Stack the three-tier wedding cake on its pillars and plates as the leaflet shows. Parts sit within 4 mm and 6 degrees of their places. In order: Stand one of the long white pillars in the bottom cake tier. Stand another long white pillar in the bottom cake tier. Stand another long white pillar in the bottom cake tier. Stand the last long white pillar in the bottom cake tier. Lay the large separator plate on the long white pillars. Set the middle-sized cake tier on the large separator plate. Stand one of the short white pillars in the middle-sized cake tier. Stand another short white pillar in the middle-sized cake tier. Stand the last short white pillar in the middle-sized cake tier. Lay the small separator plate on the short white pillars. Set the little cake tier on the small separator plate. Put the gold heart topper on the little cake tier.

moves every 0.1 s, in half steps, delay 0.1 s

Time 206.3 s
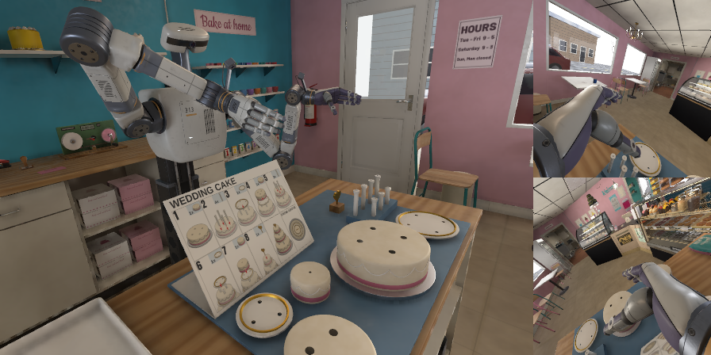C520 R505528456591541508509499400096t515488623i521606624m504606625r487607622l472604602e398474438 L574531543552547429415539464096t515512623i521394624m504394625r487393622l472396602e513595598

hold
L501506496504502501500
L500518486508506499500
L502534474516510498500
L501550464523514497500
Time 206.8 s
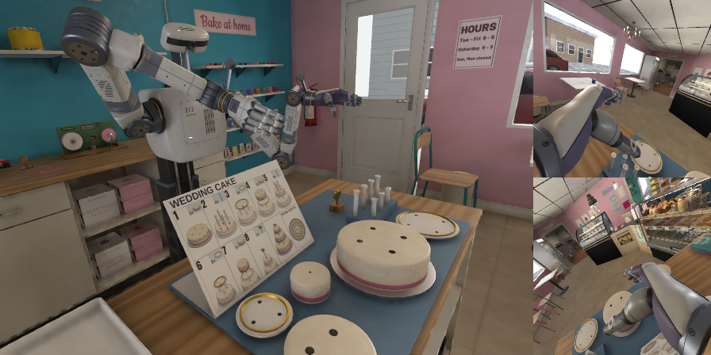C520 R505528456591541508509499400096t515488623i521606624m504606625r487607622l472604602e398474438 L574535541550551430414541469096t515512623i521394624m504394625r487393622l472396602e512596600

L500562456529518498500
L501568450531520498500
L501568448531520498500
L501568450531520496500
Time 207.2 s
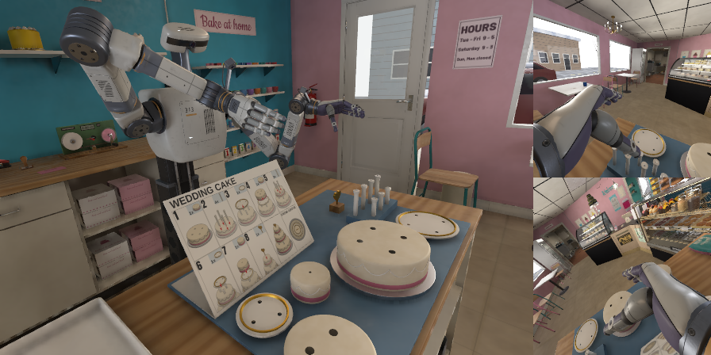C520 R505528456591541508509499400096t515488623i521606624m504606625r487607622l472604602e398474438 L573548531542565436412547490096t515512623i521394624m504394625r487393622l472396602e509596604

L501570450533520496500
L501568450533520496500e512486516
L501568448531520498500e517486508
L501568448531520498500e516488500
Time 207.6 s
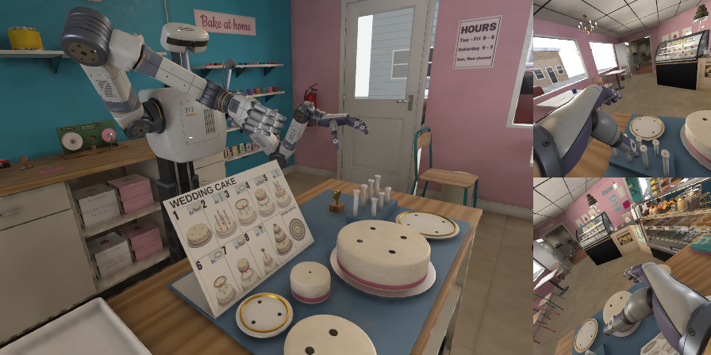C520 R505528456591541508509499400096t515488623i521606624m504606625r487607622l472604602e398474438 L573563521535577447413548514096t515512623i521394624m504394625r487393622l472396602e511594607

L501568448531520496500e517488492
L499568447531520496500
L499570447533520496500
L501568448531520498500
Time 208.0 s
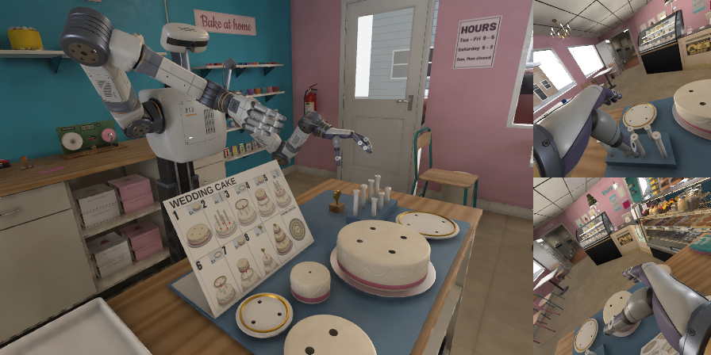C520 R505528456591541508509499400096t515488623i521606624m504606625r487607622l472604602e398474438 L573578511530587461418545536096t515512623i521394624m504394625r487393622l472396602e515592605

L501568448531518498500
L499564451529518498500
L497552461523514497500
L500536472516510498500
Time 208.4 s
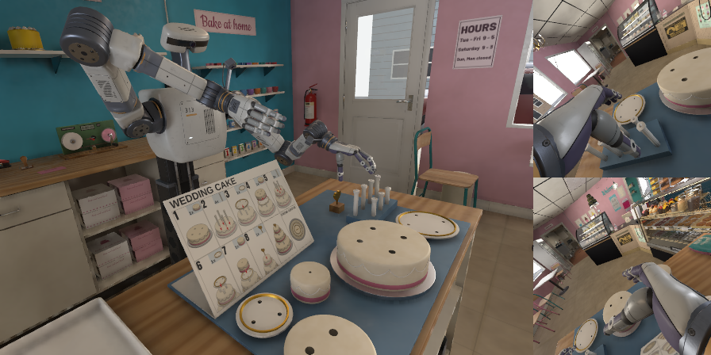C520 R505528455591542508509499400096t515488623i521606624m504606625r487607622l472604602e398474438 L573591501528593476424537554096t515512623i521394624m504394625r487393622l472396602e518591598

L500520486508506499500
L501506494
hold
L500498500500500500500
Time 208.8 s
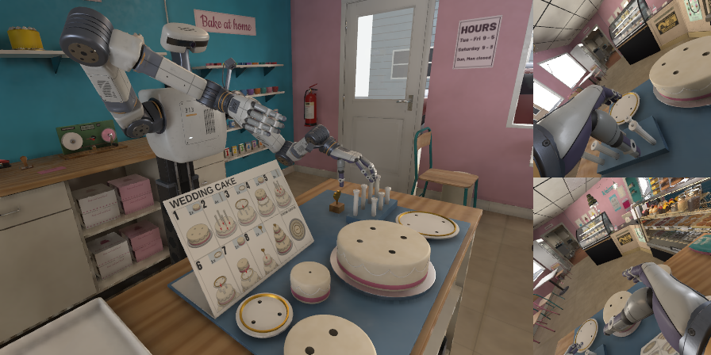C520 R505528456591541508509499400096t515488623i521606624m504606625r487607622l472604602e398474438 L573594500527594479426535558096t515512623i521394624m504394625r487393622l472396602e519590597

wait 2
Lr500503501
Li501500500m501500500r500525500l501510505
Li502500500m502500500r501555484l504540505
Lr502560458l507562484
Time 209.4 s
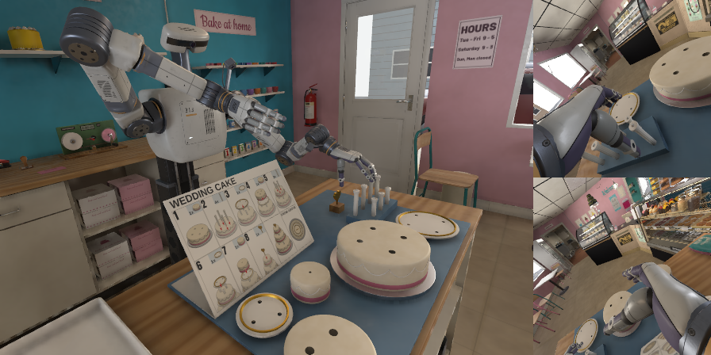C520 R505528456591541508509499400096t515488623i521606624m504606625r487607622l472604602e398474438 L573593499527594479426535558096t515512623i522395624m505394625r488420621l473409608e519590597

Li502500500r502540446l506553457
Ll503526455
Ll500503472
Lr501500495l500500493
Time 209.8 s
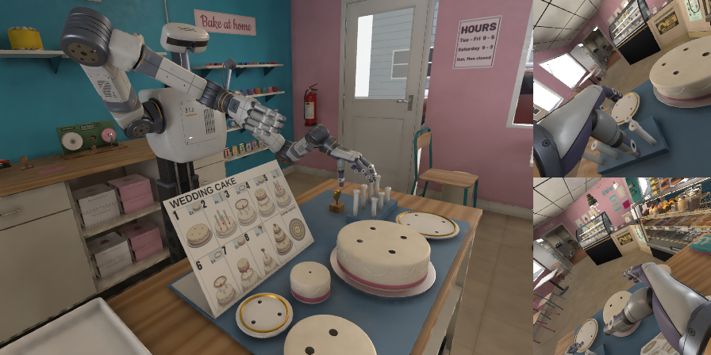C520 R505528455591541508509499400096t515488623i521606624m504606625r487607622l472604602e398474438 L573593500527594479426535558096t515512623i524395624m506394625r490460568l478461564e519590597

Lt500494501i500509501m500507500l501500496
Lt500488501i500515501m500512500
Lt500487501i500514501m500512500
Lt500487500i500511500m500512500
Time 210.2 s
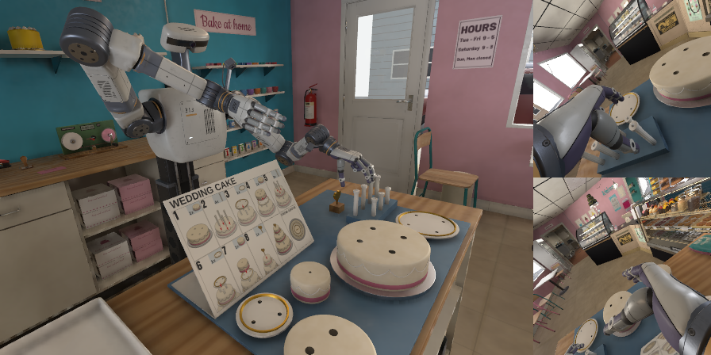C520 R505528455591541508509499400096t515488623i521606624m504606625r487607622l472604602e398474438 L573593500527594479426535558080t515502624i524408626m506404625r491460566l479461560e519590597

Lt500488500i500511500m500512500
Lt500487500i500510500m500512500
Lt500487500i500511500m500512500
Lt500489500i500511500m500512500
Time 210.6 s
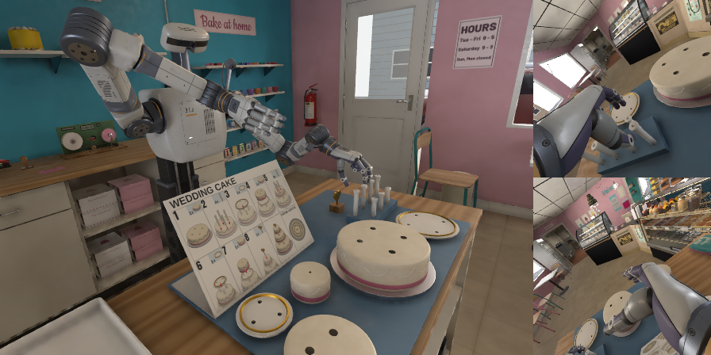C520 R505528455591541508509499400096t515488623i521606624m504606625r487607622l472604602e398474438 L573593500527594479426535558052t515487624i524421626m506419625r491460566l479461560e519590597

Lt500491500i500505500m500507500
Lt500498500i500504500m500505500
Lt500498500m501503500
Li500504499
Lt501490498i499506498m500505498r499499498l500499498
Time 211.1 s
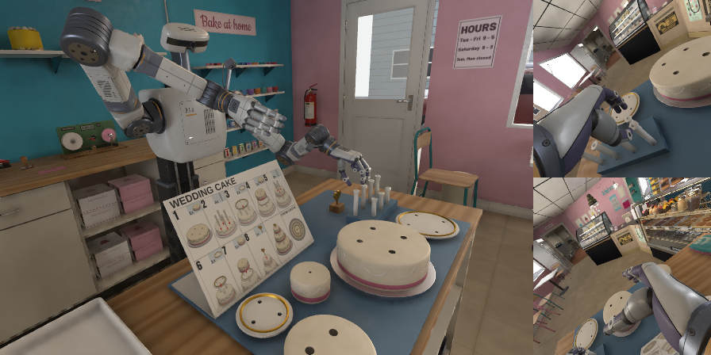C520 R505528455591541508509499400096t515488623i521606624m504606625r487607622l472604602e398474438 L573593500527594479426535558036t515480624i524428626m507428625r491460566l479461560e519590597

Lt500496499i500502499m500502499r499500500l500499500
Lt499500500i500498500m500499500
Lt499504501m500498501r500500501l500500501
Li500498501
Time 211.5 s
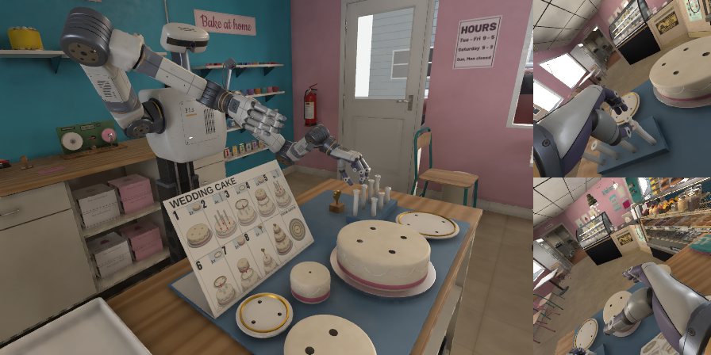C520 R505528456591541508509499400096t515488623i521606624m504606625r487607622l472604602e398474438 L573593499527594479426535558031t515476624i524430625m506429625r490460566l479461559e519590597

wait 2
L500502500
L500512500
L500522500
L500532500
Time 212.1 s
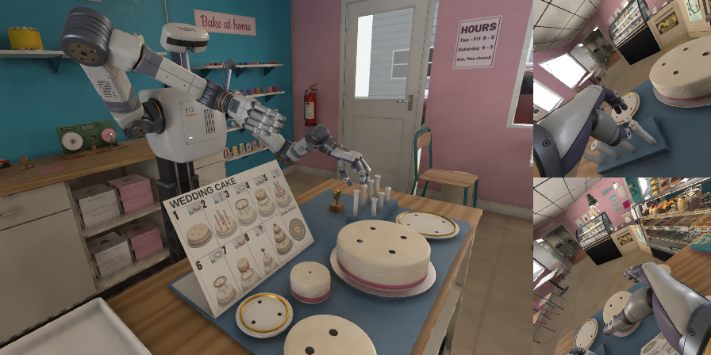C520 R505528455591541508509499400096t515488623i521606624m504606625r487607622l472604602e398474438 L573595500527594479426535558034t515478624i524429625m506429625r490460566l479461560e518591597

L500534500
L500530500
L500522500t500494500i500506500m500505500
L500512500t500488500i500512500m500512500
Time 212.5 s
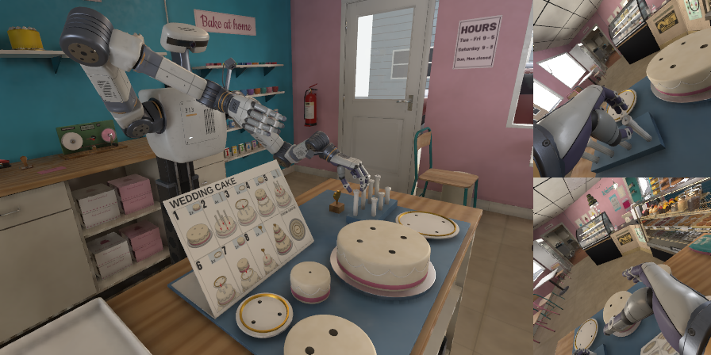C520 R505528456591541508509499400096t515488623i521606624m504606625r487607622l472604602e398474438 L573601500527594479426535558034t515478624i524429625m506429625r490460566l479461560e516593598

L500506500t500496500i500504500m500503500
Lt501494499i500503499m500502499r500500499l500500499
Lt501491497i499503498m500502498r500500497l501500497
Lt501488497i499506498m500506498
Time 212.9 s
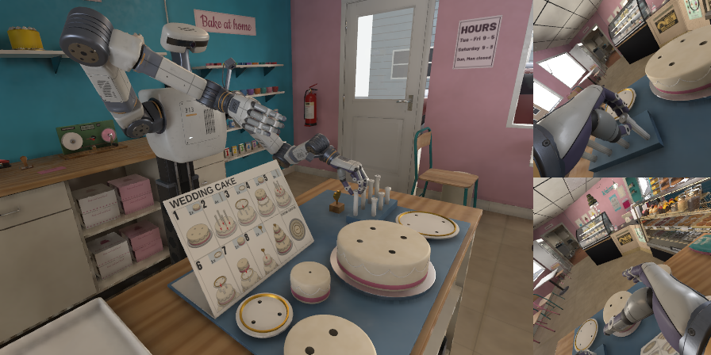C520 R505528455591541508509499400096t515488623i521606624m504606625r487607622l472604602e398474438 L573602500527594479426535558019t515470624i524436625m506435625r490460565l478461559e515593598

Lt501492498i499505499m500505499r500500497
Lr500500497l501500498
L500490500l501500498
L500474500r500500497l500500498
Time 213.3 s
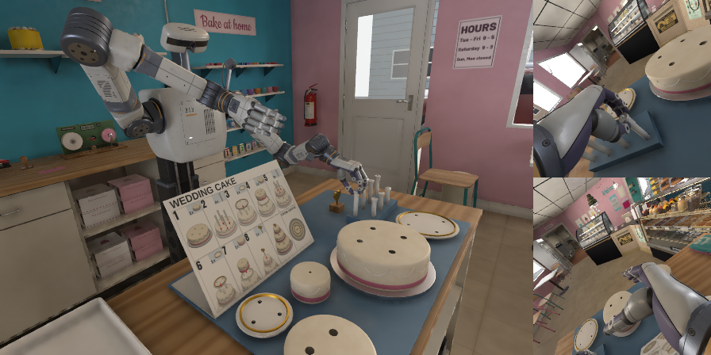C520 R505528455591541508509499400096t515488623i521606624m504606625r487607622l472604602e398474438 L573602500527594479426535558016t515468624i523437625m506437625r490460562l479461556e515593598

L500446500r500499497l500500498
L500420500
L500402498r500499497l500499498
L499394494e543460470
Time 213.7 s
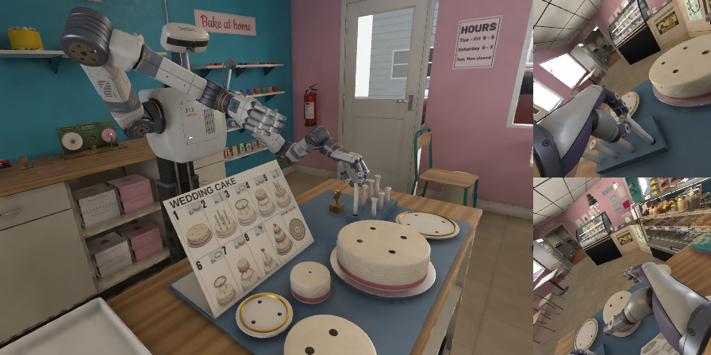C520 R505528456591541508509499400096t515488623i521606624m504606625r487607622l472604602e398474438 L573590500527594478426535557016t515468624i523437625m506437625r490459559l479460554e520589595

L500408470500502500500
L501442434500506500500r500499499l500499499
L500472401502508500500
L499488389502508500500
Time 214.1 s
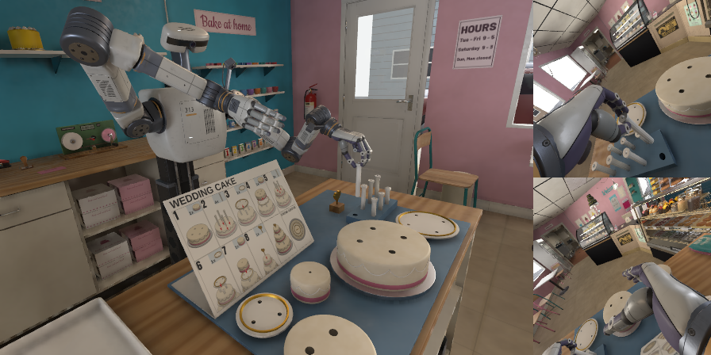C520 R505528456591541508509498400096t515488623i521606624m504606625r487607622l472604602e398474438 L573574491527594478428535559016t515468624i523437625m506437625r490459557l478459552e527582581

L499494389500510500500t501492498r499499499l500499499
L499498389498510500500t501491498i500505499
L501502391498508500500
L501506389498508500500m500504499r500499500
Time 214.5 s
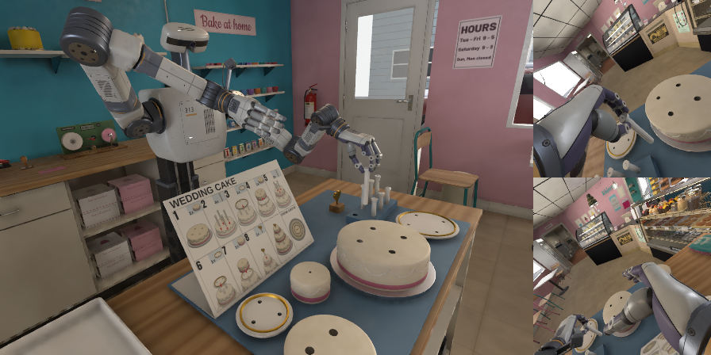C520 R505528456591541508509499400096t515488623i521606624m504606625r487607622l472604602e398474438 L573573465525594477432534565015t515468624i524437625m506437625r490458556l478458551e526577562

L501510389498510498500t501491497i499506498m500505498
L499514389498510498500
L499514389500508500500
L499514389500508500500
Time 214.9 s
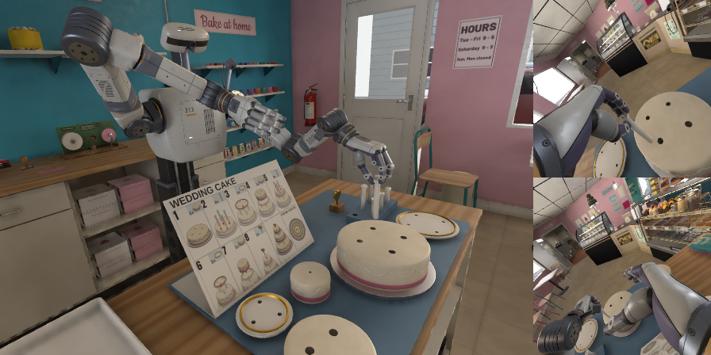C520 R505528455591542508509499400096t515488623i521606624m504606625r487607622l472604602e398474438 L573575445523594475436534569015t515468624i524438625m507437624r490457556l478458551e523570544

L501514393498508500500
L500516397498508500500
L500512413498508498500e475422430
L501508437498506498500e481430451
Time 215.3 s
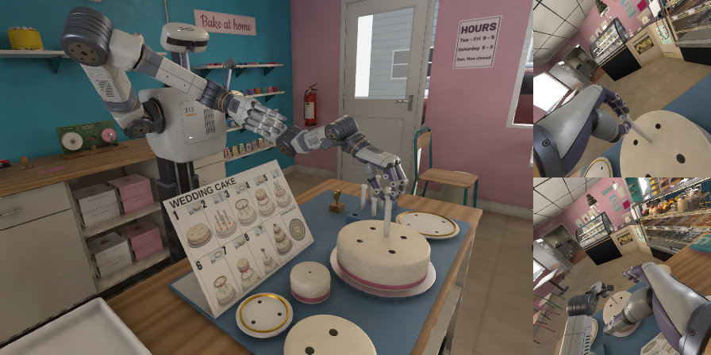C520 R505528455591542508509499400096t515488623i521606624m504606625r487607622l472604602e398474438 L573578423521594474440533572015t515468624i524438625m507437624r490457556l478458551e517555527

L504504468e492452471
L504504488
hold
hold
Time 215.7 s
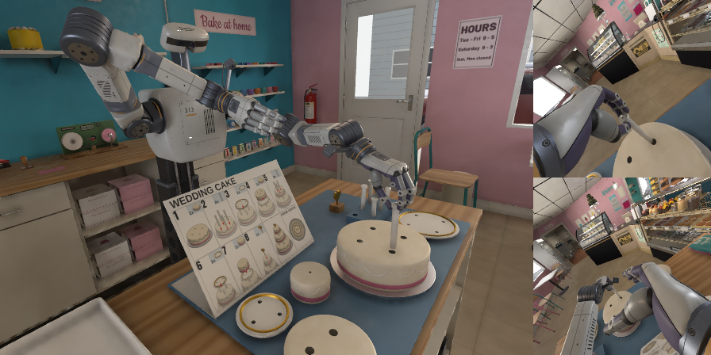C520 R505528456591541508509499400096t515488623i521606624m504606625r487607622l472604602e398474438 L573578417522594473441534573015t515468624i524438625m507437624r490457556l478458551e516549523

L500500500
hold
hold
hold
L500504500498500502500
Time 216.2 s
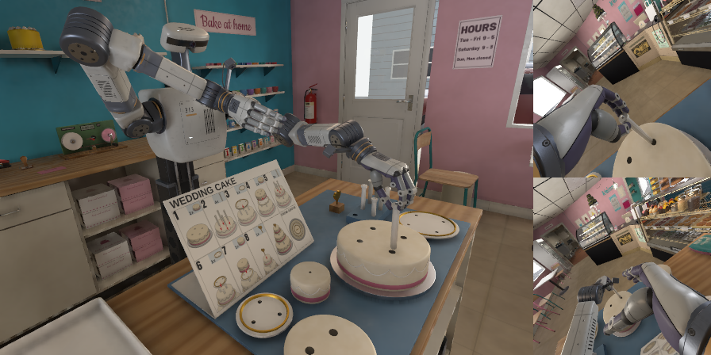C520 R505528455591541508509499400096t515488623i521606624m504606625r487607622l472604602e398474438 L573578417522594473441535573015t515468624i524438625m507437624r490457556l478458551e516549523

L500510498497500506500
L500514498
L498512498t502490498i499505499
L498512500e503500505
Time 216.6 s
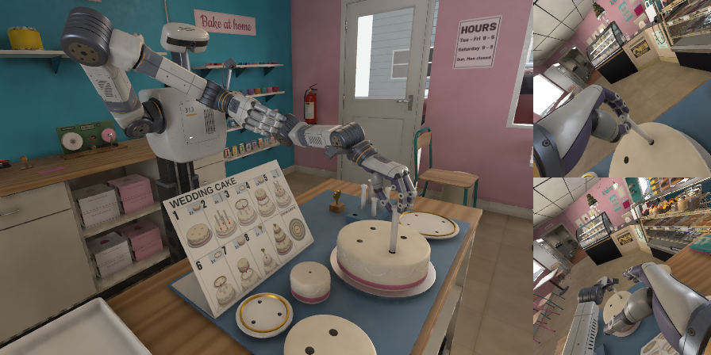C520 R505528455591541508509499400096t515488623i521606624m504606625r487607622l472604602e398474438 L573581416519594472440534573015t515468624i524438625m507437624r490457556l478458551e515549523

L500512502e508498503
L502510502e505498505
L500512500t501493498i499504499m499503499
hold
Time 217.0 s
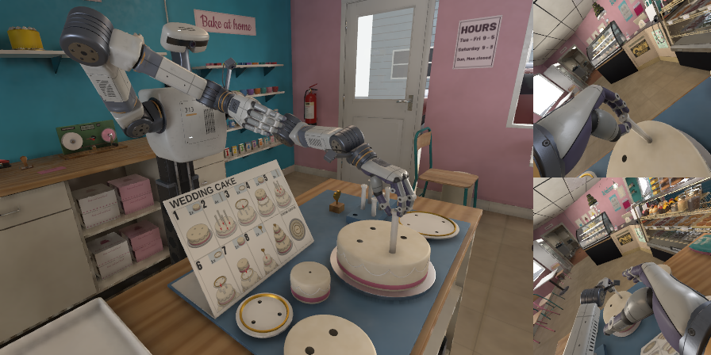C520 R505528456591541508509499400096t515488623i521606624m504606625r487607622l472604602e398474438 L573583417520594472440534573015t515468624i524437625m506437624r490457556l478458551e516549524

hold
L500500500
hold
hold
L500518500
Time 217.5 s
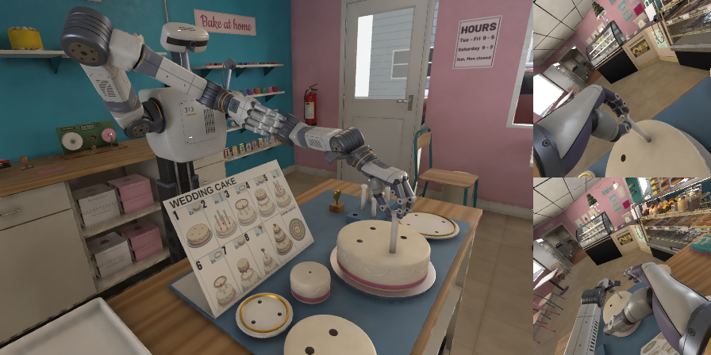C520 R505528456591541508509499400096t515488623i521606624m504606625r487607622l472604602e398474438 L573584417519594472440534573015t515468624i524437625m506437624r490457556l478458551e516549524

L500536500e500504500
L500554500t501492498i499505498e496504499
L502556502e497502495
L500552502e489502490
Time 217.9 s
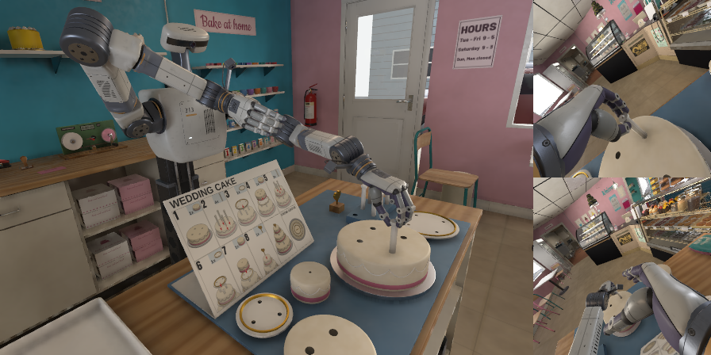C520 R505528455591541508509499400096t515488623i521606624m504606625r487607622l472604602e398474438 L573593417519594472440534573015t515468624i524437625m506437624r490457556l478458551e515550523

L502540502t501494498i499504499e488498488
L500524500t500498500i500501500m500501500e489498490
Lt500501500i500499500m500499500e497498495
Lt500503500i500497500m500497500
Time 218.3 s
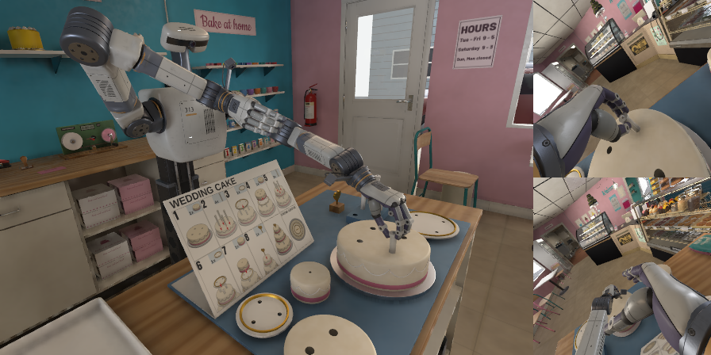C520 R505528455591541508509499400096t515488623i521606624m504606625r487607622l472604602e398474438 L573599417519594472440534573017t515469624i524437625m506437625r490457556l478458551e513550521

Lt500505500i500495500m500495500
Lt500509500i500492500m500491500r500502503l501502502
Lt500507500i500494500m500494500r500503504l500501503
Lm500497501r500501505l500501504
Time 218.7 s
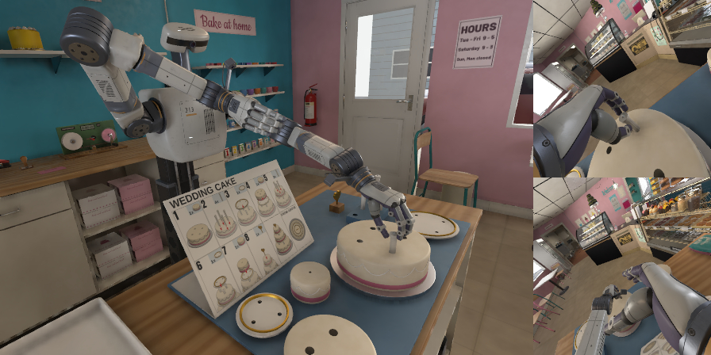C520 R505528456591541508509499400096t515488623i521606624m504606625r487607622l472604602e398474438 L573598417519594472440534573032t515476624i524429625m506429625r490459558l478459553e513550521

L500498500r500501503l500501503
L500484500r500500502l501502504
L502466502r500500502e526488518
L503448519500498502500r500500502l501501504
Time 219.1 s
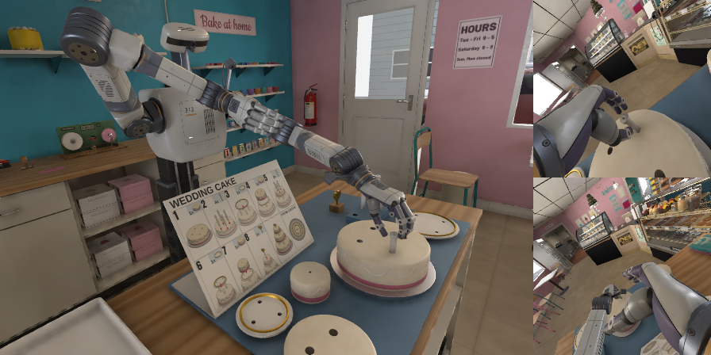C520 R505528455591541508509499400096t515488623i521606624m504606625r487607622l472604602e398474438 L573595417519594472440534573034t515478624i524428625m506429626r490459562l478461557e515549523

L505442539500496502500r500500502l501500502
L508458572500492500500r500500502
L511480596500490498500r500500502l500500501
L511496609500490500500r500500502
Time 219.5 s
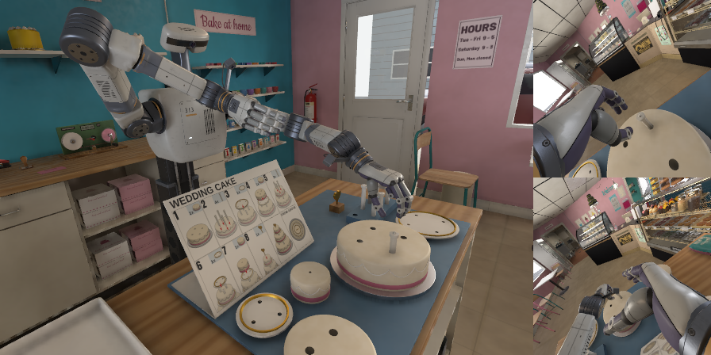C520 R505528455591541508509499400096t515488623i521606624m504606625r487607622l472604602e398474438 L575587430521594473437534570034t515478624i524428625m506429626r490459564l479461559e530551541

L511496609500490500500
L511496607502490500500
L511498607502490500500
L511500607502488500500
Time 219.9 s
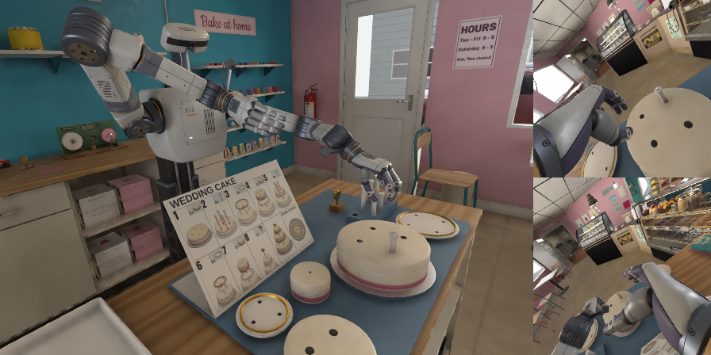C520 R505528455591541508509499400096t515488623i521606624m504606625r487607622l472604602e398474438 L577586452524594475432535565034t515478624i524428625m506429626r490460566l478461560e539555563

L511504607502488500500
L511508607502490500500
L511510607502490500500
L511512607500490500500
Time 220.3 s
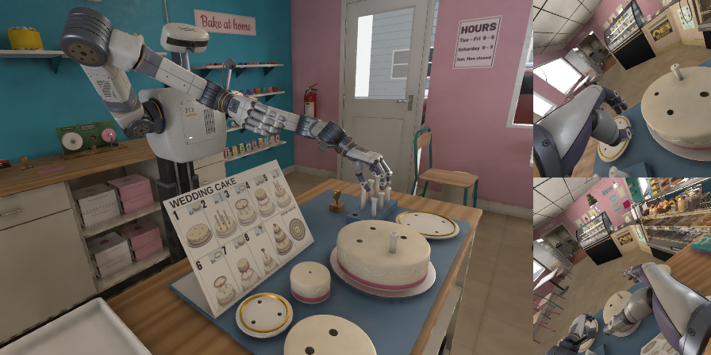C520 R505528456591541508509499400096t515488623i521606624m504606625r487607622l472604602e398474438 L580587474526594477427534559034t515478624i524428625m506429626r490460566l478461560e541557583

L512516605500488500500
L514520605502488500500e493490592
L512520603502490500500e490486589
L511520598502490500500e486484585
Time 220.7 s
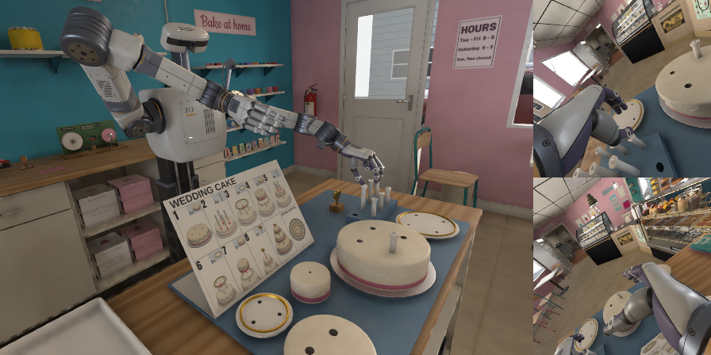C520 R505528455591541508509499400096t515488623i521606624m504606625r487607622l472604602e398474438 L582591496528594480423534554034t515478624i524428625m506429626r490460566l478461560e540555602

L510518590500490500500e485482577
L507514568e488482555
L504510545502496500500e491490535
L503504521
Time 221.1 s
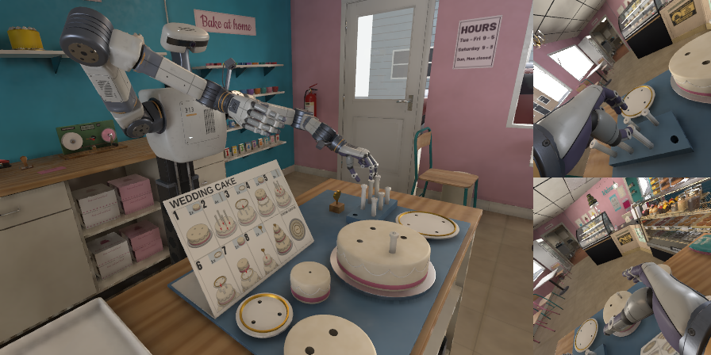C520 R505528456591541508509499400096t515488623i521606624m504606625r487607622l472604602e398474438 L583593510529594481420535550034t515478624i524428625m506429626r490460566l478461560e537552614

hold
hold
hold
L500510500
L498522502
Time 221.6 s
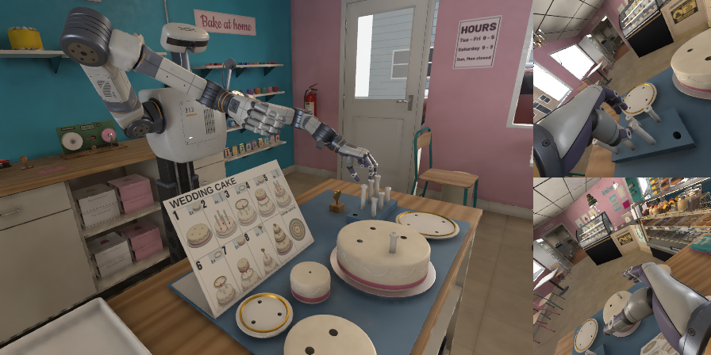C520 R505528455591541508509499400096t515488623i521606624m504606625r487607622l472604602e398474438 L584594511529594482420534549034t515478624i524428625m506429626r490460566l478461560e537552615

L498532502
L498532500
L498528500
L498522502t500495500i500505500m501506500
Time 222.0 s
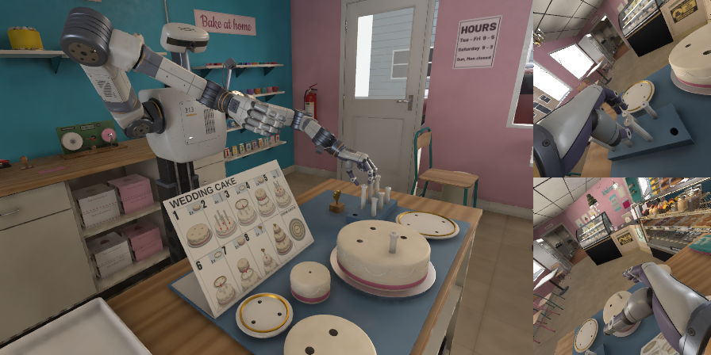C520 R505528455591541508509499400096t515488623i521606624m504606625r487607622l472604602e398474438 L583600511529594482420534550034t515478624i524428625m506429626r490460566l478461560e536555615

L500512502t500489500i500511500m501512500
L500506500t500489500i500511500
Lt500497500i500501500m500502499
Lt501493498i499502499m499502498r500500498l501499498
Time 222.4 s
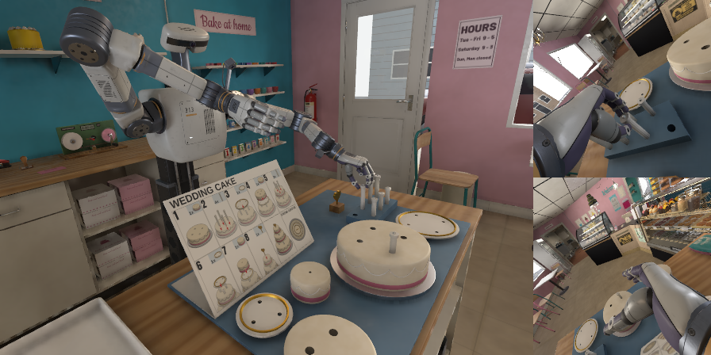C520 R505528456591541508509499400096t515488623i521606624m504606625r487607622l472604602e398474438 L583602512529594482420534549018t515470625i524437626m507438626r490460566l478461560e536556615

Lt502489496i499503498m499504497r500500497
Lt501490497i499505498l501500497
L500500500i499506499m500505499r500500497l501500497
L500492500r500500497
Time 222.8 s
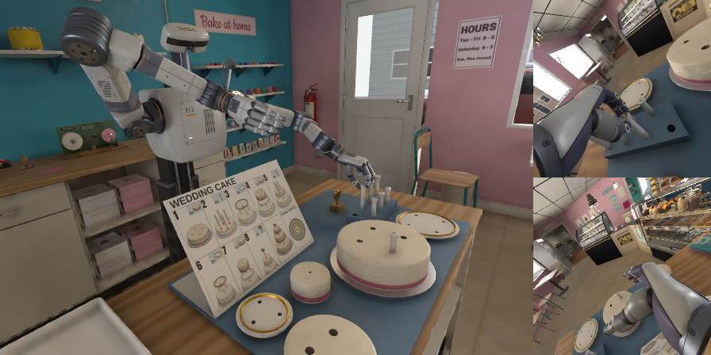C520 R505528456591541508509499400096t515488623i521606624m504606625r487607622l472604602e398474438 L583602512529594482420534549015t515468623i523436625m506438625r490460563l479461557e536556615

L500476500l500500498
L500448500r500500497l500500498
L500424500
L500404500m500504498r500499497l500499498
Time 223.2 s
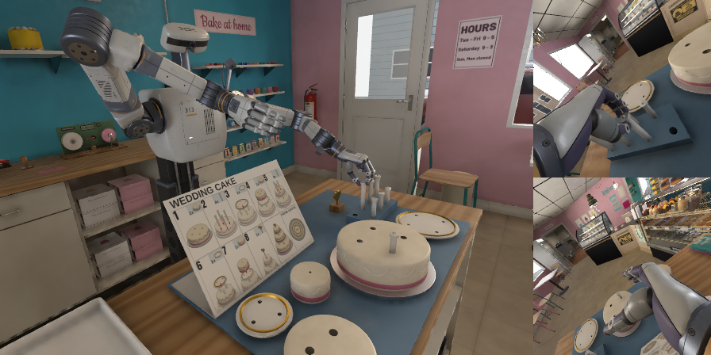C520 R505528455591541508509499400096t515488623i521606624m504606625r487607622l472604602e398474438 L583595512529594482420534549015t515468624i523437625m506439625r490460560l479461554e537553615

L500396498e510464497
L501408476500502500500e515474476
L504436440500504500500r500499498l500499498e522490442
L505468408500508500500
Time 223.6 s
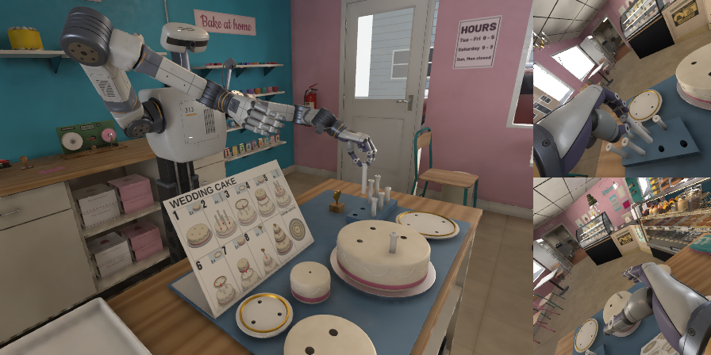C520 R505528456591541508509498400096t515488623i521606624m504606625r487607622l472604602e398474438 L583576509529594482421534550015t515468624i523437625m506439625r490459558l479460553e540548610

L507486394500510500500
L505494392500510500500t500492498r499499499l500499499
L505496392500510500500
L505494394500508498500
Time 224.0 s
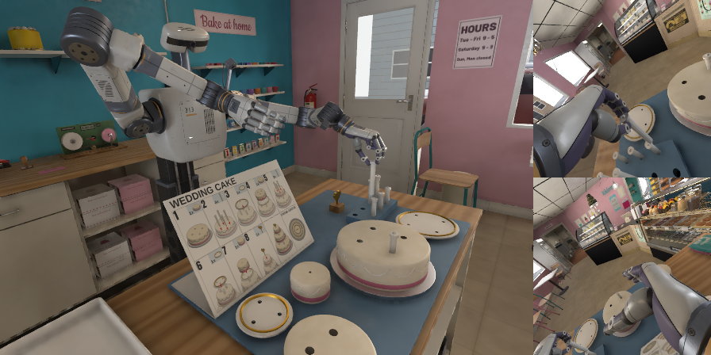C520 R505528455591542508509499400096t515488623i521606624m504606625r487607622l472604602e398474438 L585573487527594480424534555015t515468624i523437625m506439625r490458556l478458551e543550590

L505498394498508500500e499496403
L505502394498510500500
L507508394500510500500
L505514392500510498500
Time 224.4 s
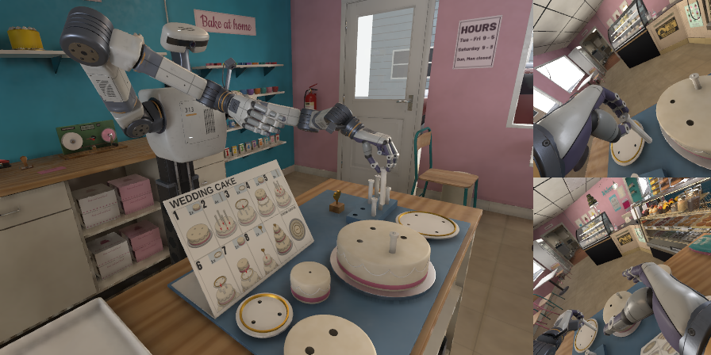C520 R505528455591541508509499400096t515488623i521606624m504606625r487607622l472604602e398474438 L586573465526594478428534560015t514468624i523437625m506439625r490457556l478458551e542549570

L505516392498508498500
L506518398498508498500
L505518406498508500500
L505516422498508500500
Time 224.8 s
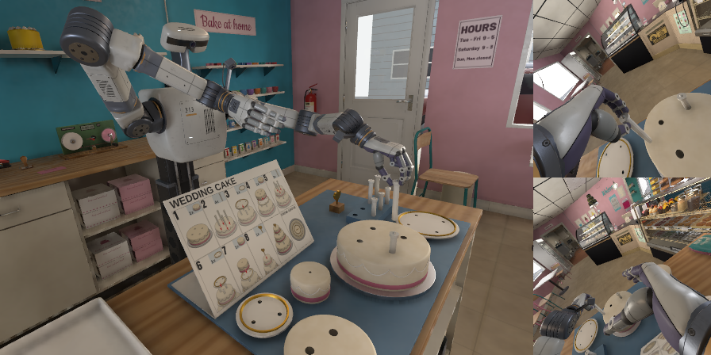C520 R505528455591542508509499400096t515488623i521606624m504606625r487607622l472604602e398474438 L587576444525594477432534565015t514468624i523437625m506439625r490457556l478458551e535548548

L504510444
L504504468500502498500
hold
L502500498
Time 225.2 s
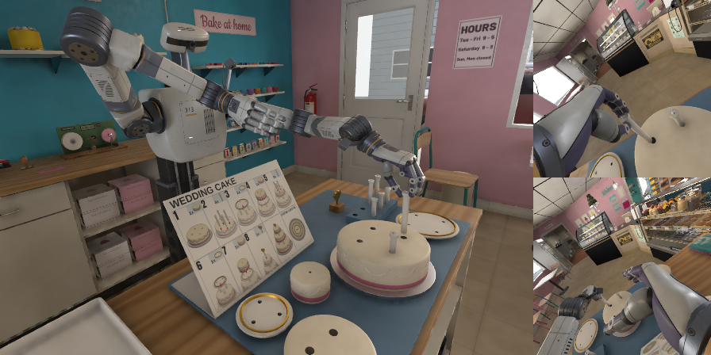C520 R505528455591541508509499400096t515488623i521606624m504606625r487607622l472604602e398474438 L587578433524594476434534567015t514468624i523437625m506439625r490457556l478458551e530546539

L502500500498500500500
hold
hold
hold
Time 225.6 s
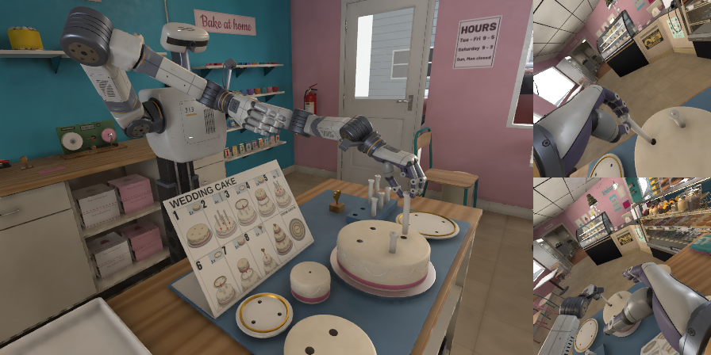C520 R505528455591541508509499400096t515488623i521606624m504606625r487607622l472604602e398474438 L587578433524594476434534567015t514468624i523437625m506439625r490457556l478458551e530546539

L500502502498500502500i500505498m500503499r500499500
L502508502497500506500
L504512501495500507500
L504514501497500506500
L502514500497500504500t500490498m500504499
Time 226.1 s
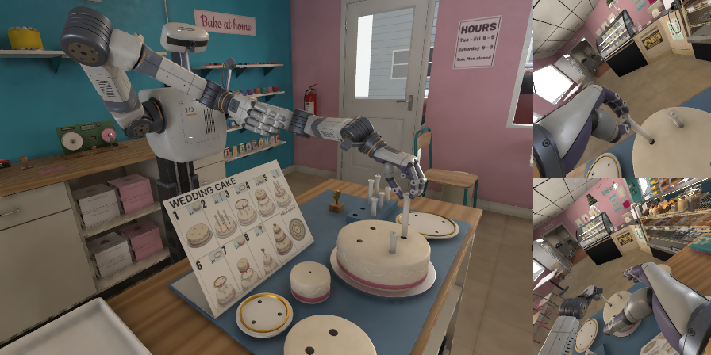C520 R505528456591541508509499400096t515488623i521606624m504606625r487607622l472604602e398474438 L588580433521594473433534566015t514468624i524438625m506439625r490457556l478458551e530547539

L500512500
L500512500
L500500500
Lt502491497i499507498m500505498
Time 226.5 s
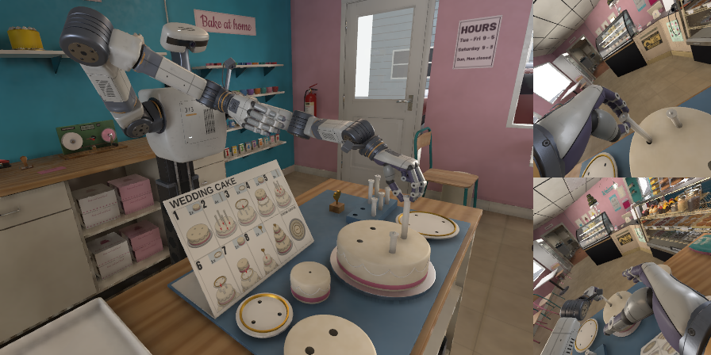C520 R505528456591541508509499400096t515488623i521606624m504606625r487607622l472604602e398474438 L588582433520594473432533566013t513466624i524438625m506439625r490457556l478458551e530548539

Lm500504499
Li499506499
hold
hold
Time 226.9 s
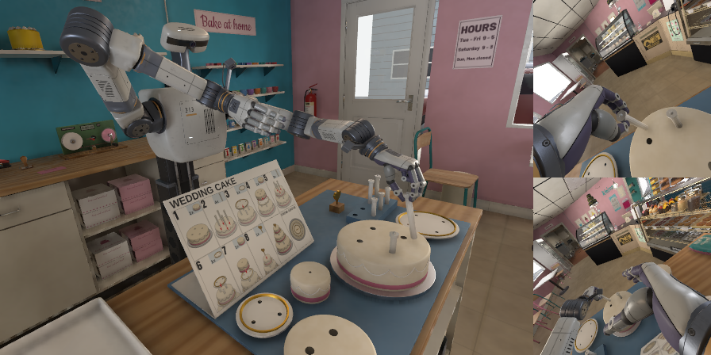C520 R505528456591541508509499400096t515488623i521606624m504606625r487607622l472604602e398474438 L588581433520594473432533566008t514464623i524440624m507442625r490457556l478458551e530548539

L502488500
L500478500
L500480500
hold
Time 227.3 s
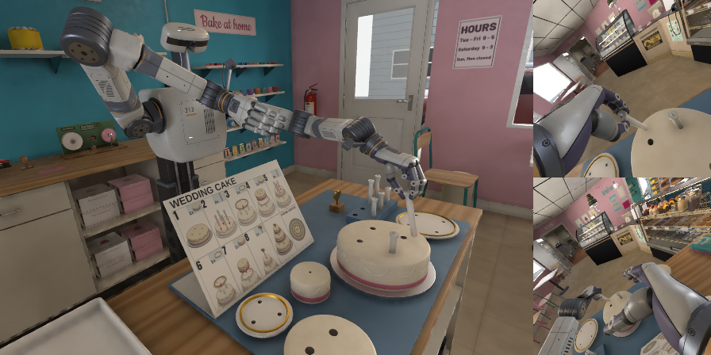C520 R505528455591541508509499400096t515488623i521606624m504606625r487607622l472604602e398474438 L588578433520594473432534566008t514464623i524440625m507442625r490457556l478458551e530546539

hold
hold
hold
L503500506 B500500498
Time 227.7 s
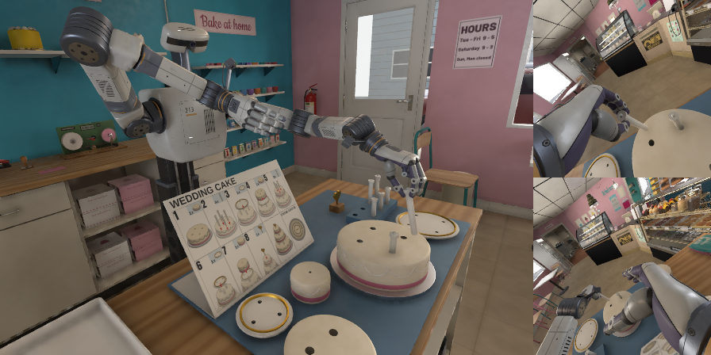C520 R505528455591541508509499400096t515488623i521606624m504606625r487607622l472604602e398474438 L588578433520594473432533566008t514464623i524440625m507442625r490457556l478458551e530546539

L510500516500498500500 B500500495
L517500527500496500500t503493498 B500500490
L522500533500494500500 B500500487
L527500540500492500500 B500500483
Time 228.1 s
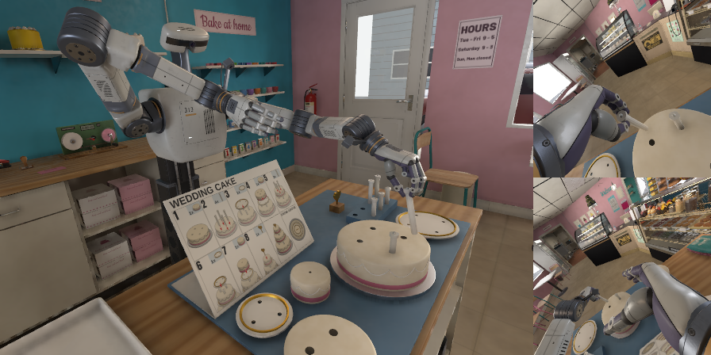C520 R502528453591541506507499400096t515488623i521606624m504606625r487607622l472604602e395474438 L588578434520594473432533566008t515465623i524440625m507442625r490457556l478458551e532547541

L530500545500492500500 B500500481
L535500553500492500500 B500500479
L537500556500492500500 B500500478
L536500558500492500500 B500500477
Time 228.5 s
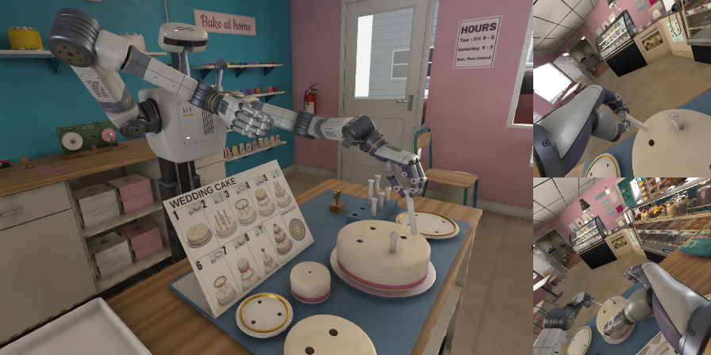C520 R496528448591541500501499400096t515488623i521606624m504606625r487607622l472604602e388474439 L588578433520594473432534566008t515465623i524440625m506442625r490457556l478458551e536549542

L535500553502492500500e520500543 B500500478
L535500551502492500500e521496541 B500500479
L532498547500492500500i498506498 B500500481
L526500542500492500500 B500500483
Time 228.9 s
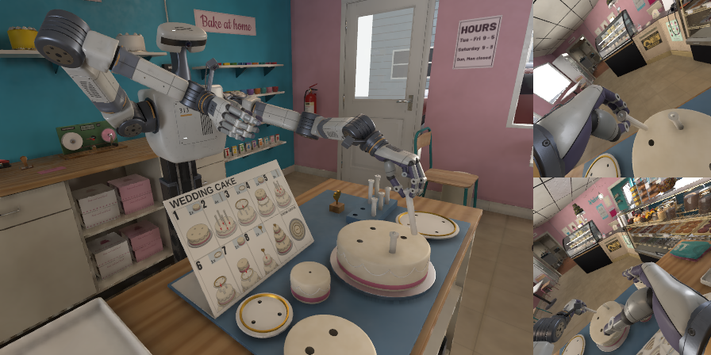C520 R489528443591541495495499400096t515488623i521606624m504606625r487607622l472604602e381474441 L588578433520594473433533566008t515465623i524440625m506442625r490457556l478458551e539549542

L522500533500494500500 B500500486
L517502525500496502500 B500500489
L510500516 B500500494
L505500507
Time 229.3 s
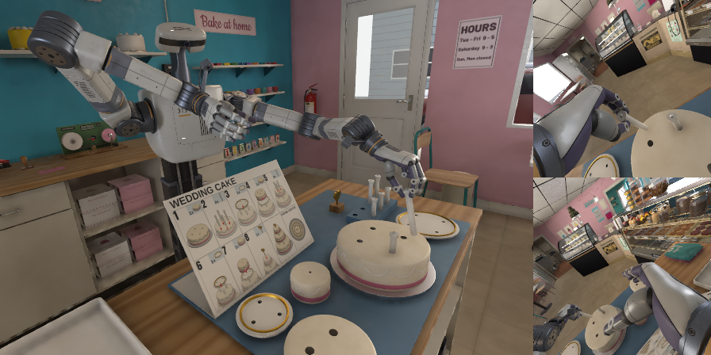C520 R486528440591541492492499400096t515488623i521606624m504606625r487607622l472604602e377474442 L587578433519594473433533566008t515465623i523440625m506442625r490457556l478458551e541550542

hold
hold
hold
hold
L500502500504500503500t501493498m500501500
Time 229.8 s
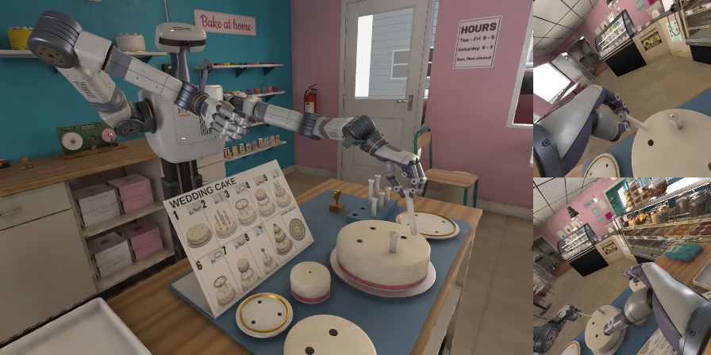C520 R486528440591541492492499400096t515488623i521606624m504606625r487607622l472604602e378474442 L587578433519594473432533566008t515465623i523440625m506442625r490457556l478458551e541550542

L502504500509500505500
L504504499515500510500
L504506499518500513500
L503506496520500515500
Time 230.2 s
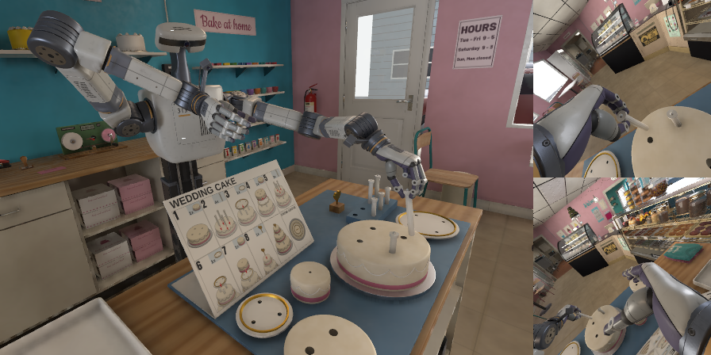C520 R486528440591541492492499400096t515488623i521606624m504606625r487607622l472604602e378474442 L588579433514597480431524568008t514465623i523440625m506442625r490457556l478458551e539547538

L502508498520500513500
L502504498517500510500
L502504500511500508500
hold
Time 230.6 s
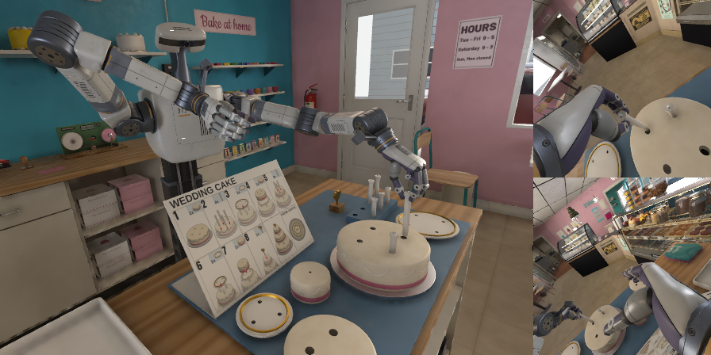C520 R486528440591541492492499400096t515488623i521606624m504606625r487607622l472604602e378474442 L588580433506600492430510570008t514465623i523440625m506442625r490457556l478458551e536542530

hold
hold
L500502502502500498500
L500508500
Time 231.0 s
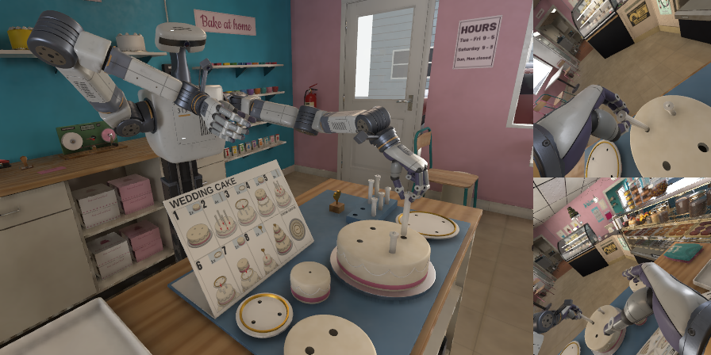C520 R486528440591541492492499400096t515488623i521606624m504606625r487607622l472604602e378474442 L588581433505600494430508571008t514465623i523440625m506442625r490457556l478458551e535542530

L500512500
L500512500502500498500
L502512502
L500512500
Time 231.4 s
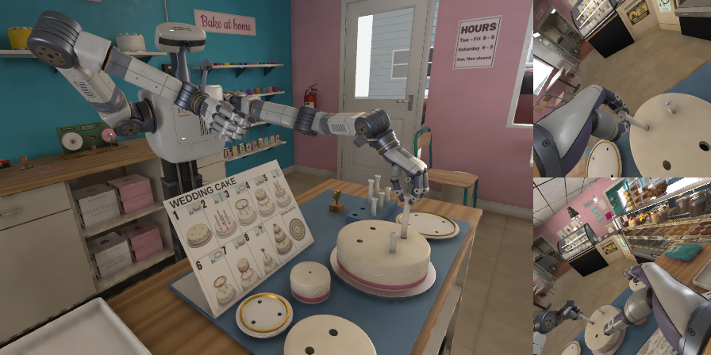C520 R486528440591541492492499400096t515488623i521606624m504606625r487607622l472604602e378474442 L588583433506600495430508571008t514465623i523440625m506442625r490457556l478458551e535543529

L500514502
L500512500
L500510500
hold
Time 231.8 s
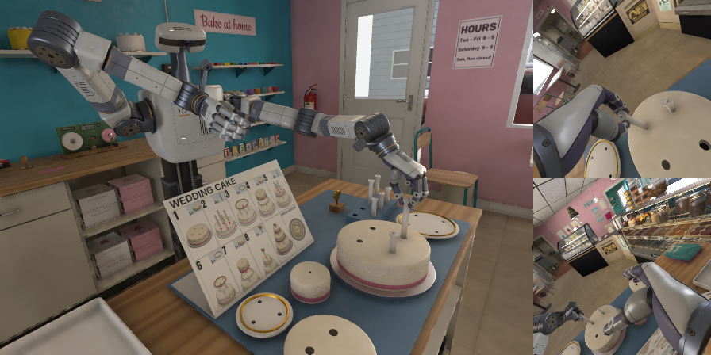C520 R486528440591541492492499400096t515488623i521606624m504606625r487607622l472604602e378474442 L588585434506600495430508571008t514465623i523440625m506442625r490457556l478458551e535544529

L500500500
hold
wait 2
L500518500
L500536500
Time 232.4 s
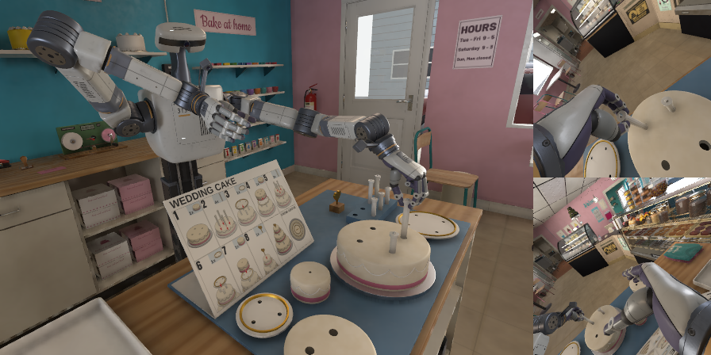C520 R486528440591541492492499400096t515488623i521606624m504606625r487607622l472604602e378474442 L588586434506600495430508571008t514465623i523440625m506442625r490457556l478458551e535545529

L500554500
L500556498
L500554498
L498540498t500495499i500505498
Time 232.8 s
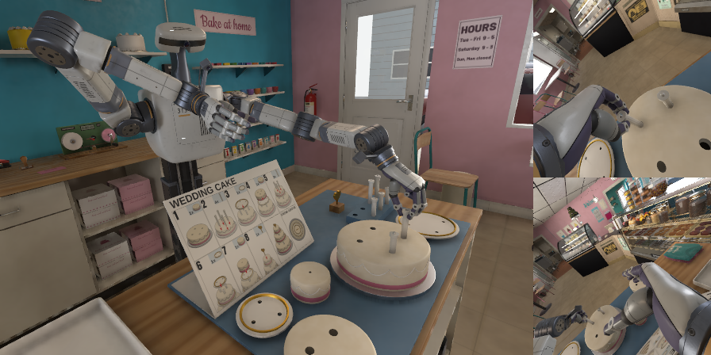C520 R486528440591541492492499400096t515488623i521606624m504606625r487607622l472604602e378474442 L588596433506600495430508571008t514465623i523440625m506442625r490457556l478458551e533549528

L500524500t500498500i500502500m500501500
L500510500t500501500i500499500m500499500
Lt501503500i499496500m500496500
Lt501505500i500495500m500494500
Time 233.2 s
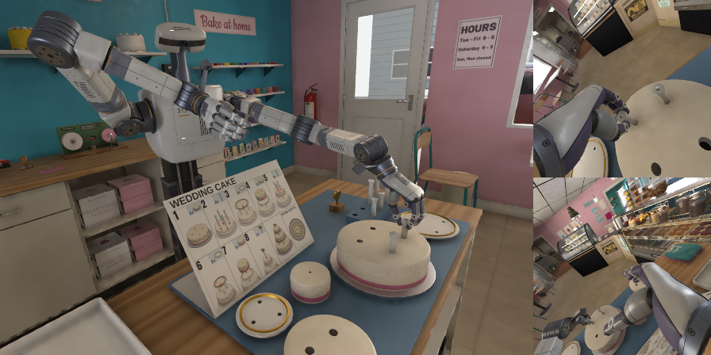C520 R486528440591541492492499400096t515488623i521606624m504606625r487607622l472604602e378474442 L588600433506600495430508571010t514466624i524439625m506442625r490457556l478458551e532551527

Lt501512500i500488500m500485500r500502504l501502504
Lt500509500i500492500m500489500l500501503
Lt500507500i500495500m500493500r500502507l501502506
L500498500r500500504
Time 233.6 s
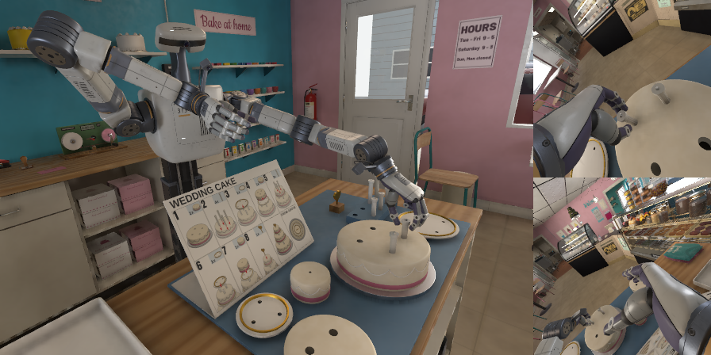C520 R486528440591541492492499400096t515488623i521606624m504606625r487607622l472604602e378474442 L588601433506600495430508571032t515476624i523429625m507429625r490459559l478460554e532551527

L500482500t500501501r500500504l500500503
L502462502r500500502l500500502
L503442519498498500500r500500502l500500502e528482534
L504436543498496498500r500500502l501501502e544484561
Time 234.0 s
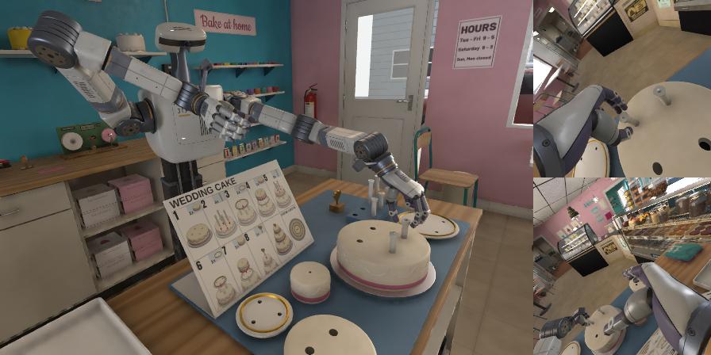C520 R486528440591541492492499400096t515488623i521606624m504606625r487607622l472604602e378474442 L588596434506600495430508571034t514478624i523429625m507428625r490459564l478460558e534548530

L506454575497492495500
L508482602495488493500r500501501
L510502618495486493500
L512504619495488493500
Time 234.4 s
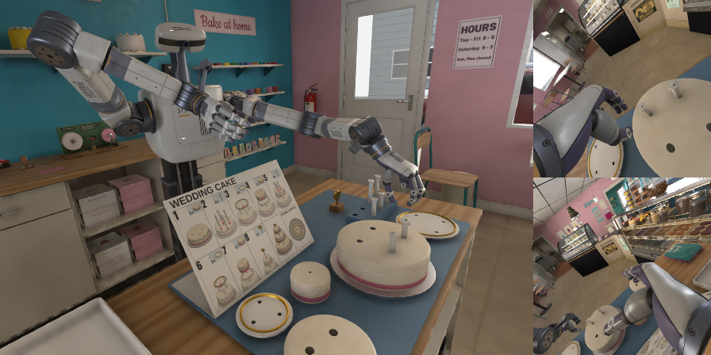C520 R486528440591541492492499400096t515488623i521606624m504606625r487607622l472604602e377474442 L590588450511599493426513565034t515477624i523429625m507428625r490459566l479461559e544551553

L510504618495488493500
L510504616495488493500
L510504618495486495500
L512502619495486495500
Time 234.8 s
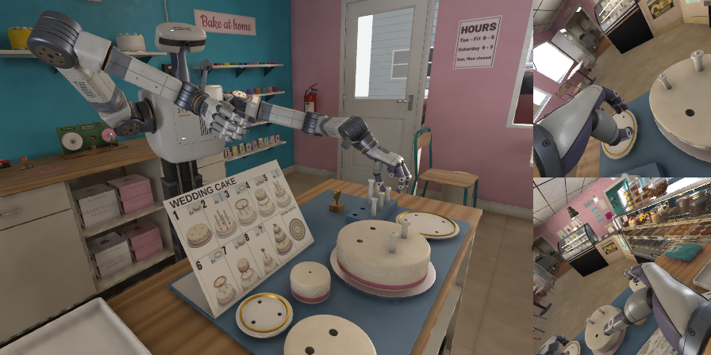C520 R486528440591541492492499400096t515488623i521606624m504606625r487607622l472604602e377474442 L592589474517598490421520558034t515477624i523429625m507428625r490460566l479461559e547552578

L510502616493488493500e494476614
L510504616495488493500e489466611
L510504616495488493500
L510502615495488493500
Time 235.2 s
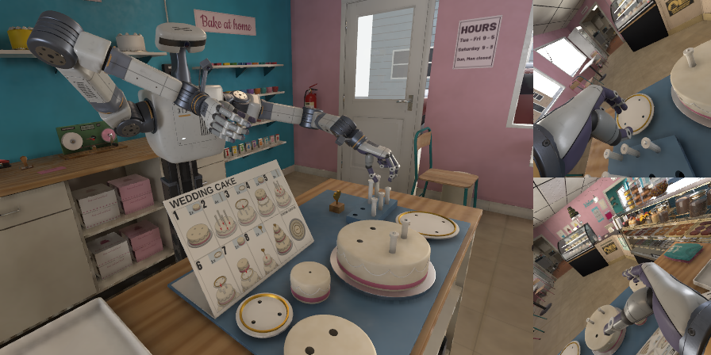C520 R486528440591541492492499400096t515488623i521606624m504606625r487607622l472604602e377474442 L595589501524596487417527548034t515477624i523429625m507428625r490460566l479461559e545546601

L507506612495488493500
L502512601495488495500
L494520576
L488522545
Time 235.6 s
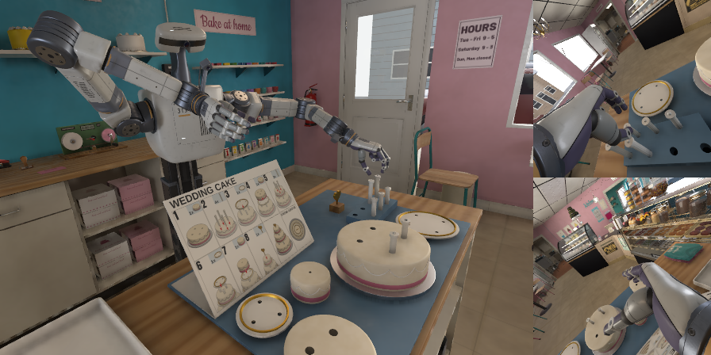C520 R486528441591541492492499400096t515488623i521606624m504606625r487607622l472604602e378474442 L596590520528595486415532541034t515477624i523429625m507428625r490460566l479461559e539537618

L489518519
L497508506
hold
hold
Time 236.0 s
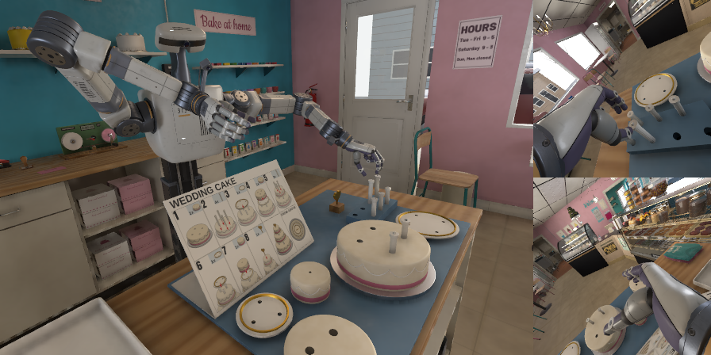C520 R486528440591541492492499400096t515488623i521606624m504606625r487607622l472604602e378474442 L594593524528595486414532541034t515477624i523429625m507428625r490460566l479461559e538536619

L500500500500500498500
hold
hold
hold
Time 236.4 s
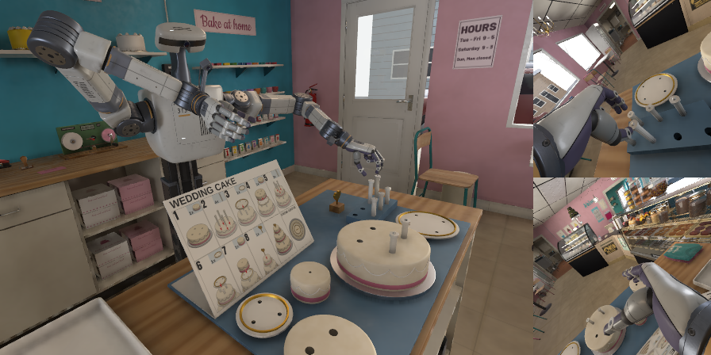C520 R486528440591541492492499400096t515488623i521606624m504606625r487607622l472604602e378474442 L594593524529595486415532541034t515477624i523429625m507428625r490460566l479461559e538536619

L500510498
L500522498
L500532500
L502532500
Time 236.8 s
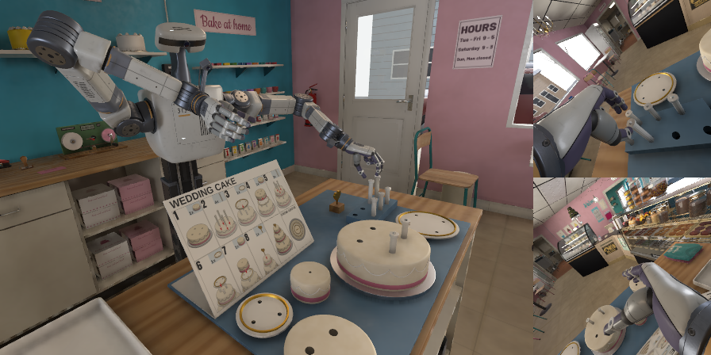C520 R486528440591541492492499400096t515488623i521606624m504606625r487607622l472604602e378474442 L594597523529595486415532541034t515477624i523429625m507428625r490460566l479461559e538537619

L502530500
L500522498t500494500i500504500m500506500
L498514500t500488500i500510500m500512500
L500506500i500510500
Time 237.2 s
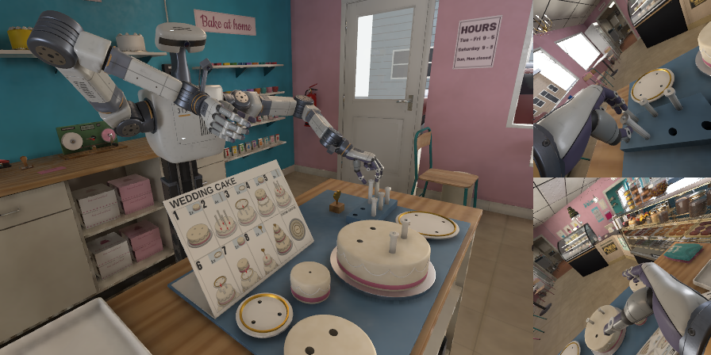C520 R486528440591541492492499400096t515488623i521606624m504606625r487607622l472604602e378474442 L594602523529595486415532541024t515473625i523433625m507433625r490460566l479461559e539539618

Lt501496499i500501500m500501499
Lt501493497i500501499m500501498r500500498l500499498
Lt501489496i499502499m499504498r500500497l501500497
Lt501491498i499504499
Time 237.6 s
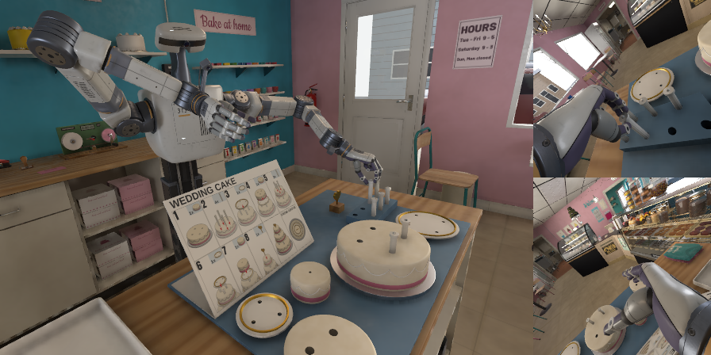C520 R486528440591541492492499400096t515488623i521606624m504606625r487607622l472604602e378474442 L594602523529595486415532541016t515467623i524436625m506436625r490460564l479461558e539539618

Lt500493498i499505499r500500497l501499497
L500490500t500493498m500505498r500500497l501500498
L500472500t500492498i500505499l500500498
L500442500t500495499i500503499m500503499r500500497l500500498
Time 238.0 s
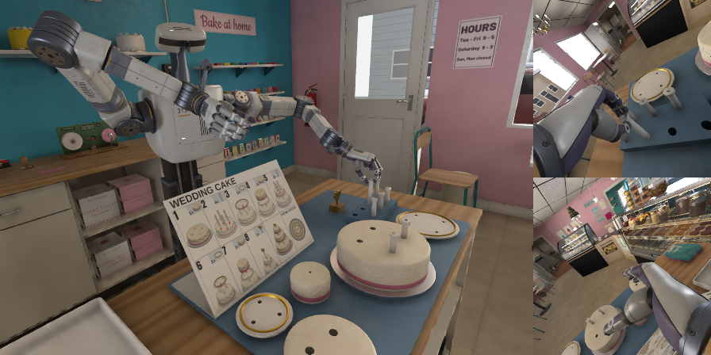C520 R486528440591541492492499400096t515488623i521606624m504606625r487607622l472604602e378474442 L594600523529595486415532541015t515467624i523437625m506437625r490460561l479461555e539538618

L500416500l500500498
L499396496r500499497l500499498
L493390489500502500500t500494498
L485412466500508500500
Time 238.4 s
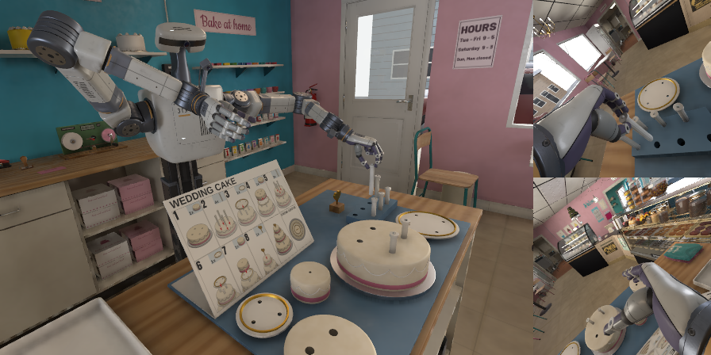C520 R486528440591541492492499400096t515488623i521606624m504606625r487607622l472604602e378474442 L594581522529595486415532541016t515468624i524437625m506437625r490459558l479460552e538533620

L471448429500518500500
L463482402500524502500t500493499r500499499l500499499
L459492391500526500500e530538427
L457496391500526500500
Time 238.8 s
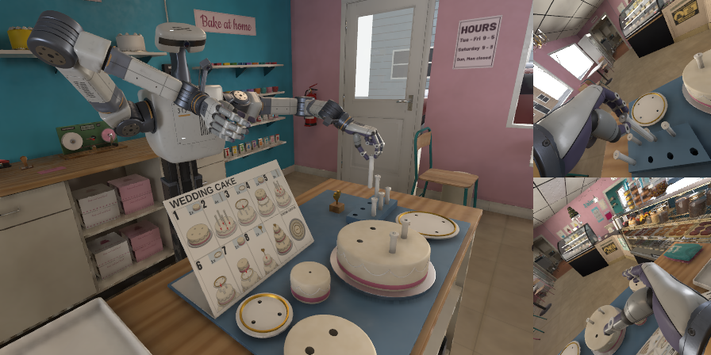C520 R486528440591542492491499400096t515488623i521606624m504606625r487607622l472604602e378474442 L587574505526595482422532553016t515468624i524437625m506437625r490458557l478459552e542540610

L456494393500528500500
L456496395500526500500
L458496395500526500500
L458498393500526500500
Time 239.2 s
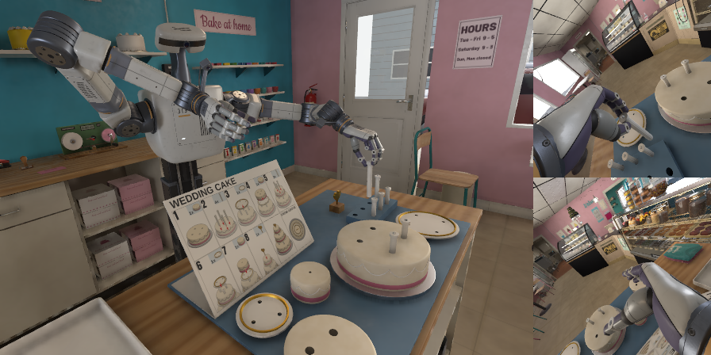C520 R486528440591541492491499400096t515488623i521606624m504606625r487607622l472604602e378474442 L578572483522595478433532567016t515468624i524437625m506437625r490458557l478459551e547546593

L458500393498526500500
L458504395498526500500
L456508395498526500500
L456512395500526500500e494512410
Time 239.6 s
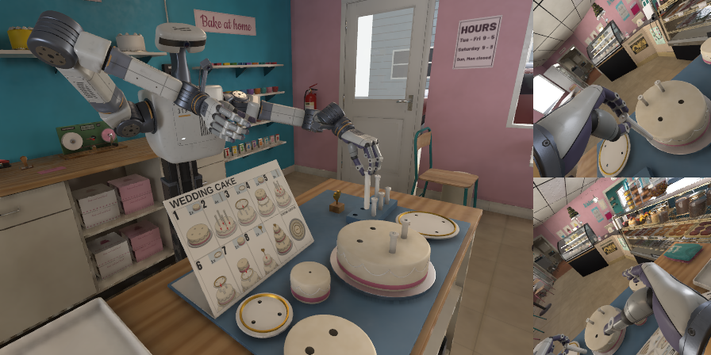C520 R486528440591541492491499400096t515488623i521606624m504606625r487607622l472604602e378474442 L569573461518595473447532578016t515468624i524437625m506437625r490458557l478459551e547551575

L458516395500526500500r499499499e490508410
L462516398498524500500t500493498m500504499e487504415
L461518402498524500500t500492497i499504499
L467514419498520500500t500491497i499505499m500505498
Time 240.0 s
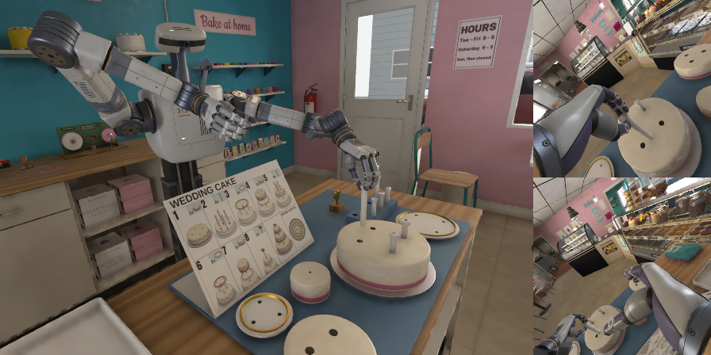C520 R486528440591542492491499400096t515488623i521606624m504606625r487607622l472604602e378474442 L560577440513595471462532587016t515467624i523437625m506437625r490458556l478459551e545552557

L476510442500514500500
L487504466500508500500t500492498
Lt500494498i500503499m500504499
hold
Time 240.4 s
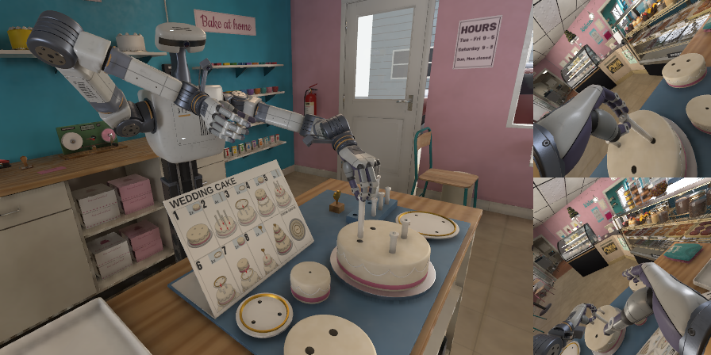C520 R486528440591541492492499400096t515488623i521606624m504606625r487607622l472604602e378474442 L557578431510595470468532589015t514468624i523437625m506437625r490458556l478459551e543553549

L502500502498500500500
Lm500503499
hold
hold
L500504500
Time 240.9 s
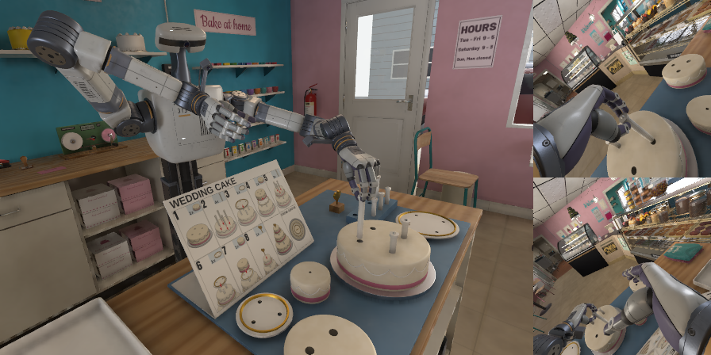C520 R486528440591541492492499400096t515488623i521606624m504606625r487607622l472604602e378474442 L557578431510595469468532589016t514468624i524437625m506437625r490458556l478459551e543553550

L500508500502500498500
L500512500
L500512500
L500512500
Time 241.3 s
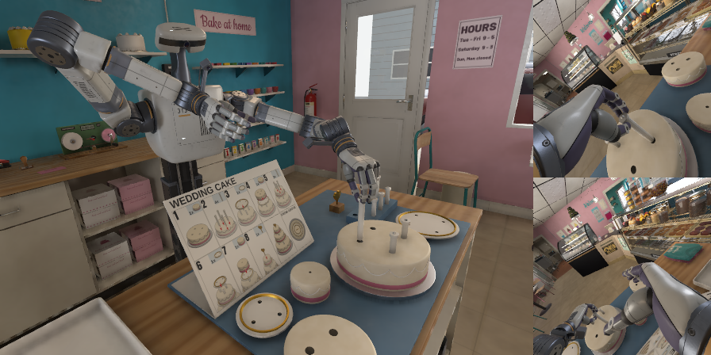C520 R486528440591541492492499400096t515488623i521606624m504606625r487607622l472604602e378474442 L557580431511595470468532589016t514468624i524437625m506437625r490458556l478459551e542554550

L500512500
L500512500
L500512500
L500510500
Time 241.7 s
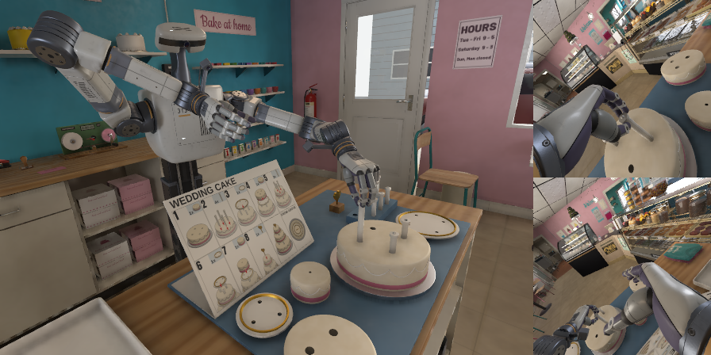C520 R486528440591541492492499400096t515488623i521606624m504606625r487607622l472604602e378474442 L557582431511595470468532589016t514468624i524437625m506437625r490458556l478459551e542555550

L500508500
hold
hold
hold
L500518500
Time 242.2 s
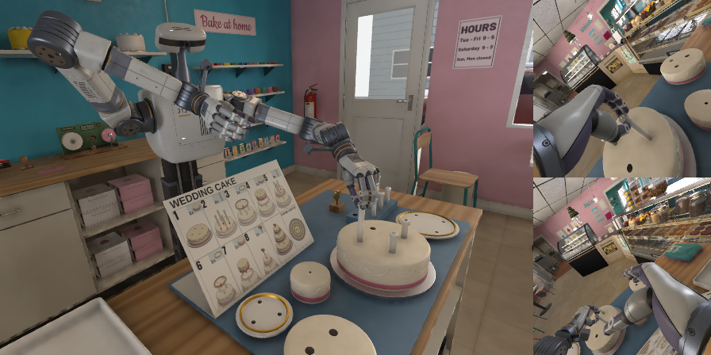C520 R486528440591541492492499400096t515488623i521606624m504606625r487607622l472604602e378474442 L557583431511595470468532589016t514468624i524437625m506437625r490458556l478459551e542555550

L500536500
L500554500
L500556500
L500552502
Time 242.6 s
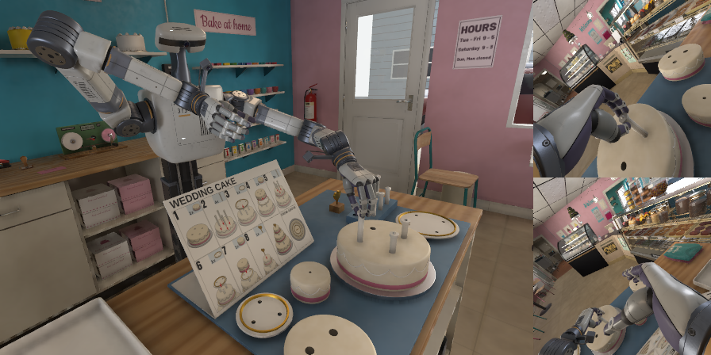C520 R486528440591541492492499400096t515488623i521606624m504606625r487607622l472604602e378474442 L557593431511595470468532589016t514468624i524437625m506437625r490458556l478459551e540559550

L500540500t500495499
L500522500t500498500i500501500m500501500
L500510500t500501500i500499500m500499500
Lt500503500i500496500m500496500
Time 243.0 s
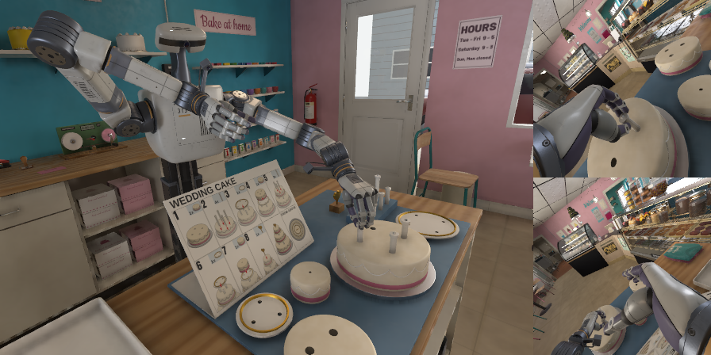C520 R486528440591541492492499400096t515488623i521606624m504606625r487607622l472604602e378474442 L557598431511595470468532589017t514469624i524437625m506437625r490458556l478459551e539562550

Lt500505500i500494500m500495500
Lt501508500i500492500m500492500r500500503l500501502
Li500495500m500494500r500501504l501502505
Lm500497500r500502507l500501504
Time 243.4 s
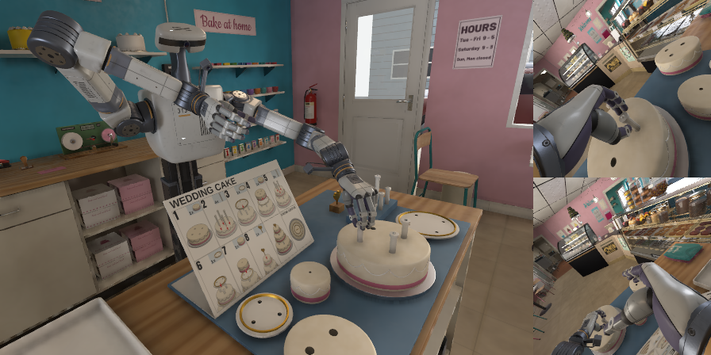C520 R486528440591541492492499400096t515488623i521606624m504606625r487607622l472604602e378474442 L557598431511595470468532589032t515476624i524429625m506429625r490458558l478460553e539562550

L500498500i500500501r500500504
L500482500r500499503l500500502
L501462504r500500502e509480505
L509444521498494498500r500500502e517474521
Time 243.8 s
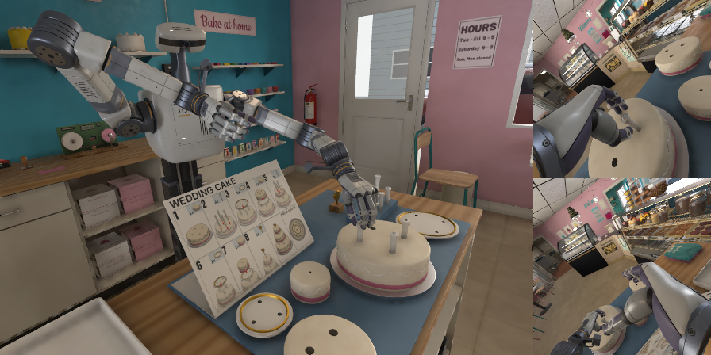C520 R486528440591541492492499400096t515488623i521606624m504606625r487607622l472604602e378474442 L557595432511595470468532589034t515477624i524429626m506429625r490458563l478460557e540560551

L520442545500488500500l501500502
L532458573500482500500r500500502
L544478593500478500500
L546496603500476500500r500501501l500500501
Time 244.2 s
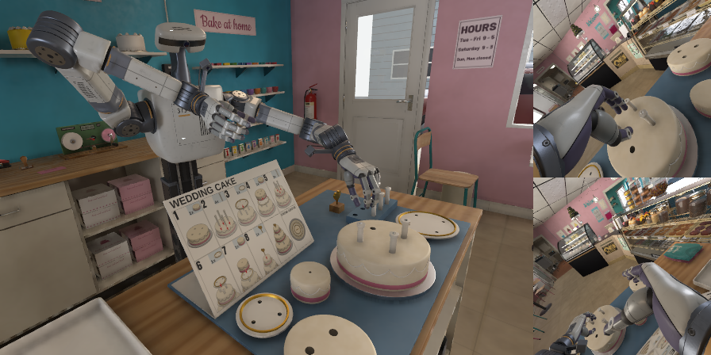C520 R486528440591541492492499400096t515488623i521606624m504606625r487607622l472604602e378474442 L563586445515595471459532585034t515478624i524429626m506429625r490459566l479460559e544557562

L548496604500474502500l500501501
L546500603500474502500
L547502601500476500500e504482585
L546504603500476500500e500480585
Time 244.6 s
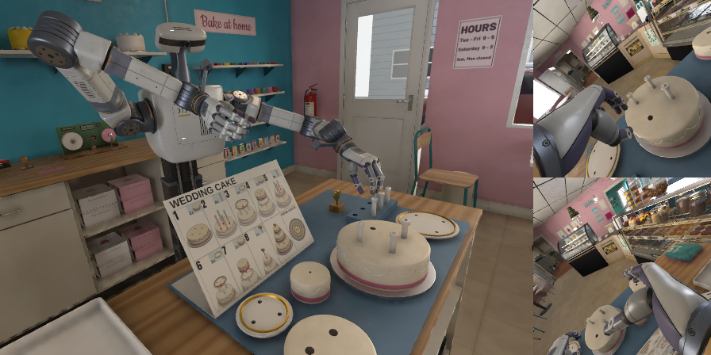C520 R486528440591541492492499400096t515488623i521606624m504606625r487607622l472604602e378474442 L573586466520594474444533576034t515478624i524429626m506429625r490460566l478461560e546556581

L546506603502474500500e497478582
L546510603502474500500e493478580
L547510601500474500500e492470576
L547514601500476500500
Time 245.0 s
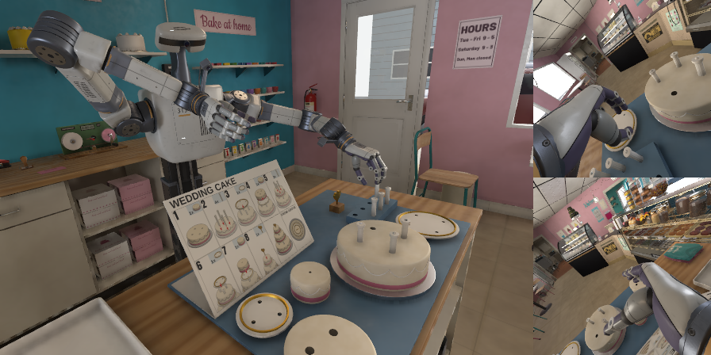C520 R486528440591541492492499400096t515488623i521606624m504606625r487607622l472604602e378474442 L583588488524595478431533564034t515478624i524429626m506429625r490460566l478461560e545551597

L548514604500474500500
L547512601500476500500
L548512604500474502500
L547512601502474500500
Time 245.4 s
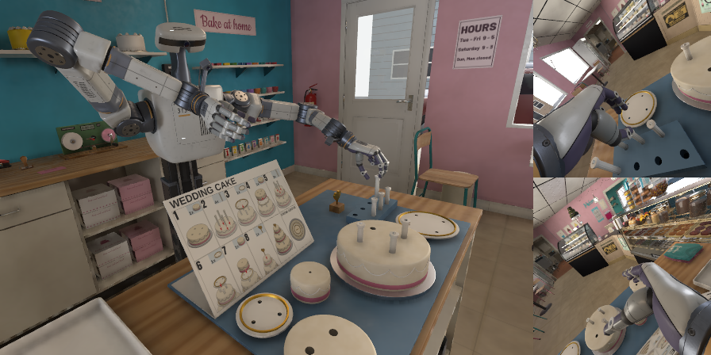C520 R486528440591541492492499400096t515488623i521606624m504606625r487607622l472604602e378474442 L593590509527595482420533551034t515478624i524429626m506429625r490460566l478461560e541543611

L547514601502474500500
L545512597500476500500
L542510591500478500500
L531508569500484500500
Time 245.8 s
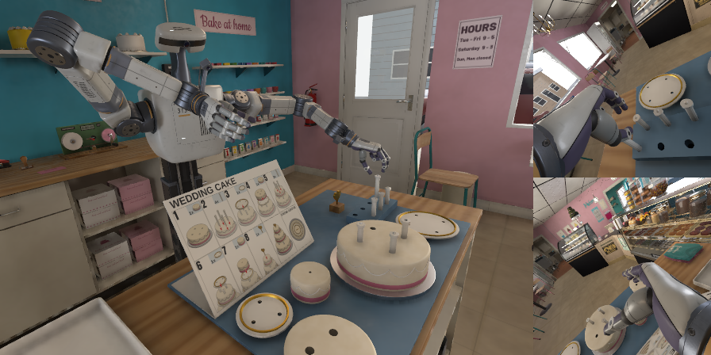C520 R486528440591541492492499400096t515488623i521606624m504606625r487607622l472604602e378474442 L603593531530595488412532535034t515478624i524429626m506429625r490460566l478461560e537535621

L522506547500488500500
L511504522
hold
hold
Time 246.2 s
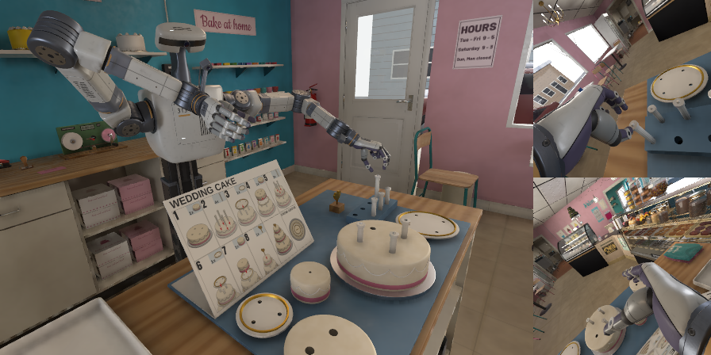C520 R486528440591541492492499400096t515488623i521606624m504606625r487607622l472604602e378474442 L605593535530595489411532532034t515478624i524429626m506429625r490460566l478461560e536532623

hold
L498510500
L496522499
L496532501
L498532502
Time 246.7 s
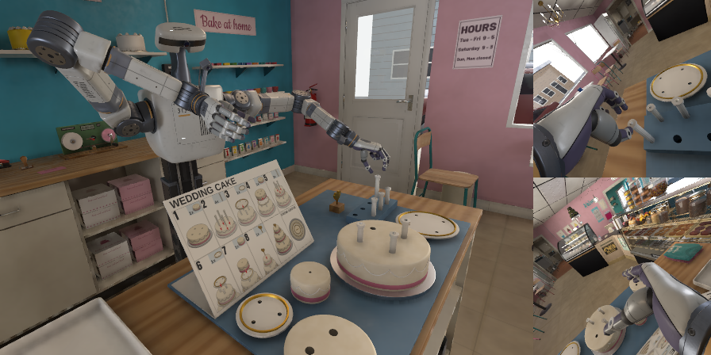C520 R486528440591541492492499400096t515488623i521606624m504606625r487607622l472604602e378474442 L604597535530595489411532532034t515478624i524429626m506429625r490460566l478461560e537534622

L498526502
L498520500t500495500i500507500m500506500
L498514500t500489500i500512500m500512500
L500508500i500507500
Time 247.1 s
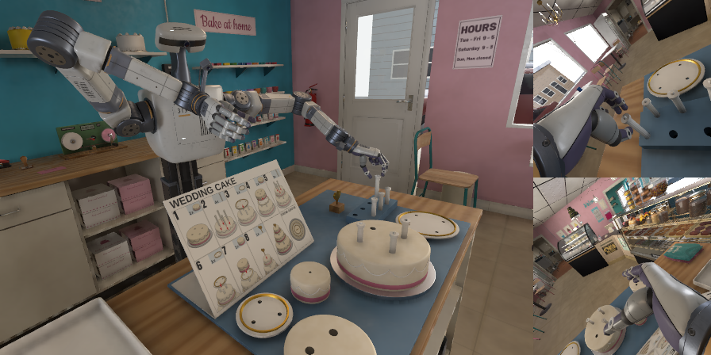C520 R486528440591541492492499400096t515488623i521606624m504606625r487607622l472604602e378474442 L604601536530595489411532532028t515475624i524432626m506432625r490460566l478461560e537535621

Lt500497500i500506499m500505499
Lm500501499
Lt500496498i499505498m500503498r500500499l501500499
Lt501490497i499505498m500504498r500500497l501500497
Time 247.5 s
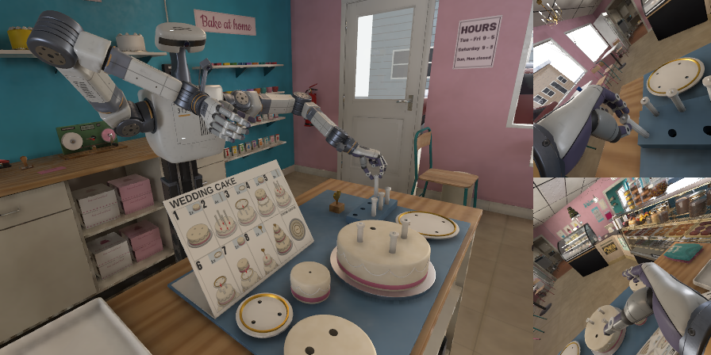C520 R486528440591541492492499400096t515488623i521606624m504606625r487607622l472604602e378474442 L604602536530595489411532532018t515472624i524439625m506438625r490460566l478461560e537535621

Li499504499
L500490500t501493498m500502499r500500497
L500474500r500500497l501499497
L500446500
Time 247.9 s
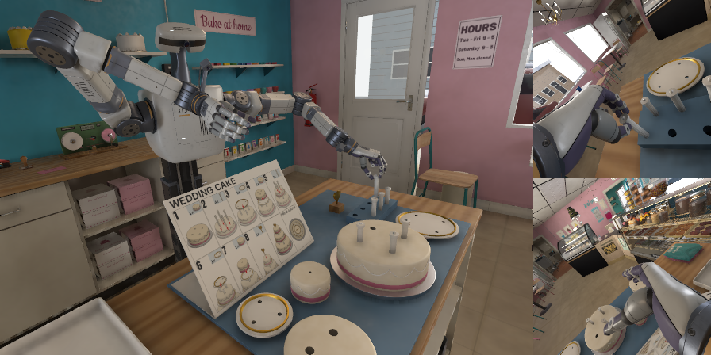C520 R486528440591541492492499400096t515488623i521606624m504606625r487607622l472604602e378474442 L604601536530595489411532532016t515470624i524439625m506438625r490460563l479461557e537534622

L500420500r500500497
L498400498r500499497l500500498
L497394494
L490412472500506502500
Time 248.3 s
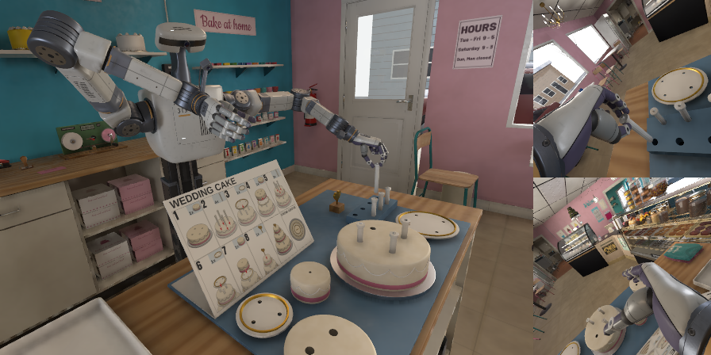C520 R486528440591541492492499400096t515488623i521606624m504606625r487607622l472604602e378474442 L604584535531595489411533532016t515470624i524439625m506438625r490459559l479460553e535529624

L476444438500516502500r500499498l500499499
L466476408502524500500
L464492398500526500500
L462496396500526500500e529544439
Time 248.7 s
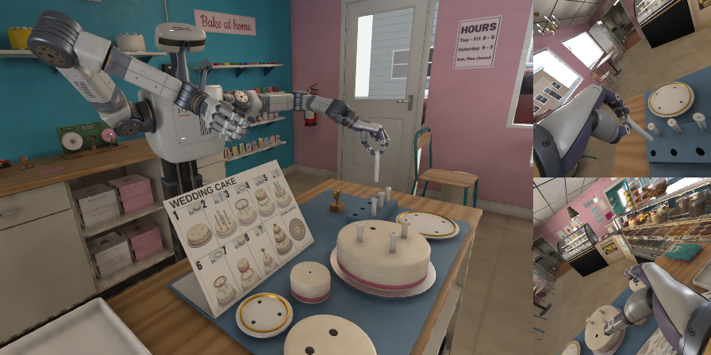C520 R486528440591541492492499400096t515488623i521606624m504606625r487607622l472604602e378474442 L599574522529595486415532542016t515470624i524439625m506438625r490458557l479459552e539536618

L460496396500526500500r500499499l500499499e527542433
L460494396500526498500
L460498396498526500500
L462496396498526500500
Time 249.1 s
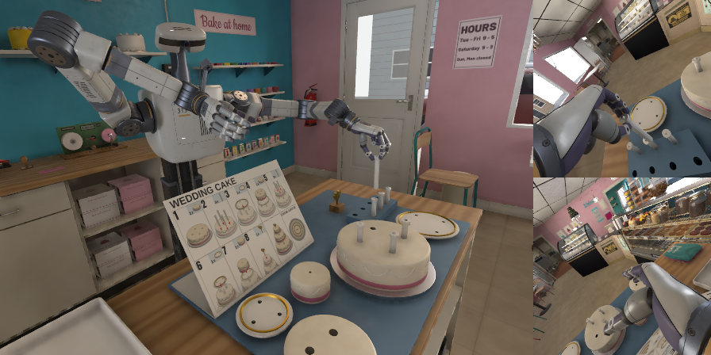C520 R486528440591541492491499400096t515488623i521606624m504606625r487607622l472604602e378474442 L590573500526595481424532557016t515470624i524439625m506438625r490457557l478458551e544545603

L462496398500526500500
L462498398500526500500
L460500397498526500500
L462506398498526500500
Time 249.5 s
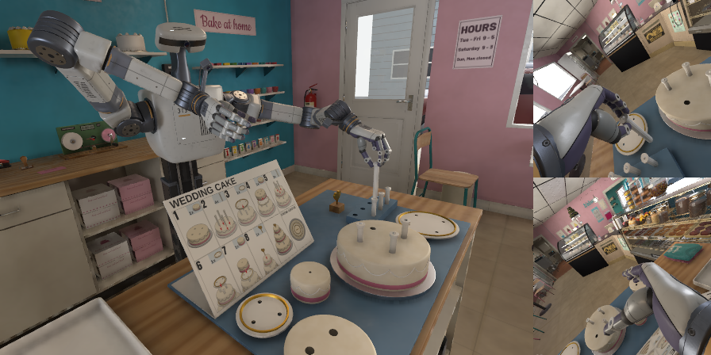C520 R486528440591542492491499400096t515488623i521606624m504606625r487607622l472604602e378474442 L582572479521595476436532570016t515470624i524439625m506438625r490457556l478458551e547551587

L462512398500526500500
L463520402500524500500
L465522406498524500500e494510425
L472522425498518500500
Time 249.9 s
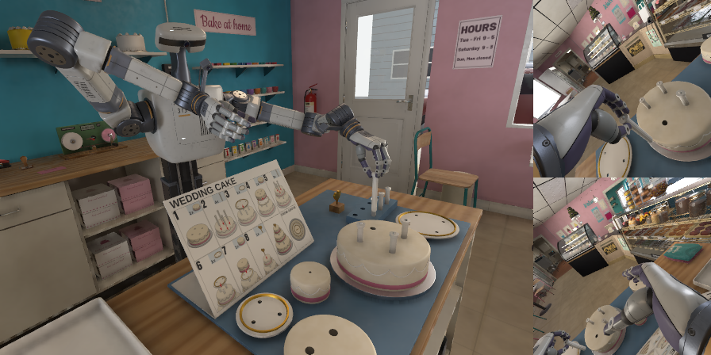C520 R486528440591542492491499400096t515488623i521606624m504606625r487607622l472604602e378474442 L574575458517595473450532580016t515470624i524439625m506438625r490457556l478458551e546555570

L479514447500514500500
L486510468500508500500
hold
Lt500494499
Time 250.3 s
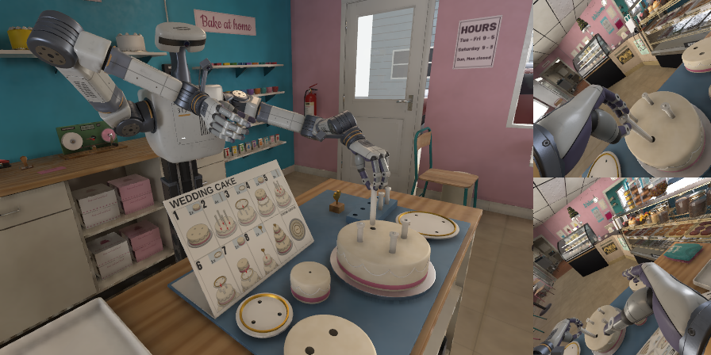C520 R486528440591541492492499400096t515488623i521606624m504606625r487607622l472604602e378474442 L570578448514595471457532585016t515470624i524439625m506438625r490457556l478458551e545556564

hold
hold
hold
L502502498
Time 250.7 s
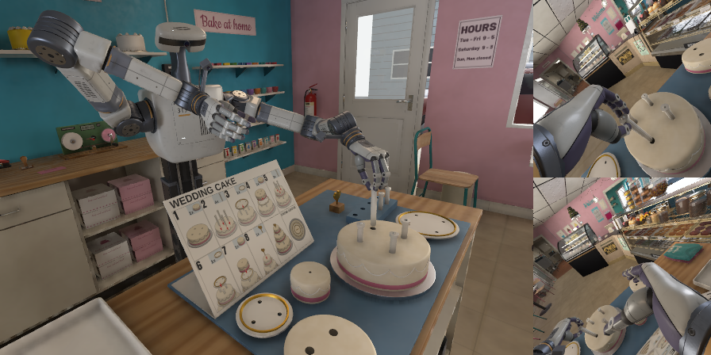C520 R486528440591541492492499400096t515488623i521606624m504606625r487607622l472604602e378474442 L570578448514595471457532584016t515470624i524440625m506438625r490457556l478458551e545556564

L504506499502500502500
L506510497501500504500
L505510497
L502512498500500502500
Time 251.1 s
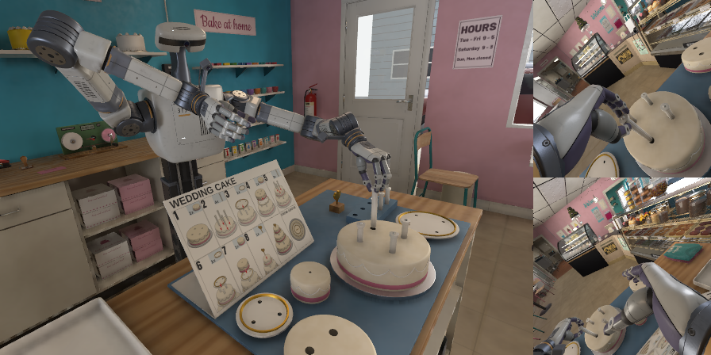C520 R486528440591541492492499400096t515488623i521606624m504606625r487607622l472604602e378474442 L571580448512595472456531585016t515470624i524440625m506438625r490457556l478458551e545556563

L500512500
L500512500
L500512500
L500512500
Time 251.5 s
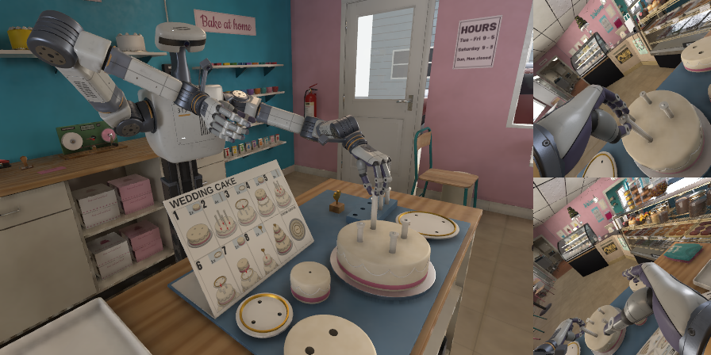C520 R486528440591541492492499400096t515488623i521606624m504606625r487607622l472604602e378474442 L571582447512595472456531585016t515470624i524440625m506438625r490457556l478458551e544557563

hold
hold
hold
L500518500
L500538500
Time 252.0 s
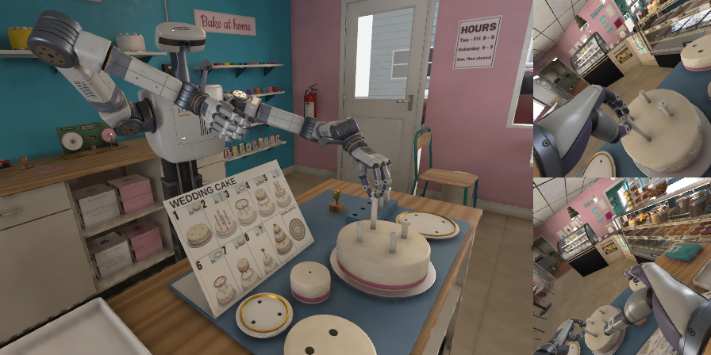C520 R486528440591541492492499400096t515488623i521606624m504606625r487607622l472604602e378474442 L571583447512595472456531585016t515470624i524440625m506438625r490457556l478458551e544558563

L500556500
L502556500502500502500
L502552500
L500540500t501495499i500503499m500502500
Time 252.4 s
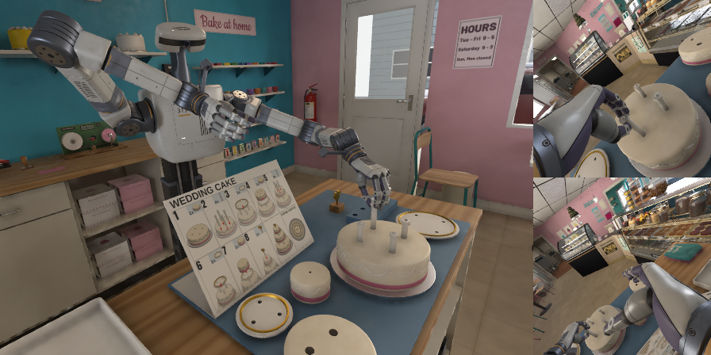C520 R486528440591541492492499400096t515488623i521606624m504606625r487607622l472604602e378474442 L572594447511595472456530585016t515470624i524440625m506438625r490457556l478458551e543562563

L498524500t500498500i500501500m500501500
L500510500t500501500i500499500m500499500
L500504500t500503500i500497500m500497500
Lt500505500i500495500m500495500
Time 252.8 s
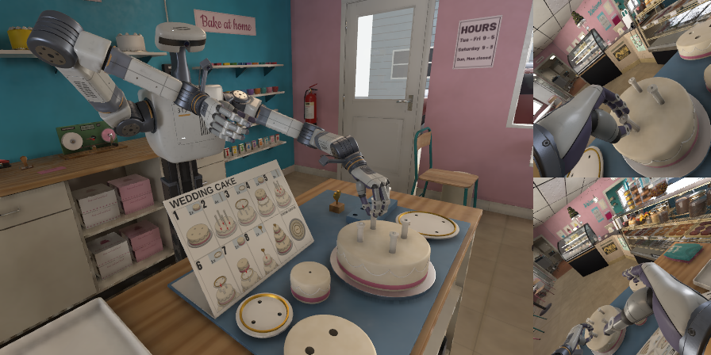C520 R486528440591541492492499400096t515488623i521606624m504606625r487607622l472604602e378474442 L572598447511596472456530585018t515471624i524439626m506437625r490457556l478458551e542563563

Lt500508500i500489500m500492500r500501502l500501501
Lt500505500i500492500r500502507l501502505
Lr500502506l500501504
Ll500501503
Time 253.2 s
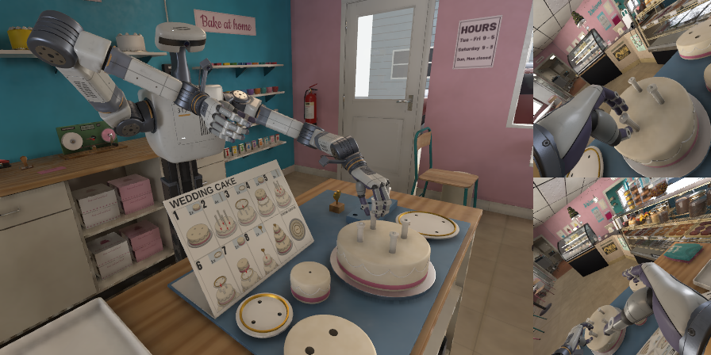C520 R486528440591541492492499400096t515488623i521606624m504606625r487607622l472604602e378474442 L572598447511596473456529585034t514478624i524429625m506430625r490459561l479460554e542563563

R508504497502500500500 L500488500r500500502l500500502
R523510491506500499500 L500468500r500500502
R547520482512498498500 L502446498500500502500
R568530473519496497500 L505432495499498508500r500500502l500500502e513468494
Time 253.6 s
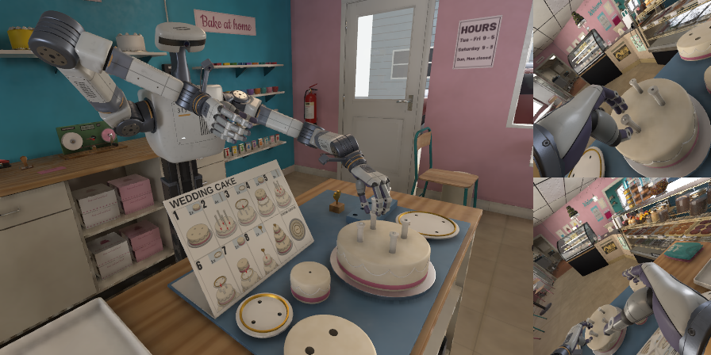C520 R489529439591541493492502400096t515488623i521606624m504606625r487607622l472604602e381476440 L571594448511596473456529585034t514478624i524429625m506429625r490460564l478460557e543561563

R583538467523496497500 L507438493496492516500e512468489
R590542464527496496500 L509456491494486525500e504482486
R594540465527496496500 L511474491494482531500r500500501l501500501
R594542463527498496500e566542491 L512480489491482533500
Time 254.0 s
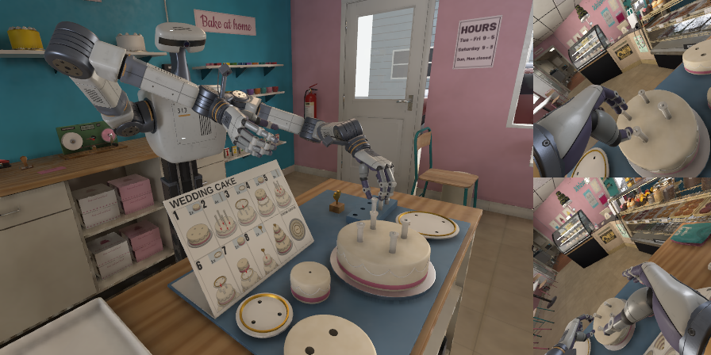C520 R506537433592539502495518402096t515488623i521606624m504606625r487607622l472604602e393484436 L572583446500595470447526581034t514478624i524429625m506429625r490460565l478460558e544557560

R594542463527498496500e569542495 L512480489491482535500
R594542465527496496500e569544499 L512480489491480535500l500501501
R594540465525496495500 L512480488493480533500
R594542465525496495500 L512482489493482533500
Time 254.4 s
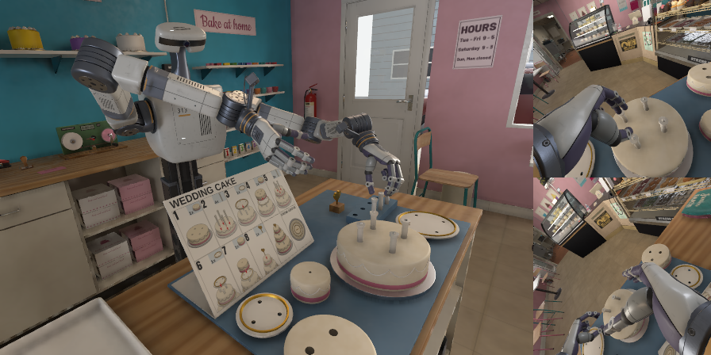C520 R526545426593535512498537407096t515488623i521606624m504606625r487607622l472604602e407494436 L574579443482591463431515571034t514478624i524429625m506429625r490460566l479461559e543556556

R594542465527496496500e570576502 L512480489491482533500
R594540465527496498500e568592503 L512482489491482533500
R590542464525498497500e573594514 L512480488491482533500
R585538467523498497500e575586531 L510482489493482533500
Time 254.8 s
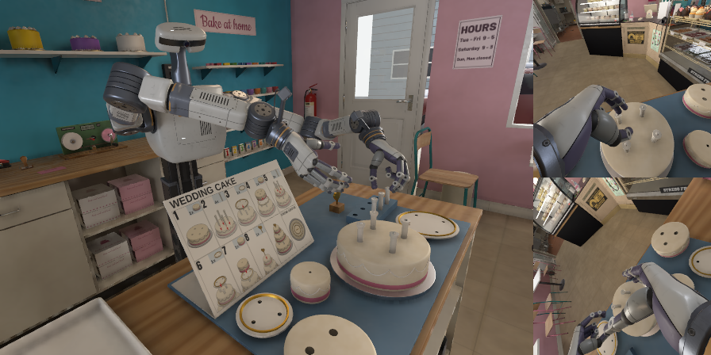C520 R545553419593530521502553415096t515488623i521606624m504606625r487607622l472604602e422510437 L576575441466583455421501561034t514478624i524429625m506429625r490460566l479461560e543555552

R570532473521498497500 L510480489493482533500
R549520483515498496500 L509482491493482533500
R528512490 L510480489491482533500
R511504495 L508482489491482533500
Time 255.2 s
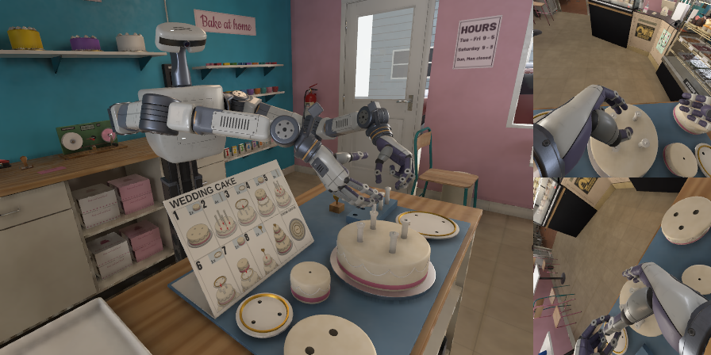C520 R557559415593525526504563423096t515488623i521606624m504606625r487607622l472604602e433523443 L577571438454570446415484551034t514478624i524429625m506429625r490460566l479461560e542554549

L510482489491480533500
L508484489493480533500
R500500500502500500500 L508484489493482533500
L509484491491482533500
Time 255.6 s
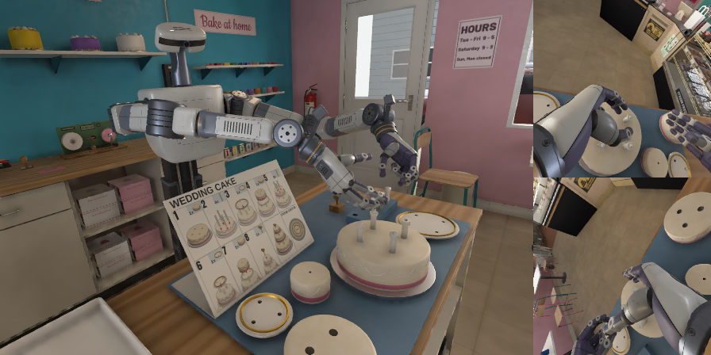C520 R558559414593525525504563423096t515488623i521606624m504606625r487607622l472604602e433524444 L579566436447555435415466541034t514478624i524429625m506429625r490460566l479461560e541553545

L508482489491482533500
L508482489491482533500
L508482489491482533500
L507484491494482531500
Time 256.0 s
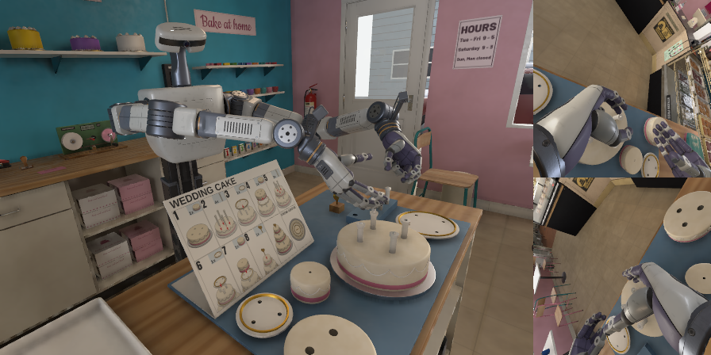C520 R558559414593525526504564423096t515488623i521606624m504606625r487607622l472604602e433524444 L581562433445537426421448533034t514478624i524429625m506429625r490460566l479461560e540553543

L505486493494486525500
L503490494495490520500
L503496496498494512500
hold
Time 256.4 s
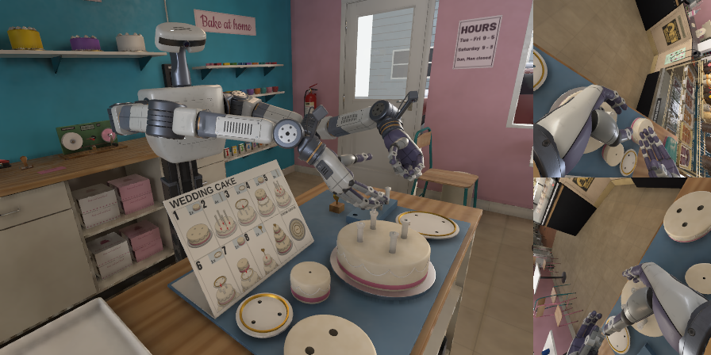C520 R558559414593525526504564423096t515488623i521606624m504606625r487607622l472604602e433524444 L581559431446525419428437528034t514478624i524429625m506429625r490460566l479461560e539552541

L500500500
hold
hold
Lt501499500i500499500
Lt518496501i501486501m500493502r500500502
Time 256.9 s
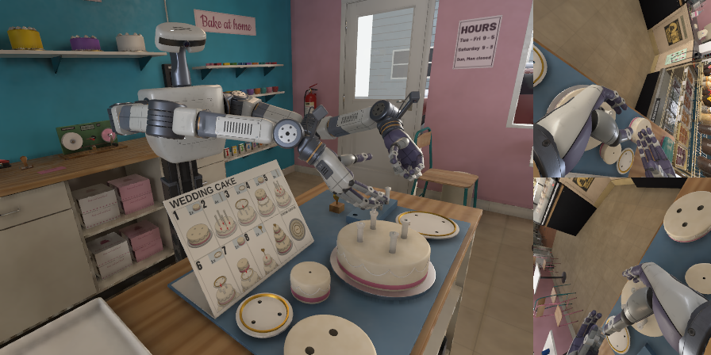C520 R558559414593525526504564423096t515488623i521606624m504606625r487607622l472604602e433524444 L582559431447525419428436527034t514478624i524429625m506429625r490460566l479461560e539552541

Lt542473492i502462495m500471504r499499520l500501507
Lt551452476i502444483m500447497r496469550l496490532
Lt535437460i501447475m498436483r493417543l486453543
Lt504440456i500465477m498452479r493399510l480421521
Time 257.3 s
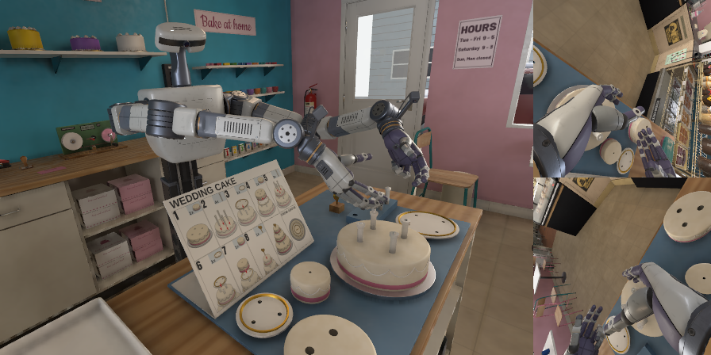C520 R558559414593525526504564423096t515488623i521606624m504606625r487607622l472604602e433524444 L582559431447525419428436527045t569436604i526375612m506378624r487432616l476452592e539552541

Lt488460469i500484487r496424482l484430498
Lt486482487i500493493m499489491
Lt491495498m500492492r500491492l500489492
Rt501500500i500501500 Lt496498500l500494494
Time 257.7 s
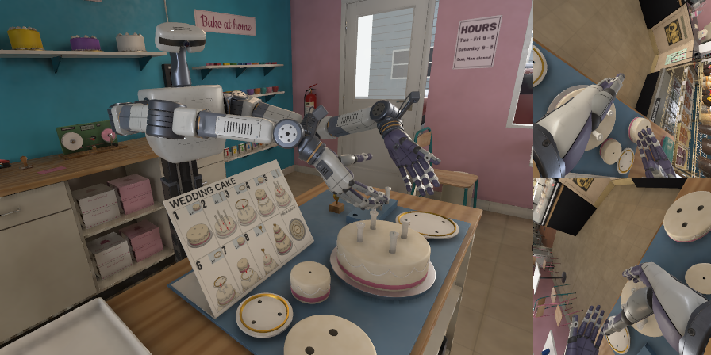C520 R558559414593525526504564423096t515488623i521606624m504606625r487607622l472604602e433524444 L582559431447525419428436527028t558397575i526357598m504350606r483356598l460382590e539552541

Rt520512503i501507497m500504500r500501500 Ll500495495
Rt550542495i502517492m500514497r499509497l499502499
Rt559572477i504532479m500534488r498516493l495508495
Rt535589458i505530478m500534485r496530483l491514489
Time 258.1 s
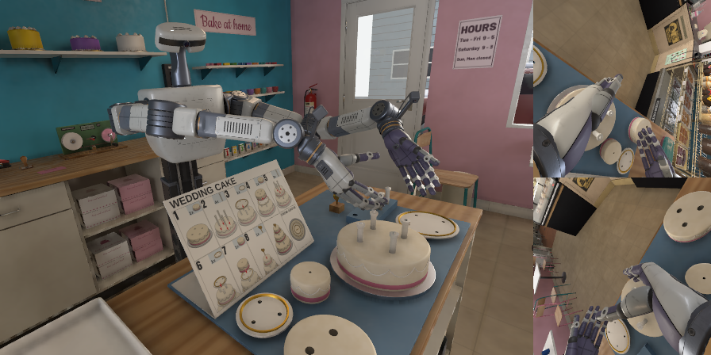C520 R558559414593525526504564423083t562523620i523621617m504622622r487615619l471607601e433524444 L582559431447525419428436527029t556396574i526357597m504347602r483355598l460377585e539552541

Rt496580455m501529482l490515486
Rt479550469r497520484l493510490
Ri501505494m500509491r498510490
Rt489506498l498503496
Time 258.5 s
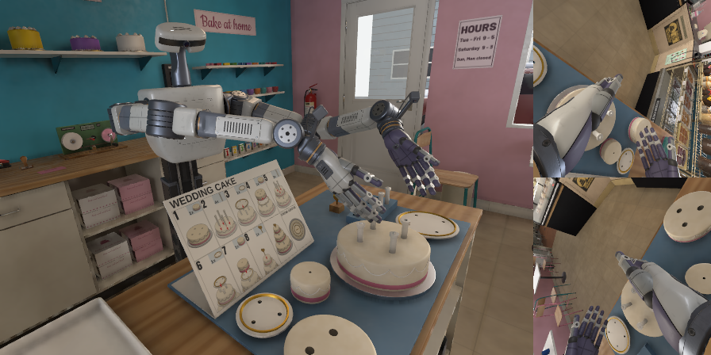C520 R558559414593525526504564423027t560602575i526638604m505651604r483643600l461620589e433524444 L582559431447525419428436527029t556396574i526357597m504347602r483355598l460377585e539552541

Rt496502500i500504495l499502497 B500501500
Rt498501500l499502497 B499506500
B497516500
B494527499
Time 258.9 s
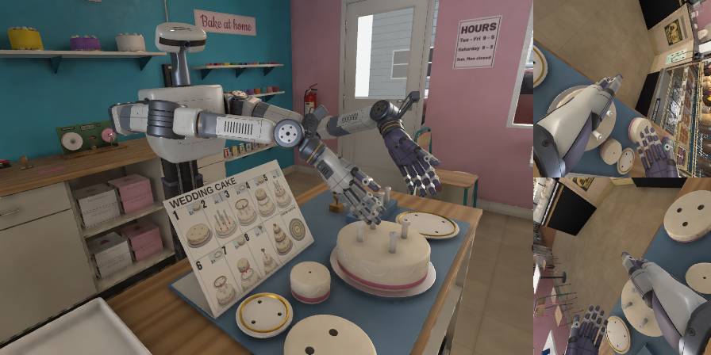C520 R559559415593525526504564423027t555604575i526639602m504653602r482645598l460620589e435524446 L583559432447525419428436527029t556396574i526357597m504347602r483355598l460377585e541552543

Ri500501498 B492538499
Ri501504495 L507500509498500500500 B491547499
B490555499
L502502500 B488562498
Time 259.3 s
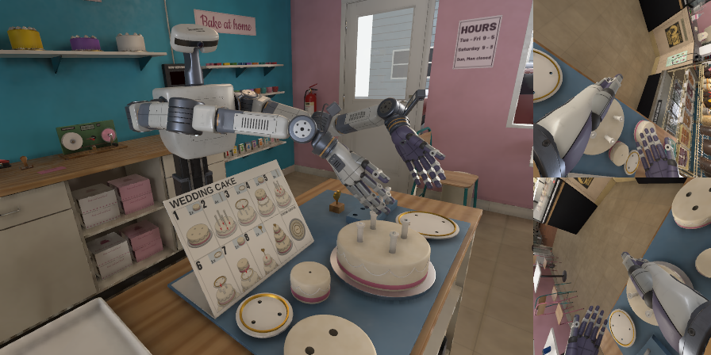C520 R572559430593525526504564423027t556604574i526639602m504653602r482645598l460620589e447524460 L595559447447525419428436528029t556396574i526357597m504347602r483355598l460377585e553553557

Ri500504495 B487566498
B486569498
B486570498
B486569498
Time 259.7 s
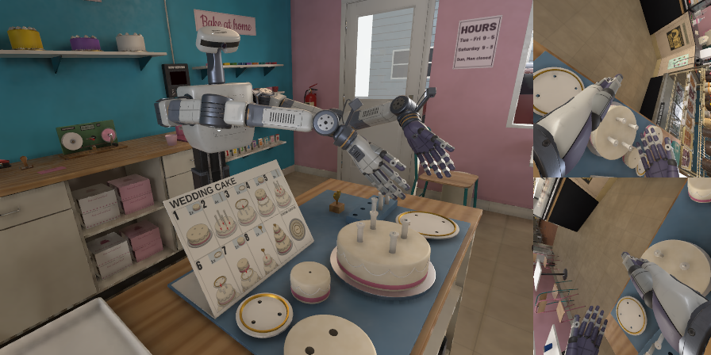C520 R590559451594525525504564423028t556604574i526640601m504653602r482645598l460620589e465524481 L613559467446525420428436528029t556396574i526357597m504347602r483355598l460377585e572553578

B487565499
B488561499
B489554499
B490546498
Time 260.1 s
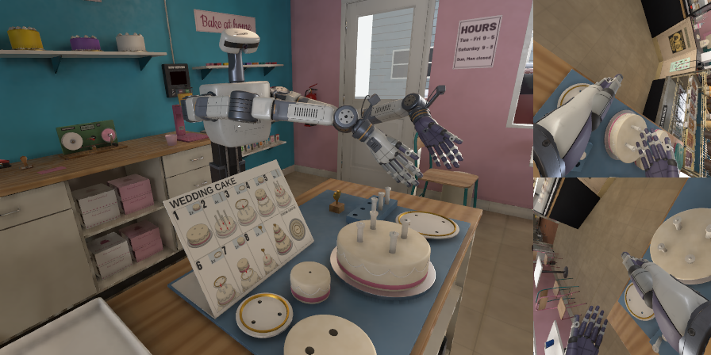C520 R607559470594525524503564423028t556604574i526640601m504653602r482645598l460620589e482524501 L631559487446525420429436529029t556396574i526357597m504347602r483355598l460377585e590553597

B492537499
B494527499
B497516500
hold
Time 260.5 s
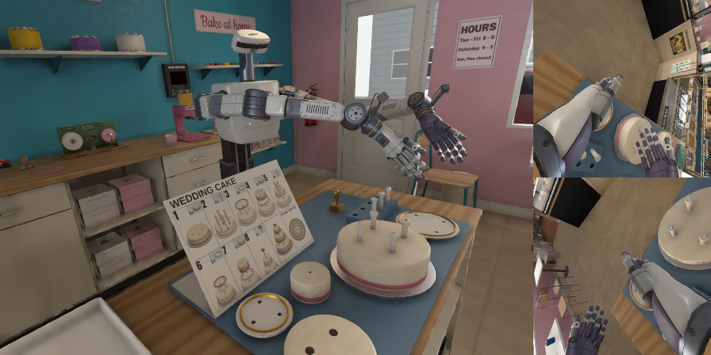C520 R615559479594525524503564423028t556604574i526640601m504653602r482645598l460620589e490524510 L639559496445525420429436529029t556396574i526357597m504347602r483355598l460377585e598553606

hold
hold
hold
hold
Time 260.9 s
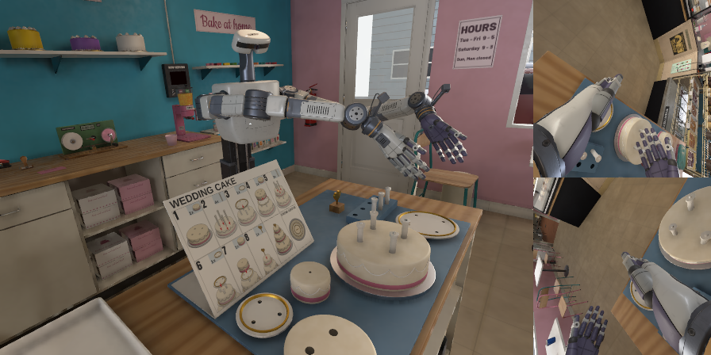C520 R614559478594525524503564423028t556604574i526640601m504653602r482645598l460620589e490524510 L638559495446525420428436529029t556396574i526357597m504347602r483355598l460377585e598553606

hold
hold
hold
hold
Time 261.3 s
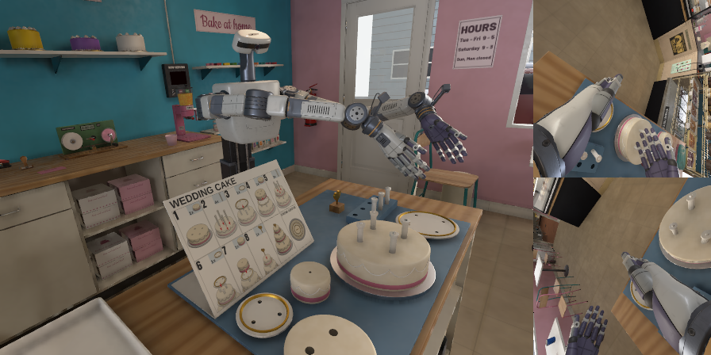C520 R615559479594525524503564423028t556604574i526640601m504653602r482645598l460620589e490524510 L638559495446525420429436529029t556396574i526357597m504347602r483355598l460377585e598553606

hold
hold
R500506500e500506500 L500506500e500506500
R500520500e500520500 L500520500e500520500
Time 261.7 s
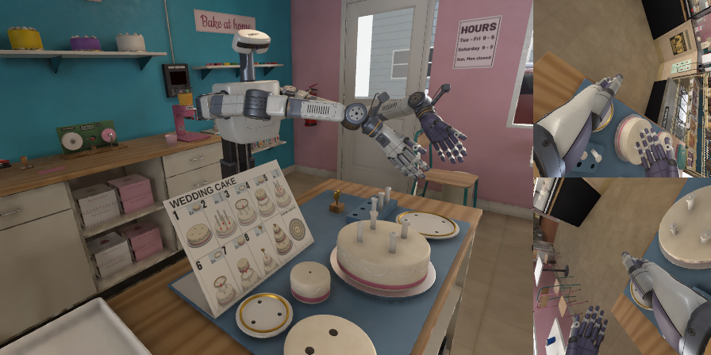C520 R615559479594525524503564423028t556604574i526640601m504653602r482645598l460620589e490524510 L638559495446525420429436529029t556396574i526357597m504347602r483355598l460377585e598553606

R500538500e500536500 L500538500e500536500
R500552500e500546500 L500552500e500546500
R502554498e500548500 L500554498e498548500
R500548500e500544500 L500546500e500544500
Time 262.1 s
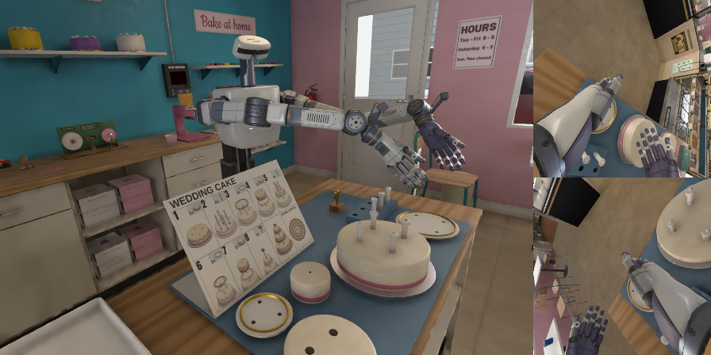C520 R615569479594525524503564423028t556604574i526640601m504653602r482645598l460620589e490532510 L638569495445525420429436529029t556396574i526357597m504347602r483355598l460377585e598561606

R500542500e500542500 L500540500e500542500
R500538500e500540500 L500538500e500540500
R500532500e500538500 L500532500e500536498
Re498524500 Le502524498
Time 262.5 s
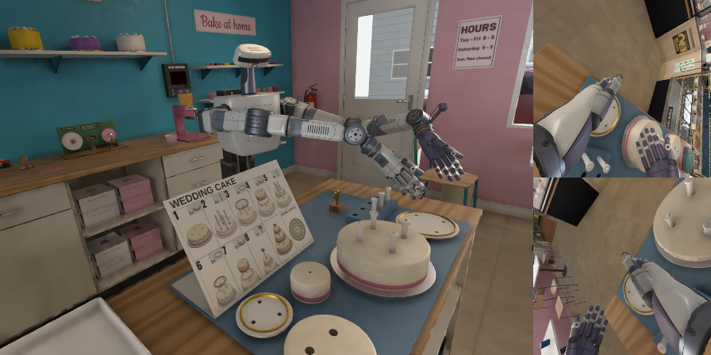C520 R615577479594525524503564423028t556604574i526640601m504653602r482645598l460620589e490541510 L638577495446525420429436529029t556396574i526357597m504347602r483355598l460377585e598570606

L500504500
hold
hold
R500502500
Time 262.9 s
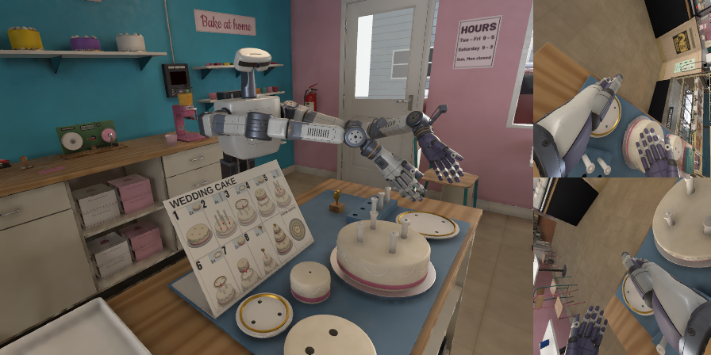C520 R615577479594525524503564423028t556604574i526640601m504653602r482645598l460620589e490542510 L638577495446525420428436529029t556396574i526357597m504347602r483355598l460377585e598571606

hold
R502510498 L502510498
R502522498 L502522498
R504542499e506536503 L503542496
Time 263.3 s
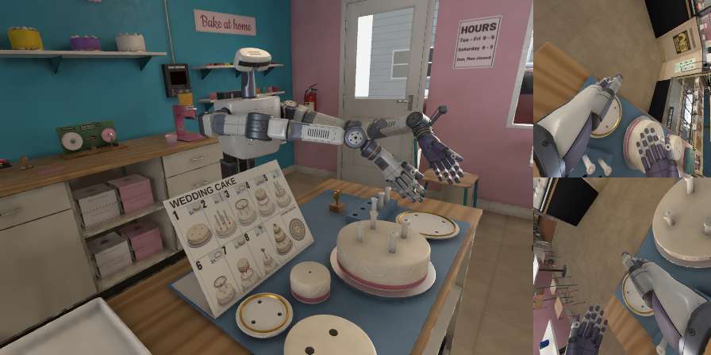C520 R615579479594525524503564423028t556604574i526640601m504653602r482645598l460620589e491543511 L639579495445525420428436529029t556396574i526357597m504347602r483355598l460377585e597571606

R507562495e507556511 L505562495
R507566495e510556514 L505566493
R505554495e510546514 L505554495
R503532496e507524511 L502532498
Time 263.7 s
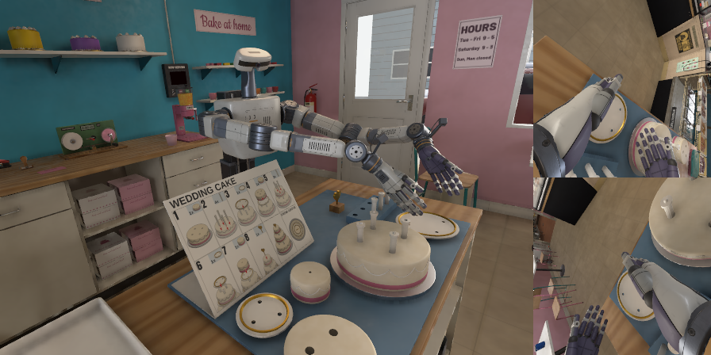C520 R616591478594525524503564423028t556604574i526640601m504653602r482645598l460620589e493554513 L640591494445525420429436529029t556396574i526357597m504347602r483355598l460377585e595575604

R500516500e507510505 L500514500
Re504502501
hold
hold
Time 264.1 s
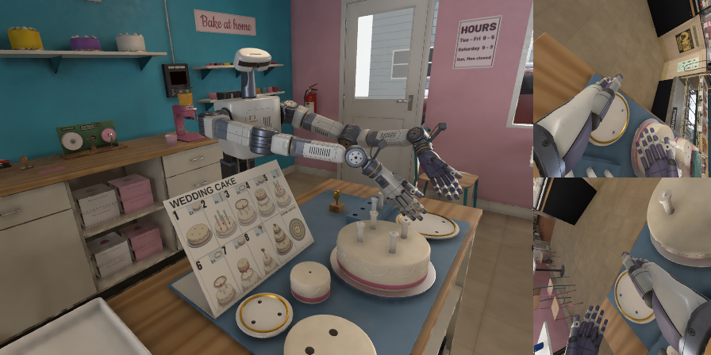C520 R616593478594525524503564423028t556604574i526640601m504653602r482645598l460620589e493555513 L640593494446525420429436529029t556396574i526357597m504347602r483355598l460377585e595576604

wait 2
R498500498 L498500498
R495500493500502500500 L495500493 B499502501
R488500486 L490500486 B499505502
R482498481 L484500482 B499509503
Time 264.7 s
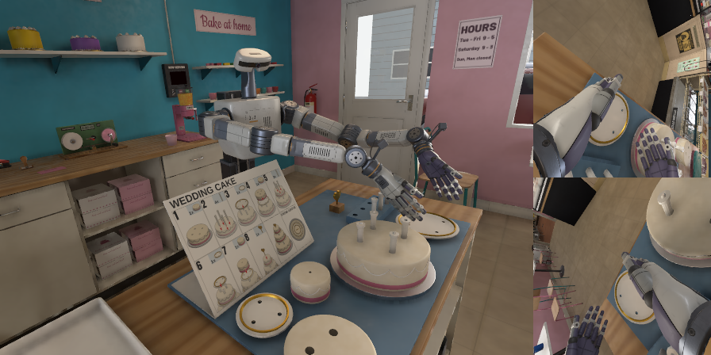C520 R616593477594525524503564423028t556604574i526640601m504653602r482645598l460620589e493555513 L639593494446525420428436529029t556396574i526357597m504347602r483355598l460377585e595576604

R479500475 L479502475500502500500 B498511503
R476502472500502500500 L476502470 B497513504
R470500472 L470498466500502500500 B497514505
R466498467500502500500 L470498466 B497515505
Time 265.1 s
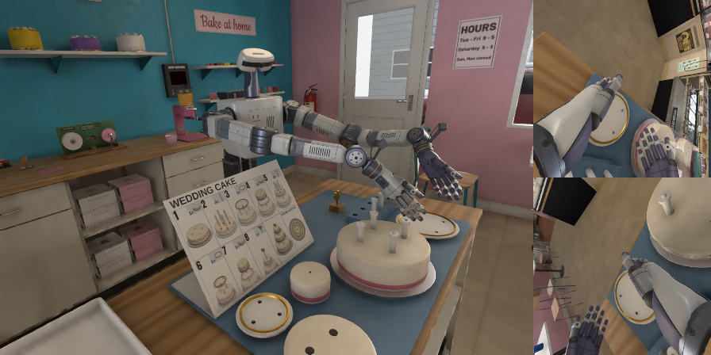C520 R616593477594525524503564423028t556604574i526640601m504653602r482645598l460620589e493555513 L639593494446525420428436529029t556396574i526357597m504347602r483355598l460377585e597575605

R468500467500502500500 L470500466500502500500 B497515505
R472500468 L472502468 B497514505
R474500472500502500500 L474500470500502500500 B497513504
R477500477 L479500475 B498511503
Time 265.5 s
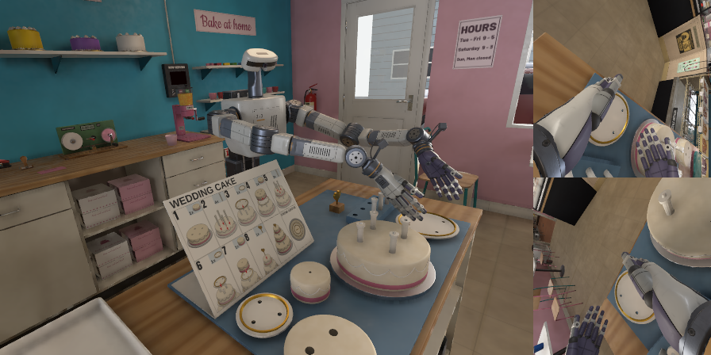C520 R616593477594525524503564423028t556604574i526640601m504653602r482645598l460620589e493554514 L639593494446525420428436528029t556396574i526357597m504347602r483355598l460377585e598574607

R482500483 L482498481 B499508503
R490502486 L490500486 B499505502
R495502493
hold
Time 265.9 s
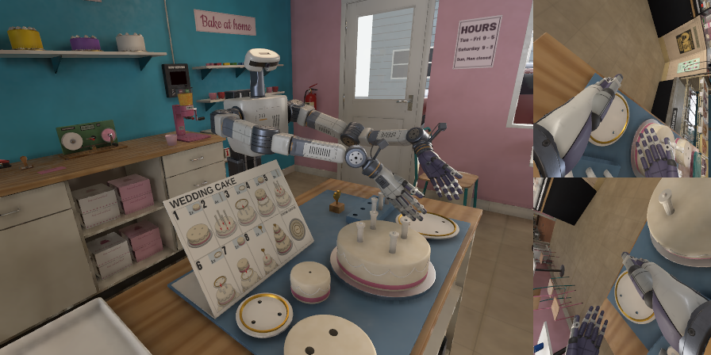C520 R616593477594525524503564423028t556604574i526640601m504653602r482645598l460620589e494555514 L640593494446525420428436528029t556396574i526357597m504347602r483355598l460377585e599574607

hold
hold
hold
hold
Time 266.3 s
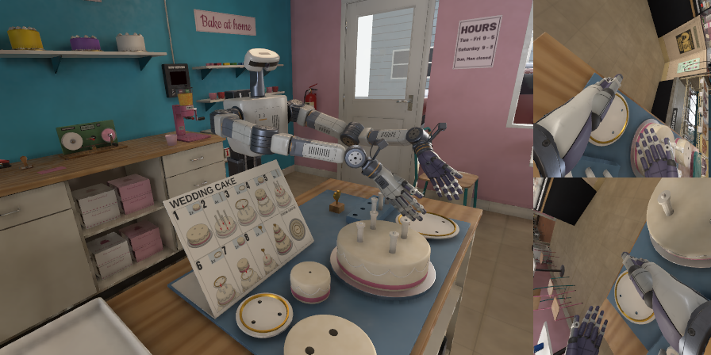C520 R616593477594525524503564423028t556604574i526640601m504653602r482645598l460620589e493555514 L639593494446525420428436528029t556396574i526357597m504347602r483355598l460377585e599574607

R502518500 L500518500
R502540500500498500500 L498540500500498500500
R504566499 L498566500
R506576499500496500500 L500576498500498500500
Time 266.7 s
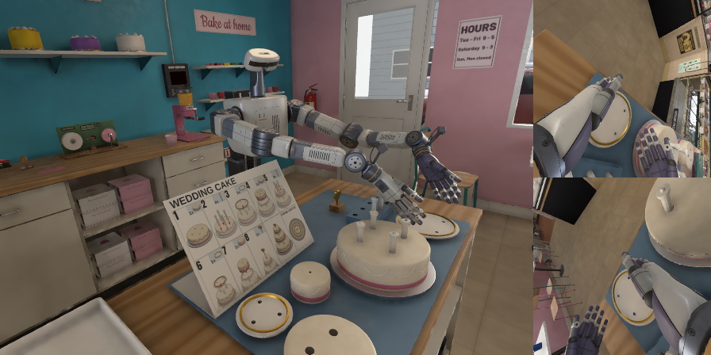C520 R616600477594525525504564423028t556604574i526640601m504653602r482645598l460620589e495559516 L639600494447525419428436528029t556396574i526357597m504347602r483355598l460377585e597577607

R508566501 L496568497500498500500
R509544505 L493544495
R513520510 L487522492500498500500
R516508512 L484506488
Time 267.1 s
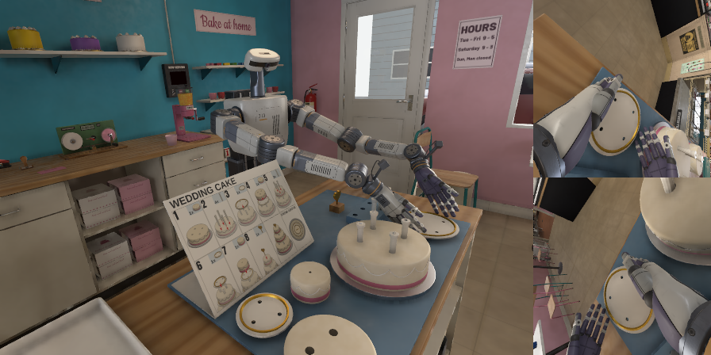C520 R618610478593525527505564423028t556604574i526640601m504653602r482645598l460620589e500566521 L638610493448525418428436527029t556396574i526357597m504347602r483355598l460377585e595580605

R520502513 L482502485
R518500513 L484500486
R514500512r500501499 L485500490r499501501l500501500
Rl499501498 Lr499503503l500502502
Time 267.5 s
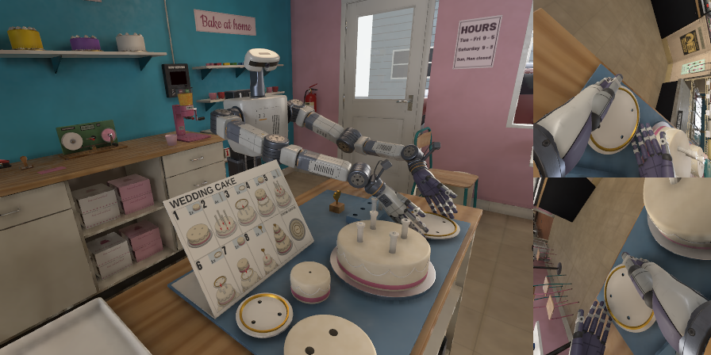C520 R621610480593526526504563423028t556604574i526640601m504653602r482647596l461623585e504566525 L636610491449526418427437526029t556396574i526357597m504347602r483352594l460375582e594580605

Rr500500499 Lr499504505
Rr500499501 Ll500504505
Rr500499501l499499500 Lr499505505
R505490507r500497504l499500499 L493490495r499505506l500503504
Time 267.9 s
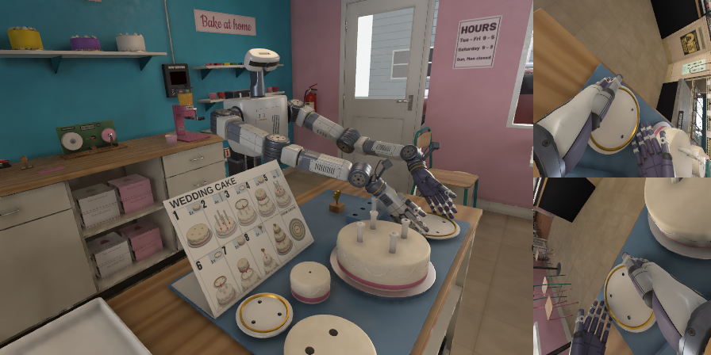C520 R621610480593527526503563422028t556604574i526640601m504653602r483647594l461624584e504566525 L636610491449526418427437526029t556396574i526357597m504347602r483352594l460375582e594581605

R505474507r500496504l499499500 L493474495r499506506l500503504
R505452507l499499499 L491452495r499505506l500504505
R503430510r500496504l499499499 L488432496r499506507
R498418512l499500498 L484420498l501504505
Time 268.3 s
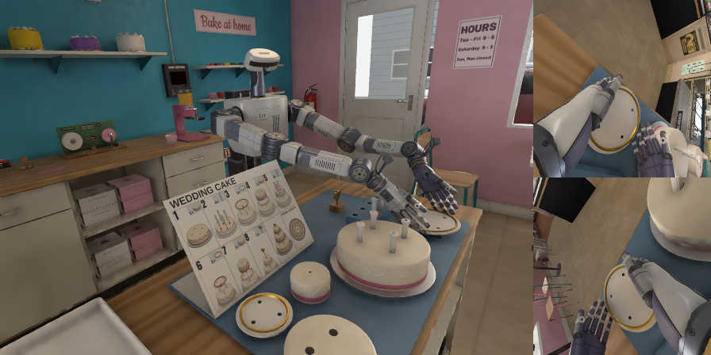C520 R621603479593527525503563422028t556604574i526641601m504653602r482647595l460624583e501561521 L636603491449527418427437525029t556396574i526357597m504347602r482353595l459376584e596579607

R492418513l499500498 L480418497r499506507l501504505
R488422512l499501496 L474420496497504504500r499507507e517480510
R484422512l500501497 L470422498r499506507
R482422514503500496500l500501496 L468422500r499506507l502503503
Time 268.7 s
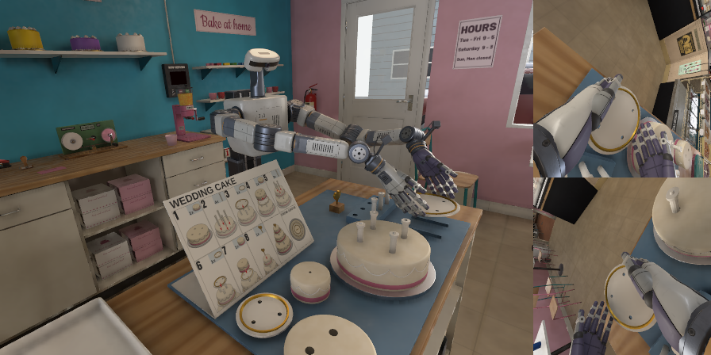C520 R618587480593527525503563422028t556604574i526641601m504653602r482648593l459626581e494551515 L632587491449527419427437526029t556396574i526357597m504347602r482355597l459377585e599576609

R480420515r500493508l500501496 L468422500
R480422513l500501496 L468420500497504504500r500506506l502503503
R480424513r500492510l500498501 L468422500r500505505
R484432512503498496500r501491511l501497505 L472430498
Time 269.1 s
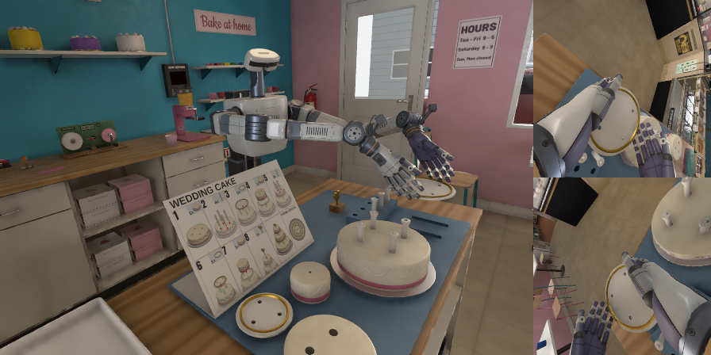C520 R613572481593527524502563422028t556604574i526641601m504653602r482649592l459627578e488541510 L627572492448527419427437526029t556396574i526357597m504347602r482355598l460378586e601571610

R488446511l501496507 L476446497495504503500r500505505
R494464511l501497506 L482464498
R501482510503498496500r500490511l501497505 L486482496
Rl501496506
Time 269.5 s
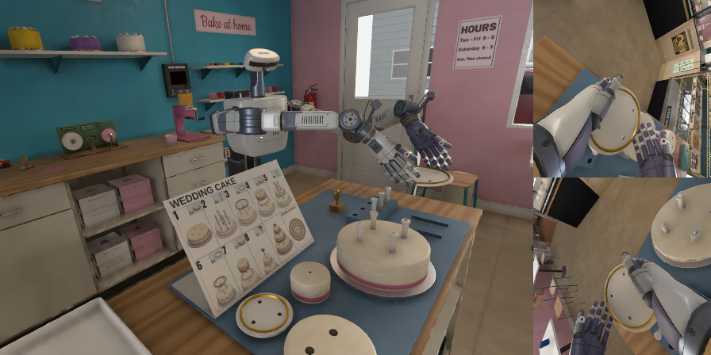C520 R610564481593527523501563422028t556604574i526641601m504653602r483647595l460625582e484537509 L625565493447527419427437527029t556396574i526357597m504347602r482355597l460378585e602569609

Rr500490511l500498503
Rr500490511l501497504
hold
Rr499491509 B501497500
B502488500
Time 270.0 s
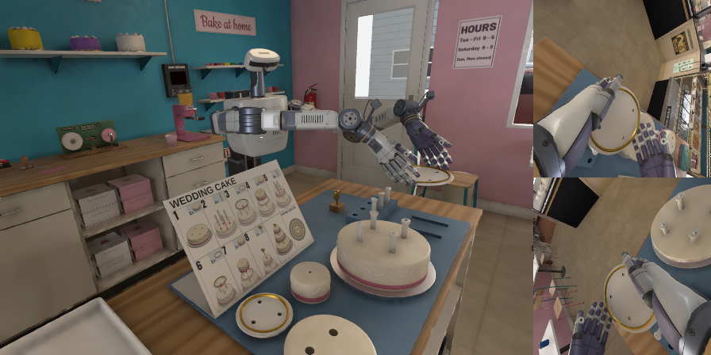C520 R610565481593527523501563422028t556604574i526641601m504653602r483646597l460624584e484537509 L625565493448527419427437527029t556396574i526357597m504347602r483355597l460377585e602569609

Lr500506507 B504476501
Rr499490510 B507464501
B508454501
Lr499507507 B509445501
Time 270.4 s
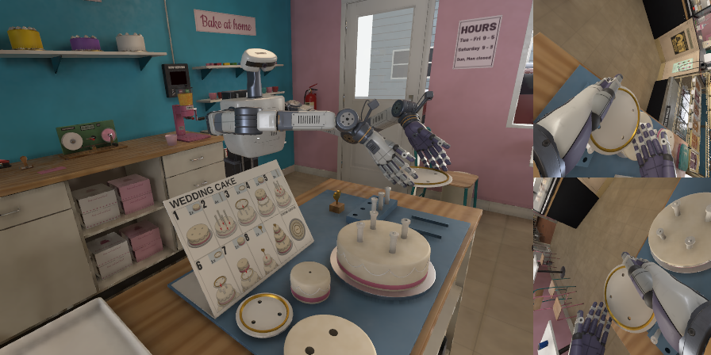C520 R603564473593527523501563422028t556604574i526641601m504653602r483645597l460624584e476536499 L619564485448527419427437527029t556396574i526357597m504347602r483354597l460377585e593569599

B511438502
Rl500497503 B512435502
Rr499490510 B511433502
Rl501497503 Ll501503504 B511432502
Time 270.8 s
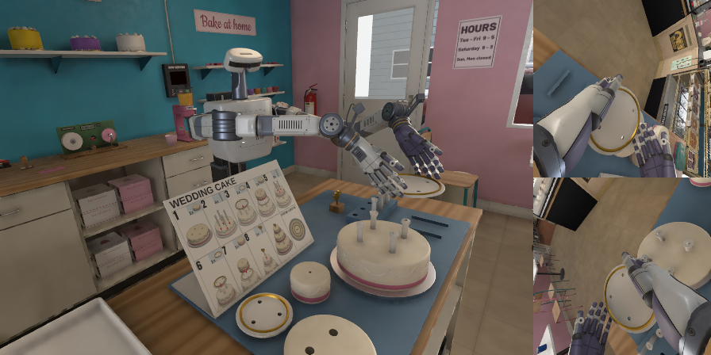C520 R587565454593527524501563422028t556604574i526641601m504653602r482645597l460623585e458536479 L602565466448527419427437526029t556396574i526357597m504347602r483355597l460377585e575569580

Lr499507508 B511435501
B510440501
Ll501503504 B509448501
Lr499507507l501502503 B507456502
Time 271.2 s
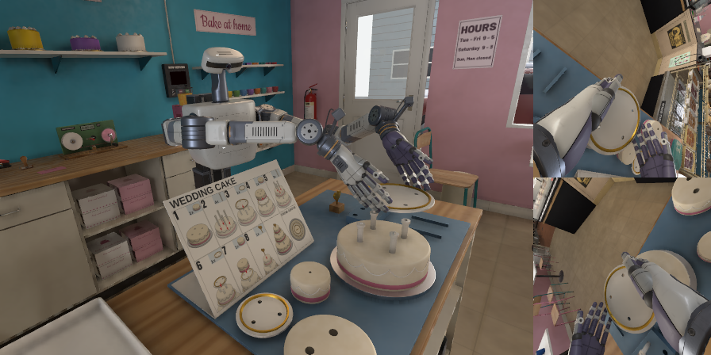C520 R569565434593527524502563422028t556604574i526641601m504653602r482645598l460622585e442537459 L584565446448527419426437526029t556396574i526357597m504347602r482354597l460377585e559569561

B505467501
Ll501503504 B504479500
Lr499508508 B502490500
hold
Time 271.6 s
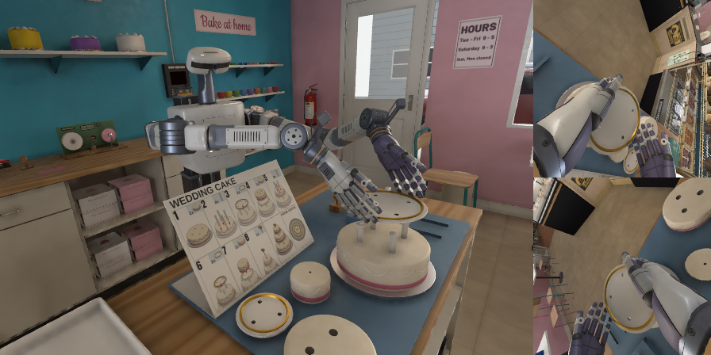C520 R561565425593527524502563422028t556604574i526641601m504653602r482645598l460622585e435537452 L576564436449527419426437526029t556396574i526357597m504347602r482354596l460376585e552569553

hold
Rr500491509 Lr499508508l501503503
Ll501503503
Rl502498503 Ll501503502
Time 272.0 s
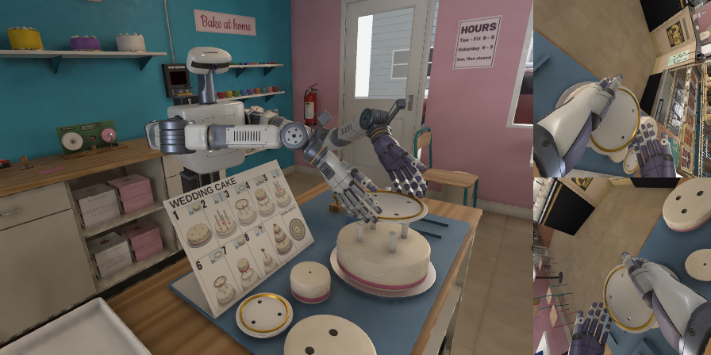C520 R562565426593528524502563422028t556604574i526641601m504653602r483645598l460623585e436536452 L577565438449527418426437526029t556396574i526357597m504347602r482355597l460377586e552569554

Lr499508508
Ll501502501
Ll501502500
Rl501498503 Lr499507507l501501499
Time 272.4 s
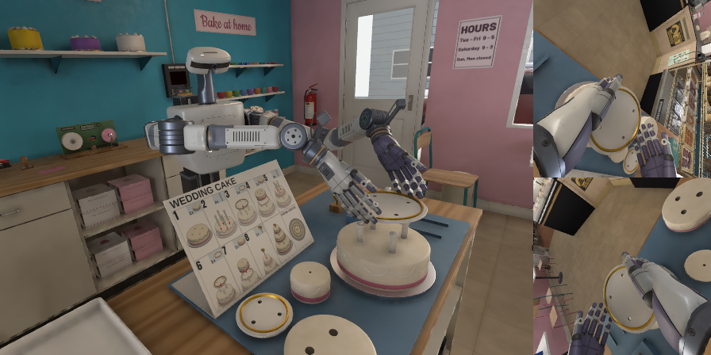C520 R561565425593528524502562422028t556604574i526641600m504653602r483645598l461623585e436536452 L577565437449527418426437525029t556396574i526357597m504347602r482356598l460378587e552569554

Rr498491508 Ll501500499
Rl500499502 Ll501500499
R510504516l500498502 L490506497l501499498
R511514520r499490509l501498503 L492516503
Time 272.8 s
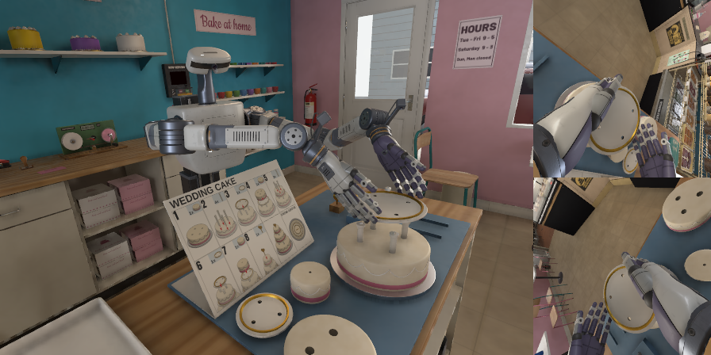C520 R561565425593527524502563422028t556604574i526641600m504653602r482644598l460623586e436537452 L577565437449527418426437526029t556396574i526357597m504347602r482354596l460377583e552569554

R513526524r499492508l501498502 L495526507l501502502
R515534526l501499501 L497530510r500509510l501503504
R515532526l501499501 L497530508r500510511
R513526524l501499501 L495524505l500502504
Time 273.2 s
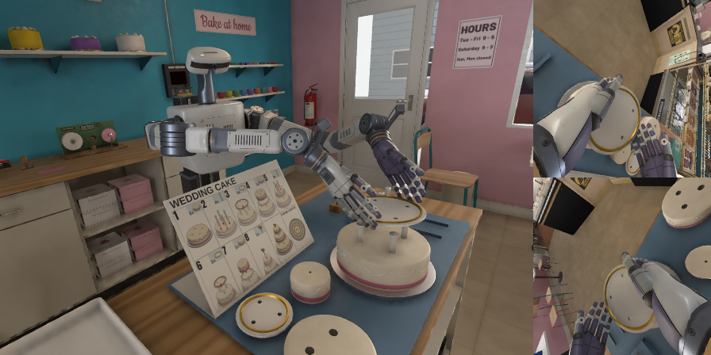C520 R562570428593527525502563422028t556604574i526641600m504653602r482644598l460623585e437539452 L578570440449527418427437526029t556396574i526357597m504347602r482354596l461377583e552573557

R510512517r500491509l501499501 L492514501r500510511l500502504
hold
Rl502498502
L489498494r500508509l500503503
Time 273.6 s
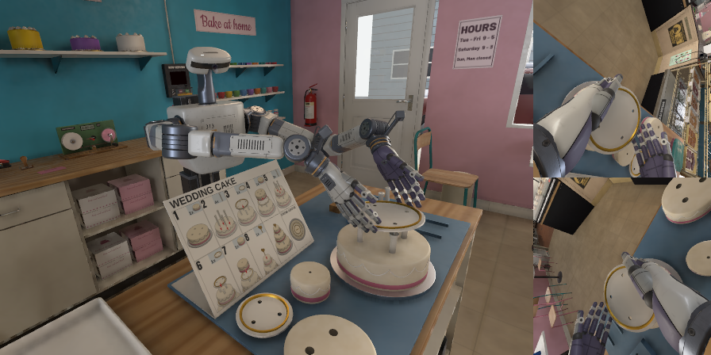C520 R563573429593527524502563422028t556604574i526641600m504653602r482645597l460623584e437540452 L578573441449527418427437526029t556396574i526357597m504347602r482354597l460376584e552575558

Rr499490510
Lr501509510
Rl501497502 Lr501510510l501503503
R507502511l501497503 L489500492497504504500l501503503
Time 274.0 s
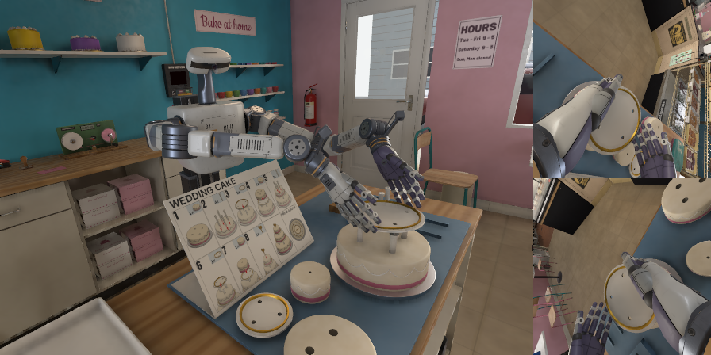C520 R563573429593527524502563422028t556604574i526641600m504653602r483645597l461623584e437540452 L579573441449527418426437525029t556396574i526357597m504347602r482355598l460377585e553575558

R507510509507498495500l501498502 L487508490501504504500r501509509l501503503
R507516507509498495500r499491510l500500501 L488514488r501508508l500502503
R507516507l500499501 L488514488499502506500
R509514509506496497500l500498502 L489514490r500508507
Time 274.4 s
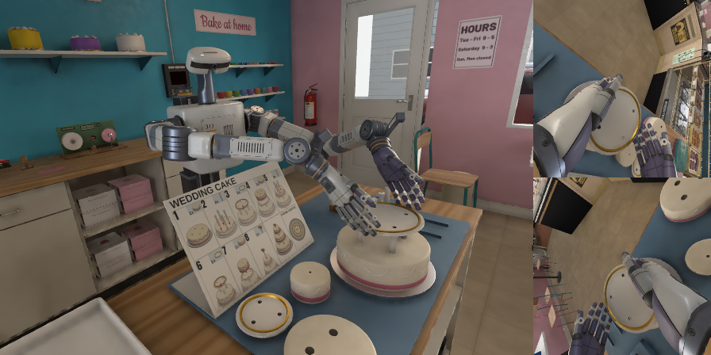C520 R563576428593527525502564423028t556604574i526641600m504653602r482646597l460624584e437541452 L578576440449529419427436524029t556396574i526357597m504347602r483355598l460377585e552575557

R509512511l501497504 L489512494
R509510511r499489511l501498502 L489512494r500509508
R506506513503498494500l501498503
Rl500497504 Lr501510509l500502502
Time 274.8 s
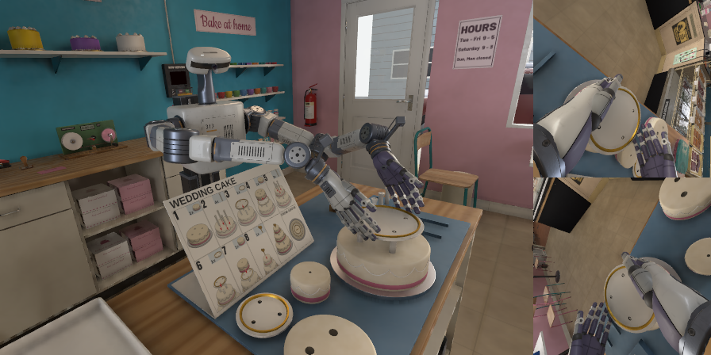C520 R563578428593527525501564423028t556604574i526641600m504653602r483645598l461623585e437543452 L578578440449529419427436524029t556396574i526357597m504347602r482355597l460377585e552576557

Rl500496504
Rl499497503 Lr501511510
Rr499490509 L491498493
R494500497 L508498503r500510510l500503503
R475500476r499492508l499497503 L532498515
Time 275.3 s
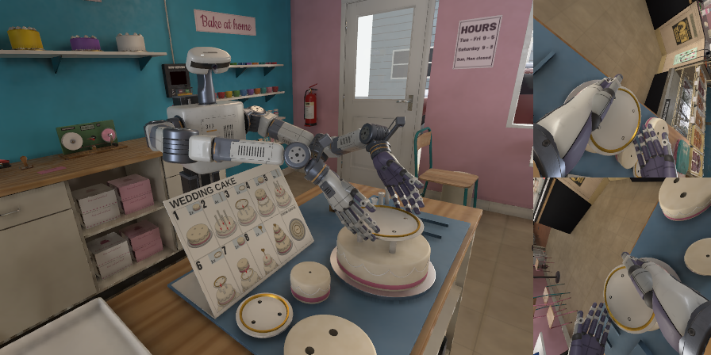C520 R563578428593528525501564423028t556604574i526641600m504653602r483644599l461622586e437542452 L579578440449529419427436524029t556396574i526357597m504347602r483356597l460377585e552576557

R472502472r499493506 L536498517497502504500r500510509
R482502481r500499501l500502498 Lr501502503l500498498
Rr500506494l500503497 L504500503r500494495
Rr501508492 Lr500492493
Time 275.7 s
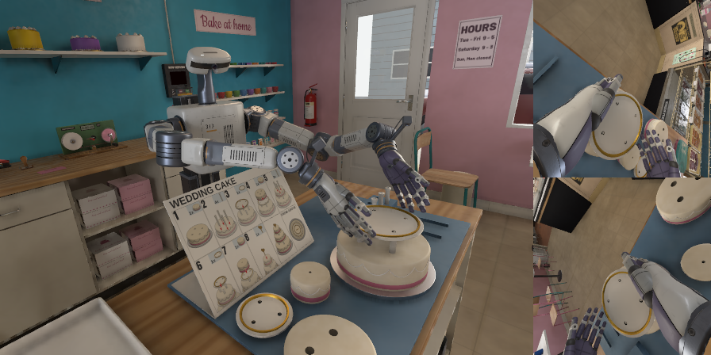C520 R559578424593525526504566425028t556604574i526641600m504653602r482637605l460621587e433544450 L583578443447527419428436525029t556396574i526357597m504347602r483365607l460379587e552575558

Rr501507493 Lr499492492l500499499
R500494500 L500496500
R498478500 L500478500r500497497
R500458500 L502456500
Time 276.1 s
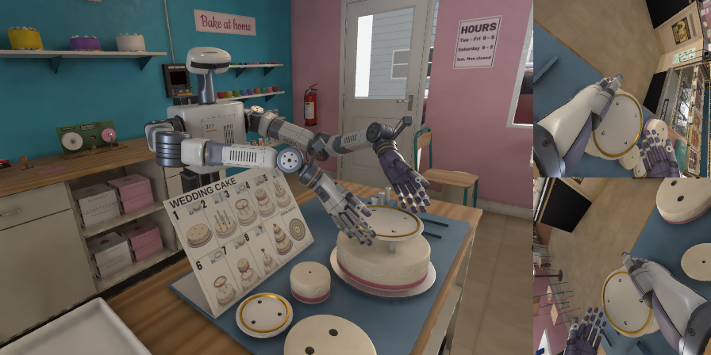C520 R559578424593525526504566425028t556604574i526641600m504653602r482645597l460622586e433543450 L584577443447527419428435525029t556396574i526357597m504347602r482356598l460377585e553574558

R506434503498498500500 L504428503502498500500
R513418508494494497500 L508408503506496503500
R528416514487486490500 L517396506513490506500
R540426520480478487500 L525396510519484507500
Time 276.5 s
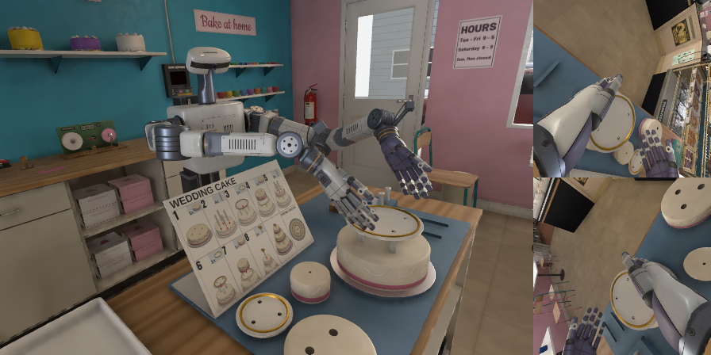C520 R560564425593524528507564423028t556604574i526641600m504653602r482645597l460622585e434538451 L585562443449528419429434522029t556396574i526357597m504347602r482355597l460377585e554563554

R548430521476474485500 L531398510521482507500
R548430521476474485500 L527410508519484507500
R546434520478476485500 L519434507515488506500
R540440520482480487500 L511458506510492503500
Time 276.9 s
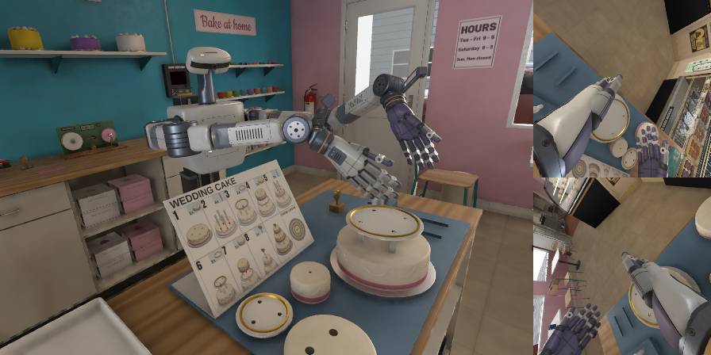C520 R570549430589520541527549417028t556604574i526641600m504653602r482645597l460622585e442538456 L591543445456537418431428504029t556396574i526357597m504347602r482355597l460377585e551541547

R530458514487486490500 L506482503
R521474509491490493500
R510488503
hold
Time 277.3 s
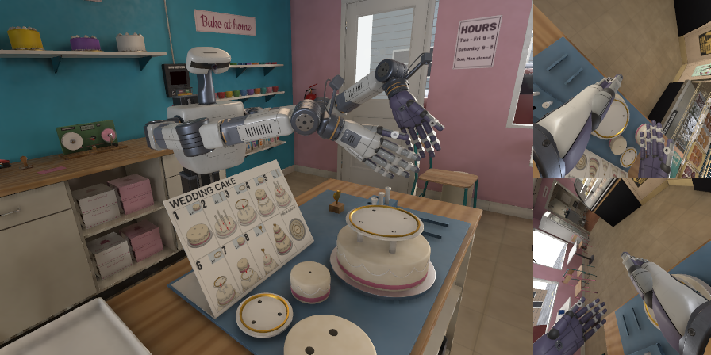C520 R575541433586519548538539416028t556604574i526641600m504653602r482645597l460622585e448539460 L592539446458539418431427501029t556396574i526357597m504347602r482355597l460377585e549538546

hold
L500500500
hold
B501496498
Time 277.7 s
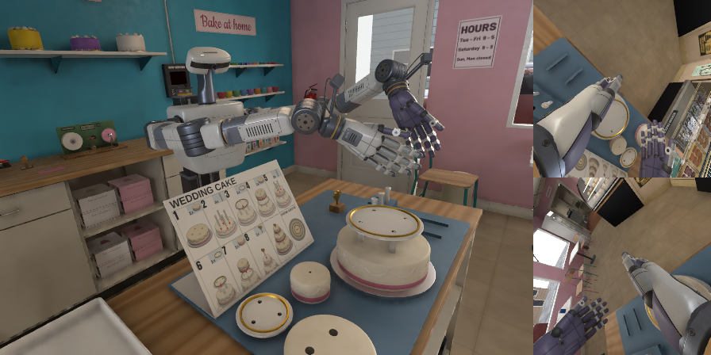C520 R575540433586518548538539416028t556604574i526641600m504653602r482645597l460622585e448539459 L592539446458539418431427501029t556396574i526357597m504347602r482355597l460377585e549538546

B502486494
B504472488
B507459482
B509449478
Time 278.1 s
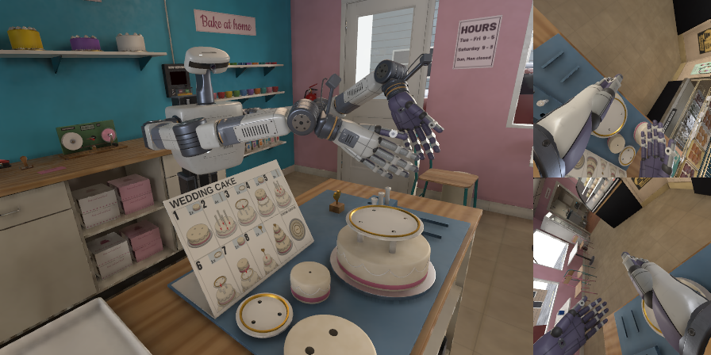C520 R568540426587519546536539415028t556604574i526641600m504653602r482645597l460622585e438539451 L585539438456538419432427503029t556396574i526357597m504347602r482355597l460377585e542538535

B511442475
B514438473
B515435471
B515436472
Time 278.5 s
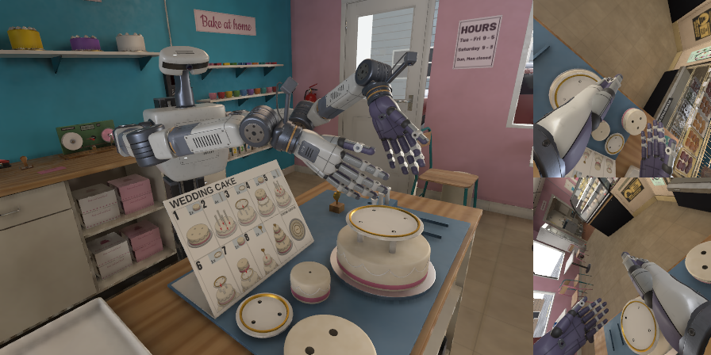C520 R539540395590519539530539413028t556604574i526641600m504653602r482645597l460622585e411539431 L557539406450539423432427507029t556396574i526357597m504347602r482355597l460377585e522538506

B516441473
B516448476
B514458481
B511468486
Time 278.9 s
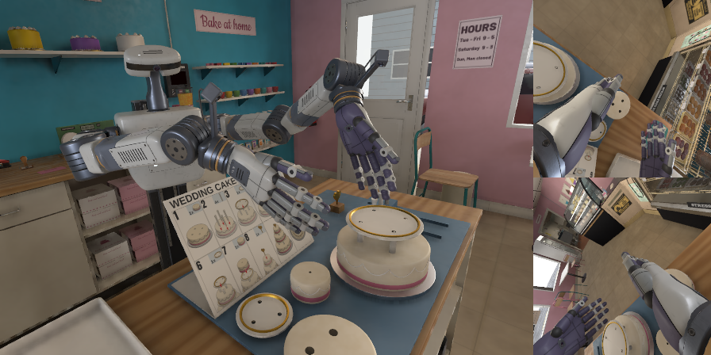C520 R510541366593518533523539411028t556604574i526641600m504653602r482645597l460622585e388539413 L529539376445539427432428512029t556396574i526357597m504347602r482355597l460377585e503538481

B506481491
hold
R505498507
hold
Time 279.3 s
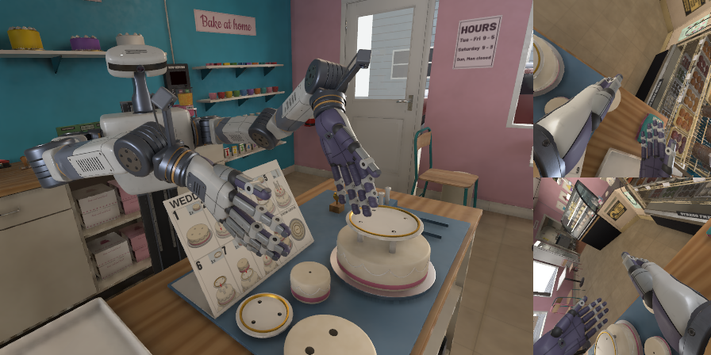C520 R501540359593518531522539411028t556604574i526641600m504653602r482645597l460622585e383539410 L520539368443539428432428514029t556396574i526357597m504347602r482355597l460377585e499538475

hold
hold
hold
hold
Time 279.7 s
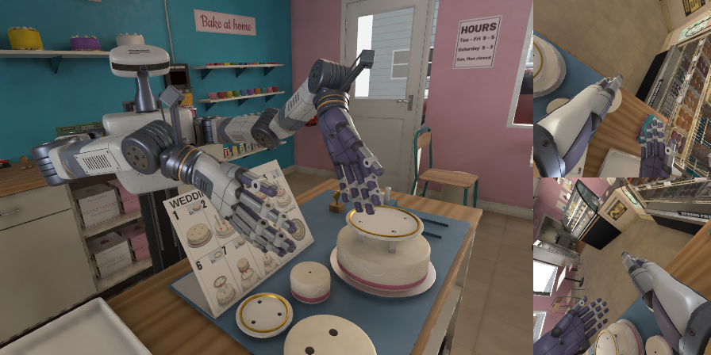C520 R503541359593518531522539411028t556604574i526641600m504653602r482645597l460622585e383539410 L522539368443539428433427514029t556396574i526357597m504347602r482355597l460377585e499538475

hold
hold
hold
hold
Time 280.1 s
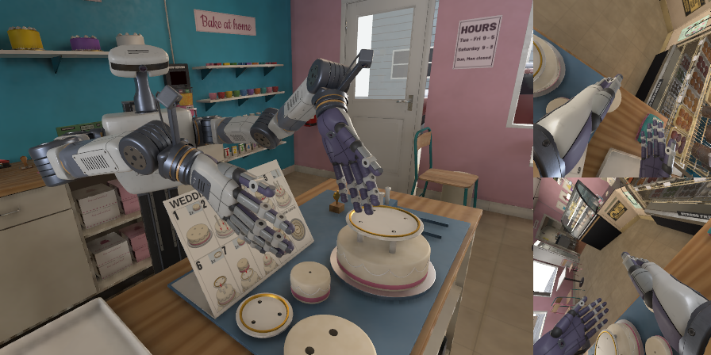C520 R503541360593519531522539411028t556604574i526641600m504653602r482645597l460622585e383539410 L522539369443539428433427514029t556396574i526357597m504347602r482355597l460377585e499538475

hold
Le509488509
Le514482516
Le514478516
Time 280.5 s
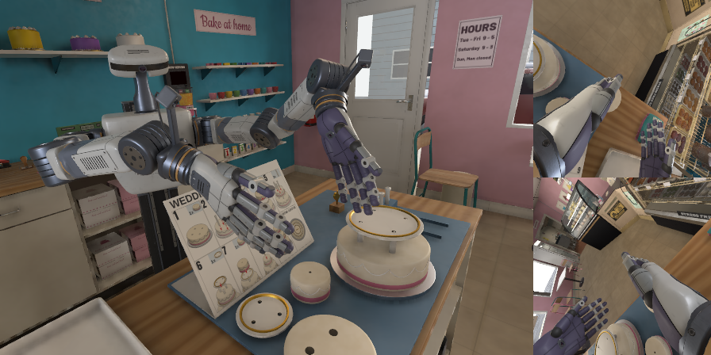C520 R502541359593519531522539411028t556604574i526641600m504653602r482645597l460622585e383539410 L522540368443539428433427514029t556396574i526357597m504347602r482355597l460377585e500536477

Le510480514
Le508480513
Le508478513
Le506476513
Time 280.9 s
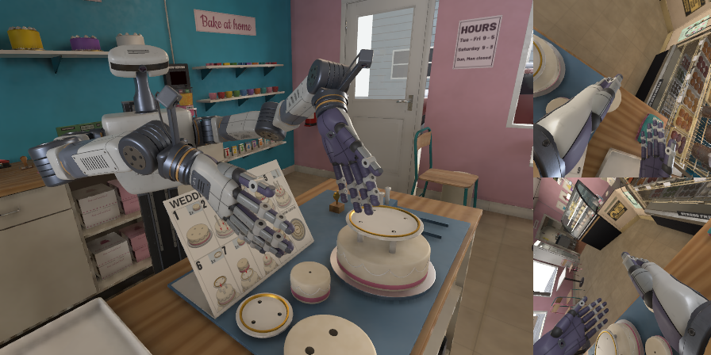C520 R502541359593518531522539411028t556604574i526641600m504653602r482645597l460622585e383539410 L521539368443539428433427514029t556396574i526357597m504347602r482355597l460377585e502532479

Le505476511
Le501478508
Le499476508
Le499476508
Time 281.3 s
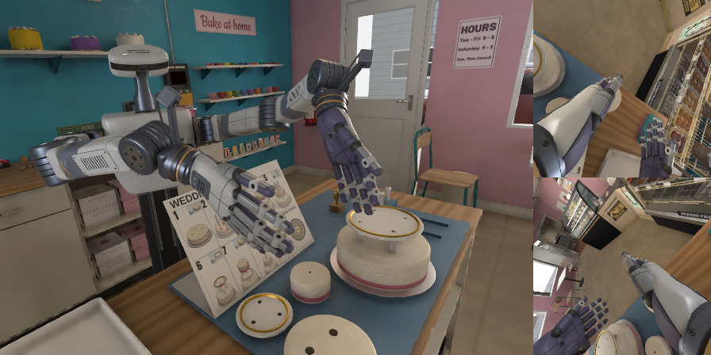C520 R502541359593519531522539411028t556604574i526641600m504653602r482645597l460622585e383539410 L522539368443539428433427514029t556396574i526357597m504347602r482355597l460377585e503527481

Le497476506
Le497476506
Le495476505
Le494476503
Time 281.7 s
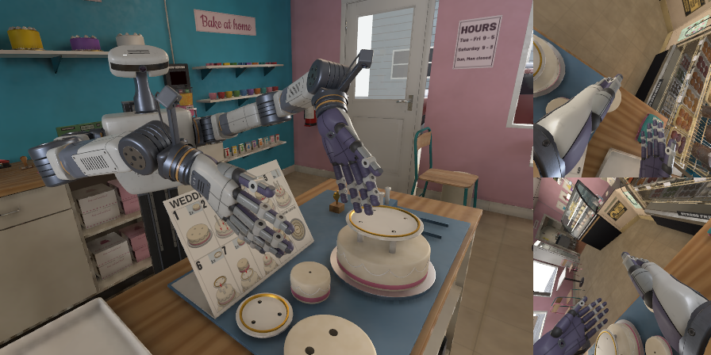C520 R503540359593518531522539411028t556604574i526641600m504653602r482645597l460622585e383539410 L522539368443539428433427514029t556396574i526357597m504347602r482355597l460377585e502523483

hold
Le494486501
hold
hold
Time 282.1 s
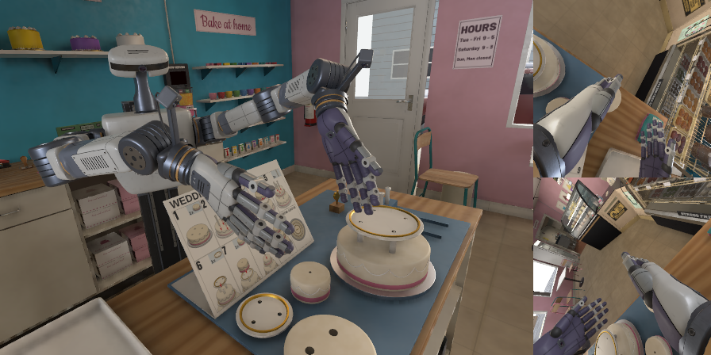C520 R502541359593519531522539411028t556604574i526641600m504653602r482645597l460622585e383539410 L522539368443539428433427514029t556396574i526357597m504347602r482355597l460377585e501520483

hold
hold
Re496484501
Re498470502
Re495468503
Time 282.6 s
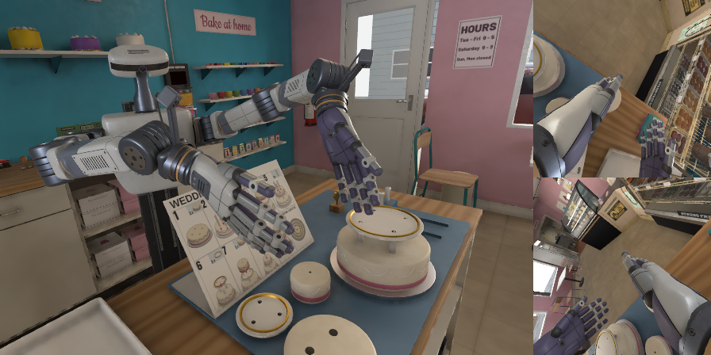C520 R503541359593518531522539411028t556604574i526641600m504653602r482645597l460622585e382536410 L522539368443539428433427514029t556396574i526357597m504347602r482355597l460377585e501520483

Re499472504
Re499472506
Re503472506
Re501474508
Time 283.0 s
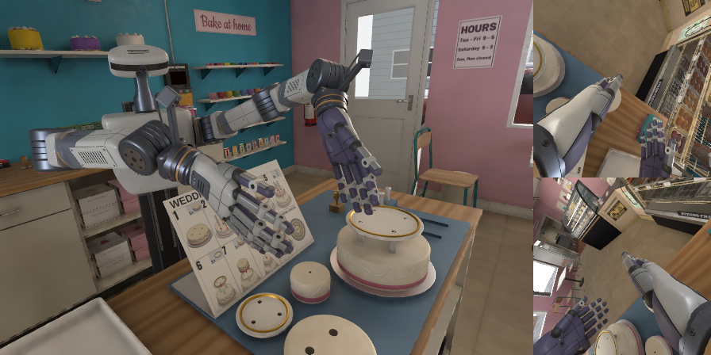C520 R502541359593518531522539411028t556604574i526641600m504653602r482645597l460622585e382530411 L522539368443539428433427514029t556396574i526357597m504347602r482355597l460377585e501520483

Re503476508
hold
hold
hold
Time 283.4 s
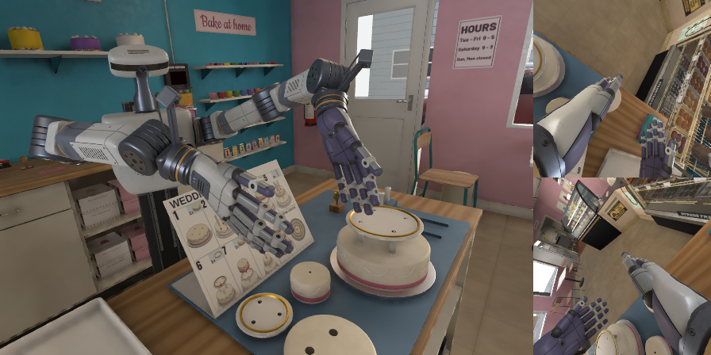C520 R502540359593518531522539411028t556604574i526641600m504653602r482645597l460622585e383527412 L522539369443539428433427514029t556396574i526357597m504347602r482355597l460377585e501520483

R500518500 L500518500
R500538500 L498538500
R498568500 L498566500
R498588500 L498586500
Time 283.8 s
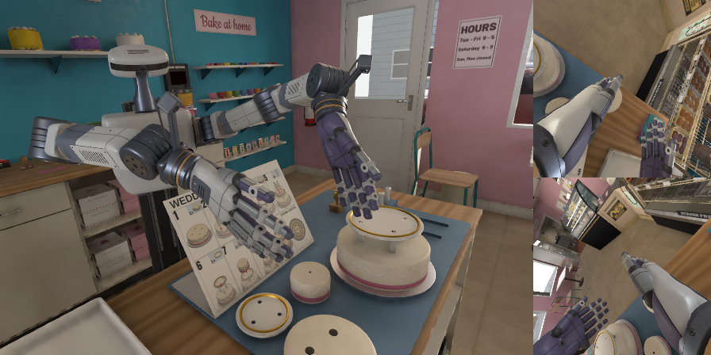C520 R502545359593519531522539411028t556604574i526641600m504653602r482645597l460622585e382530411 L521544369443539428433427514029t556396574i526357597m504347602r482355597l460377585e504522485

R496602497 L498602500
R496608499 L496608499e523538511
R496610499 L496610499e516536504
R496608501 L496608499
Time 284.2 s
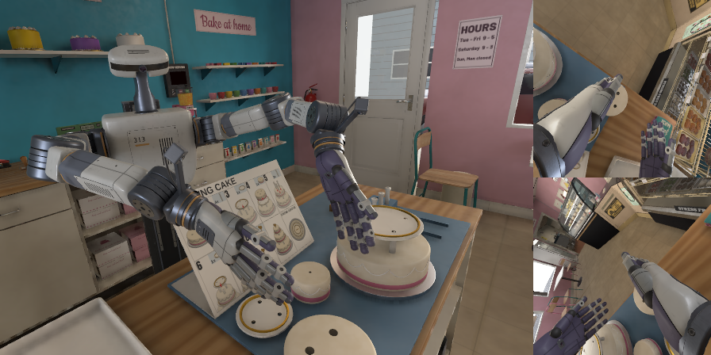C520 R502569359593519531522539411028t556604574i526641600m504653602r482645597l460622585e381542408 L520568368443539428433427514029t556396574i526357597m504347602r482355597l460377585e509530487

R496602499 L496602499
R498594500 L498594500
R500572500 L498570500
R498548500 L500546502
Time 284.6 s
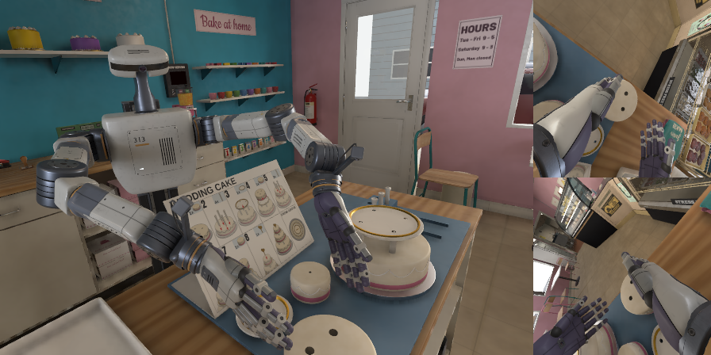C520 R501586359593519531522539411028t556604574i526641600m504653602r482645597l460622585e381556409 L520585368443539428433427514029t556396574i526357597m504347602r482355597l460377585e510539487

R498520500 L498520502
hold
hold
hold
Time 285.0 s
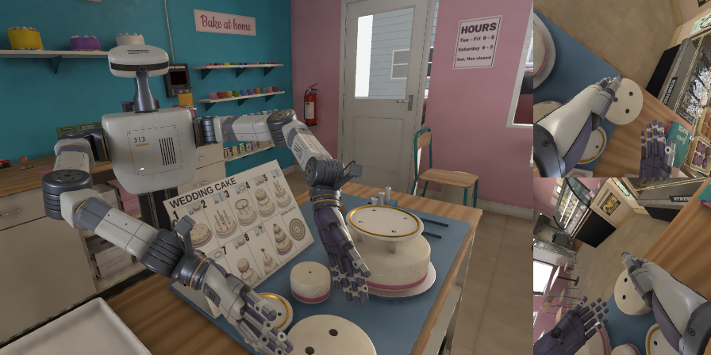C520 R501591359593518531522539411028t556604574i526641600m504653602r482645597l460622585e382558409 L520589368443539428433427514029t556396574i526357597m504347602r482355597l460377585e510540487

R502518500500500502500 L500518500
R504538501 L498538500500498498500
R506562501502498502500 L498562500
R506572501502498502500 L498574500498498500500e497530495
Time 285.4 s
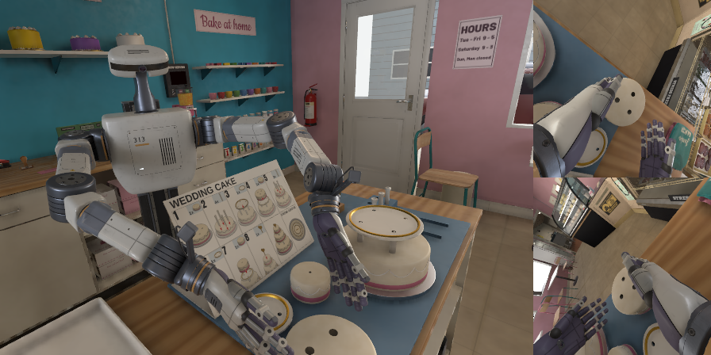C520 R501597359593520531522539411028t556604574i526641600m504653602r482645597l460622585e384564412 L519596368444540427432428513029t556396574i526357597m504347602r482355597l460377585e510543486

R508568503502500502500 L496570499498498500500e497530492
R509548505502500502500 L494550497
R513524510 L489526492
R514510512 L486510488
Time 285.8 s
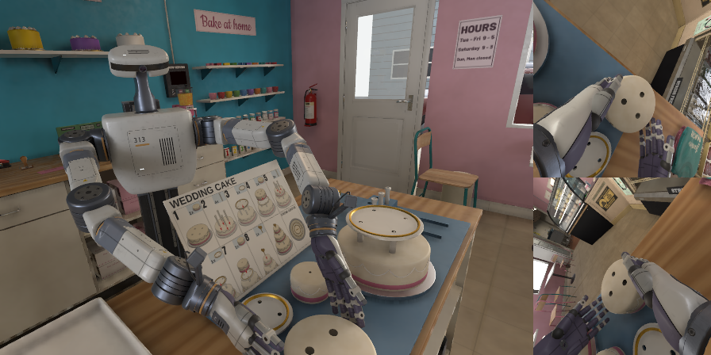C520 R503608361593520532522541411028t556604574i526641600m504653602r482645597l460622585e390571418 L518607368445539426432428513029t556396574i526357597m504347602r482355597l460377585e509549485

R516502514 L482500485
R514500512 L484500488
R513498510500500500500 L487500490
Li501503503
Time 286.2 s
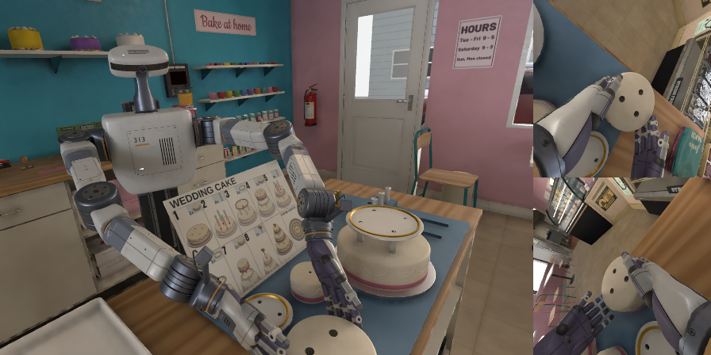C520 R505608362593521531520540411030t556604574i526641600m504656598r482647595l460622585e393571419 L516607366446540426431429512031t556396574i526354593m504345600r482355597l460377585e507549483

Rm500497504 Li501503504
Rr500497503 Lm500502503
Rm501496506r500497504 L492500497498502502500m500503504
Rm501494507r500496505 Li501505506
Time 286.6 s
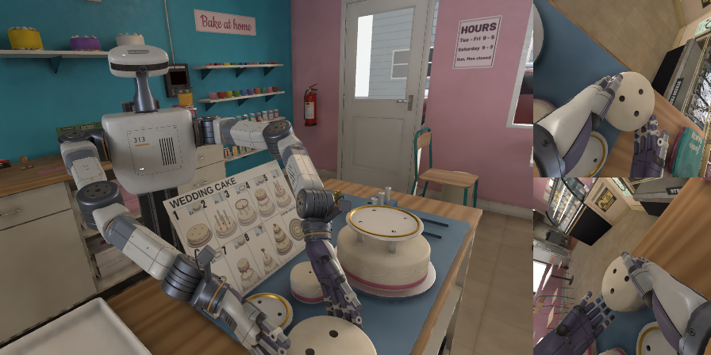C520 R506608362593522530520540411030t556604574i526641600m504657598r482647595l460622585e393571419 L516607365446540426431429512032t556396574i527354593m505345600r482355597l460377585e507548482

Rm501493508
R505490509r500495505 L494490497m499504504
R505472511r500495505 L492472497i500506507m499504504
R505448511m501493508 L492448497m499504505
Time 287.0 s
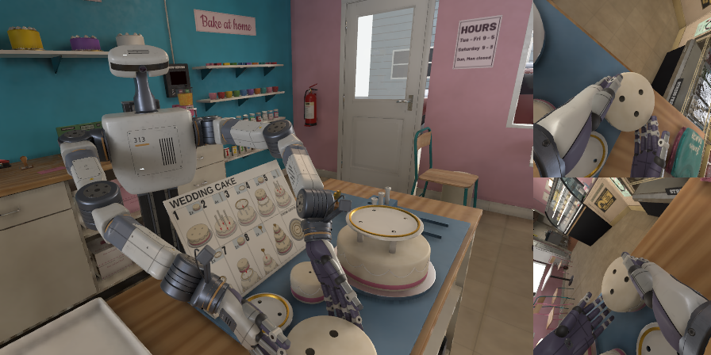C520 R506607361593522530519541411029t556604574i526641600m504655600r482645597l460622585e392569418 L517606365446540426431429512031t556396574i526354594m504345600r482355597l460377585e507547483

R504426513 L490428497i501507507m500504505
R504416513m502493508 L490416497i501507508
R504416513m502492508e485432480 L490414497m501504505e499454506
R506416513m502492508r502496505 L490414497i502507508
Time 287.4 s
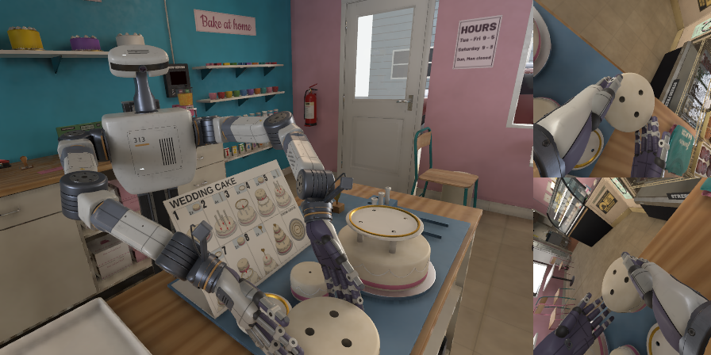C520 R506592361593522529519540411029t556604574i526641600m503655600r482645597l460622585e387557412 L517591366446540426431429511030t556396574i526355595m503346601r482355597l460377585e508539485

R504416513m502492508 L490414497
R504414515i500500499m502492509 L488414496m501503503
R504414515 L488414496i502508508m501503504
R497420510 L479420493m501503503
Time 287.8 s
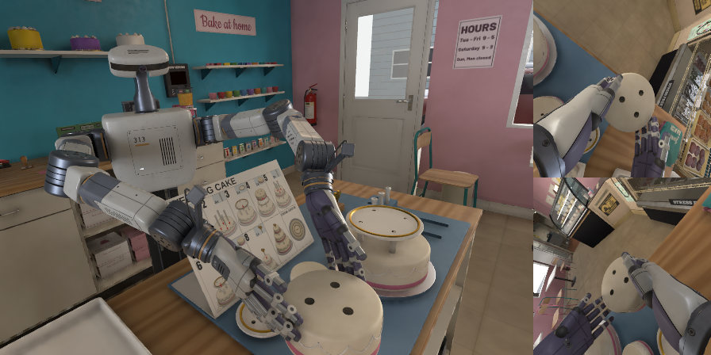C520 R505576361593522529519541411028t556604574i526639602m504654601r482645598l460622585e385544411 L516575366447540426431429511030t556396574i527355596m504346602r482355597l460377585e508531486

R479428503i501504495 L463426487
R460446496500496498500m502491509 L442444478i501508509e478468485
R443466490 L425464471498506502500m500504503e472474480
R433482487502498498500 L413482470m500504504e471482476
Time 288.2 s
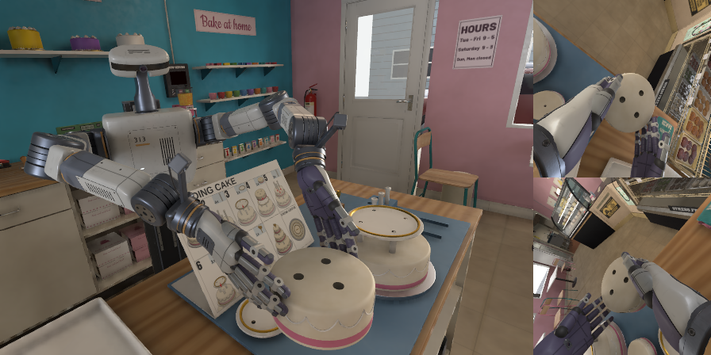C520 R497565359593522529518540410028t556604574i527640601m504654601r482645598l460622585e377534408 L509564363446540426431429511030t556396574i527355596m505346602r482355597l460377585e504524484

R429490486i500503496r501497503 L412488468498508502500e469488476
R431488488 L413488470i501509508m500505505
R431488488501496496500 L415486470
R433488489m502491509 L413488470496506501500i501508508
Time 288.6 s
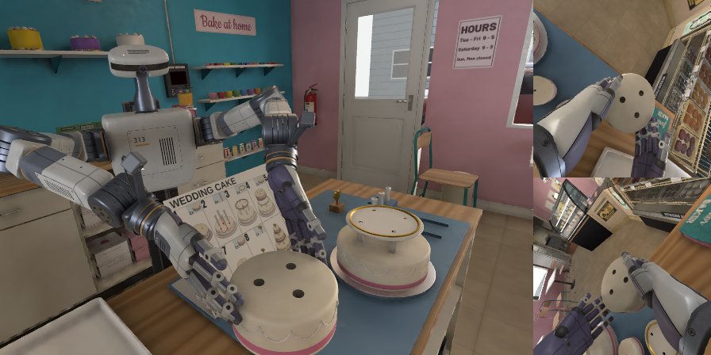C520 R482563353594522527516541410028t556604574i526641601m504654601r482645598l460622585e362530404 L494563357445541427431429512028t556396574i527357597m504348603r482355597l460377585e498521479

R433490489500496498500m502491510 L413490470i501508508m501503503
R433490487500496498500 L413490470497508504500i501509508
R433490487r501497503 L413488470i501508508e458496470
R433490487503496496500 L413488470e454496469
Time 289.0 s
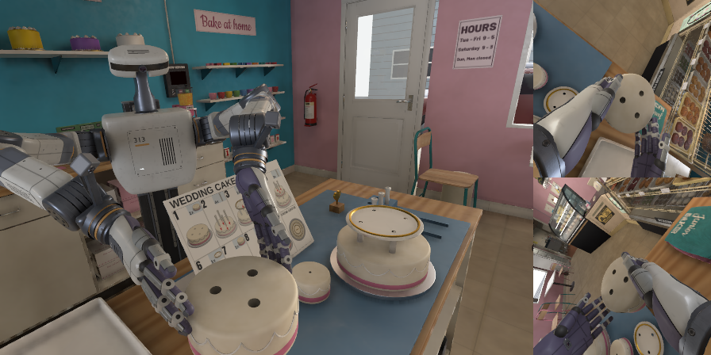C520 R467562348594522526515540410028t556604574i526641601m504654601r483645597l460622585e349530402 L479561352444541428431429513028t556396574i527357597m504348603r482355597l460377585e490520473

R433488489m501490510 L411488470496506501500i501509509e453498471
R433488489501496496500 L413490472496508501500i501509509e453502471
R433488487500498498500 L413488472
R435490487 L413488472
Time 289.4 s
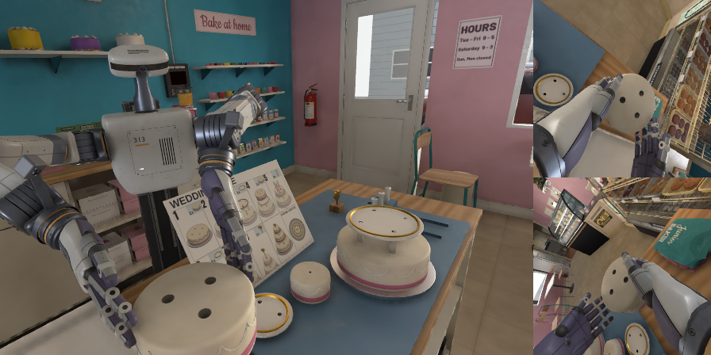C520 R450560342595522523513540409028t556604574i526641601m504654601r483644598l460622585e336532402 L462559346443541429431429515028t556396574i527357597m504348602r482355597l460377585e480519468

R435488487m502490510r501497504 L413488470497506504500m500503504
R433492487503496496500e447520505 L413490470e448530469
R435490487 L415490470498508502500e448536471
R443490490m502489511r501497503 L423492475e451536475
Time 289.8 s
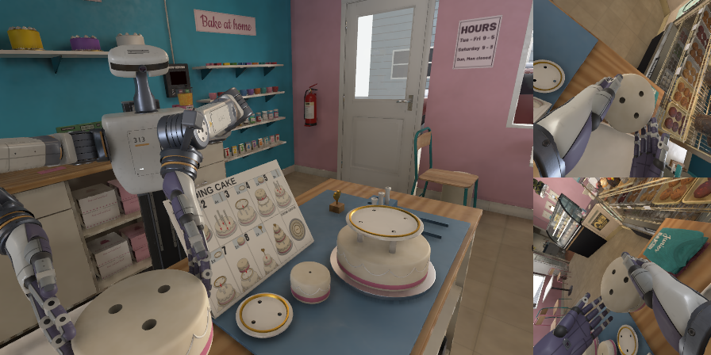C520 R437559338595522522512541409028t556604574i526641601m504654601r483645598l460622585e325534403 L448558341442541430431429515029t556396574i527357597m504347603r482355597l460377585e470523461

R458490494500496498500 L436492479495506503500e457530478
R478492501m501489511 L456496486e472522486
R497494508 L475496492i501509510m501503504
hold
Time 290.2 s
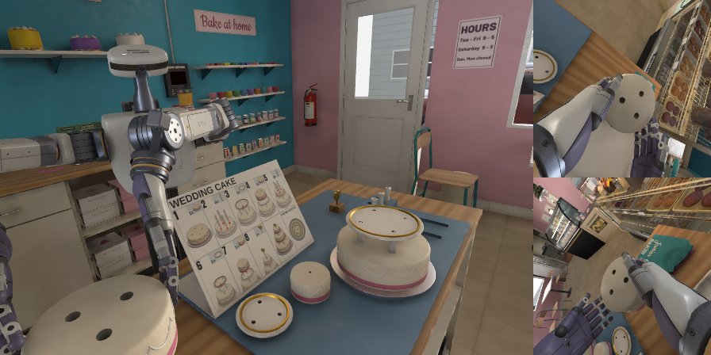C520 R429558335595522521511540409028t556604574i526641601m504654601r483644598l460622585e320535404 L441557338442541430431429516029t556396574i527357597m504347603r482355597l460377585e463527458

Li502508509
Rm501488511
Rr500498503 Li501510510m500504505
B500500506
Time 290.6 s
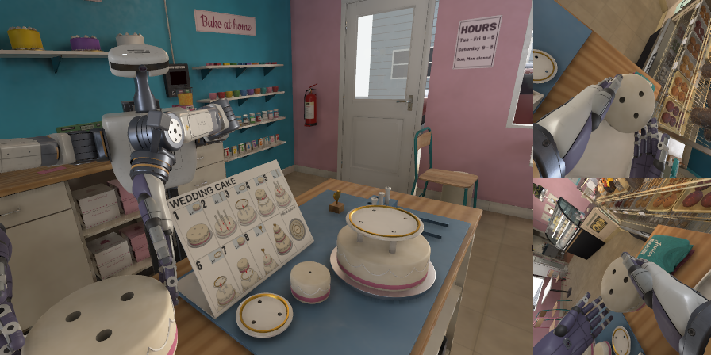C520 R429558335595522521511540409028t556604574i526641601m504653601r482644598l460622585e320535404 L441557338442540430432429516030t556396574i527356597m505347602r482355597l460377585e463527458

Rm502488511 Lm500505505 B500500516
Rm502487512r501497503 Lm500503502 B500500528
Rr501496504 Lm500506506 B500500538
Rm502487513r501497503 Lm500502502 B500500548
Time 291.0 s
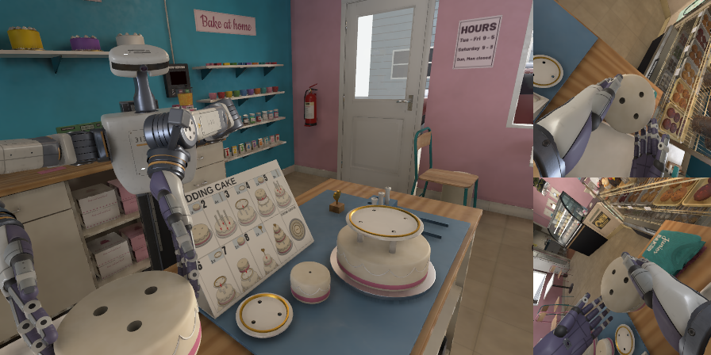C520 R442558339593522528517541410028t556604574i526641601m504653602r482644599l460622585e329535400 L454557343447541426430429511028t556396574i527357598m504348603r482355597l460377585e468527464

Rm502487513r501499501 Li501509508m500501502 B500500558
Lm500501501 B500500566
Rm502488512 L488498498i502508508m500501501 B500501573
Rr501499501 Li502508508m500506506 B500501578
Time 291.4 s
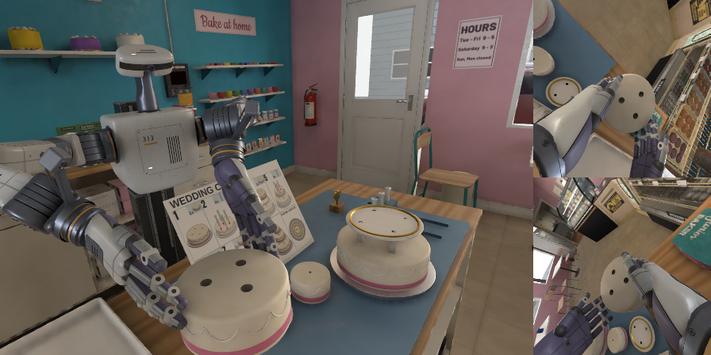C520 R476558352587522545533541415028t556604574i526641601m504654602r482644598l460622585e353535392 L487557358461540417430429498029t556396574i526357597m504347603r482355597l460377585e478527480

Rm502488512 Lm500501501 B500500582
Lm500501500 B500500582
Lm500500499 B500500583
Lm500501499 B500500580
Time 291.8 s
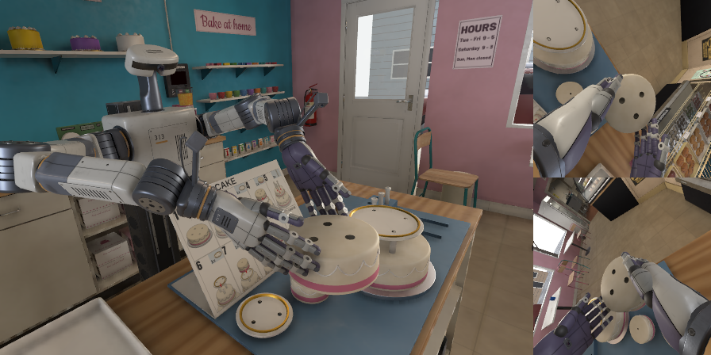C520 R515558379574522564553540425028t556604574i526641601m505654601r483645597l460622585e386535388 L524557387482540410432429482028t556396574i527357598m504348604r482355597l460377585e487527504

Rm502487513 Lm500501498 B500500578
Li502507507 B500500573
Lm500501498 B500500566
Rm502487513r500499501 Lm500500498 B500500558
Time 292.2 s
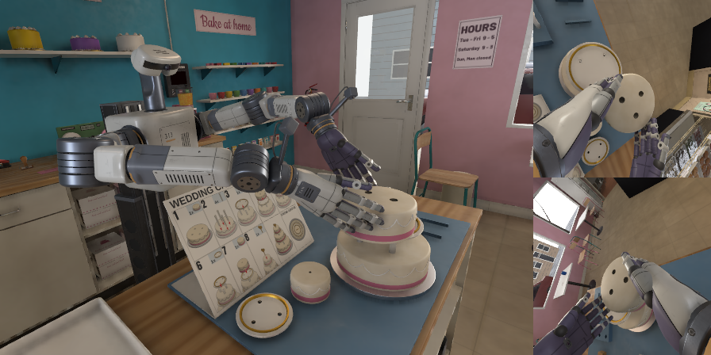C520 R543558410558523578567541438028t556604574i526641601m504654602r483644598l460622585e416535392 L551557420501540408437429468029t556396574i527356596m504347600r482355597l460377585e490527526

Lm500497495 B500500549
Rm502487512 Lm500501502 B500500538
Rm502488511 Lm500499501 B500500528
Li501510511m500499501 B500500516
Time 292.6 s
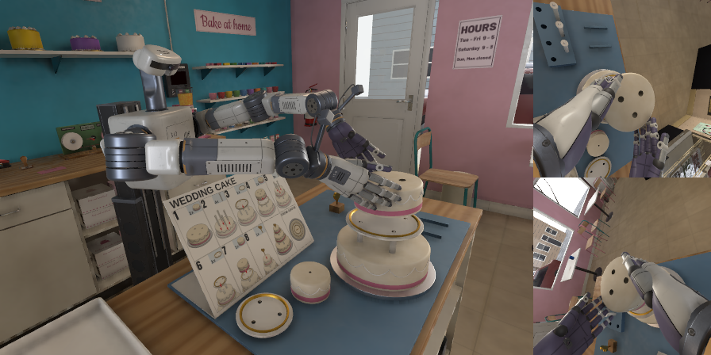C520 R556558430549522585574541447028t556604574i526641601m504653603r483644598l460622585e431535396 L562557440512540409442429461031t556396574i527355594m504345599r482355597l460377585e489527538

Rr500501499 Li501511511m500501502
Li501512512m500502504
Lm500501502
Lm500501502
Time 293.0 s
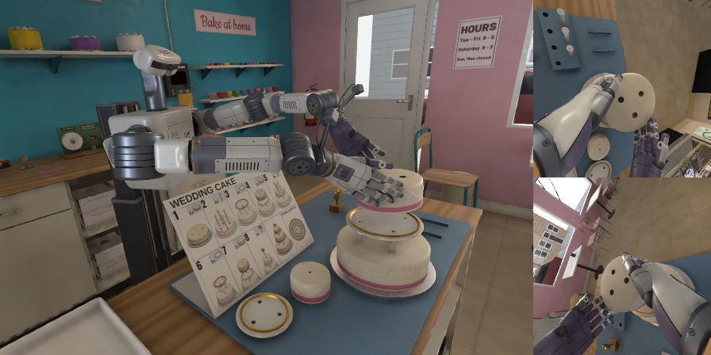C520 R557558431548522585575541447028t556604574i526641601m504653602r483645597l460622585e433535397 L563557441513540409442429460030t556396574i527356596m504345601r482355597l460377585e489527539

Li501511511m500502502
hold
Li501512512
Lm500502502
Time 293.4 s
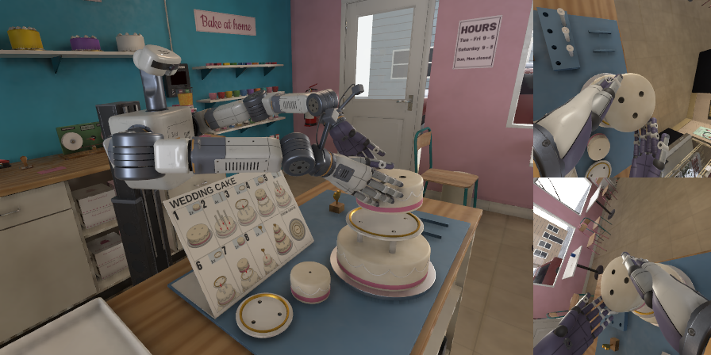C520 R557558431548522585575541447028t556604574i526641601m504654601r483645597l460622585e433535397 L563557442513540409442429460030t556396574i527356596m504346601r482355597l460377585e489527539

hold
hold
R495508505502496500500 L493508493498502500500
R491516507502494498500 L486518486496504499500e510518503
R489528505 L483528479496506499500e510530503
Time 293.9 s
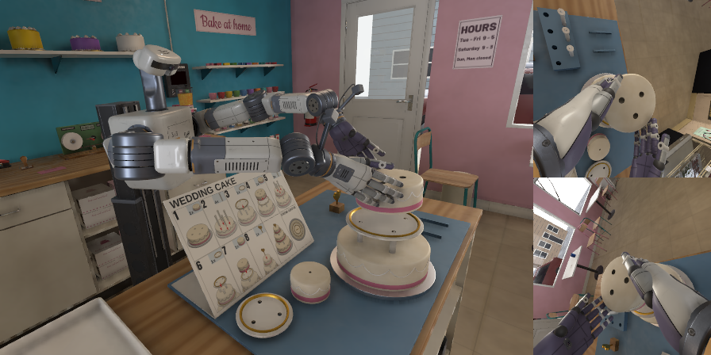C520 R556560430548523585574540447028t556604574i526641601m504653602r483645597l460622585e432536396 L562559442513540409442429460028t556396574i527358598m504347603r482355597l460377585e490528540

R491532505 L485532480m500499500e510534501
R493528507 L486530482i501510509
R493522509 L488522484
L490510486
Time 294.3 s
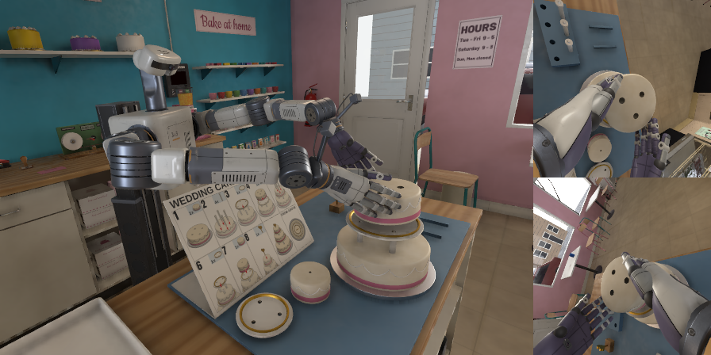C520 R555566429548522585575540447028t556604574i526641601m504653602r483645597l460622585e431539395 L561565440513540409442429460029t556396574i527357597m504346602r482355597l460377585e491533540

R496502514m502488512 Li501510510
L493498491m500503503
hold
Rm502487513 Lm500502502
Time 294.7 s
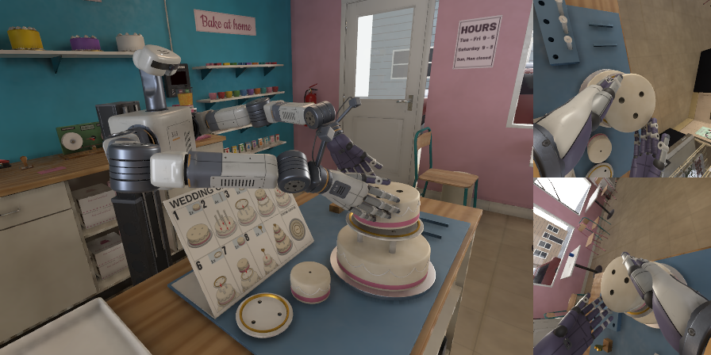C520 R555567428548522585575540447028t556604574i526641601m504654601r483645597l460622585e431540395 L560566439513540409442429460029t556396574i527357597m504347603r482355597l460377585e491533540

Lm501500499
Li502509509m501499498
R500498516502494500500r499499501 L495500491496506499500
R502502516500496500500m503486513 L497504494494506501500
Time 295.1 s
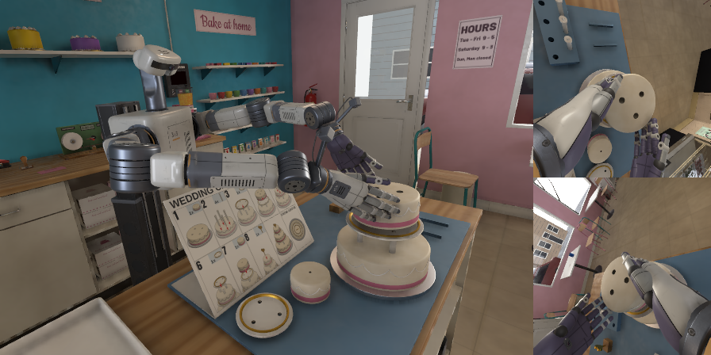C520 R555567428548522585575540447028t556604574i526641601m504654602r483645597l460622585e431540395 L560566439513540409442429460029t556396574i527357597m505346601r482355597l460377585e491533540

R504506517500496502500 L497510494492506501500m500500501
R502508516 L497510494494506501500i501510510
R500510516 L495512491e502522502
R498510514502494498500r501500500 L493510489e502524498
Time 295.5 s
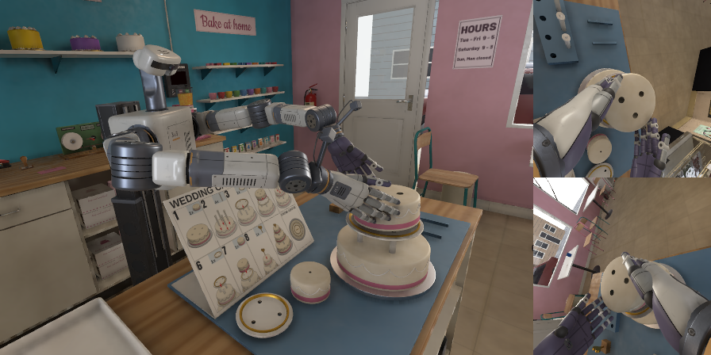C520 R555569429548524584574541446028t556604574i526641600m504653602r482645598l460622585e431540395 L561568440512539408443427462030t556396574i527356596m505345601r482355597l460377585e492536541

R498510514 L491510489
R498510514 L491508491m500501501
R498508516 L493506491i501511510
L493504491m499501500
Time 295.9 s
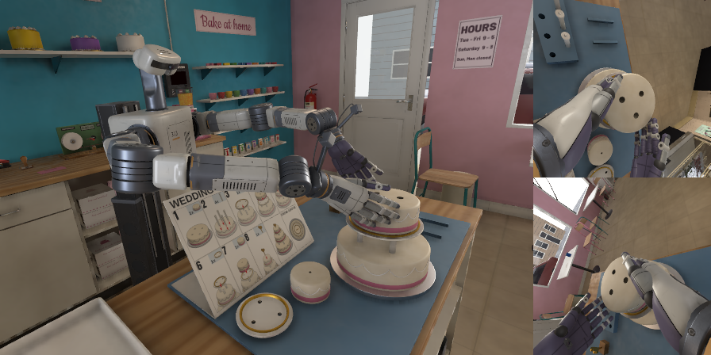C520 R555571428549524584574540446028t556604574i526641600m505653602r483645598l460622585e431541395 L561571440511539409442428462030t556396574i528356597m505346601r482355597l460377585e492538541

Rm502487512 Li499510510
hold
Li498510510
R501498510m502488512 L495500495i497510510m500500501
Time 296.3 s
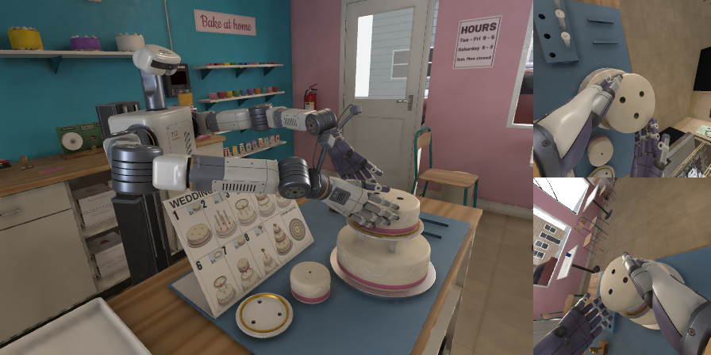C520 R555572429549524584574540446028t556604574i526641600m505653602r483645598l460622585e431541395 L561571440512539409442428462029t556396574i529357597m504346601r482355597l460377585e492538541

R504498484 L503502519
R505498462 L513502540
R505498466m502490509 L513502536i498507506
Rm501497502 L507500519i499499499
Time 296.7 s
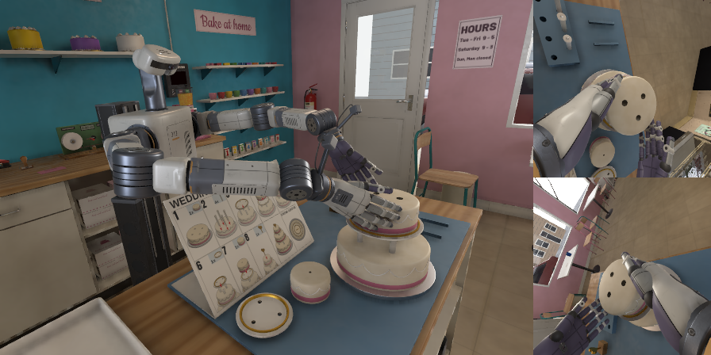C520 R556571424547524585575541447023t556604574i526641600m506643613r483645598l460622585e432545395 L562571444510538408442428463025t556396574i526366606m504346602r482355597l460377585e495538548

Rm499506495 Li500493493
Rm498509492 Li501492492
Rm498509491 Li501493493
R500490500m499506493 L502490500
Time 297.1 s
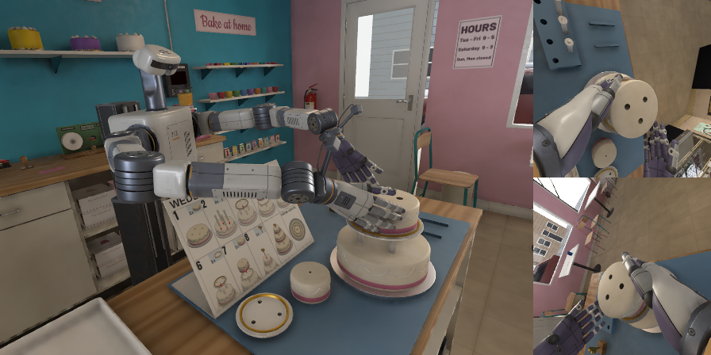C520 R556571423546523586575541448025t556604574i526641600m505648608r483645598l460622585e432545395 L562571445510537408442427464028t556396574i526359599m504346602r482355597l460377585e495539549

R500472500m500504495 L502472500
R498444500 L499444504
R496418497m500501499 L501418508500502498500
R491408491492498499500 L504420527507506493500
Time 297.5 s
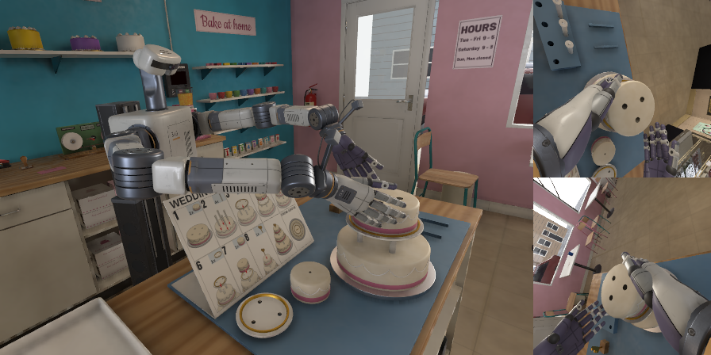C520 R556564423546523586575541448028t556604574i526641600m505653602r483645598l460622585e431540395 L563563446509537408442427465029t556396574i527356597m504346602r482355597l460377585e495534548

R482422481476496499500e486444500 L507452549518512486500e504462533
R475438474466496497500 L514484571525518481500e511470554
R472446472462494497500 L515498579527520480500
R472450470462494497500 L515500581527520478500
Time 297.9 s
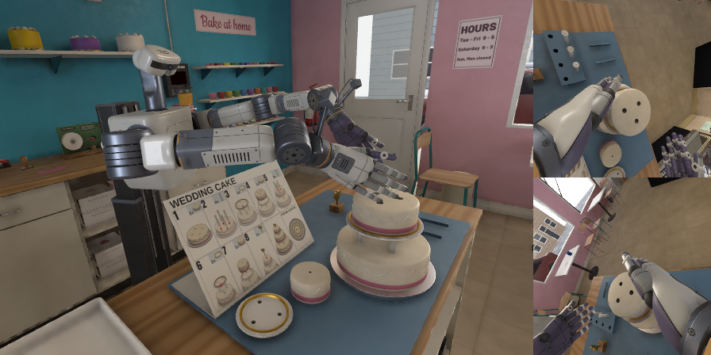C520 R552549419545536582577531444028t556604574i526641600m505653602r483645598l460622585e427530395 L565555457505548412431438462029t556396574i527357597m504346602r482355597l460377585e496528558

R470456468462494497500 L513500579527520478500
R468466469462494497500 L515500579527520480500
R468472469460494496500 L515500581529520480500
R470482470460494496500 L513502579529520480500e500482557
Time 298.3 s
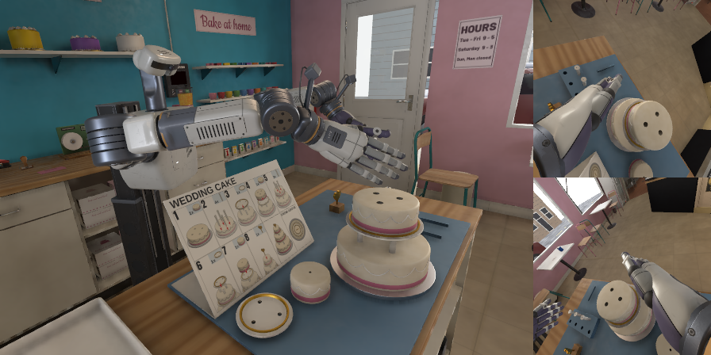C520 R545542412543556571580513441028t556604574i526641600m505653602r483645598l460622585e422524394 L567556474502564423418457462029t556396574i527357597m504346602r482355597l460377585e498526571

R470490470462494497500 L513502579527520478500e498482560
R468502469462494497500 L513504579527520478500e498486558
R470508472462492497500 L514510577527520480500e496494558
R470512470462494497500 L514516577527520480500e494496560
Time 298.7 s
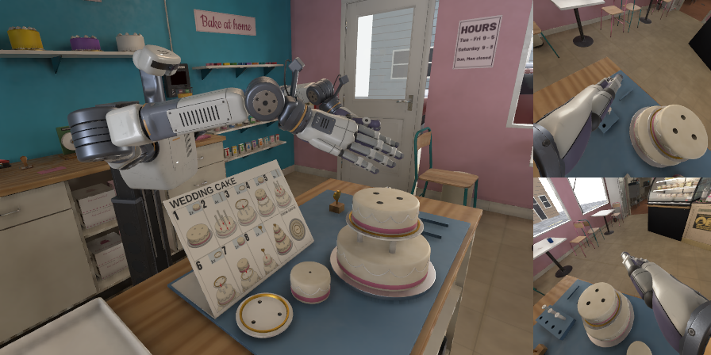C520 R539541405542573555582495444028t556604574i526641600m505653602r483645598l460622585e416522392 L570557490503577437408478468029t556396574i527357597m504346602r482355597l460377585e497523583

R472514472464494497500 L513528579527520480500
R475512476470496496500 L513540583529520478500
R482510485478496497500 L513548583529520478500
R491506493486498500500 L513554581527520480500
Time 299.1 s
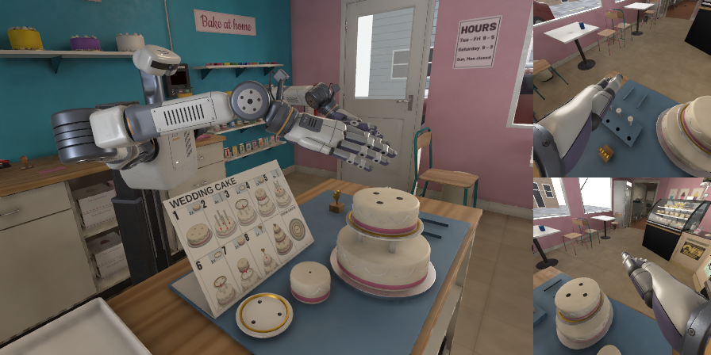C520 R533544399542582538584480450028t556604574i526641600m505653602r483645598l460622585e410523390 L573564507508588452402498480029t556396574i527357597m504346602r482355597l460377585e496524595

L513556579527520480500e488512557
L512556576527520480500e487510553
L511556578527520478500e484514554
L511556578527520480500e484522554
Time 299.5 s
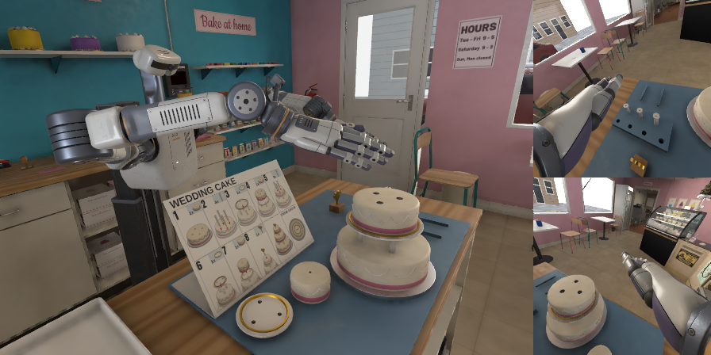C520 R533544398542584535585478451028t556604574i526641600m505653602r483645598l460622585e410523390 L576577526518594470402518498029t556396574i527357597m504346602r482355597l460377585e493527607

L511556580527520480500e485522550
R500500500 L512556576527518480500e484520546
L510556574525518479500
L508546562521516483500
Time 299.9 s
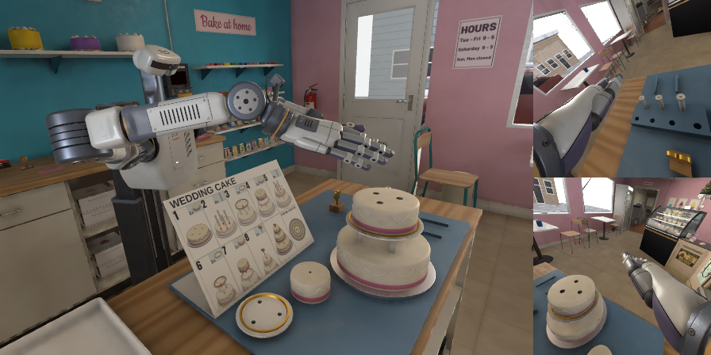C520 R533544398542584535585478451028t556604574i526641600m505653602r483645598l460622585e410523390 L579587541527595484405529514029t556396574i527357597m504346602r482355597l460377585e490532617

L506532547516512488500
L504518527509506493500
L503508510505502497500
hold
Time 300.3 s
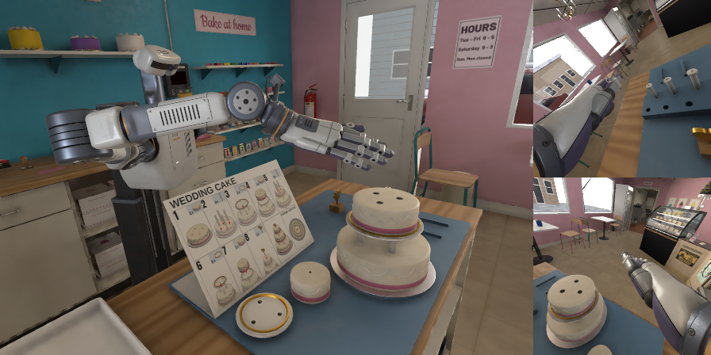C520 R533544398542584535585478451028t556604574i526641600m505653602r483645598l460622585e410523390 L580593550533594490409535523029t556396574i527357597m504346602r482355597l460377585e488535621

hold
hold
hold
Lt510508504i500505505m500503502r500502502
Lt522533521i499513513m501511510r500520515l501508507
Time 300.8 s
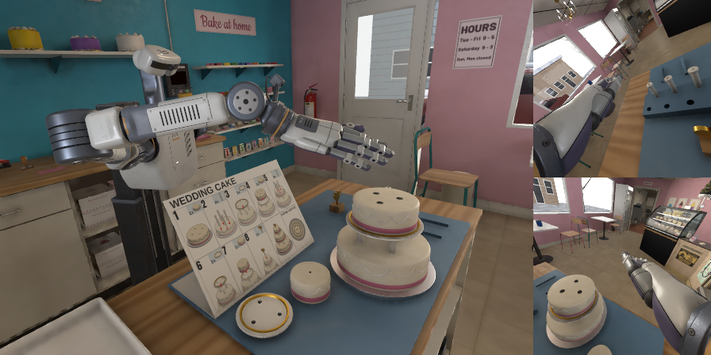C520 R533544398542584535585478451028t556604574i526641600m505653602r483645598l460622585e410523390 L580593549534594491409535524030t557397575i527357598m504347603r482355598l460377585e489535621

Lt514563538i498527522m502525518r504571519l505540519
Lt481586546i498528521m502536519r507598486l515575502
Lt442587531i499520512m501536513r507580452l517573470
Lt449555515i499513507l507545458
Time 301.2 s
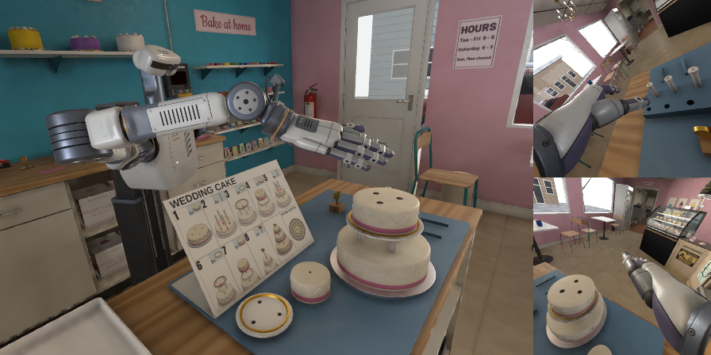C520 R533544398542584535585478451028t556604574i526641600m505653602r483645598l460622585e410523390 L580593549534594491409535524080t553481624i524387621m506384624r489454593l472450591e489535621

Lt464532499i499507503l506511470
Lr500500493l504500492
Lt493506498l502499496
Ll501500498 B502503494
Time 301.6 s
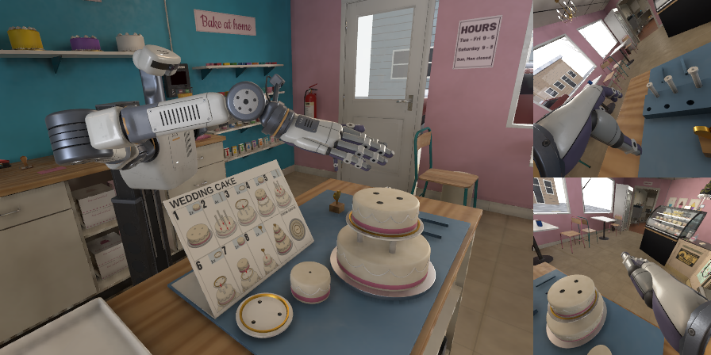C520 R533544398542584535585478451028t556604574i526641600m505653602r483645598l460622585e410523390 L580593549534594491409535524096t517512623i524394624m506393625r490460566l478461562e489535621

B505510481
B510520465
B514528450
B517535438
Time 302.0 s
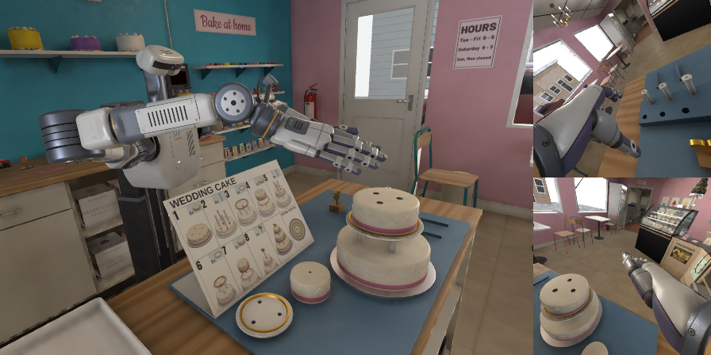C520 R525544391545584531580478444028t556604574i526641600m505653602r483645598l460622585e403523394 L586592538533594488412535532096t515512623i524394624m506393625r490460566l478461560e502535617

B517541430
B515544426
B513545425
B511544428
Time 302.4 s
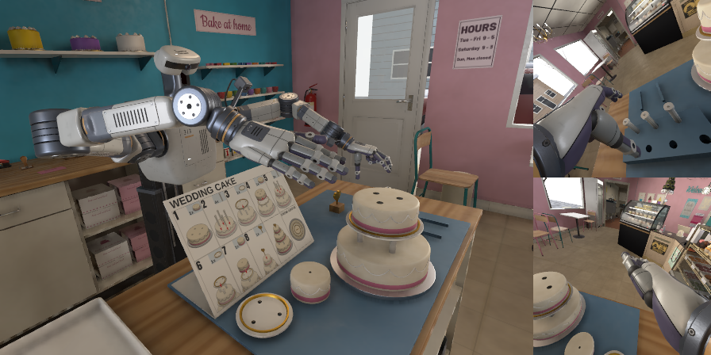C520 R503544380551584520564478427028t556604574i526641600m505653602r483645598l460622585e386523409 L596593508529594481422535551096t515512623i524394624m506393625r490460566l478461560e529535606

B508539436
B504533446
B502524461
B501515475
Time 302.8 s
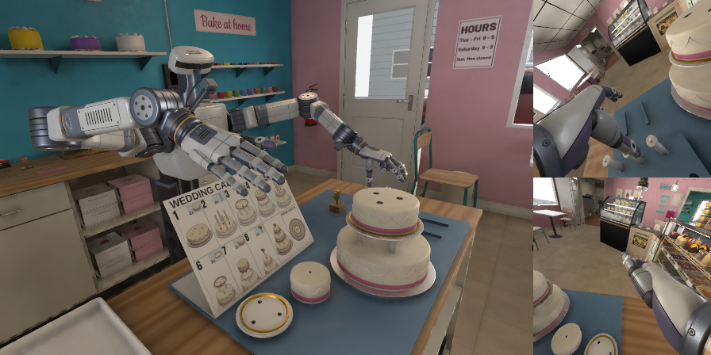C520 R488544377553584513554478419028t556604574i526641600m505653602r483645598l460622585e374523424 L597593492526594477429535561096t515512623i524394624m506393625r490460566l478461560e546535596

hold
hold
hold
hold
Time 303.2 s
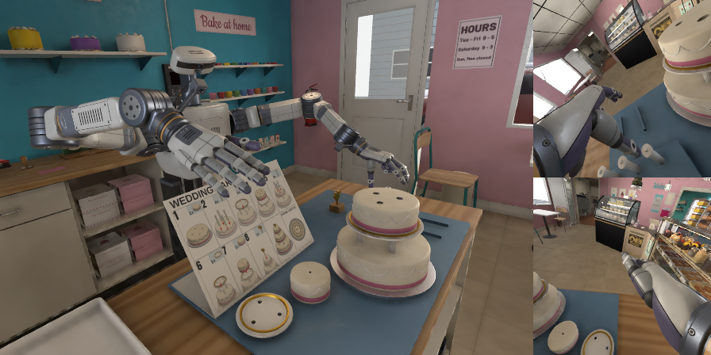C520 R485544377553584512553478418028t556604574i526641600m505653602r483645598l460622585e372523426 L596593490526594476430535562096t515512623i524394624m506393625r490460566l478461560e548535595

hold
hold
hold
Le503524505
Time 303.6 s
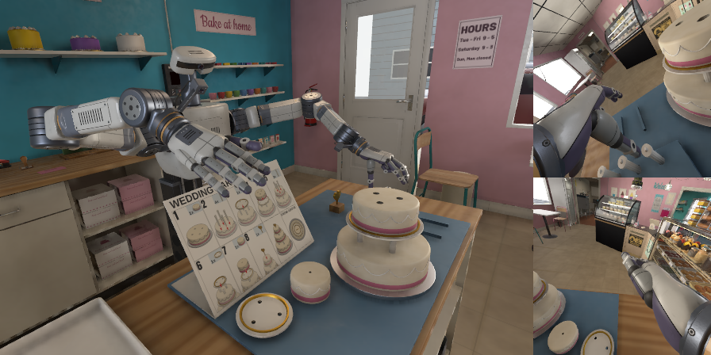C520 R485544377553584512553478418028t556604574i526641600m505653602r483645598l460622585e372523426 L597593490526594476430535562096t515512623i524394624m506393625r490460566l478461560e548535595

Le505542509
Le505548509
Le503542506
Le501538506
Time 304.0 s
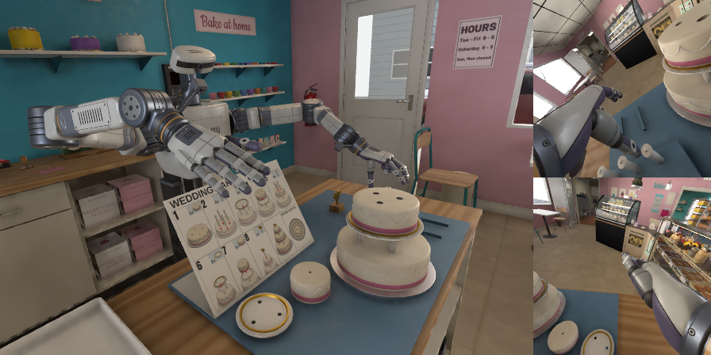C520 R485544377553584512553478418028t556604574i526641600m505653602r483645598l460622585e372522426 L597593490526594477430535562096t515512623i524394624m506393625r490460566l478461560e548543597

hold
hold
hold
hold
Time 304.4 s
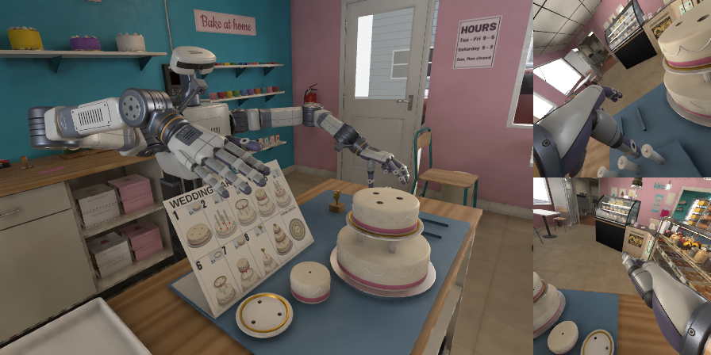C520 R485544377553584512553478418028t556604574i526641600m505653602r483645598l460622585e372523426 L597593490526594476430535562096t515512623i524394624m506393625r490460566l478461560e548546597

hold
L491510507t500485501i500516501m500512500
L482518516t500484501i500517501m500513500
L472530526t500486501i500515501m500513501
L468534530t500489500i500513500m500513500
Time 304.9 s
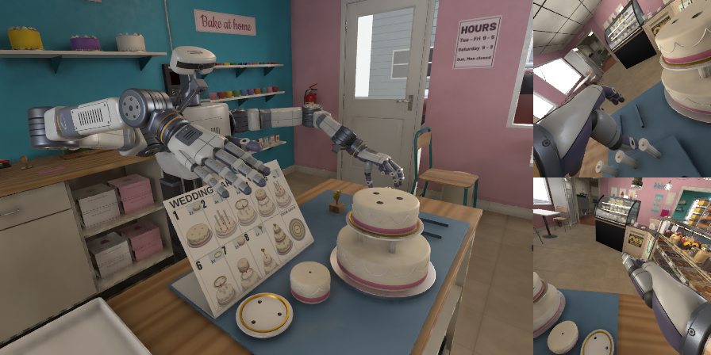C520 R485544377553584512553478418028t556604574i526641600m505653602r483645598l460622585e372523426 L593596493526594476430535562074t515497624i523410625m506406625r490460566l478461560e548548601

L470532528t500487500i500513500m500512500
L479522519t500487500i500512500m500512500
Lt500489500i500510500m500512500
L496504501t500492500i500505500m501511500
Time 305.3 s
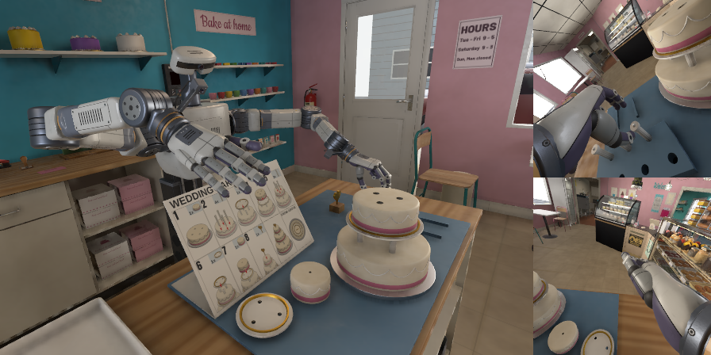C520 R485544377553584512553478418028t556604574i526641600m505653602r483645598l460622585e372523426 L589601497526594476430535562042t515482625i523426625m506423625r490460566l478461560e547550605

Lt500498500i500504500m501505500
Lt500497500m500504500
Li500502500m500501500
Lt500493498i500504499m500504499r500500498l501500498
Lt500497500i500501500m500501500r500500501l500500499
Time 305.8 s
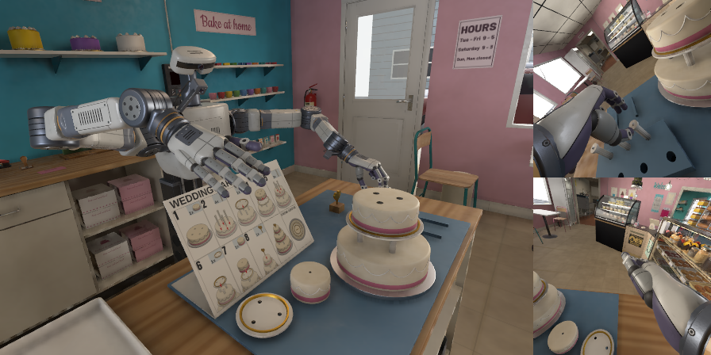C520 R485544377553584512553478418028t556604574i526641600m505653602r483645598l460622585e372523426 L589601497526594476430535562035t515478625i523429625m506428625r490460566l478461560e547550605

L500506500t500501500i500499500r500500501
L500516500r500500501l500500501
L498526500t500502500
L498532498
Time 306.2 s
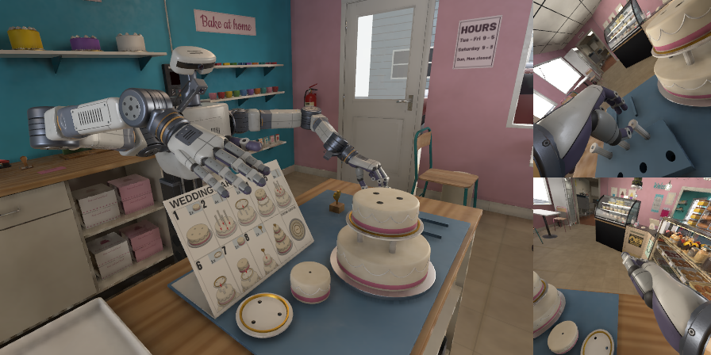C520 R485544377553584512553478418028t556604574i526641600m505653602r483645598l460622585e372523426 L589603497526594476430535562034t515478624i523429625m506429625r490460566l478461559e547552605

L498532498
L498526500
L498518500t500488500i500511500m500512500
L500510500
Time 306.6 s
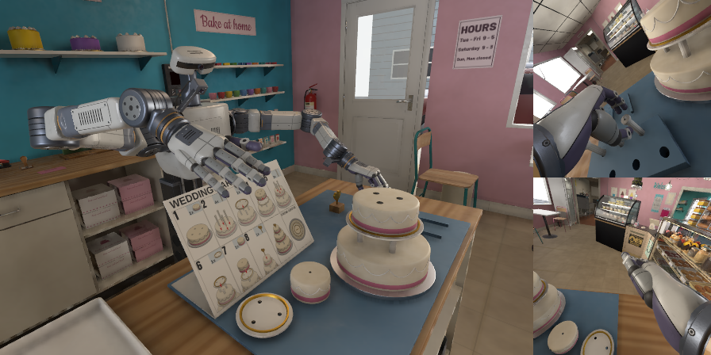C520 R485544377553584512553478418028t556604574i526641600m505653602r483645598l460622585e372523426 L588609497526594476430535562034t515478624i523429625m506429625r490460566l478461560e547554604

Lt500492500i500508500m500504500
Lt500496499i500501500m500501499r500500499l500500499
Lt500492497i500501499m500503498r500500497l501500498
Lm500505497l501500497
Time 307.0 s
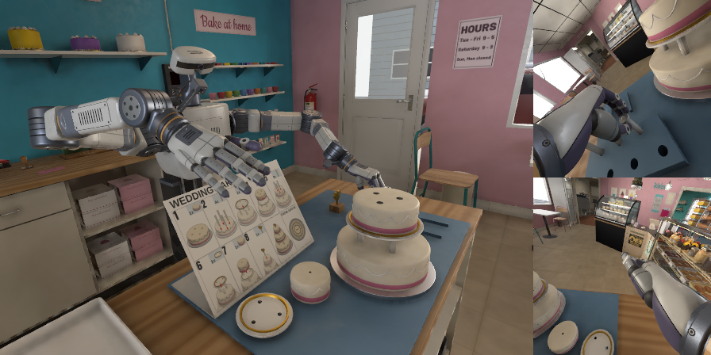C520 R485544377553584512553478418028t556604574i526641600m505653602r483645598l460622585e372523426 L588610497526594476430535562018t515469625i524437626m506436625r490460566l478461559e547555604

Lt500495498i499502499m500504498r500500497
L500498500t500494499i499504499m500506498r500500497l501499497
L500482500r500500497
L500462498r500500497l500499498
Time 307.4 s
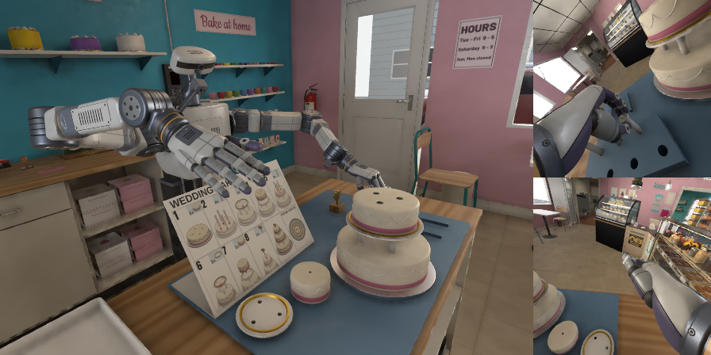C520 R485544377553584512553478418028t556604574i526641600m505653602r483645598l460622585e372523426 L588609497526594476430535562016t515469624i523437625m507437625r490460562l479461556e547554604

L497434494t500492498r500500497l500500498e502466500
L494414485500502498500l500500498e503458494
Re500500500 L489406466500506498500t500491497r500499497l500499498e505456478
L483408447500508500500l500499498e505460464
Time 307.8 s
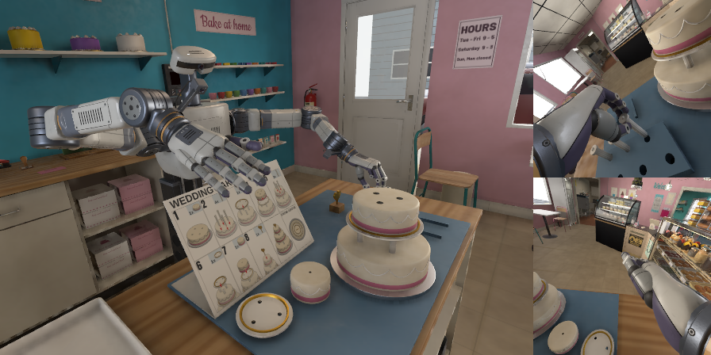C520 R485544377553584512553478418028t556604574i526641600m505653602r483645598l460622585e372523426 L588595495526593476431536563016t515469624i523438625m507437625r490460559l479460553e548547603

L481410437502510500500t500491497e504460454
L481408435500510500500r500499499l500499499e501456446
L479410434500510500500
L481412437500510500500t500490498i500504499r499499499
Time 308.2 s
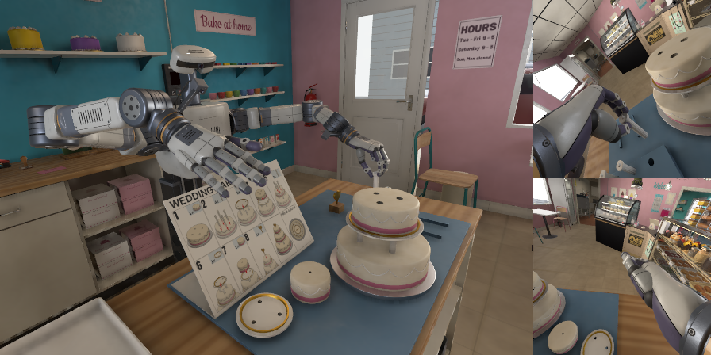C520 R485545377553584512553478418028t556604574i526641600m505653602r483645598l460622585e372524426 L584577482524594475435535568016t515468624i523438625m507437625r490459557l478459551e548539593

L481410437500510500500m499506498r499499499
L481412437500510500500
L477420430500510500500r500499499e487456434
L475432422498510500500
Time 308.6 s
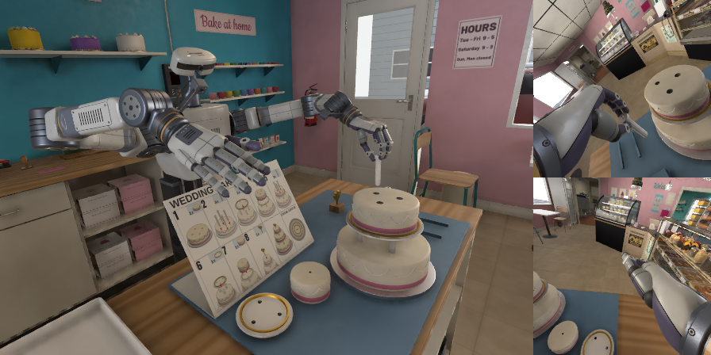C520 R485544377553584512553478418028t556604574i526641600m505653602r483645598l460622585e372523426 L579559469522594473440535572015t515468624i524438625m506437625r490458556l478458551e546530580

L472454409498512500500
L469480401500514500500
L470500397500516500500
L468514397500516500500
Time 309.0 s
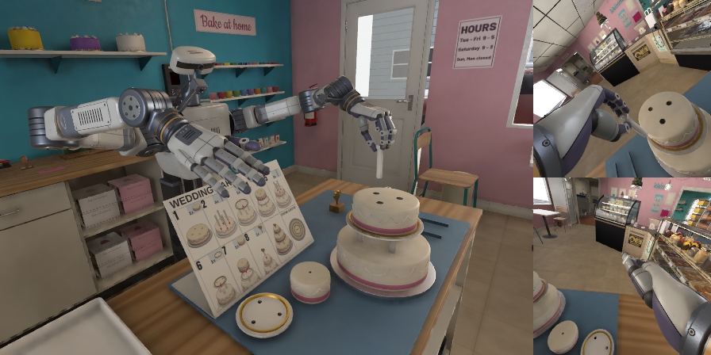C520 R485544377553584512553478418028t556604574i526641600m505653602r483645598l460622585e372523426 L573551450519594471447535578015t515468624i524438625m506437625r490457556l478458551e542528562

L471518403498514498500e464512412
L472516411498514498500e459510416
L479510431498510500500
L486508454500506500500
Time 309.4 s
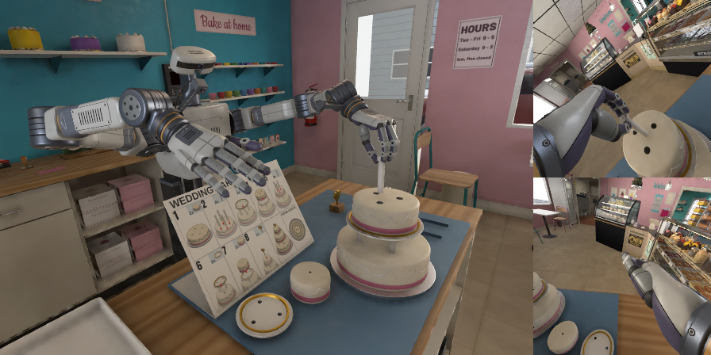C520 R485544377553584512553478418028t556604574i526641600m505653602r483645598l460622585e372523426 L567554430517594469456535583015t515468624i524438625m506437625r490457556l478458551e534531545

L495504479
hold
L500498502498500500500
L500500500
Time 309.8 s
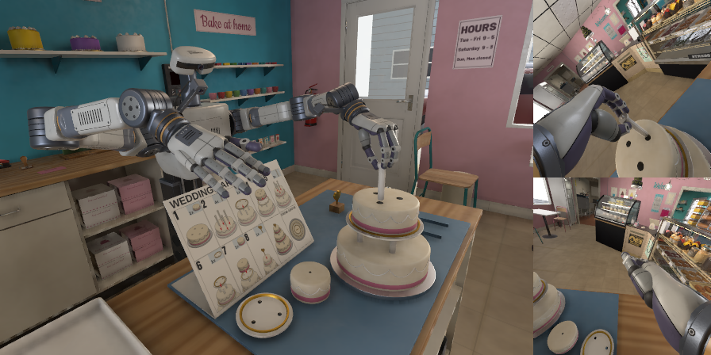C520 R485544377553584512553478418028t556604574i526641600m505653602r483645598l460622585e372523426 L566555426516594469457535583015t515468624i524438625m506437625r490457556l478458551e532531542

hold
hold
hold
L500502500502500500500
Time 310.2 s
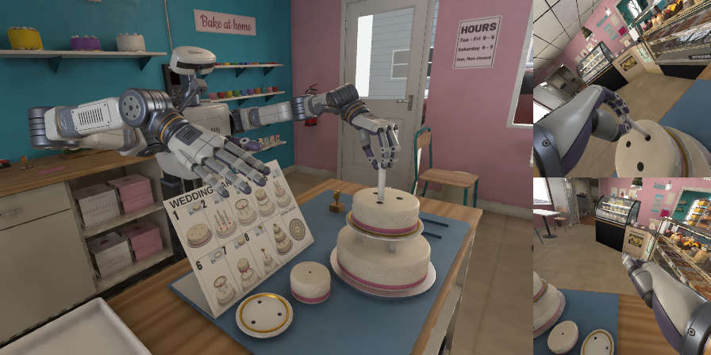C520 R485544377553584512553478418028t556604574i526641600m505653602r483645598l460622585e372523426 L566555426516594469457535583015t515468624i524438625m506437625r490457556l478458551e532532542

L500506498506500501500
L501510496508500501500
L501512496506500501500
L500512498504500501500
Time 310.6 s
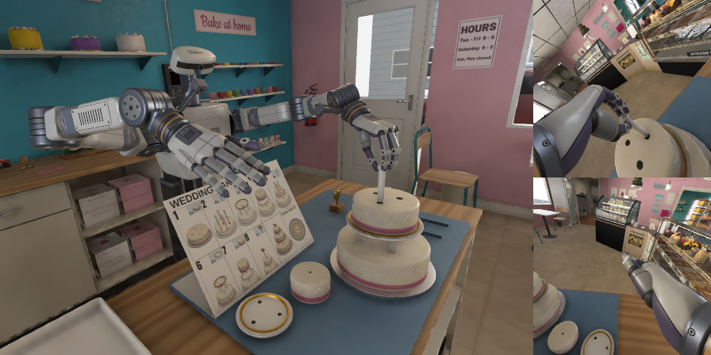C520 R485544377553584512553478418028t556604574i526641600m505653602r483645598l460622585e372523426 L566557426516595473457532585015t515468624i524438625m506437625r490457556l478458551e530532539

L500512500
L502510502
L502512502
L500510500
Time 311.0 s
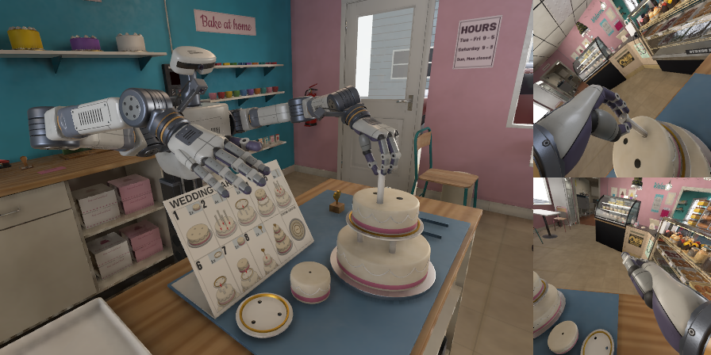C520 R485544377553584512553478418028t556604574i526641600m505653602r483645598l460622585e372523426 L566559426515595473457531585015t515468624i524438625m506437625r490457556l478458551e530533539

hold
hold
hold
L500516500
L500532500
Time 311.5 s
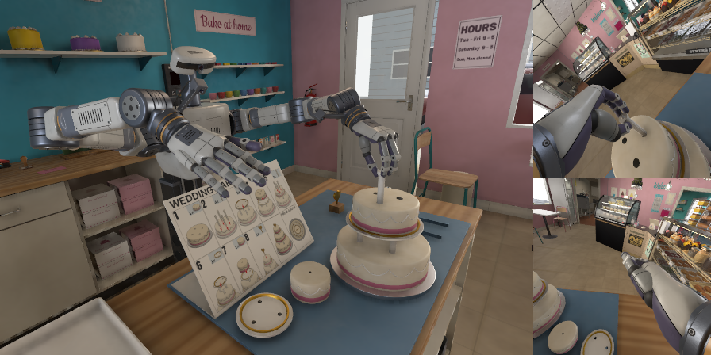C520 R485544377553584512553478418028t556604574i526641600m505653602r483645598l460622585e372523426 L566560426515595473457531585015t515468624i524438625m506437625r490457556l478458551e531534539

L500546498502500502500
L500548498
L500542498
L500532500t499492498i499503499m500504499
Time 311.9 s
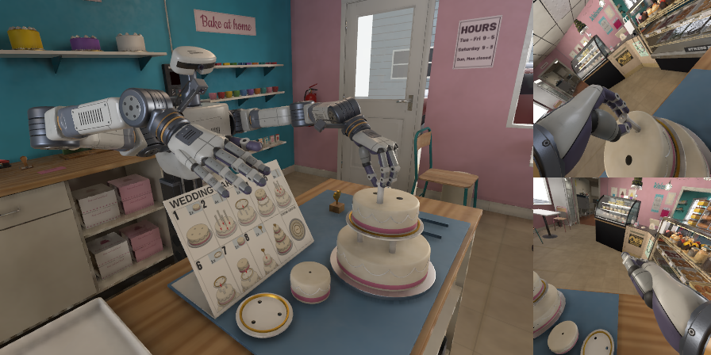C520 R485544377553584512553478418028t556604574i526641600m505653602r483645598l460622585e372523426 L566569425514595474457530585015t515468624i524438625m506437625r490457556l478458551e531538540

L500518500t500497500i500501500m500501500
L500510500t500501500i500499500m500499500
Lt501503500i500497500m500497500
Lt500505500i500495500m500495500
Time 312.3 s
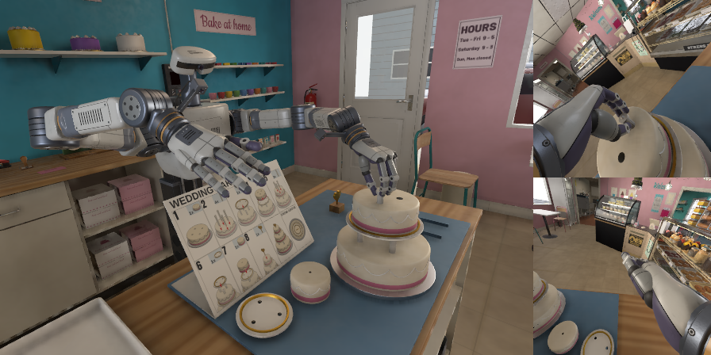C520 R485544377553584512553478418028t556604574i526641600m505653602r483645598l460622585e372523426 L566572425515595474457530585018t515469625i524437625m506436626r490457556l478458551e532540540

Lt500509500i500491500m500492500r500500503l501502502
Lt500507500i500494500m500494500r500501503l501503503
Li500496500r500502507l500502506
L500496500r500501503l500500504
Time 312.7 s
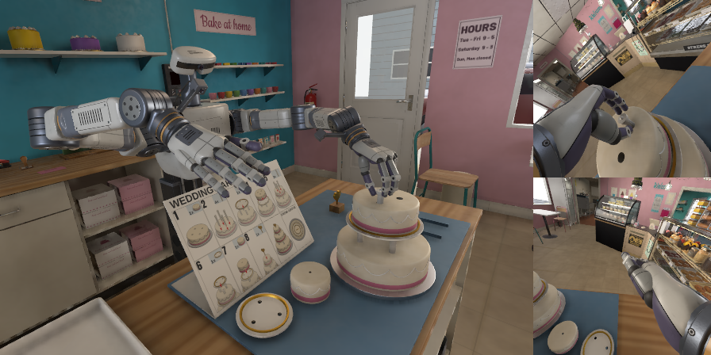C520 R485544377553584512553478418028t556604574i526641600m505653602r483645598l460622585e372523426 L566572425515595474457530585033t515477625i524429625m506428625r490458558l479461553e532540540

L500480500r500500502l500500503e498486502
L501462504r500500502l501500502e498472500
L507448521500498500500e509470521
L516450547500494500500l500500502e526470544
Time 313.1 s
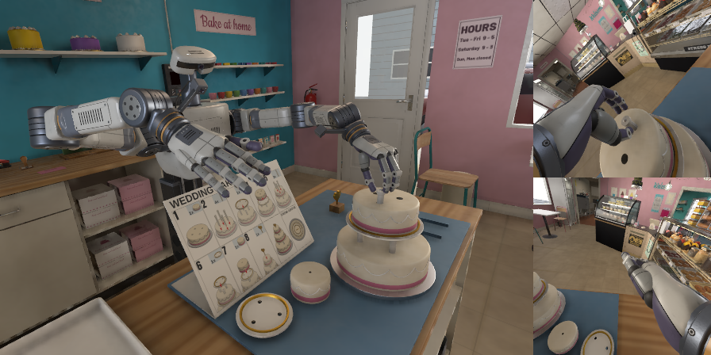C520 R485545377553584512553478418028t556604574i526641600m505653602r483645598l460622585e372523426 L566567426515595474457530585035t515478625i524429625m506428625r490459563l479461558e532536541

L530472575498488500500r500500502l500500502
L539498596498484500500r500500502
L540516604498482500500
L540520603498484500500r500501501e539498598
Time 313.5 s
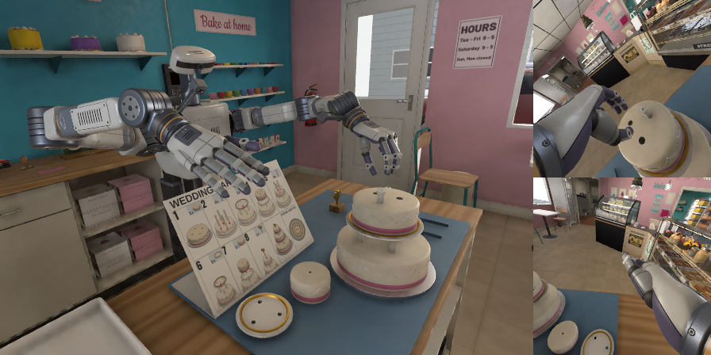C520 R485544377553584512553478418028t556604574i526641600m505653602r483645598l460622585e372523426 L573563442517595474449531580035t515478625i524429625m506428625r490459565l478461560e541533559

L539528600500484500500
L537534596500484500500
L535544596500484500500
L536552592498486498500
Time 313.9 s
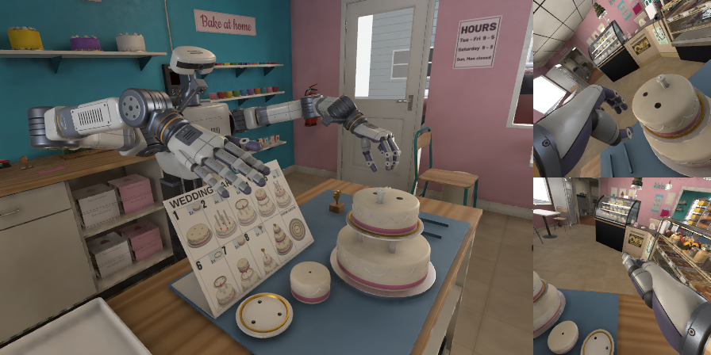C520 R485544377553584512553478418028t556604574i526641600m505653602r483645598l460622585e372523426 L580569462521595475440532573035t515478625i524429625m506428625r490460566l479461560e547536577

L534558590498486500500
L534562588500486500500e506524575
L533562585500486500500
L533562585498486498500
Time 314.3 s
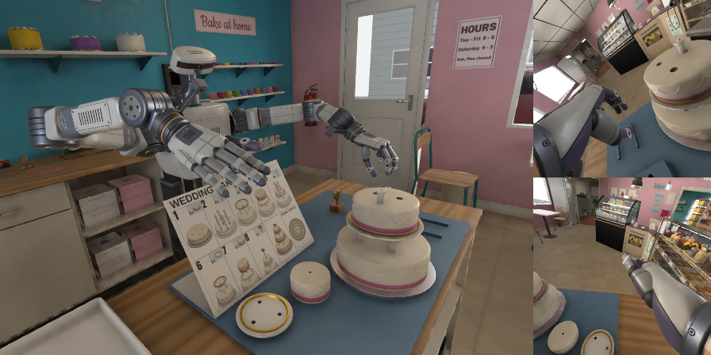C520 R485544377553584512553478418028t556604574i526641600m505653602r483645598l460622585e372523426 L588581481524594476434534567035t515478625i524429625m506428625r490460566l479461560e549541593

L533564585498486500500
L535562586500486500500
L533560581500488500500e490522559
L528552573498488498500e491514549
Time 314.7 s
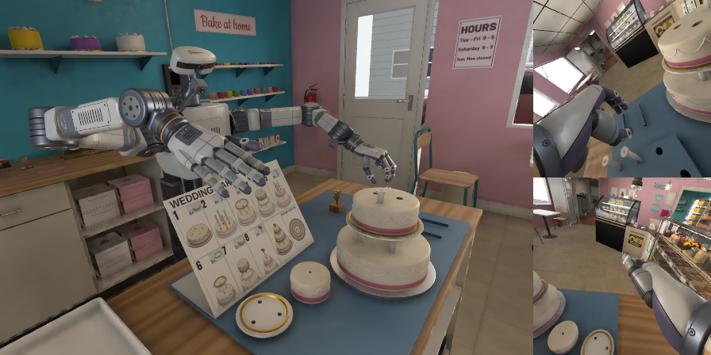C520 R485544377553584512553478418028t556604574i526641600m505653602r483645598l460622585e372523426 L595593498527594478428535560035t515478625i524429625m506428625r490460566l479461560e547548606

L521540553e491512537
L513526534500494500500
L506512515
L501506506
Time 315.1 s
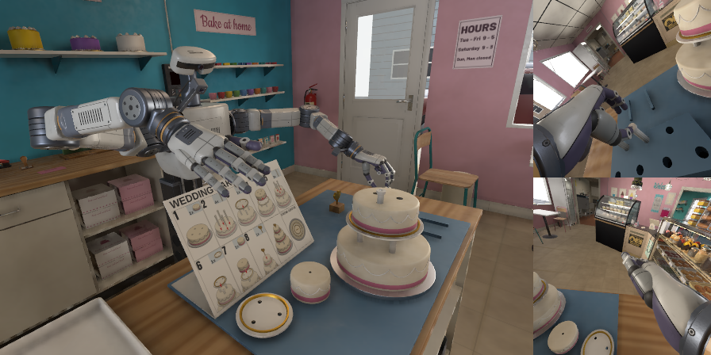C520 R485544377553584512553478418028t556604574i526641600m505653602r483645598l460622585e372523426 L599601508529593479425536555035t515478625i524429625m506428625r490460566l479461560e546550612

hold
hold
L500510500
L500520502
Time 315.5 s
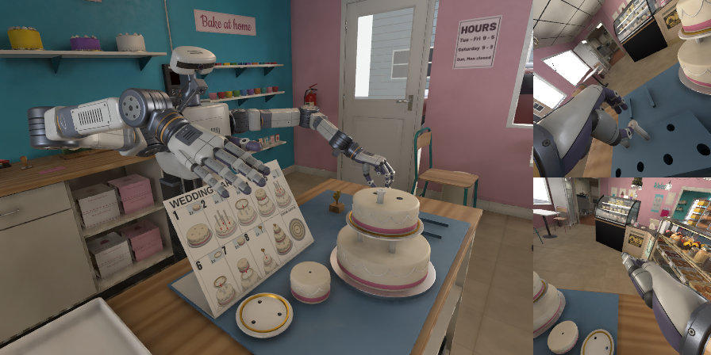C520 R485544377553584512553478418028t556604574i526641600m505653602r483645598l460622585e372523426 L599602509529593479425536555035t515478625i524429625m506428625r490460566l479461560e546550612

L498530502
L498532502
L498530500
L500522500t500494500i500505500m500506500
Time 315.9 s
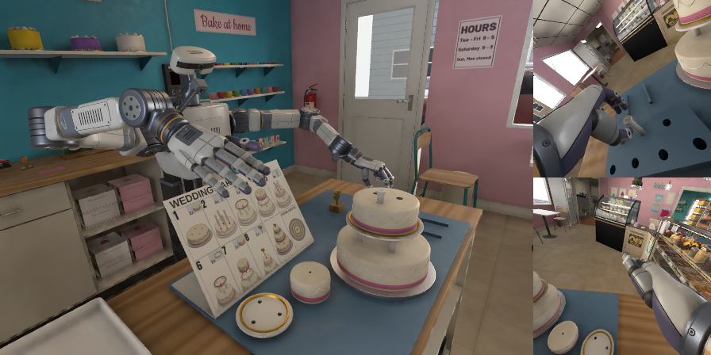C520 R485544377553584512553478418028t556604574i526641600m505653602r483645598l460622585e372523426 L598608509529593479425536555035t515478625i524429625m506428625r490460566l479461560e546553612

L500514500t500488500i500511500m500512500
Li500511500
L500502502t500495499i499502500m500502499l500500499
Lt500492497i499502499m500502498r500499498l500500498
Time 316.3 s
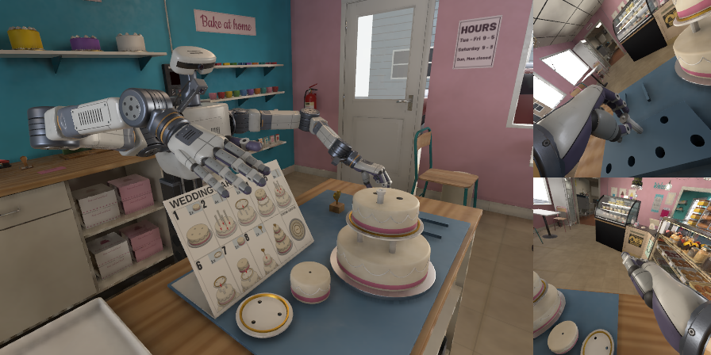C520 R485544377553584512553478418028t556604574i526641600m505653602r483645598l460622585e372523426 L598609509529593479425536555017t515470625i524437626m506437626r490460566l478461560e546554611

Lt501488496i499503498m500504497r500500497l501500497
Lt501490497i499505498
Lt501492498r500500497l501499497
L500490500i499505499r500500497
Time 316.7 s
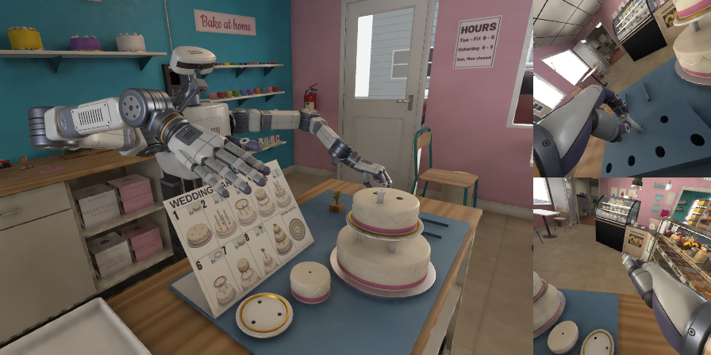C520 R485544377553584512553478418028t556604574i526641600m505653602r483645598l460622585e372523426 L598610509529593479425536555015t515467624i524437625m506437625r490460563l479461557e546554612

L500474500l501500498
L499448494r500500497l500500498
L498422486500502500500
L493412467500504500500r500499497l500500498e506462485
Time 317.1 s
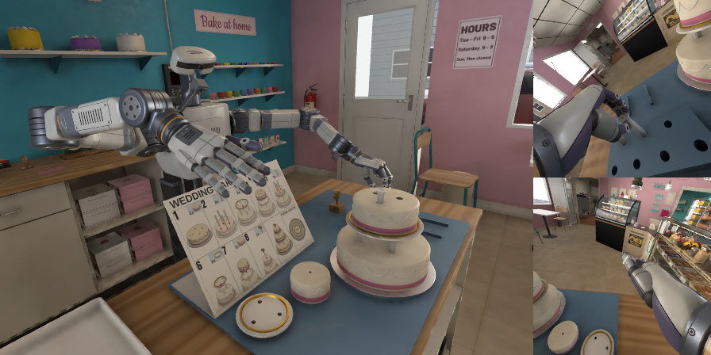C520 R485544377553584512553478418028t556604574i526641600m505653602r483645598l460622585e372523426 L598600508529593479425536555016t515468624i524437625m506437624r490460559l479460554e546550612

Re500498500 L486414443500508500500e509460463
L482422425500512500500l500499498e509462449
Re500502500 L481424417500512500500
L483424421500512500500m500504499r499499499
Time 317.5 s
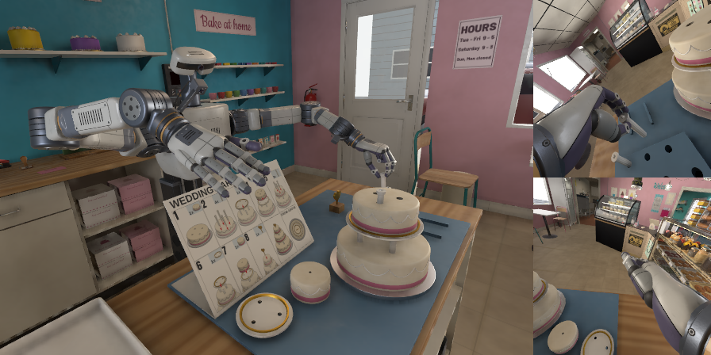C520 R485545377553584512553478418028t556604574i526641600m505653602r483645598l460622585e372524426 L595584495527593477429535561016t515468624i524437625m506437624r490459557l478459552e548542602

L481420419500512500500
L480428423500512500500
L483424421500512500500r500499499l500499499
L483424419500512500500
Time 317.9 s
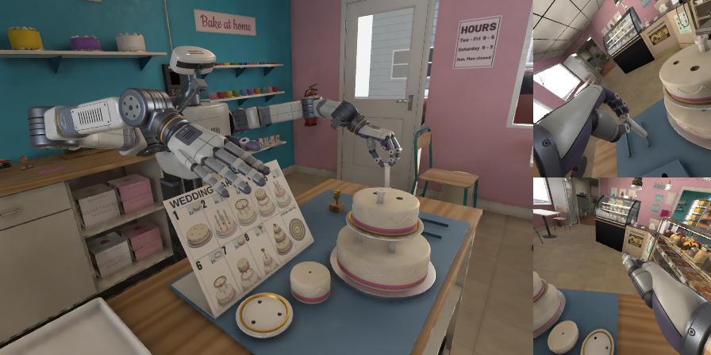C520 R485544377553584512553478418028t556604574i526641600m505653602r483645598l460622585e372523426 L591568478525594475434535566016t515468624i524437625m506437625r490458556l478459551e548535589

L483424417500512500500
L481430417498510500500
L480438412498512500500
L477458406500514498500
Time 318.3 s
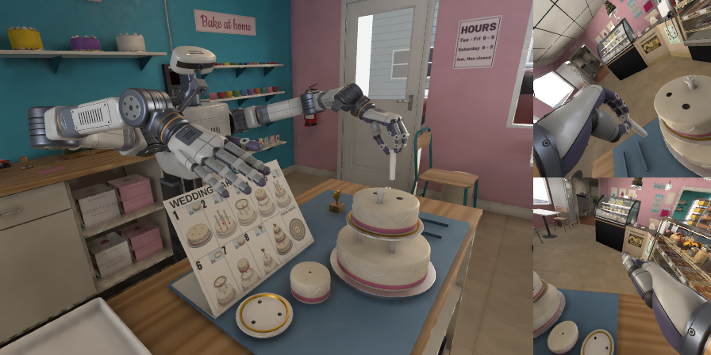C520 R485544377553584512553478418028t556604574i526641600m505653602r483645598l460622585e372523426 L587554461522594473440535572016t515468624i524437625m506437625r490458556l478458551e545530572

L478480398500514498500
L478502396500514500500
L480516400498514500500e457510401
L483520419498512500500
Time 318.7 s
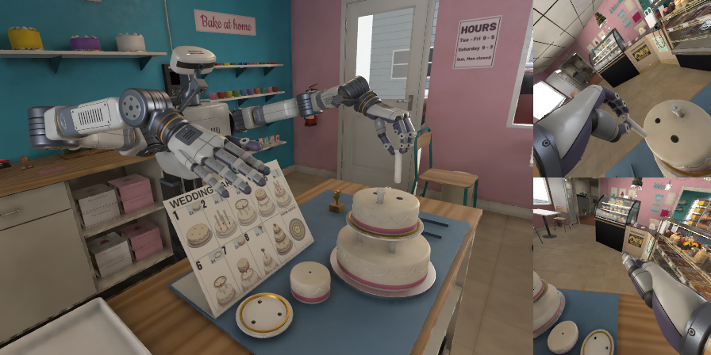C520 R485544377553584512553478418028t556604574i526641600m505653602r483645598l460622585e372523426 L582552440519594471448535578016t515468624i524437625m506437625r490458556l478458551e537530551

L488514444498508498500
L493508467
L498504488500502500500
hold
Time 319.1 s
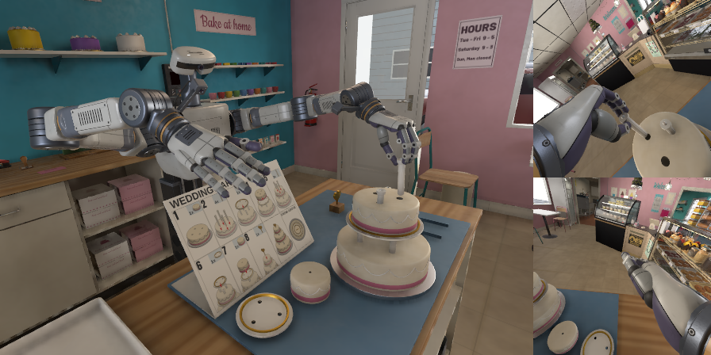C520 R485544377553584512553478418028t556604574i526641600m505653602r483645598l460622585e372523426 L580555431519594470451535580016t515468624i524437625m506437625r490458556l478458551e532532542

hold
hold
hold
L500500498
L502502498502500502500
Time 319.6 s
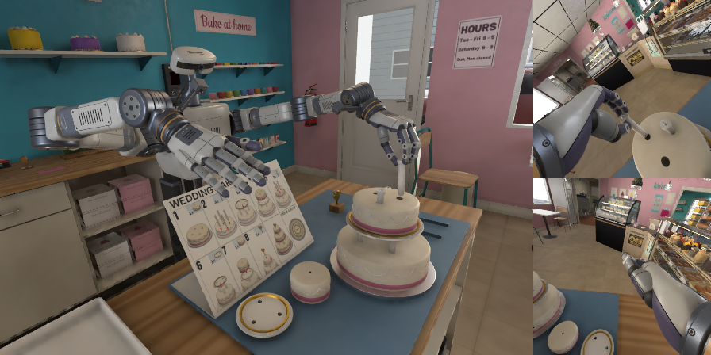C520 R485544377553584512553478418028t556604574i526641600m505653602r483645598l460622585e372523426 L580555432518594470451535580016t515468624i524437625m506437625r490458556l478458551e532532542

L505508497503500506500
L505512497505500507500
L503512496
L500512498
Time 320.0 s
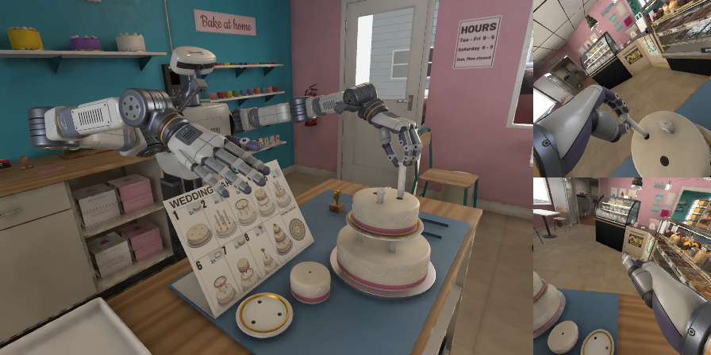C520 R485544377553584512553478418028t556604574i526641600m505653602r483645598l460622585e372523426 L581556431515595472450532581016t515468624i524437625m506437625r490458556l478458551e530533539

L500512502
L500512502
L502512500t500492498r500499500
L500510498
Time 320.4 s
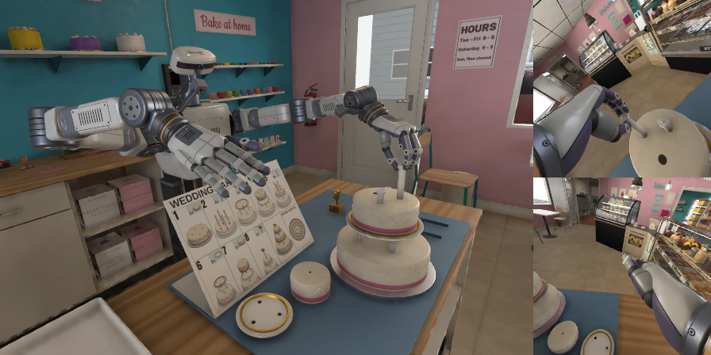C520 R485544377553584512553478418028t556604574i526641600m505653602r483645598l460622585e372523426 L581559431515595472450532581016t515468624i524437625m506437625r490458556l478458551e531534539

hold
hold
hold
L500514500
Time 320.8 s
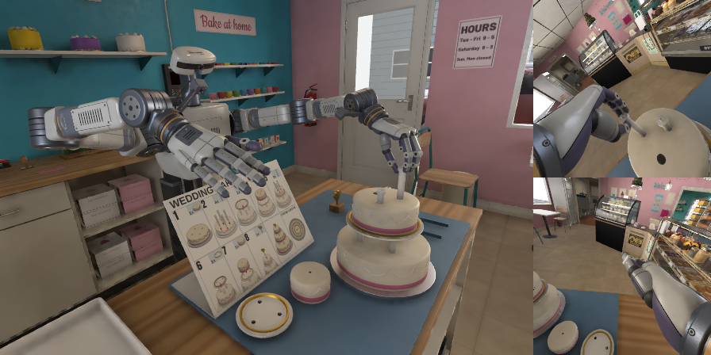C520 R485544377553584512553478418028t556604574i526641600m505653602r483645598l460622585e372523426 L581560431515595472450532581016t515468624i523437625m506437625r490457556l478458551e531535539

L500530500
L502548500
L502550498500500502500
L502546498
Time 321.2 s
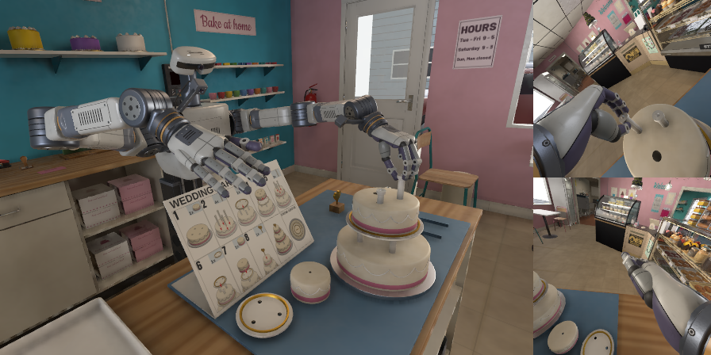C520 R485544377553584512553478418028t556604574i526641600m505653602r483645598l460622585e372523426 L581568431515595472450531581016t515468624i523437625m506437625r490457556l478458551e532539540

L500534500t500494498i500503499m500503499
L500520500t500498500i500501500m500501500
Lt500501500i500499500m500499500
Lt500503500i500497500m500497500
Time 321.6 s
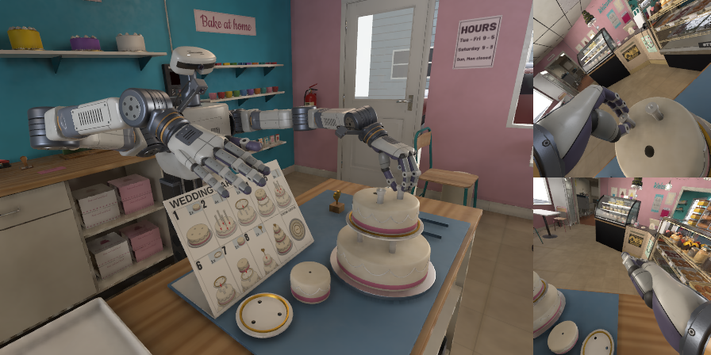C520 R485544377553584512553478418028t556604574i526641600m505653602r483645598l460622585e372523426 L581572431515595472450531581017t514469624i524437625m506437625r490457556l478458551e533541541

Lt500505500i500495500m500495500
Lt500509500i500492500m500492500r500502503l500502504
Lt501507500i500494500m500494500r500503504l500501503
Li500497500r500501505l501502506
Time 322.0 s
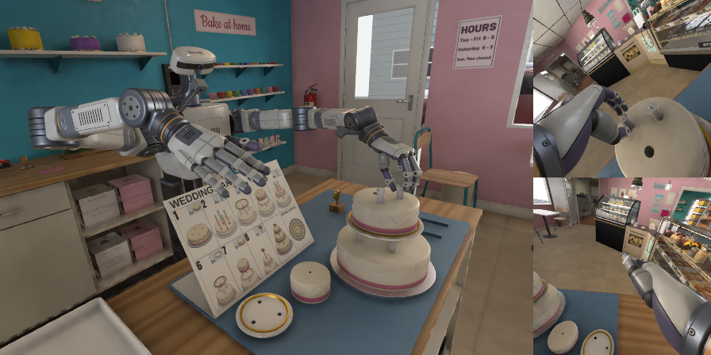C520 R485544377553584512553478418028t556604574i526641600m505653602r483645598l460622585e372523426 L581572431515595472450531581032t515477624i524429625m506429625r490459558l478460553e533541541

L500496500r500501503l501501503
L500478500l500500502
L501460506500498500500r500500502l500500502
L508448527500496500500r500500502e514462528
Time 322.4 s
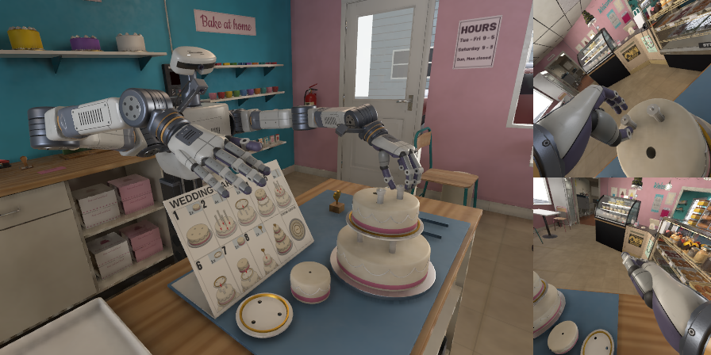C520 R485544377553584512553478418028t556604574i526641600m505653602r483645598l460622585e372523426 L581568431515595472450531580034t515478624i524429625m506428625r490460562l478460556e532539541

L517454555500492500500e534466559
L527480584500488498500r500500502l501500502e550480588
L530510601500484500500r500500502e552494604
L534528608500484500500r500500502e545500609
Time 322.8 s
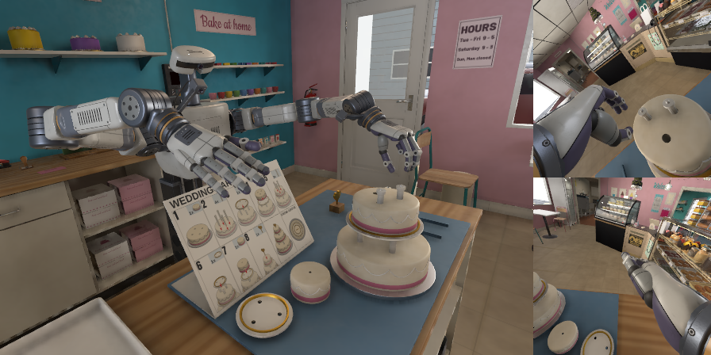C520 R485544377553584512553478418028t556604574i526641600m505653602r483645598l460622585e372523426 L586564446518595474443532576034t515478624i524429625m506428625r490459564l479461559e541535557

L530534605500484500500e536506604
L528540601500486498500e527510599
L529546599500484498500r500500501
L529550597500484500500
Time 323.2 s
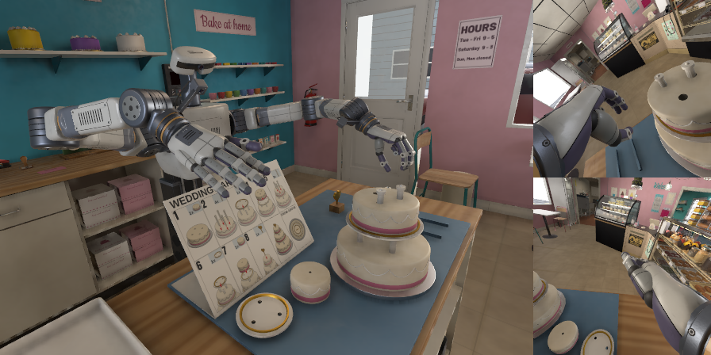C520 R485544377553584512553478418028t556604574i526641600m505653602r483645598l460622585e372523426 L593571467522594475436533569034t515478624i524429625m506428625r490459566l479461559e547537578

L529554597500484500500
L529554597500486500500
L529554597500486500500
L529554597500486500500e498520574
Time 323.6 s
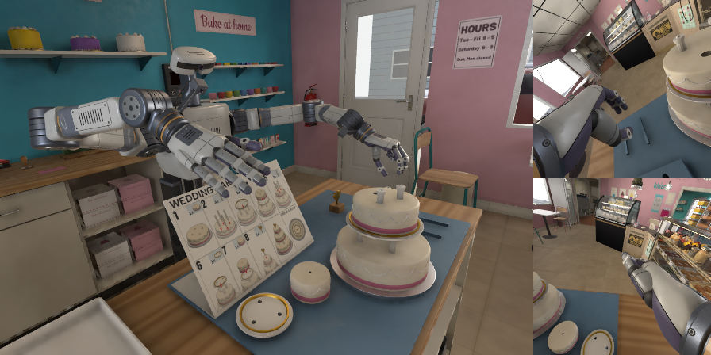C520 R485544377553584512553478418028t556604574i526641600m505653602r483645598l460622585e372523426 L599582487525594477429534562034t515478624i524429625m506428625r490460566l479461559e549542595

L529554595500484498500e494520570
L529554595500484498500e490518569
L527554595500486500500
L528550591500486500500
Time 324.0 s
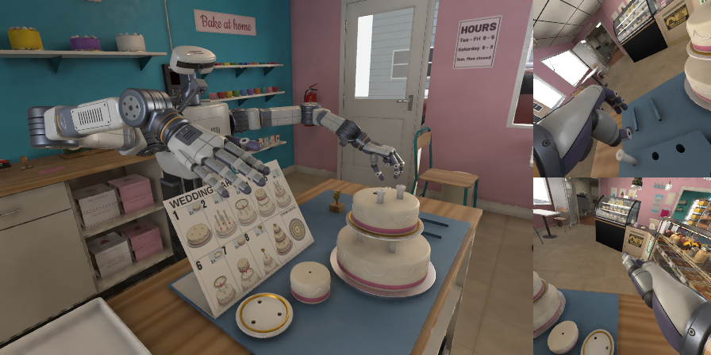C520 R485545377553584512553478418028t556604574i526641600m505653602r483645598l460622585e372523426 L605593507528594480423534553034t515478624i524429625m506428625r490460566l479461559e547546609

L523546580500488500500
L518534561500490498500
L513522538500494498500
L506510517
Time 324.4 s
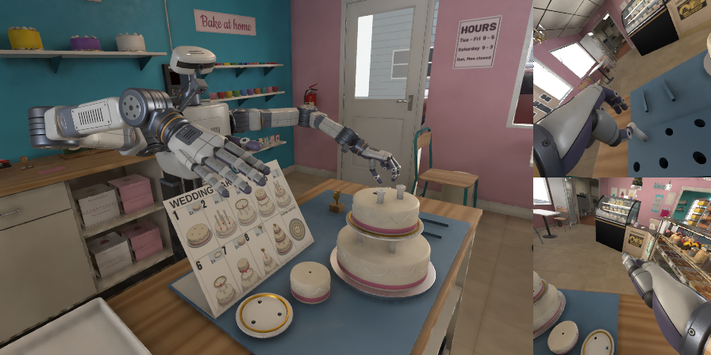C520 R485544377553584512553478418028t556604574i526641600m505653602r483645598l460622585e372523426 L609601520530594482420535548034t515478624i524429625m506428625r490460566l479461559e544550618

hold
hold
L500510498
L500520498
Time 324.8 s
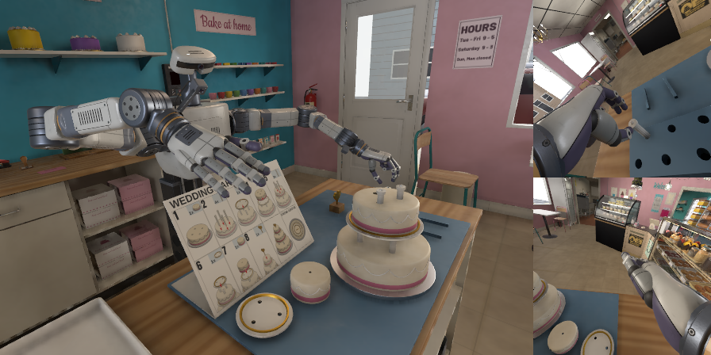C520 R485544377553584512553478418028t556604574i526641600m505653602r483645598l460622585e372523426 L609602521530594482420535548034t515478624i524429625m506428625r490460566l479461559e544550618

L500530500
L498532500
L498528498
L500522498t500495500i500505500m500506500
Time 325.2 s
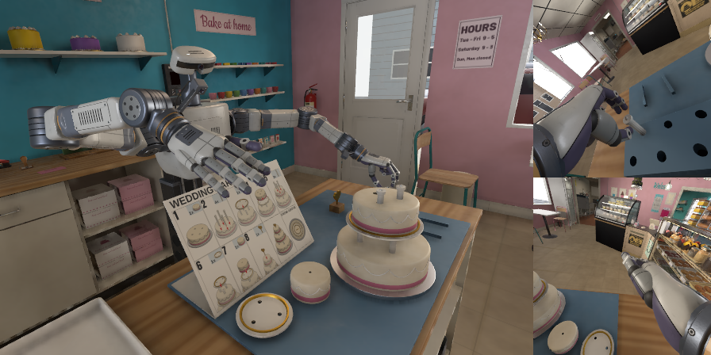C520 R485544377553584512553478418028t556604574i526641600m505653602r483645598l460622585e372523426 L609608521530594482420535548034t515478624i524429625m506428625r490460566l479461559e544553617

L502512500t500489500i500511500m500512500
L500508502i500511500
Lt500499500i500501500m500501500
Lt500496499i499501499m500501499r500500498l500500499
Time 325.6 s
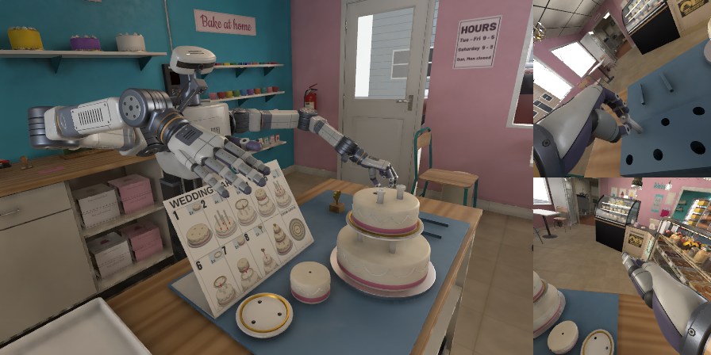C520 R485544377553584512553478418028t556604574i526641600m505653602r483645598l460622585e372523426 L609610521530594482420535548018t515470624i524437626m506438626r490460566l479461559e544553617

Lt501491497i499503498m500503498r500500497l500500497
Lt501489497i499505499m500505498
Lm500505498r500500497
L500488500t500492498i499505499r500500497l501499498e503488496
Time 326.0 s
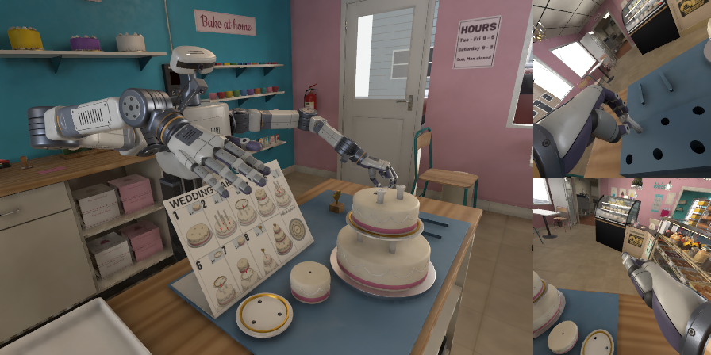C520 R485544377553584512553478418028t556604574i526641600m505653602r483645598l460622585e372523426 L609610521530594482420535548016t516468623i524437625m506438625r490460563l479460557e544553617

L500470500l501499498
L497444494r500500497l501499498
L490422483500502502500t501491498l500500498
L479410459500508502500r500500497l500500498
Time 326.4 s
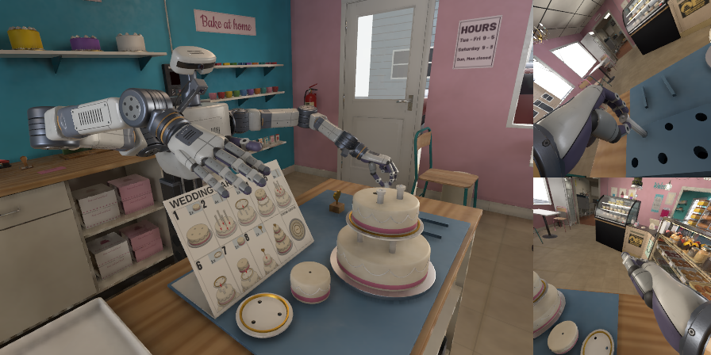C520 R485544377553584512553478418028t556604574i526641600m505653602r483645598l460622585e372523426 L608600519530594482420535548016t515468624i523438625m506438625r490460560l479459554e544549617

L469418435502512500500
L461426420502514500500r500499498l500500498e513468451
L457432415500516500500e511464449
L457430415500516500500
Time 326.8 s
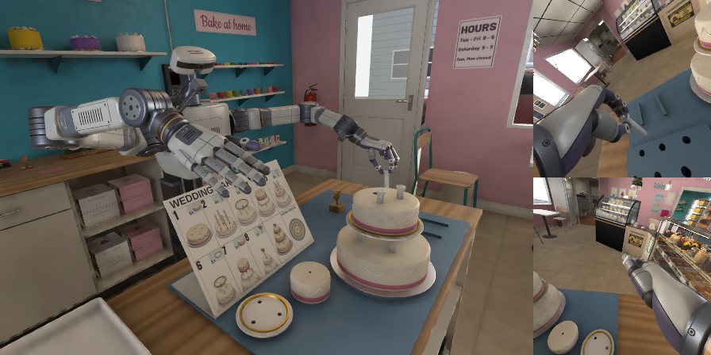C520 R485545377553584512553478418028t556604574i526641600m505653602r483645598l460622585e372523426 L601584505528594480424534556015t515468624i523437625m506438625r491459557l479460552e547543609

L457430415500516500500r499499499l500499499
L458428413500516500500
L457430415498516500500
L457432415498516500500r500499499
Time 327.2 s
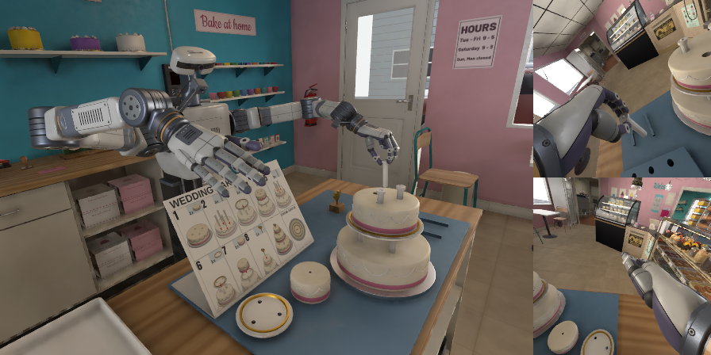C520 R485544377553584512553478418028t556604574i526641600m505653602r483645598l460622585e372523426 L592569487525594477431534564015t515468624i523437625m506438625r490458557l478459551e548537597

L457430415500516500500e497466433
L457432415500516500500e492458428
L457434415500516500500
L454446409500516500500
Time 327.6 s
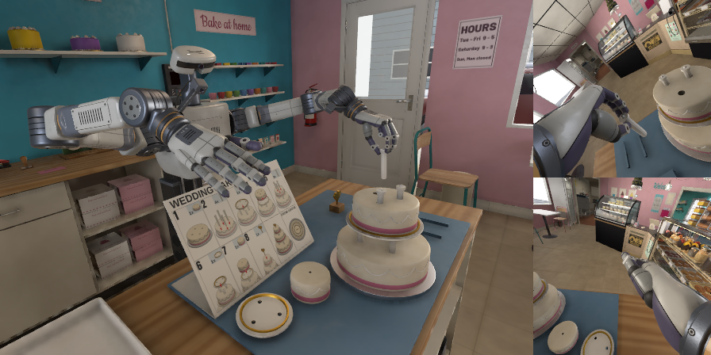C520 R485545377553584512553478418028t556604574i526641600m505653602r483645598l460622585e372523426 L583556470522594474439534571015t515468624i523437625m506438625r490457556l478459551e547530582

L451464402498518500500
L451490402498518500500
L453510405500518498500e479502418
L461520420500514500500e479506431
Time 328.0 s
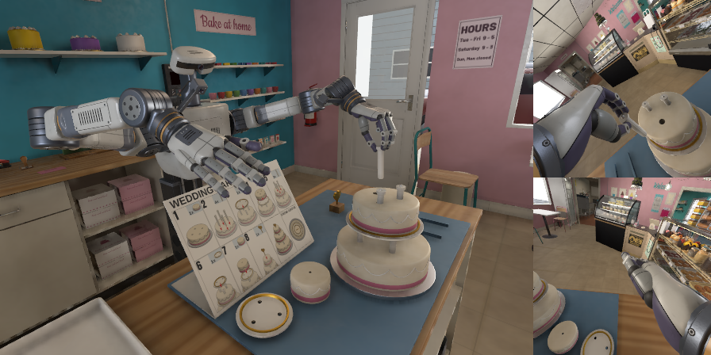C520 R485544377553584512553478418028t556604574i526641600m505653602r483645598l460622585e372523426 L573552450519594471448534579015t515468624i523437625m506438625r490457556l478459551e543528565

L472518442498510500500e485508451
L484512468498506500500
hold
hold
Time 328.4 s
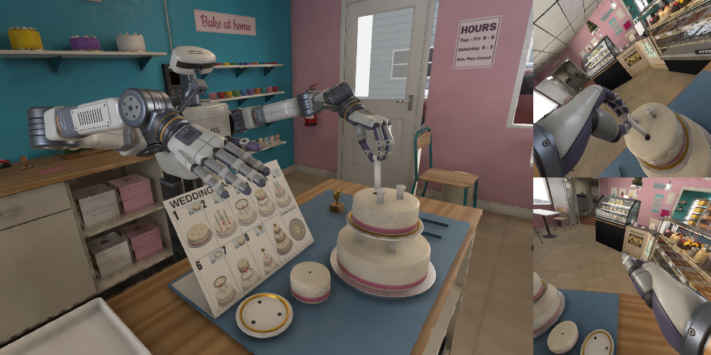C520 R485544377553584512553478418028t556604574i526641600m505653602r483645598l460622585e372523426 L569555441518594470453535581015t515468624i523437625m506438625r490457556l478459551e540530558

L500500500
hold
hold
hold
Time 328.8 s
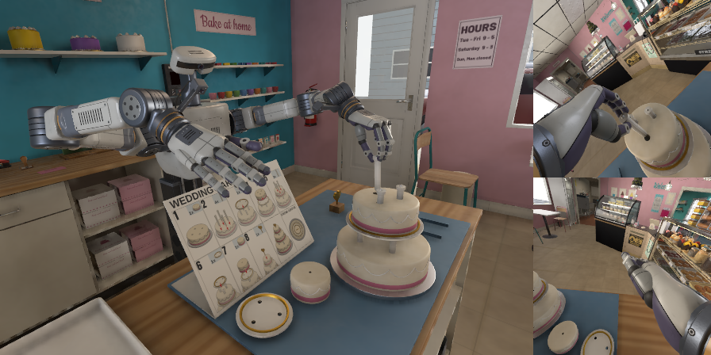C520 R485544377553584512553478418028t556604574i526641600m505653602r483645598l460622585e372523426 L569555441518594470453535581015t515468624i523437625m506438625r490457556l478459551e540530558

L502500502502500500500
L504504501503500505500
L504508499507500509500
L505512497
L502510498503500505500
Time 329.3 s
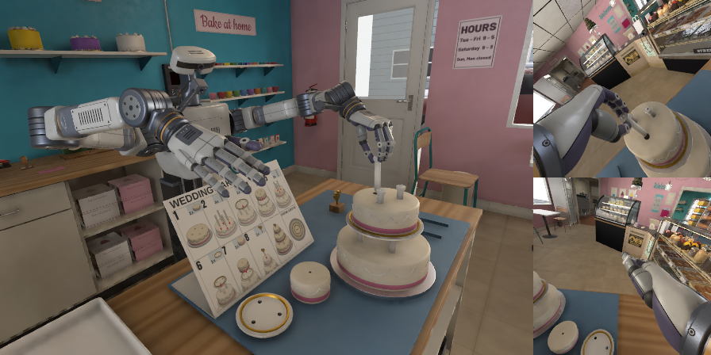C520 R485544377553584512553478418028t556604574i526641600m505653602r483645598l460622585e372523426 L569556442514595473451530582015t515468624i523437625m506438625r490457556l478459551e540530556

L500512500
L500512500502500502500
L500512500
L500512500
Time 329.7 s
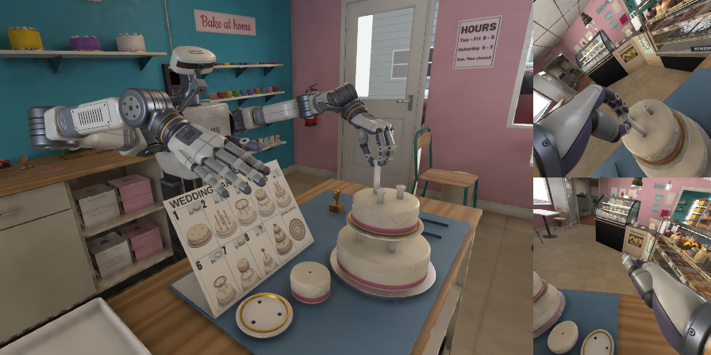C520 R485544377553584512553478418028t556604574i526641600m505653602r483645598l460622585e372523426 L569558441512596474451529582015t515468624i523437625m506438625r490457556l478459551e540531555

L500510500
hold
hold
hold
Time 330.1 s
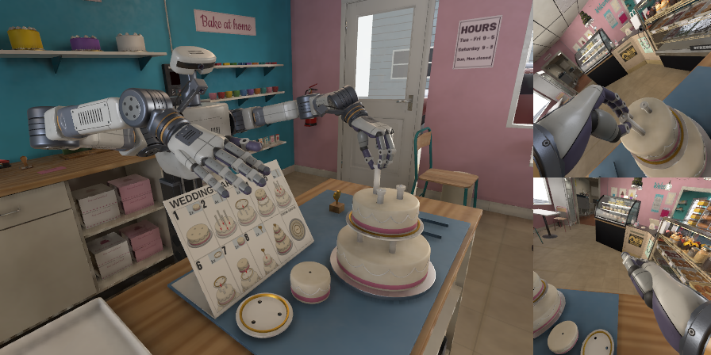C520 R485544377553584512553478418028t556604574i526641600m505653602r483645598l460622585e372523426 L569560441512596474451528582015t515468624i523437625m506438625r490457556l478459551e540532555

L500514498
L502530498
L502546498
L502550498500500502500
L500546498
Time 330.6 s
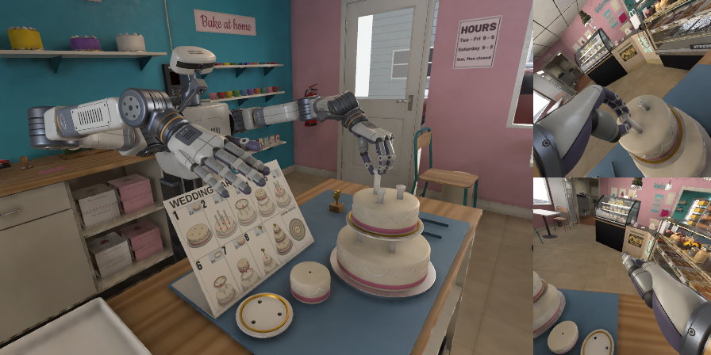C520 R485544377553584512553478418028t556604574i526641600m505653602r483645598l460622585e372523426 L570566441512596474451528582015t515468624i523437625m506438625r490457556l478459551e541536556

L500532498t500494498i500504499m500503499e502512502
L500518500t500498500i500501500m500501500e500500498
L502508500t500501500i500499500m500499500
Lt500503500i500497500m500497500
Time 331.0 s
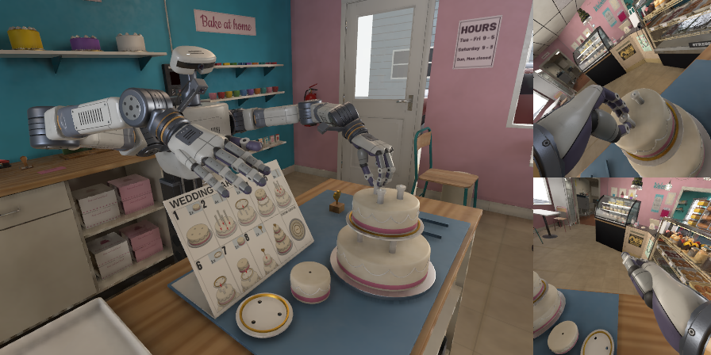C520 R485545377553584512553478418028t556604574i526641600m505653602r483645598l460622585e372523426 L570572441512596474451528582017t515469624i524437625m506437625r490457556l478459551e541537556

L500502500t500505500i500495500m500495500
Lt500508500i500492500m500492500r500500503l500500503
Li500494500r500501504l500501503
L500500500t500504500r500502507l501502506
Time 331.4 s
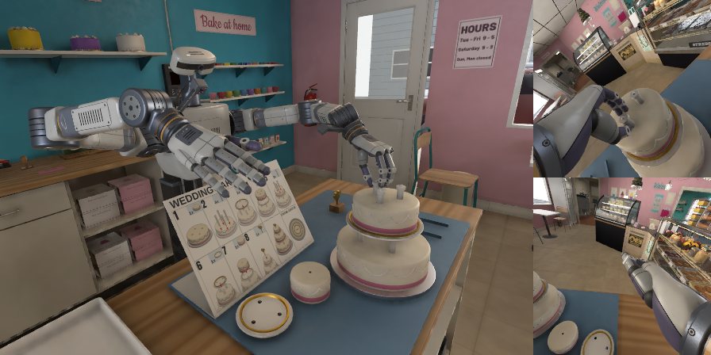C520 R485544377553584512553478418028t556604574i526641600m505653602r483645598l460622585e372523426 L570573441512596474450528582029t515475624i524431625m506431625r490458557l478459552e541537556

R502502502502500500500 L500494500r500501504l500501504
R509504509508504501500 L500478500r500500504l500500503
R519508521514506500500 L498458500r500500502l500500502
R534512535522510501500 L492442497499496504500r500500502
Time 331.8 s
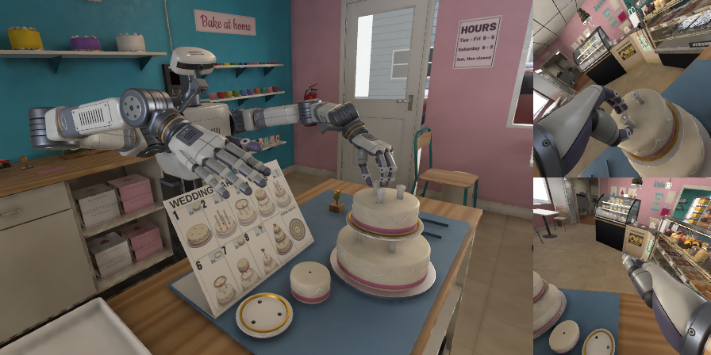C520 R486545378553584514551481416028t556604574i526641600m505653602r483645598l460622585e374523426 L570570441511596474450528582034t515478624i524429625m506429625r490459563l478460557e541536556

R542516544530514502500 L489442494497490510500r500500502
R548518549534516503500e542476500 L485462494496482518500r500500502l500500501
R548520549536516503500e544478500 L485484494493474523500r500501501
R549520551536516503500e546482500 L481496491492472527500r500501501
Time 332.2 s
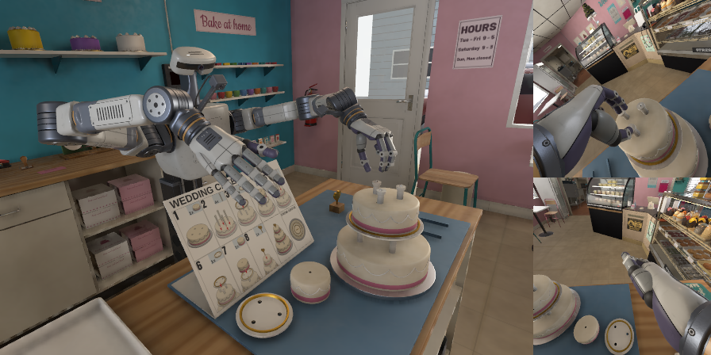C520 R496548389554579528542503409028t556604574i526641600m505653602r483645598l460622585e381519426 L567560440504596472438525575034t515478624i524429625m506429625r490459566l478460559e539532554

R549522551538516503500e546486502 L477502491492472527500l501501501
R547522551536516503500 L477502491494472527500
R548524549536516503500 L477504493494472527500
R547528551536516503500 L477502493492472527500
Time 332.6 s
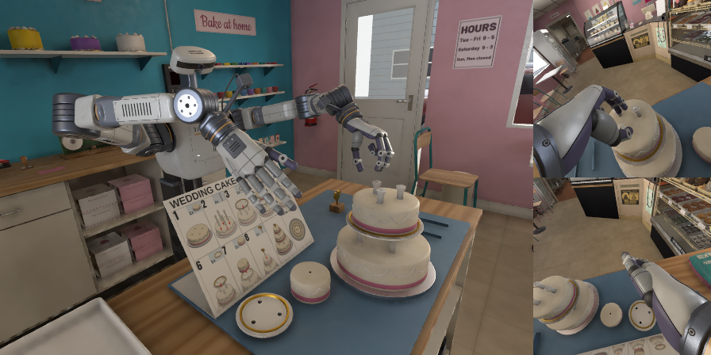C520 R505552399556573540532525409028t556604574i526641600m505653602r483645598l460622585e391517426 L562560438493594468423515562034t515478624i524429625m506429625r490460566l479461560e537531551

R547532551536516503500 L477504493492472525500
R549534551536516501500 L477504491494472525500
R549536551536516501500 L477504491494474527500
R547536551536516503500 L477504491492474527500
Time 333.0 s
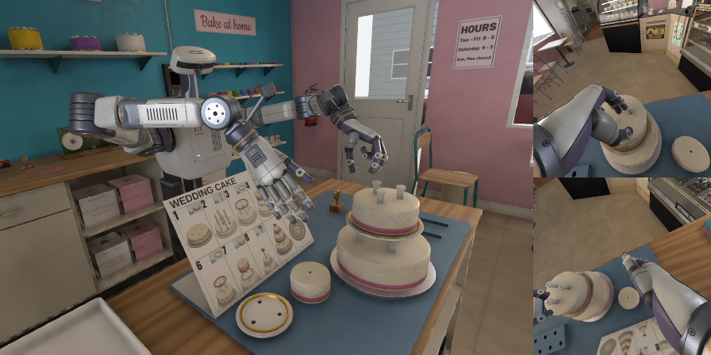C520 R515558410560562551522549415028t556604574i526641600m505653602r483645598l460622585e400518426 L557561436483590461410502544034t515478624i524429625m506429625r490460566l479461560e536532548

R545536551536516503500 L477506493492472527500e495496493
R543536550534516503500 L475506492494472527500
R540532544530514502500 L475504492494472527500
R530524532522510501500 L475508492494472525500
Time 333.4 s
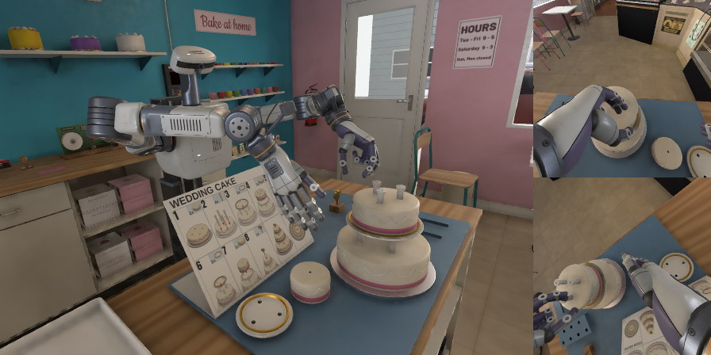C520 R525565420565550557511568428028t556604574i526641600m505653602r483645598l460622585e409521427 L552562434474584452405486526034t515478624i524429625m506429625r490460566l479461560e535532546

R517514521514506500500 L477508493492472525500
R509506511 L475508492492472527500
R502502502502500500500 L475508492492474527500
L475510492494474527500
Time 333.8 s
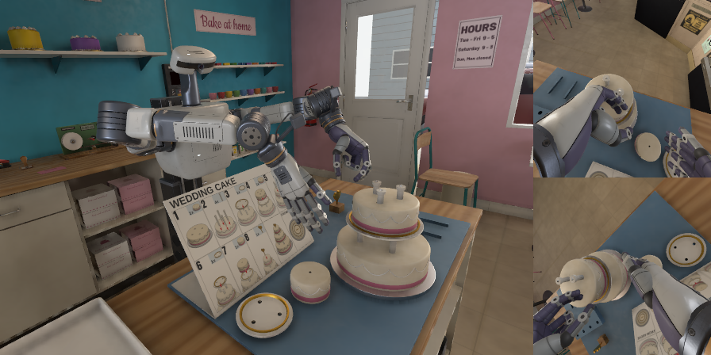C520 R528568424567545559508575434028t556604574i526641600m505653602r483645598l460622585e412522427 L546563432470576442405469509034t515478624i524429625m506429625r490460566l479461560e534533545

L475512492494472527500
L475510492492472525500
L473510492492472525500
L473510492492474527500
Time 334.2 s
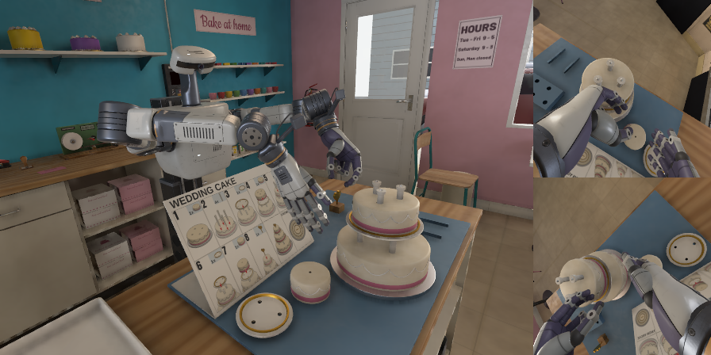C520 R528568424567545559508575434028t556604574i526641600m505653602r483645598l460622585e412523427 L541565430469565431414450491034t515478624i524429625m506429625r490460566l479461560e533536543

L473512492494474527500e495506493
R500500500e499492504 L475512492494472527500e497504494
L475510492492472527500
L475510492492474525500
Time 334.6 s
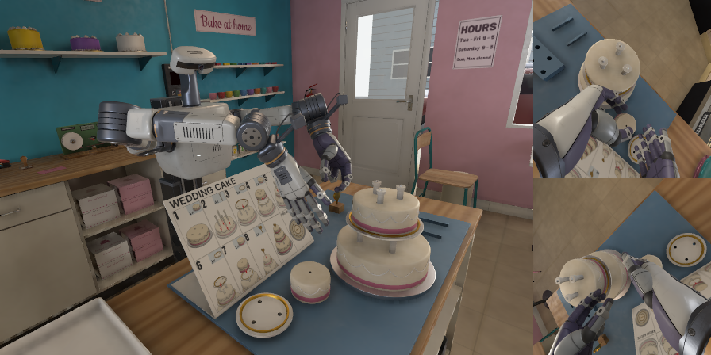C520 R528568424567545559508575434028t556604574i526641600m505653602r483645598l460622585e412521427 L536567428471557423427435479034t515478624i524429625m506429625r490460566l479461560e533537541

L479510493495478522500
L483510494496484518500
L488506496496488512500
hold
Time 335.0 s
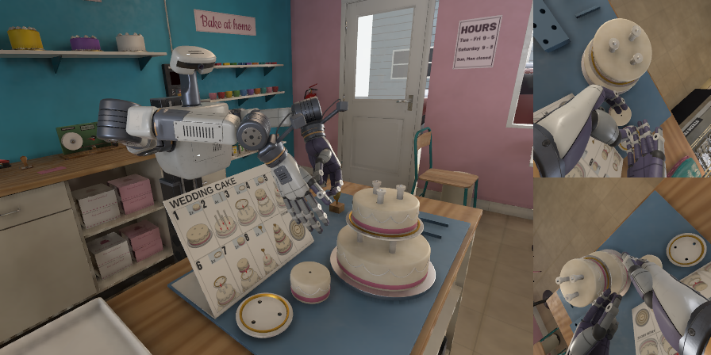C520 R528568424567545559508575434028t556604574i526641600m505653602r483645598l460622585e412522427 L532568427475550417440425473034t515478624i524429625m506429625r490460566l479461560e532540540

hold
hold
Lt501499500i500498500
Lt520493500i501484501m500492503r500500502
Lt543471491i502464497m500473504r499499520l500500509
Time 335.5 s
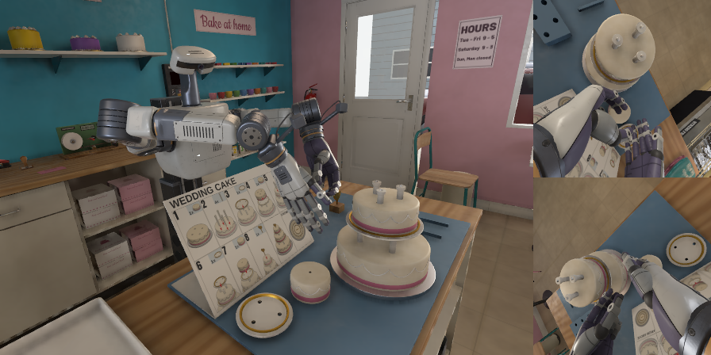C520 R528568424567545559508575434028t556604574i526641600m505653602r483645598l460622585e412522427 L532568427476549416442424472034t516477624i524428625m506428625r490460566l479461560e532540540

Lt551451475i502445483m499441494r495468550l494488534
Lt532438459i502446473m498430477r492415542l485450543
Lt498441456i501467480m498453479r493398509l480424521
Lt489463471m499480486l483432496
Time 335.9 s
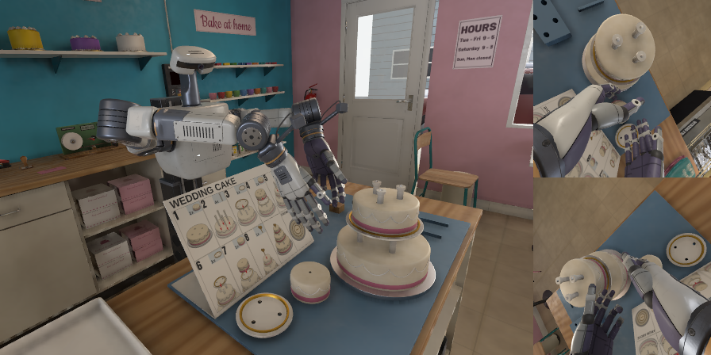C520 R528568424567545559508575434028t556604574i526641600m505653602r483645598l460622585e412522427 L532568427476549416442424472044t571424595i526367607m505362616r484408621l469436603e532540540

Lt488482486i500494493m499491491l495464485
Lt495495496i500497496m500493493r500492493l501489492
R500498500 L500498500t496499501i500496495r500497497l501493493
R500492500e500492500 L500490500t498499500e500488500
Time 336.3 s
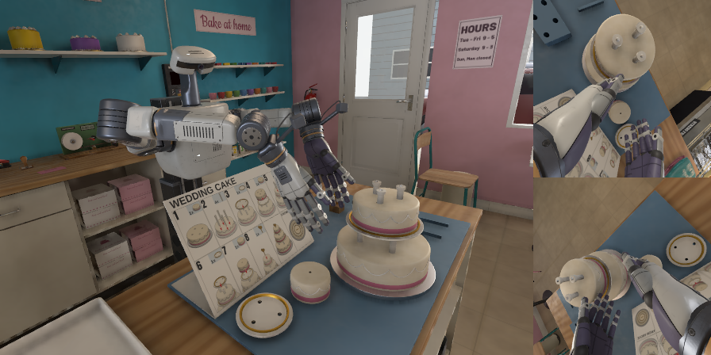C520 R528568424567545559508575434028t556604574i526641600m505653602r483645598l460622585e412521427 L532568427476549417442424472029t557396574i527358598m504347603r482356598l460382590e532540540

R500478500e500478500 L500478500t499500500e500476500
R500464500e500464500 L500464500e500462500
R500452500e500454500 L498452500e498454498
R500442500e500450502 L500442500e498448498
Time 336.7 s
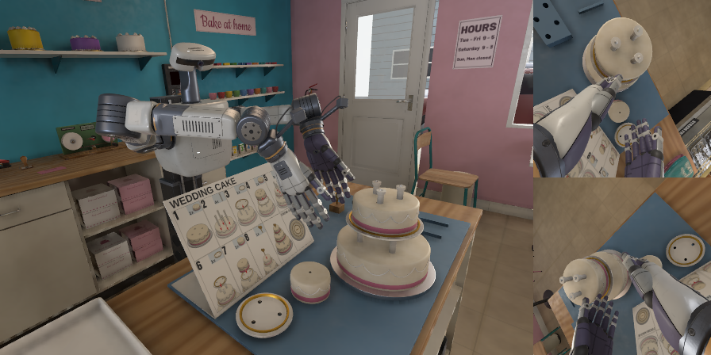C520 R528563424567545559508575434028t556604574i526641600m505653602r483645598l460622585e412515427 L532563427476549416442424472029t555396574i527356597m505347602r482355597l460377585e532533540

R500446500e500452502 L500448500e498452498
R500454500e500458500 L500456500e500458500
R500460502e500460500 L498460500e500460500
R500462500e500460500 L500460500e500460500
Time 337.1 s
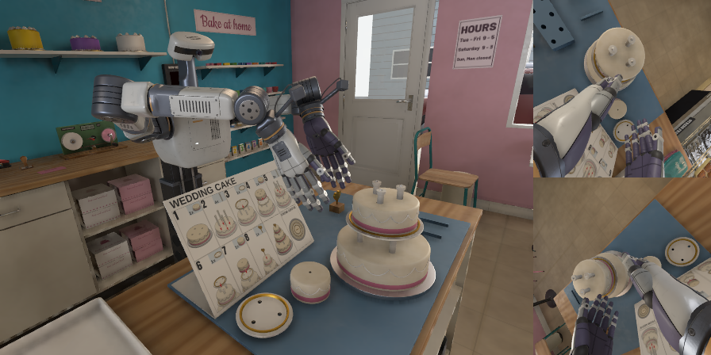C520 R528552424567545559508575434028t556604574i526641600m505653602r483645598l460622585e412506427 L532552427476549416442424472030t555396574i527356597m505347602r482355597l460377585e532523540

R500462500e500460500 L500462500e500460500
R500462500e500460500 L500462500e500460500
R500460500e500460500 L500460500e500460500
R500460500e500460500 L500460500e500460500
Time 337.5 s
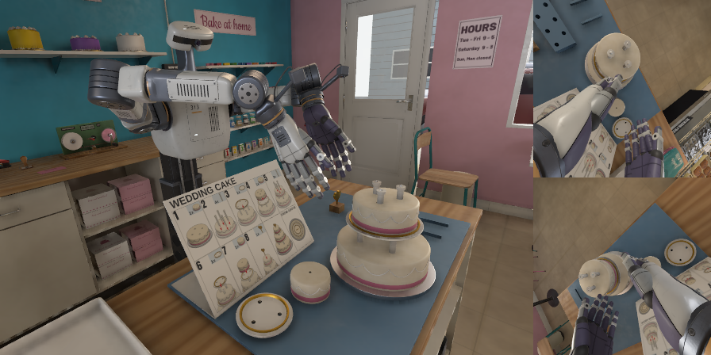C520 R528544424567545559508575434028t556604574i526641600m505653602r483645598l460622585e412498427 L532544427476549417442424472030t555396574i527356597m505347602r482355597l460377585e532515540

R500460500e500460500 L500460500e500460500
R500462500e500462500 L500462500e500462500
R500464500e500462500 L500464500e500462500
R500466500e500464498 L500466500e500464500
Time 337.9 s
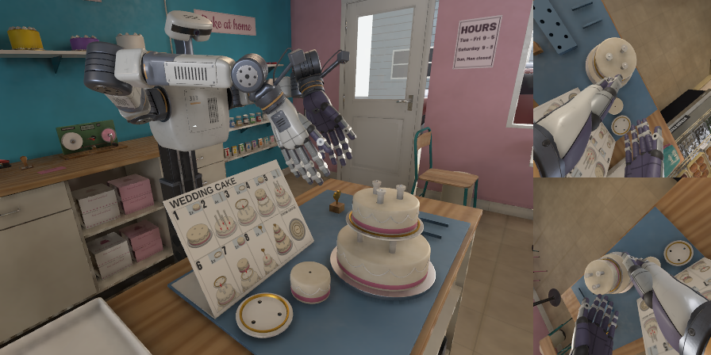C520 R528536424567545559508575434028t556604574i526641600m505653602r483645598l460622585e412490427 L532536427476549417441424472030t555396574i527356597m505347602r482355597l460377585e532507540

R500474500e500466498 L500474500e502466500
R500486500e500478498 L500486500
hold
hold
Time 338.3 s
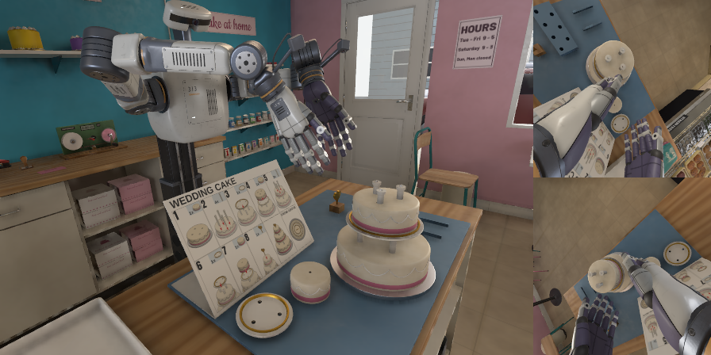C520 R528531424567545559508575434028t556604574i526641600m505653602r483645598l460622585e412485427 L531532427476549417442424472030t555396574i527356597m505347602r482355597l460377585e532503540

hold
hold
hold
B500498497
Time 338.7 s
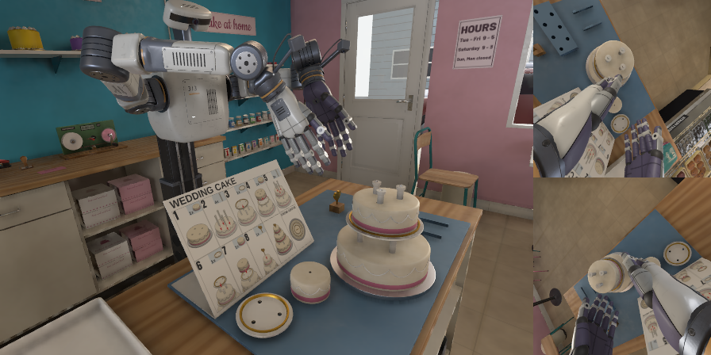C520 R528532424567545559508575434028t556604574i526641600m505653602r483645598l460622585e412485427 L532532426476549417442424472030t555396574i527356597m505347602r482355597l460377585e532503540

B500491485
B500481467
B500471450
B501466442
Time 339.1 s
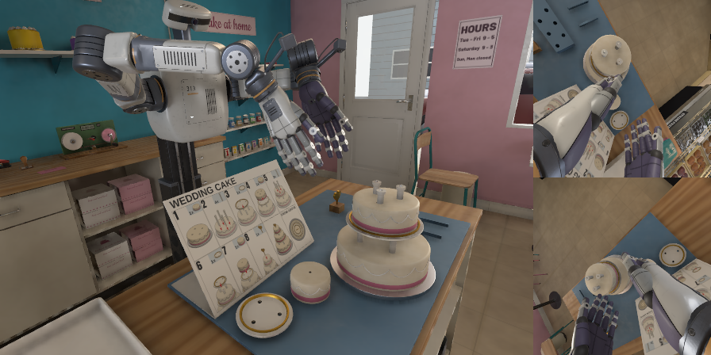C520 R518531415570545555504574433028t556604574i526641600m505653602r483645598l460622585e397485423 L522532417471549418440423476030t555396574i527356597m505347602r482355597l460377585e526503526

B503466442
B504473453
B502483470
hold
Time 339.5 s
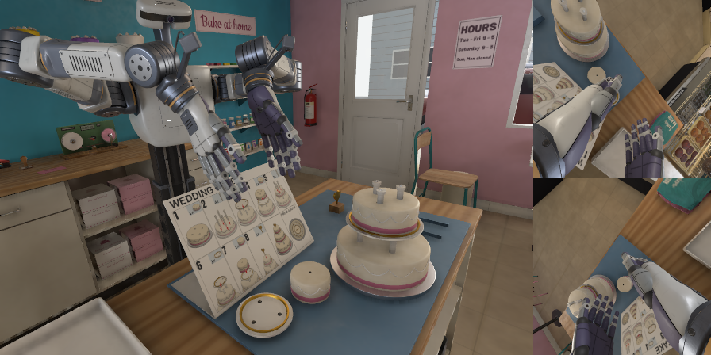C520 R483532388578544544495575434028t556604574i526641600m505653602r483645598l460622585e370485417 L487532390459550424436424484030t555396574i527356597m505347602r482355597l460377585e513503501

hold
hold
hold
hold
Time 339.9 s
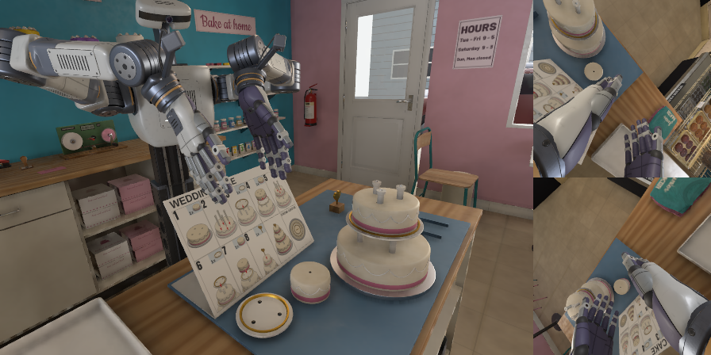C520 R485531390578545543494575434028t556604574i526641600m505653602r483645598l460622585e371485417 L489532391458549424437424485030t555396574i527356597m505347602r482355597l460377585e513503502

hold
hold
hold
hold
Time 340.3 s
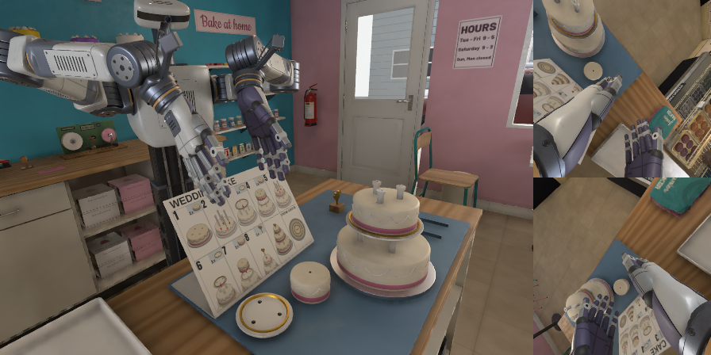C520 R483531388578545543494575434028t556604574i526641600m505653602r483645598l460622585e371485417 L487532390458550424437424485030t555396574i527356597m505347602r482355597l460377585e513503501

hold
R498518498 L498518498
R498540500 L498540500
R500570500 L500570502
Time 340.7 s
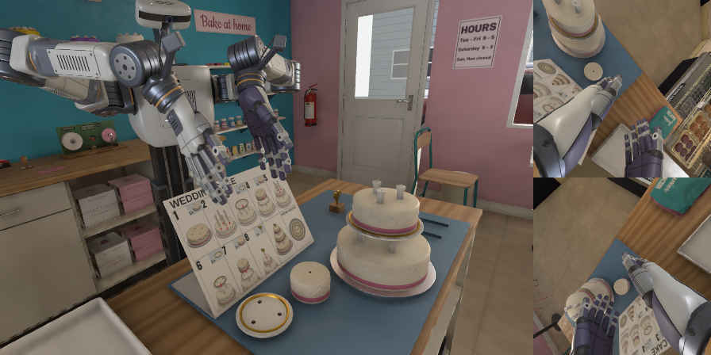C520 R483533389578545543494575434028t556604574i526641600m505653602r483645598l460622585e371487417 L487534390458550424437424485030t555396574i527356597m505347602r482355597l460377585e514505501

R502590502 L502590502
R502604502e501526496 L502604502e505548505
R500610502e511544491 L502610500e503550505
R500610500e513554492 L500608502e499552504
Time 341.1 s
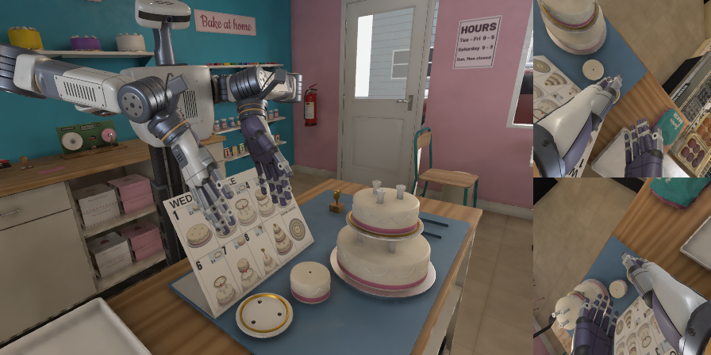C520 R484552389578545543494575434028t556604574i526641600m505653602r483645598l460622585e372494415 L488552391458549424437424485030t555396574i527356597m505347602r482355597l460377585e515514502

R498616502 L499612504e496558501
R500610500 L502610502e492554501
R499612504 L501612504e488554498
R502602502 L499604504
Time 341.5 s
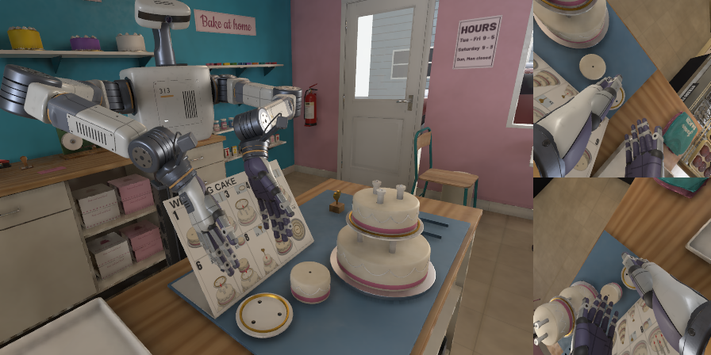C520 R484575389578544543494575434028t556604574i526641600m505653602r483645598l460622585e376506414 L488575391458549424437424485030t555396574i527356597m505347602r482355597l460377585e513526503

R499598504 L499596504
R500570500 L500570502
R498548500 L502548500
R500522500 L500524500
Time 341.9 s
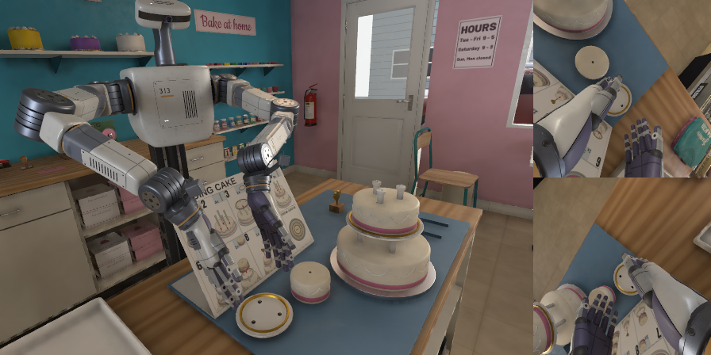C520 R484592390578544543494575434028t556604574i526641600m505653602r483645598l460622585e379517414 L488593392458549424437424486030t555396574i527356597m505347602r482355597l460377585e510534503

hold
hold
hold
hold
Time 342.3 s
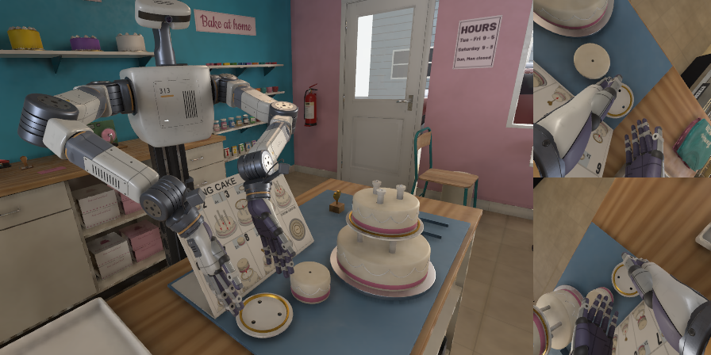C520 R484594390578545543494575434028t556604574i526641600m505653602r483645598l460622585e379517414 L488595392458549424437424485030t555396574i527356597m505347602r482355597l460377585e510535503

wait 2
R500516500 L500516500502500500500
R502534500 L500534500504498499500
R502558502500498500500 L500558498e476522487
R504568501500498498500 L501570496505498497500e468526485
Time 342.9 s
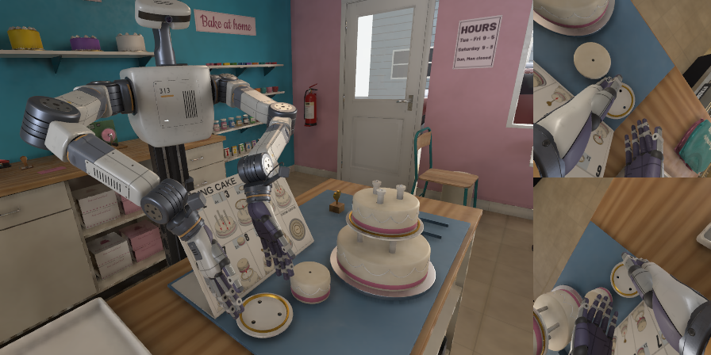C520 R484599390578545543494575434028t556604574i526641600m505653602r483645598l460622585e380522415 L488599392459551424437424484030t555396574i527356597m505347602r482355597l460377585e507538502

R502566500500498498500 L499568496505498497500e464528485
R504552503 L497554495505496497500e465524487
R507530509498498500500 L491532493e470514486
R512514514 L488514488
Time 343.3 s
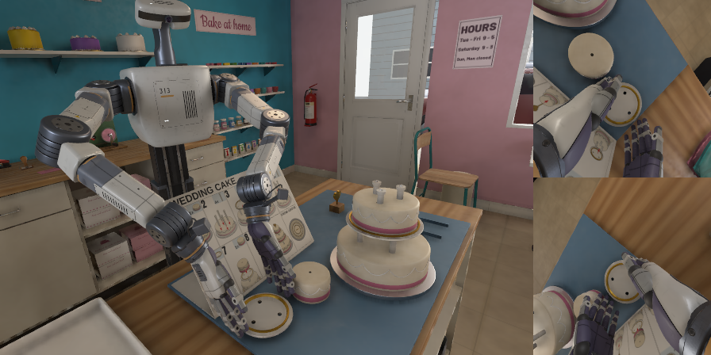C520 R484611391578544545496575434028t556604574i526641600m505653602r483645598l460622585e383531417 L487612391461554425435426481030t555396574i527356597m505347602r482355597l460377585e500542499

R516500514 L488502486
R514500514r499500500 L488500486
R511500512 L489500488
Lm500503504
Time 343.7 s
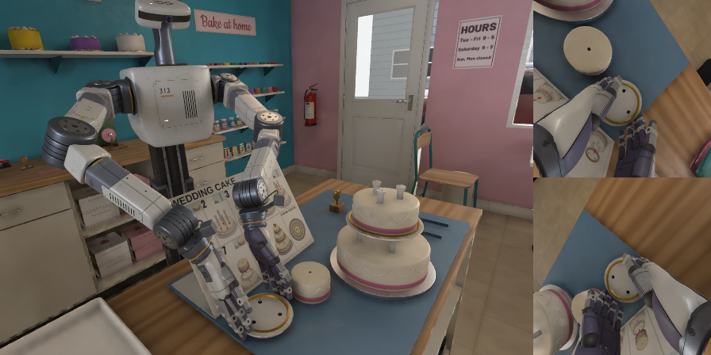C520 R487612393578545544495574433030t556604574i526641600m505656598r483646596l460622585e385530417 L486613388462555425435427480031t555396574i527356597m505343598r482353595l460377585e496542496

Lm499504505
Rm500496505r500497503 Lm499505506
Rm500496506r500497504 Lm499506507r500502503
R505490507m500495506 L495490495m499506507r500503504
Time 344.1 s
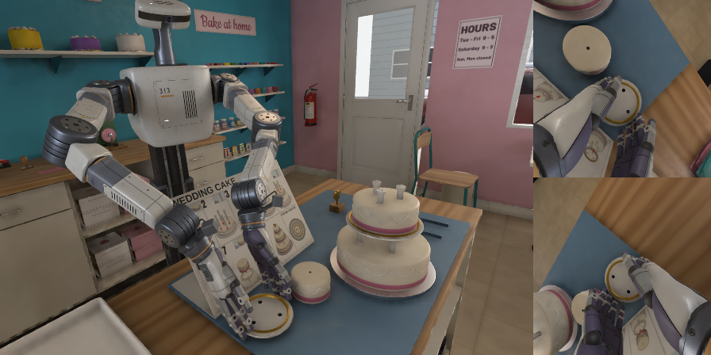C520 R487612393578545544495574432030t556604574i526641600m505657598r482647595l460622585e385530417 L485613388462555425435427479031t555396574i527356597m505344598r482353595l460377585e496542496

R505474507m500494507 L495472495m499507508r500503505
R505452507m500492509r500496505 L495450495m499508509r501504505
R505434507r500497504 L492432497m500508509
R505422509m500492509r500497504 L492420497m500508509r501503503
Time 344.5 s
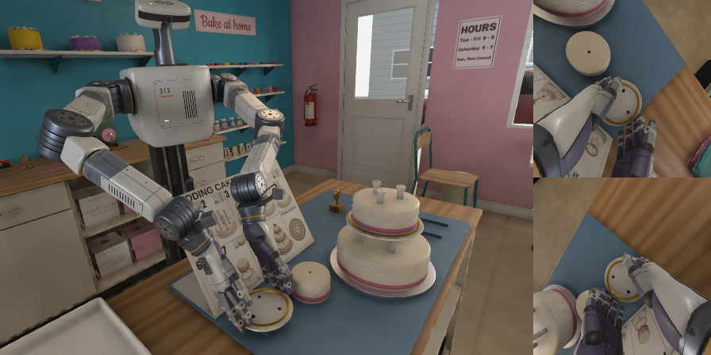C520 R487604392578546544495573432029t556604574i526641600m504656599r482646596l460622585e384523416 L486605388463555426435427479031t555396574i527356597m504345600r482354596l460377585e500539497

R505418509r500498503e483442492 L492416497m500508509r501503503
R507418509m500491510r500496504 L495418495m500508509r501503504
R513420508 L499418494m500509509r501504505
R525426510505500497500m500491510r500496504 L509424495497504504500
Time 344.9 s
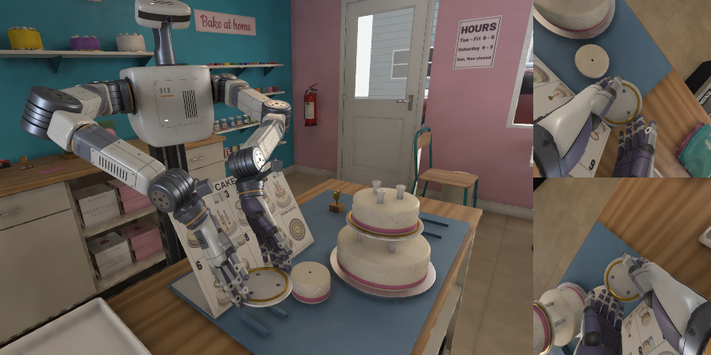C520 R487588392577546543494573432029t556604574i526641600m504654601r482645598l460622585e381511414 L486589388463556426434428478030t555396574i527356597m505345600r482354596l460377585e505531498

R539426511505502497500 L523424495495506503500m499509510r502505505
R552432515505502497500m499491509r501498502 L535432497495508505500m499509510
R561436514505502497500r501498501 L541436498495508505500
R565440515503502496500r501498501 L545438498495508503500m499510510
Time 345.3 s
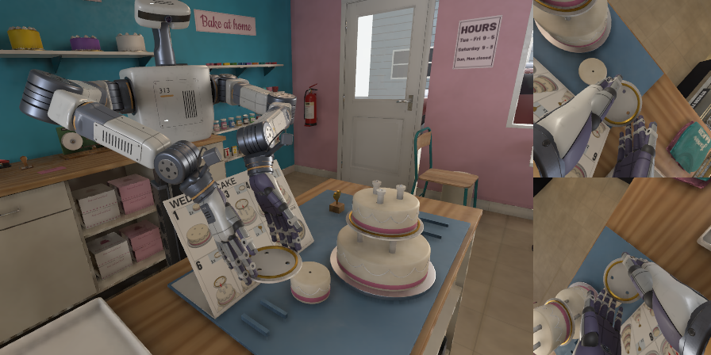C520 R495575393579546541492573433028t556604574i526641600m504653602r482644599l460622585e386504416 L494576389461556427434428480030t555396574i527356597m505345601r482355597l460377585e510525500

R565440515503502496500m500492508r501499500 L543438496495508503500e521470511
R563440515505504495500r501499499 L543438496m498510510e518470513
R565438513505504495500r501500498 L543436496495508505500m498510510e515472508
R565440515505504495500r501500497 L545438498495508505500
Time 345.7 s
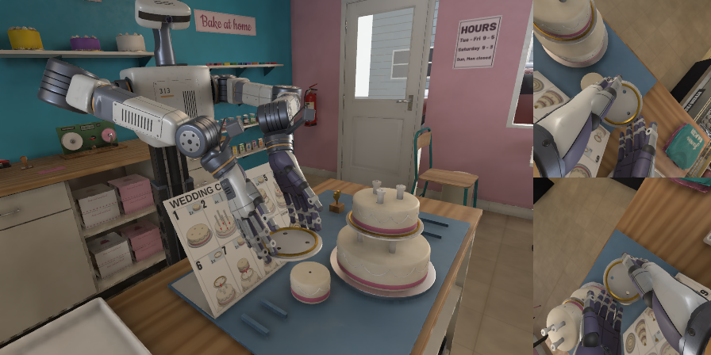C520 R506563393580546538489573433029t556604574i526641600m504654601r482644598l460622585e395499419 L505564389458556428433427483030t555396574i527356597m504346601r483355597l460377585e514519502

R565440515r501499498 L547438498495508503500m499510510
R563440513503502496500r500502496 L545438498497508504500
R561440512503504496500m500490511r500500501 L545440496497508504500m500510510
R561442512505504495500m500489512 L543440496495508503500m500510510
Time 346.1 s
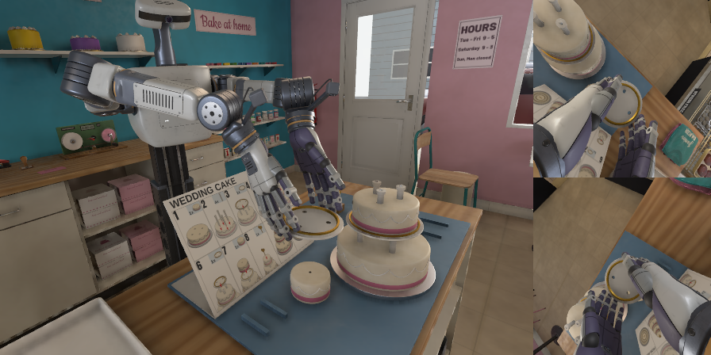C520 R517551394581547535487573433029t556604574i526641600m504655599r483646594l460622585e405496424 L516552390455556430433427485030t555396574i527356597m504347602r483356599l460377585e515514503

R561442512505504495500r499501500 L545440498
R555448512m500487513r500499503 L539446497495506503500r501502502
R545458512503502496500m500487513 L529458498
R531474512 L513472496495506503500r501501502
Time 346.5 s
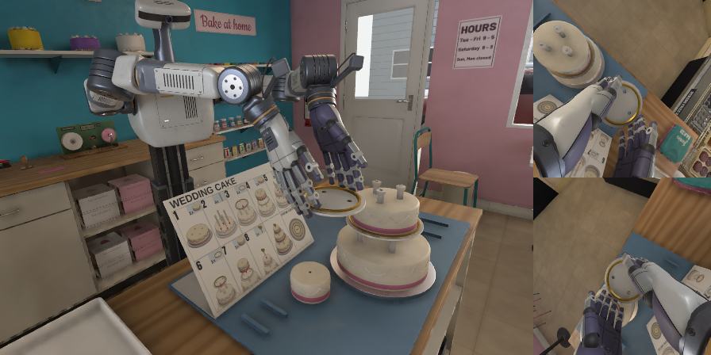C520 R527541394583546532485573434029t556604574i526641600m505655600r482646596l460622585e415495430 L526542391453555431433427487029t555396574i527356597m504347602r483356599l460377585e514509502

R519486511m499487513
Lm500509510r501501502
Rm499487513r500499501 Lr501503503
Lr501504504
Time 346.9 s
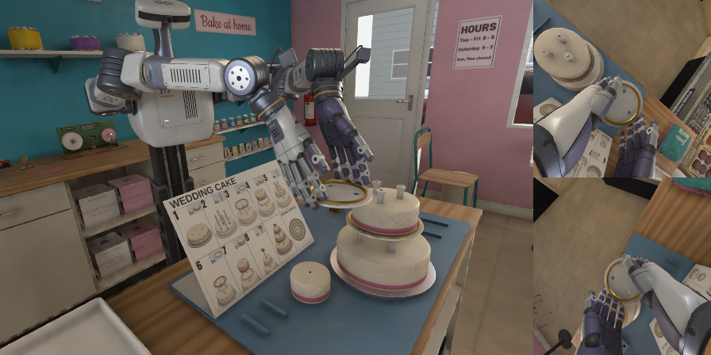C520 R528539394583546532484573434029t556604574i526641600m505654601r482645597l460622585e417495431 L527541391452555432433427488030t555396574i527356597m504346601r482355598l460377585e514508501

Rm499486514
Lr501502501
Rr500499501 L491496493
Lm500510510r501501501 B499505505
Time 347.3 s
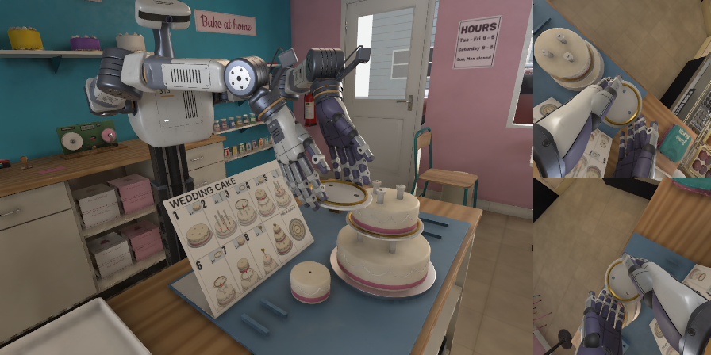C520 R528540394583546531484573434029t556604574i526641600m504654601r482645597l460622585e417495431 L527541391452555432432427488030t555396574i527356597m504346601r482356598l460377585e513508501

Ri500500499 B497518516
Rm500486514 B493534530
Rm500485514 Lm501510510 B490547540
Ri501504495 L506494513495502505500 B491551545
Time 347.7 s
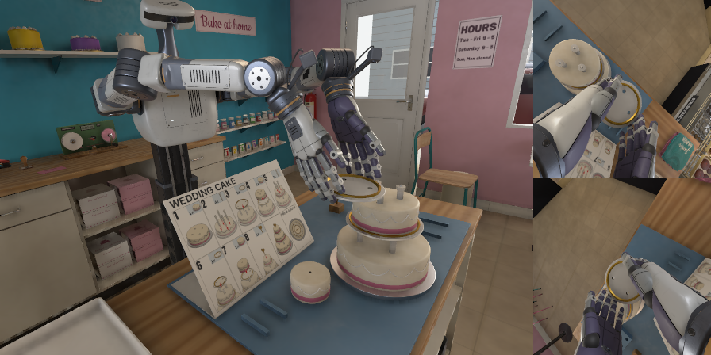C520 R545540411581546538489574433027t556604574i526639602m504654601r482644598l460622585e433495441 L545541407458556429433428483030t555396574i527356597m504346601r482355597l460377585e524508518

Lm501511510 B494548542
Rr500501500 Lm500511511 B496535530
B498517515
Ri500503496 Lm500512512
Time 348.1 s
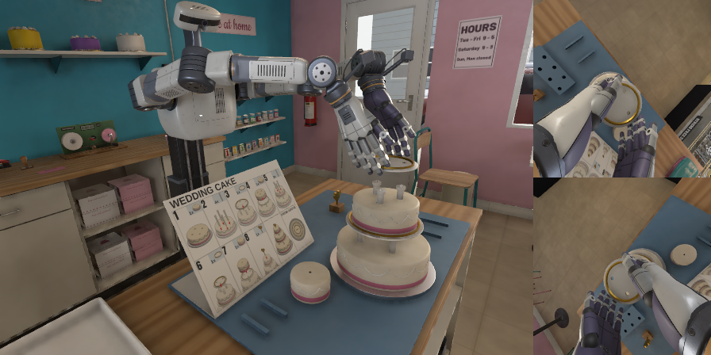C520 R572540440576547544495573432027t556604574i527640601m504653603r482645597l460622585e454495456 L571541437464555424436427477030t555396574i527356597m505346600r482355597l460377585e538508541

Rm500487512r500500499 Lm500512512r500503503
Rr500499500 L482498483
Rr500500499
Rm500487512 Lm500512512r501503503
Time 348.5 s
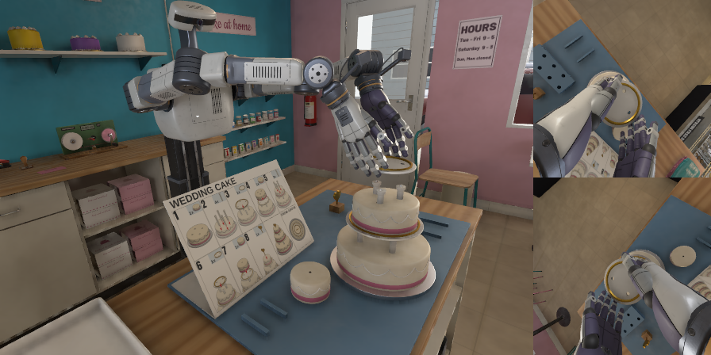C520 R568540436577546544495573432028t556604574i526640601m504653602r482644597l460622585e453495455 L568541433464556425435427477030t555396574i527356597m504346601r482355597l460377585e537508540

Lr501503504
Rm499488512 Lm500512513
hold
Rr500500501 Lm500512512r501502503
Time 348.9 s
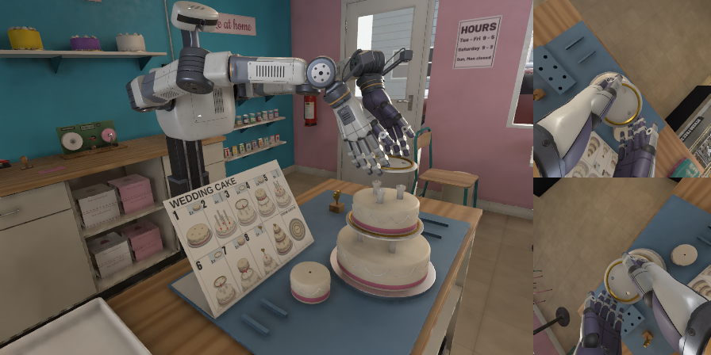C520 R569540437577546545495573432028t556604574i526640601m504654601r482645597l460622585e453495455 L568541434464556425435427477030t555396574i527356597m504346602r482356598l460377585e537508540

Lm500511511
R503500505500500500500 L502500502500500500500r501501501
R503508506m500486514 L496506499498502502500r501501500
R505518511505496497500 L487516490494504503500m500511510r501500500
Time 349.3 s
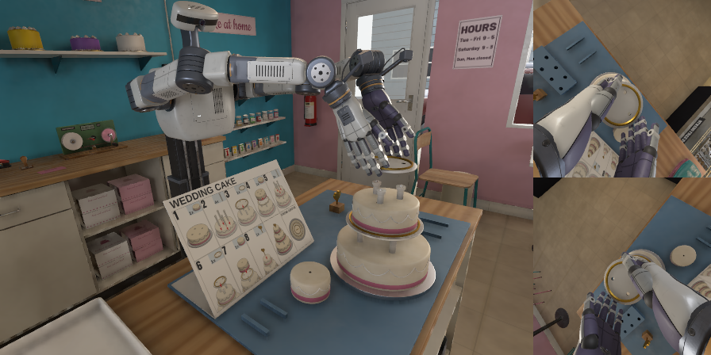C520 R569540437576548543494572431027t556604574i526641601m504651605r482645598l460622585e453495456 L569541434465557425435428476029t555396574i527356597m504348604r483357600l460377585e537508540

R506530515m501488511 L484528488493504505500r501500500
R506536513507496495500m500488511 L486534488m500510509
R506538513m500488511 L489534490r500501501
R506530513m500488511 L489526492
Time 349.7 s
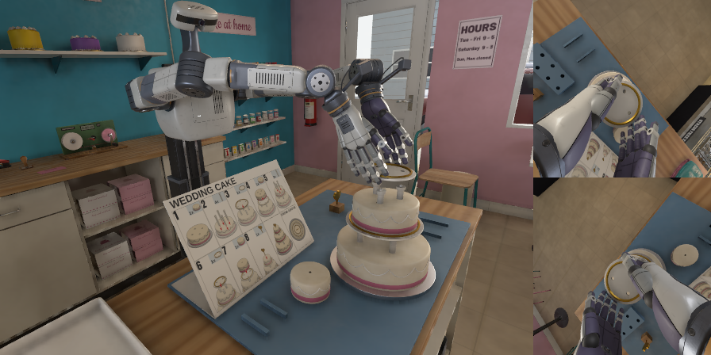C520 R569547437576547545495573432028t556604574i526641601m505653602r482645598l460622585e453499455 L568548433464556425435427477030t555396574i527356597m504346601r483355597l460377585e537512541

R506516513r500500499 L489516492m501511511
R504508513r500499501
R504502513r501500500
Rm499487512r501500500 Lm501512512
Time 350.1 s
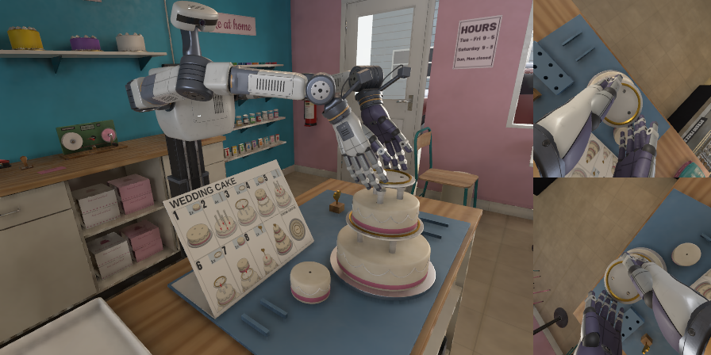C520 R569549437576546545495573432028t556604574i526641601m505653602r482645598l460622585e453500454 L568550434464556425435427477030t555396574i527356597m504346601r482355597l460377585e538513541

Rr500500499
hold
Lr501502501
Lm500512512
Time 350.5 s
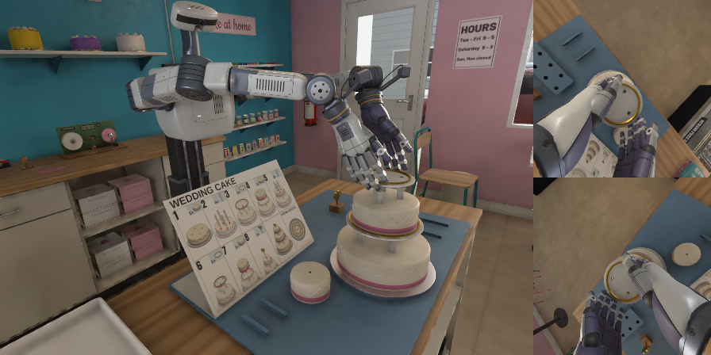C520 R569549437576547545495573432028t556604574i526641601m504653602r482645597l460622585e453500454 L568550434464556425435427477030t555396574i527356597m505346601r482355597l460377585e537513541

R505506511505498495500r500500501 L487504490
R503516506m500487513 L488514488498504502500r500503503
R503522506507498495500 L488518488498504500500r500502502
R505516507 L488516488r500502502
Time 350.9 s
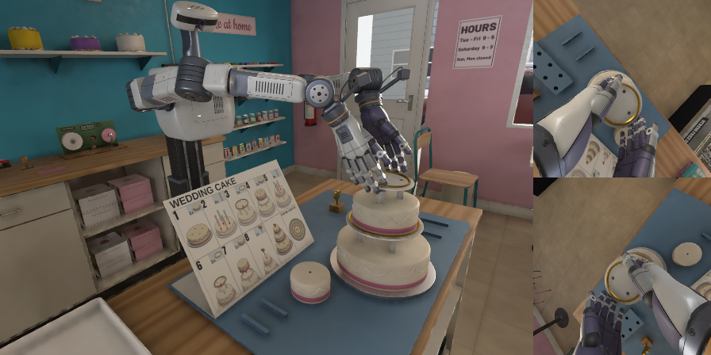C520 R568552437577546545496574432028t556604574i526641601m504654601r482645598l460622585e453501454 L568553433464557426435428477030t555396574i527356597m504347602r483356598l460377585e537514540

R507514511 L489512490m501512512r500502502
R506512513 L491510493r500501502
R506510513 L491506493
L489504492
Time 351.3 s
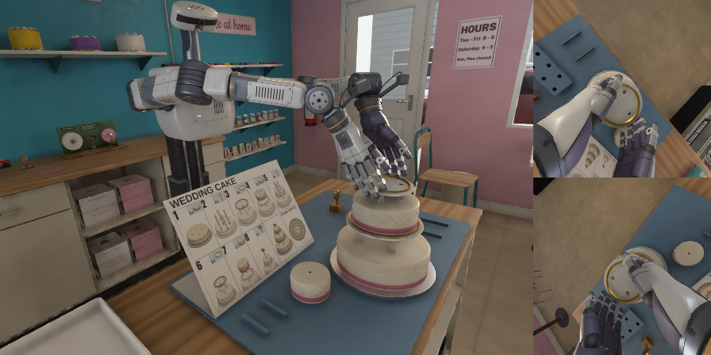C520 R568554436577545545496574433028t556604574i526641601m505654602r482645598l460622585e453503454 L568555433465557426434428476030t555396574i527356597m505347602r482356598l460377585e537515540

Lm500512512
Lr500501501
R506500513
Lr500500501
hold
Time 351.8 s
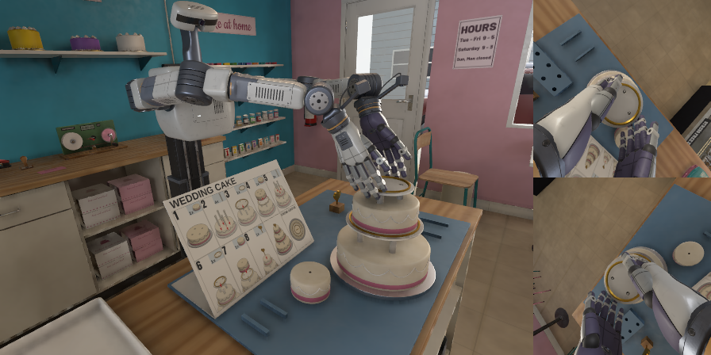C520 R568554436577545545496574433028t556604574i526641601m505653602r482645598l460622585e453503454 L568556433465557426434429476030t555396574i527356597m505347602r482356598l460377585e537516540

R503500506 L495498495
R490500484 L514498512m500512511r500503503
R478502467m499487512 L533498525r501504504
R482502471m499489509 L527498522m500510509r500499499
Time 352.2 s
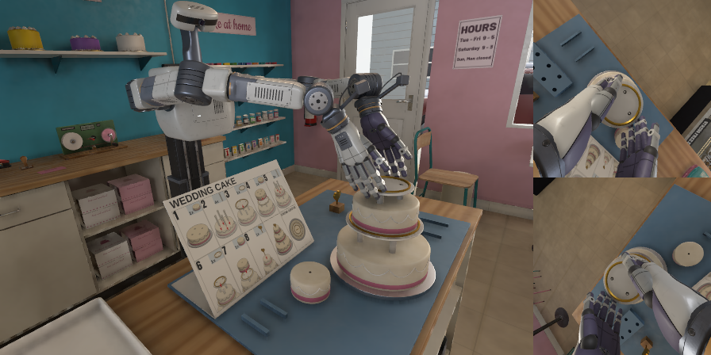C520 R567554434577545545496574433025t556604574i526641601m504647609r482645598l460622585e451503452 L570555435464557426434428477027t555396574i527356597m505353608r482357600l460377585e538516542

R492500487m500496502 Lm500501501
Rm500507494 Lm500493493
Rm501510492 Lm500491491r500498497
Rm501510491 Lm500491491
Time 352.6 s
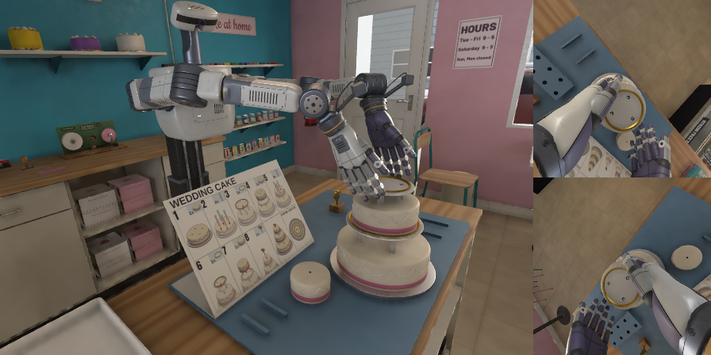C520 R565554432577543546498575434023t556604574i526641601m504644611r482645598l460622585e450504451 L572555437463555425435427478026t555396574i527356597m505354609r483355598l460377585e539516543

R500490498m500507493 L502490500
R500472500 L502472500m500497497r500499498
R492448497 L492446497498502500500
R481428493m500501499 L479428493496504501500
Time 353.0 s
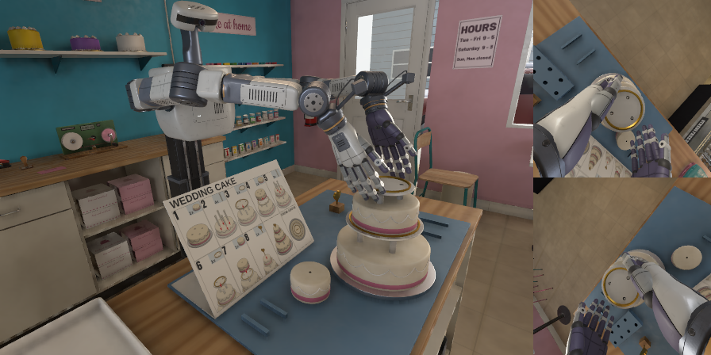C520 R565551432577543547498575434028t556604574i526641601m504653603r482645598l460622585e449501450 L573552437463555425435427479029t555396574i527356597m505347602r483357600l460377585e539514543

R456428482502500498500 L454428485492512503500
R428446468506500499500 L427448476488520502500e509486509
R407468457506500501500 L406470467483524504500r499497497e508500513
R401482454506500501500 L400486464481526503500
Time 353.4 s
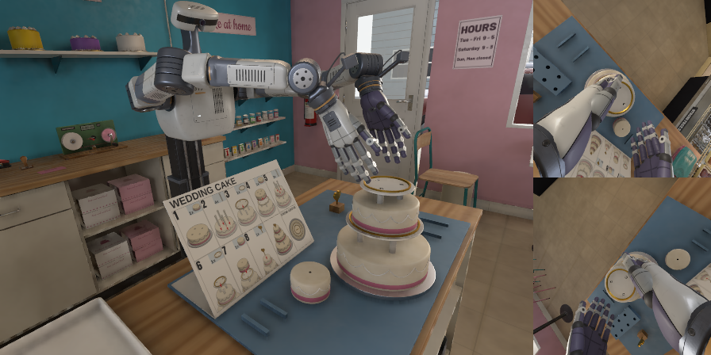C520 R555538427578542547498577436028t556604574i526641601m504653602r482645598l460622585e435493442 L561539433455549426434425490030t555396574i527356597m505347602r483357601l460377585e541511545

R401500456508500501500e405486457 L400502466481528505500r499497496
R405518459508500501500 L404520466483526506500r500498497
R410538461506500501500 L408538467483524506500r500500499
R412554462506498501500 L409554469483524504500
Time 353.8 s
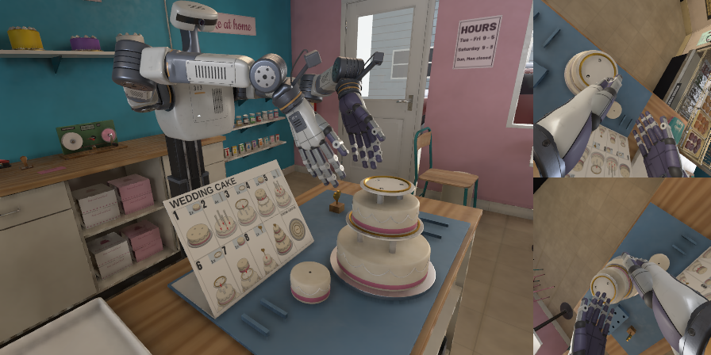C520 R535539418578540548497579439028t556604574i526641601m504653602r482645598l460622585e417492434 L540540426440538430437423512030t555396574i527356597m505347602r482354596l460377585e539518544

R422568467506498501500 L417566472483522504500r500501501
R429578474506500501500 L424576477485522504500
R445588488 L443588490490514503500e486556500
R460598500 L457598502
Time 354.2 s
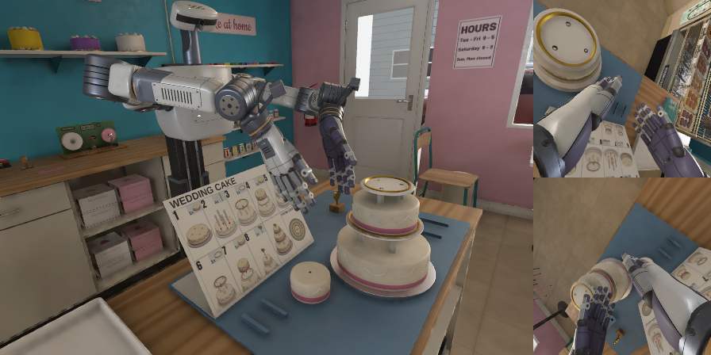C520 R519553412578538550497582443028t556604574i526641601m504653602r482645598l460622585e404500430 L523553421429529436442424530030t555396574i527356597m505347602r482355597l460377585e536530542

R472606510e489538494 L470606512
R482606516 L480608515500500500500
R484604516 L484608516
R484598516 L484600516
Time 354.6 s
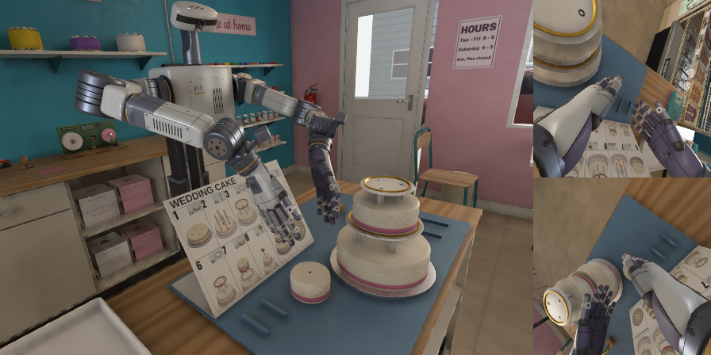C520 R514574414577538550497582443028t556604574i526641601m504653602r482645598l460622585e402509429 L517575423428528437443424531030t555396574i527356597m505347602r482355597l460377585e533542545

R486578512 L486580512
R491558509 L490558511
R495530503 L495532505e496508501
R500512502
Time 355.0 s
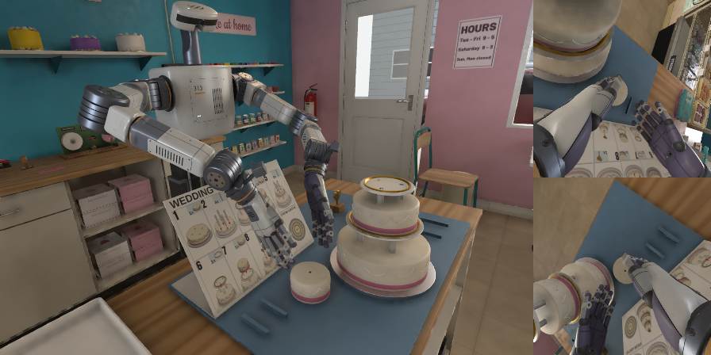C520 R511589416578538550497582443028t556604574i526641601m504653602r482645598l460622585e403515429 L515590426428528437443424531030t555396574i527356597m505347602r482355597l460377585e531548547

R500502500
L500500500
hold
hold
R500516500 L500518500
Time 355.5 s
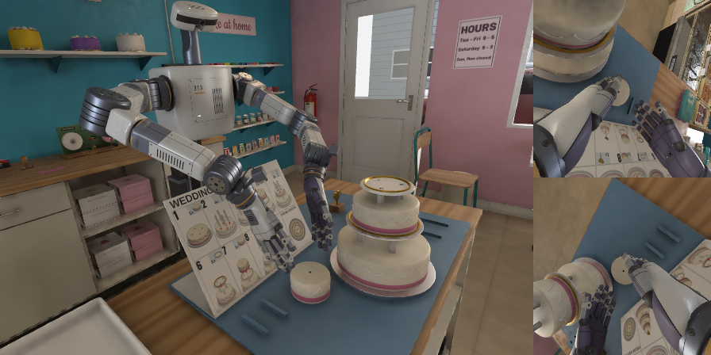C520 R511590417578538550497582443028t556604574i526641601m504653602r482645598l460622585e403515429 L515590426428528437443424531030t555396574i527356597m505347602r482355597l460377585e531548547

R502536500 L500538500
R502562502 L498562500
R504572503 L498572498
R504566503 L496568497
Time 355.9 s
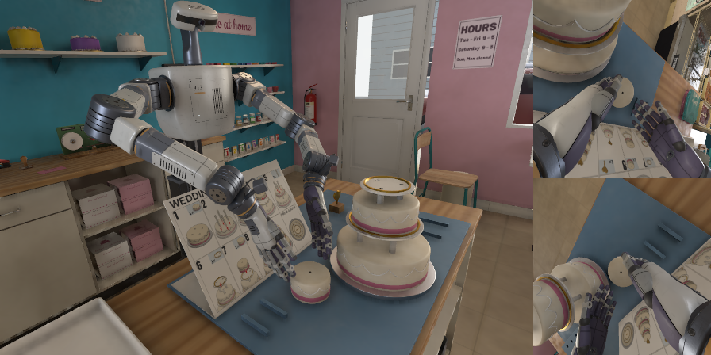C520 R511600417577538550497582443028t556604574i526641601m504653602r482645598l460622585e405522430 L514601426428528437443424531030t555396574i527356597m505347602r482355597l460377585e527553545

R505548505 L495552495
R511524510 L489526492
R514510512 L484510488
R518500513 L484500486
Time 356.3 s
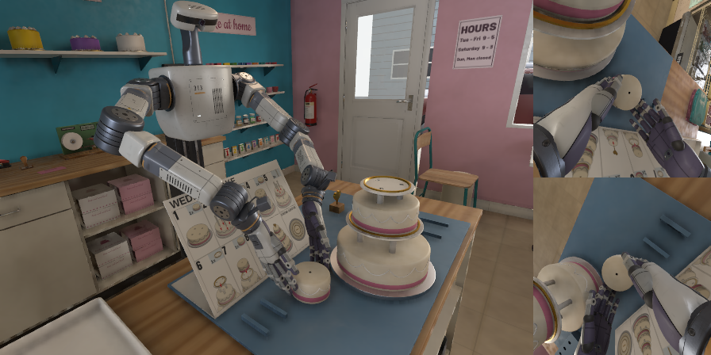C520 R513607418578538550497582443028t556604574i526641600m504653602r482645598l460622585e408527431 L512608424428528437443424531030t555396574i527356596m505346601r482355597l460377585e522556543

R516500512i500502497 L484500486
R514500512i500501498 L485500490i500502502
Ri500497503
Ri500499500
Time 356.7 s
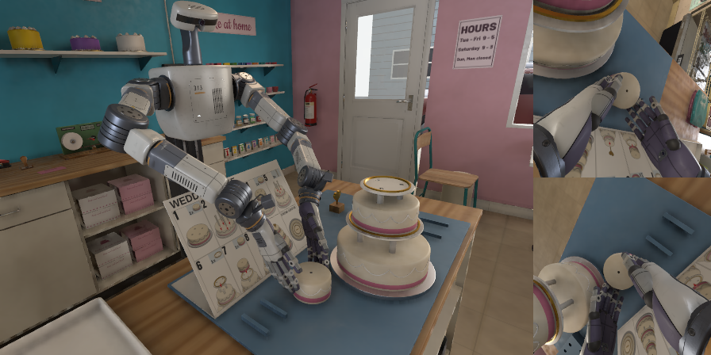C520 R515607419578540549495581442031t556604574i526645595m504654601r482645598l460622585e410526432 L511608423429530436441425530032t555396574i527354593m504344599r482355597l460377585e521555541

Ri500496503
Ri501499500 Lm500503504
R505490509i500496503m501498502 L490490497
R505474509i501498500 L492474497i501504505m500504505
R507452507i500496502e495468493 L492450497m500505506e523480505
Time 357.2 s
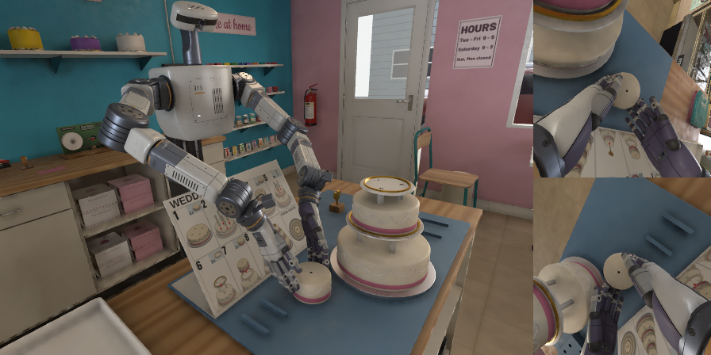C520 R515606419578540549495581442030t556604574i527645596m504654601r482645598l460622585e410524431 L511608423429530436441425529032t555396574i526354593m504344599r482355597l460377585e522555541

R507432509i501498500 L492430499m501505507e533470509
R511420512i501499498 L498418502i502505506m501505507
R516418514i501499500m500496504 L505418505i502506507m501505506
R524422515i501498502 L513420508i501506507m501507508
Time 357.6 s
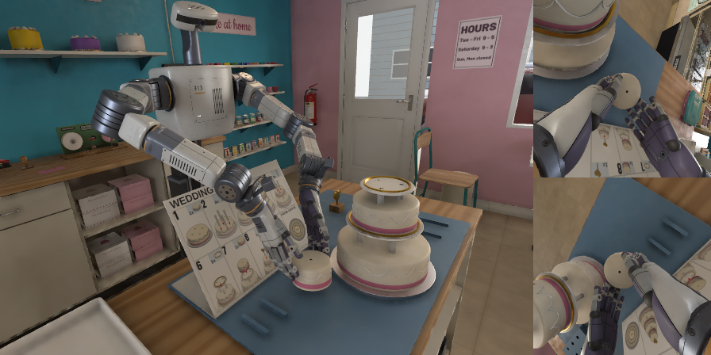C520 R516593420578540549495581442032t556604574i527646591m505656598r482645598l460622585e409514430 L512594423429530436441424529031t555396574i527355595m504346602r482355597l460377585e529548544

R532424517 L519422509i501505506m501508508
R538424519i501497505m500496505 L523422511m501503502
R537424521 L523422511
R537426523i500496506m500495507 L521424511m501500499e525466511
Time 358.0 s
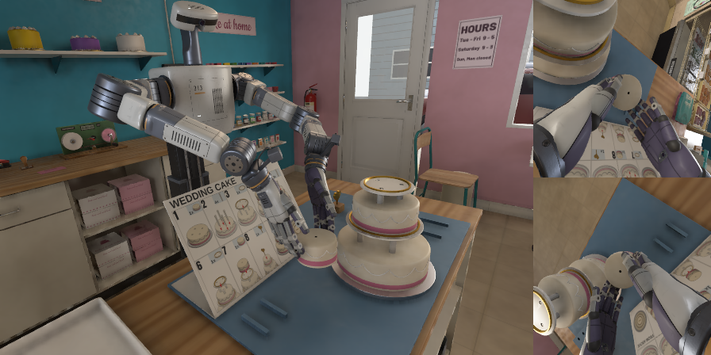C520 R521578422578540549495581442033t556604574i527647590m504657597r482645598l460622585e411505430 L518580425429530436441424529027t555396574i527358599m504350606r482355597l460377585e535542547

R537424523i500495507 L523424511m501500499
R537424521m500493509 L523424511m501500498
R537426521i500495507m500491510 L523424511m501500498
R537426521i500495507m500491510e523468511 L523424511i501502502m501500498
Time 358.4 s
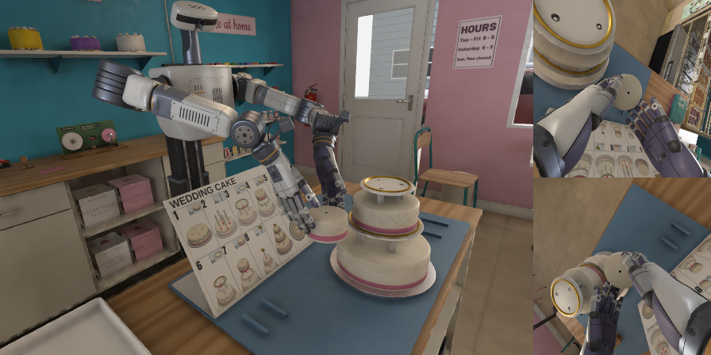C520 R527564424578540549495581442032t556604574i527646592m504656599r482645598l460622585e414498432 L524565428430530436441424529028t555396574i527358598m504349605r482355597l460377585e540535550

R537424523i500495507m500491510 L523422511m501500497
R537424523i500495507 L521424511i501502502m501499496
R537426521i500494507 L523424511m502500497e513462506
R543430522 L529432512m502499497
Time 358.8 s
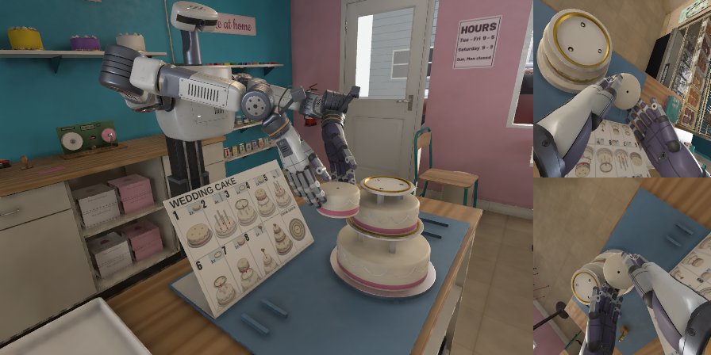C520 R534549427578540549494581442030t556604574i527645596m503653603r482645598l460622585e419491435 L531551431430530436441424529031t555396574i527355595m504346599r482355597l460377585e543528552

R553438528i500494506 L538440517i500505506m502501501
R564454533m502494506 L547458523i500506507m501502503
R574472536m502494505 L559474526
R577490539 L563492527i499507509m500503504
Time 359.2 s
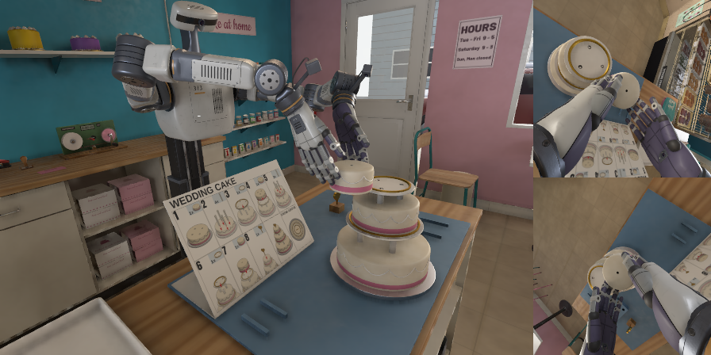C520 R544538431577540549495581442028t556604574i526643598m503651605r482645598l460622585e429489439 L540540435430530436441425529032t555396574i528353593m505345597r482355597l460377585e546523555

R579502539i501496504m502495504 L565502527i499508509m500503504
R578506537m502496504 L563506527m500503505
R577508539i501497504 L561506527m501503505
R570504536 L553506524i500509509m501503504
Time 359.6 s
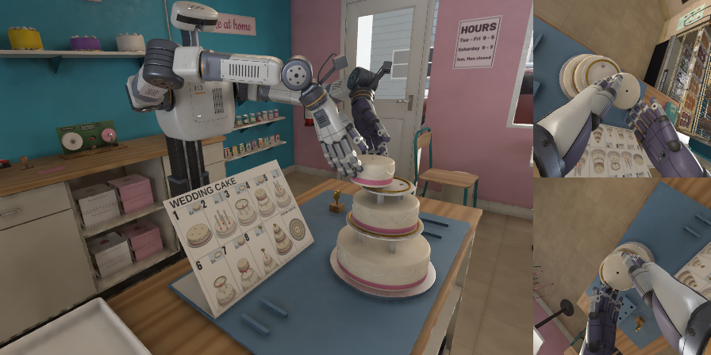C520 R558539437577540549494581442028t556604574i527643597m504652604r482645598l460622585e443493447 L555541441429530436441424529031t555396574i526355594m504345600r482355597l460377585e547523557

R556504532i500496504m502496504 L540506520i500509510
R537502523i500497503m502496504 L521502511i500510510m501503504
Lm502503504
Ri500496505
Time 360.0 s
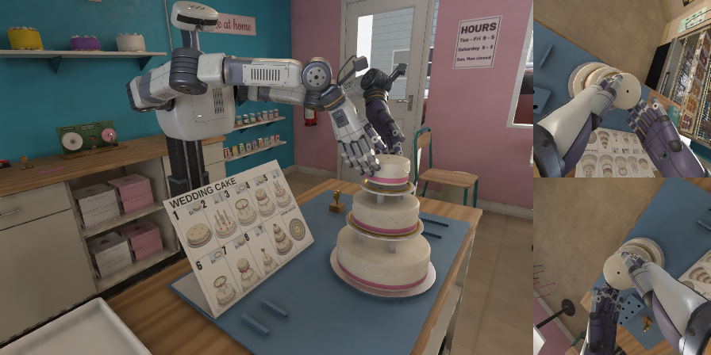C520 R568540441577540549494581442030t556604574i527644596m505653602r482645598l460622585e451496453 L565542446430530436441424529030t555396574i526356596m504347602r482355597l460377585e547523558

Ri499495506
L489498494i501508508m501501501
Ri499496505m501494507
Ri499495505
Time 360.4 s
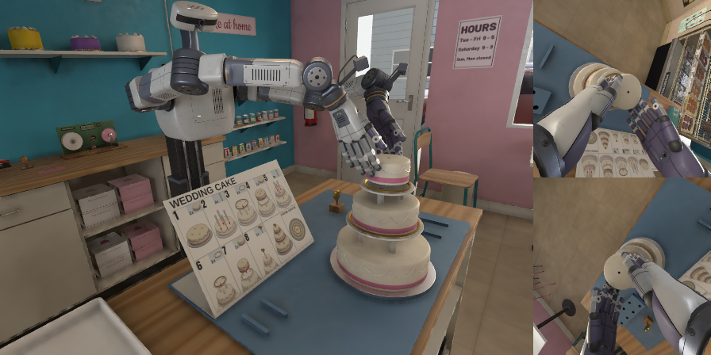C520 R567540441578540549495581442030t556604574i527645596m505654601r482645598l460622585e451496453 L564542445430530436441424529029t555396574i526357597m504348603r482355597l460377585e547523558

R507500511i499496505 L488498496
R507506511 L490504497497506504500
R508512513504496499500i500494506 L492512499499506504500
R509516511i499492508 L490516499i501508508m501501501
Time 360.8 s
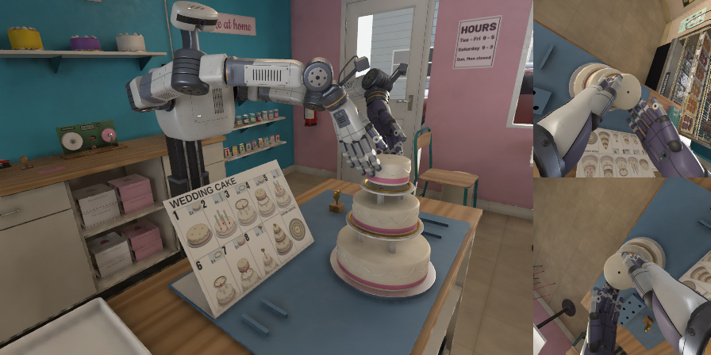C520 R568541442578540549495581442030t556604574i527645595m504654601r482645598l460622585e451497453 L565543446429530436442424529029t555396574i526357597m504347603r482355597l460377585e547524558

R509514511 L490514497
R507512511i500494506 L489512494
R505510511 L487508494m501500501
L486506496
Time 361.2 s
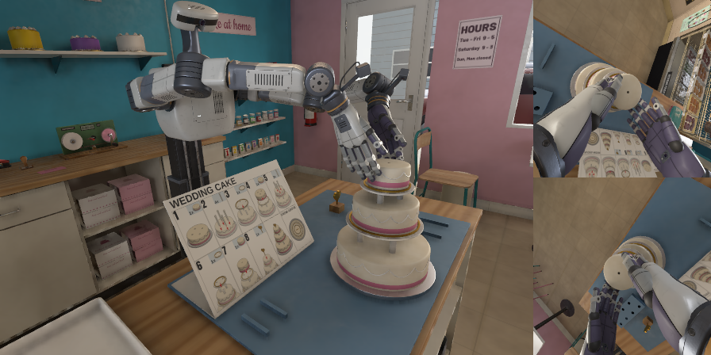C520 R568544442577541549494581442029t556604574i527644596m504653602r482645598l460622585e452498453 L565546446429530436442424528029t555396574i527357597m505347602r482355597l460377585e547525558

R505502511i500494506 Li501508508
Rm502495505 L489502494m500501501
R507502509i500493507
Ri499493507 Li499507508
R505500509 L487502494
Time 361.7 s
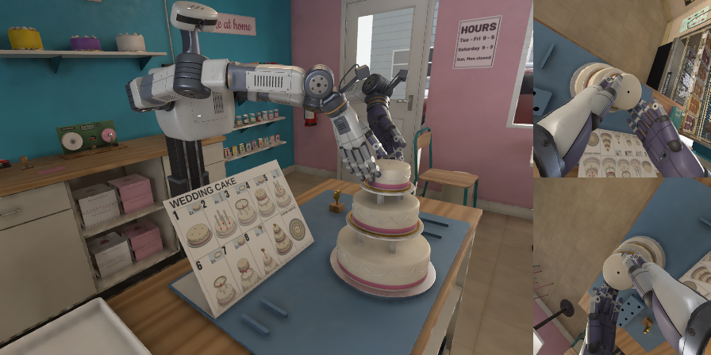C520 R568545442577541549494581442029t556604574i527643596m505653603r482645598l460622585e452498453 L565546446430531436441424529029t555396574i528357597m505347603r482355597l460377585e547525558

Ri499492508m502496504 L485502494m499500499
R503500508 Li499507507m499501500
Li499506506m499500498
Rm501497504 Li498506506
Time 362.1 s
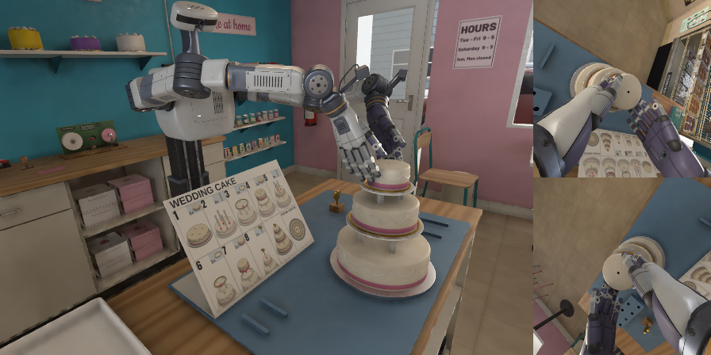C520 R567545442577541549494581442029t556604574i527643597m505652603r482645598l460622585e451498453 L565546446430531436441425529029t555396574i528357598m505347603r482355597l460377585e547525558

Ri499492508 Lm499499497
Rm501497503 Lm499499497
Rm501497503 Lm500498496
R507500509i499492508 Lm500498495
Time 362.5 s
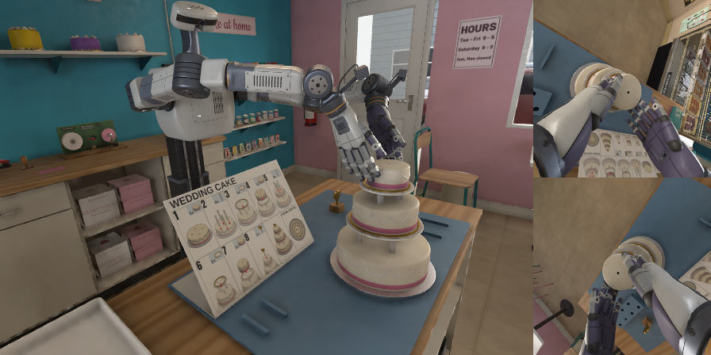C520 R567545442577541549494581442028t556604574i527643597m505652603r482645598l460622585e451498453 L565546446430531436441425529029t555396574i527357597m504347603r482355597l460377585e547525558

R503500505m501498502 L490502497m500497494
R488500488i498492509 L513502508m500496492e498494498
R470500470m501499502 L533504521m500500501e502488498
R474500470i499495505m500501499 L532502519i499504504m500502504e500492500
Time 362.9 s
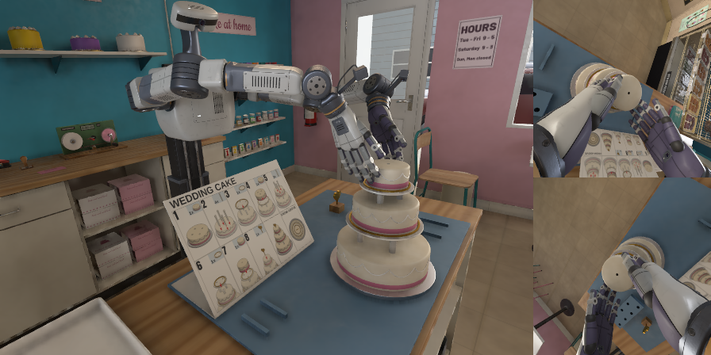C520 R565545439577540550495582443025t556604574i525636604m506651605r482645598l460622585e448498450 L568547448428530437442424530029t555396574i526362603m504343596r482355597l460377585e547524558

Ri501504496m499502497 L515500510i500497497m500504506
Ri501507493m499503496 Li501495494
R500500502i501507493m499503496 Li501495494
hold
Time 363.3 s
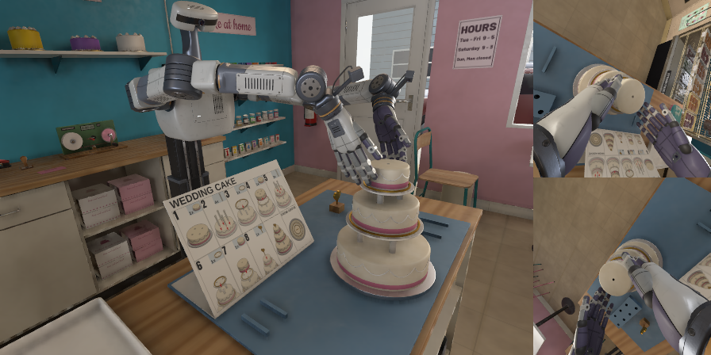C520 R563545437577539551496582443027t556604574i526642599m505652605r482645598l460622585e447499449 L570547449428529437443424531029t555396574i527358598m504347602r482355597l460377585e547524558

Ri501502498m500503497
R502500502 L496500497
R507500507 L491500495500498500500
R512500514 L487500492500498498500
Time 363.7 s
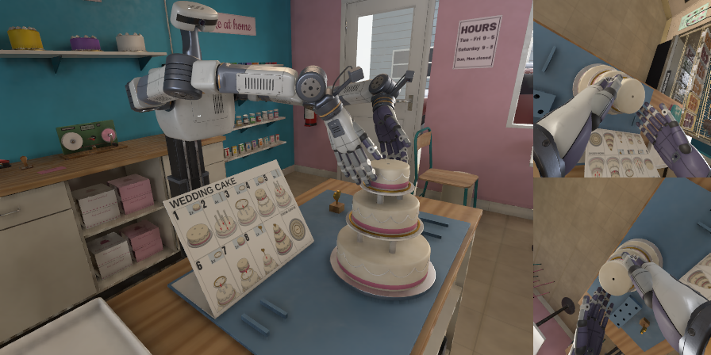C520 R564545438577539551496582443029t556604574i527644597m504653603r482645598l460622585e447499449 L569547448428529437443424530029t555396574i527357597m504347602r482355597l460377585e547524558

R514500516498502502500m500502497 L485498492500498498500
R514500514 L483498490500498498500
R514500514 L483500490
R512500514500500502500m500501498 L485500490500498498500
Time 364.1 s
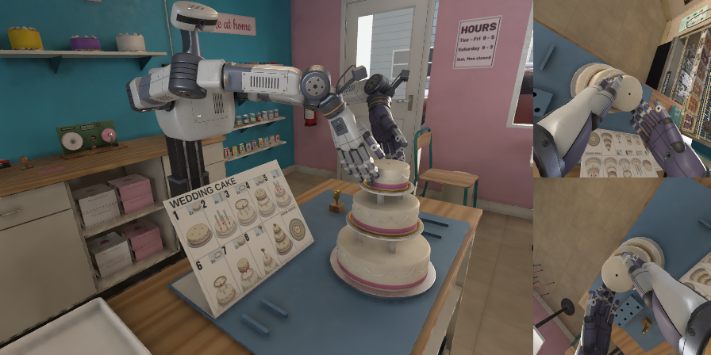C520 R567545441577540550495582442029t556604574i527644597m504652604r482645598l460622585e450499452 L566546447429530436442424530029t555396574i527357597m504347602r482355597l460377585e547525559

R512500514m500502497 L485500490
R511500512i500501499m500502498 L487500492i500501501
R507500509i500501499 L490500497500500500500i500501502m500501502
Rm500501498 L494500497i500501502
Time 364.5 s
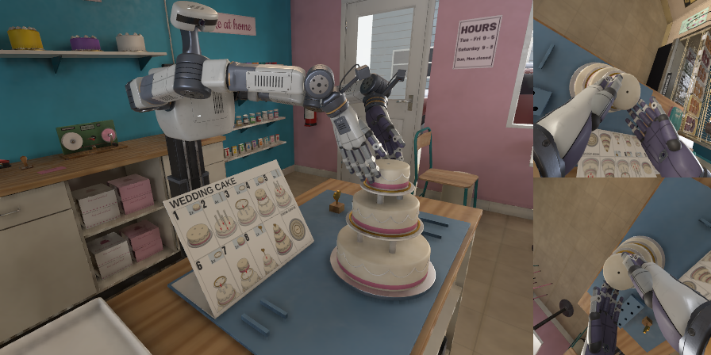C520 R568545442577541549493581442032t556604574i527646593m504655600r482645598l460622585e452498454 L564546445431531435440425528032t555396574i527354594m504345600r482355597l460377585e547525559

hold
Rm500500499 Li500503504
Ri499498502m500499500 L496498497i500504505m500503504
R503492505m500500499 L496492497m500504504
R503484505m500499499 L496484497
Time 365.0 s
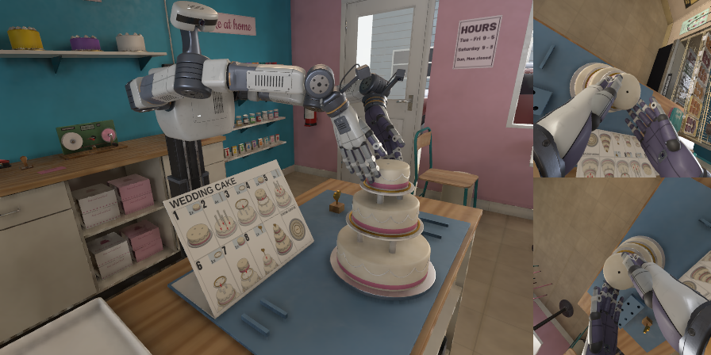C520 R568545442577541549493581442031t556604574i527646594m504655601r482645598l460622585e452498454 L564546445431532435440425528031t555396574i527355595m504345600r482355597l460377585e547524559

R503484505i500496504m500499499 Lm501504504
Ri500495505m501500498 Lm501503503
Rm501501497 Li500504504
Ri501496504m501501496 L494498497m501503504
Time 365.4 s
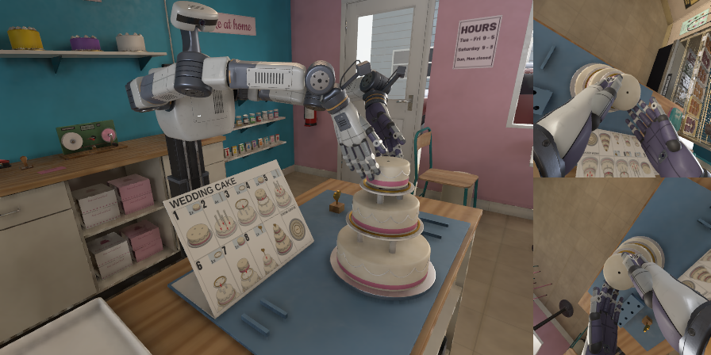C520 R568543442577542549493581442031t556604574i526645594m504654601r482645598l460622585e452497454 L564544445431532435440425527031t555396574i526355596m504346601r482355597l460377585e548524559

Ri501497503m501502495 Li501504505
Rm501502495
Rm501500499 Li501504505
Ri501495506m500500502 L492498497i501503503
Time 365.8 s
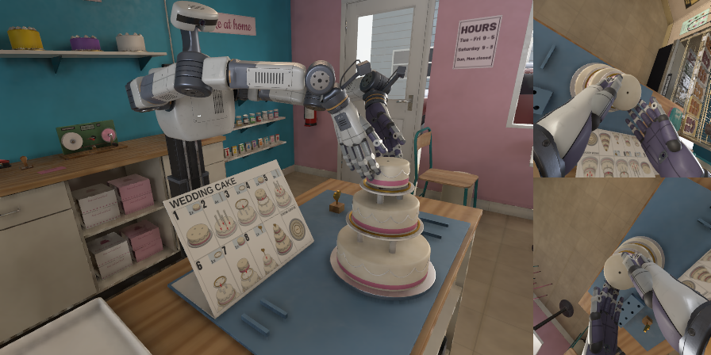C520 R568543442577541549493581442032t556604574i527646592m505657596r482645598l460622585e452497454 L564544445431532435440425527030t555396574i526356597m504347602r482355597l460377585e548524559

R505498509 L491498495m502502501
R507500507502498500500i500494508m499497504 L493498493499502504500
R510500503504498503500 L495498491501502506500i501504504
R510502503504498503500i500493509m500496505 L495500491i501505505m501503504
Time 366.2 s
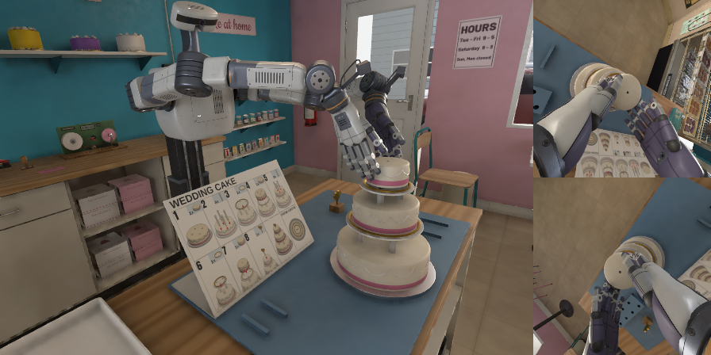C520 R568543442577542549492581442032t556604574i527646593m504656599r482645598l460622585e454498455 L564544445431531435441424526030t555396574i526355595m504346601r482355597l460377585e547523558

R507506505i500492509m500498503 L495504493499504504500m501502503
R505510507i500491510m500496506 L493508495i501506506
R503512508i500491510m500496505 L493508495m501503504
R503508508i500491510 L491506495
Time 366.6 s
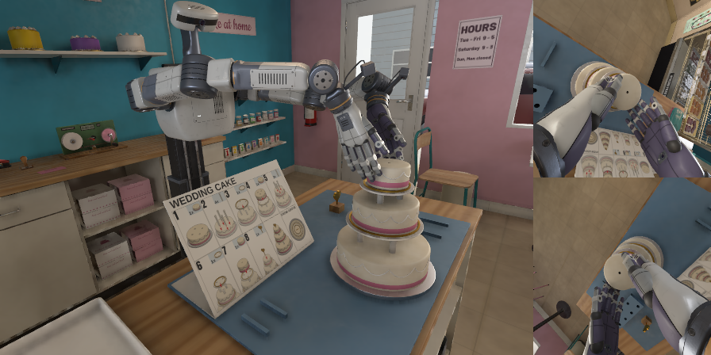C520 R569544441576543549491581442031t556604574i527645595m504655601r482645598l460622585e455499456 L565546444431531435441423525030t555396574i527356595m504346601r482355597l460377585e546523557

R505504509i500491510m500498502 Li501506507m501504504
Rm500498502 Lm501503503
Rm501497503 Lm501503503
Li500506507m501504504
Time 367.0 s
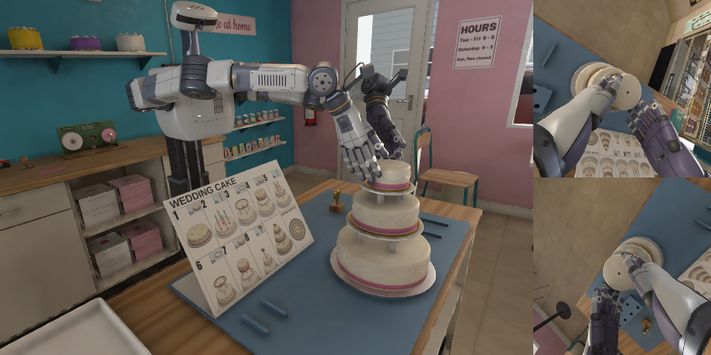C520 R569545441576544548490581442030t556604574i527644596m504653602r482645598l460622585e455499456 L565546444431532435441423525030t555396574i527356596m505346601r482355597l460377585e547524557

Ri499491509 L491502495
R505502511 L488502496i500507508
R502502512i499492508m500498502 Lm500504505
Ri499491508
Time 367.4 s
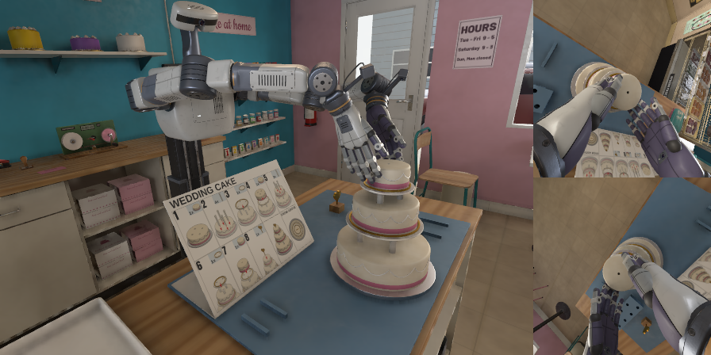C520 R569545441576544548490581442029t556604574i527643597m504653603r482645598l460622585e454499456 L565546445431532435441424525030t555396574i528356596m505347602r482355597l460377585e547524557

hold
hold
R488500488i499491509e484494486 L513500510i499506507
R470498470i500492509 L533500523
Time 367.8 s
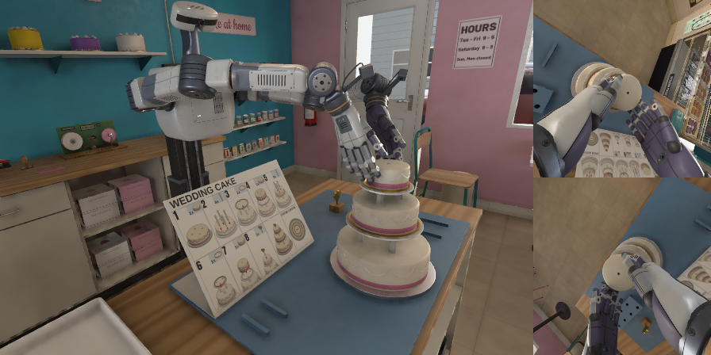C520 R568545441576544548490581442027t556604574i526641599m504652603r482645598l460622585e453498455 L565546445431532435441423525028t555396574i527358599m505348604r482355597l460377585e547524557

R472498470m500501500 L531500521i499505505m499502502
Ri501504497m500502498 L513502508i500499498m499498497
Ri500507493 Li500495494m500497496
Rm500502497 L502500502
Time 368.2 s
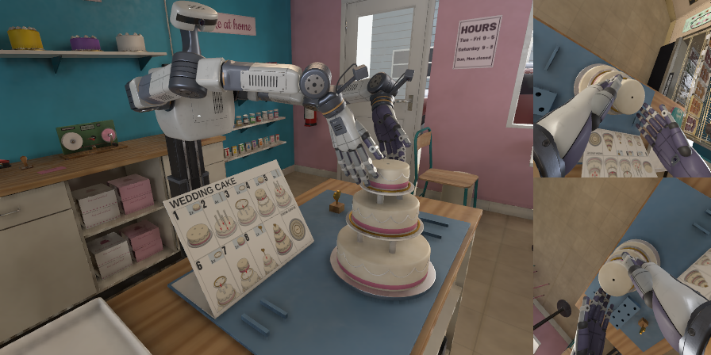C520 R564545437576542550492582443026t556604574i527639602m504652605r482645598l460622585e450498452 L569546448429530436442423527027t555396574i527361601m504349604r482355597l460377585e547524557

Ri500504495m500503497 Li500496496m500498498
R502500502 L498500500
R507500507 L491500495500498500500
R512502512500500502500m500501498 L485500490
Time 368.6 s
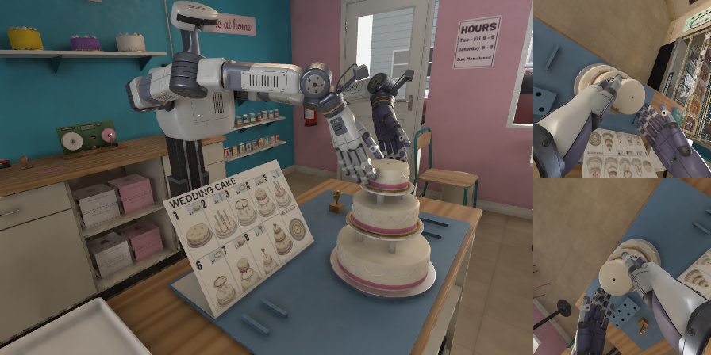C520 R565545438576542550492582443030t556604574i527643597m504654602r482645598l460622585e450498452 L569546448429530436443423527030t555396574i527356597m504346602r482355597l460377585e547524558

R514502514498500502500m500500499 L485500490500496498500
R514502516m500499500 L485500492
R514500514 L485500492
R514500516500500502500 L483500492500498498500
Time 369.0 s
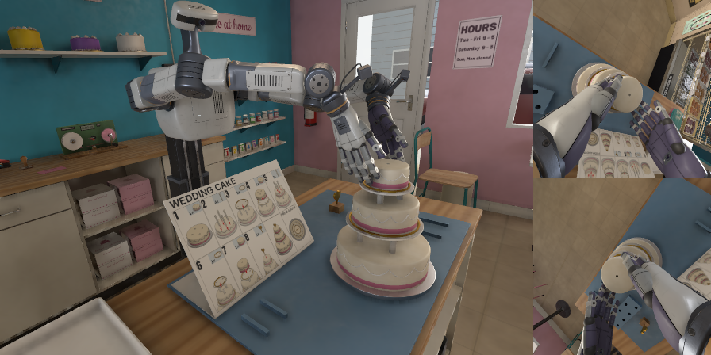C520 R567545441575543549492581442029t556604574i527643597m504653601r482645598l460622585e453498455 L566546446431531434441423526030t555396574i527356597m504346602r482355597l460377585e547524558

R512502514 L483500490500496498500
R509502511 L489500492i500500499
R507502509 Li500501501
R503500505500498500500m500500501 L494500497m500502502
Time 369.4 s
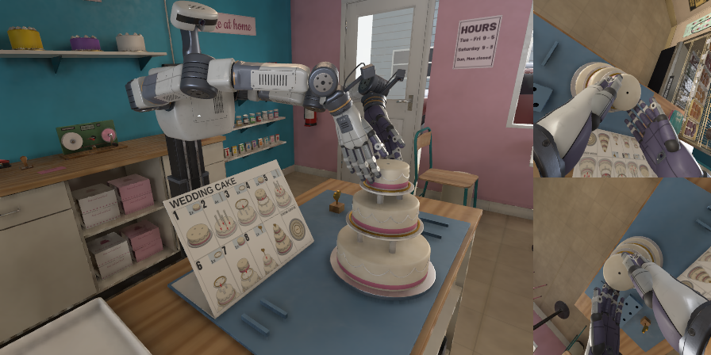C520 R569545442575544549490581442031t556604574i527646594m504654600r482645598l460622585e455499457 L564546445433532433440424524032t555396574i527354594m504345600r482355597l460377585e547525559

R503502505m500500501 L496500497500502502500m500503503
Ri500497504m500499502 L496500497i500503504m500503504
Rm500498503 Li500504504
R501500504i499496505 L496498497
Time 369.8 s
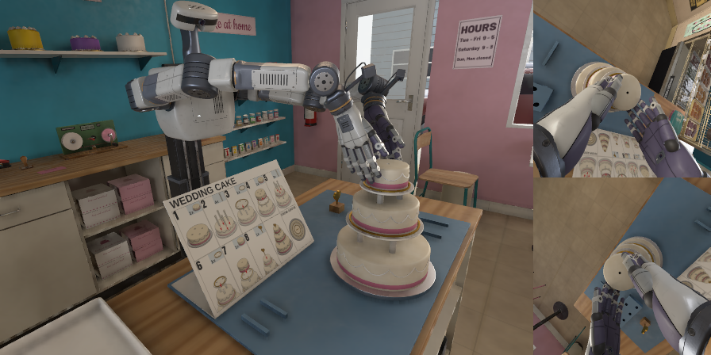C520 R569545442575545549490580441032t556604574i527646593m504655600r482645598l460622585e456499458 L564546445433532433440424524031t555396574i527355595m504345600r482355597l460377585e547524559

R501492504i499495506m500497504 L496492497i500504504m500503504
R504486503i499494507m500496505 L496484497
R503486505m500495505 L494484497i501504504
Ri500494507m500495505 Li501504505m501503504
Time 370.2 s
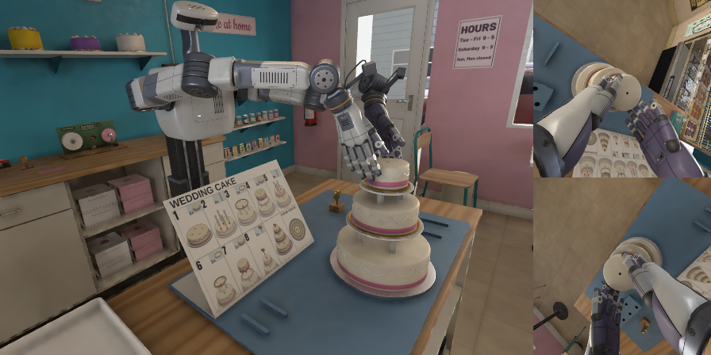C520 R569543442575545549489580441030t556604574i526645595m504654602r482645598l460622585e456498458 L564545445433532433440424523031t555396574i526356595m504345601r482355597l460377585e547523559

hold
Rm501499500 Lm501504504
Li501505506m501506506
hold
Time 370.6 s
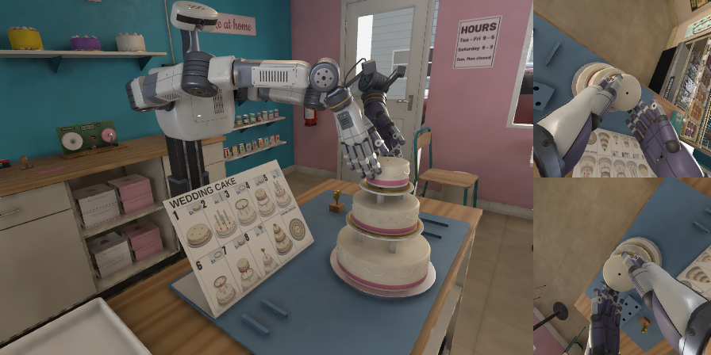C520 R569543442575546548489580441030t556604574i527644596m504653602r482645598l460622585e456498458 L564545445433533433440424523030t555396574i526356596m504346602r482355597l460377585e547523559

R503498506 Lm502503502
Rm501499501 Li502504505m502502502
R505498509 L491496495
R507498507i500494506 L491498491m502503504
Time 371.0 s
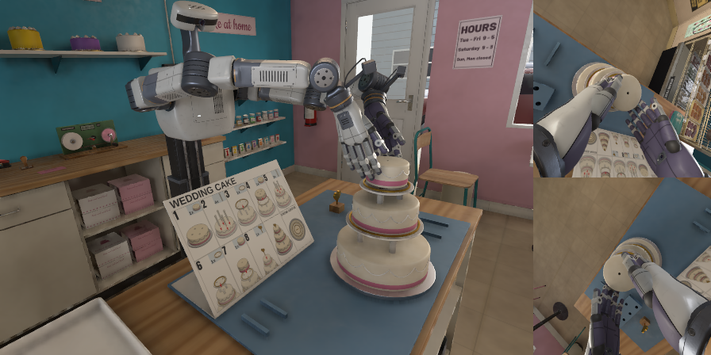C520 R569543442575546548489580441030t556604574i527644596m504653601r482645598l460622585e456498458 L564544445433533433440424523030t555396574i527356596m504346601r482355597l460377585e547523559

R508500503504498501500i500494507 L493498489499504504500i501506506m501503503
R508504501i500493507m501500501 L494502487499504506500
R505508505i499493508 L491504491
R503510506m501499502e503516496 L491508493i501505505m501503504
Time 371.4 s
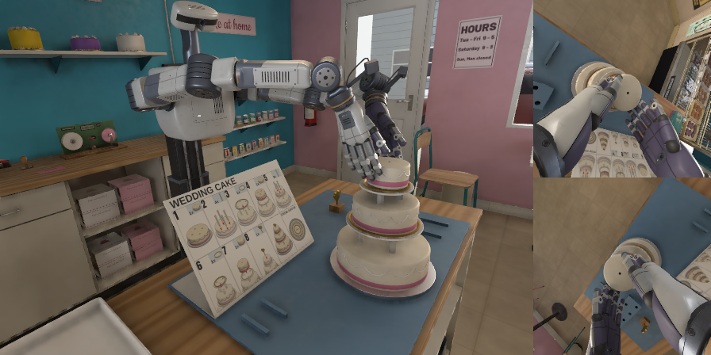C520 R570544441574546548488580442031t556604574i527645595m504655600r482645598l460622585e458499460 L564545443433532433441422522030t555396574i527356596m504347602r482355597l460377585e546523556

R503510508i499492509m501497504 L491506495m501503503
R505508509 L493506495m501504504
R505504509 Lm501503504
Li501505505m501504505
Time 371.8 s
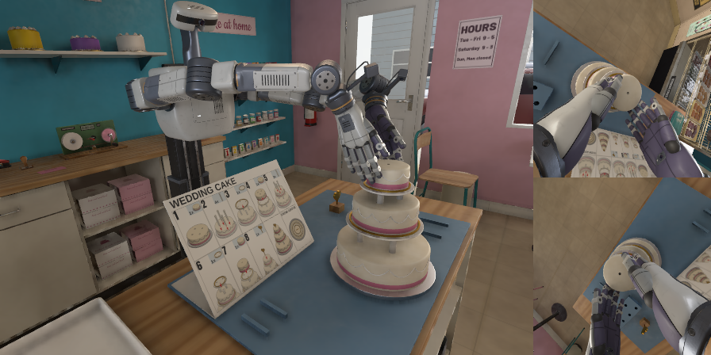C520 R569545441574547548488580441030t556604574i527645596m505654602r482645598l460622585e458501459 L564546444433532433440423522030t555396574i527356596m505347602r482355597l460377585e546524556

Rm501497503
Lm500503503
R503502505i499492508m501498502 L494500497i501505506
R486500488 L515500510
R470498470i499492508 L535500523i500505506e503496506
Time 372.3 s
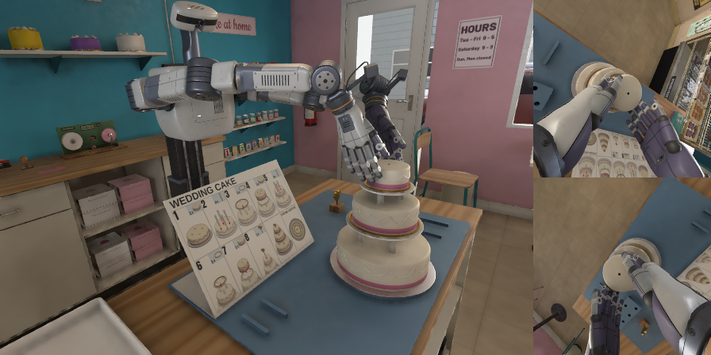C520 R568545440574546548488580441028t556604574i527642599m505652603r482645598l460622585e456501458 L565546444433532433441423522028t555396574i527358599m505348603r482355597l460377585e546524557

R472498470m499500500 L533500521i500503503m500501501e503494506
Ri500503497m499501499 Li499497497m500498498
Ri501506494m499501498 Li499495495
Ri501506494 Lm499498498
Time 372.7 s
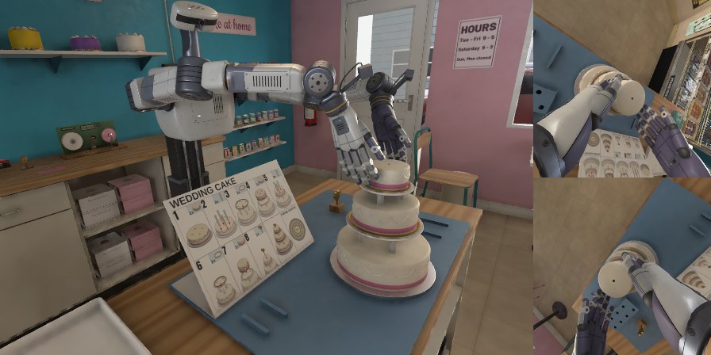C520 R565545436574545550490581442027t556604574i526640601m504652603r482645598l460622585e453500454 L569546447432531434442422524028t555396574i527358599m505348603r482355597l460377585e547523557

Ri501504496m500501499 L502500502i500498498
Li500499498
Li500499498
R498500498
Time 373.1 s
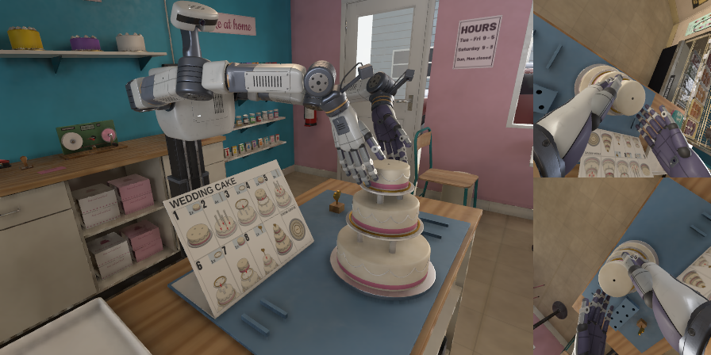C520 R565545436574545550490581442030t556604574i527644597m504654602r482645598l460622585e453500454 L570546447432531434442422524029t555396574i527357598m504347603r482355597l460377585e547523558

Li500499498
R500500498
hold
hold
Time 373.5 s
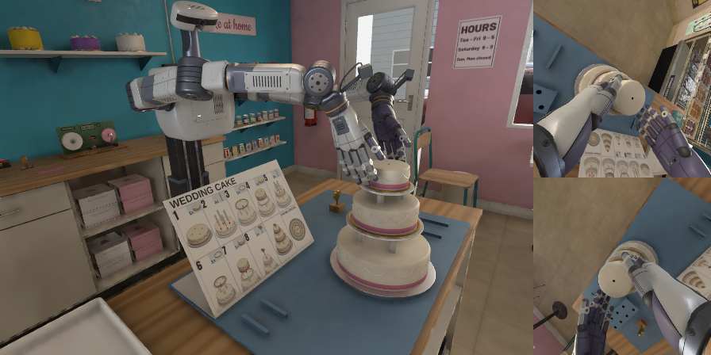C520 R565545436574545550490581442030t556604574i527644597m504654602r482645598l460622585e453500454 L570546447432531434442422524028t555396574i526359600m504347603r482355597l460377585e547523558

hold
R500482502 L500480500
R498462502 L500458502
R495432503 L499432506500500498500
R492416503498498502500 L498428516501504494500
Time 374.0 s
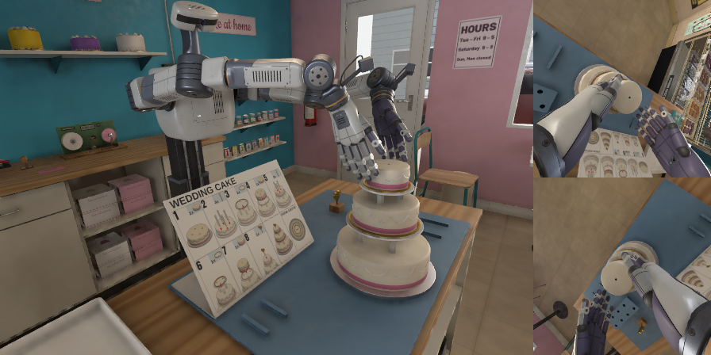C520 R565538436574545550489581442030t556604574i527644597m504654602r482645598l460622585e452497454 L570539447432531434442422524028t555396574i526359600m504347603r482355597l460377585e548520558

R480414497490494503500 L495470538502510482500
R469432492479488505500 L493528562504516472500
R459444486471484506500 L496568576507518467500e528526589
R456450486469480506500 L495574578507520467500
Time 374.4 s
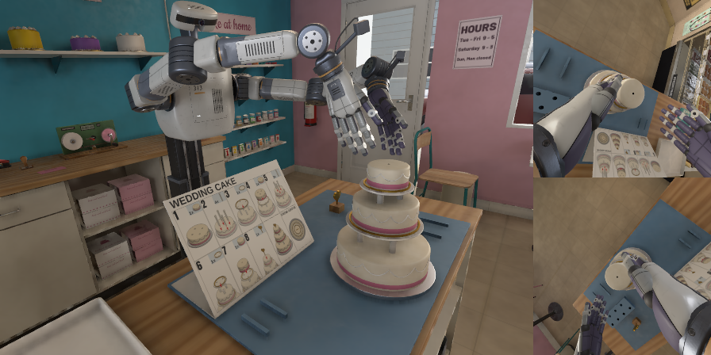C520 R559523435569553548492573432030t556604574i527644597m504654602r482645598l460622585e448487453 L568541458432544441432433528028t555396574i526359600m504347603r482355597l460377585e552520569

R452450483469480506500 L493576580505520466500
R450452483469482506500 L489574577505520464500
R452450483467482506500 L489574577505518464500
R452452485469480508500 L489574577507518467500
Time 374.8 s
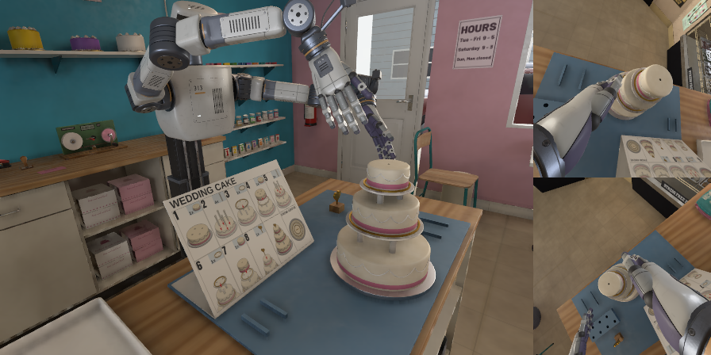C520 R548514431561567543499555416030t556604574i527644597m504654602r482645598l460622585e438477450 L567557475439563452421450535028t555396574i526359600m504347602r482355597l460377585e555526587

R454452485469480508500 L491574578507520467500
R454452484469480508500 L491576580507520465500
R454452485467482506500 L491576580505520464500
R452452485469482506500 L489574577505520466500e490506575
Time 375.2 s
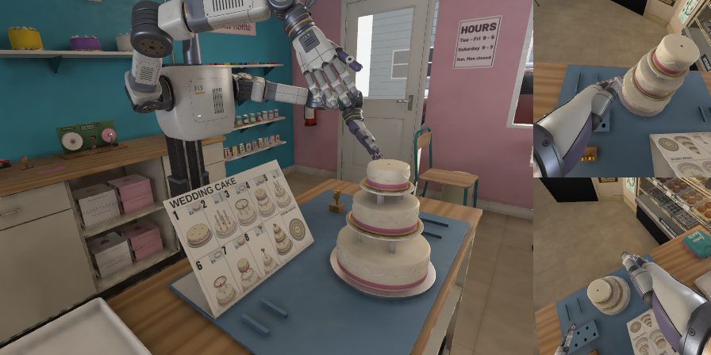C520 R538504428552578534509535407030t556604574i527644597m504654602r482645598l460622585e429469449 L566573491451579462416469545028t555396574i526359600m504347602r482355597l460377585e554529603

R452452485469482506500 L489574577507518467500e488502571
R452454485469480506500e453464504 L489574577507518465500e484502569
R456456486471482506500e455468504 L489578577505518464500e481506566
R459458488473484506500 L489576579505520466500
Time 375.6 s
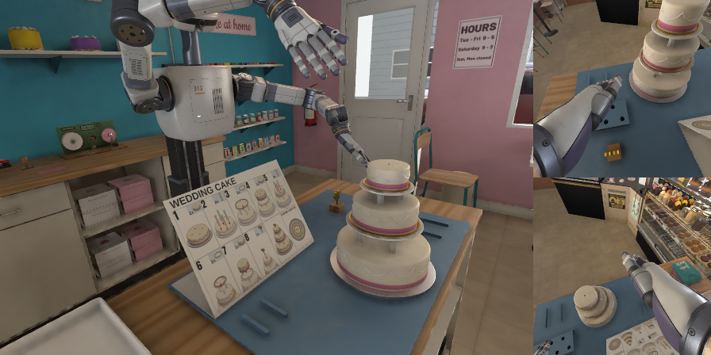C520 R528495424545586523521514403030t556604574i527644597m504654602r482645598l460622585e419462449 L564589508468590471417488555028t555396574i526359600m504347602r482355597l460377585e551530618

R469470492479488505500 L487574577506518469500
R479480493486492502500 L488568569506516469500
R490490497494496501500 L493554552503514476500
R498498498 L497536536502510484500
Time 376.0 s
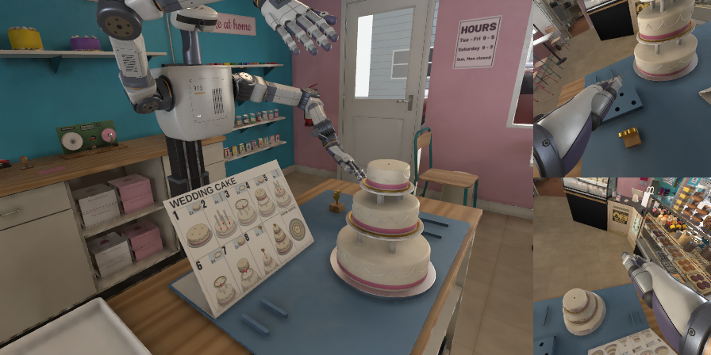C520 R523490423542590515527504404030t556604574i527644597m504654602r482645598l460622585e414460449 L562603522484596477424503564028t555396574i526359600m504347602r482355597l460377585e546531628

L500518518
hold
hold
hold
Lt503502501i500499499
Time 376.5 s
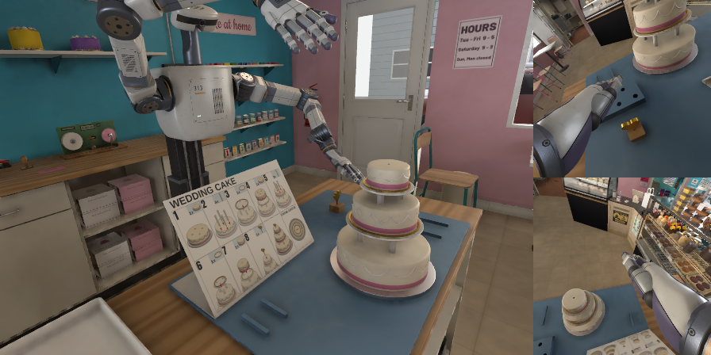C520 R524490423542590516527504404030t556604574i527644597m504654602r482645598l460622585e414460449 L562605524487597478425505566028t555396574i526359600m504347602r482355597l460377585e545532630

Lt518518511i499507507m501506506r500509508l501501502
Lt522546529i498520517m502521516r502547523l502517513
Lt502574544i498531522m502533520r506590506l511560516
Lt460590541i498524516m501537516r507591466l517580486
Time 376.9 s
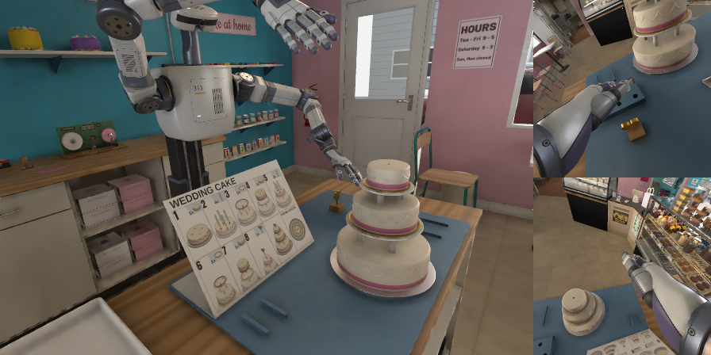C520 R524490423542590516527504404030t556604574i527644597m504654602r482645598l460622585e414460449 L562605524487597478425505566049t577436600i525376615m506366617r485402620l464398600e546532630

Lt444574524m501523508r506558450l515563461
Li499508503m500513503r502518463l511526460
Lt475520497m500506500l505502480
Lt489509498m500504500r500500494
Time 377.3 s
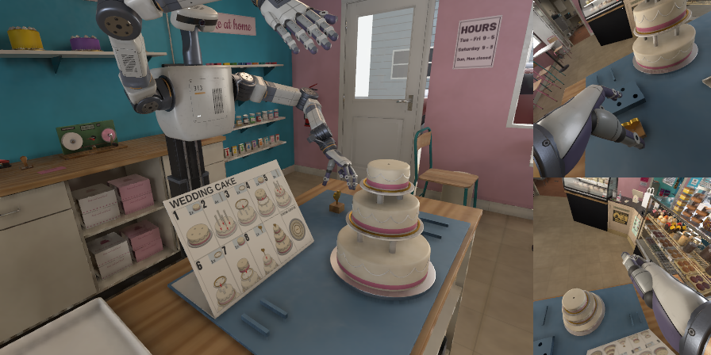C520 R524490423542590516527504404030t556604574i527644597m504654602r482645598l460622585e414460449 L562605524487597478425505566096t521508625i523396625m506392625r490460570l478461562e546532630

Lt494489500i501510501m500514500l501500498
L500500500500500498500t497485501i501510500
Lt499486501m500512500
Lt500495499i500508499m500512500
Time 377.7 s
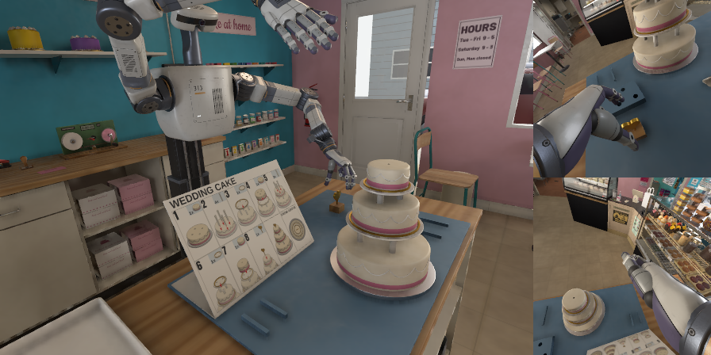C520 R524490423542590516527504404030t556604574i527644597m504654602r482645598l460622585e414460449 L562605524488597478425505566074t515496626i524408626m506405625r490460566l479461560e545532630

Lt500498498i500510500m500512500
Lt500492499i500511500m500512500
Lt500489500i500512500m500512500
Lt500489500i500512500m500512500
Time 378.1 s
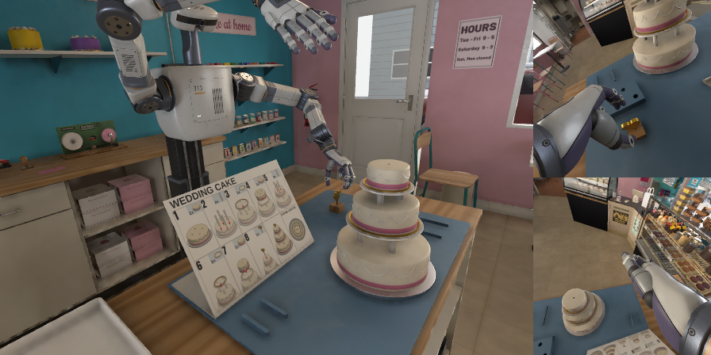C520 R524490423542590516527504404030t556604574i527644597m504654602r482645598l460622585e414460449 L562605524488597478425505566055t515489624i524420626m506420625r490460566l479461560e545532630

Lt500489500i500512500m500512500
Lt500490500m500510500
Lt500490500i500506500m500505500
Lt500500499
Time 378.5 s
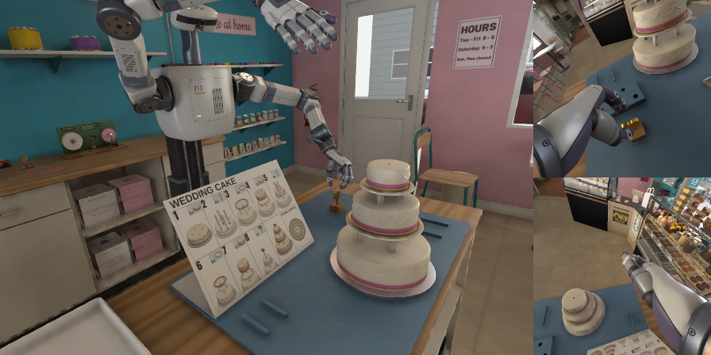C520 R524490423542590516527504404030t556604574i527644597m504654602r482645598l460622585e414460449 L562605524488597478425505566028t515476625i524432626m506433625r490460566l479461560e545532630

Lt500496499i499506499m500504499r500500498l500500498
Lt500499500i500502500m500501500r500500499l500500499
Lt500494499i500503499m500502499
Lt500498500i500498500m500499500r500500501l500500501
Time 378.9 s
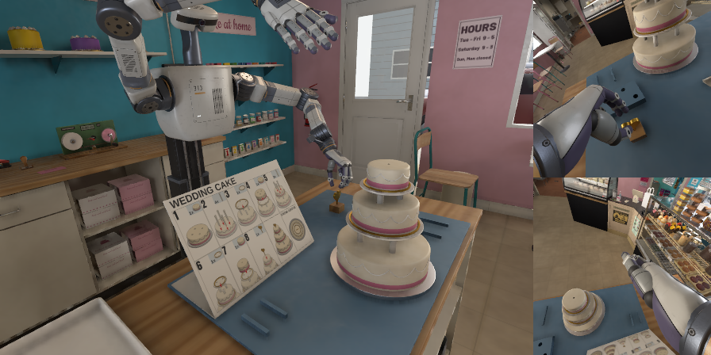C520 R524490423542590516527504404030t556604574i527644597m504654602r482645598l460622585e414460449 L562605524488597478425505566024t515474624i524436625m506435625r490460565l478461559e545532630

Lt500498500i500500499m500501500
Lt500496499i500502499m500503499r500499498l501500499
Lt500500501i500500501m501500500r500499500l501500500
Lt500496499i500501500m500501499r500500499l501500499
Lt500503501i500497501m500498501r500500501l500500501
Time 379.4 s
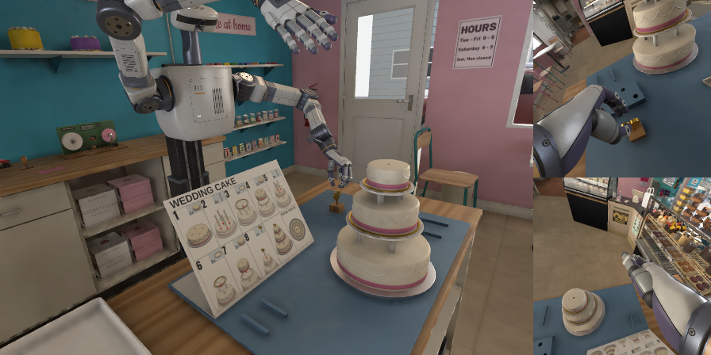C520 R524490423542590516527504404030t556604574i527644597m504654602r482645598l460622585e414460449 L562605524488597478425505566019t515471624i524436625m506436624r490460565l479461559e545532630

Lt500501500i500498500
Lr500500501
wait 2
L498514500
L498528502
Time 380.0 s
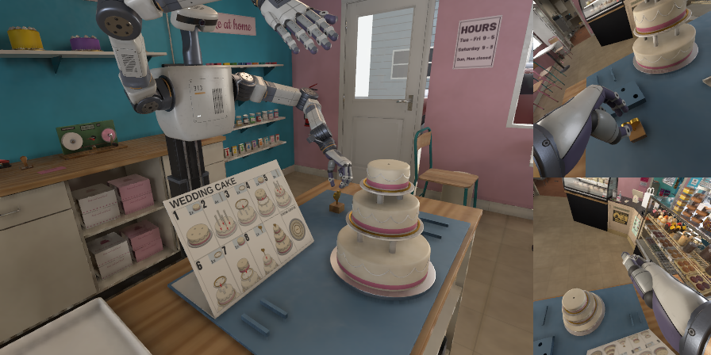C520 R524490423542590516527504404030t556604574i527644597m504654602r482645598l460622585e414460449 L562605524488597478425505566023t515472624i524434625m506435625r490460566l479461560e545532629

L498540502
L498542500
L498536500
L498528500t500496500i500505500m500505500
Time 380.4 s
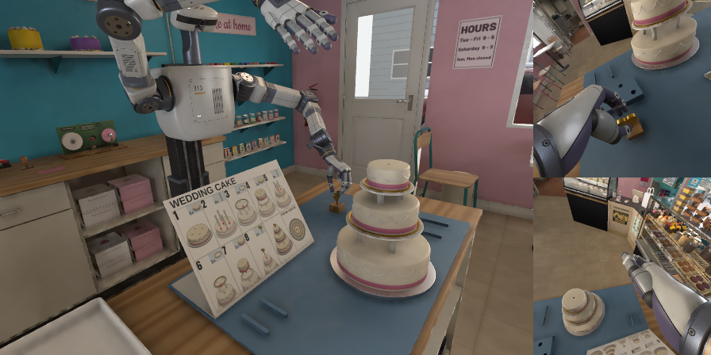C520 R524490423541590516527504404030t556604574i527644597m504654602r482645598l460622585e414460449 L562613524488597478425505566023t515472624i524434625m506435625r490460566l479461560e545536628

L500516502
L500508500m500505500
L500502500t500497500i500505500m500505500
Lt500497500i500505500m500505500
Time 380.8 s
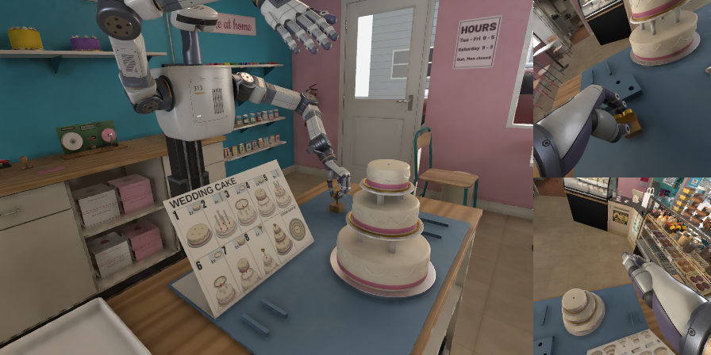C520 R524490423542590516527504404030t556604574i527644597m504654602r482645598l460622585e414460449 L562616524488597478425505566014t515469624i524439625m506440625r490460566l479461560e545537627

Li500505500m500505500
Lt500497501i500505500m500505500
Lt500497501i500505500m500505500
Lt500501500i500506500m500501500
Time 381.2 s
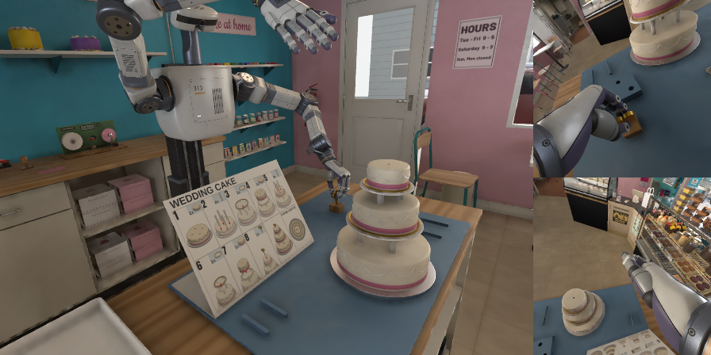C520 R524490423542590516527504404030t556604574i527644597m504654602r482645598l460622585e414460449 L562616524488597478425505566006t515466625i524444626m506445626r490460566l479461560e545537627

Lt500496498i499502499m500502498
Lt500491497i499502498m500503498r500500498l500500498
Lt501486496i499502498m500505497r500500497l501500497
Li499504498
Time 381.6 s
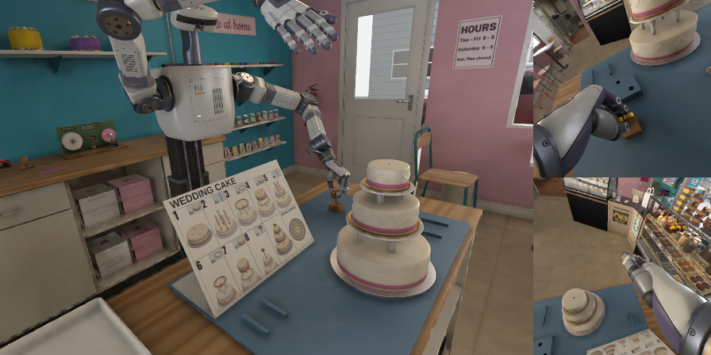C520 R524490423542590516527504404030t556604574i527644597m504654602r482645598l460622585e414460449 L562616524488597478425505566004t515465624i524446625m507446625r490460565l479461559e545537627

Li499506498m499506497r500500497l501499497
Lt501490497r500500497
L500498500l500500498
L500486500r500500497l500500498
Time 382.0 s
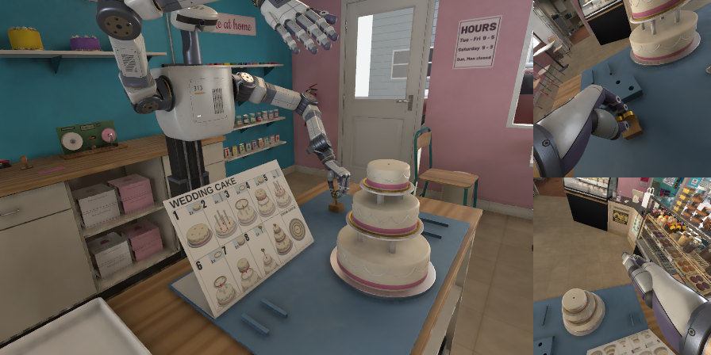C520 R524490423542590516527504404030t556604574i527644597m504654602r482645598l460622585e414460449 L562616524488597478425505566004t515464624i524446625m506446625r490460561l479460555e545537627

L500468498
L502442488r500499497l500499498
L504422474e513468494
L507416452
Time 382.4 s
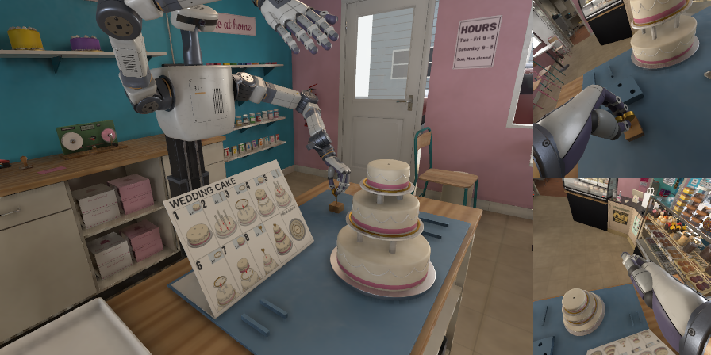C520 R524490423542590516527504404030t556604574i527644597m504654602r482645598l460622585e414460449 L562608523488597478425505566004t515464624i524446625m506446625r490459558l479460553e546533628

L509420433r499499498l500499498
L509424420
L509424419
L511424419r500498499
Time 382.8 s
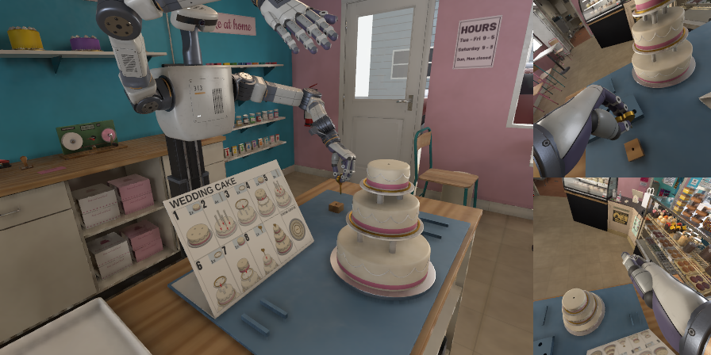C520 R524490423541590516527504404030t556604574i527644597m504654602r482645598l460622585e414460449 L564591509488597478425505566004t515464624i524446625m506446625r490458556l478459551e550531617

L509424420
L509424420e518478426
L509424420
L511424421
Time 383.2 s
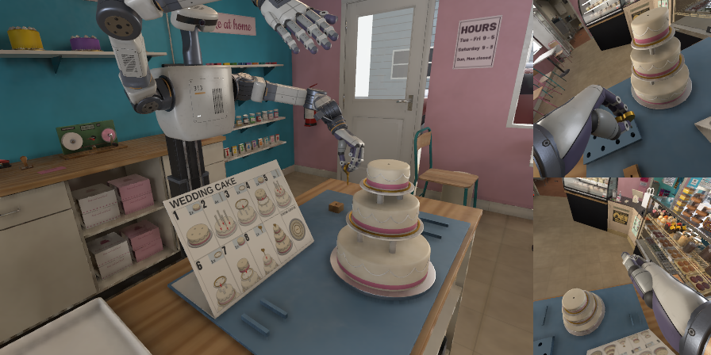C520 R524490423541590516527504404030t556604574i527644597m504654602r482645598l460622585e414460449 L566576493487597478425505566003t515464624i524446625m506446625r490457556l478459551e554527602

L509424420
L509424419
L509424420
L511424421
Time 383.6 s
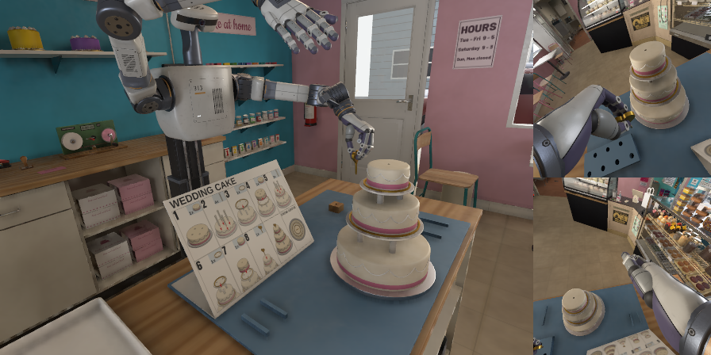C520 R524490423541590516527504404030t556604574i527644597m504654602r482645598l460622585e414460449 L568560477487597478425505566003t515464624i524446625m506446625r490457556l478459551e555523585

L511424421
L509424420e484456411
L509424419e478452412
L510434417
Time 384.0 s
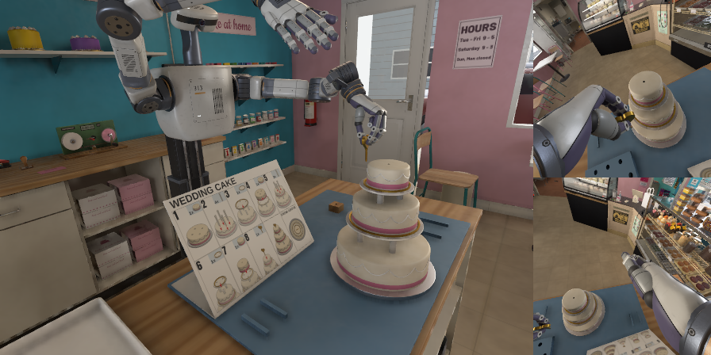C520 R524490423541590516527504404030t556604574i527644597m504654602r482645598l460622585e414460449 L570544460487597479425505566003t515464624i524446625m506446625r490457556l478459551e552514567

L510444411
L511470407
L511500409
L510518427
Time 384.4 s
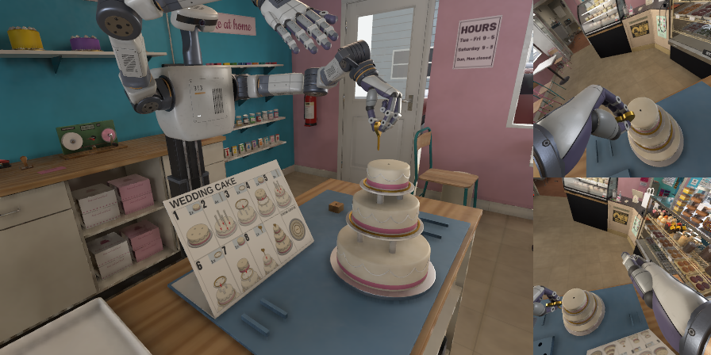C520 R524490423541590516527504404030t556604574i527644597m504654602r482645598l460622585e414460449 L572535442487597479425504566003t515464624i524446625m506446625r490457556l478459551e541508546

L507520450
L506512475
L503504492498498500500
hold
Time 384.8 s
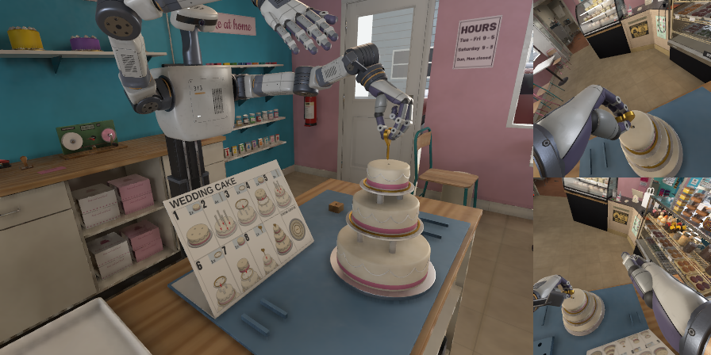C520 R523491422541590516527504404030t556604574i527644597m504654602r482645598l460622585e414460449 L573538433487597479425505566003t515464624i524446625m506446625r490457556l478459551e534508537

hold
Lt502489497i498506498m500506498
hold
L500502500
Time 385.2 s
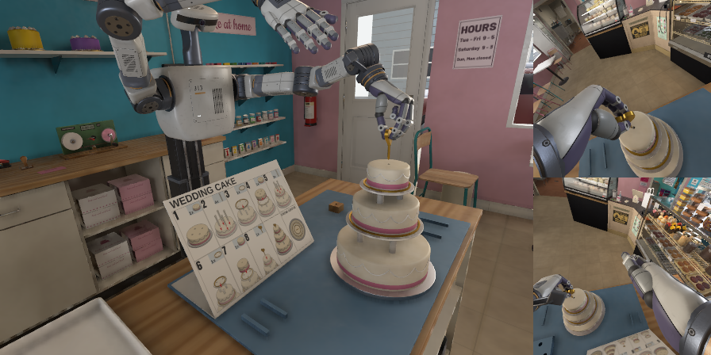C520 R524490423541590516527504404030t556604574i527644597m504654602r482645598l460622585e414460449 L573538433487597478425505566004t515465624i524446625m506446625r490457556l478459551e535508537

hold
hold
L502502498500500502500
L505506497501502504500
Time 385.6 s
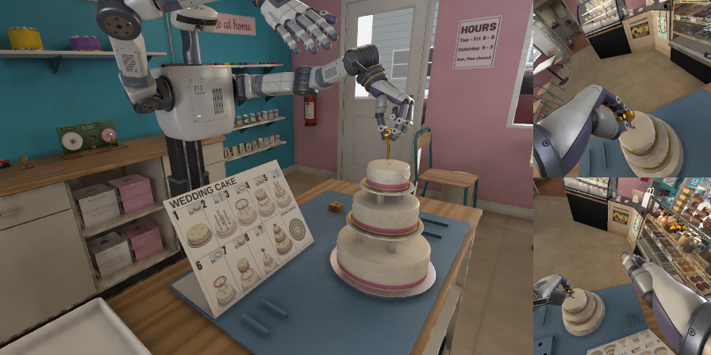C520 R524490423542590516527504404030t556604574i527644597m504654602r482645598l460622585e414460449 L573539433487597478425505566003t516465624i523446626m507446626r490457556l478459551e534508537

L503510494501502506500
L501512494
L500512498
L500512500
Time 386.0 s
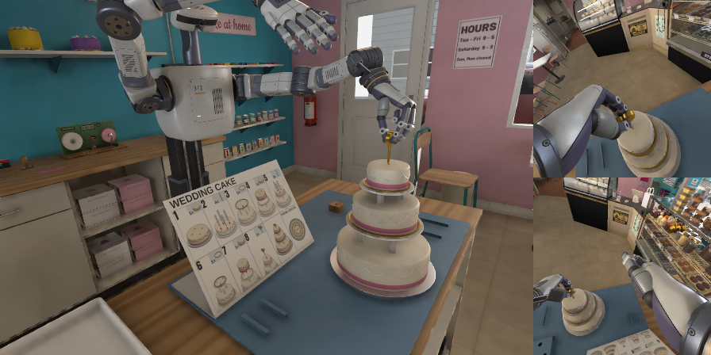C520 R523490422542590516527504404030t556604574i527644597m504654602r482645598l460622585e414460449 L573541432484596479425502566003t516465624i523446626m507446626r490457556l478459551e532508535

L502512500
L502512500
hold
hold
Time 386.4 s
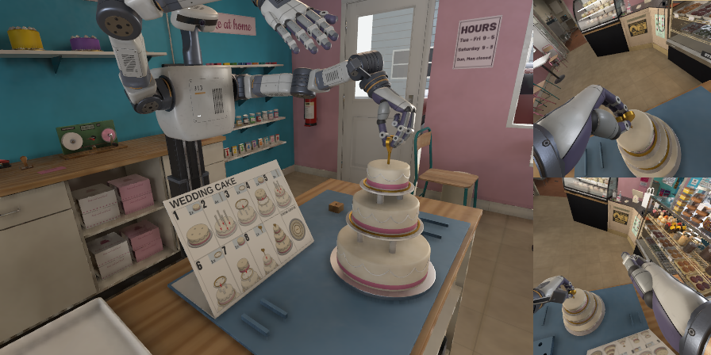C520 R524490423542590516527504404030t556604574i527644597m504654602r482645598l460622585e414460449 L574543432484596478425502566003t516465624i523446626m507446626r490457556l478459551e533510535

hold
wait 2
L500500502t501491497i499504498m499504498
Lt500497499i500501499m500501499
L500502502t500501500i500499500m500499500
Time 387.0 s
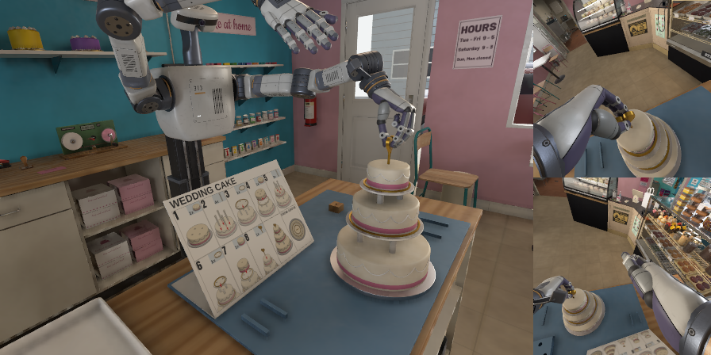C520 R524490423542590516527504404030t556604574i527644597m504654602r482645598l460622585e414460449 L574543432484596478425503566004t516465624i523445625m506446626r490457556l478459551e533510536

Lt500503500i500497500m500497500
Lt500505500i500495500m500495500
Lt500514500i500485500m500484500r500502504l500500503
Lt500510500i500487500m500486500r500501503l500501503
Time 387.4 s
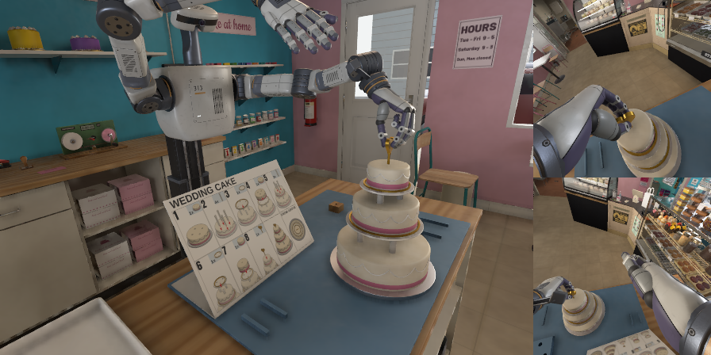C520 R524490423542590516527504404030t556604574i527644597m504654602r482645598l460622585e414460449 L574543432484596478425503566012t515469624i524441625m506442626r490457556l478459551e533510536

Lt500506500i500491500r500502507l501502506
Lr500500504l500501503
Lr500501503
L500506500r500500502l500500502
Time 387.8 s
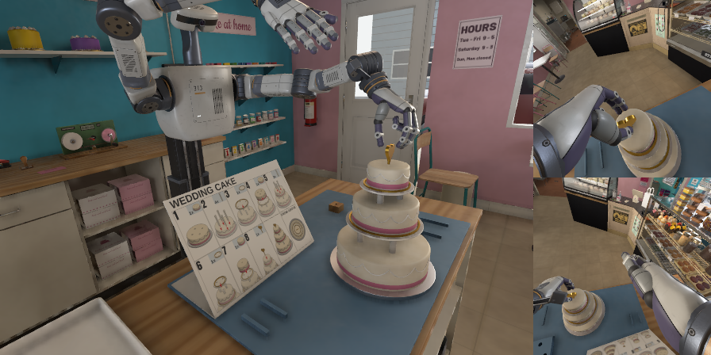C520 R524490423542590516527504404030t556604574i527644597m504654602r482645598l460622585e414460449 L574543432484596478425503566032t515477624i524430625m506429626r490459562l478460556e533510536

L502516500m500501500r500500502
L502524502r500500502
L502524502r500500502l501500502
L502518500t500494500i500505500m500506500r500501502
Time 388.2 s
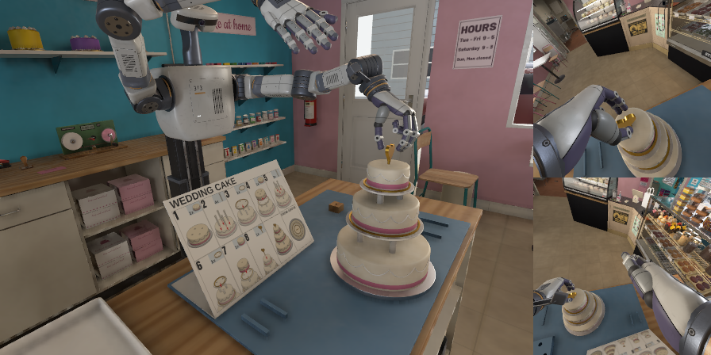C520 R523490423542590516527504404030t556604574i527644597m504654602r482645598l460622585e414460449 L574546433484596478425503566032t515477625i524430625m506430626r490459564l478460558e534512537

L500510500
Li500505500m500506500
Lt499495500i500505500m500506500
L500500500t499496500i500505500m500506500
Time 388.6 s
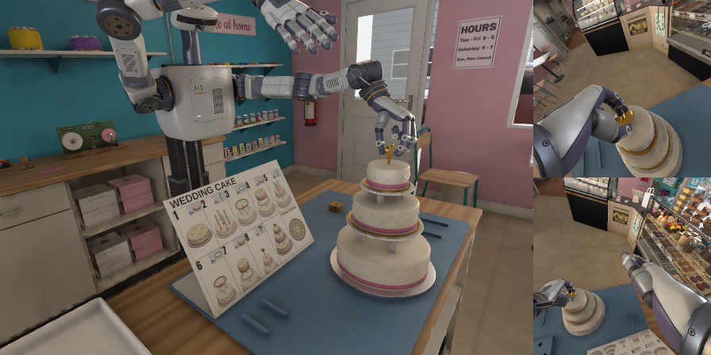C520 R524490423542590516527504404030t556604574i527644597m504654602r482645598l460622585e414460449 L574548433484596478425503566020t516471625i524435625m506436626r490460566l479461559e534513537

Lt500496500i500505500m500506500
Lt500495500i500505500m500506500
Lt500495500i500505500m500506500
Lt500495500i500505500m500506499
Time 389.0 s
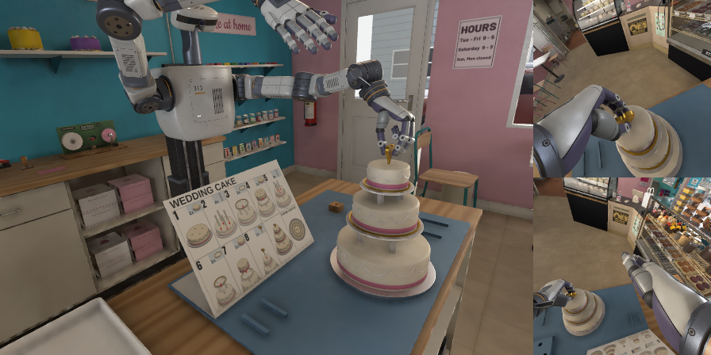C520 R524490423542590516527504404030t556604574i527644597m504654602r482645598l460622585e414460449 L574548433484596478425503566008t515466625i524441626m506444626r490460566l479460559e534513537

Lt500499500i500506500m500502499
Lt500497499i500501500m500502499
Lt500493498i499502499m500503499r500500498l500500499
Li499500499r500500497l500500497
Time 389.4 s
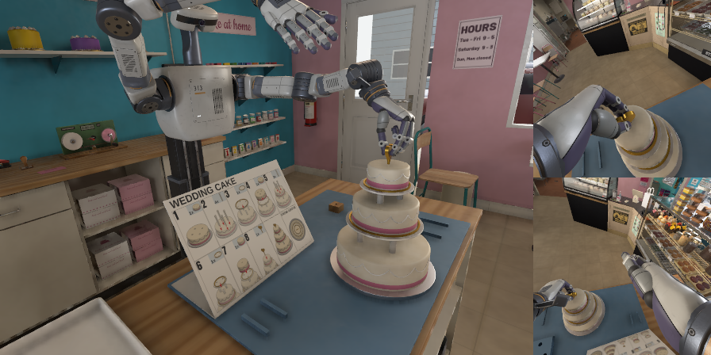C520 R523490423542590516527504404030t556604574i527644597m504654602r482645598l460622585e414460449 L574548433484596478425503566005t515466625i524445626m507446626r490460566l479461559e534513537

Lt501493498i499502499m499505498
Li500503499r500500497
L500500498502502500500
L499500496505506497500r500499498l500499498
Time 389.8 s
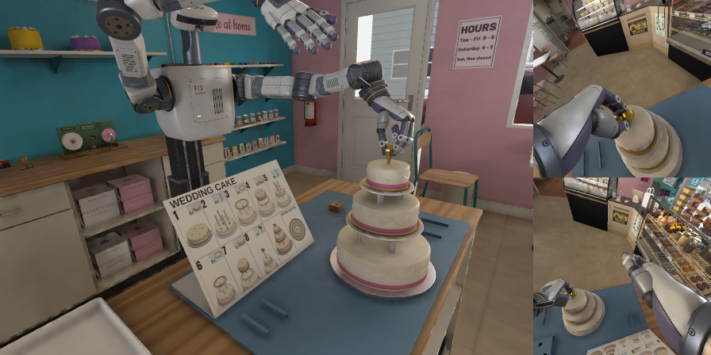C520 R524490423542590516527504404030t556604574i527644597m504654602r482645598l460622585e414460449 L574548433484596479425503566004t515465625i524444626m506446626r490460563l479460557e533513536

L495498495509508493500
L493498493509508491500
L495498495509506491500t500496499i499502499m500502499
Lt500499500i500501500m500501500l500500501
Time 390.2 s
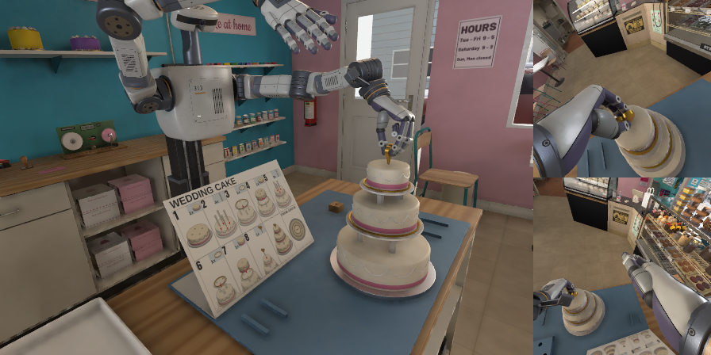C520 R524490423541590516527504404030t556604574i527644597m504654602r482645598l460622585e414460449 L573548432488598485429502570004t515465625i524444626m506446626r490459561l478459555e530510532

L500500500t500502500i500498500m500498500
Lt500503500i500496500m500496500
Lt500506500i500492500m500491500r500501501l500501501
Lt500512500i500487500m500485500r500500502l500500501
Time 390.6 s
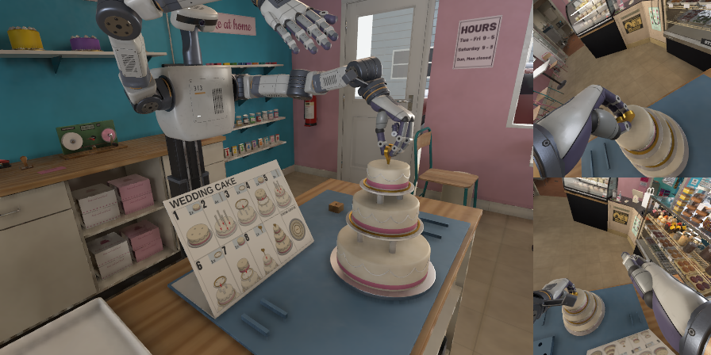C520 R524490423541590516527504404030t556604574i527644597m504654602r482645598l460622585e414460449 L573548432489598486429502571010t515467625i524442626m506444626r490459561l478460556e529510532

Lt500509500r500501503l500500502
Lt500505499m500493499
Li500498500m500498499r500500502
Lr500500502l501501502
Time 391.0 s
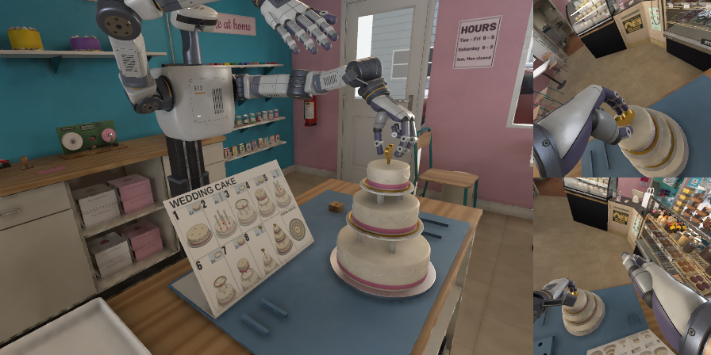C520 R523490423542590516527504404030t556604574i527644597m504654602r482645598l460622585e414460449 L573548432489598486429502571031t515476624i524430626m506430625r490460564l478460558e529510532

hold
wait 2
L500484500
L502462500
L507436505
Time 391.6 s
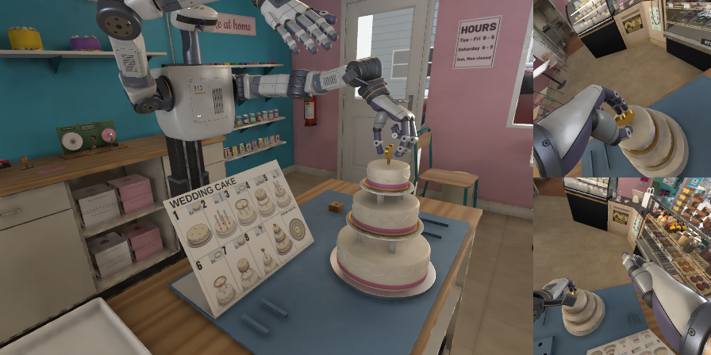C520 R524490423541590516527504404030t556604574i527644597m504654602r482645598l460622585e414460449 L573546432489598486429502571031t515476624i524430626m506430625r490460566l479461559e529508531

L516426518
L538442544
L561470569e560490561
L575490583
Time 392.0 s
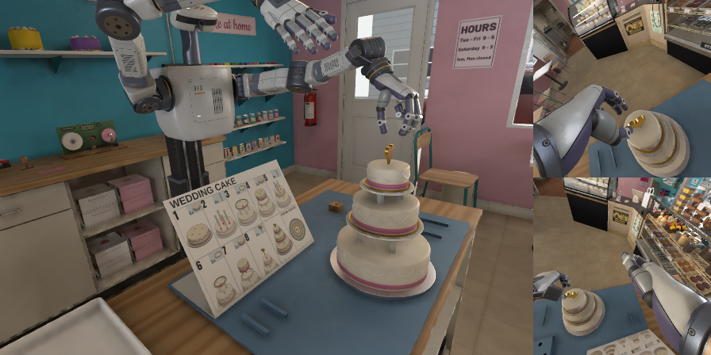C520 R523490422542590516527504404030t556604574i527644597m504654602r482645598l460622585e414460449 L578534437489598486429502571031t515476624i524430626m506430625r490460566l479461559e534503537

L577494585
L573494583
L570492580
L564490576
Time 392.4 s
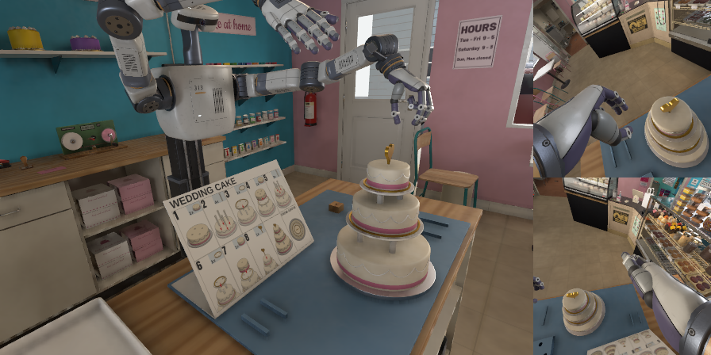C520 R524490423541590516527504404030t556604574i527644597m504654602r482645598l460622585e414459449 L594532455489598486429502571031t515476624i524430626m506430625r490460566l479461559e544505551

L561492571
L547496553
L534498535
L516500516
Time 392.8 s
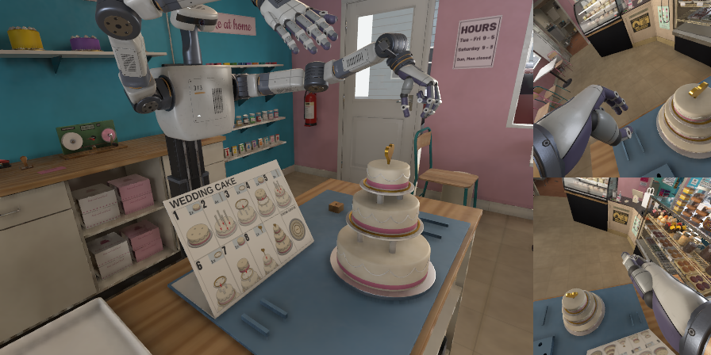C520 R524490423542590516527504404030t556604574i527644597m504654602r482645598l460622585e414459449 L605531467489598486429502571031t515476624i524430626m506430625r490460566l479461559e548505557

hold
hold
hold
L500500500
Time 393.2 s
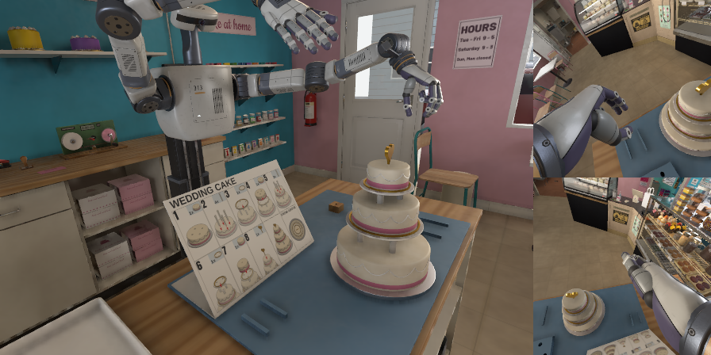C520 R523490423542590516527504404030t556604574i527644597m504654602r482645598l460622585e414459449 L606531469489598486429502571031t515476624i524430626m506430625r490460566l479461559e548505557

hold
hold
hold
hold
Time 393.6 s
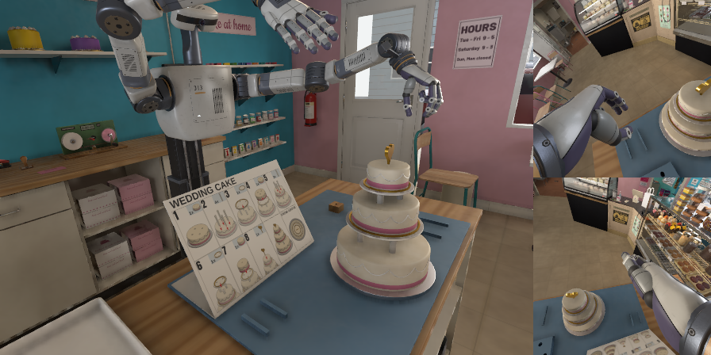C520 R524490423541590516527504404030t556604574i527644597m504654602r482645598l460622585e414459449 L606531469489598486429502571031t515476624i524430626m506430625r490460566l479461559e548505557

hold
hold
hold
hold
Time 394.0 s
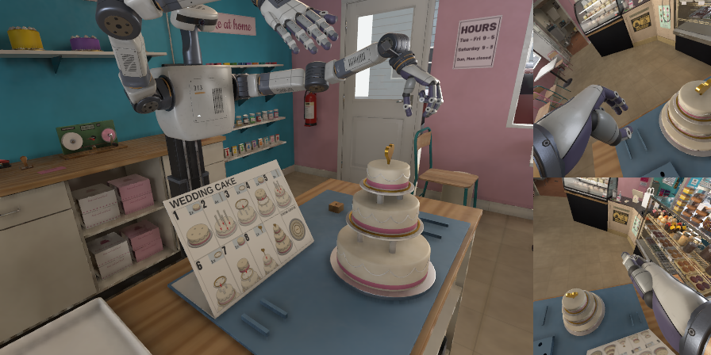C520 R524490423542590516527504404030t556604574i527644597m504654602r482645598l460622585e414459449 L606531469489598486429502571031t515476624i524430626m506430625r490460566l479461559e548505557

hold
hold
hold
hold
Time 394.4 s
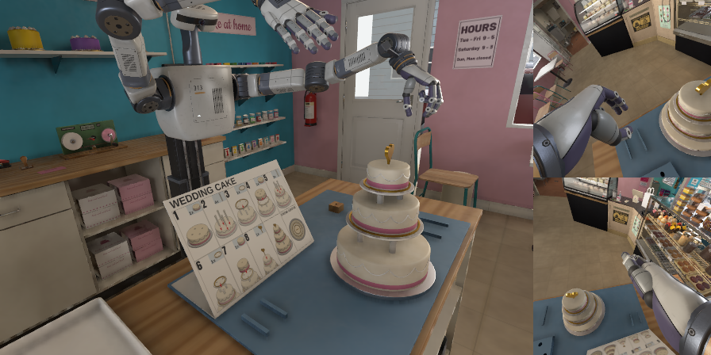C520 R524490423541590516527504404030t556604574i527644597m504654602r482645598l460622585e414459449 L606531469489598486429502571031t515476624i524430626m506430625r490460566l479461559e548505557

done
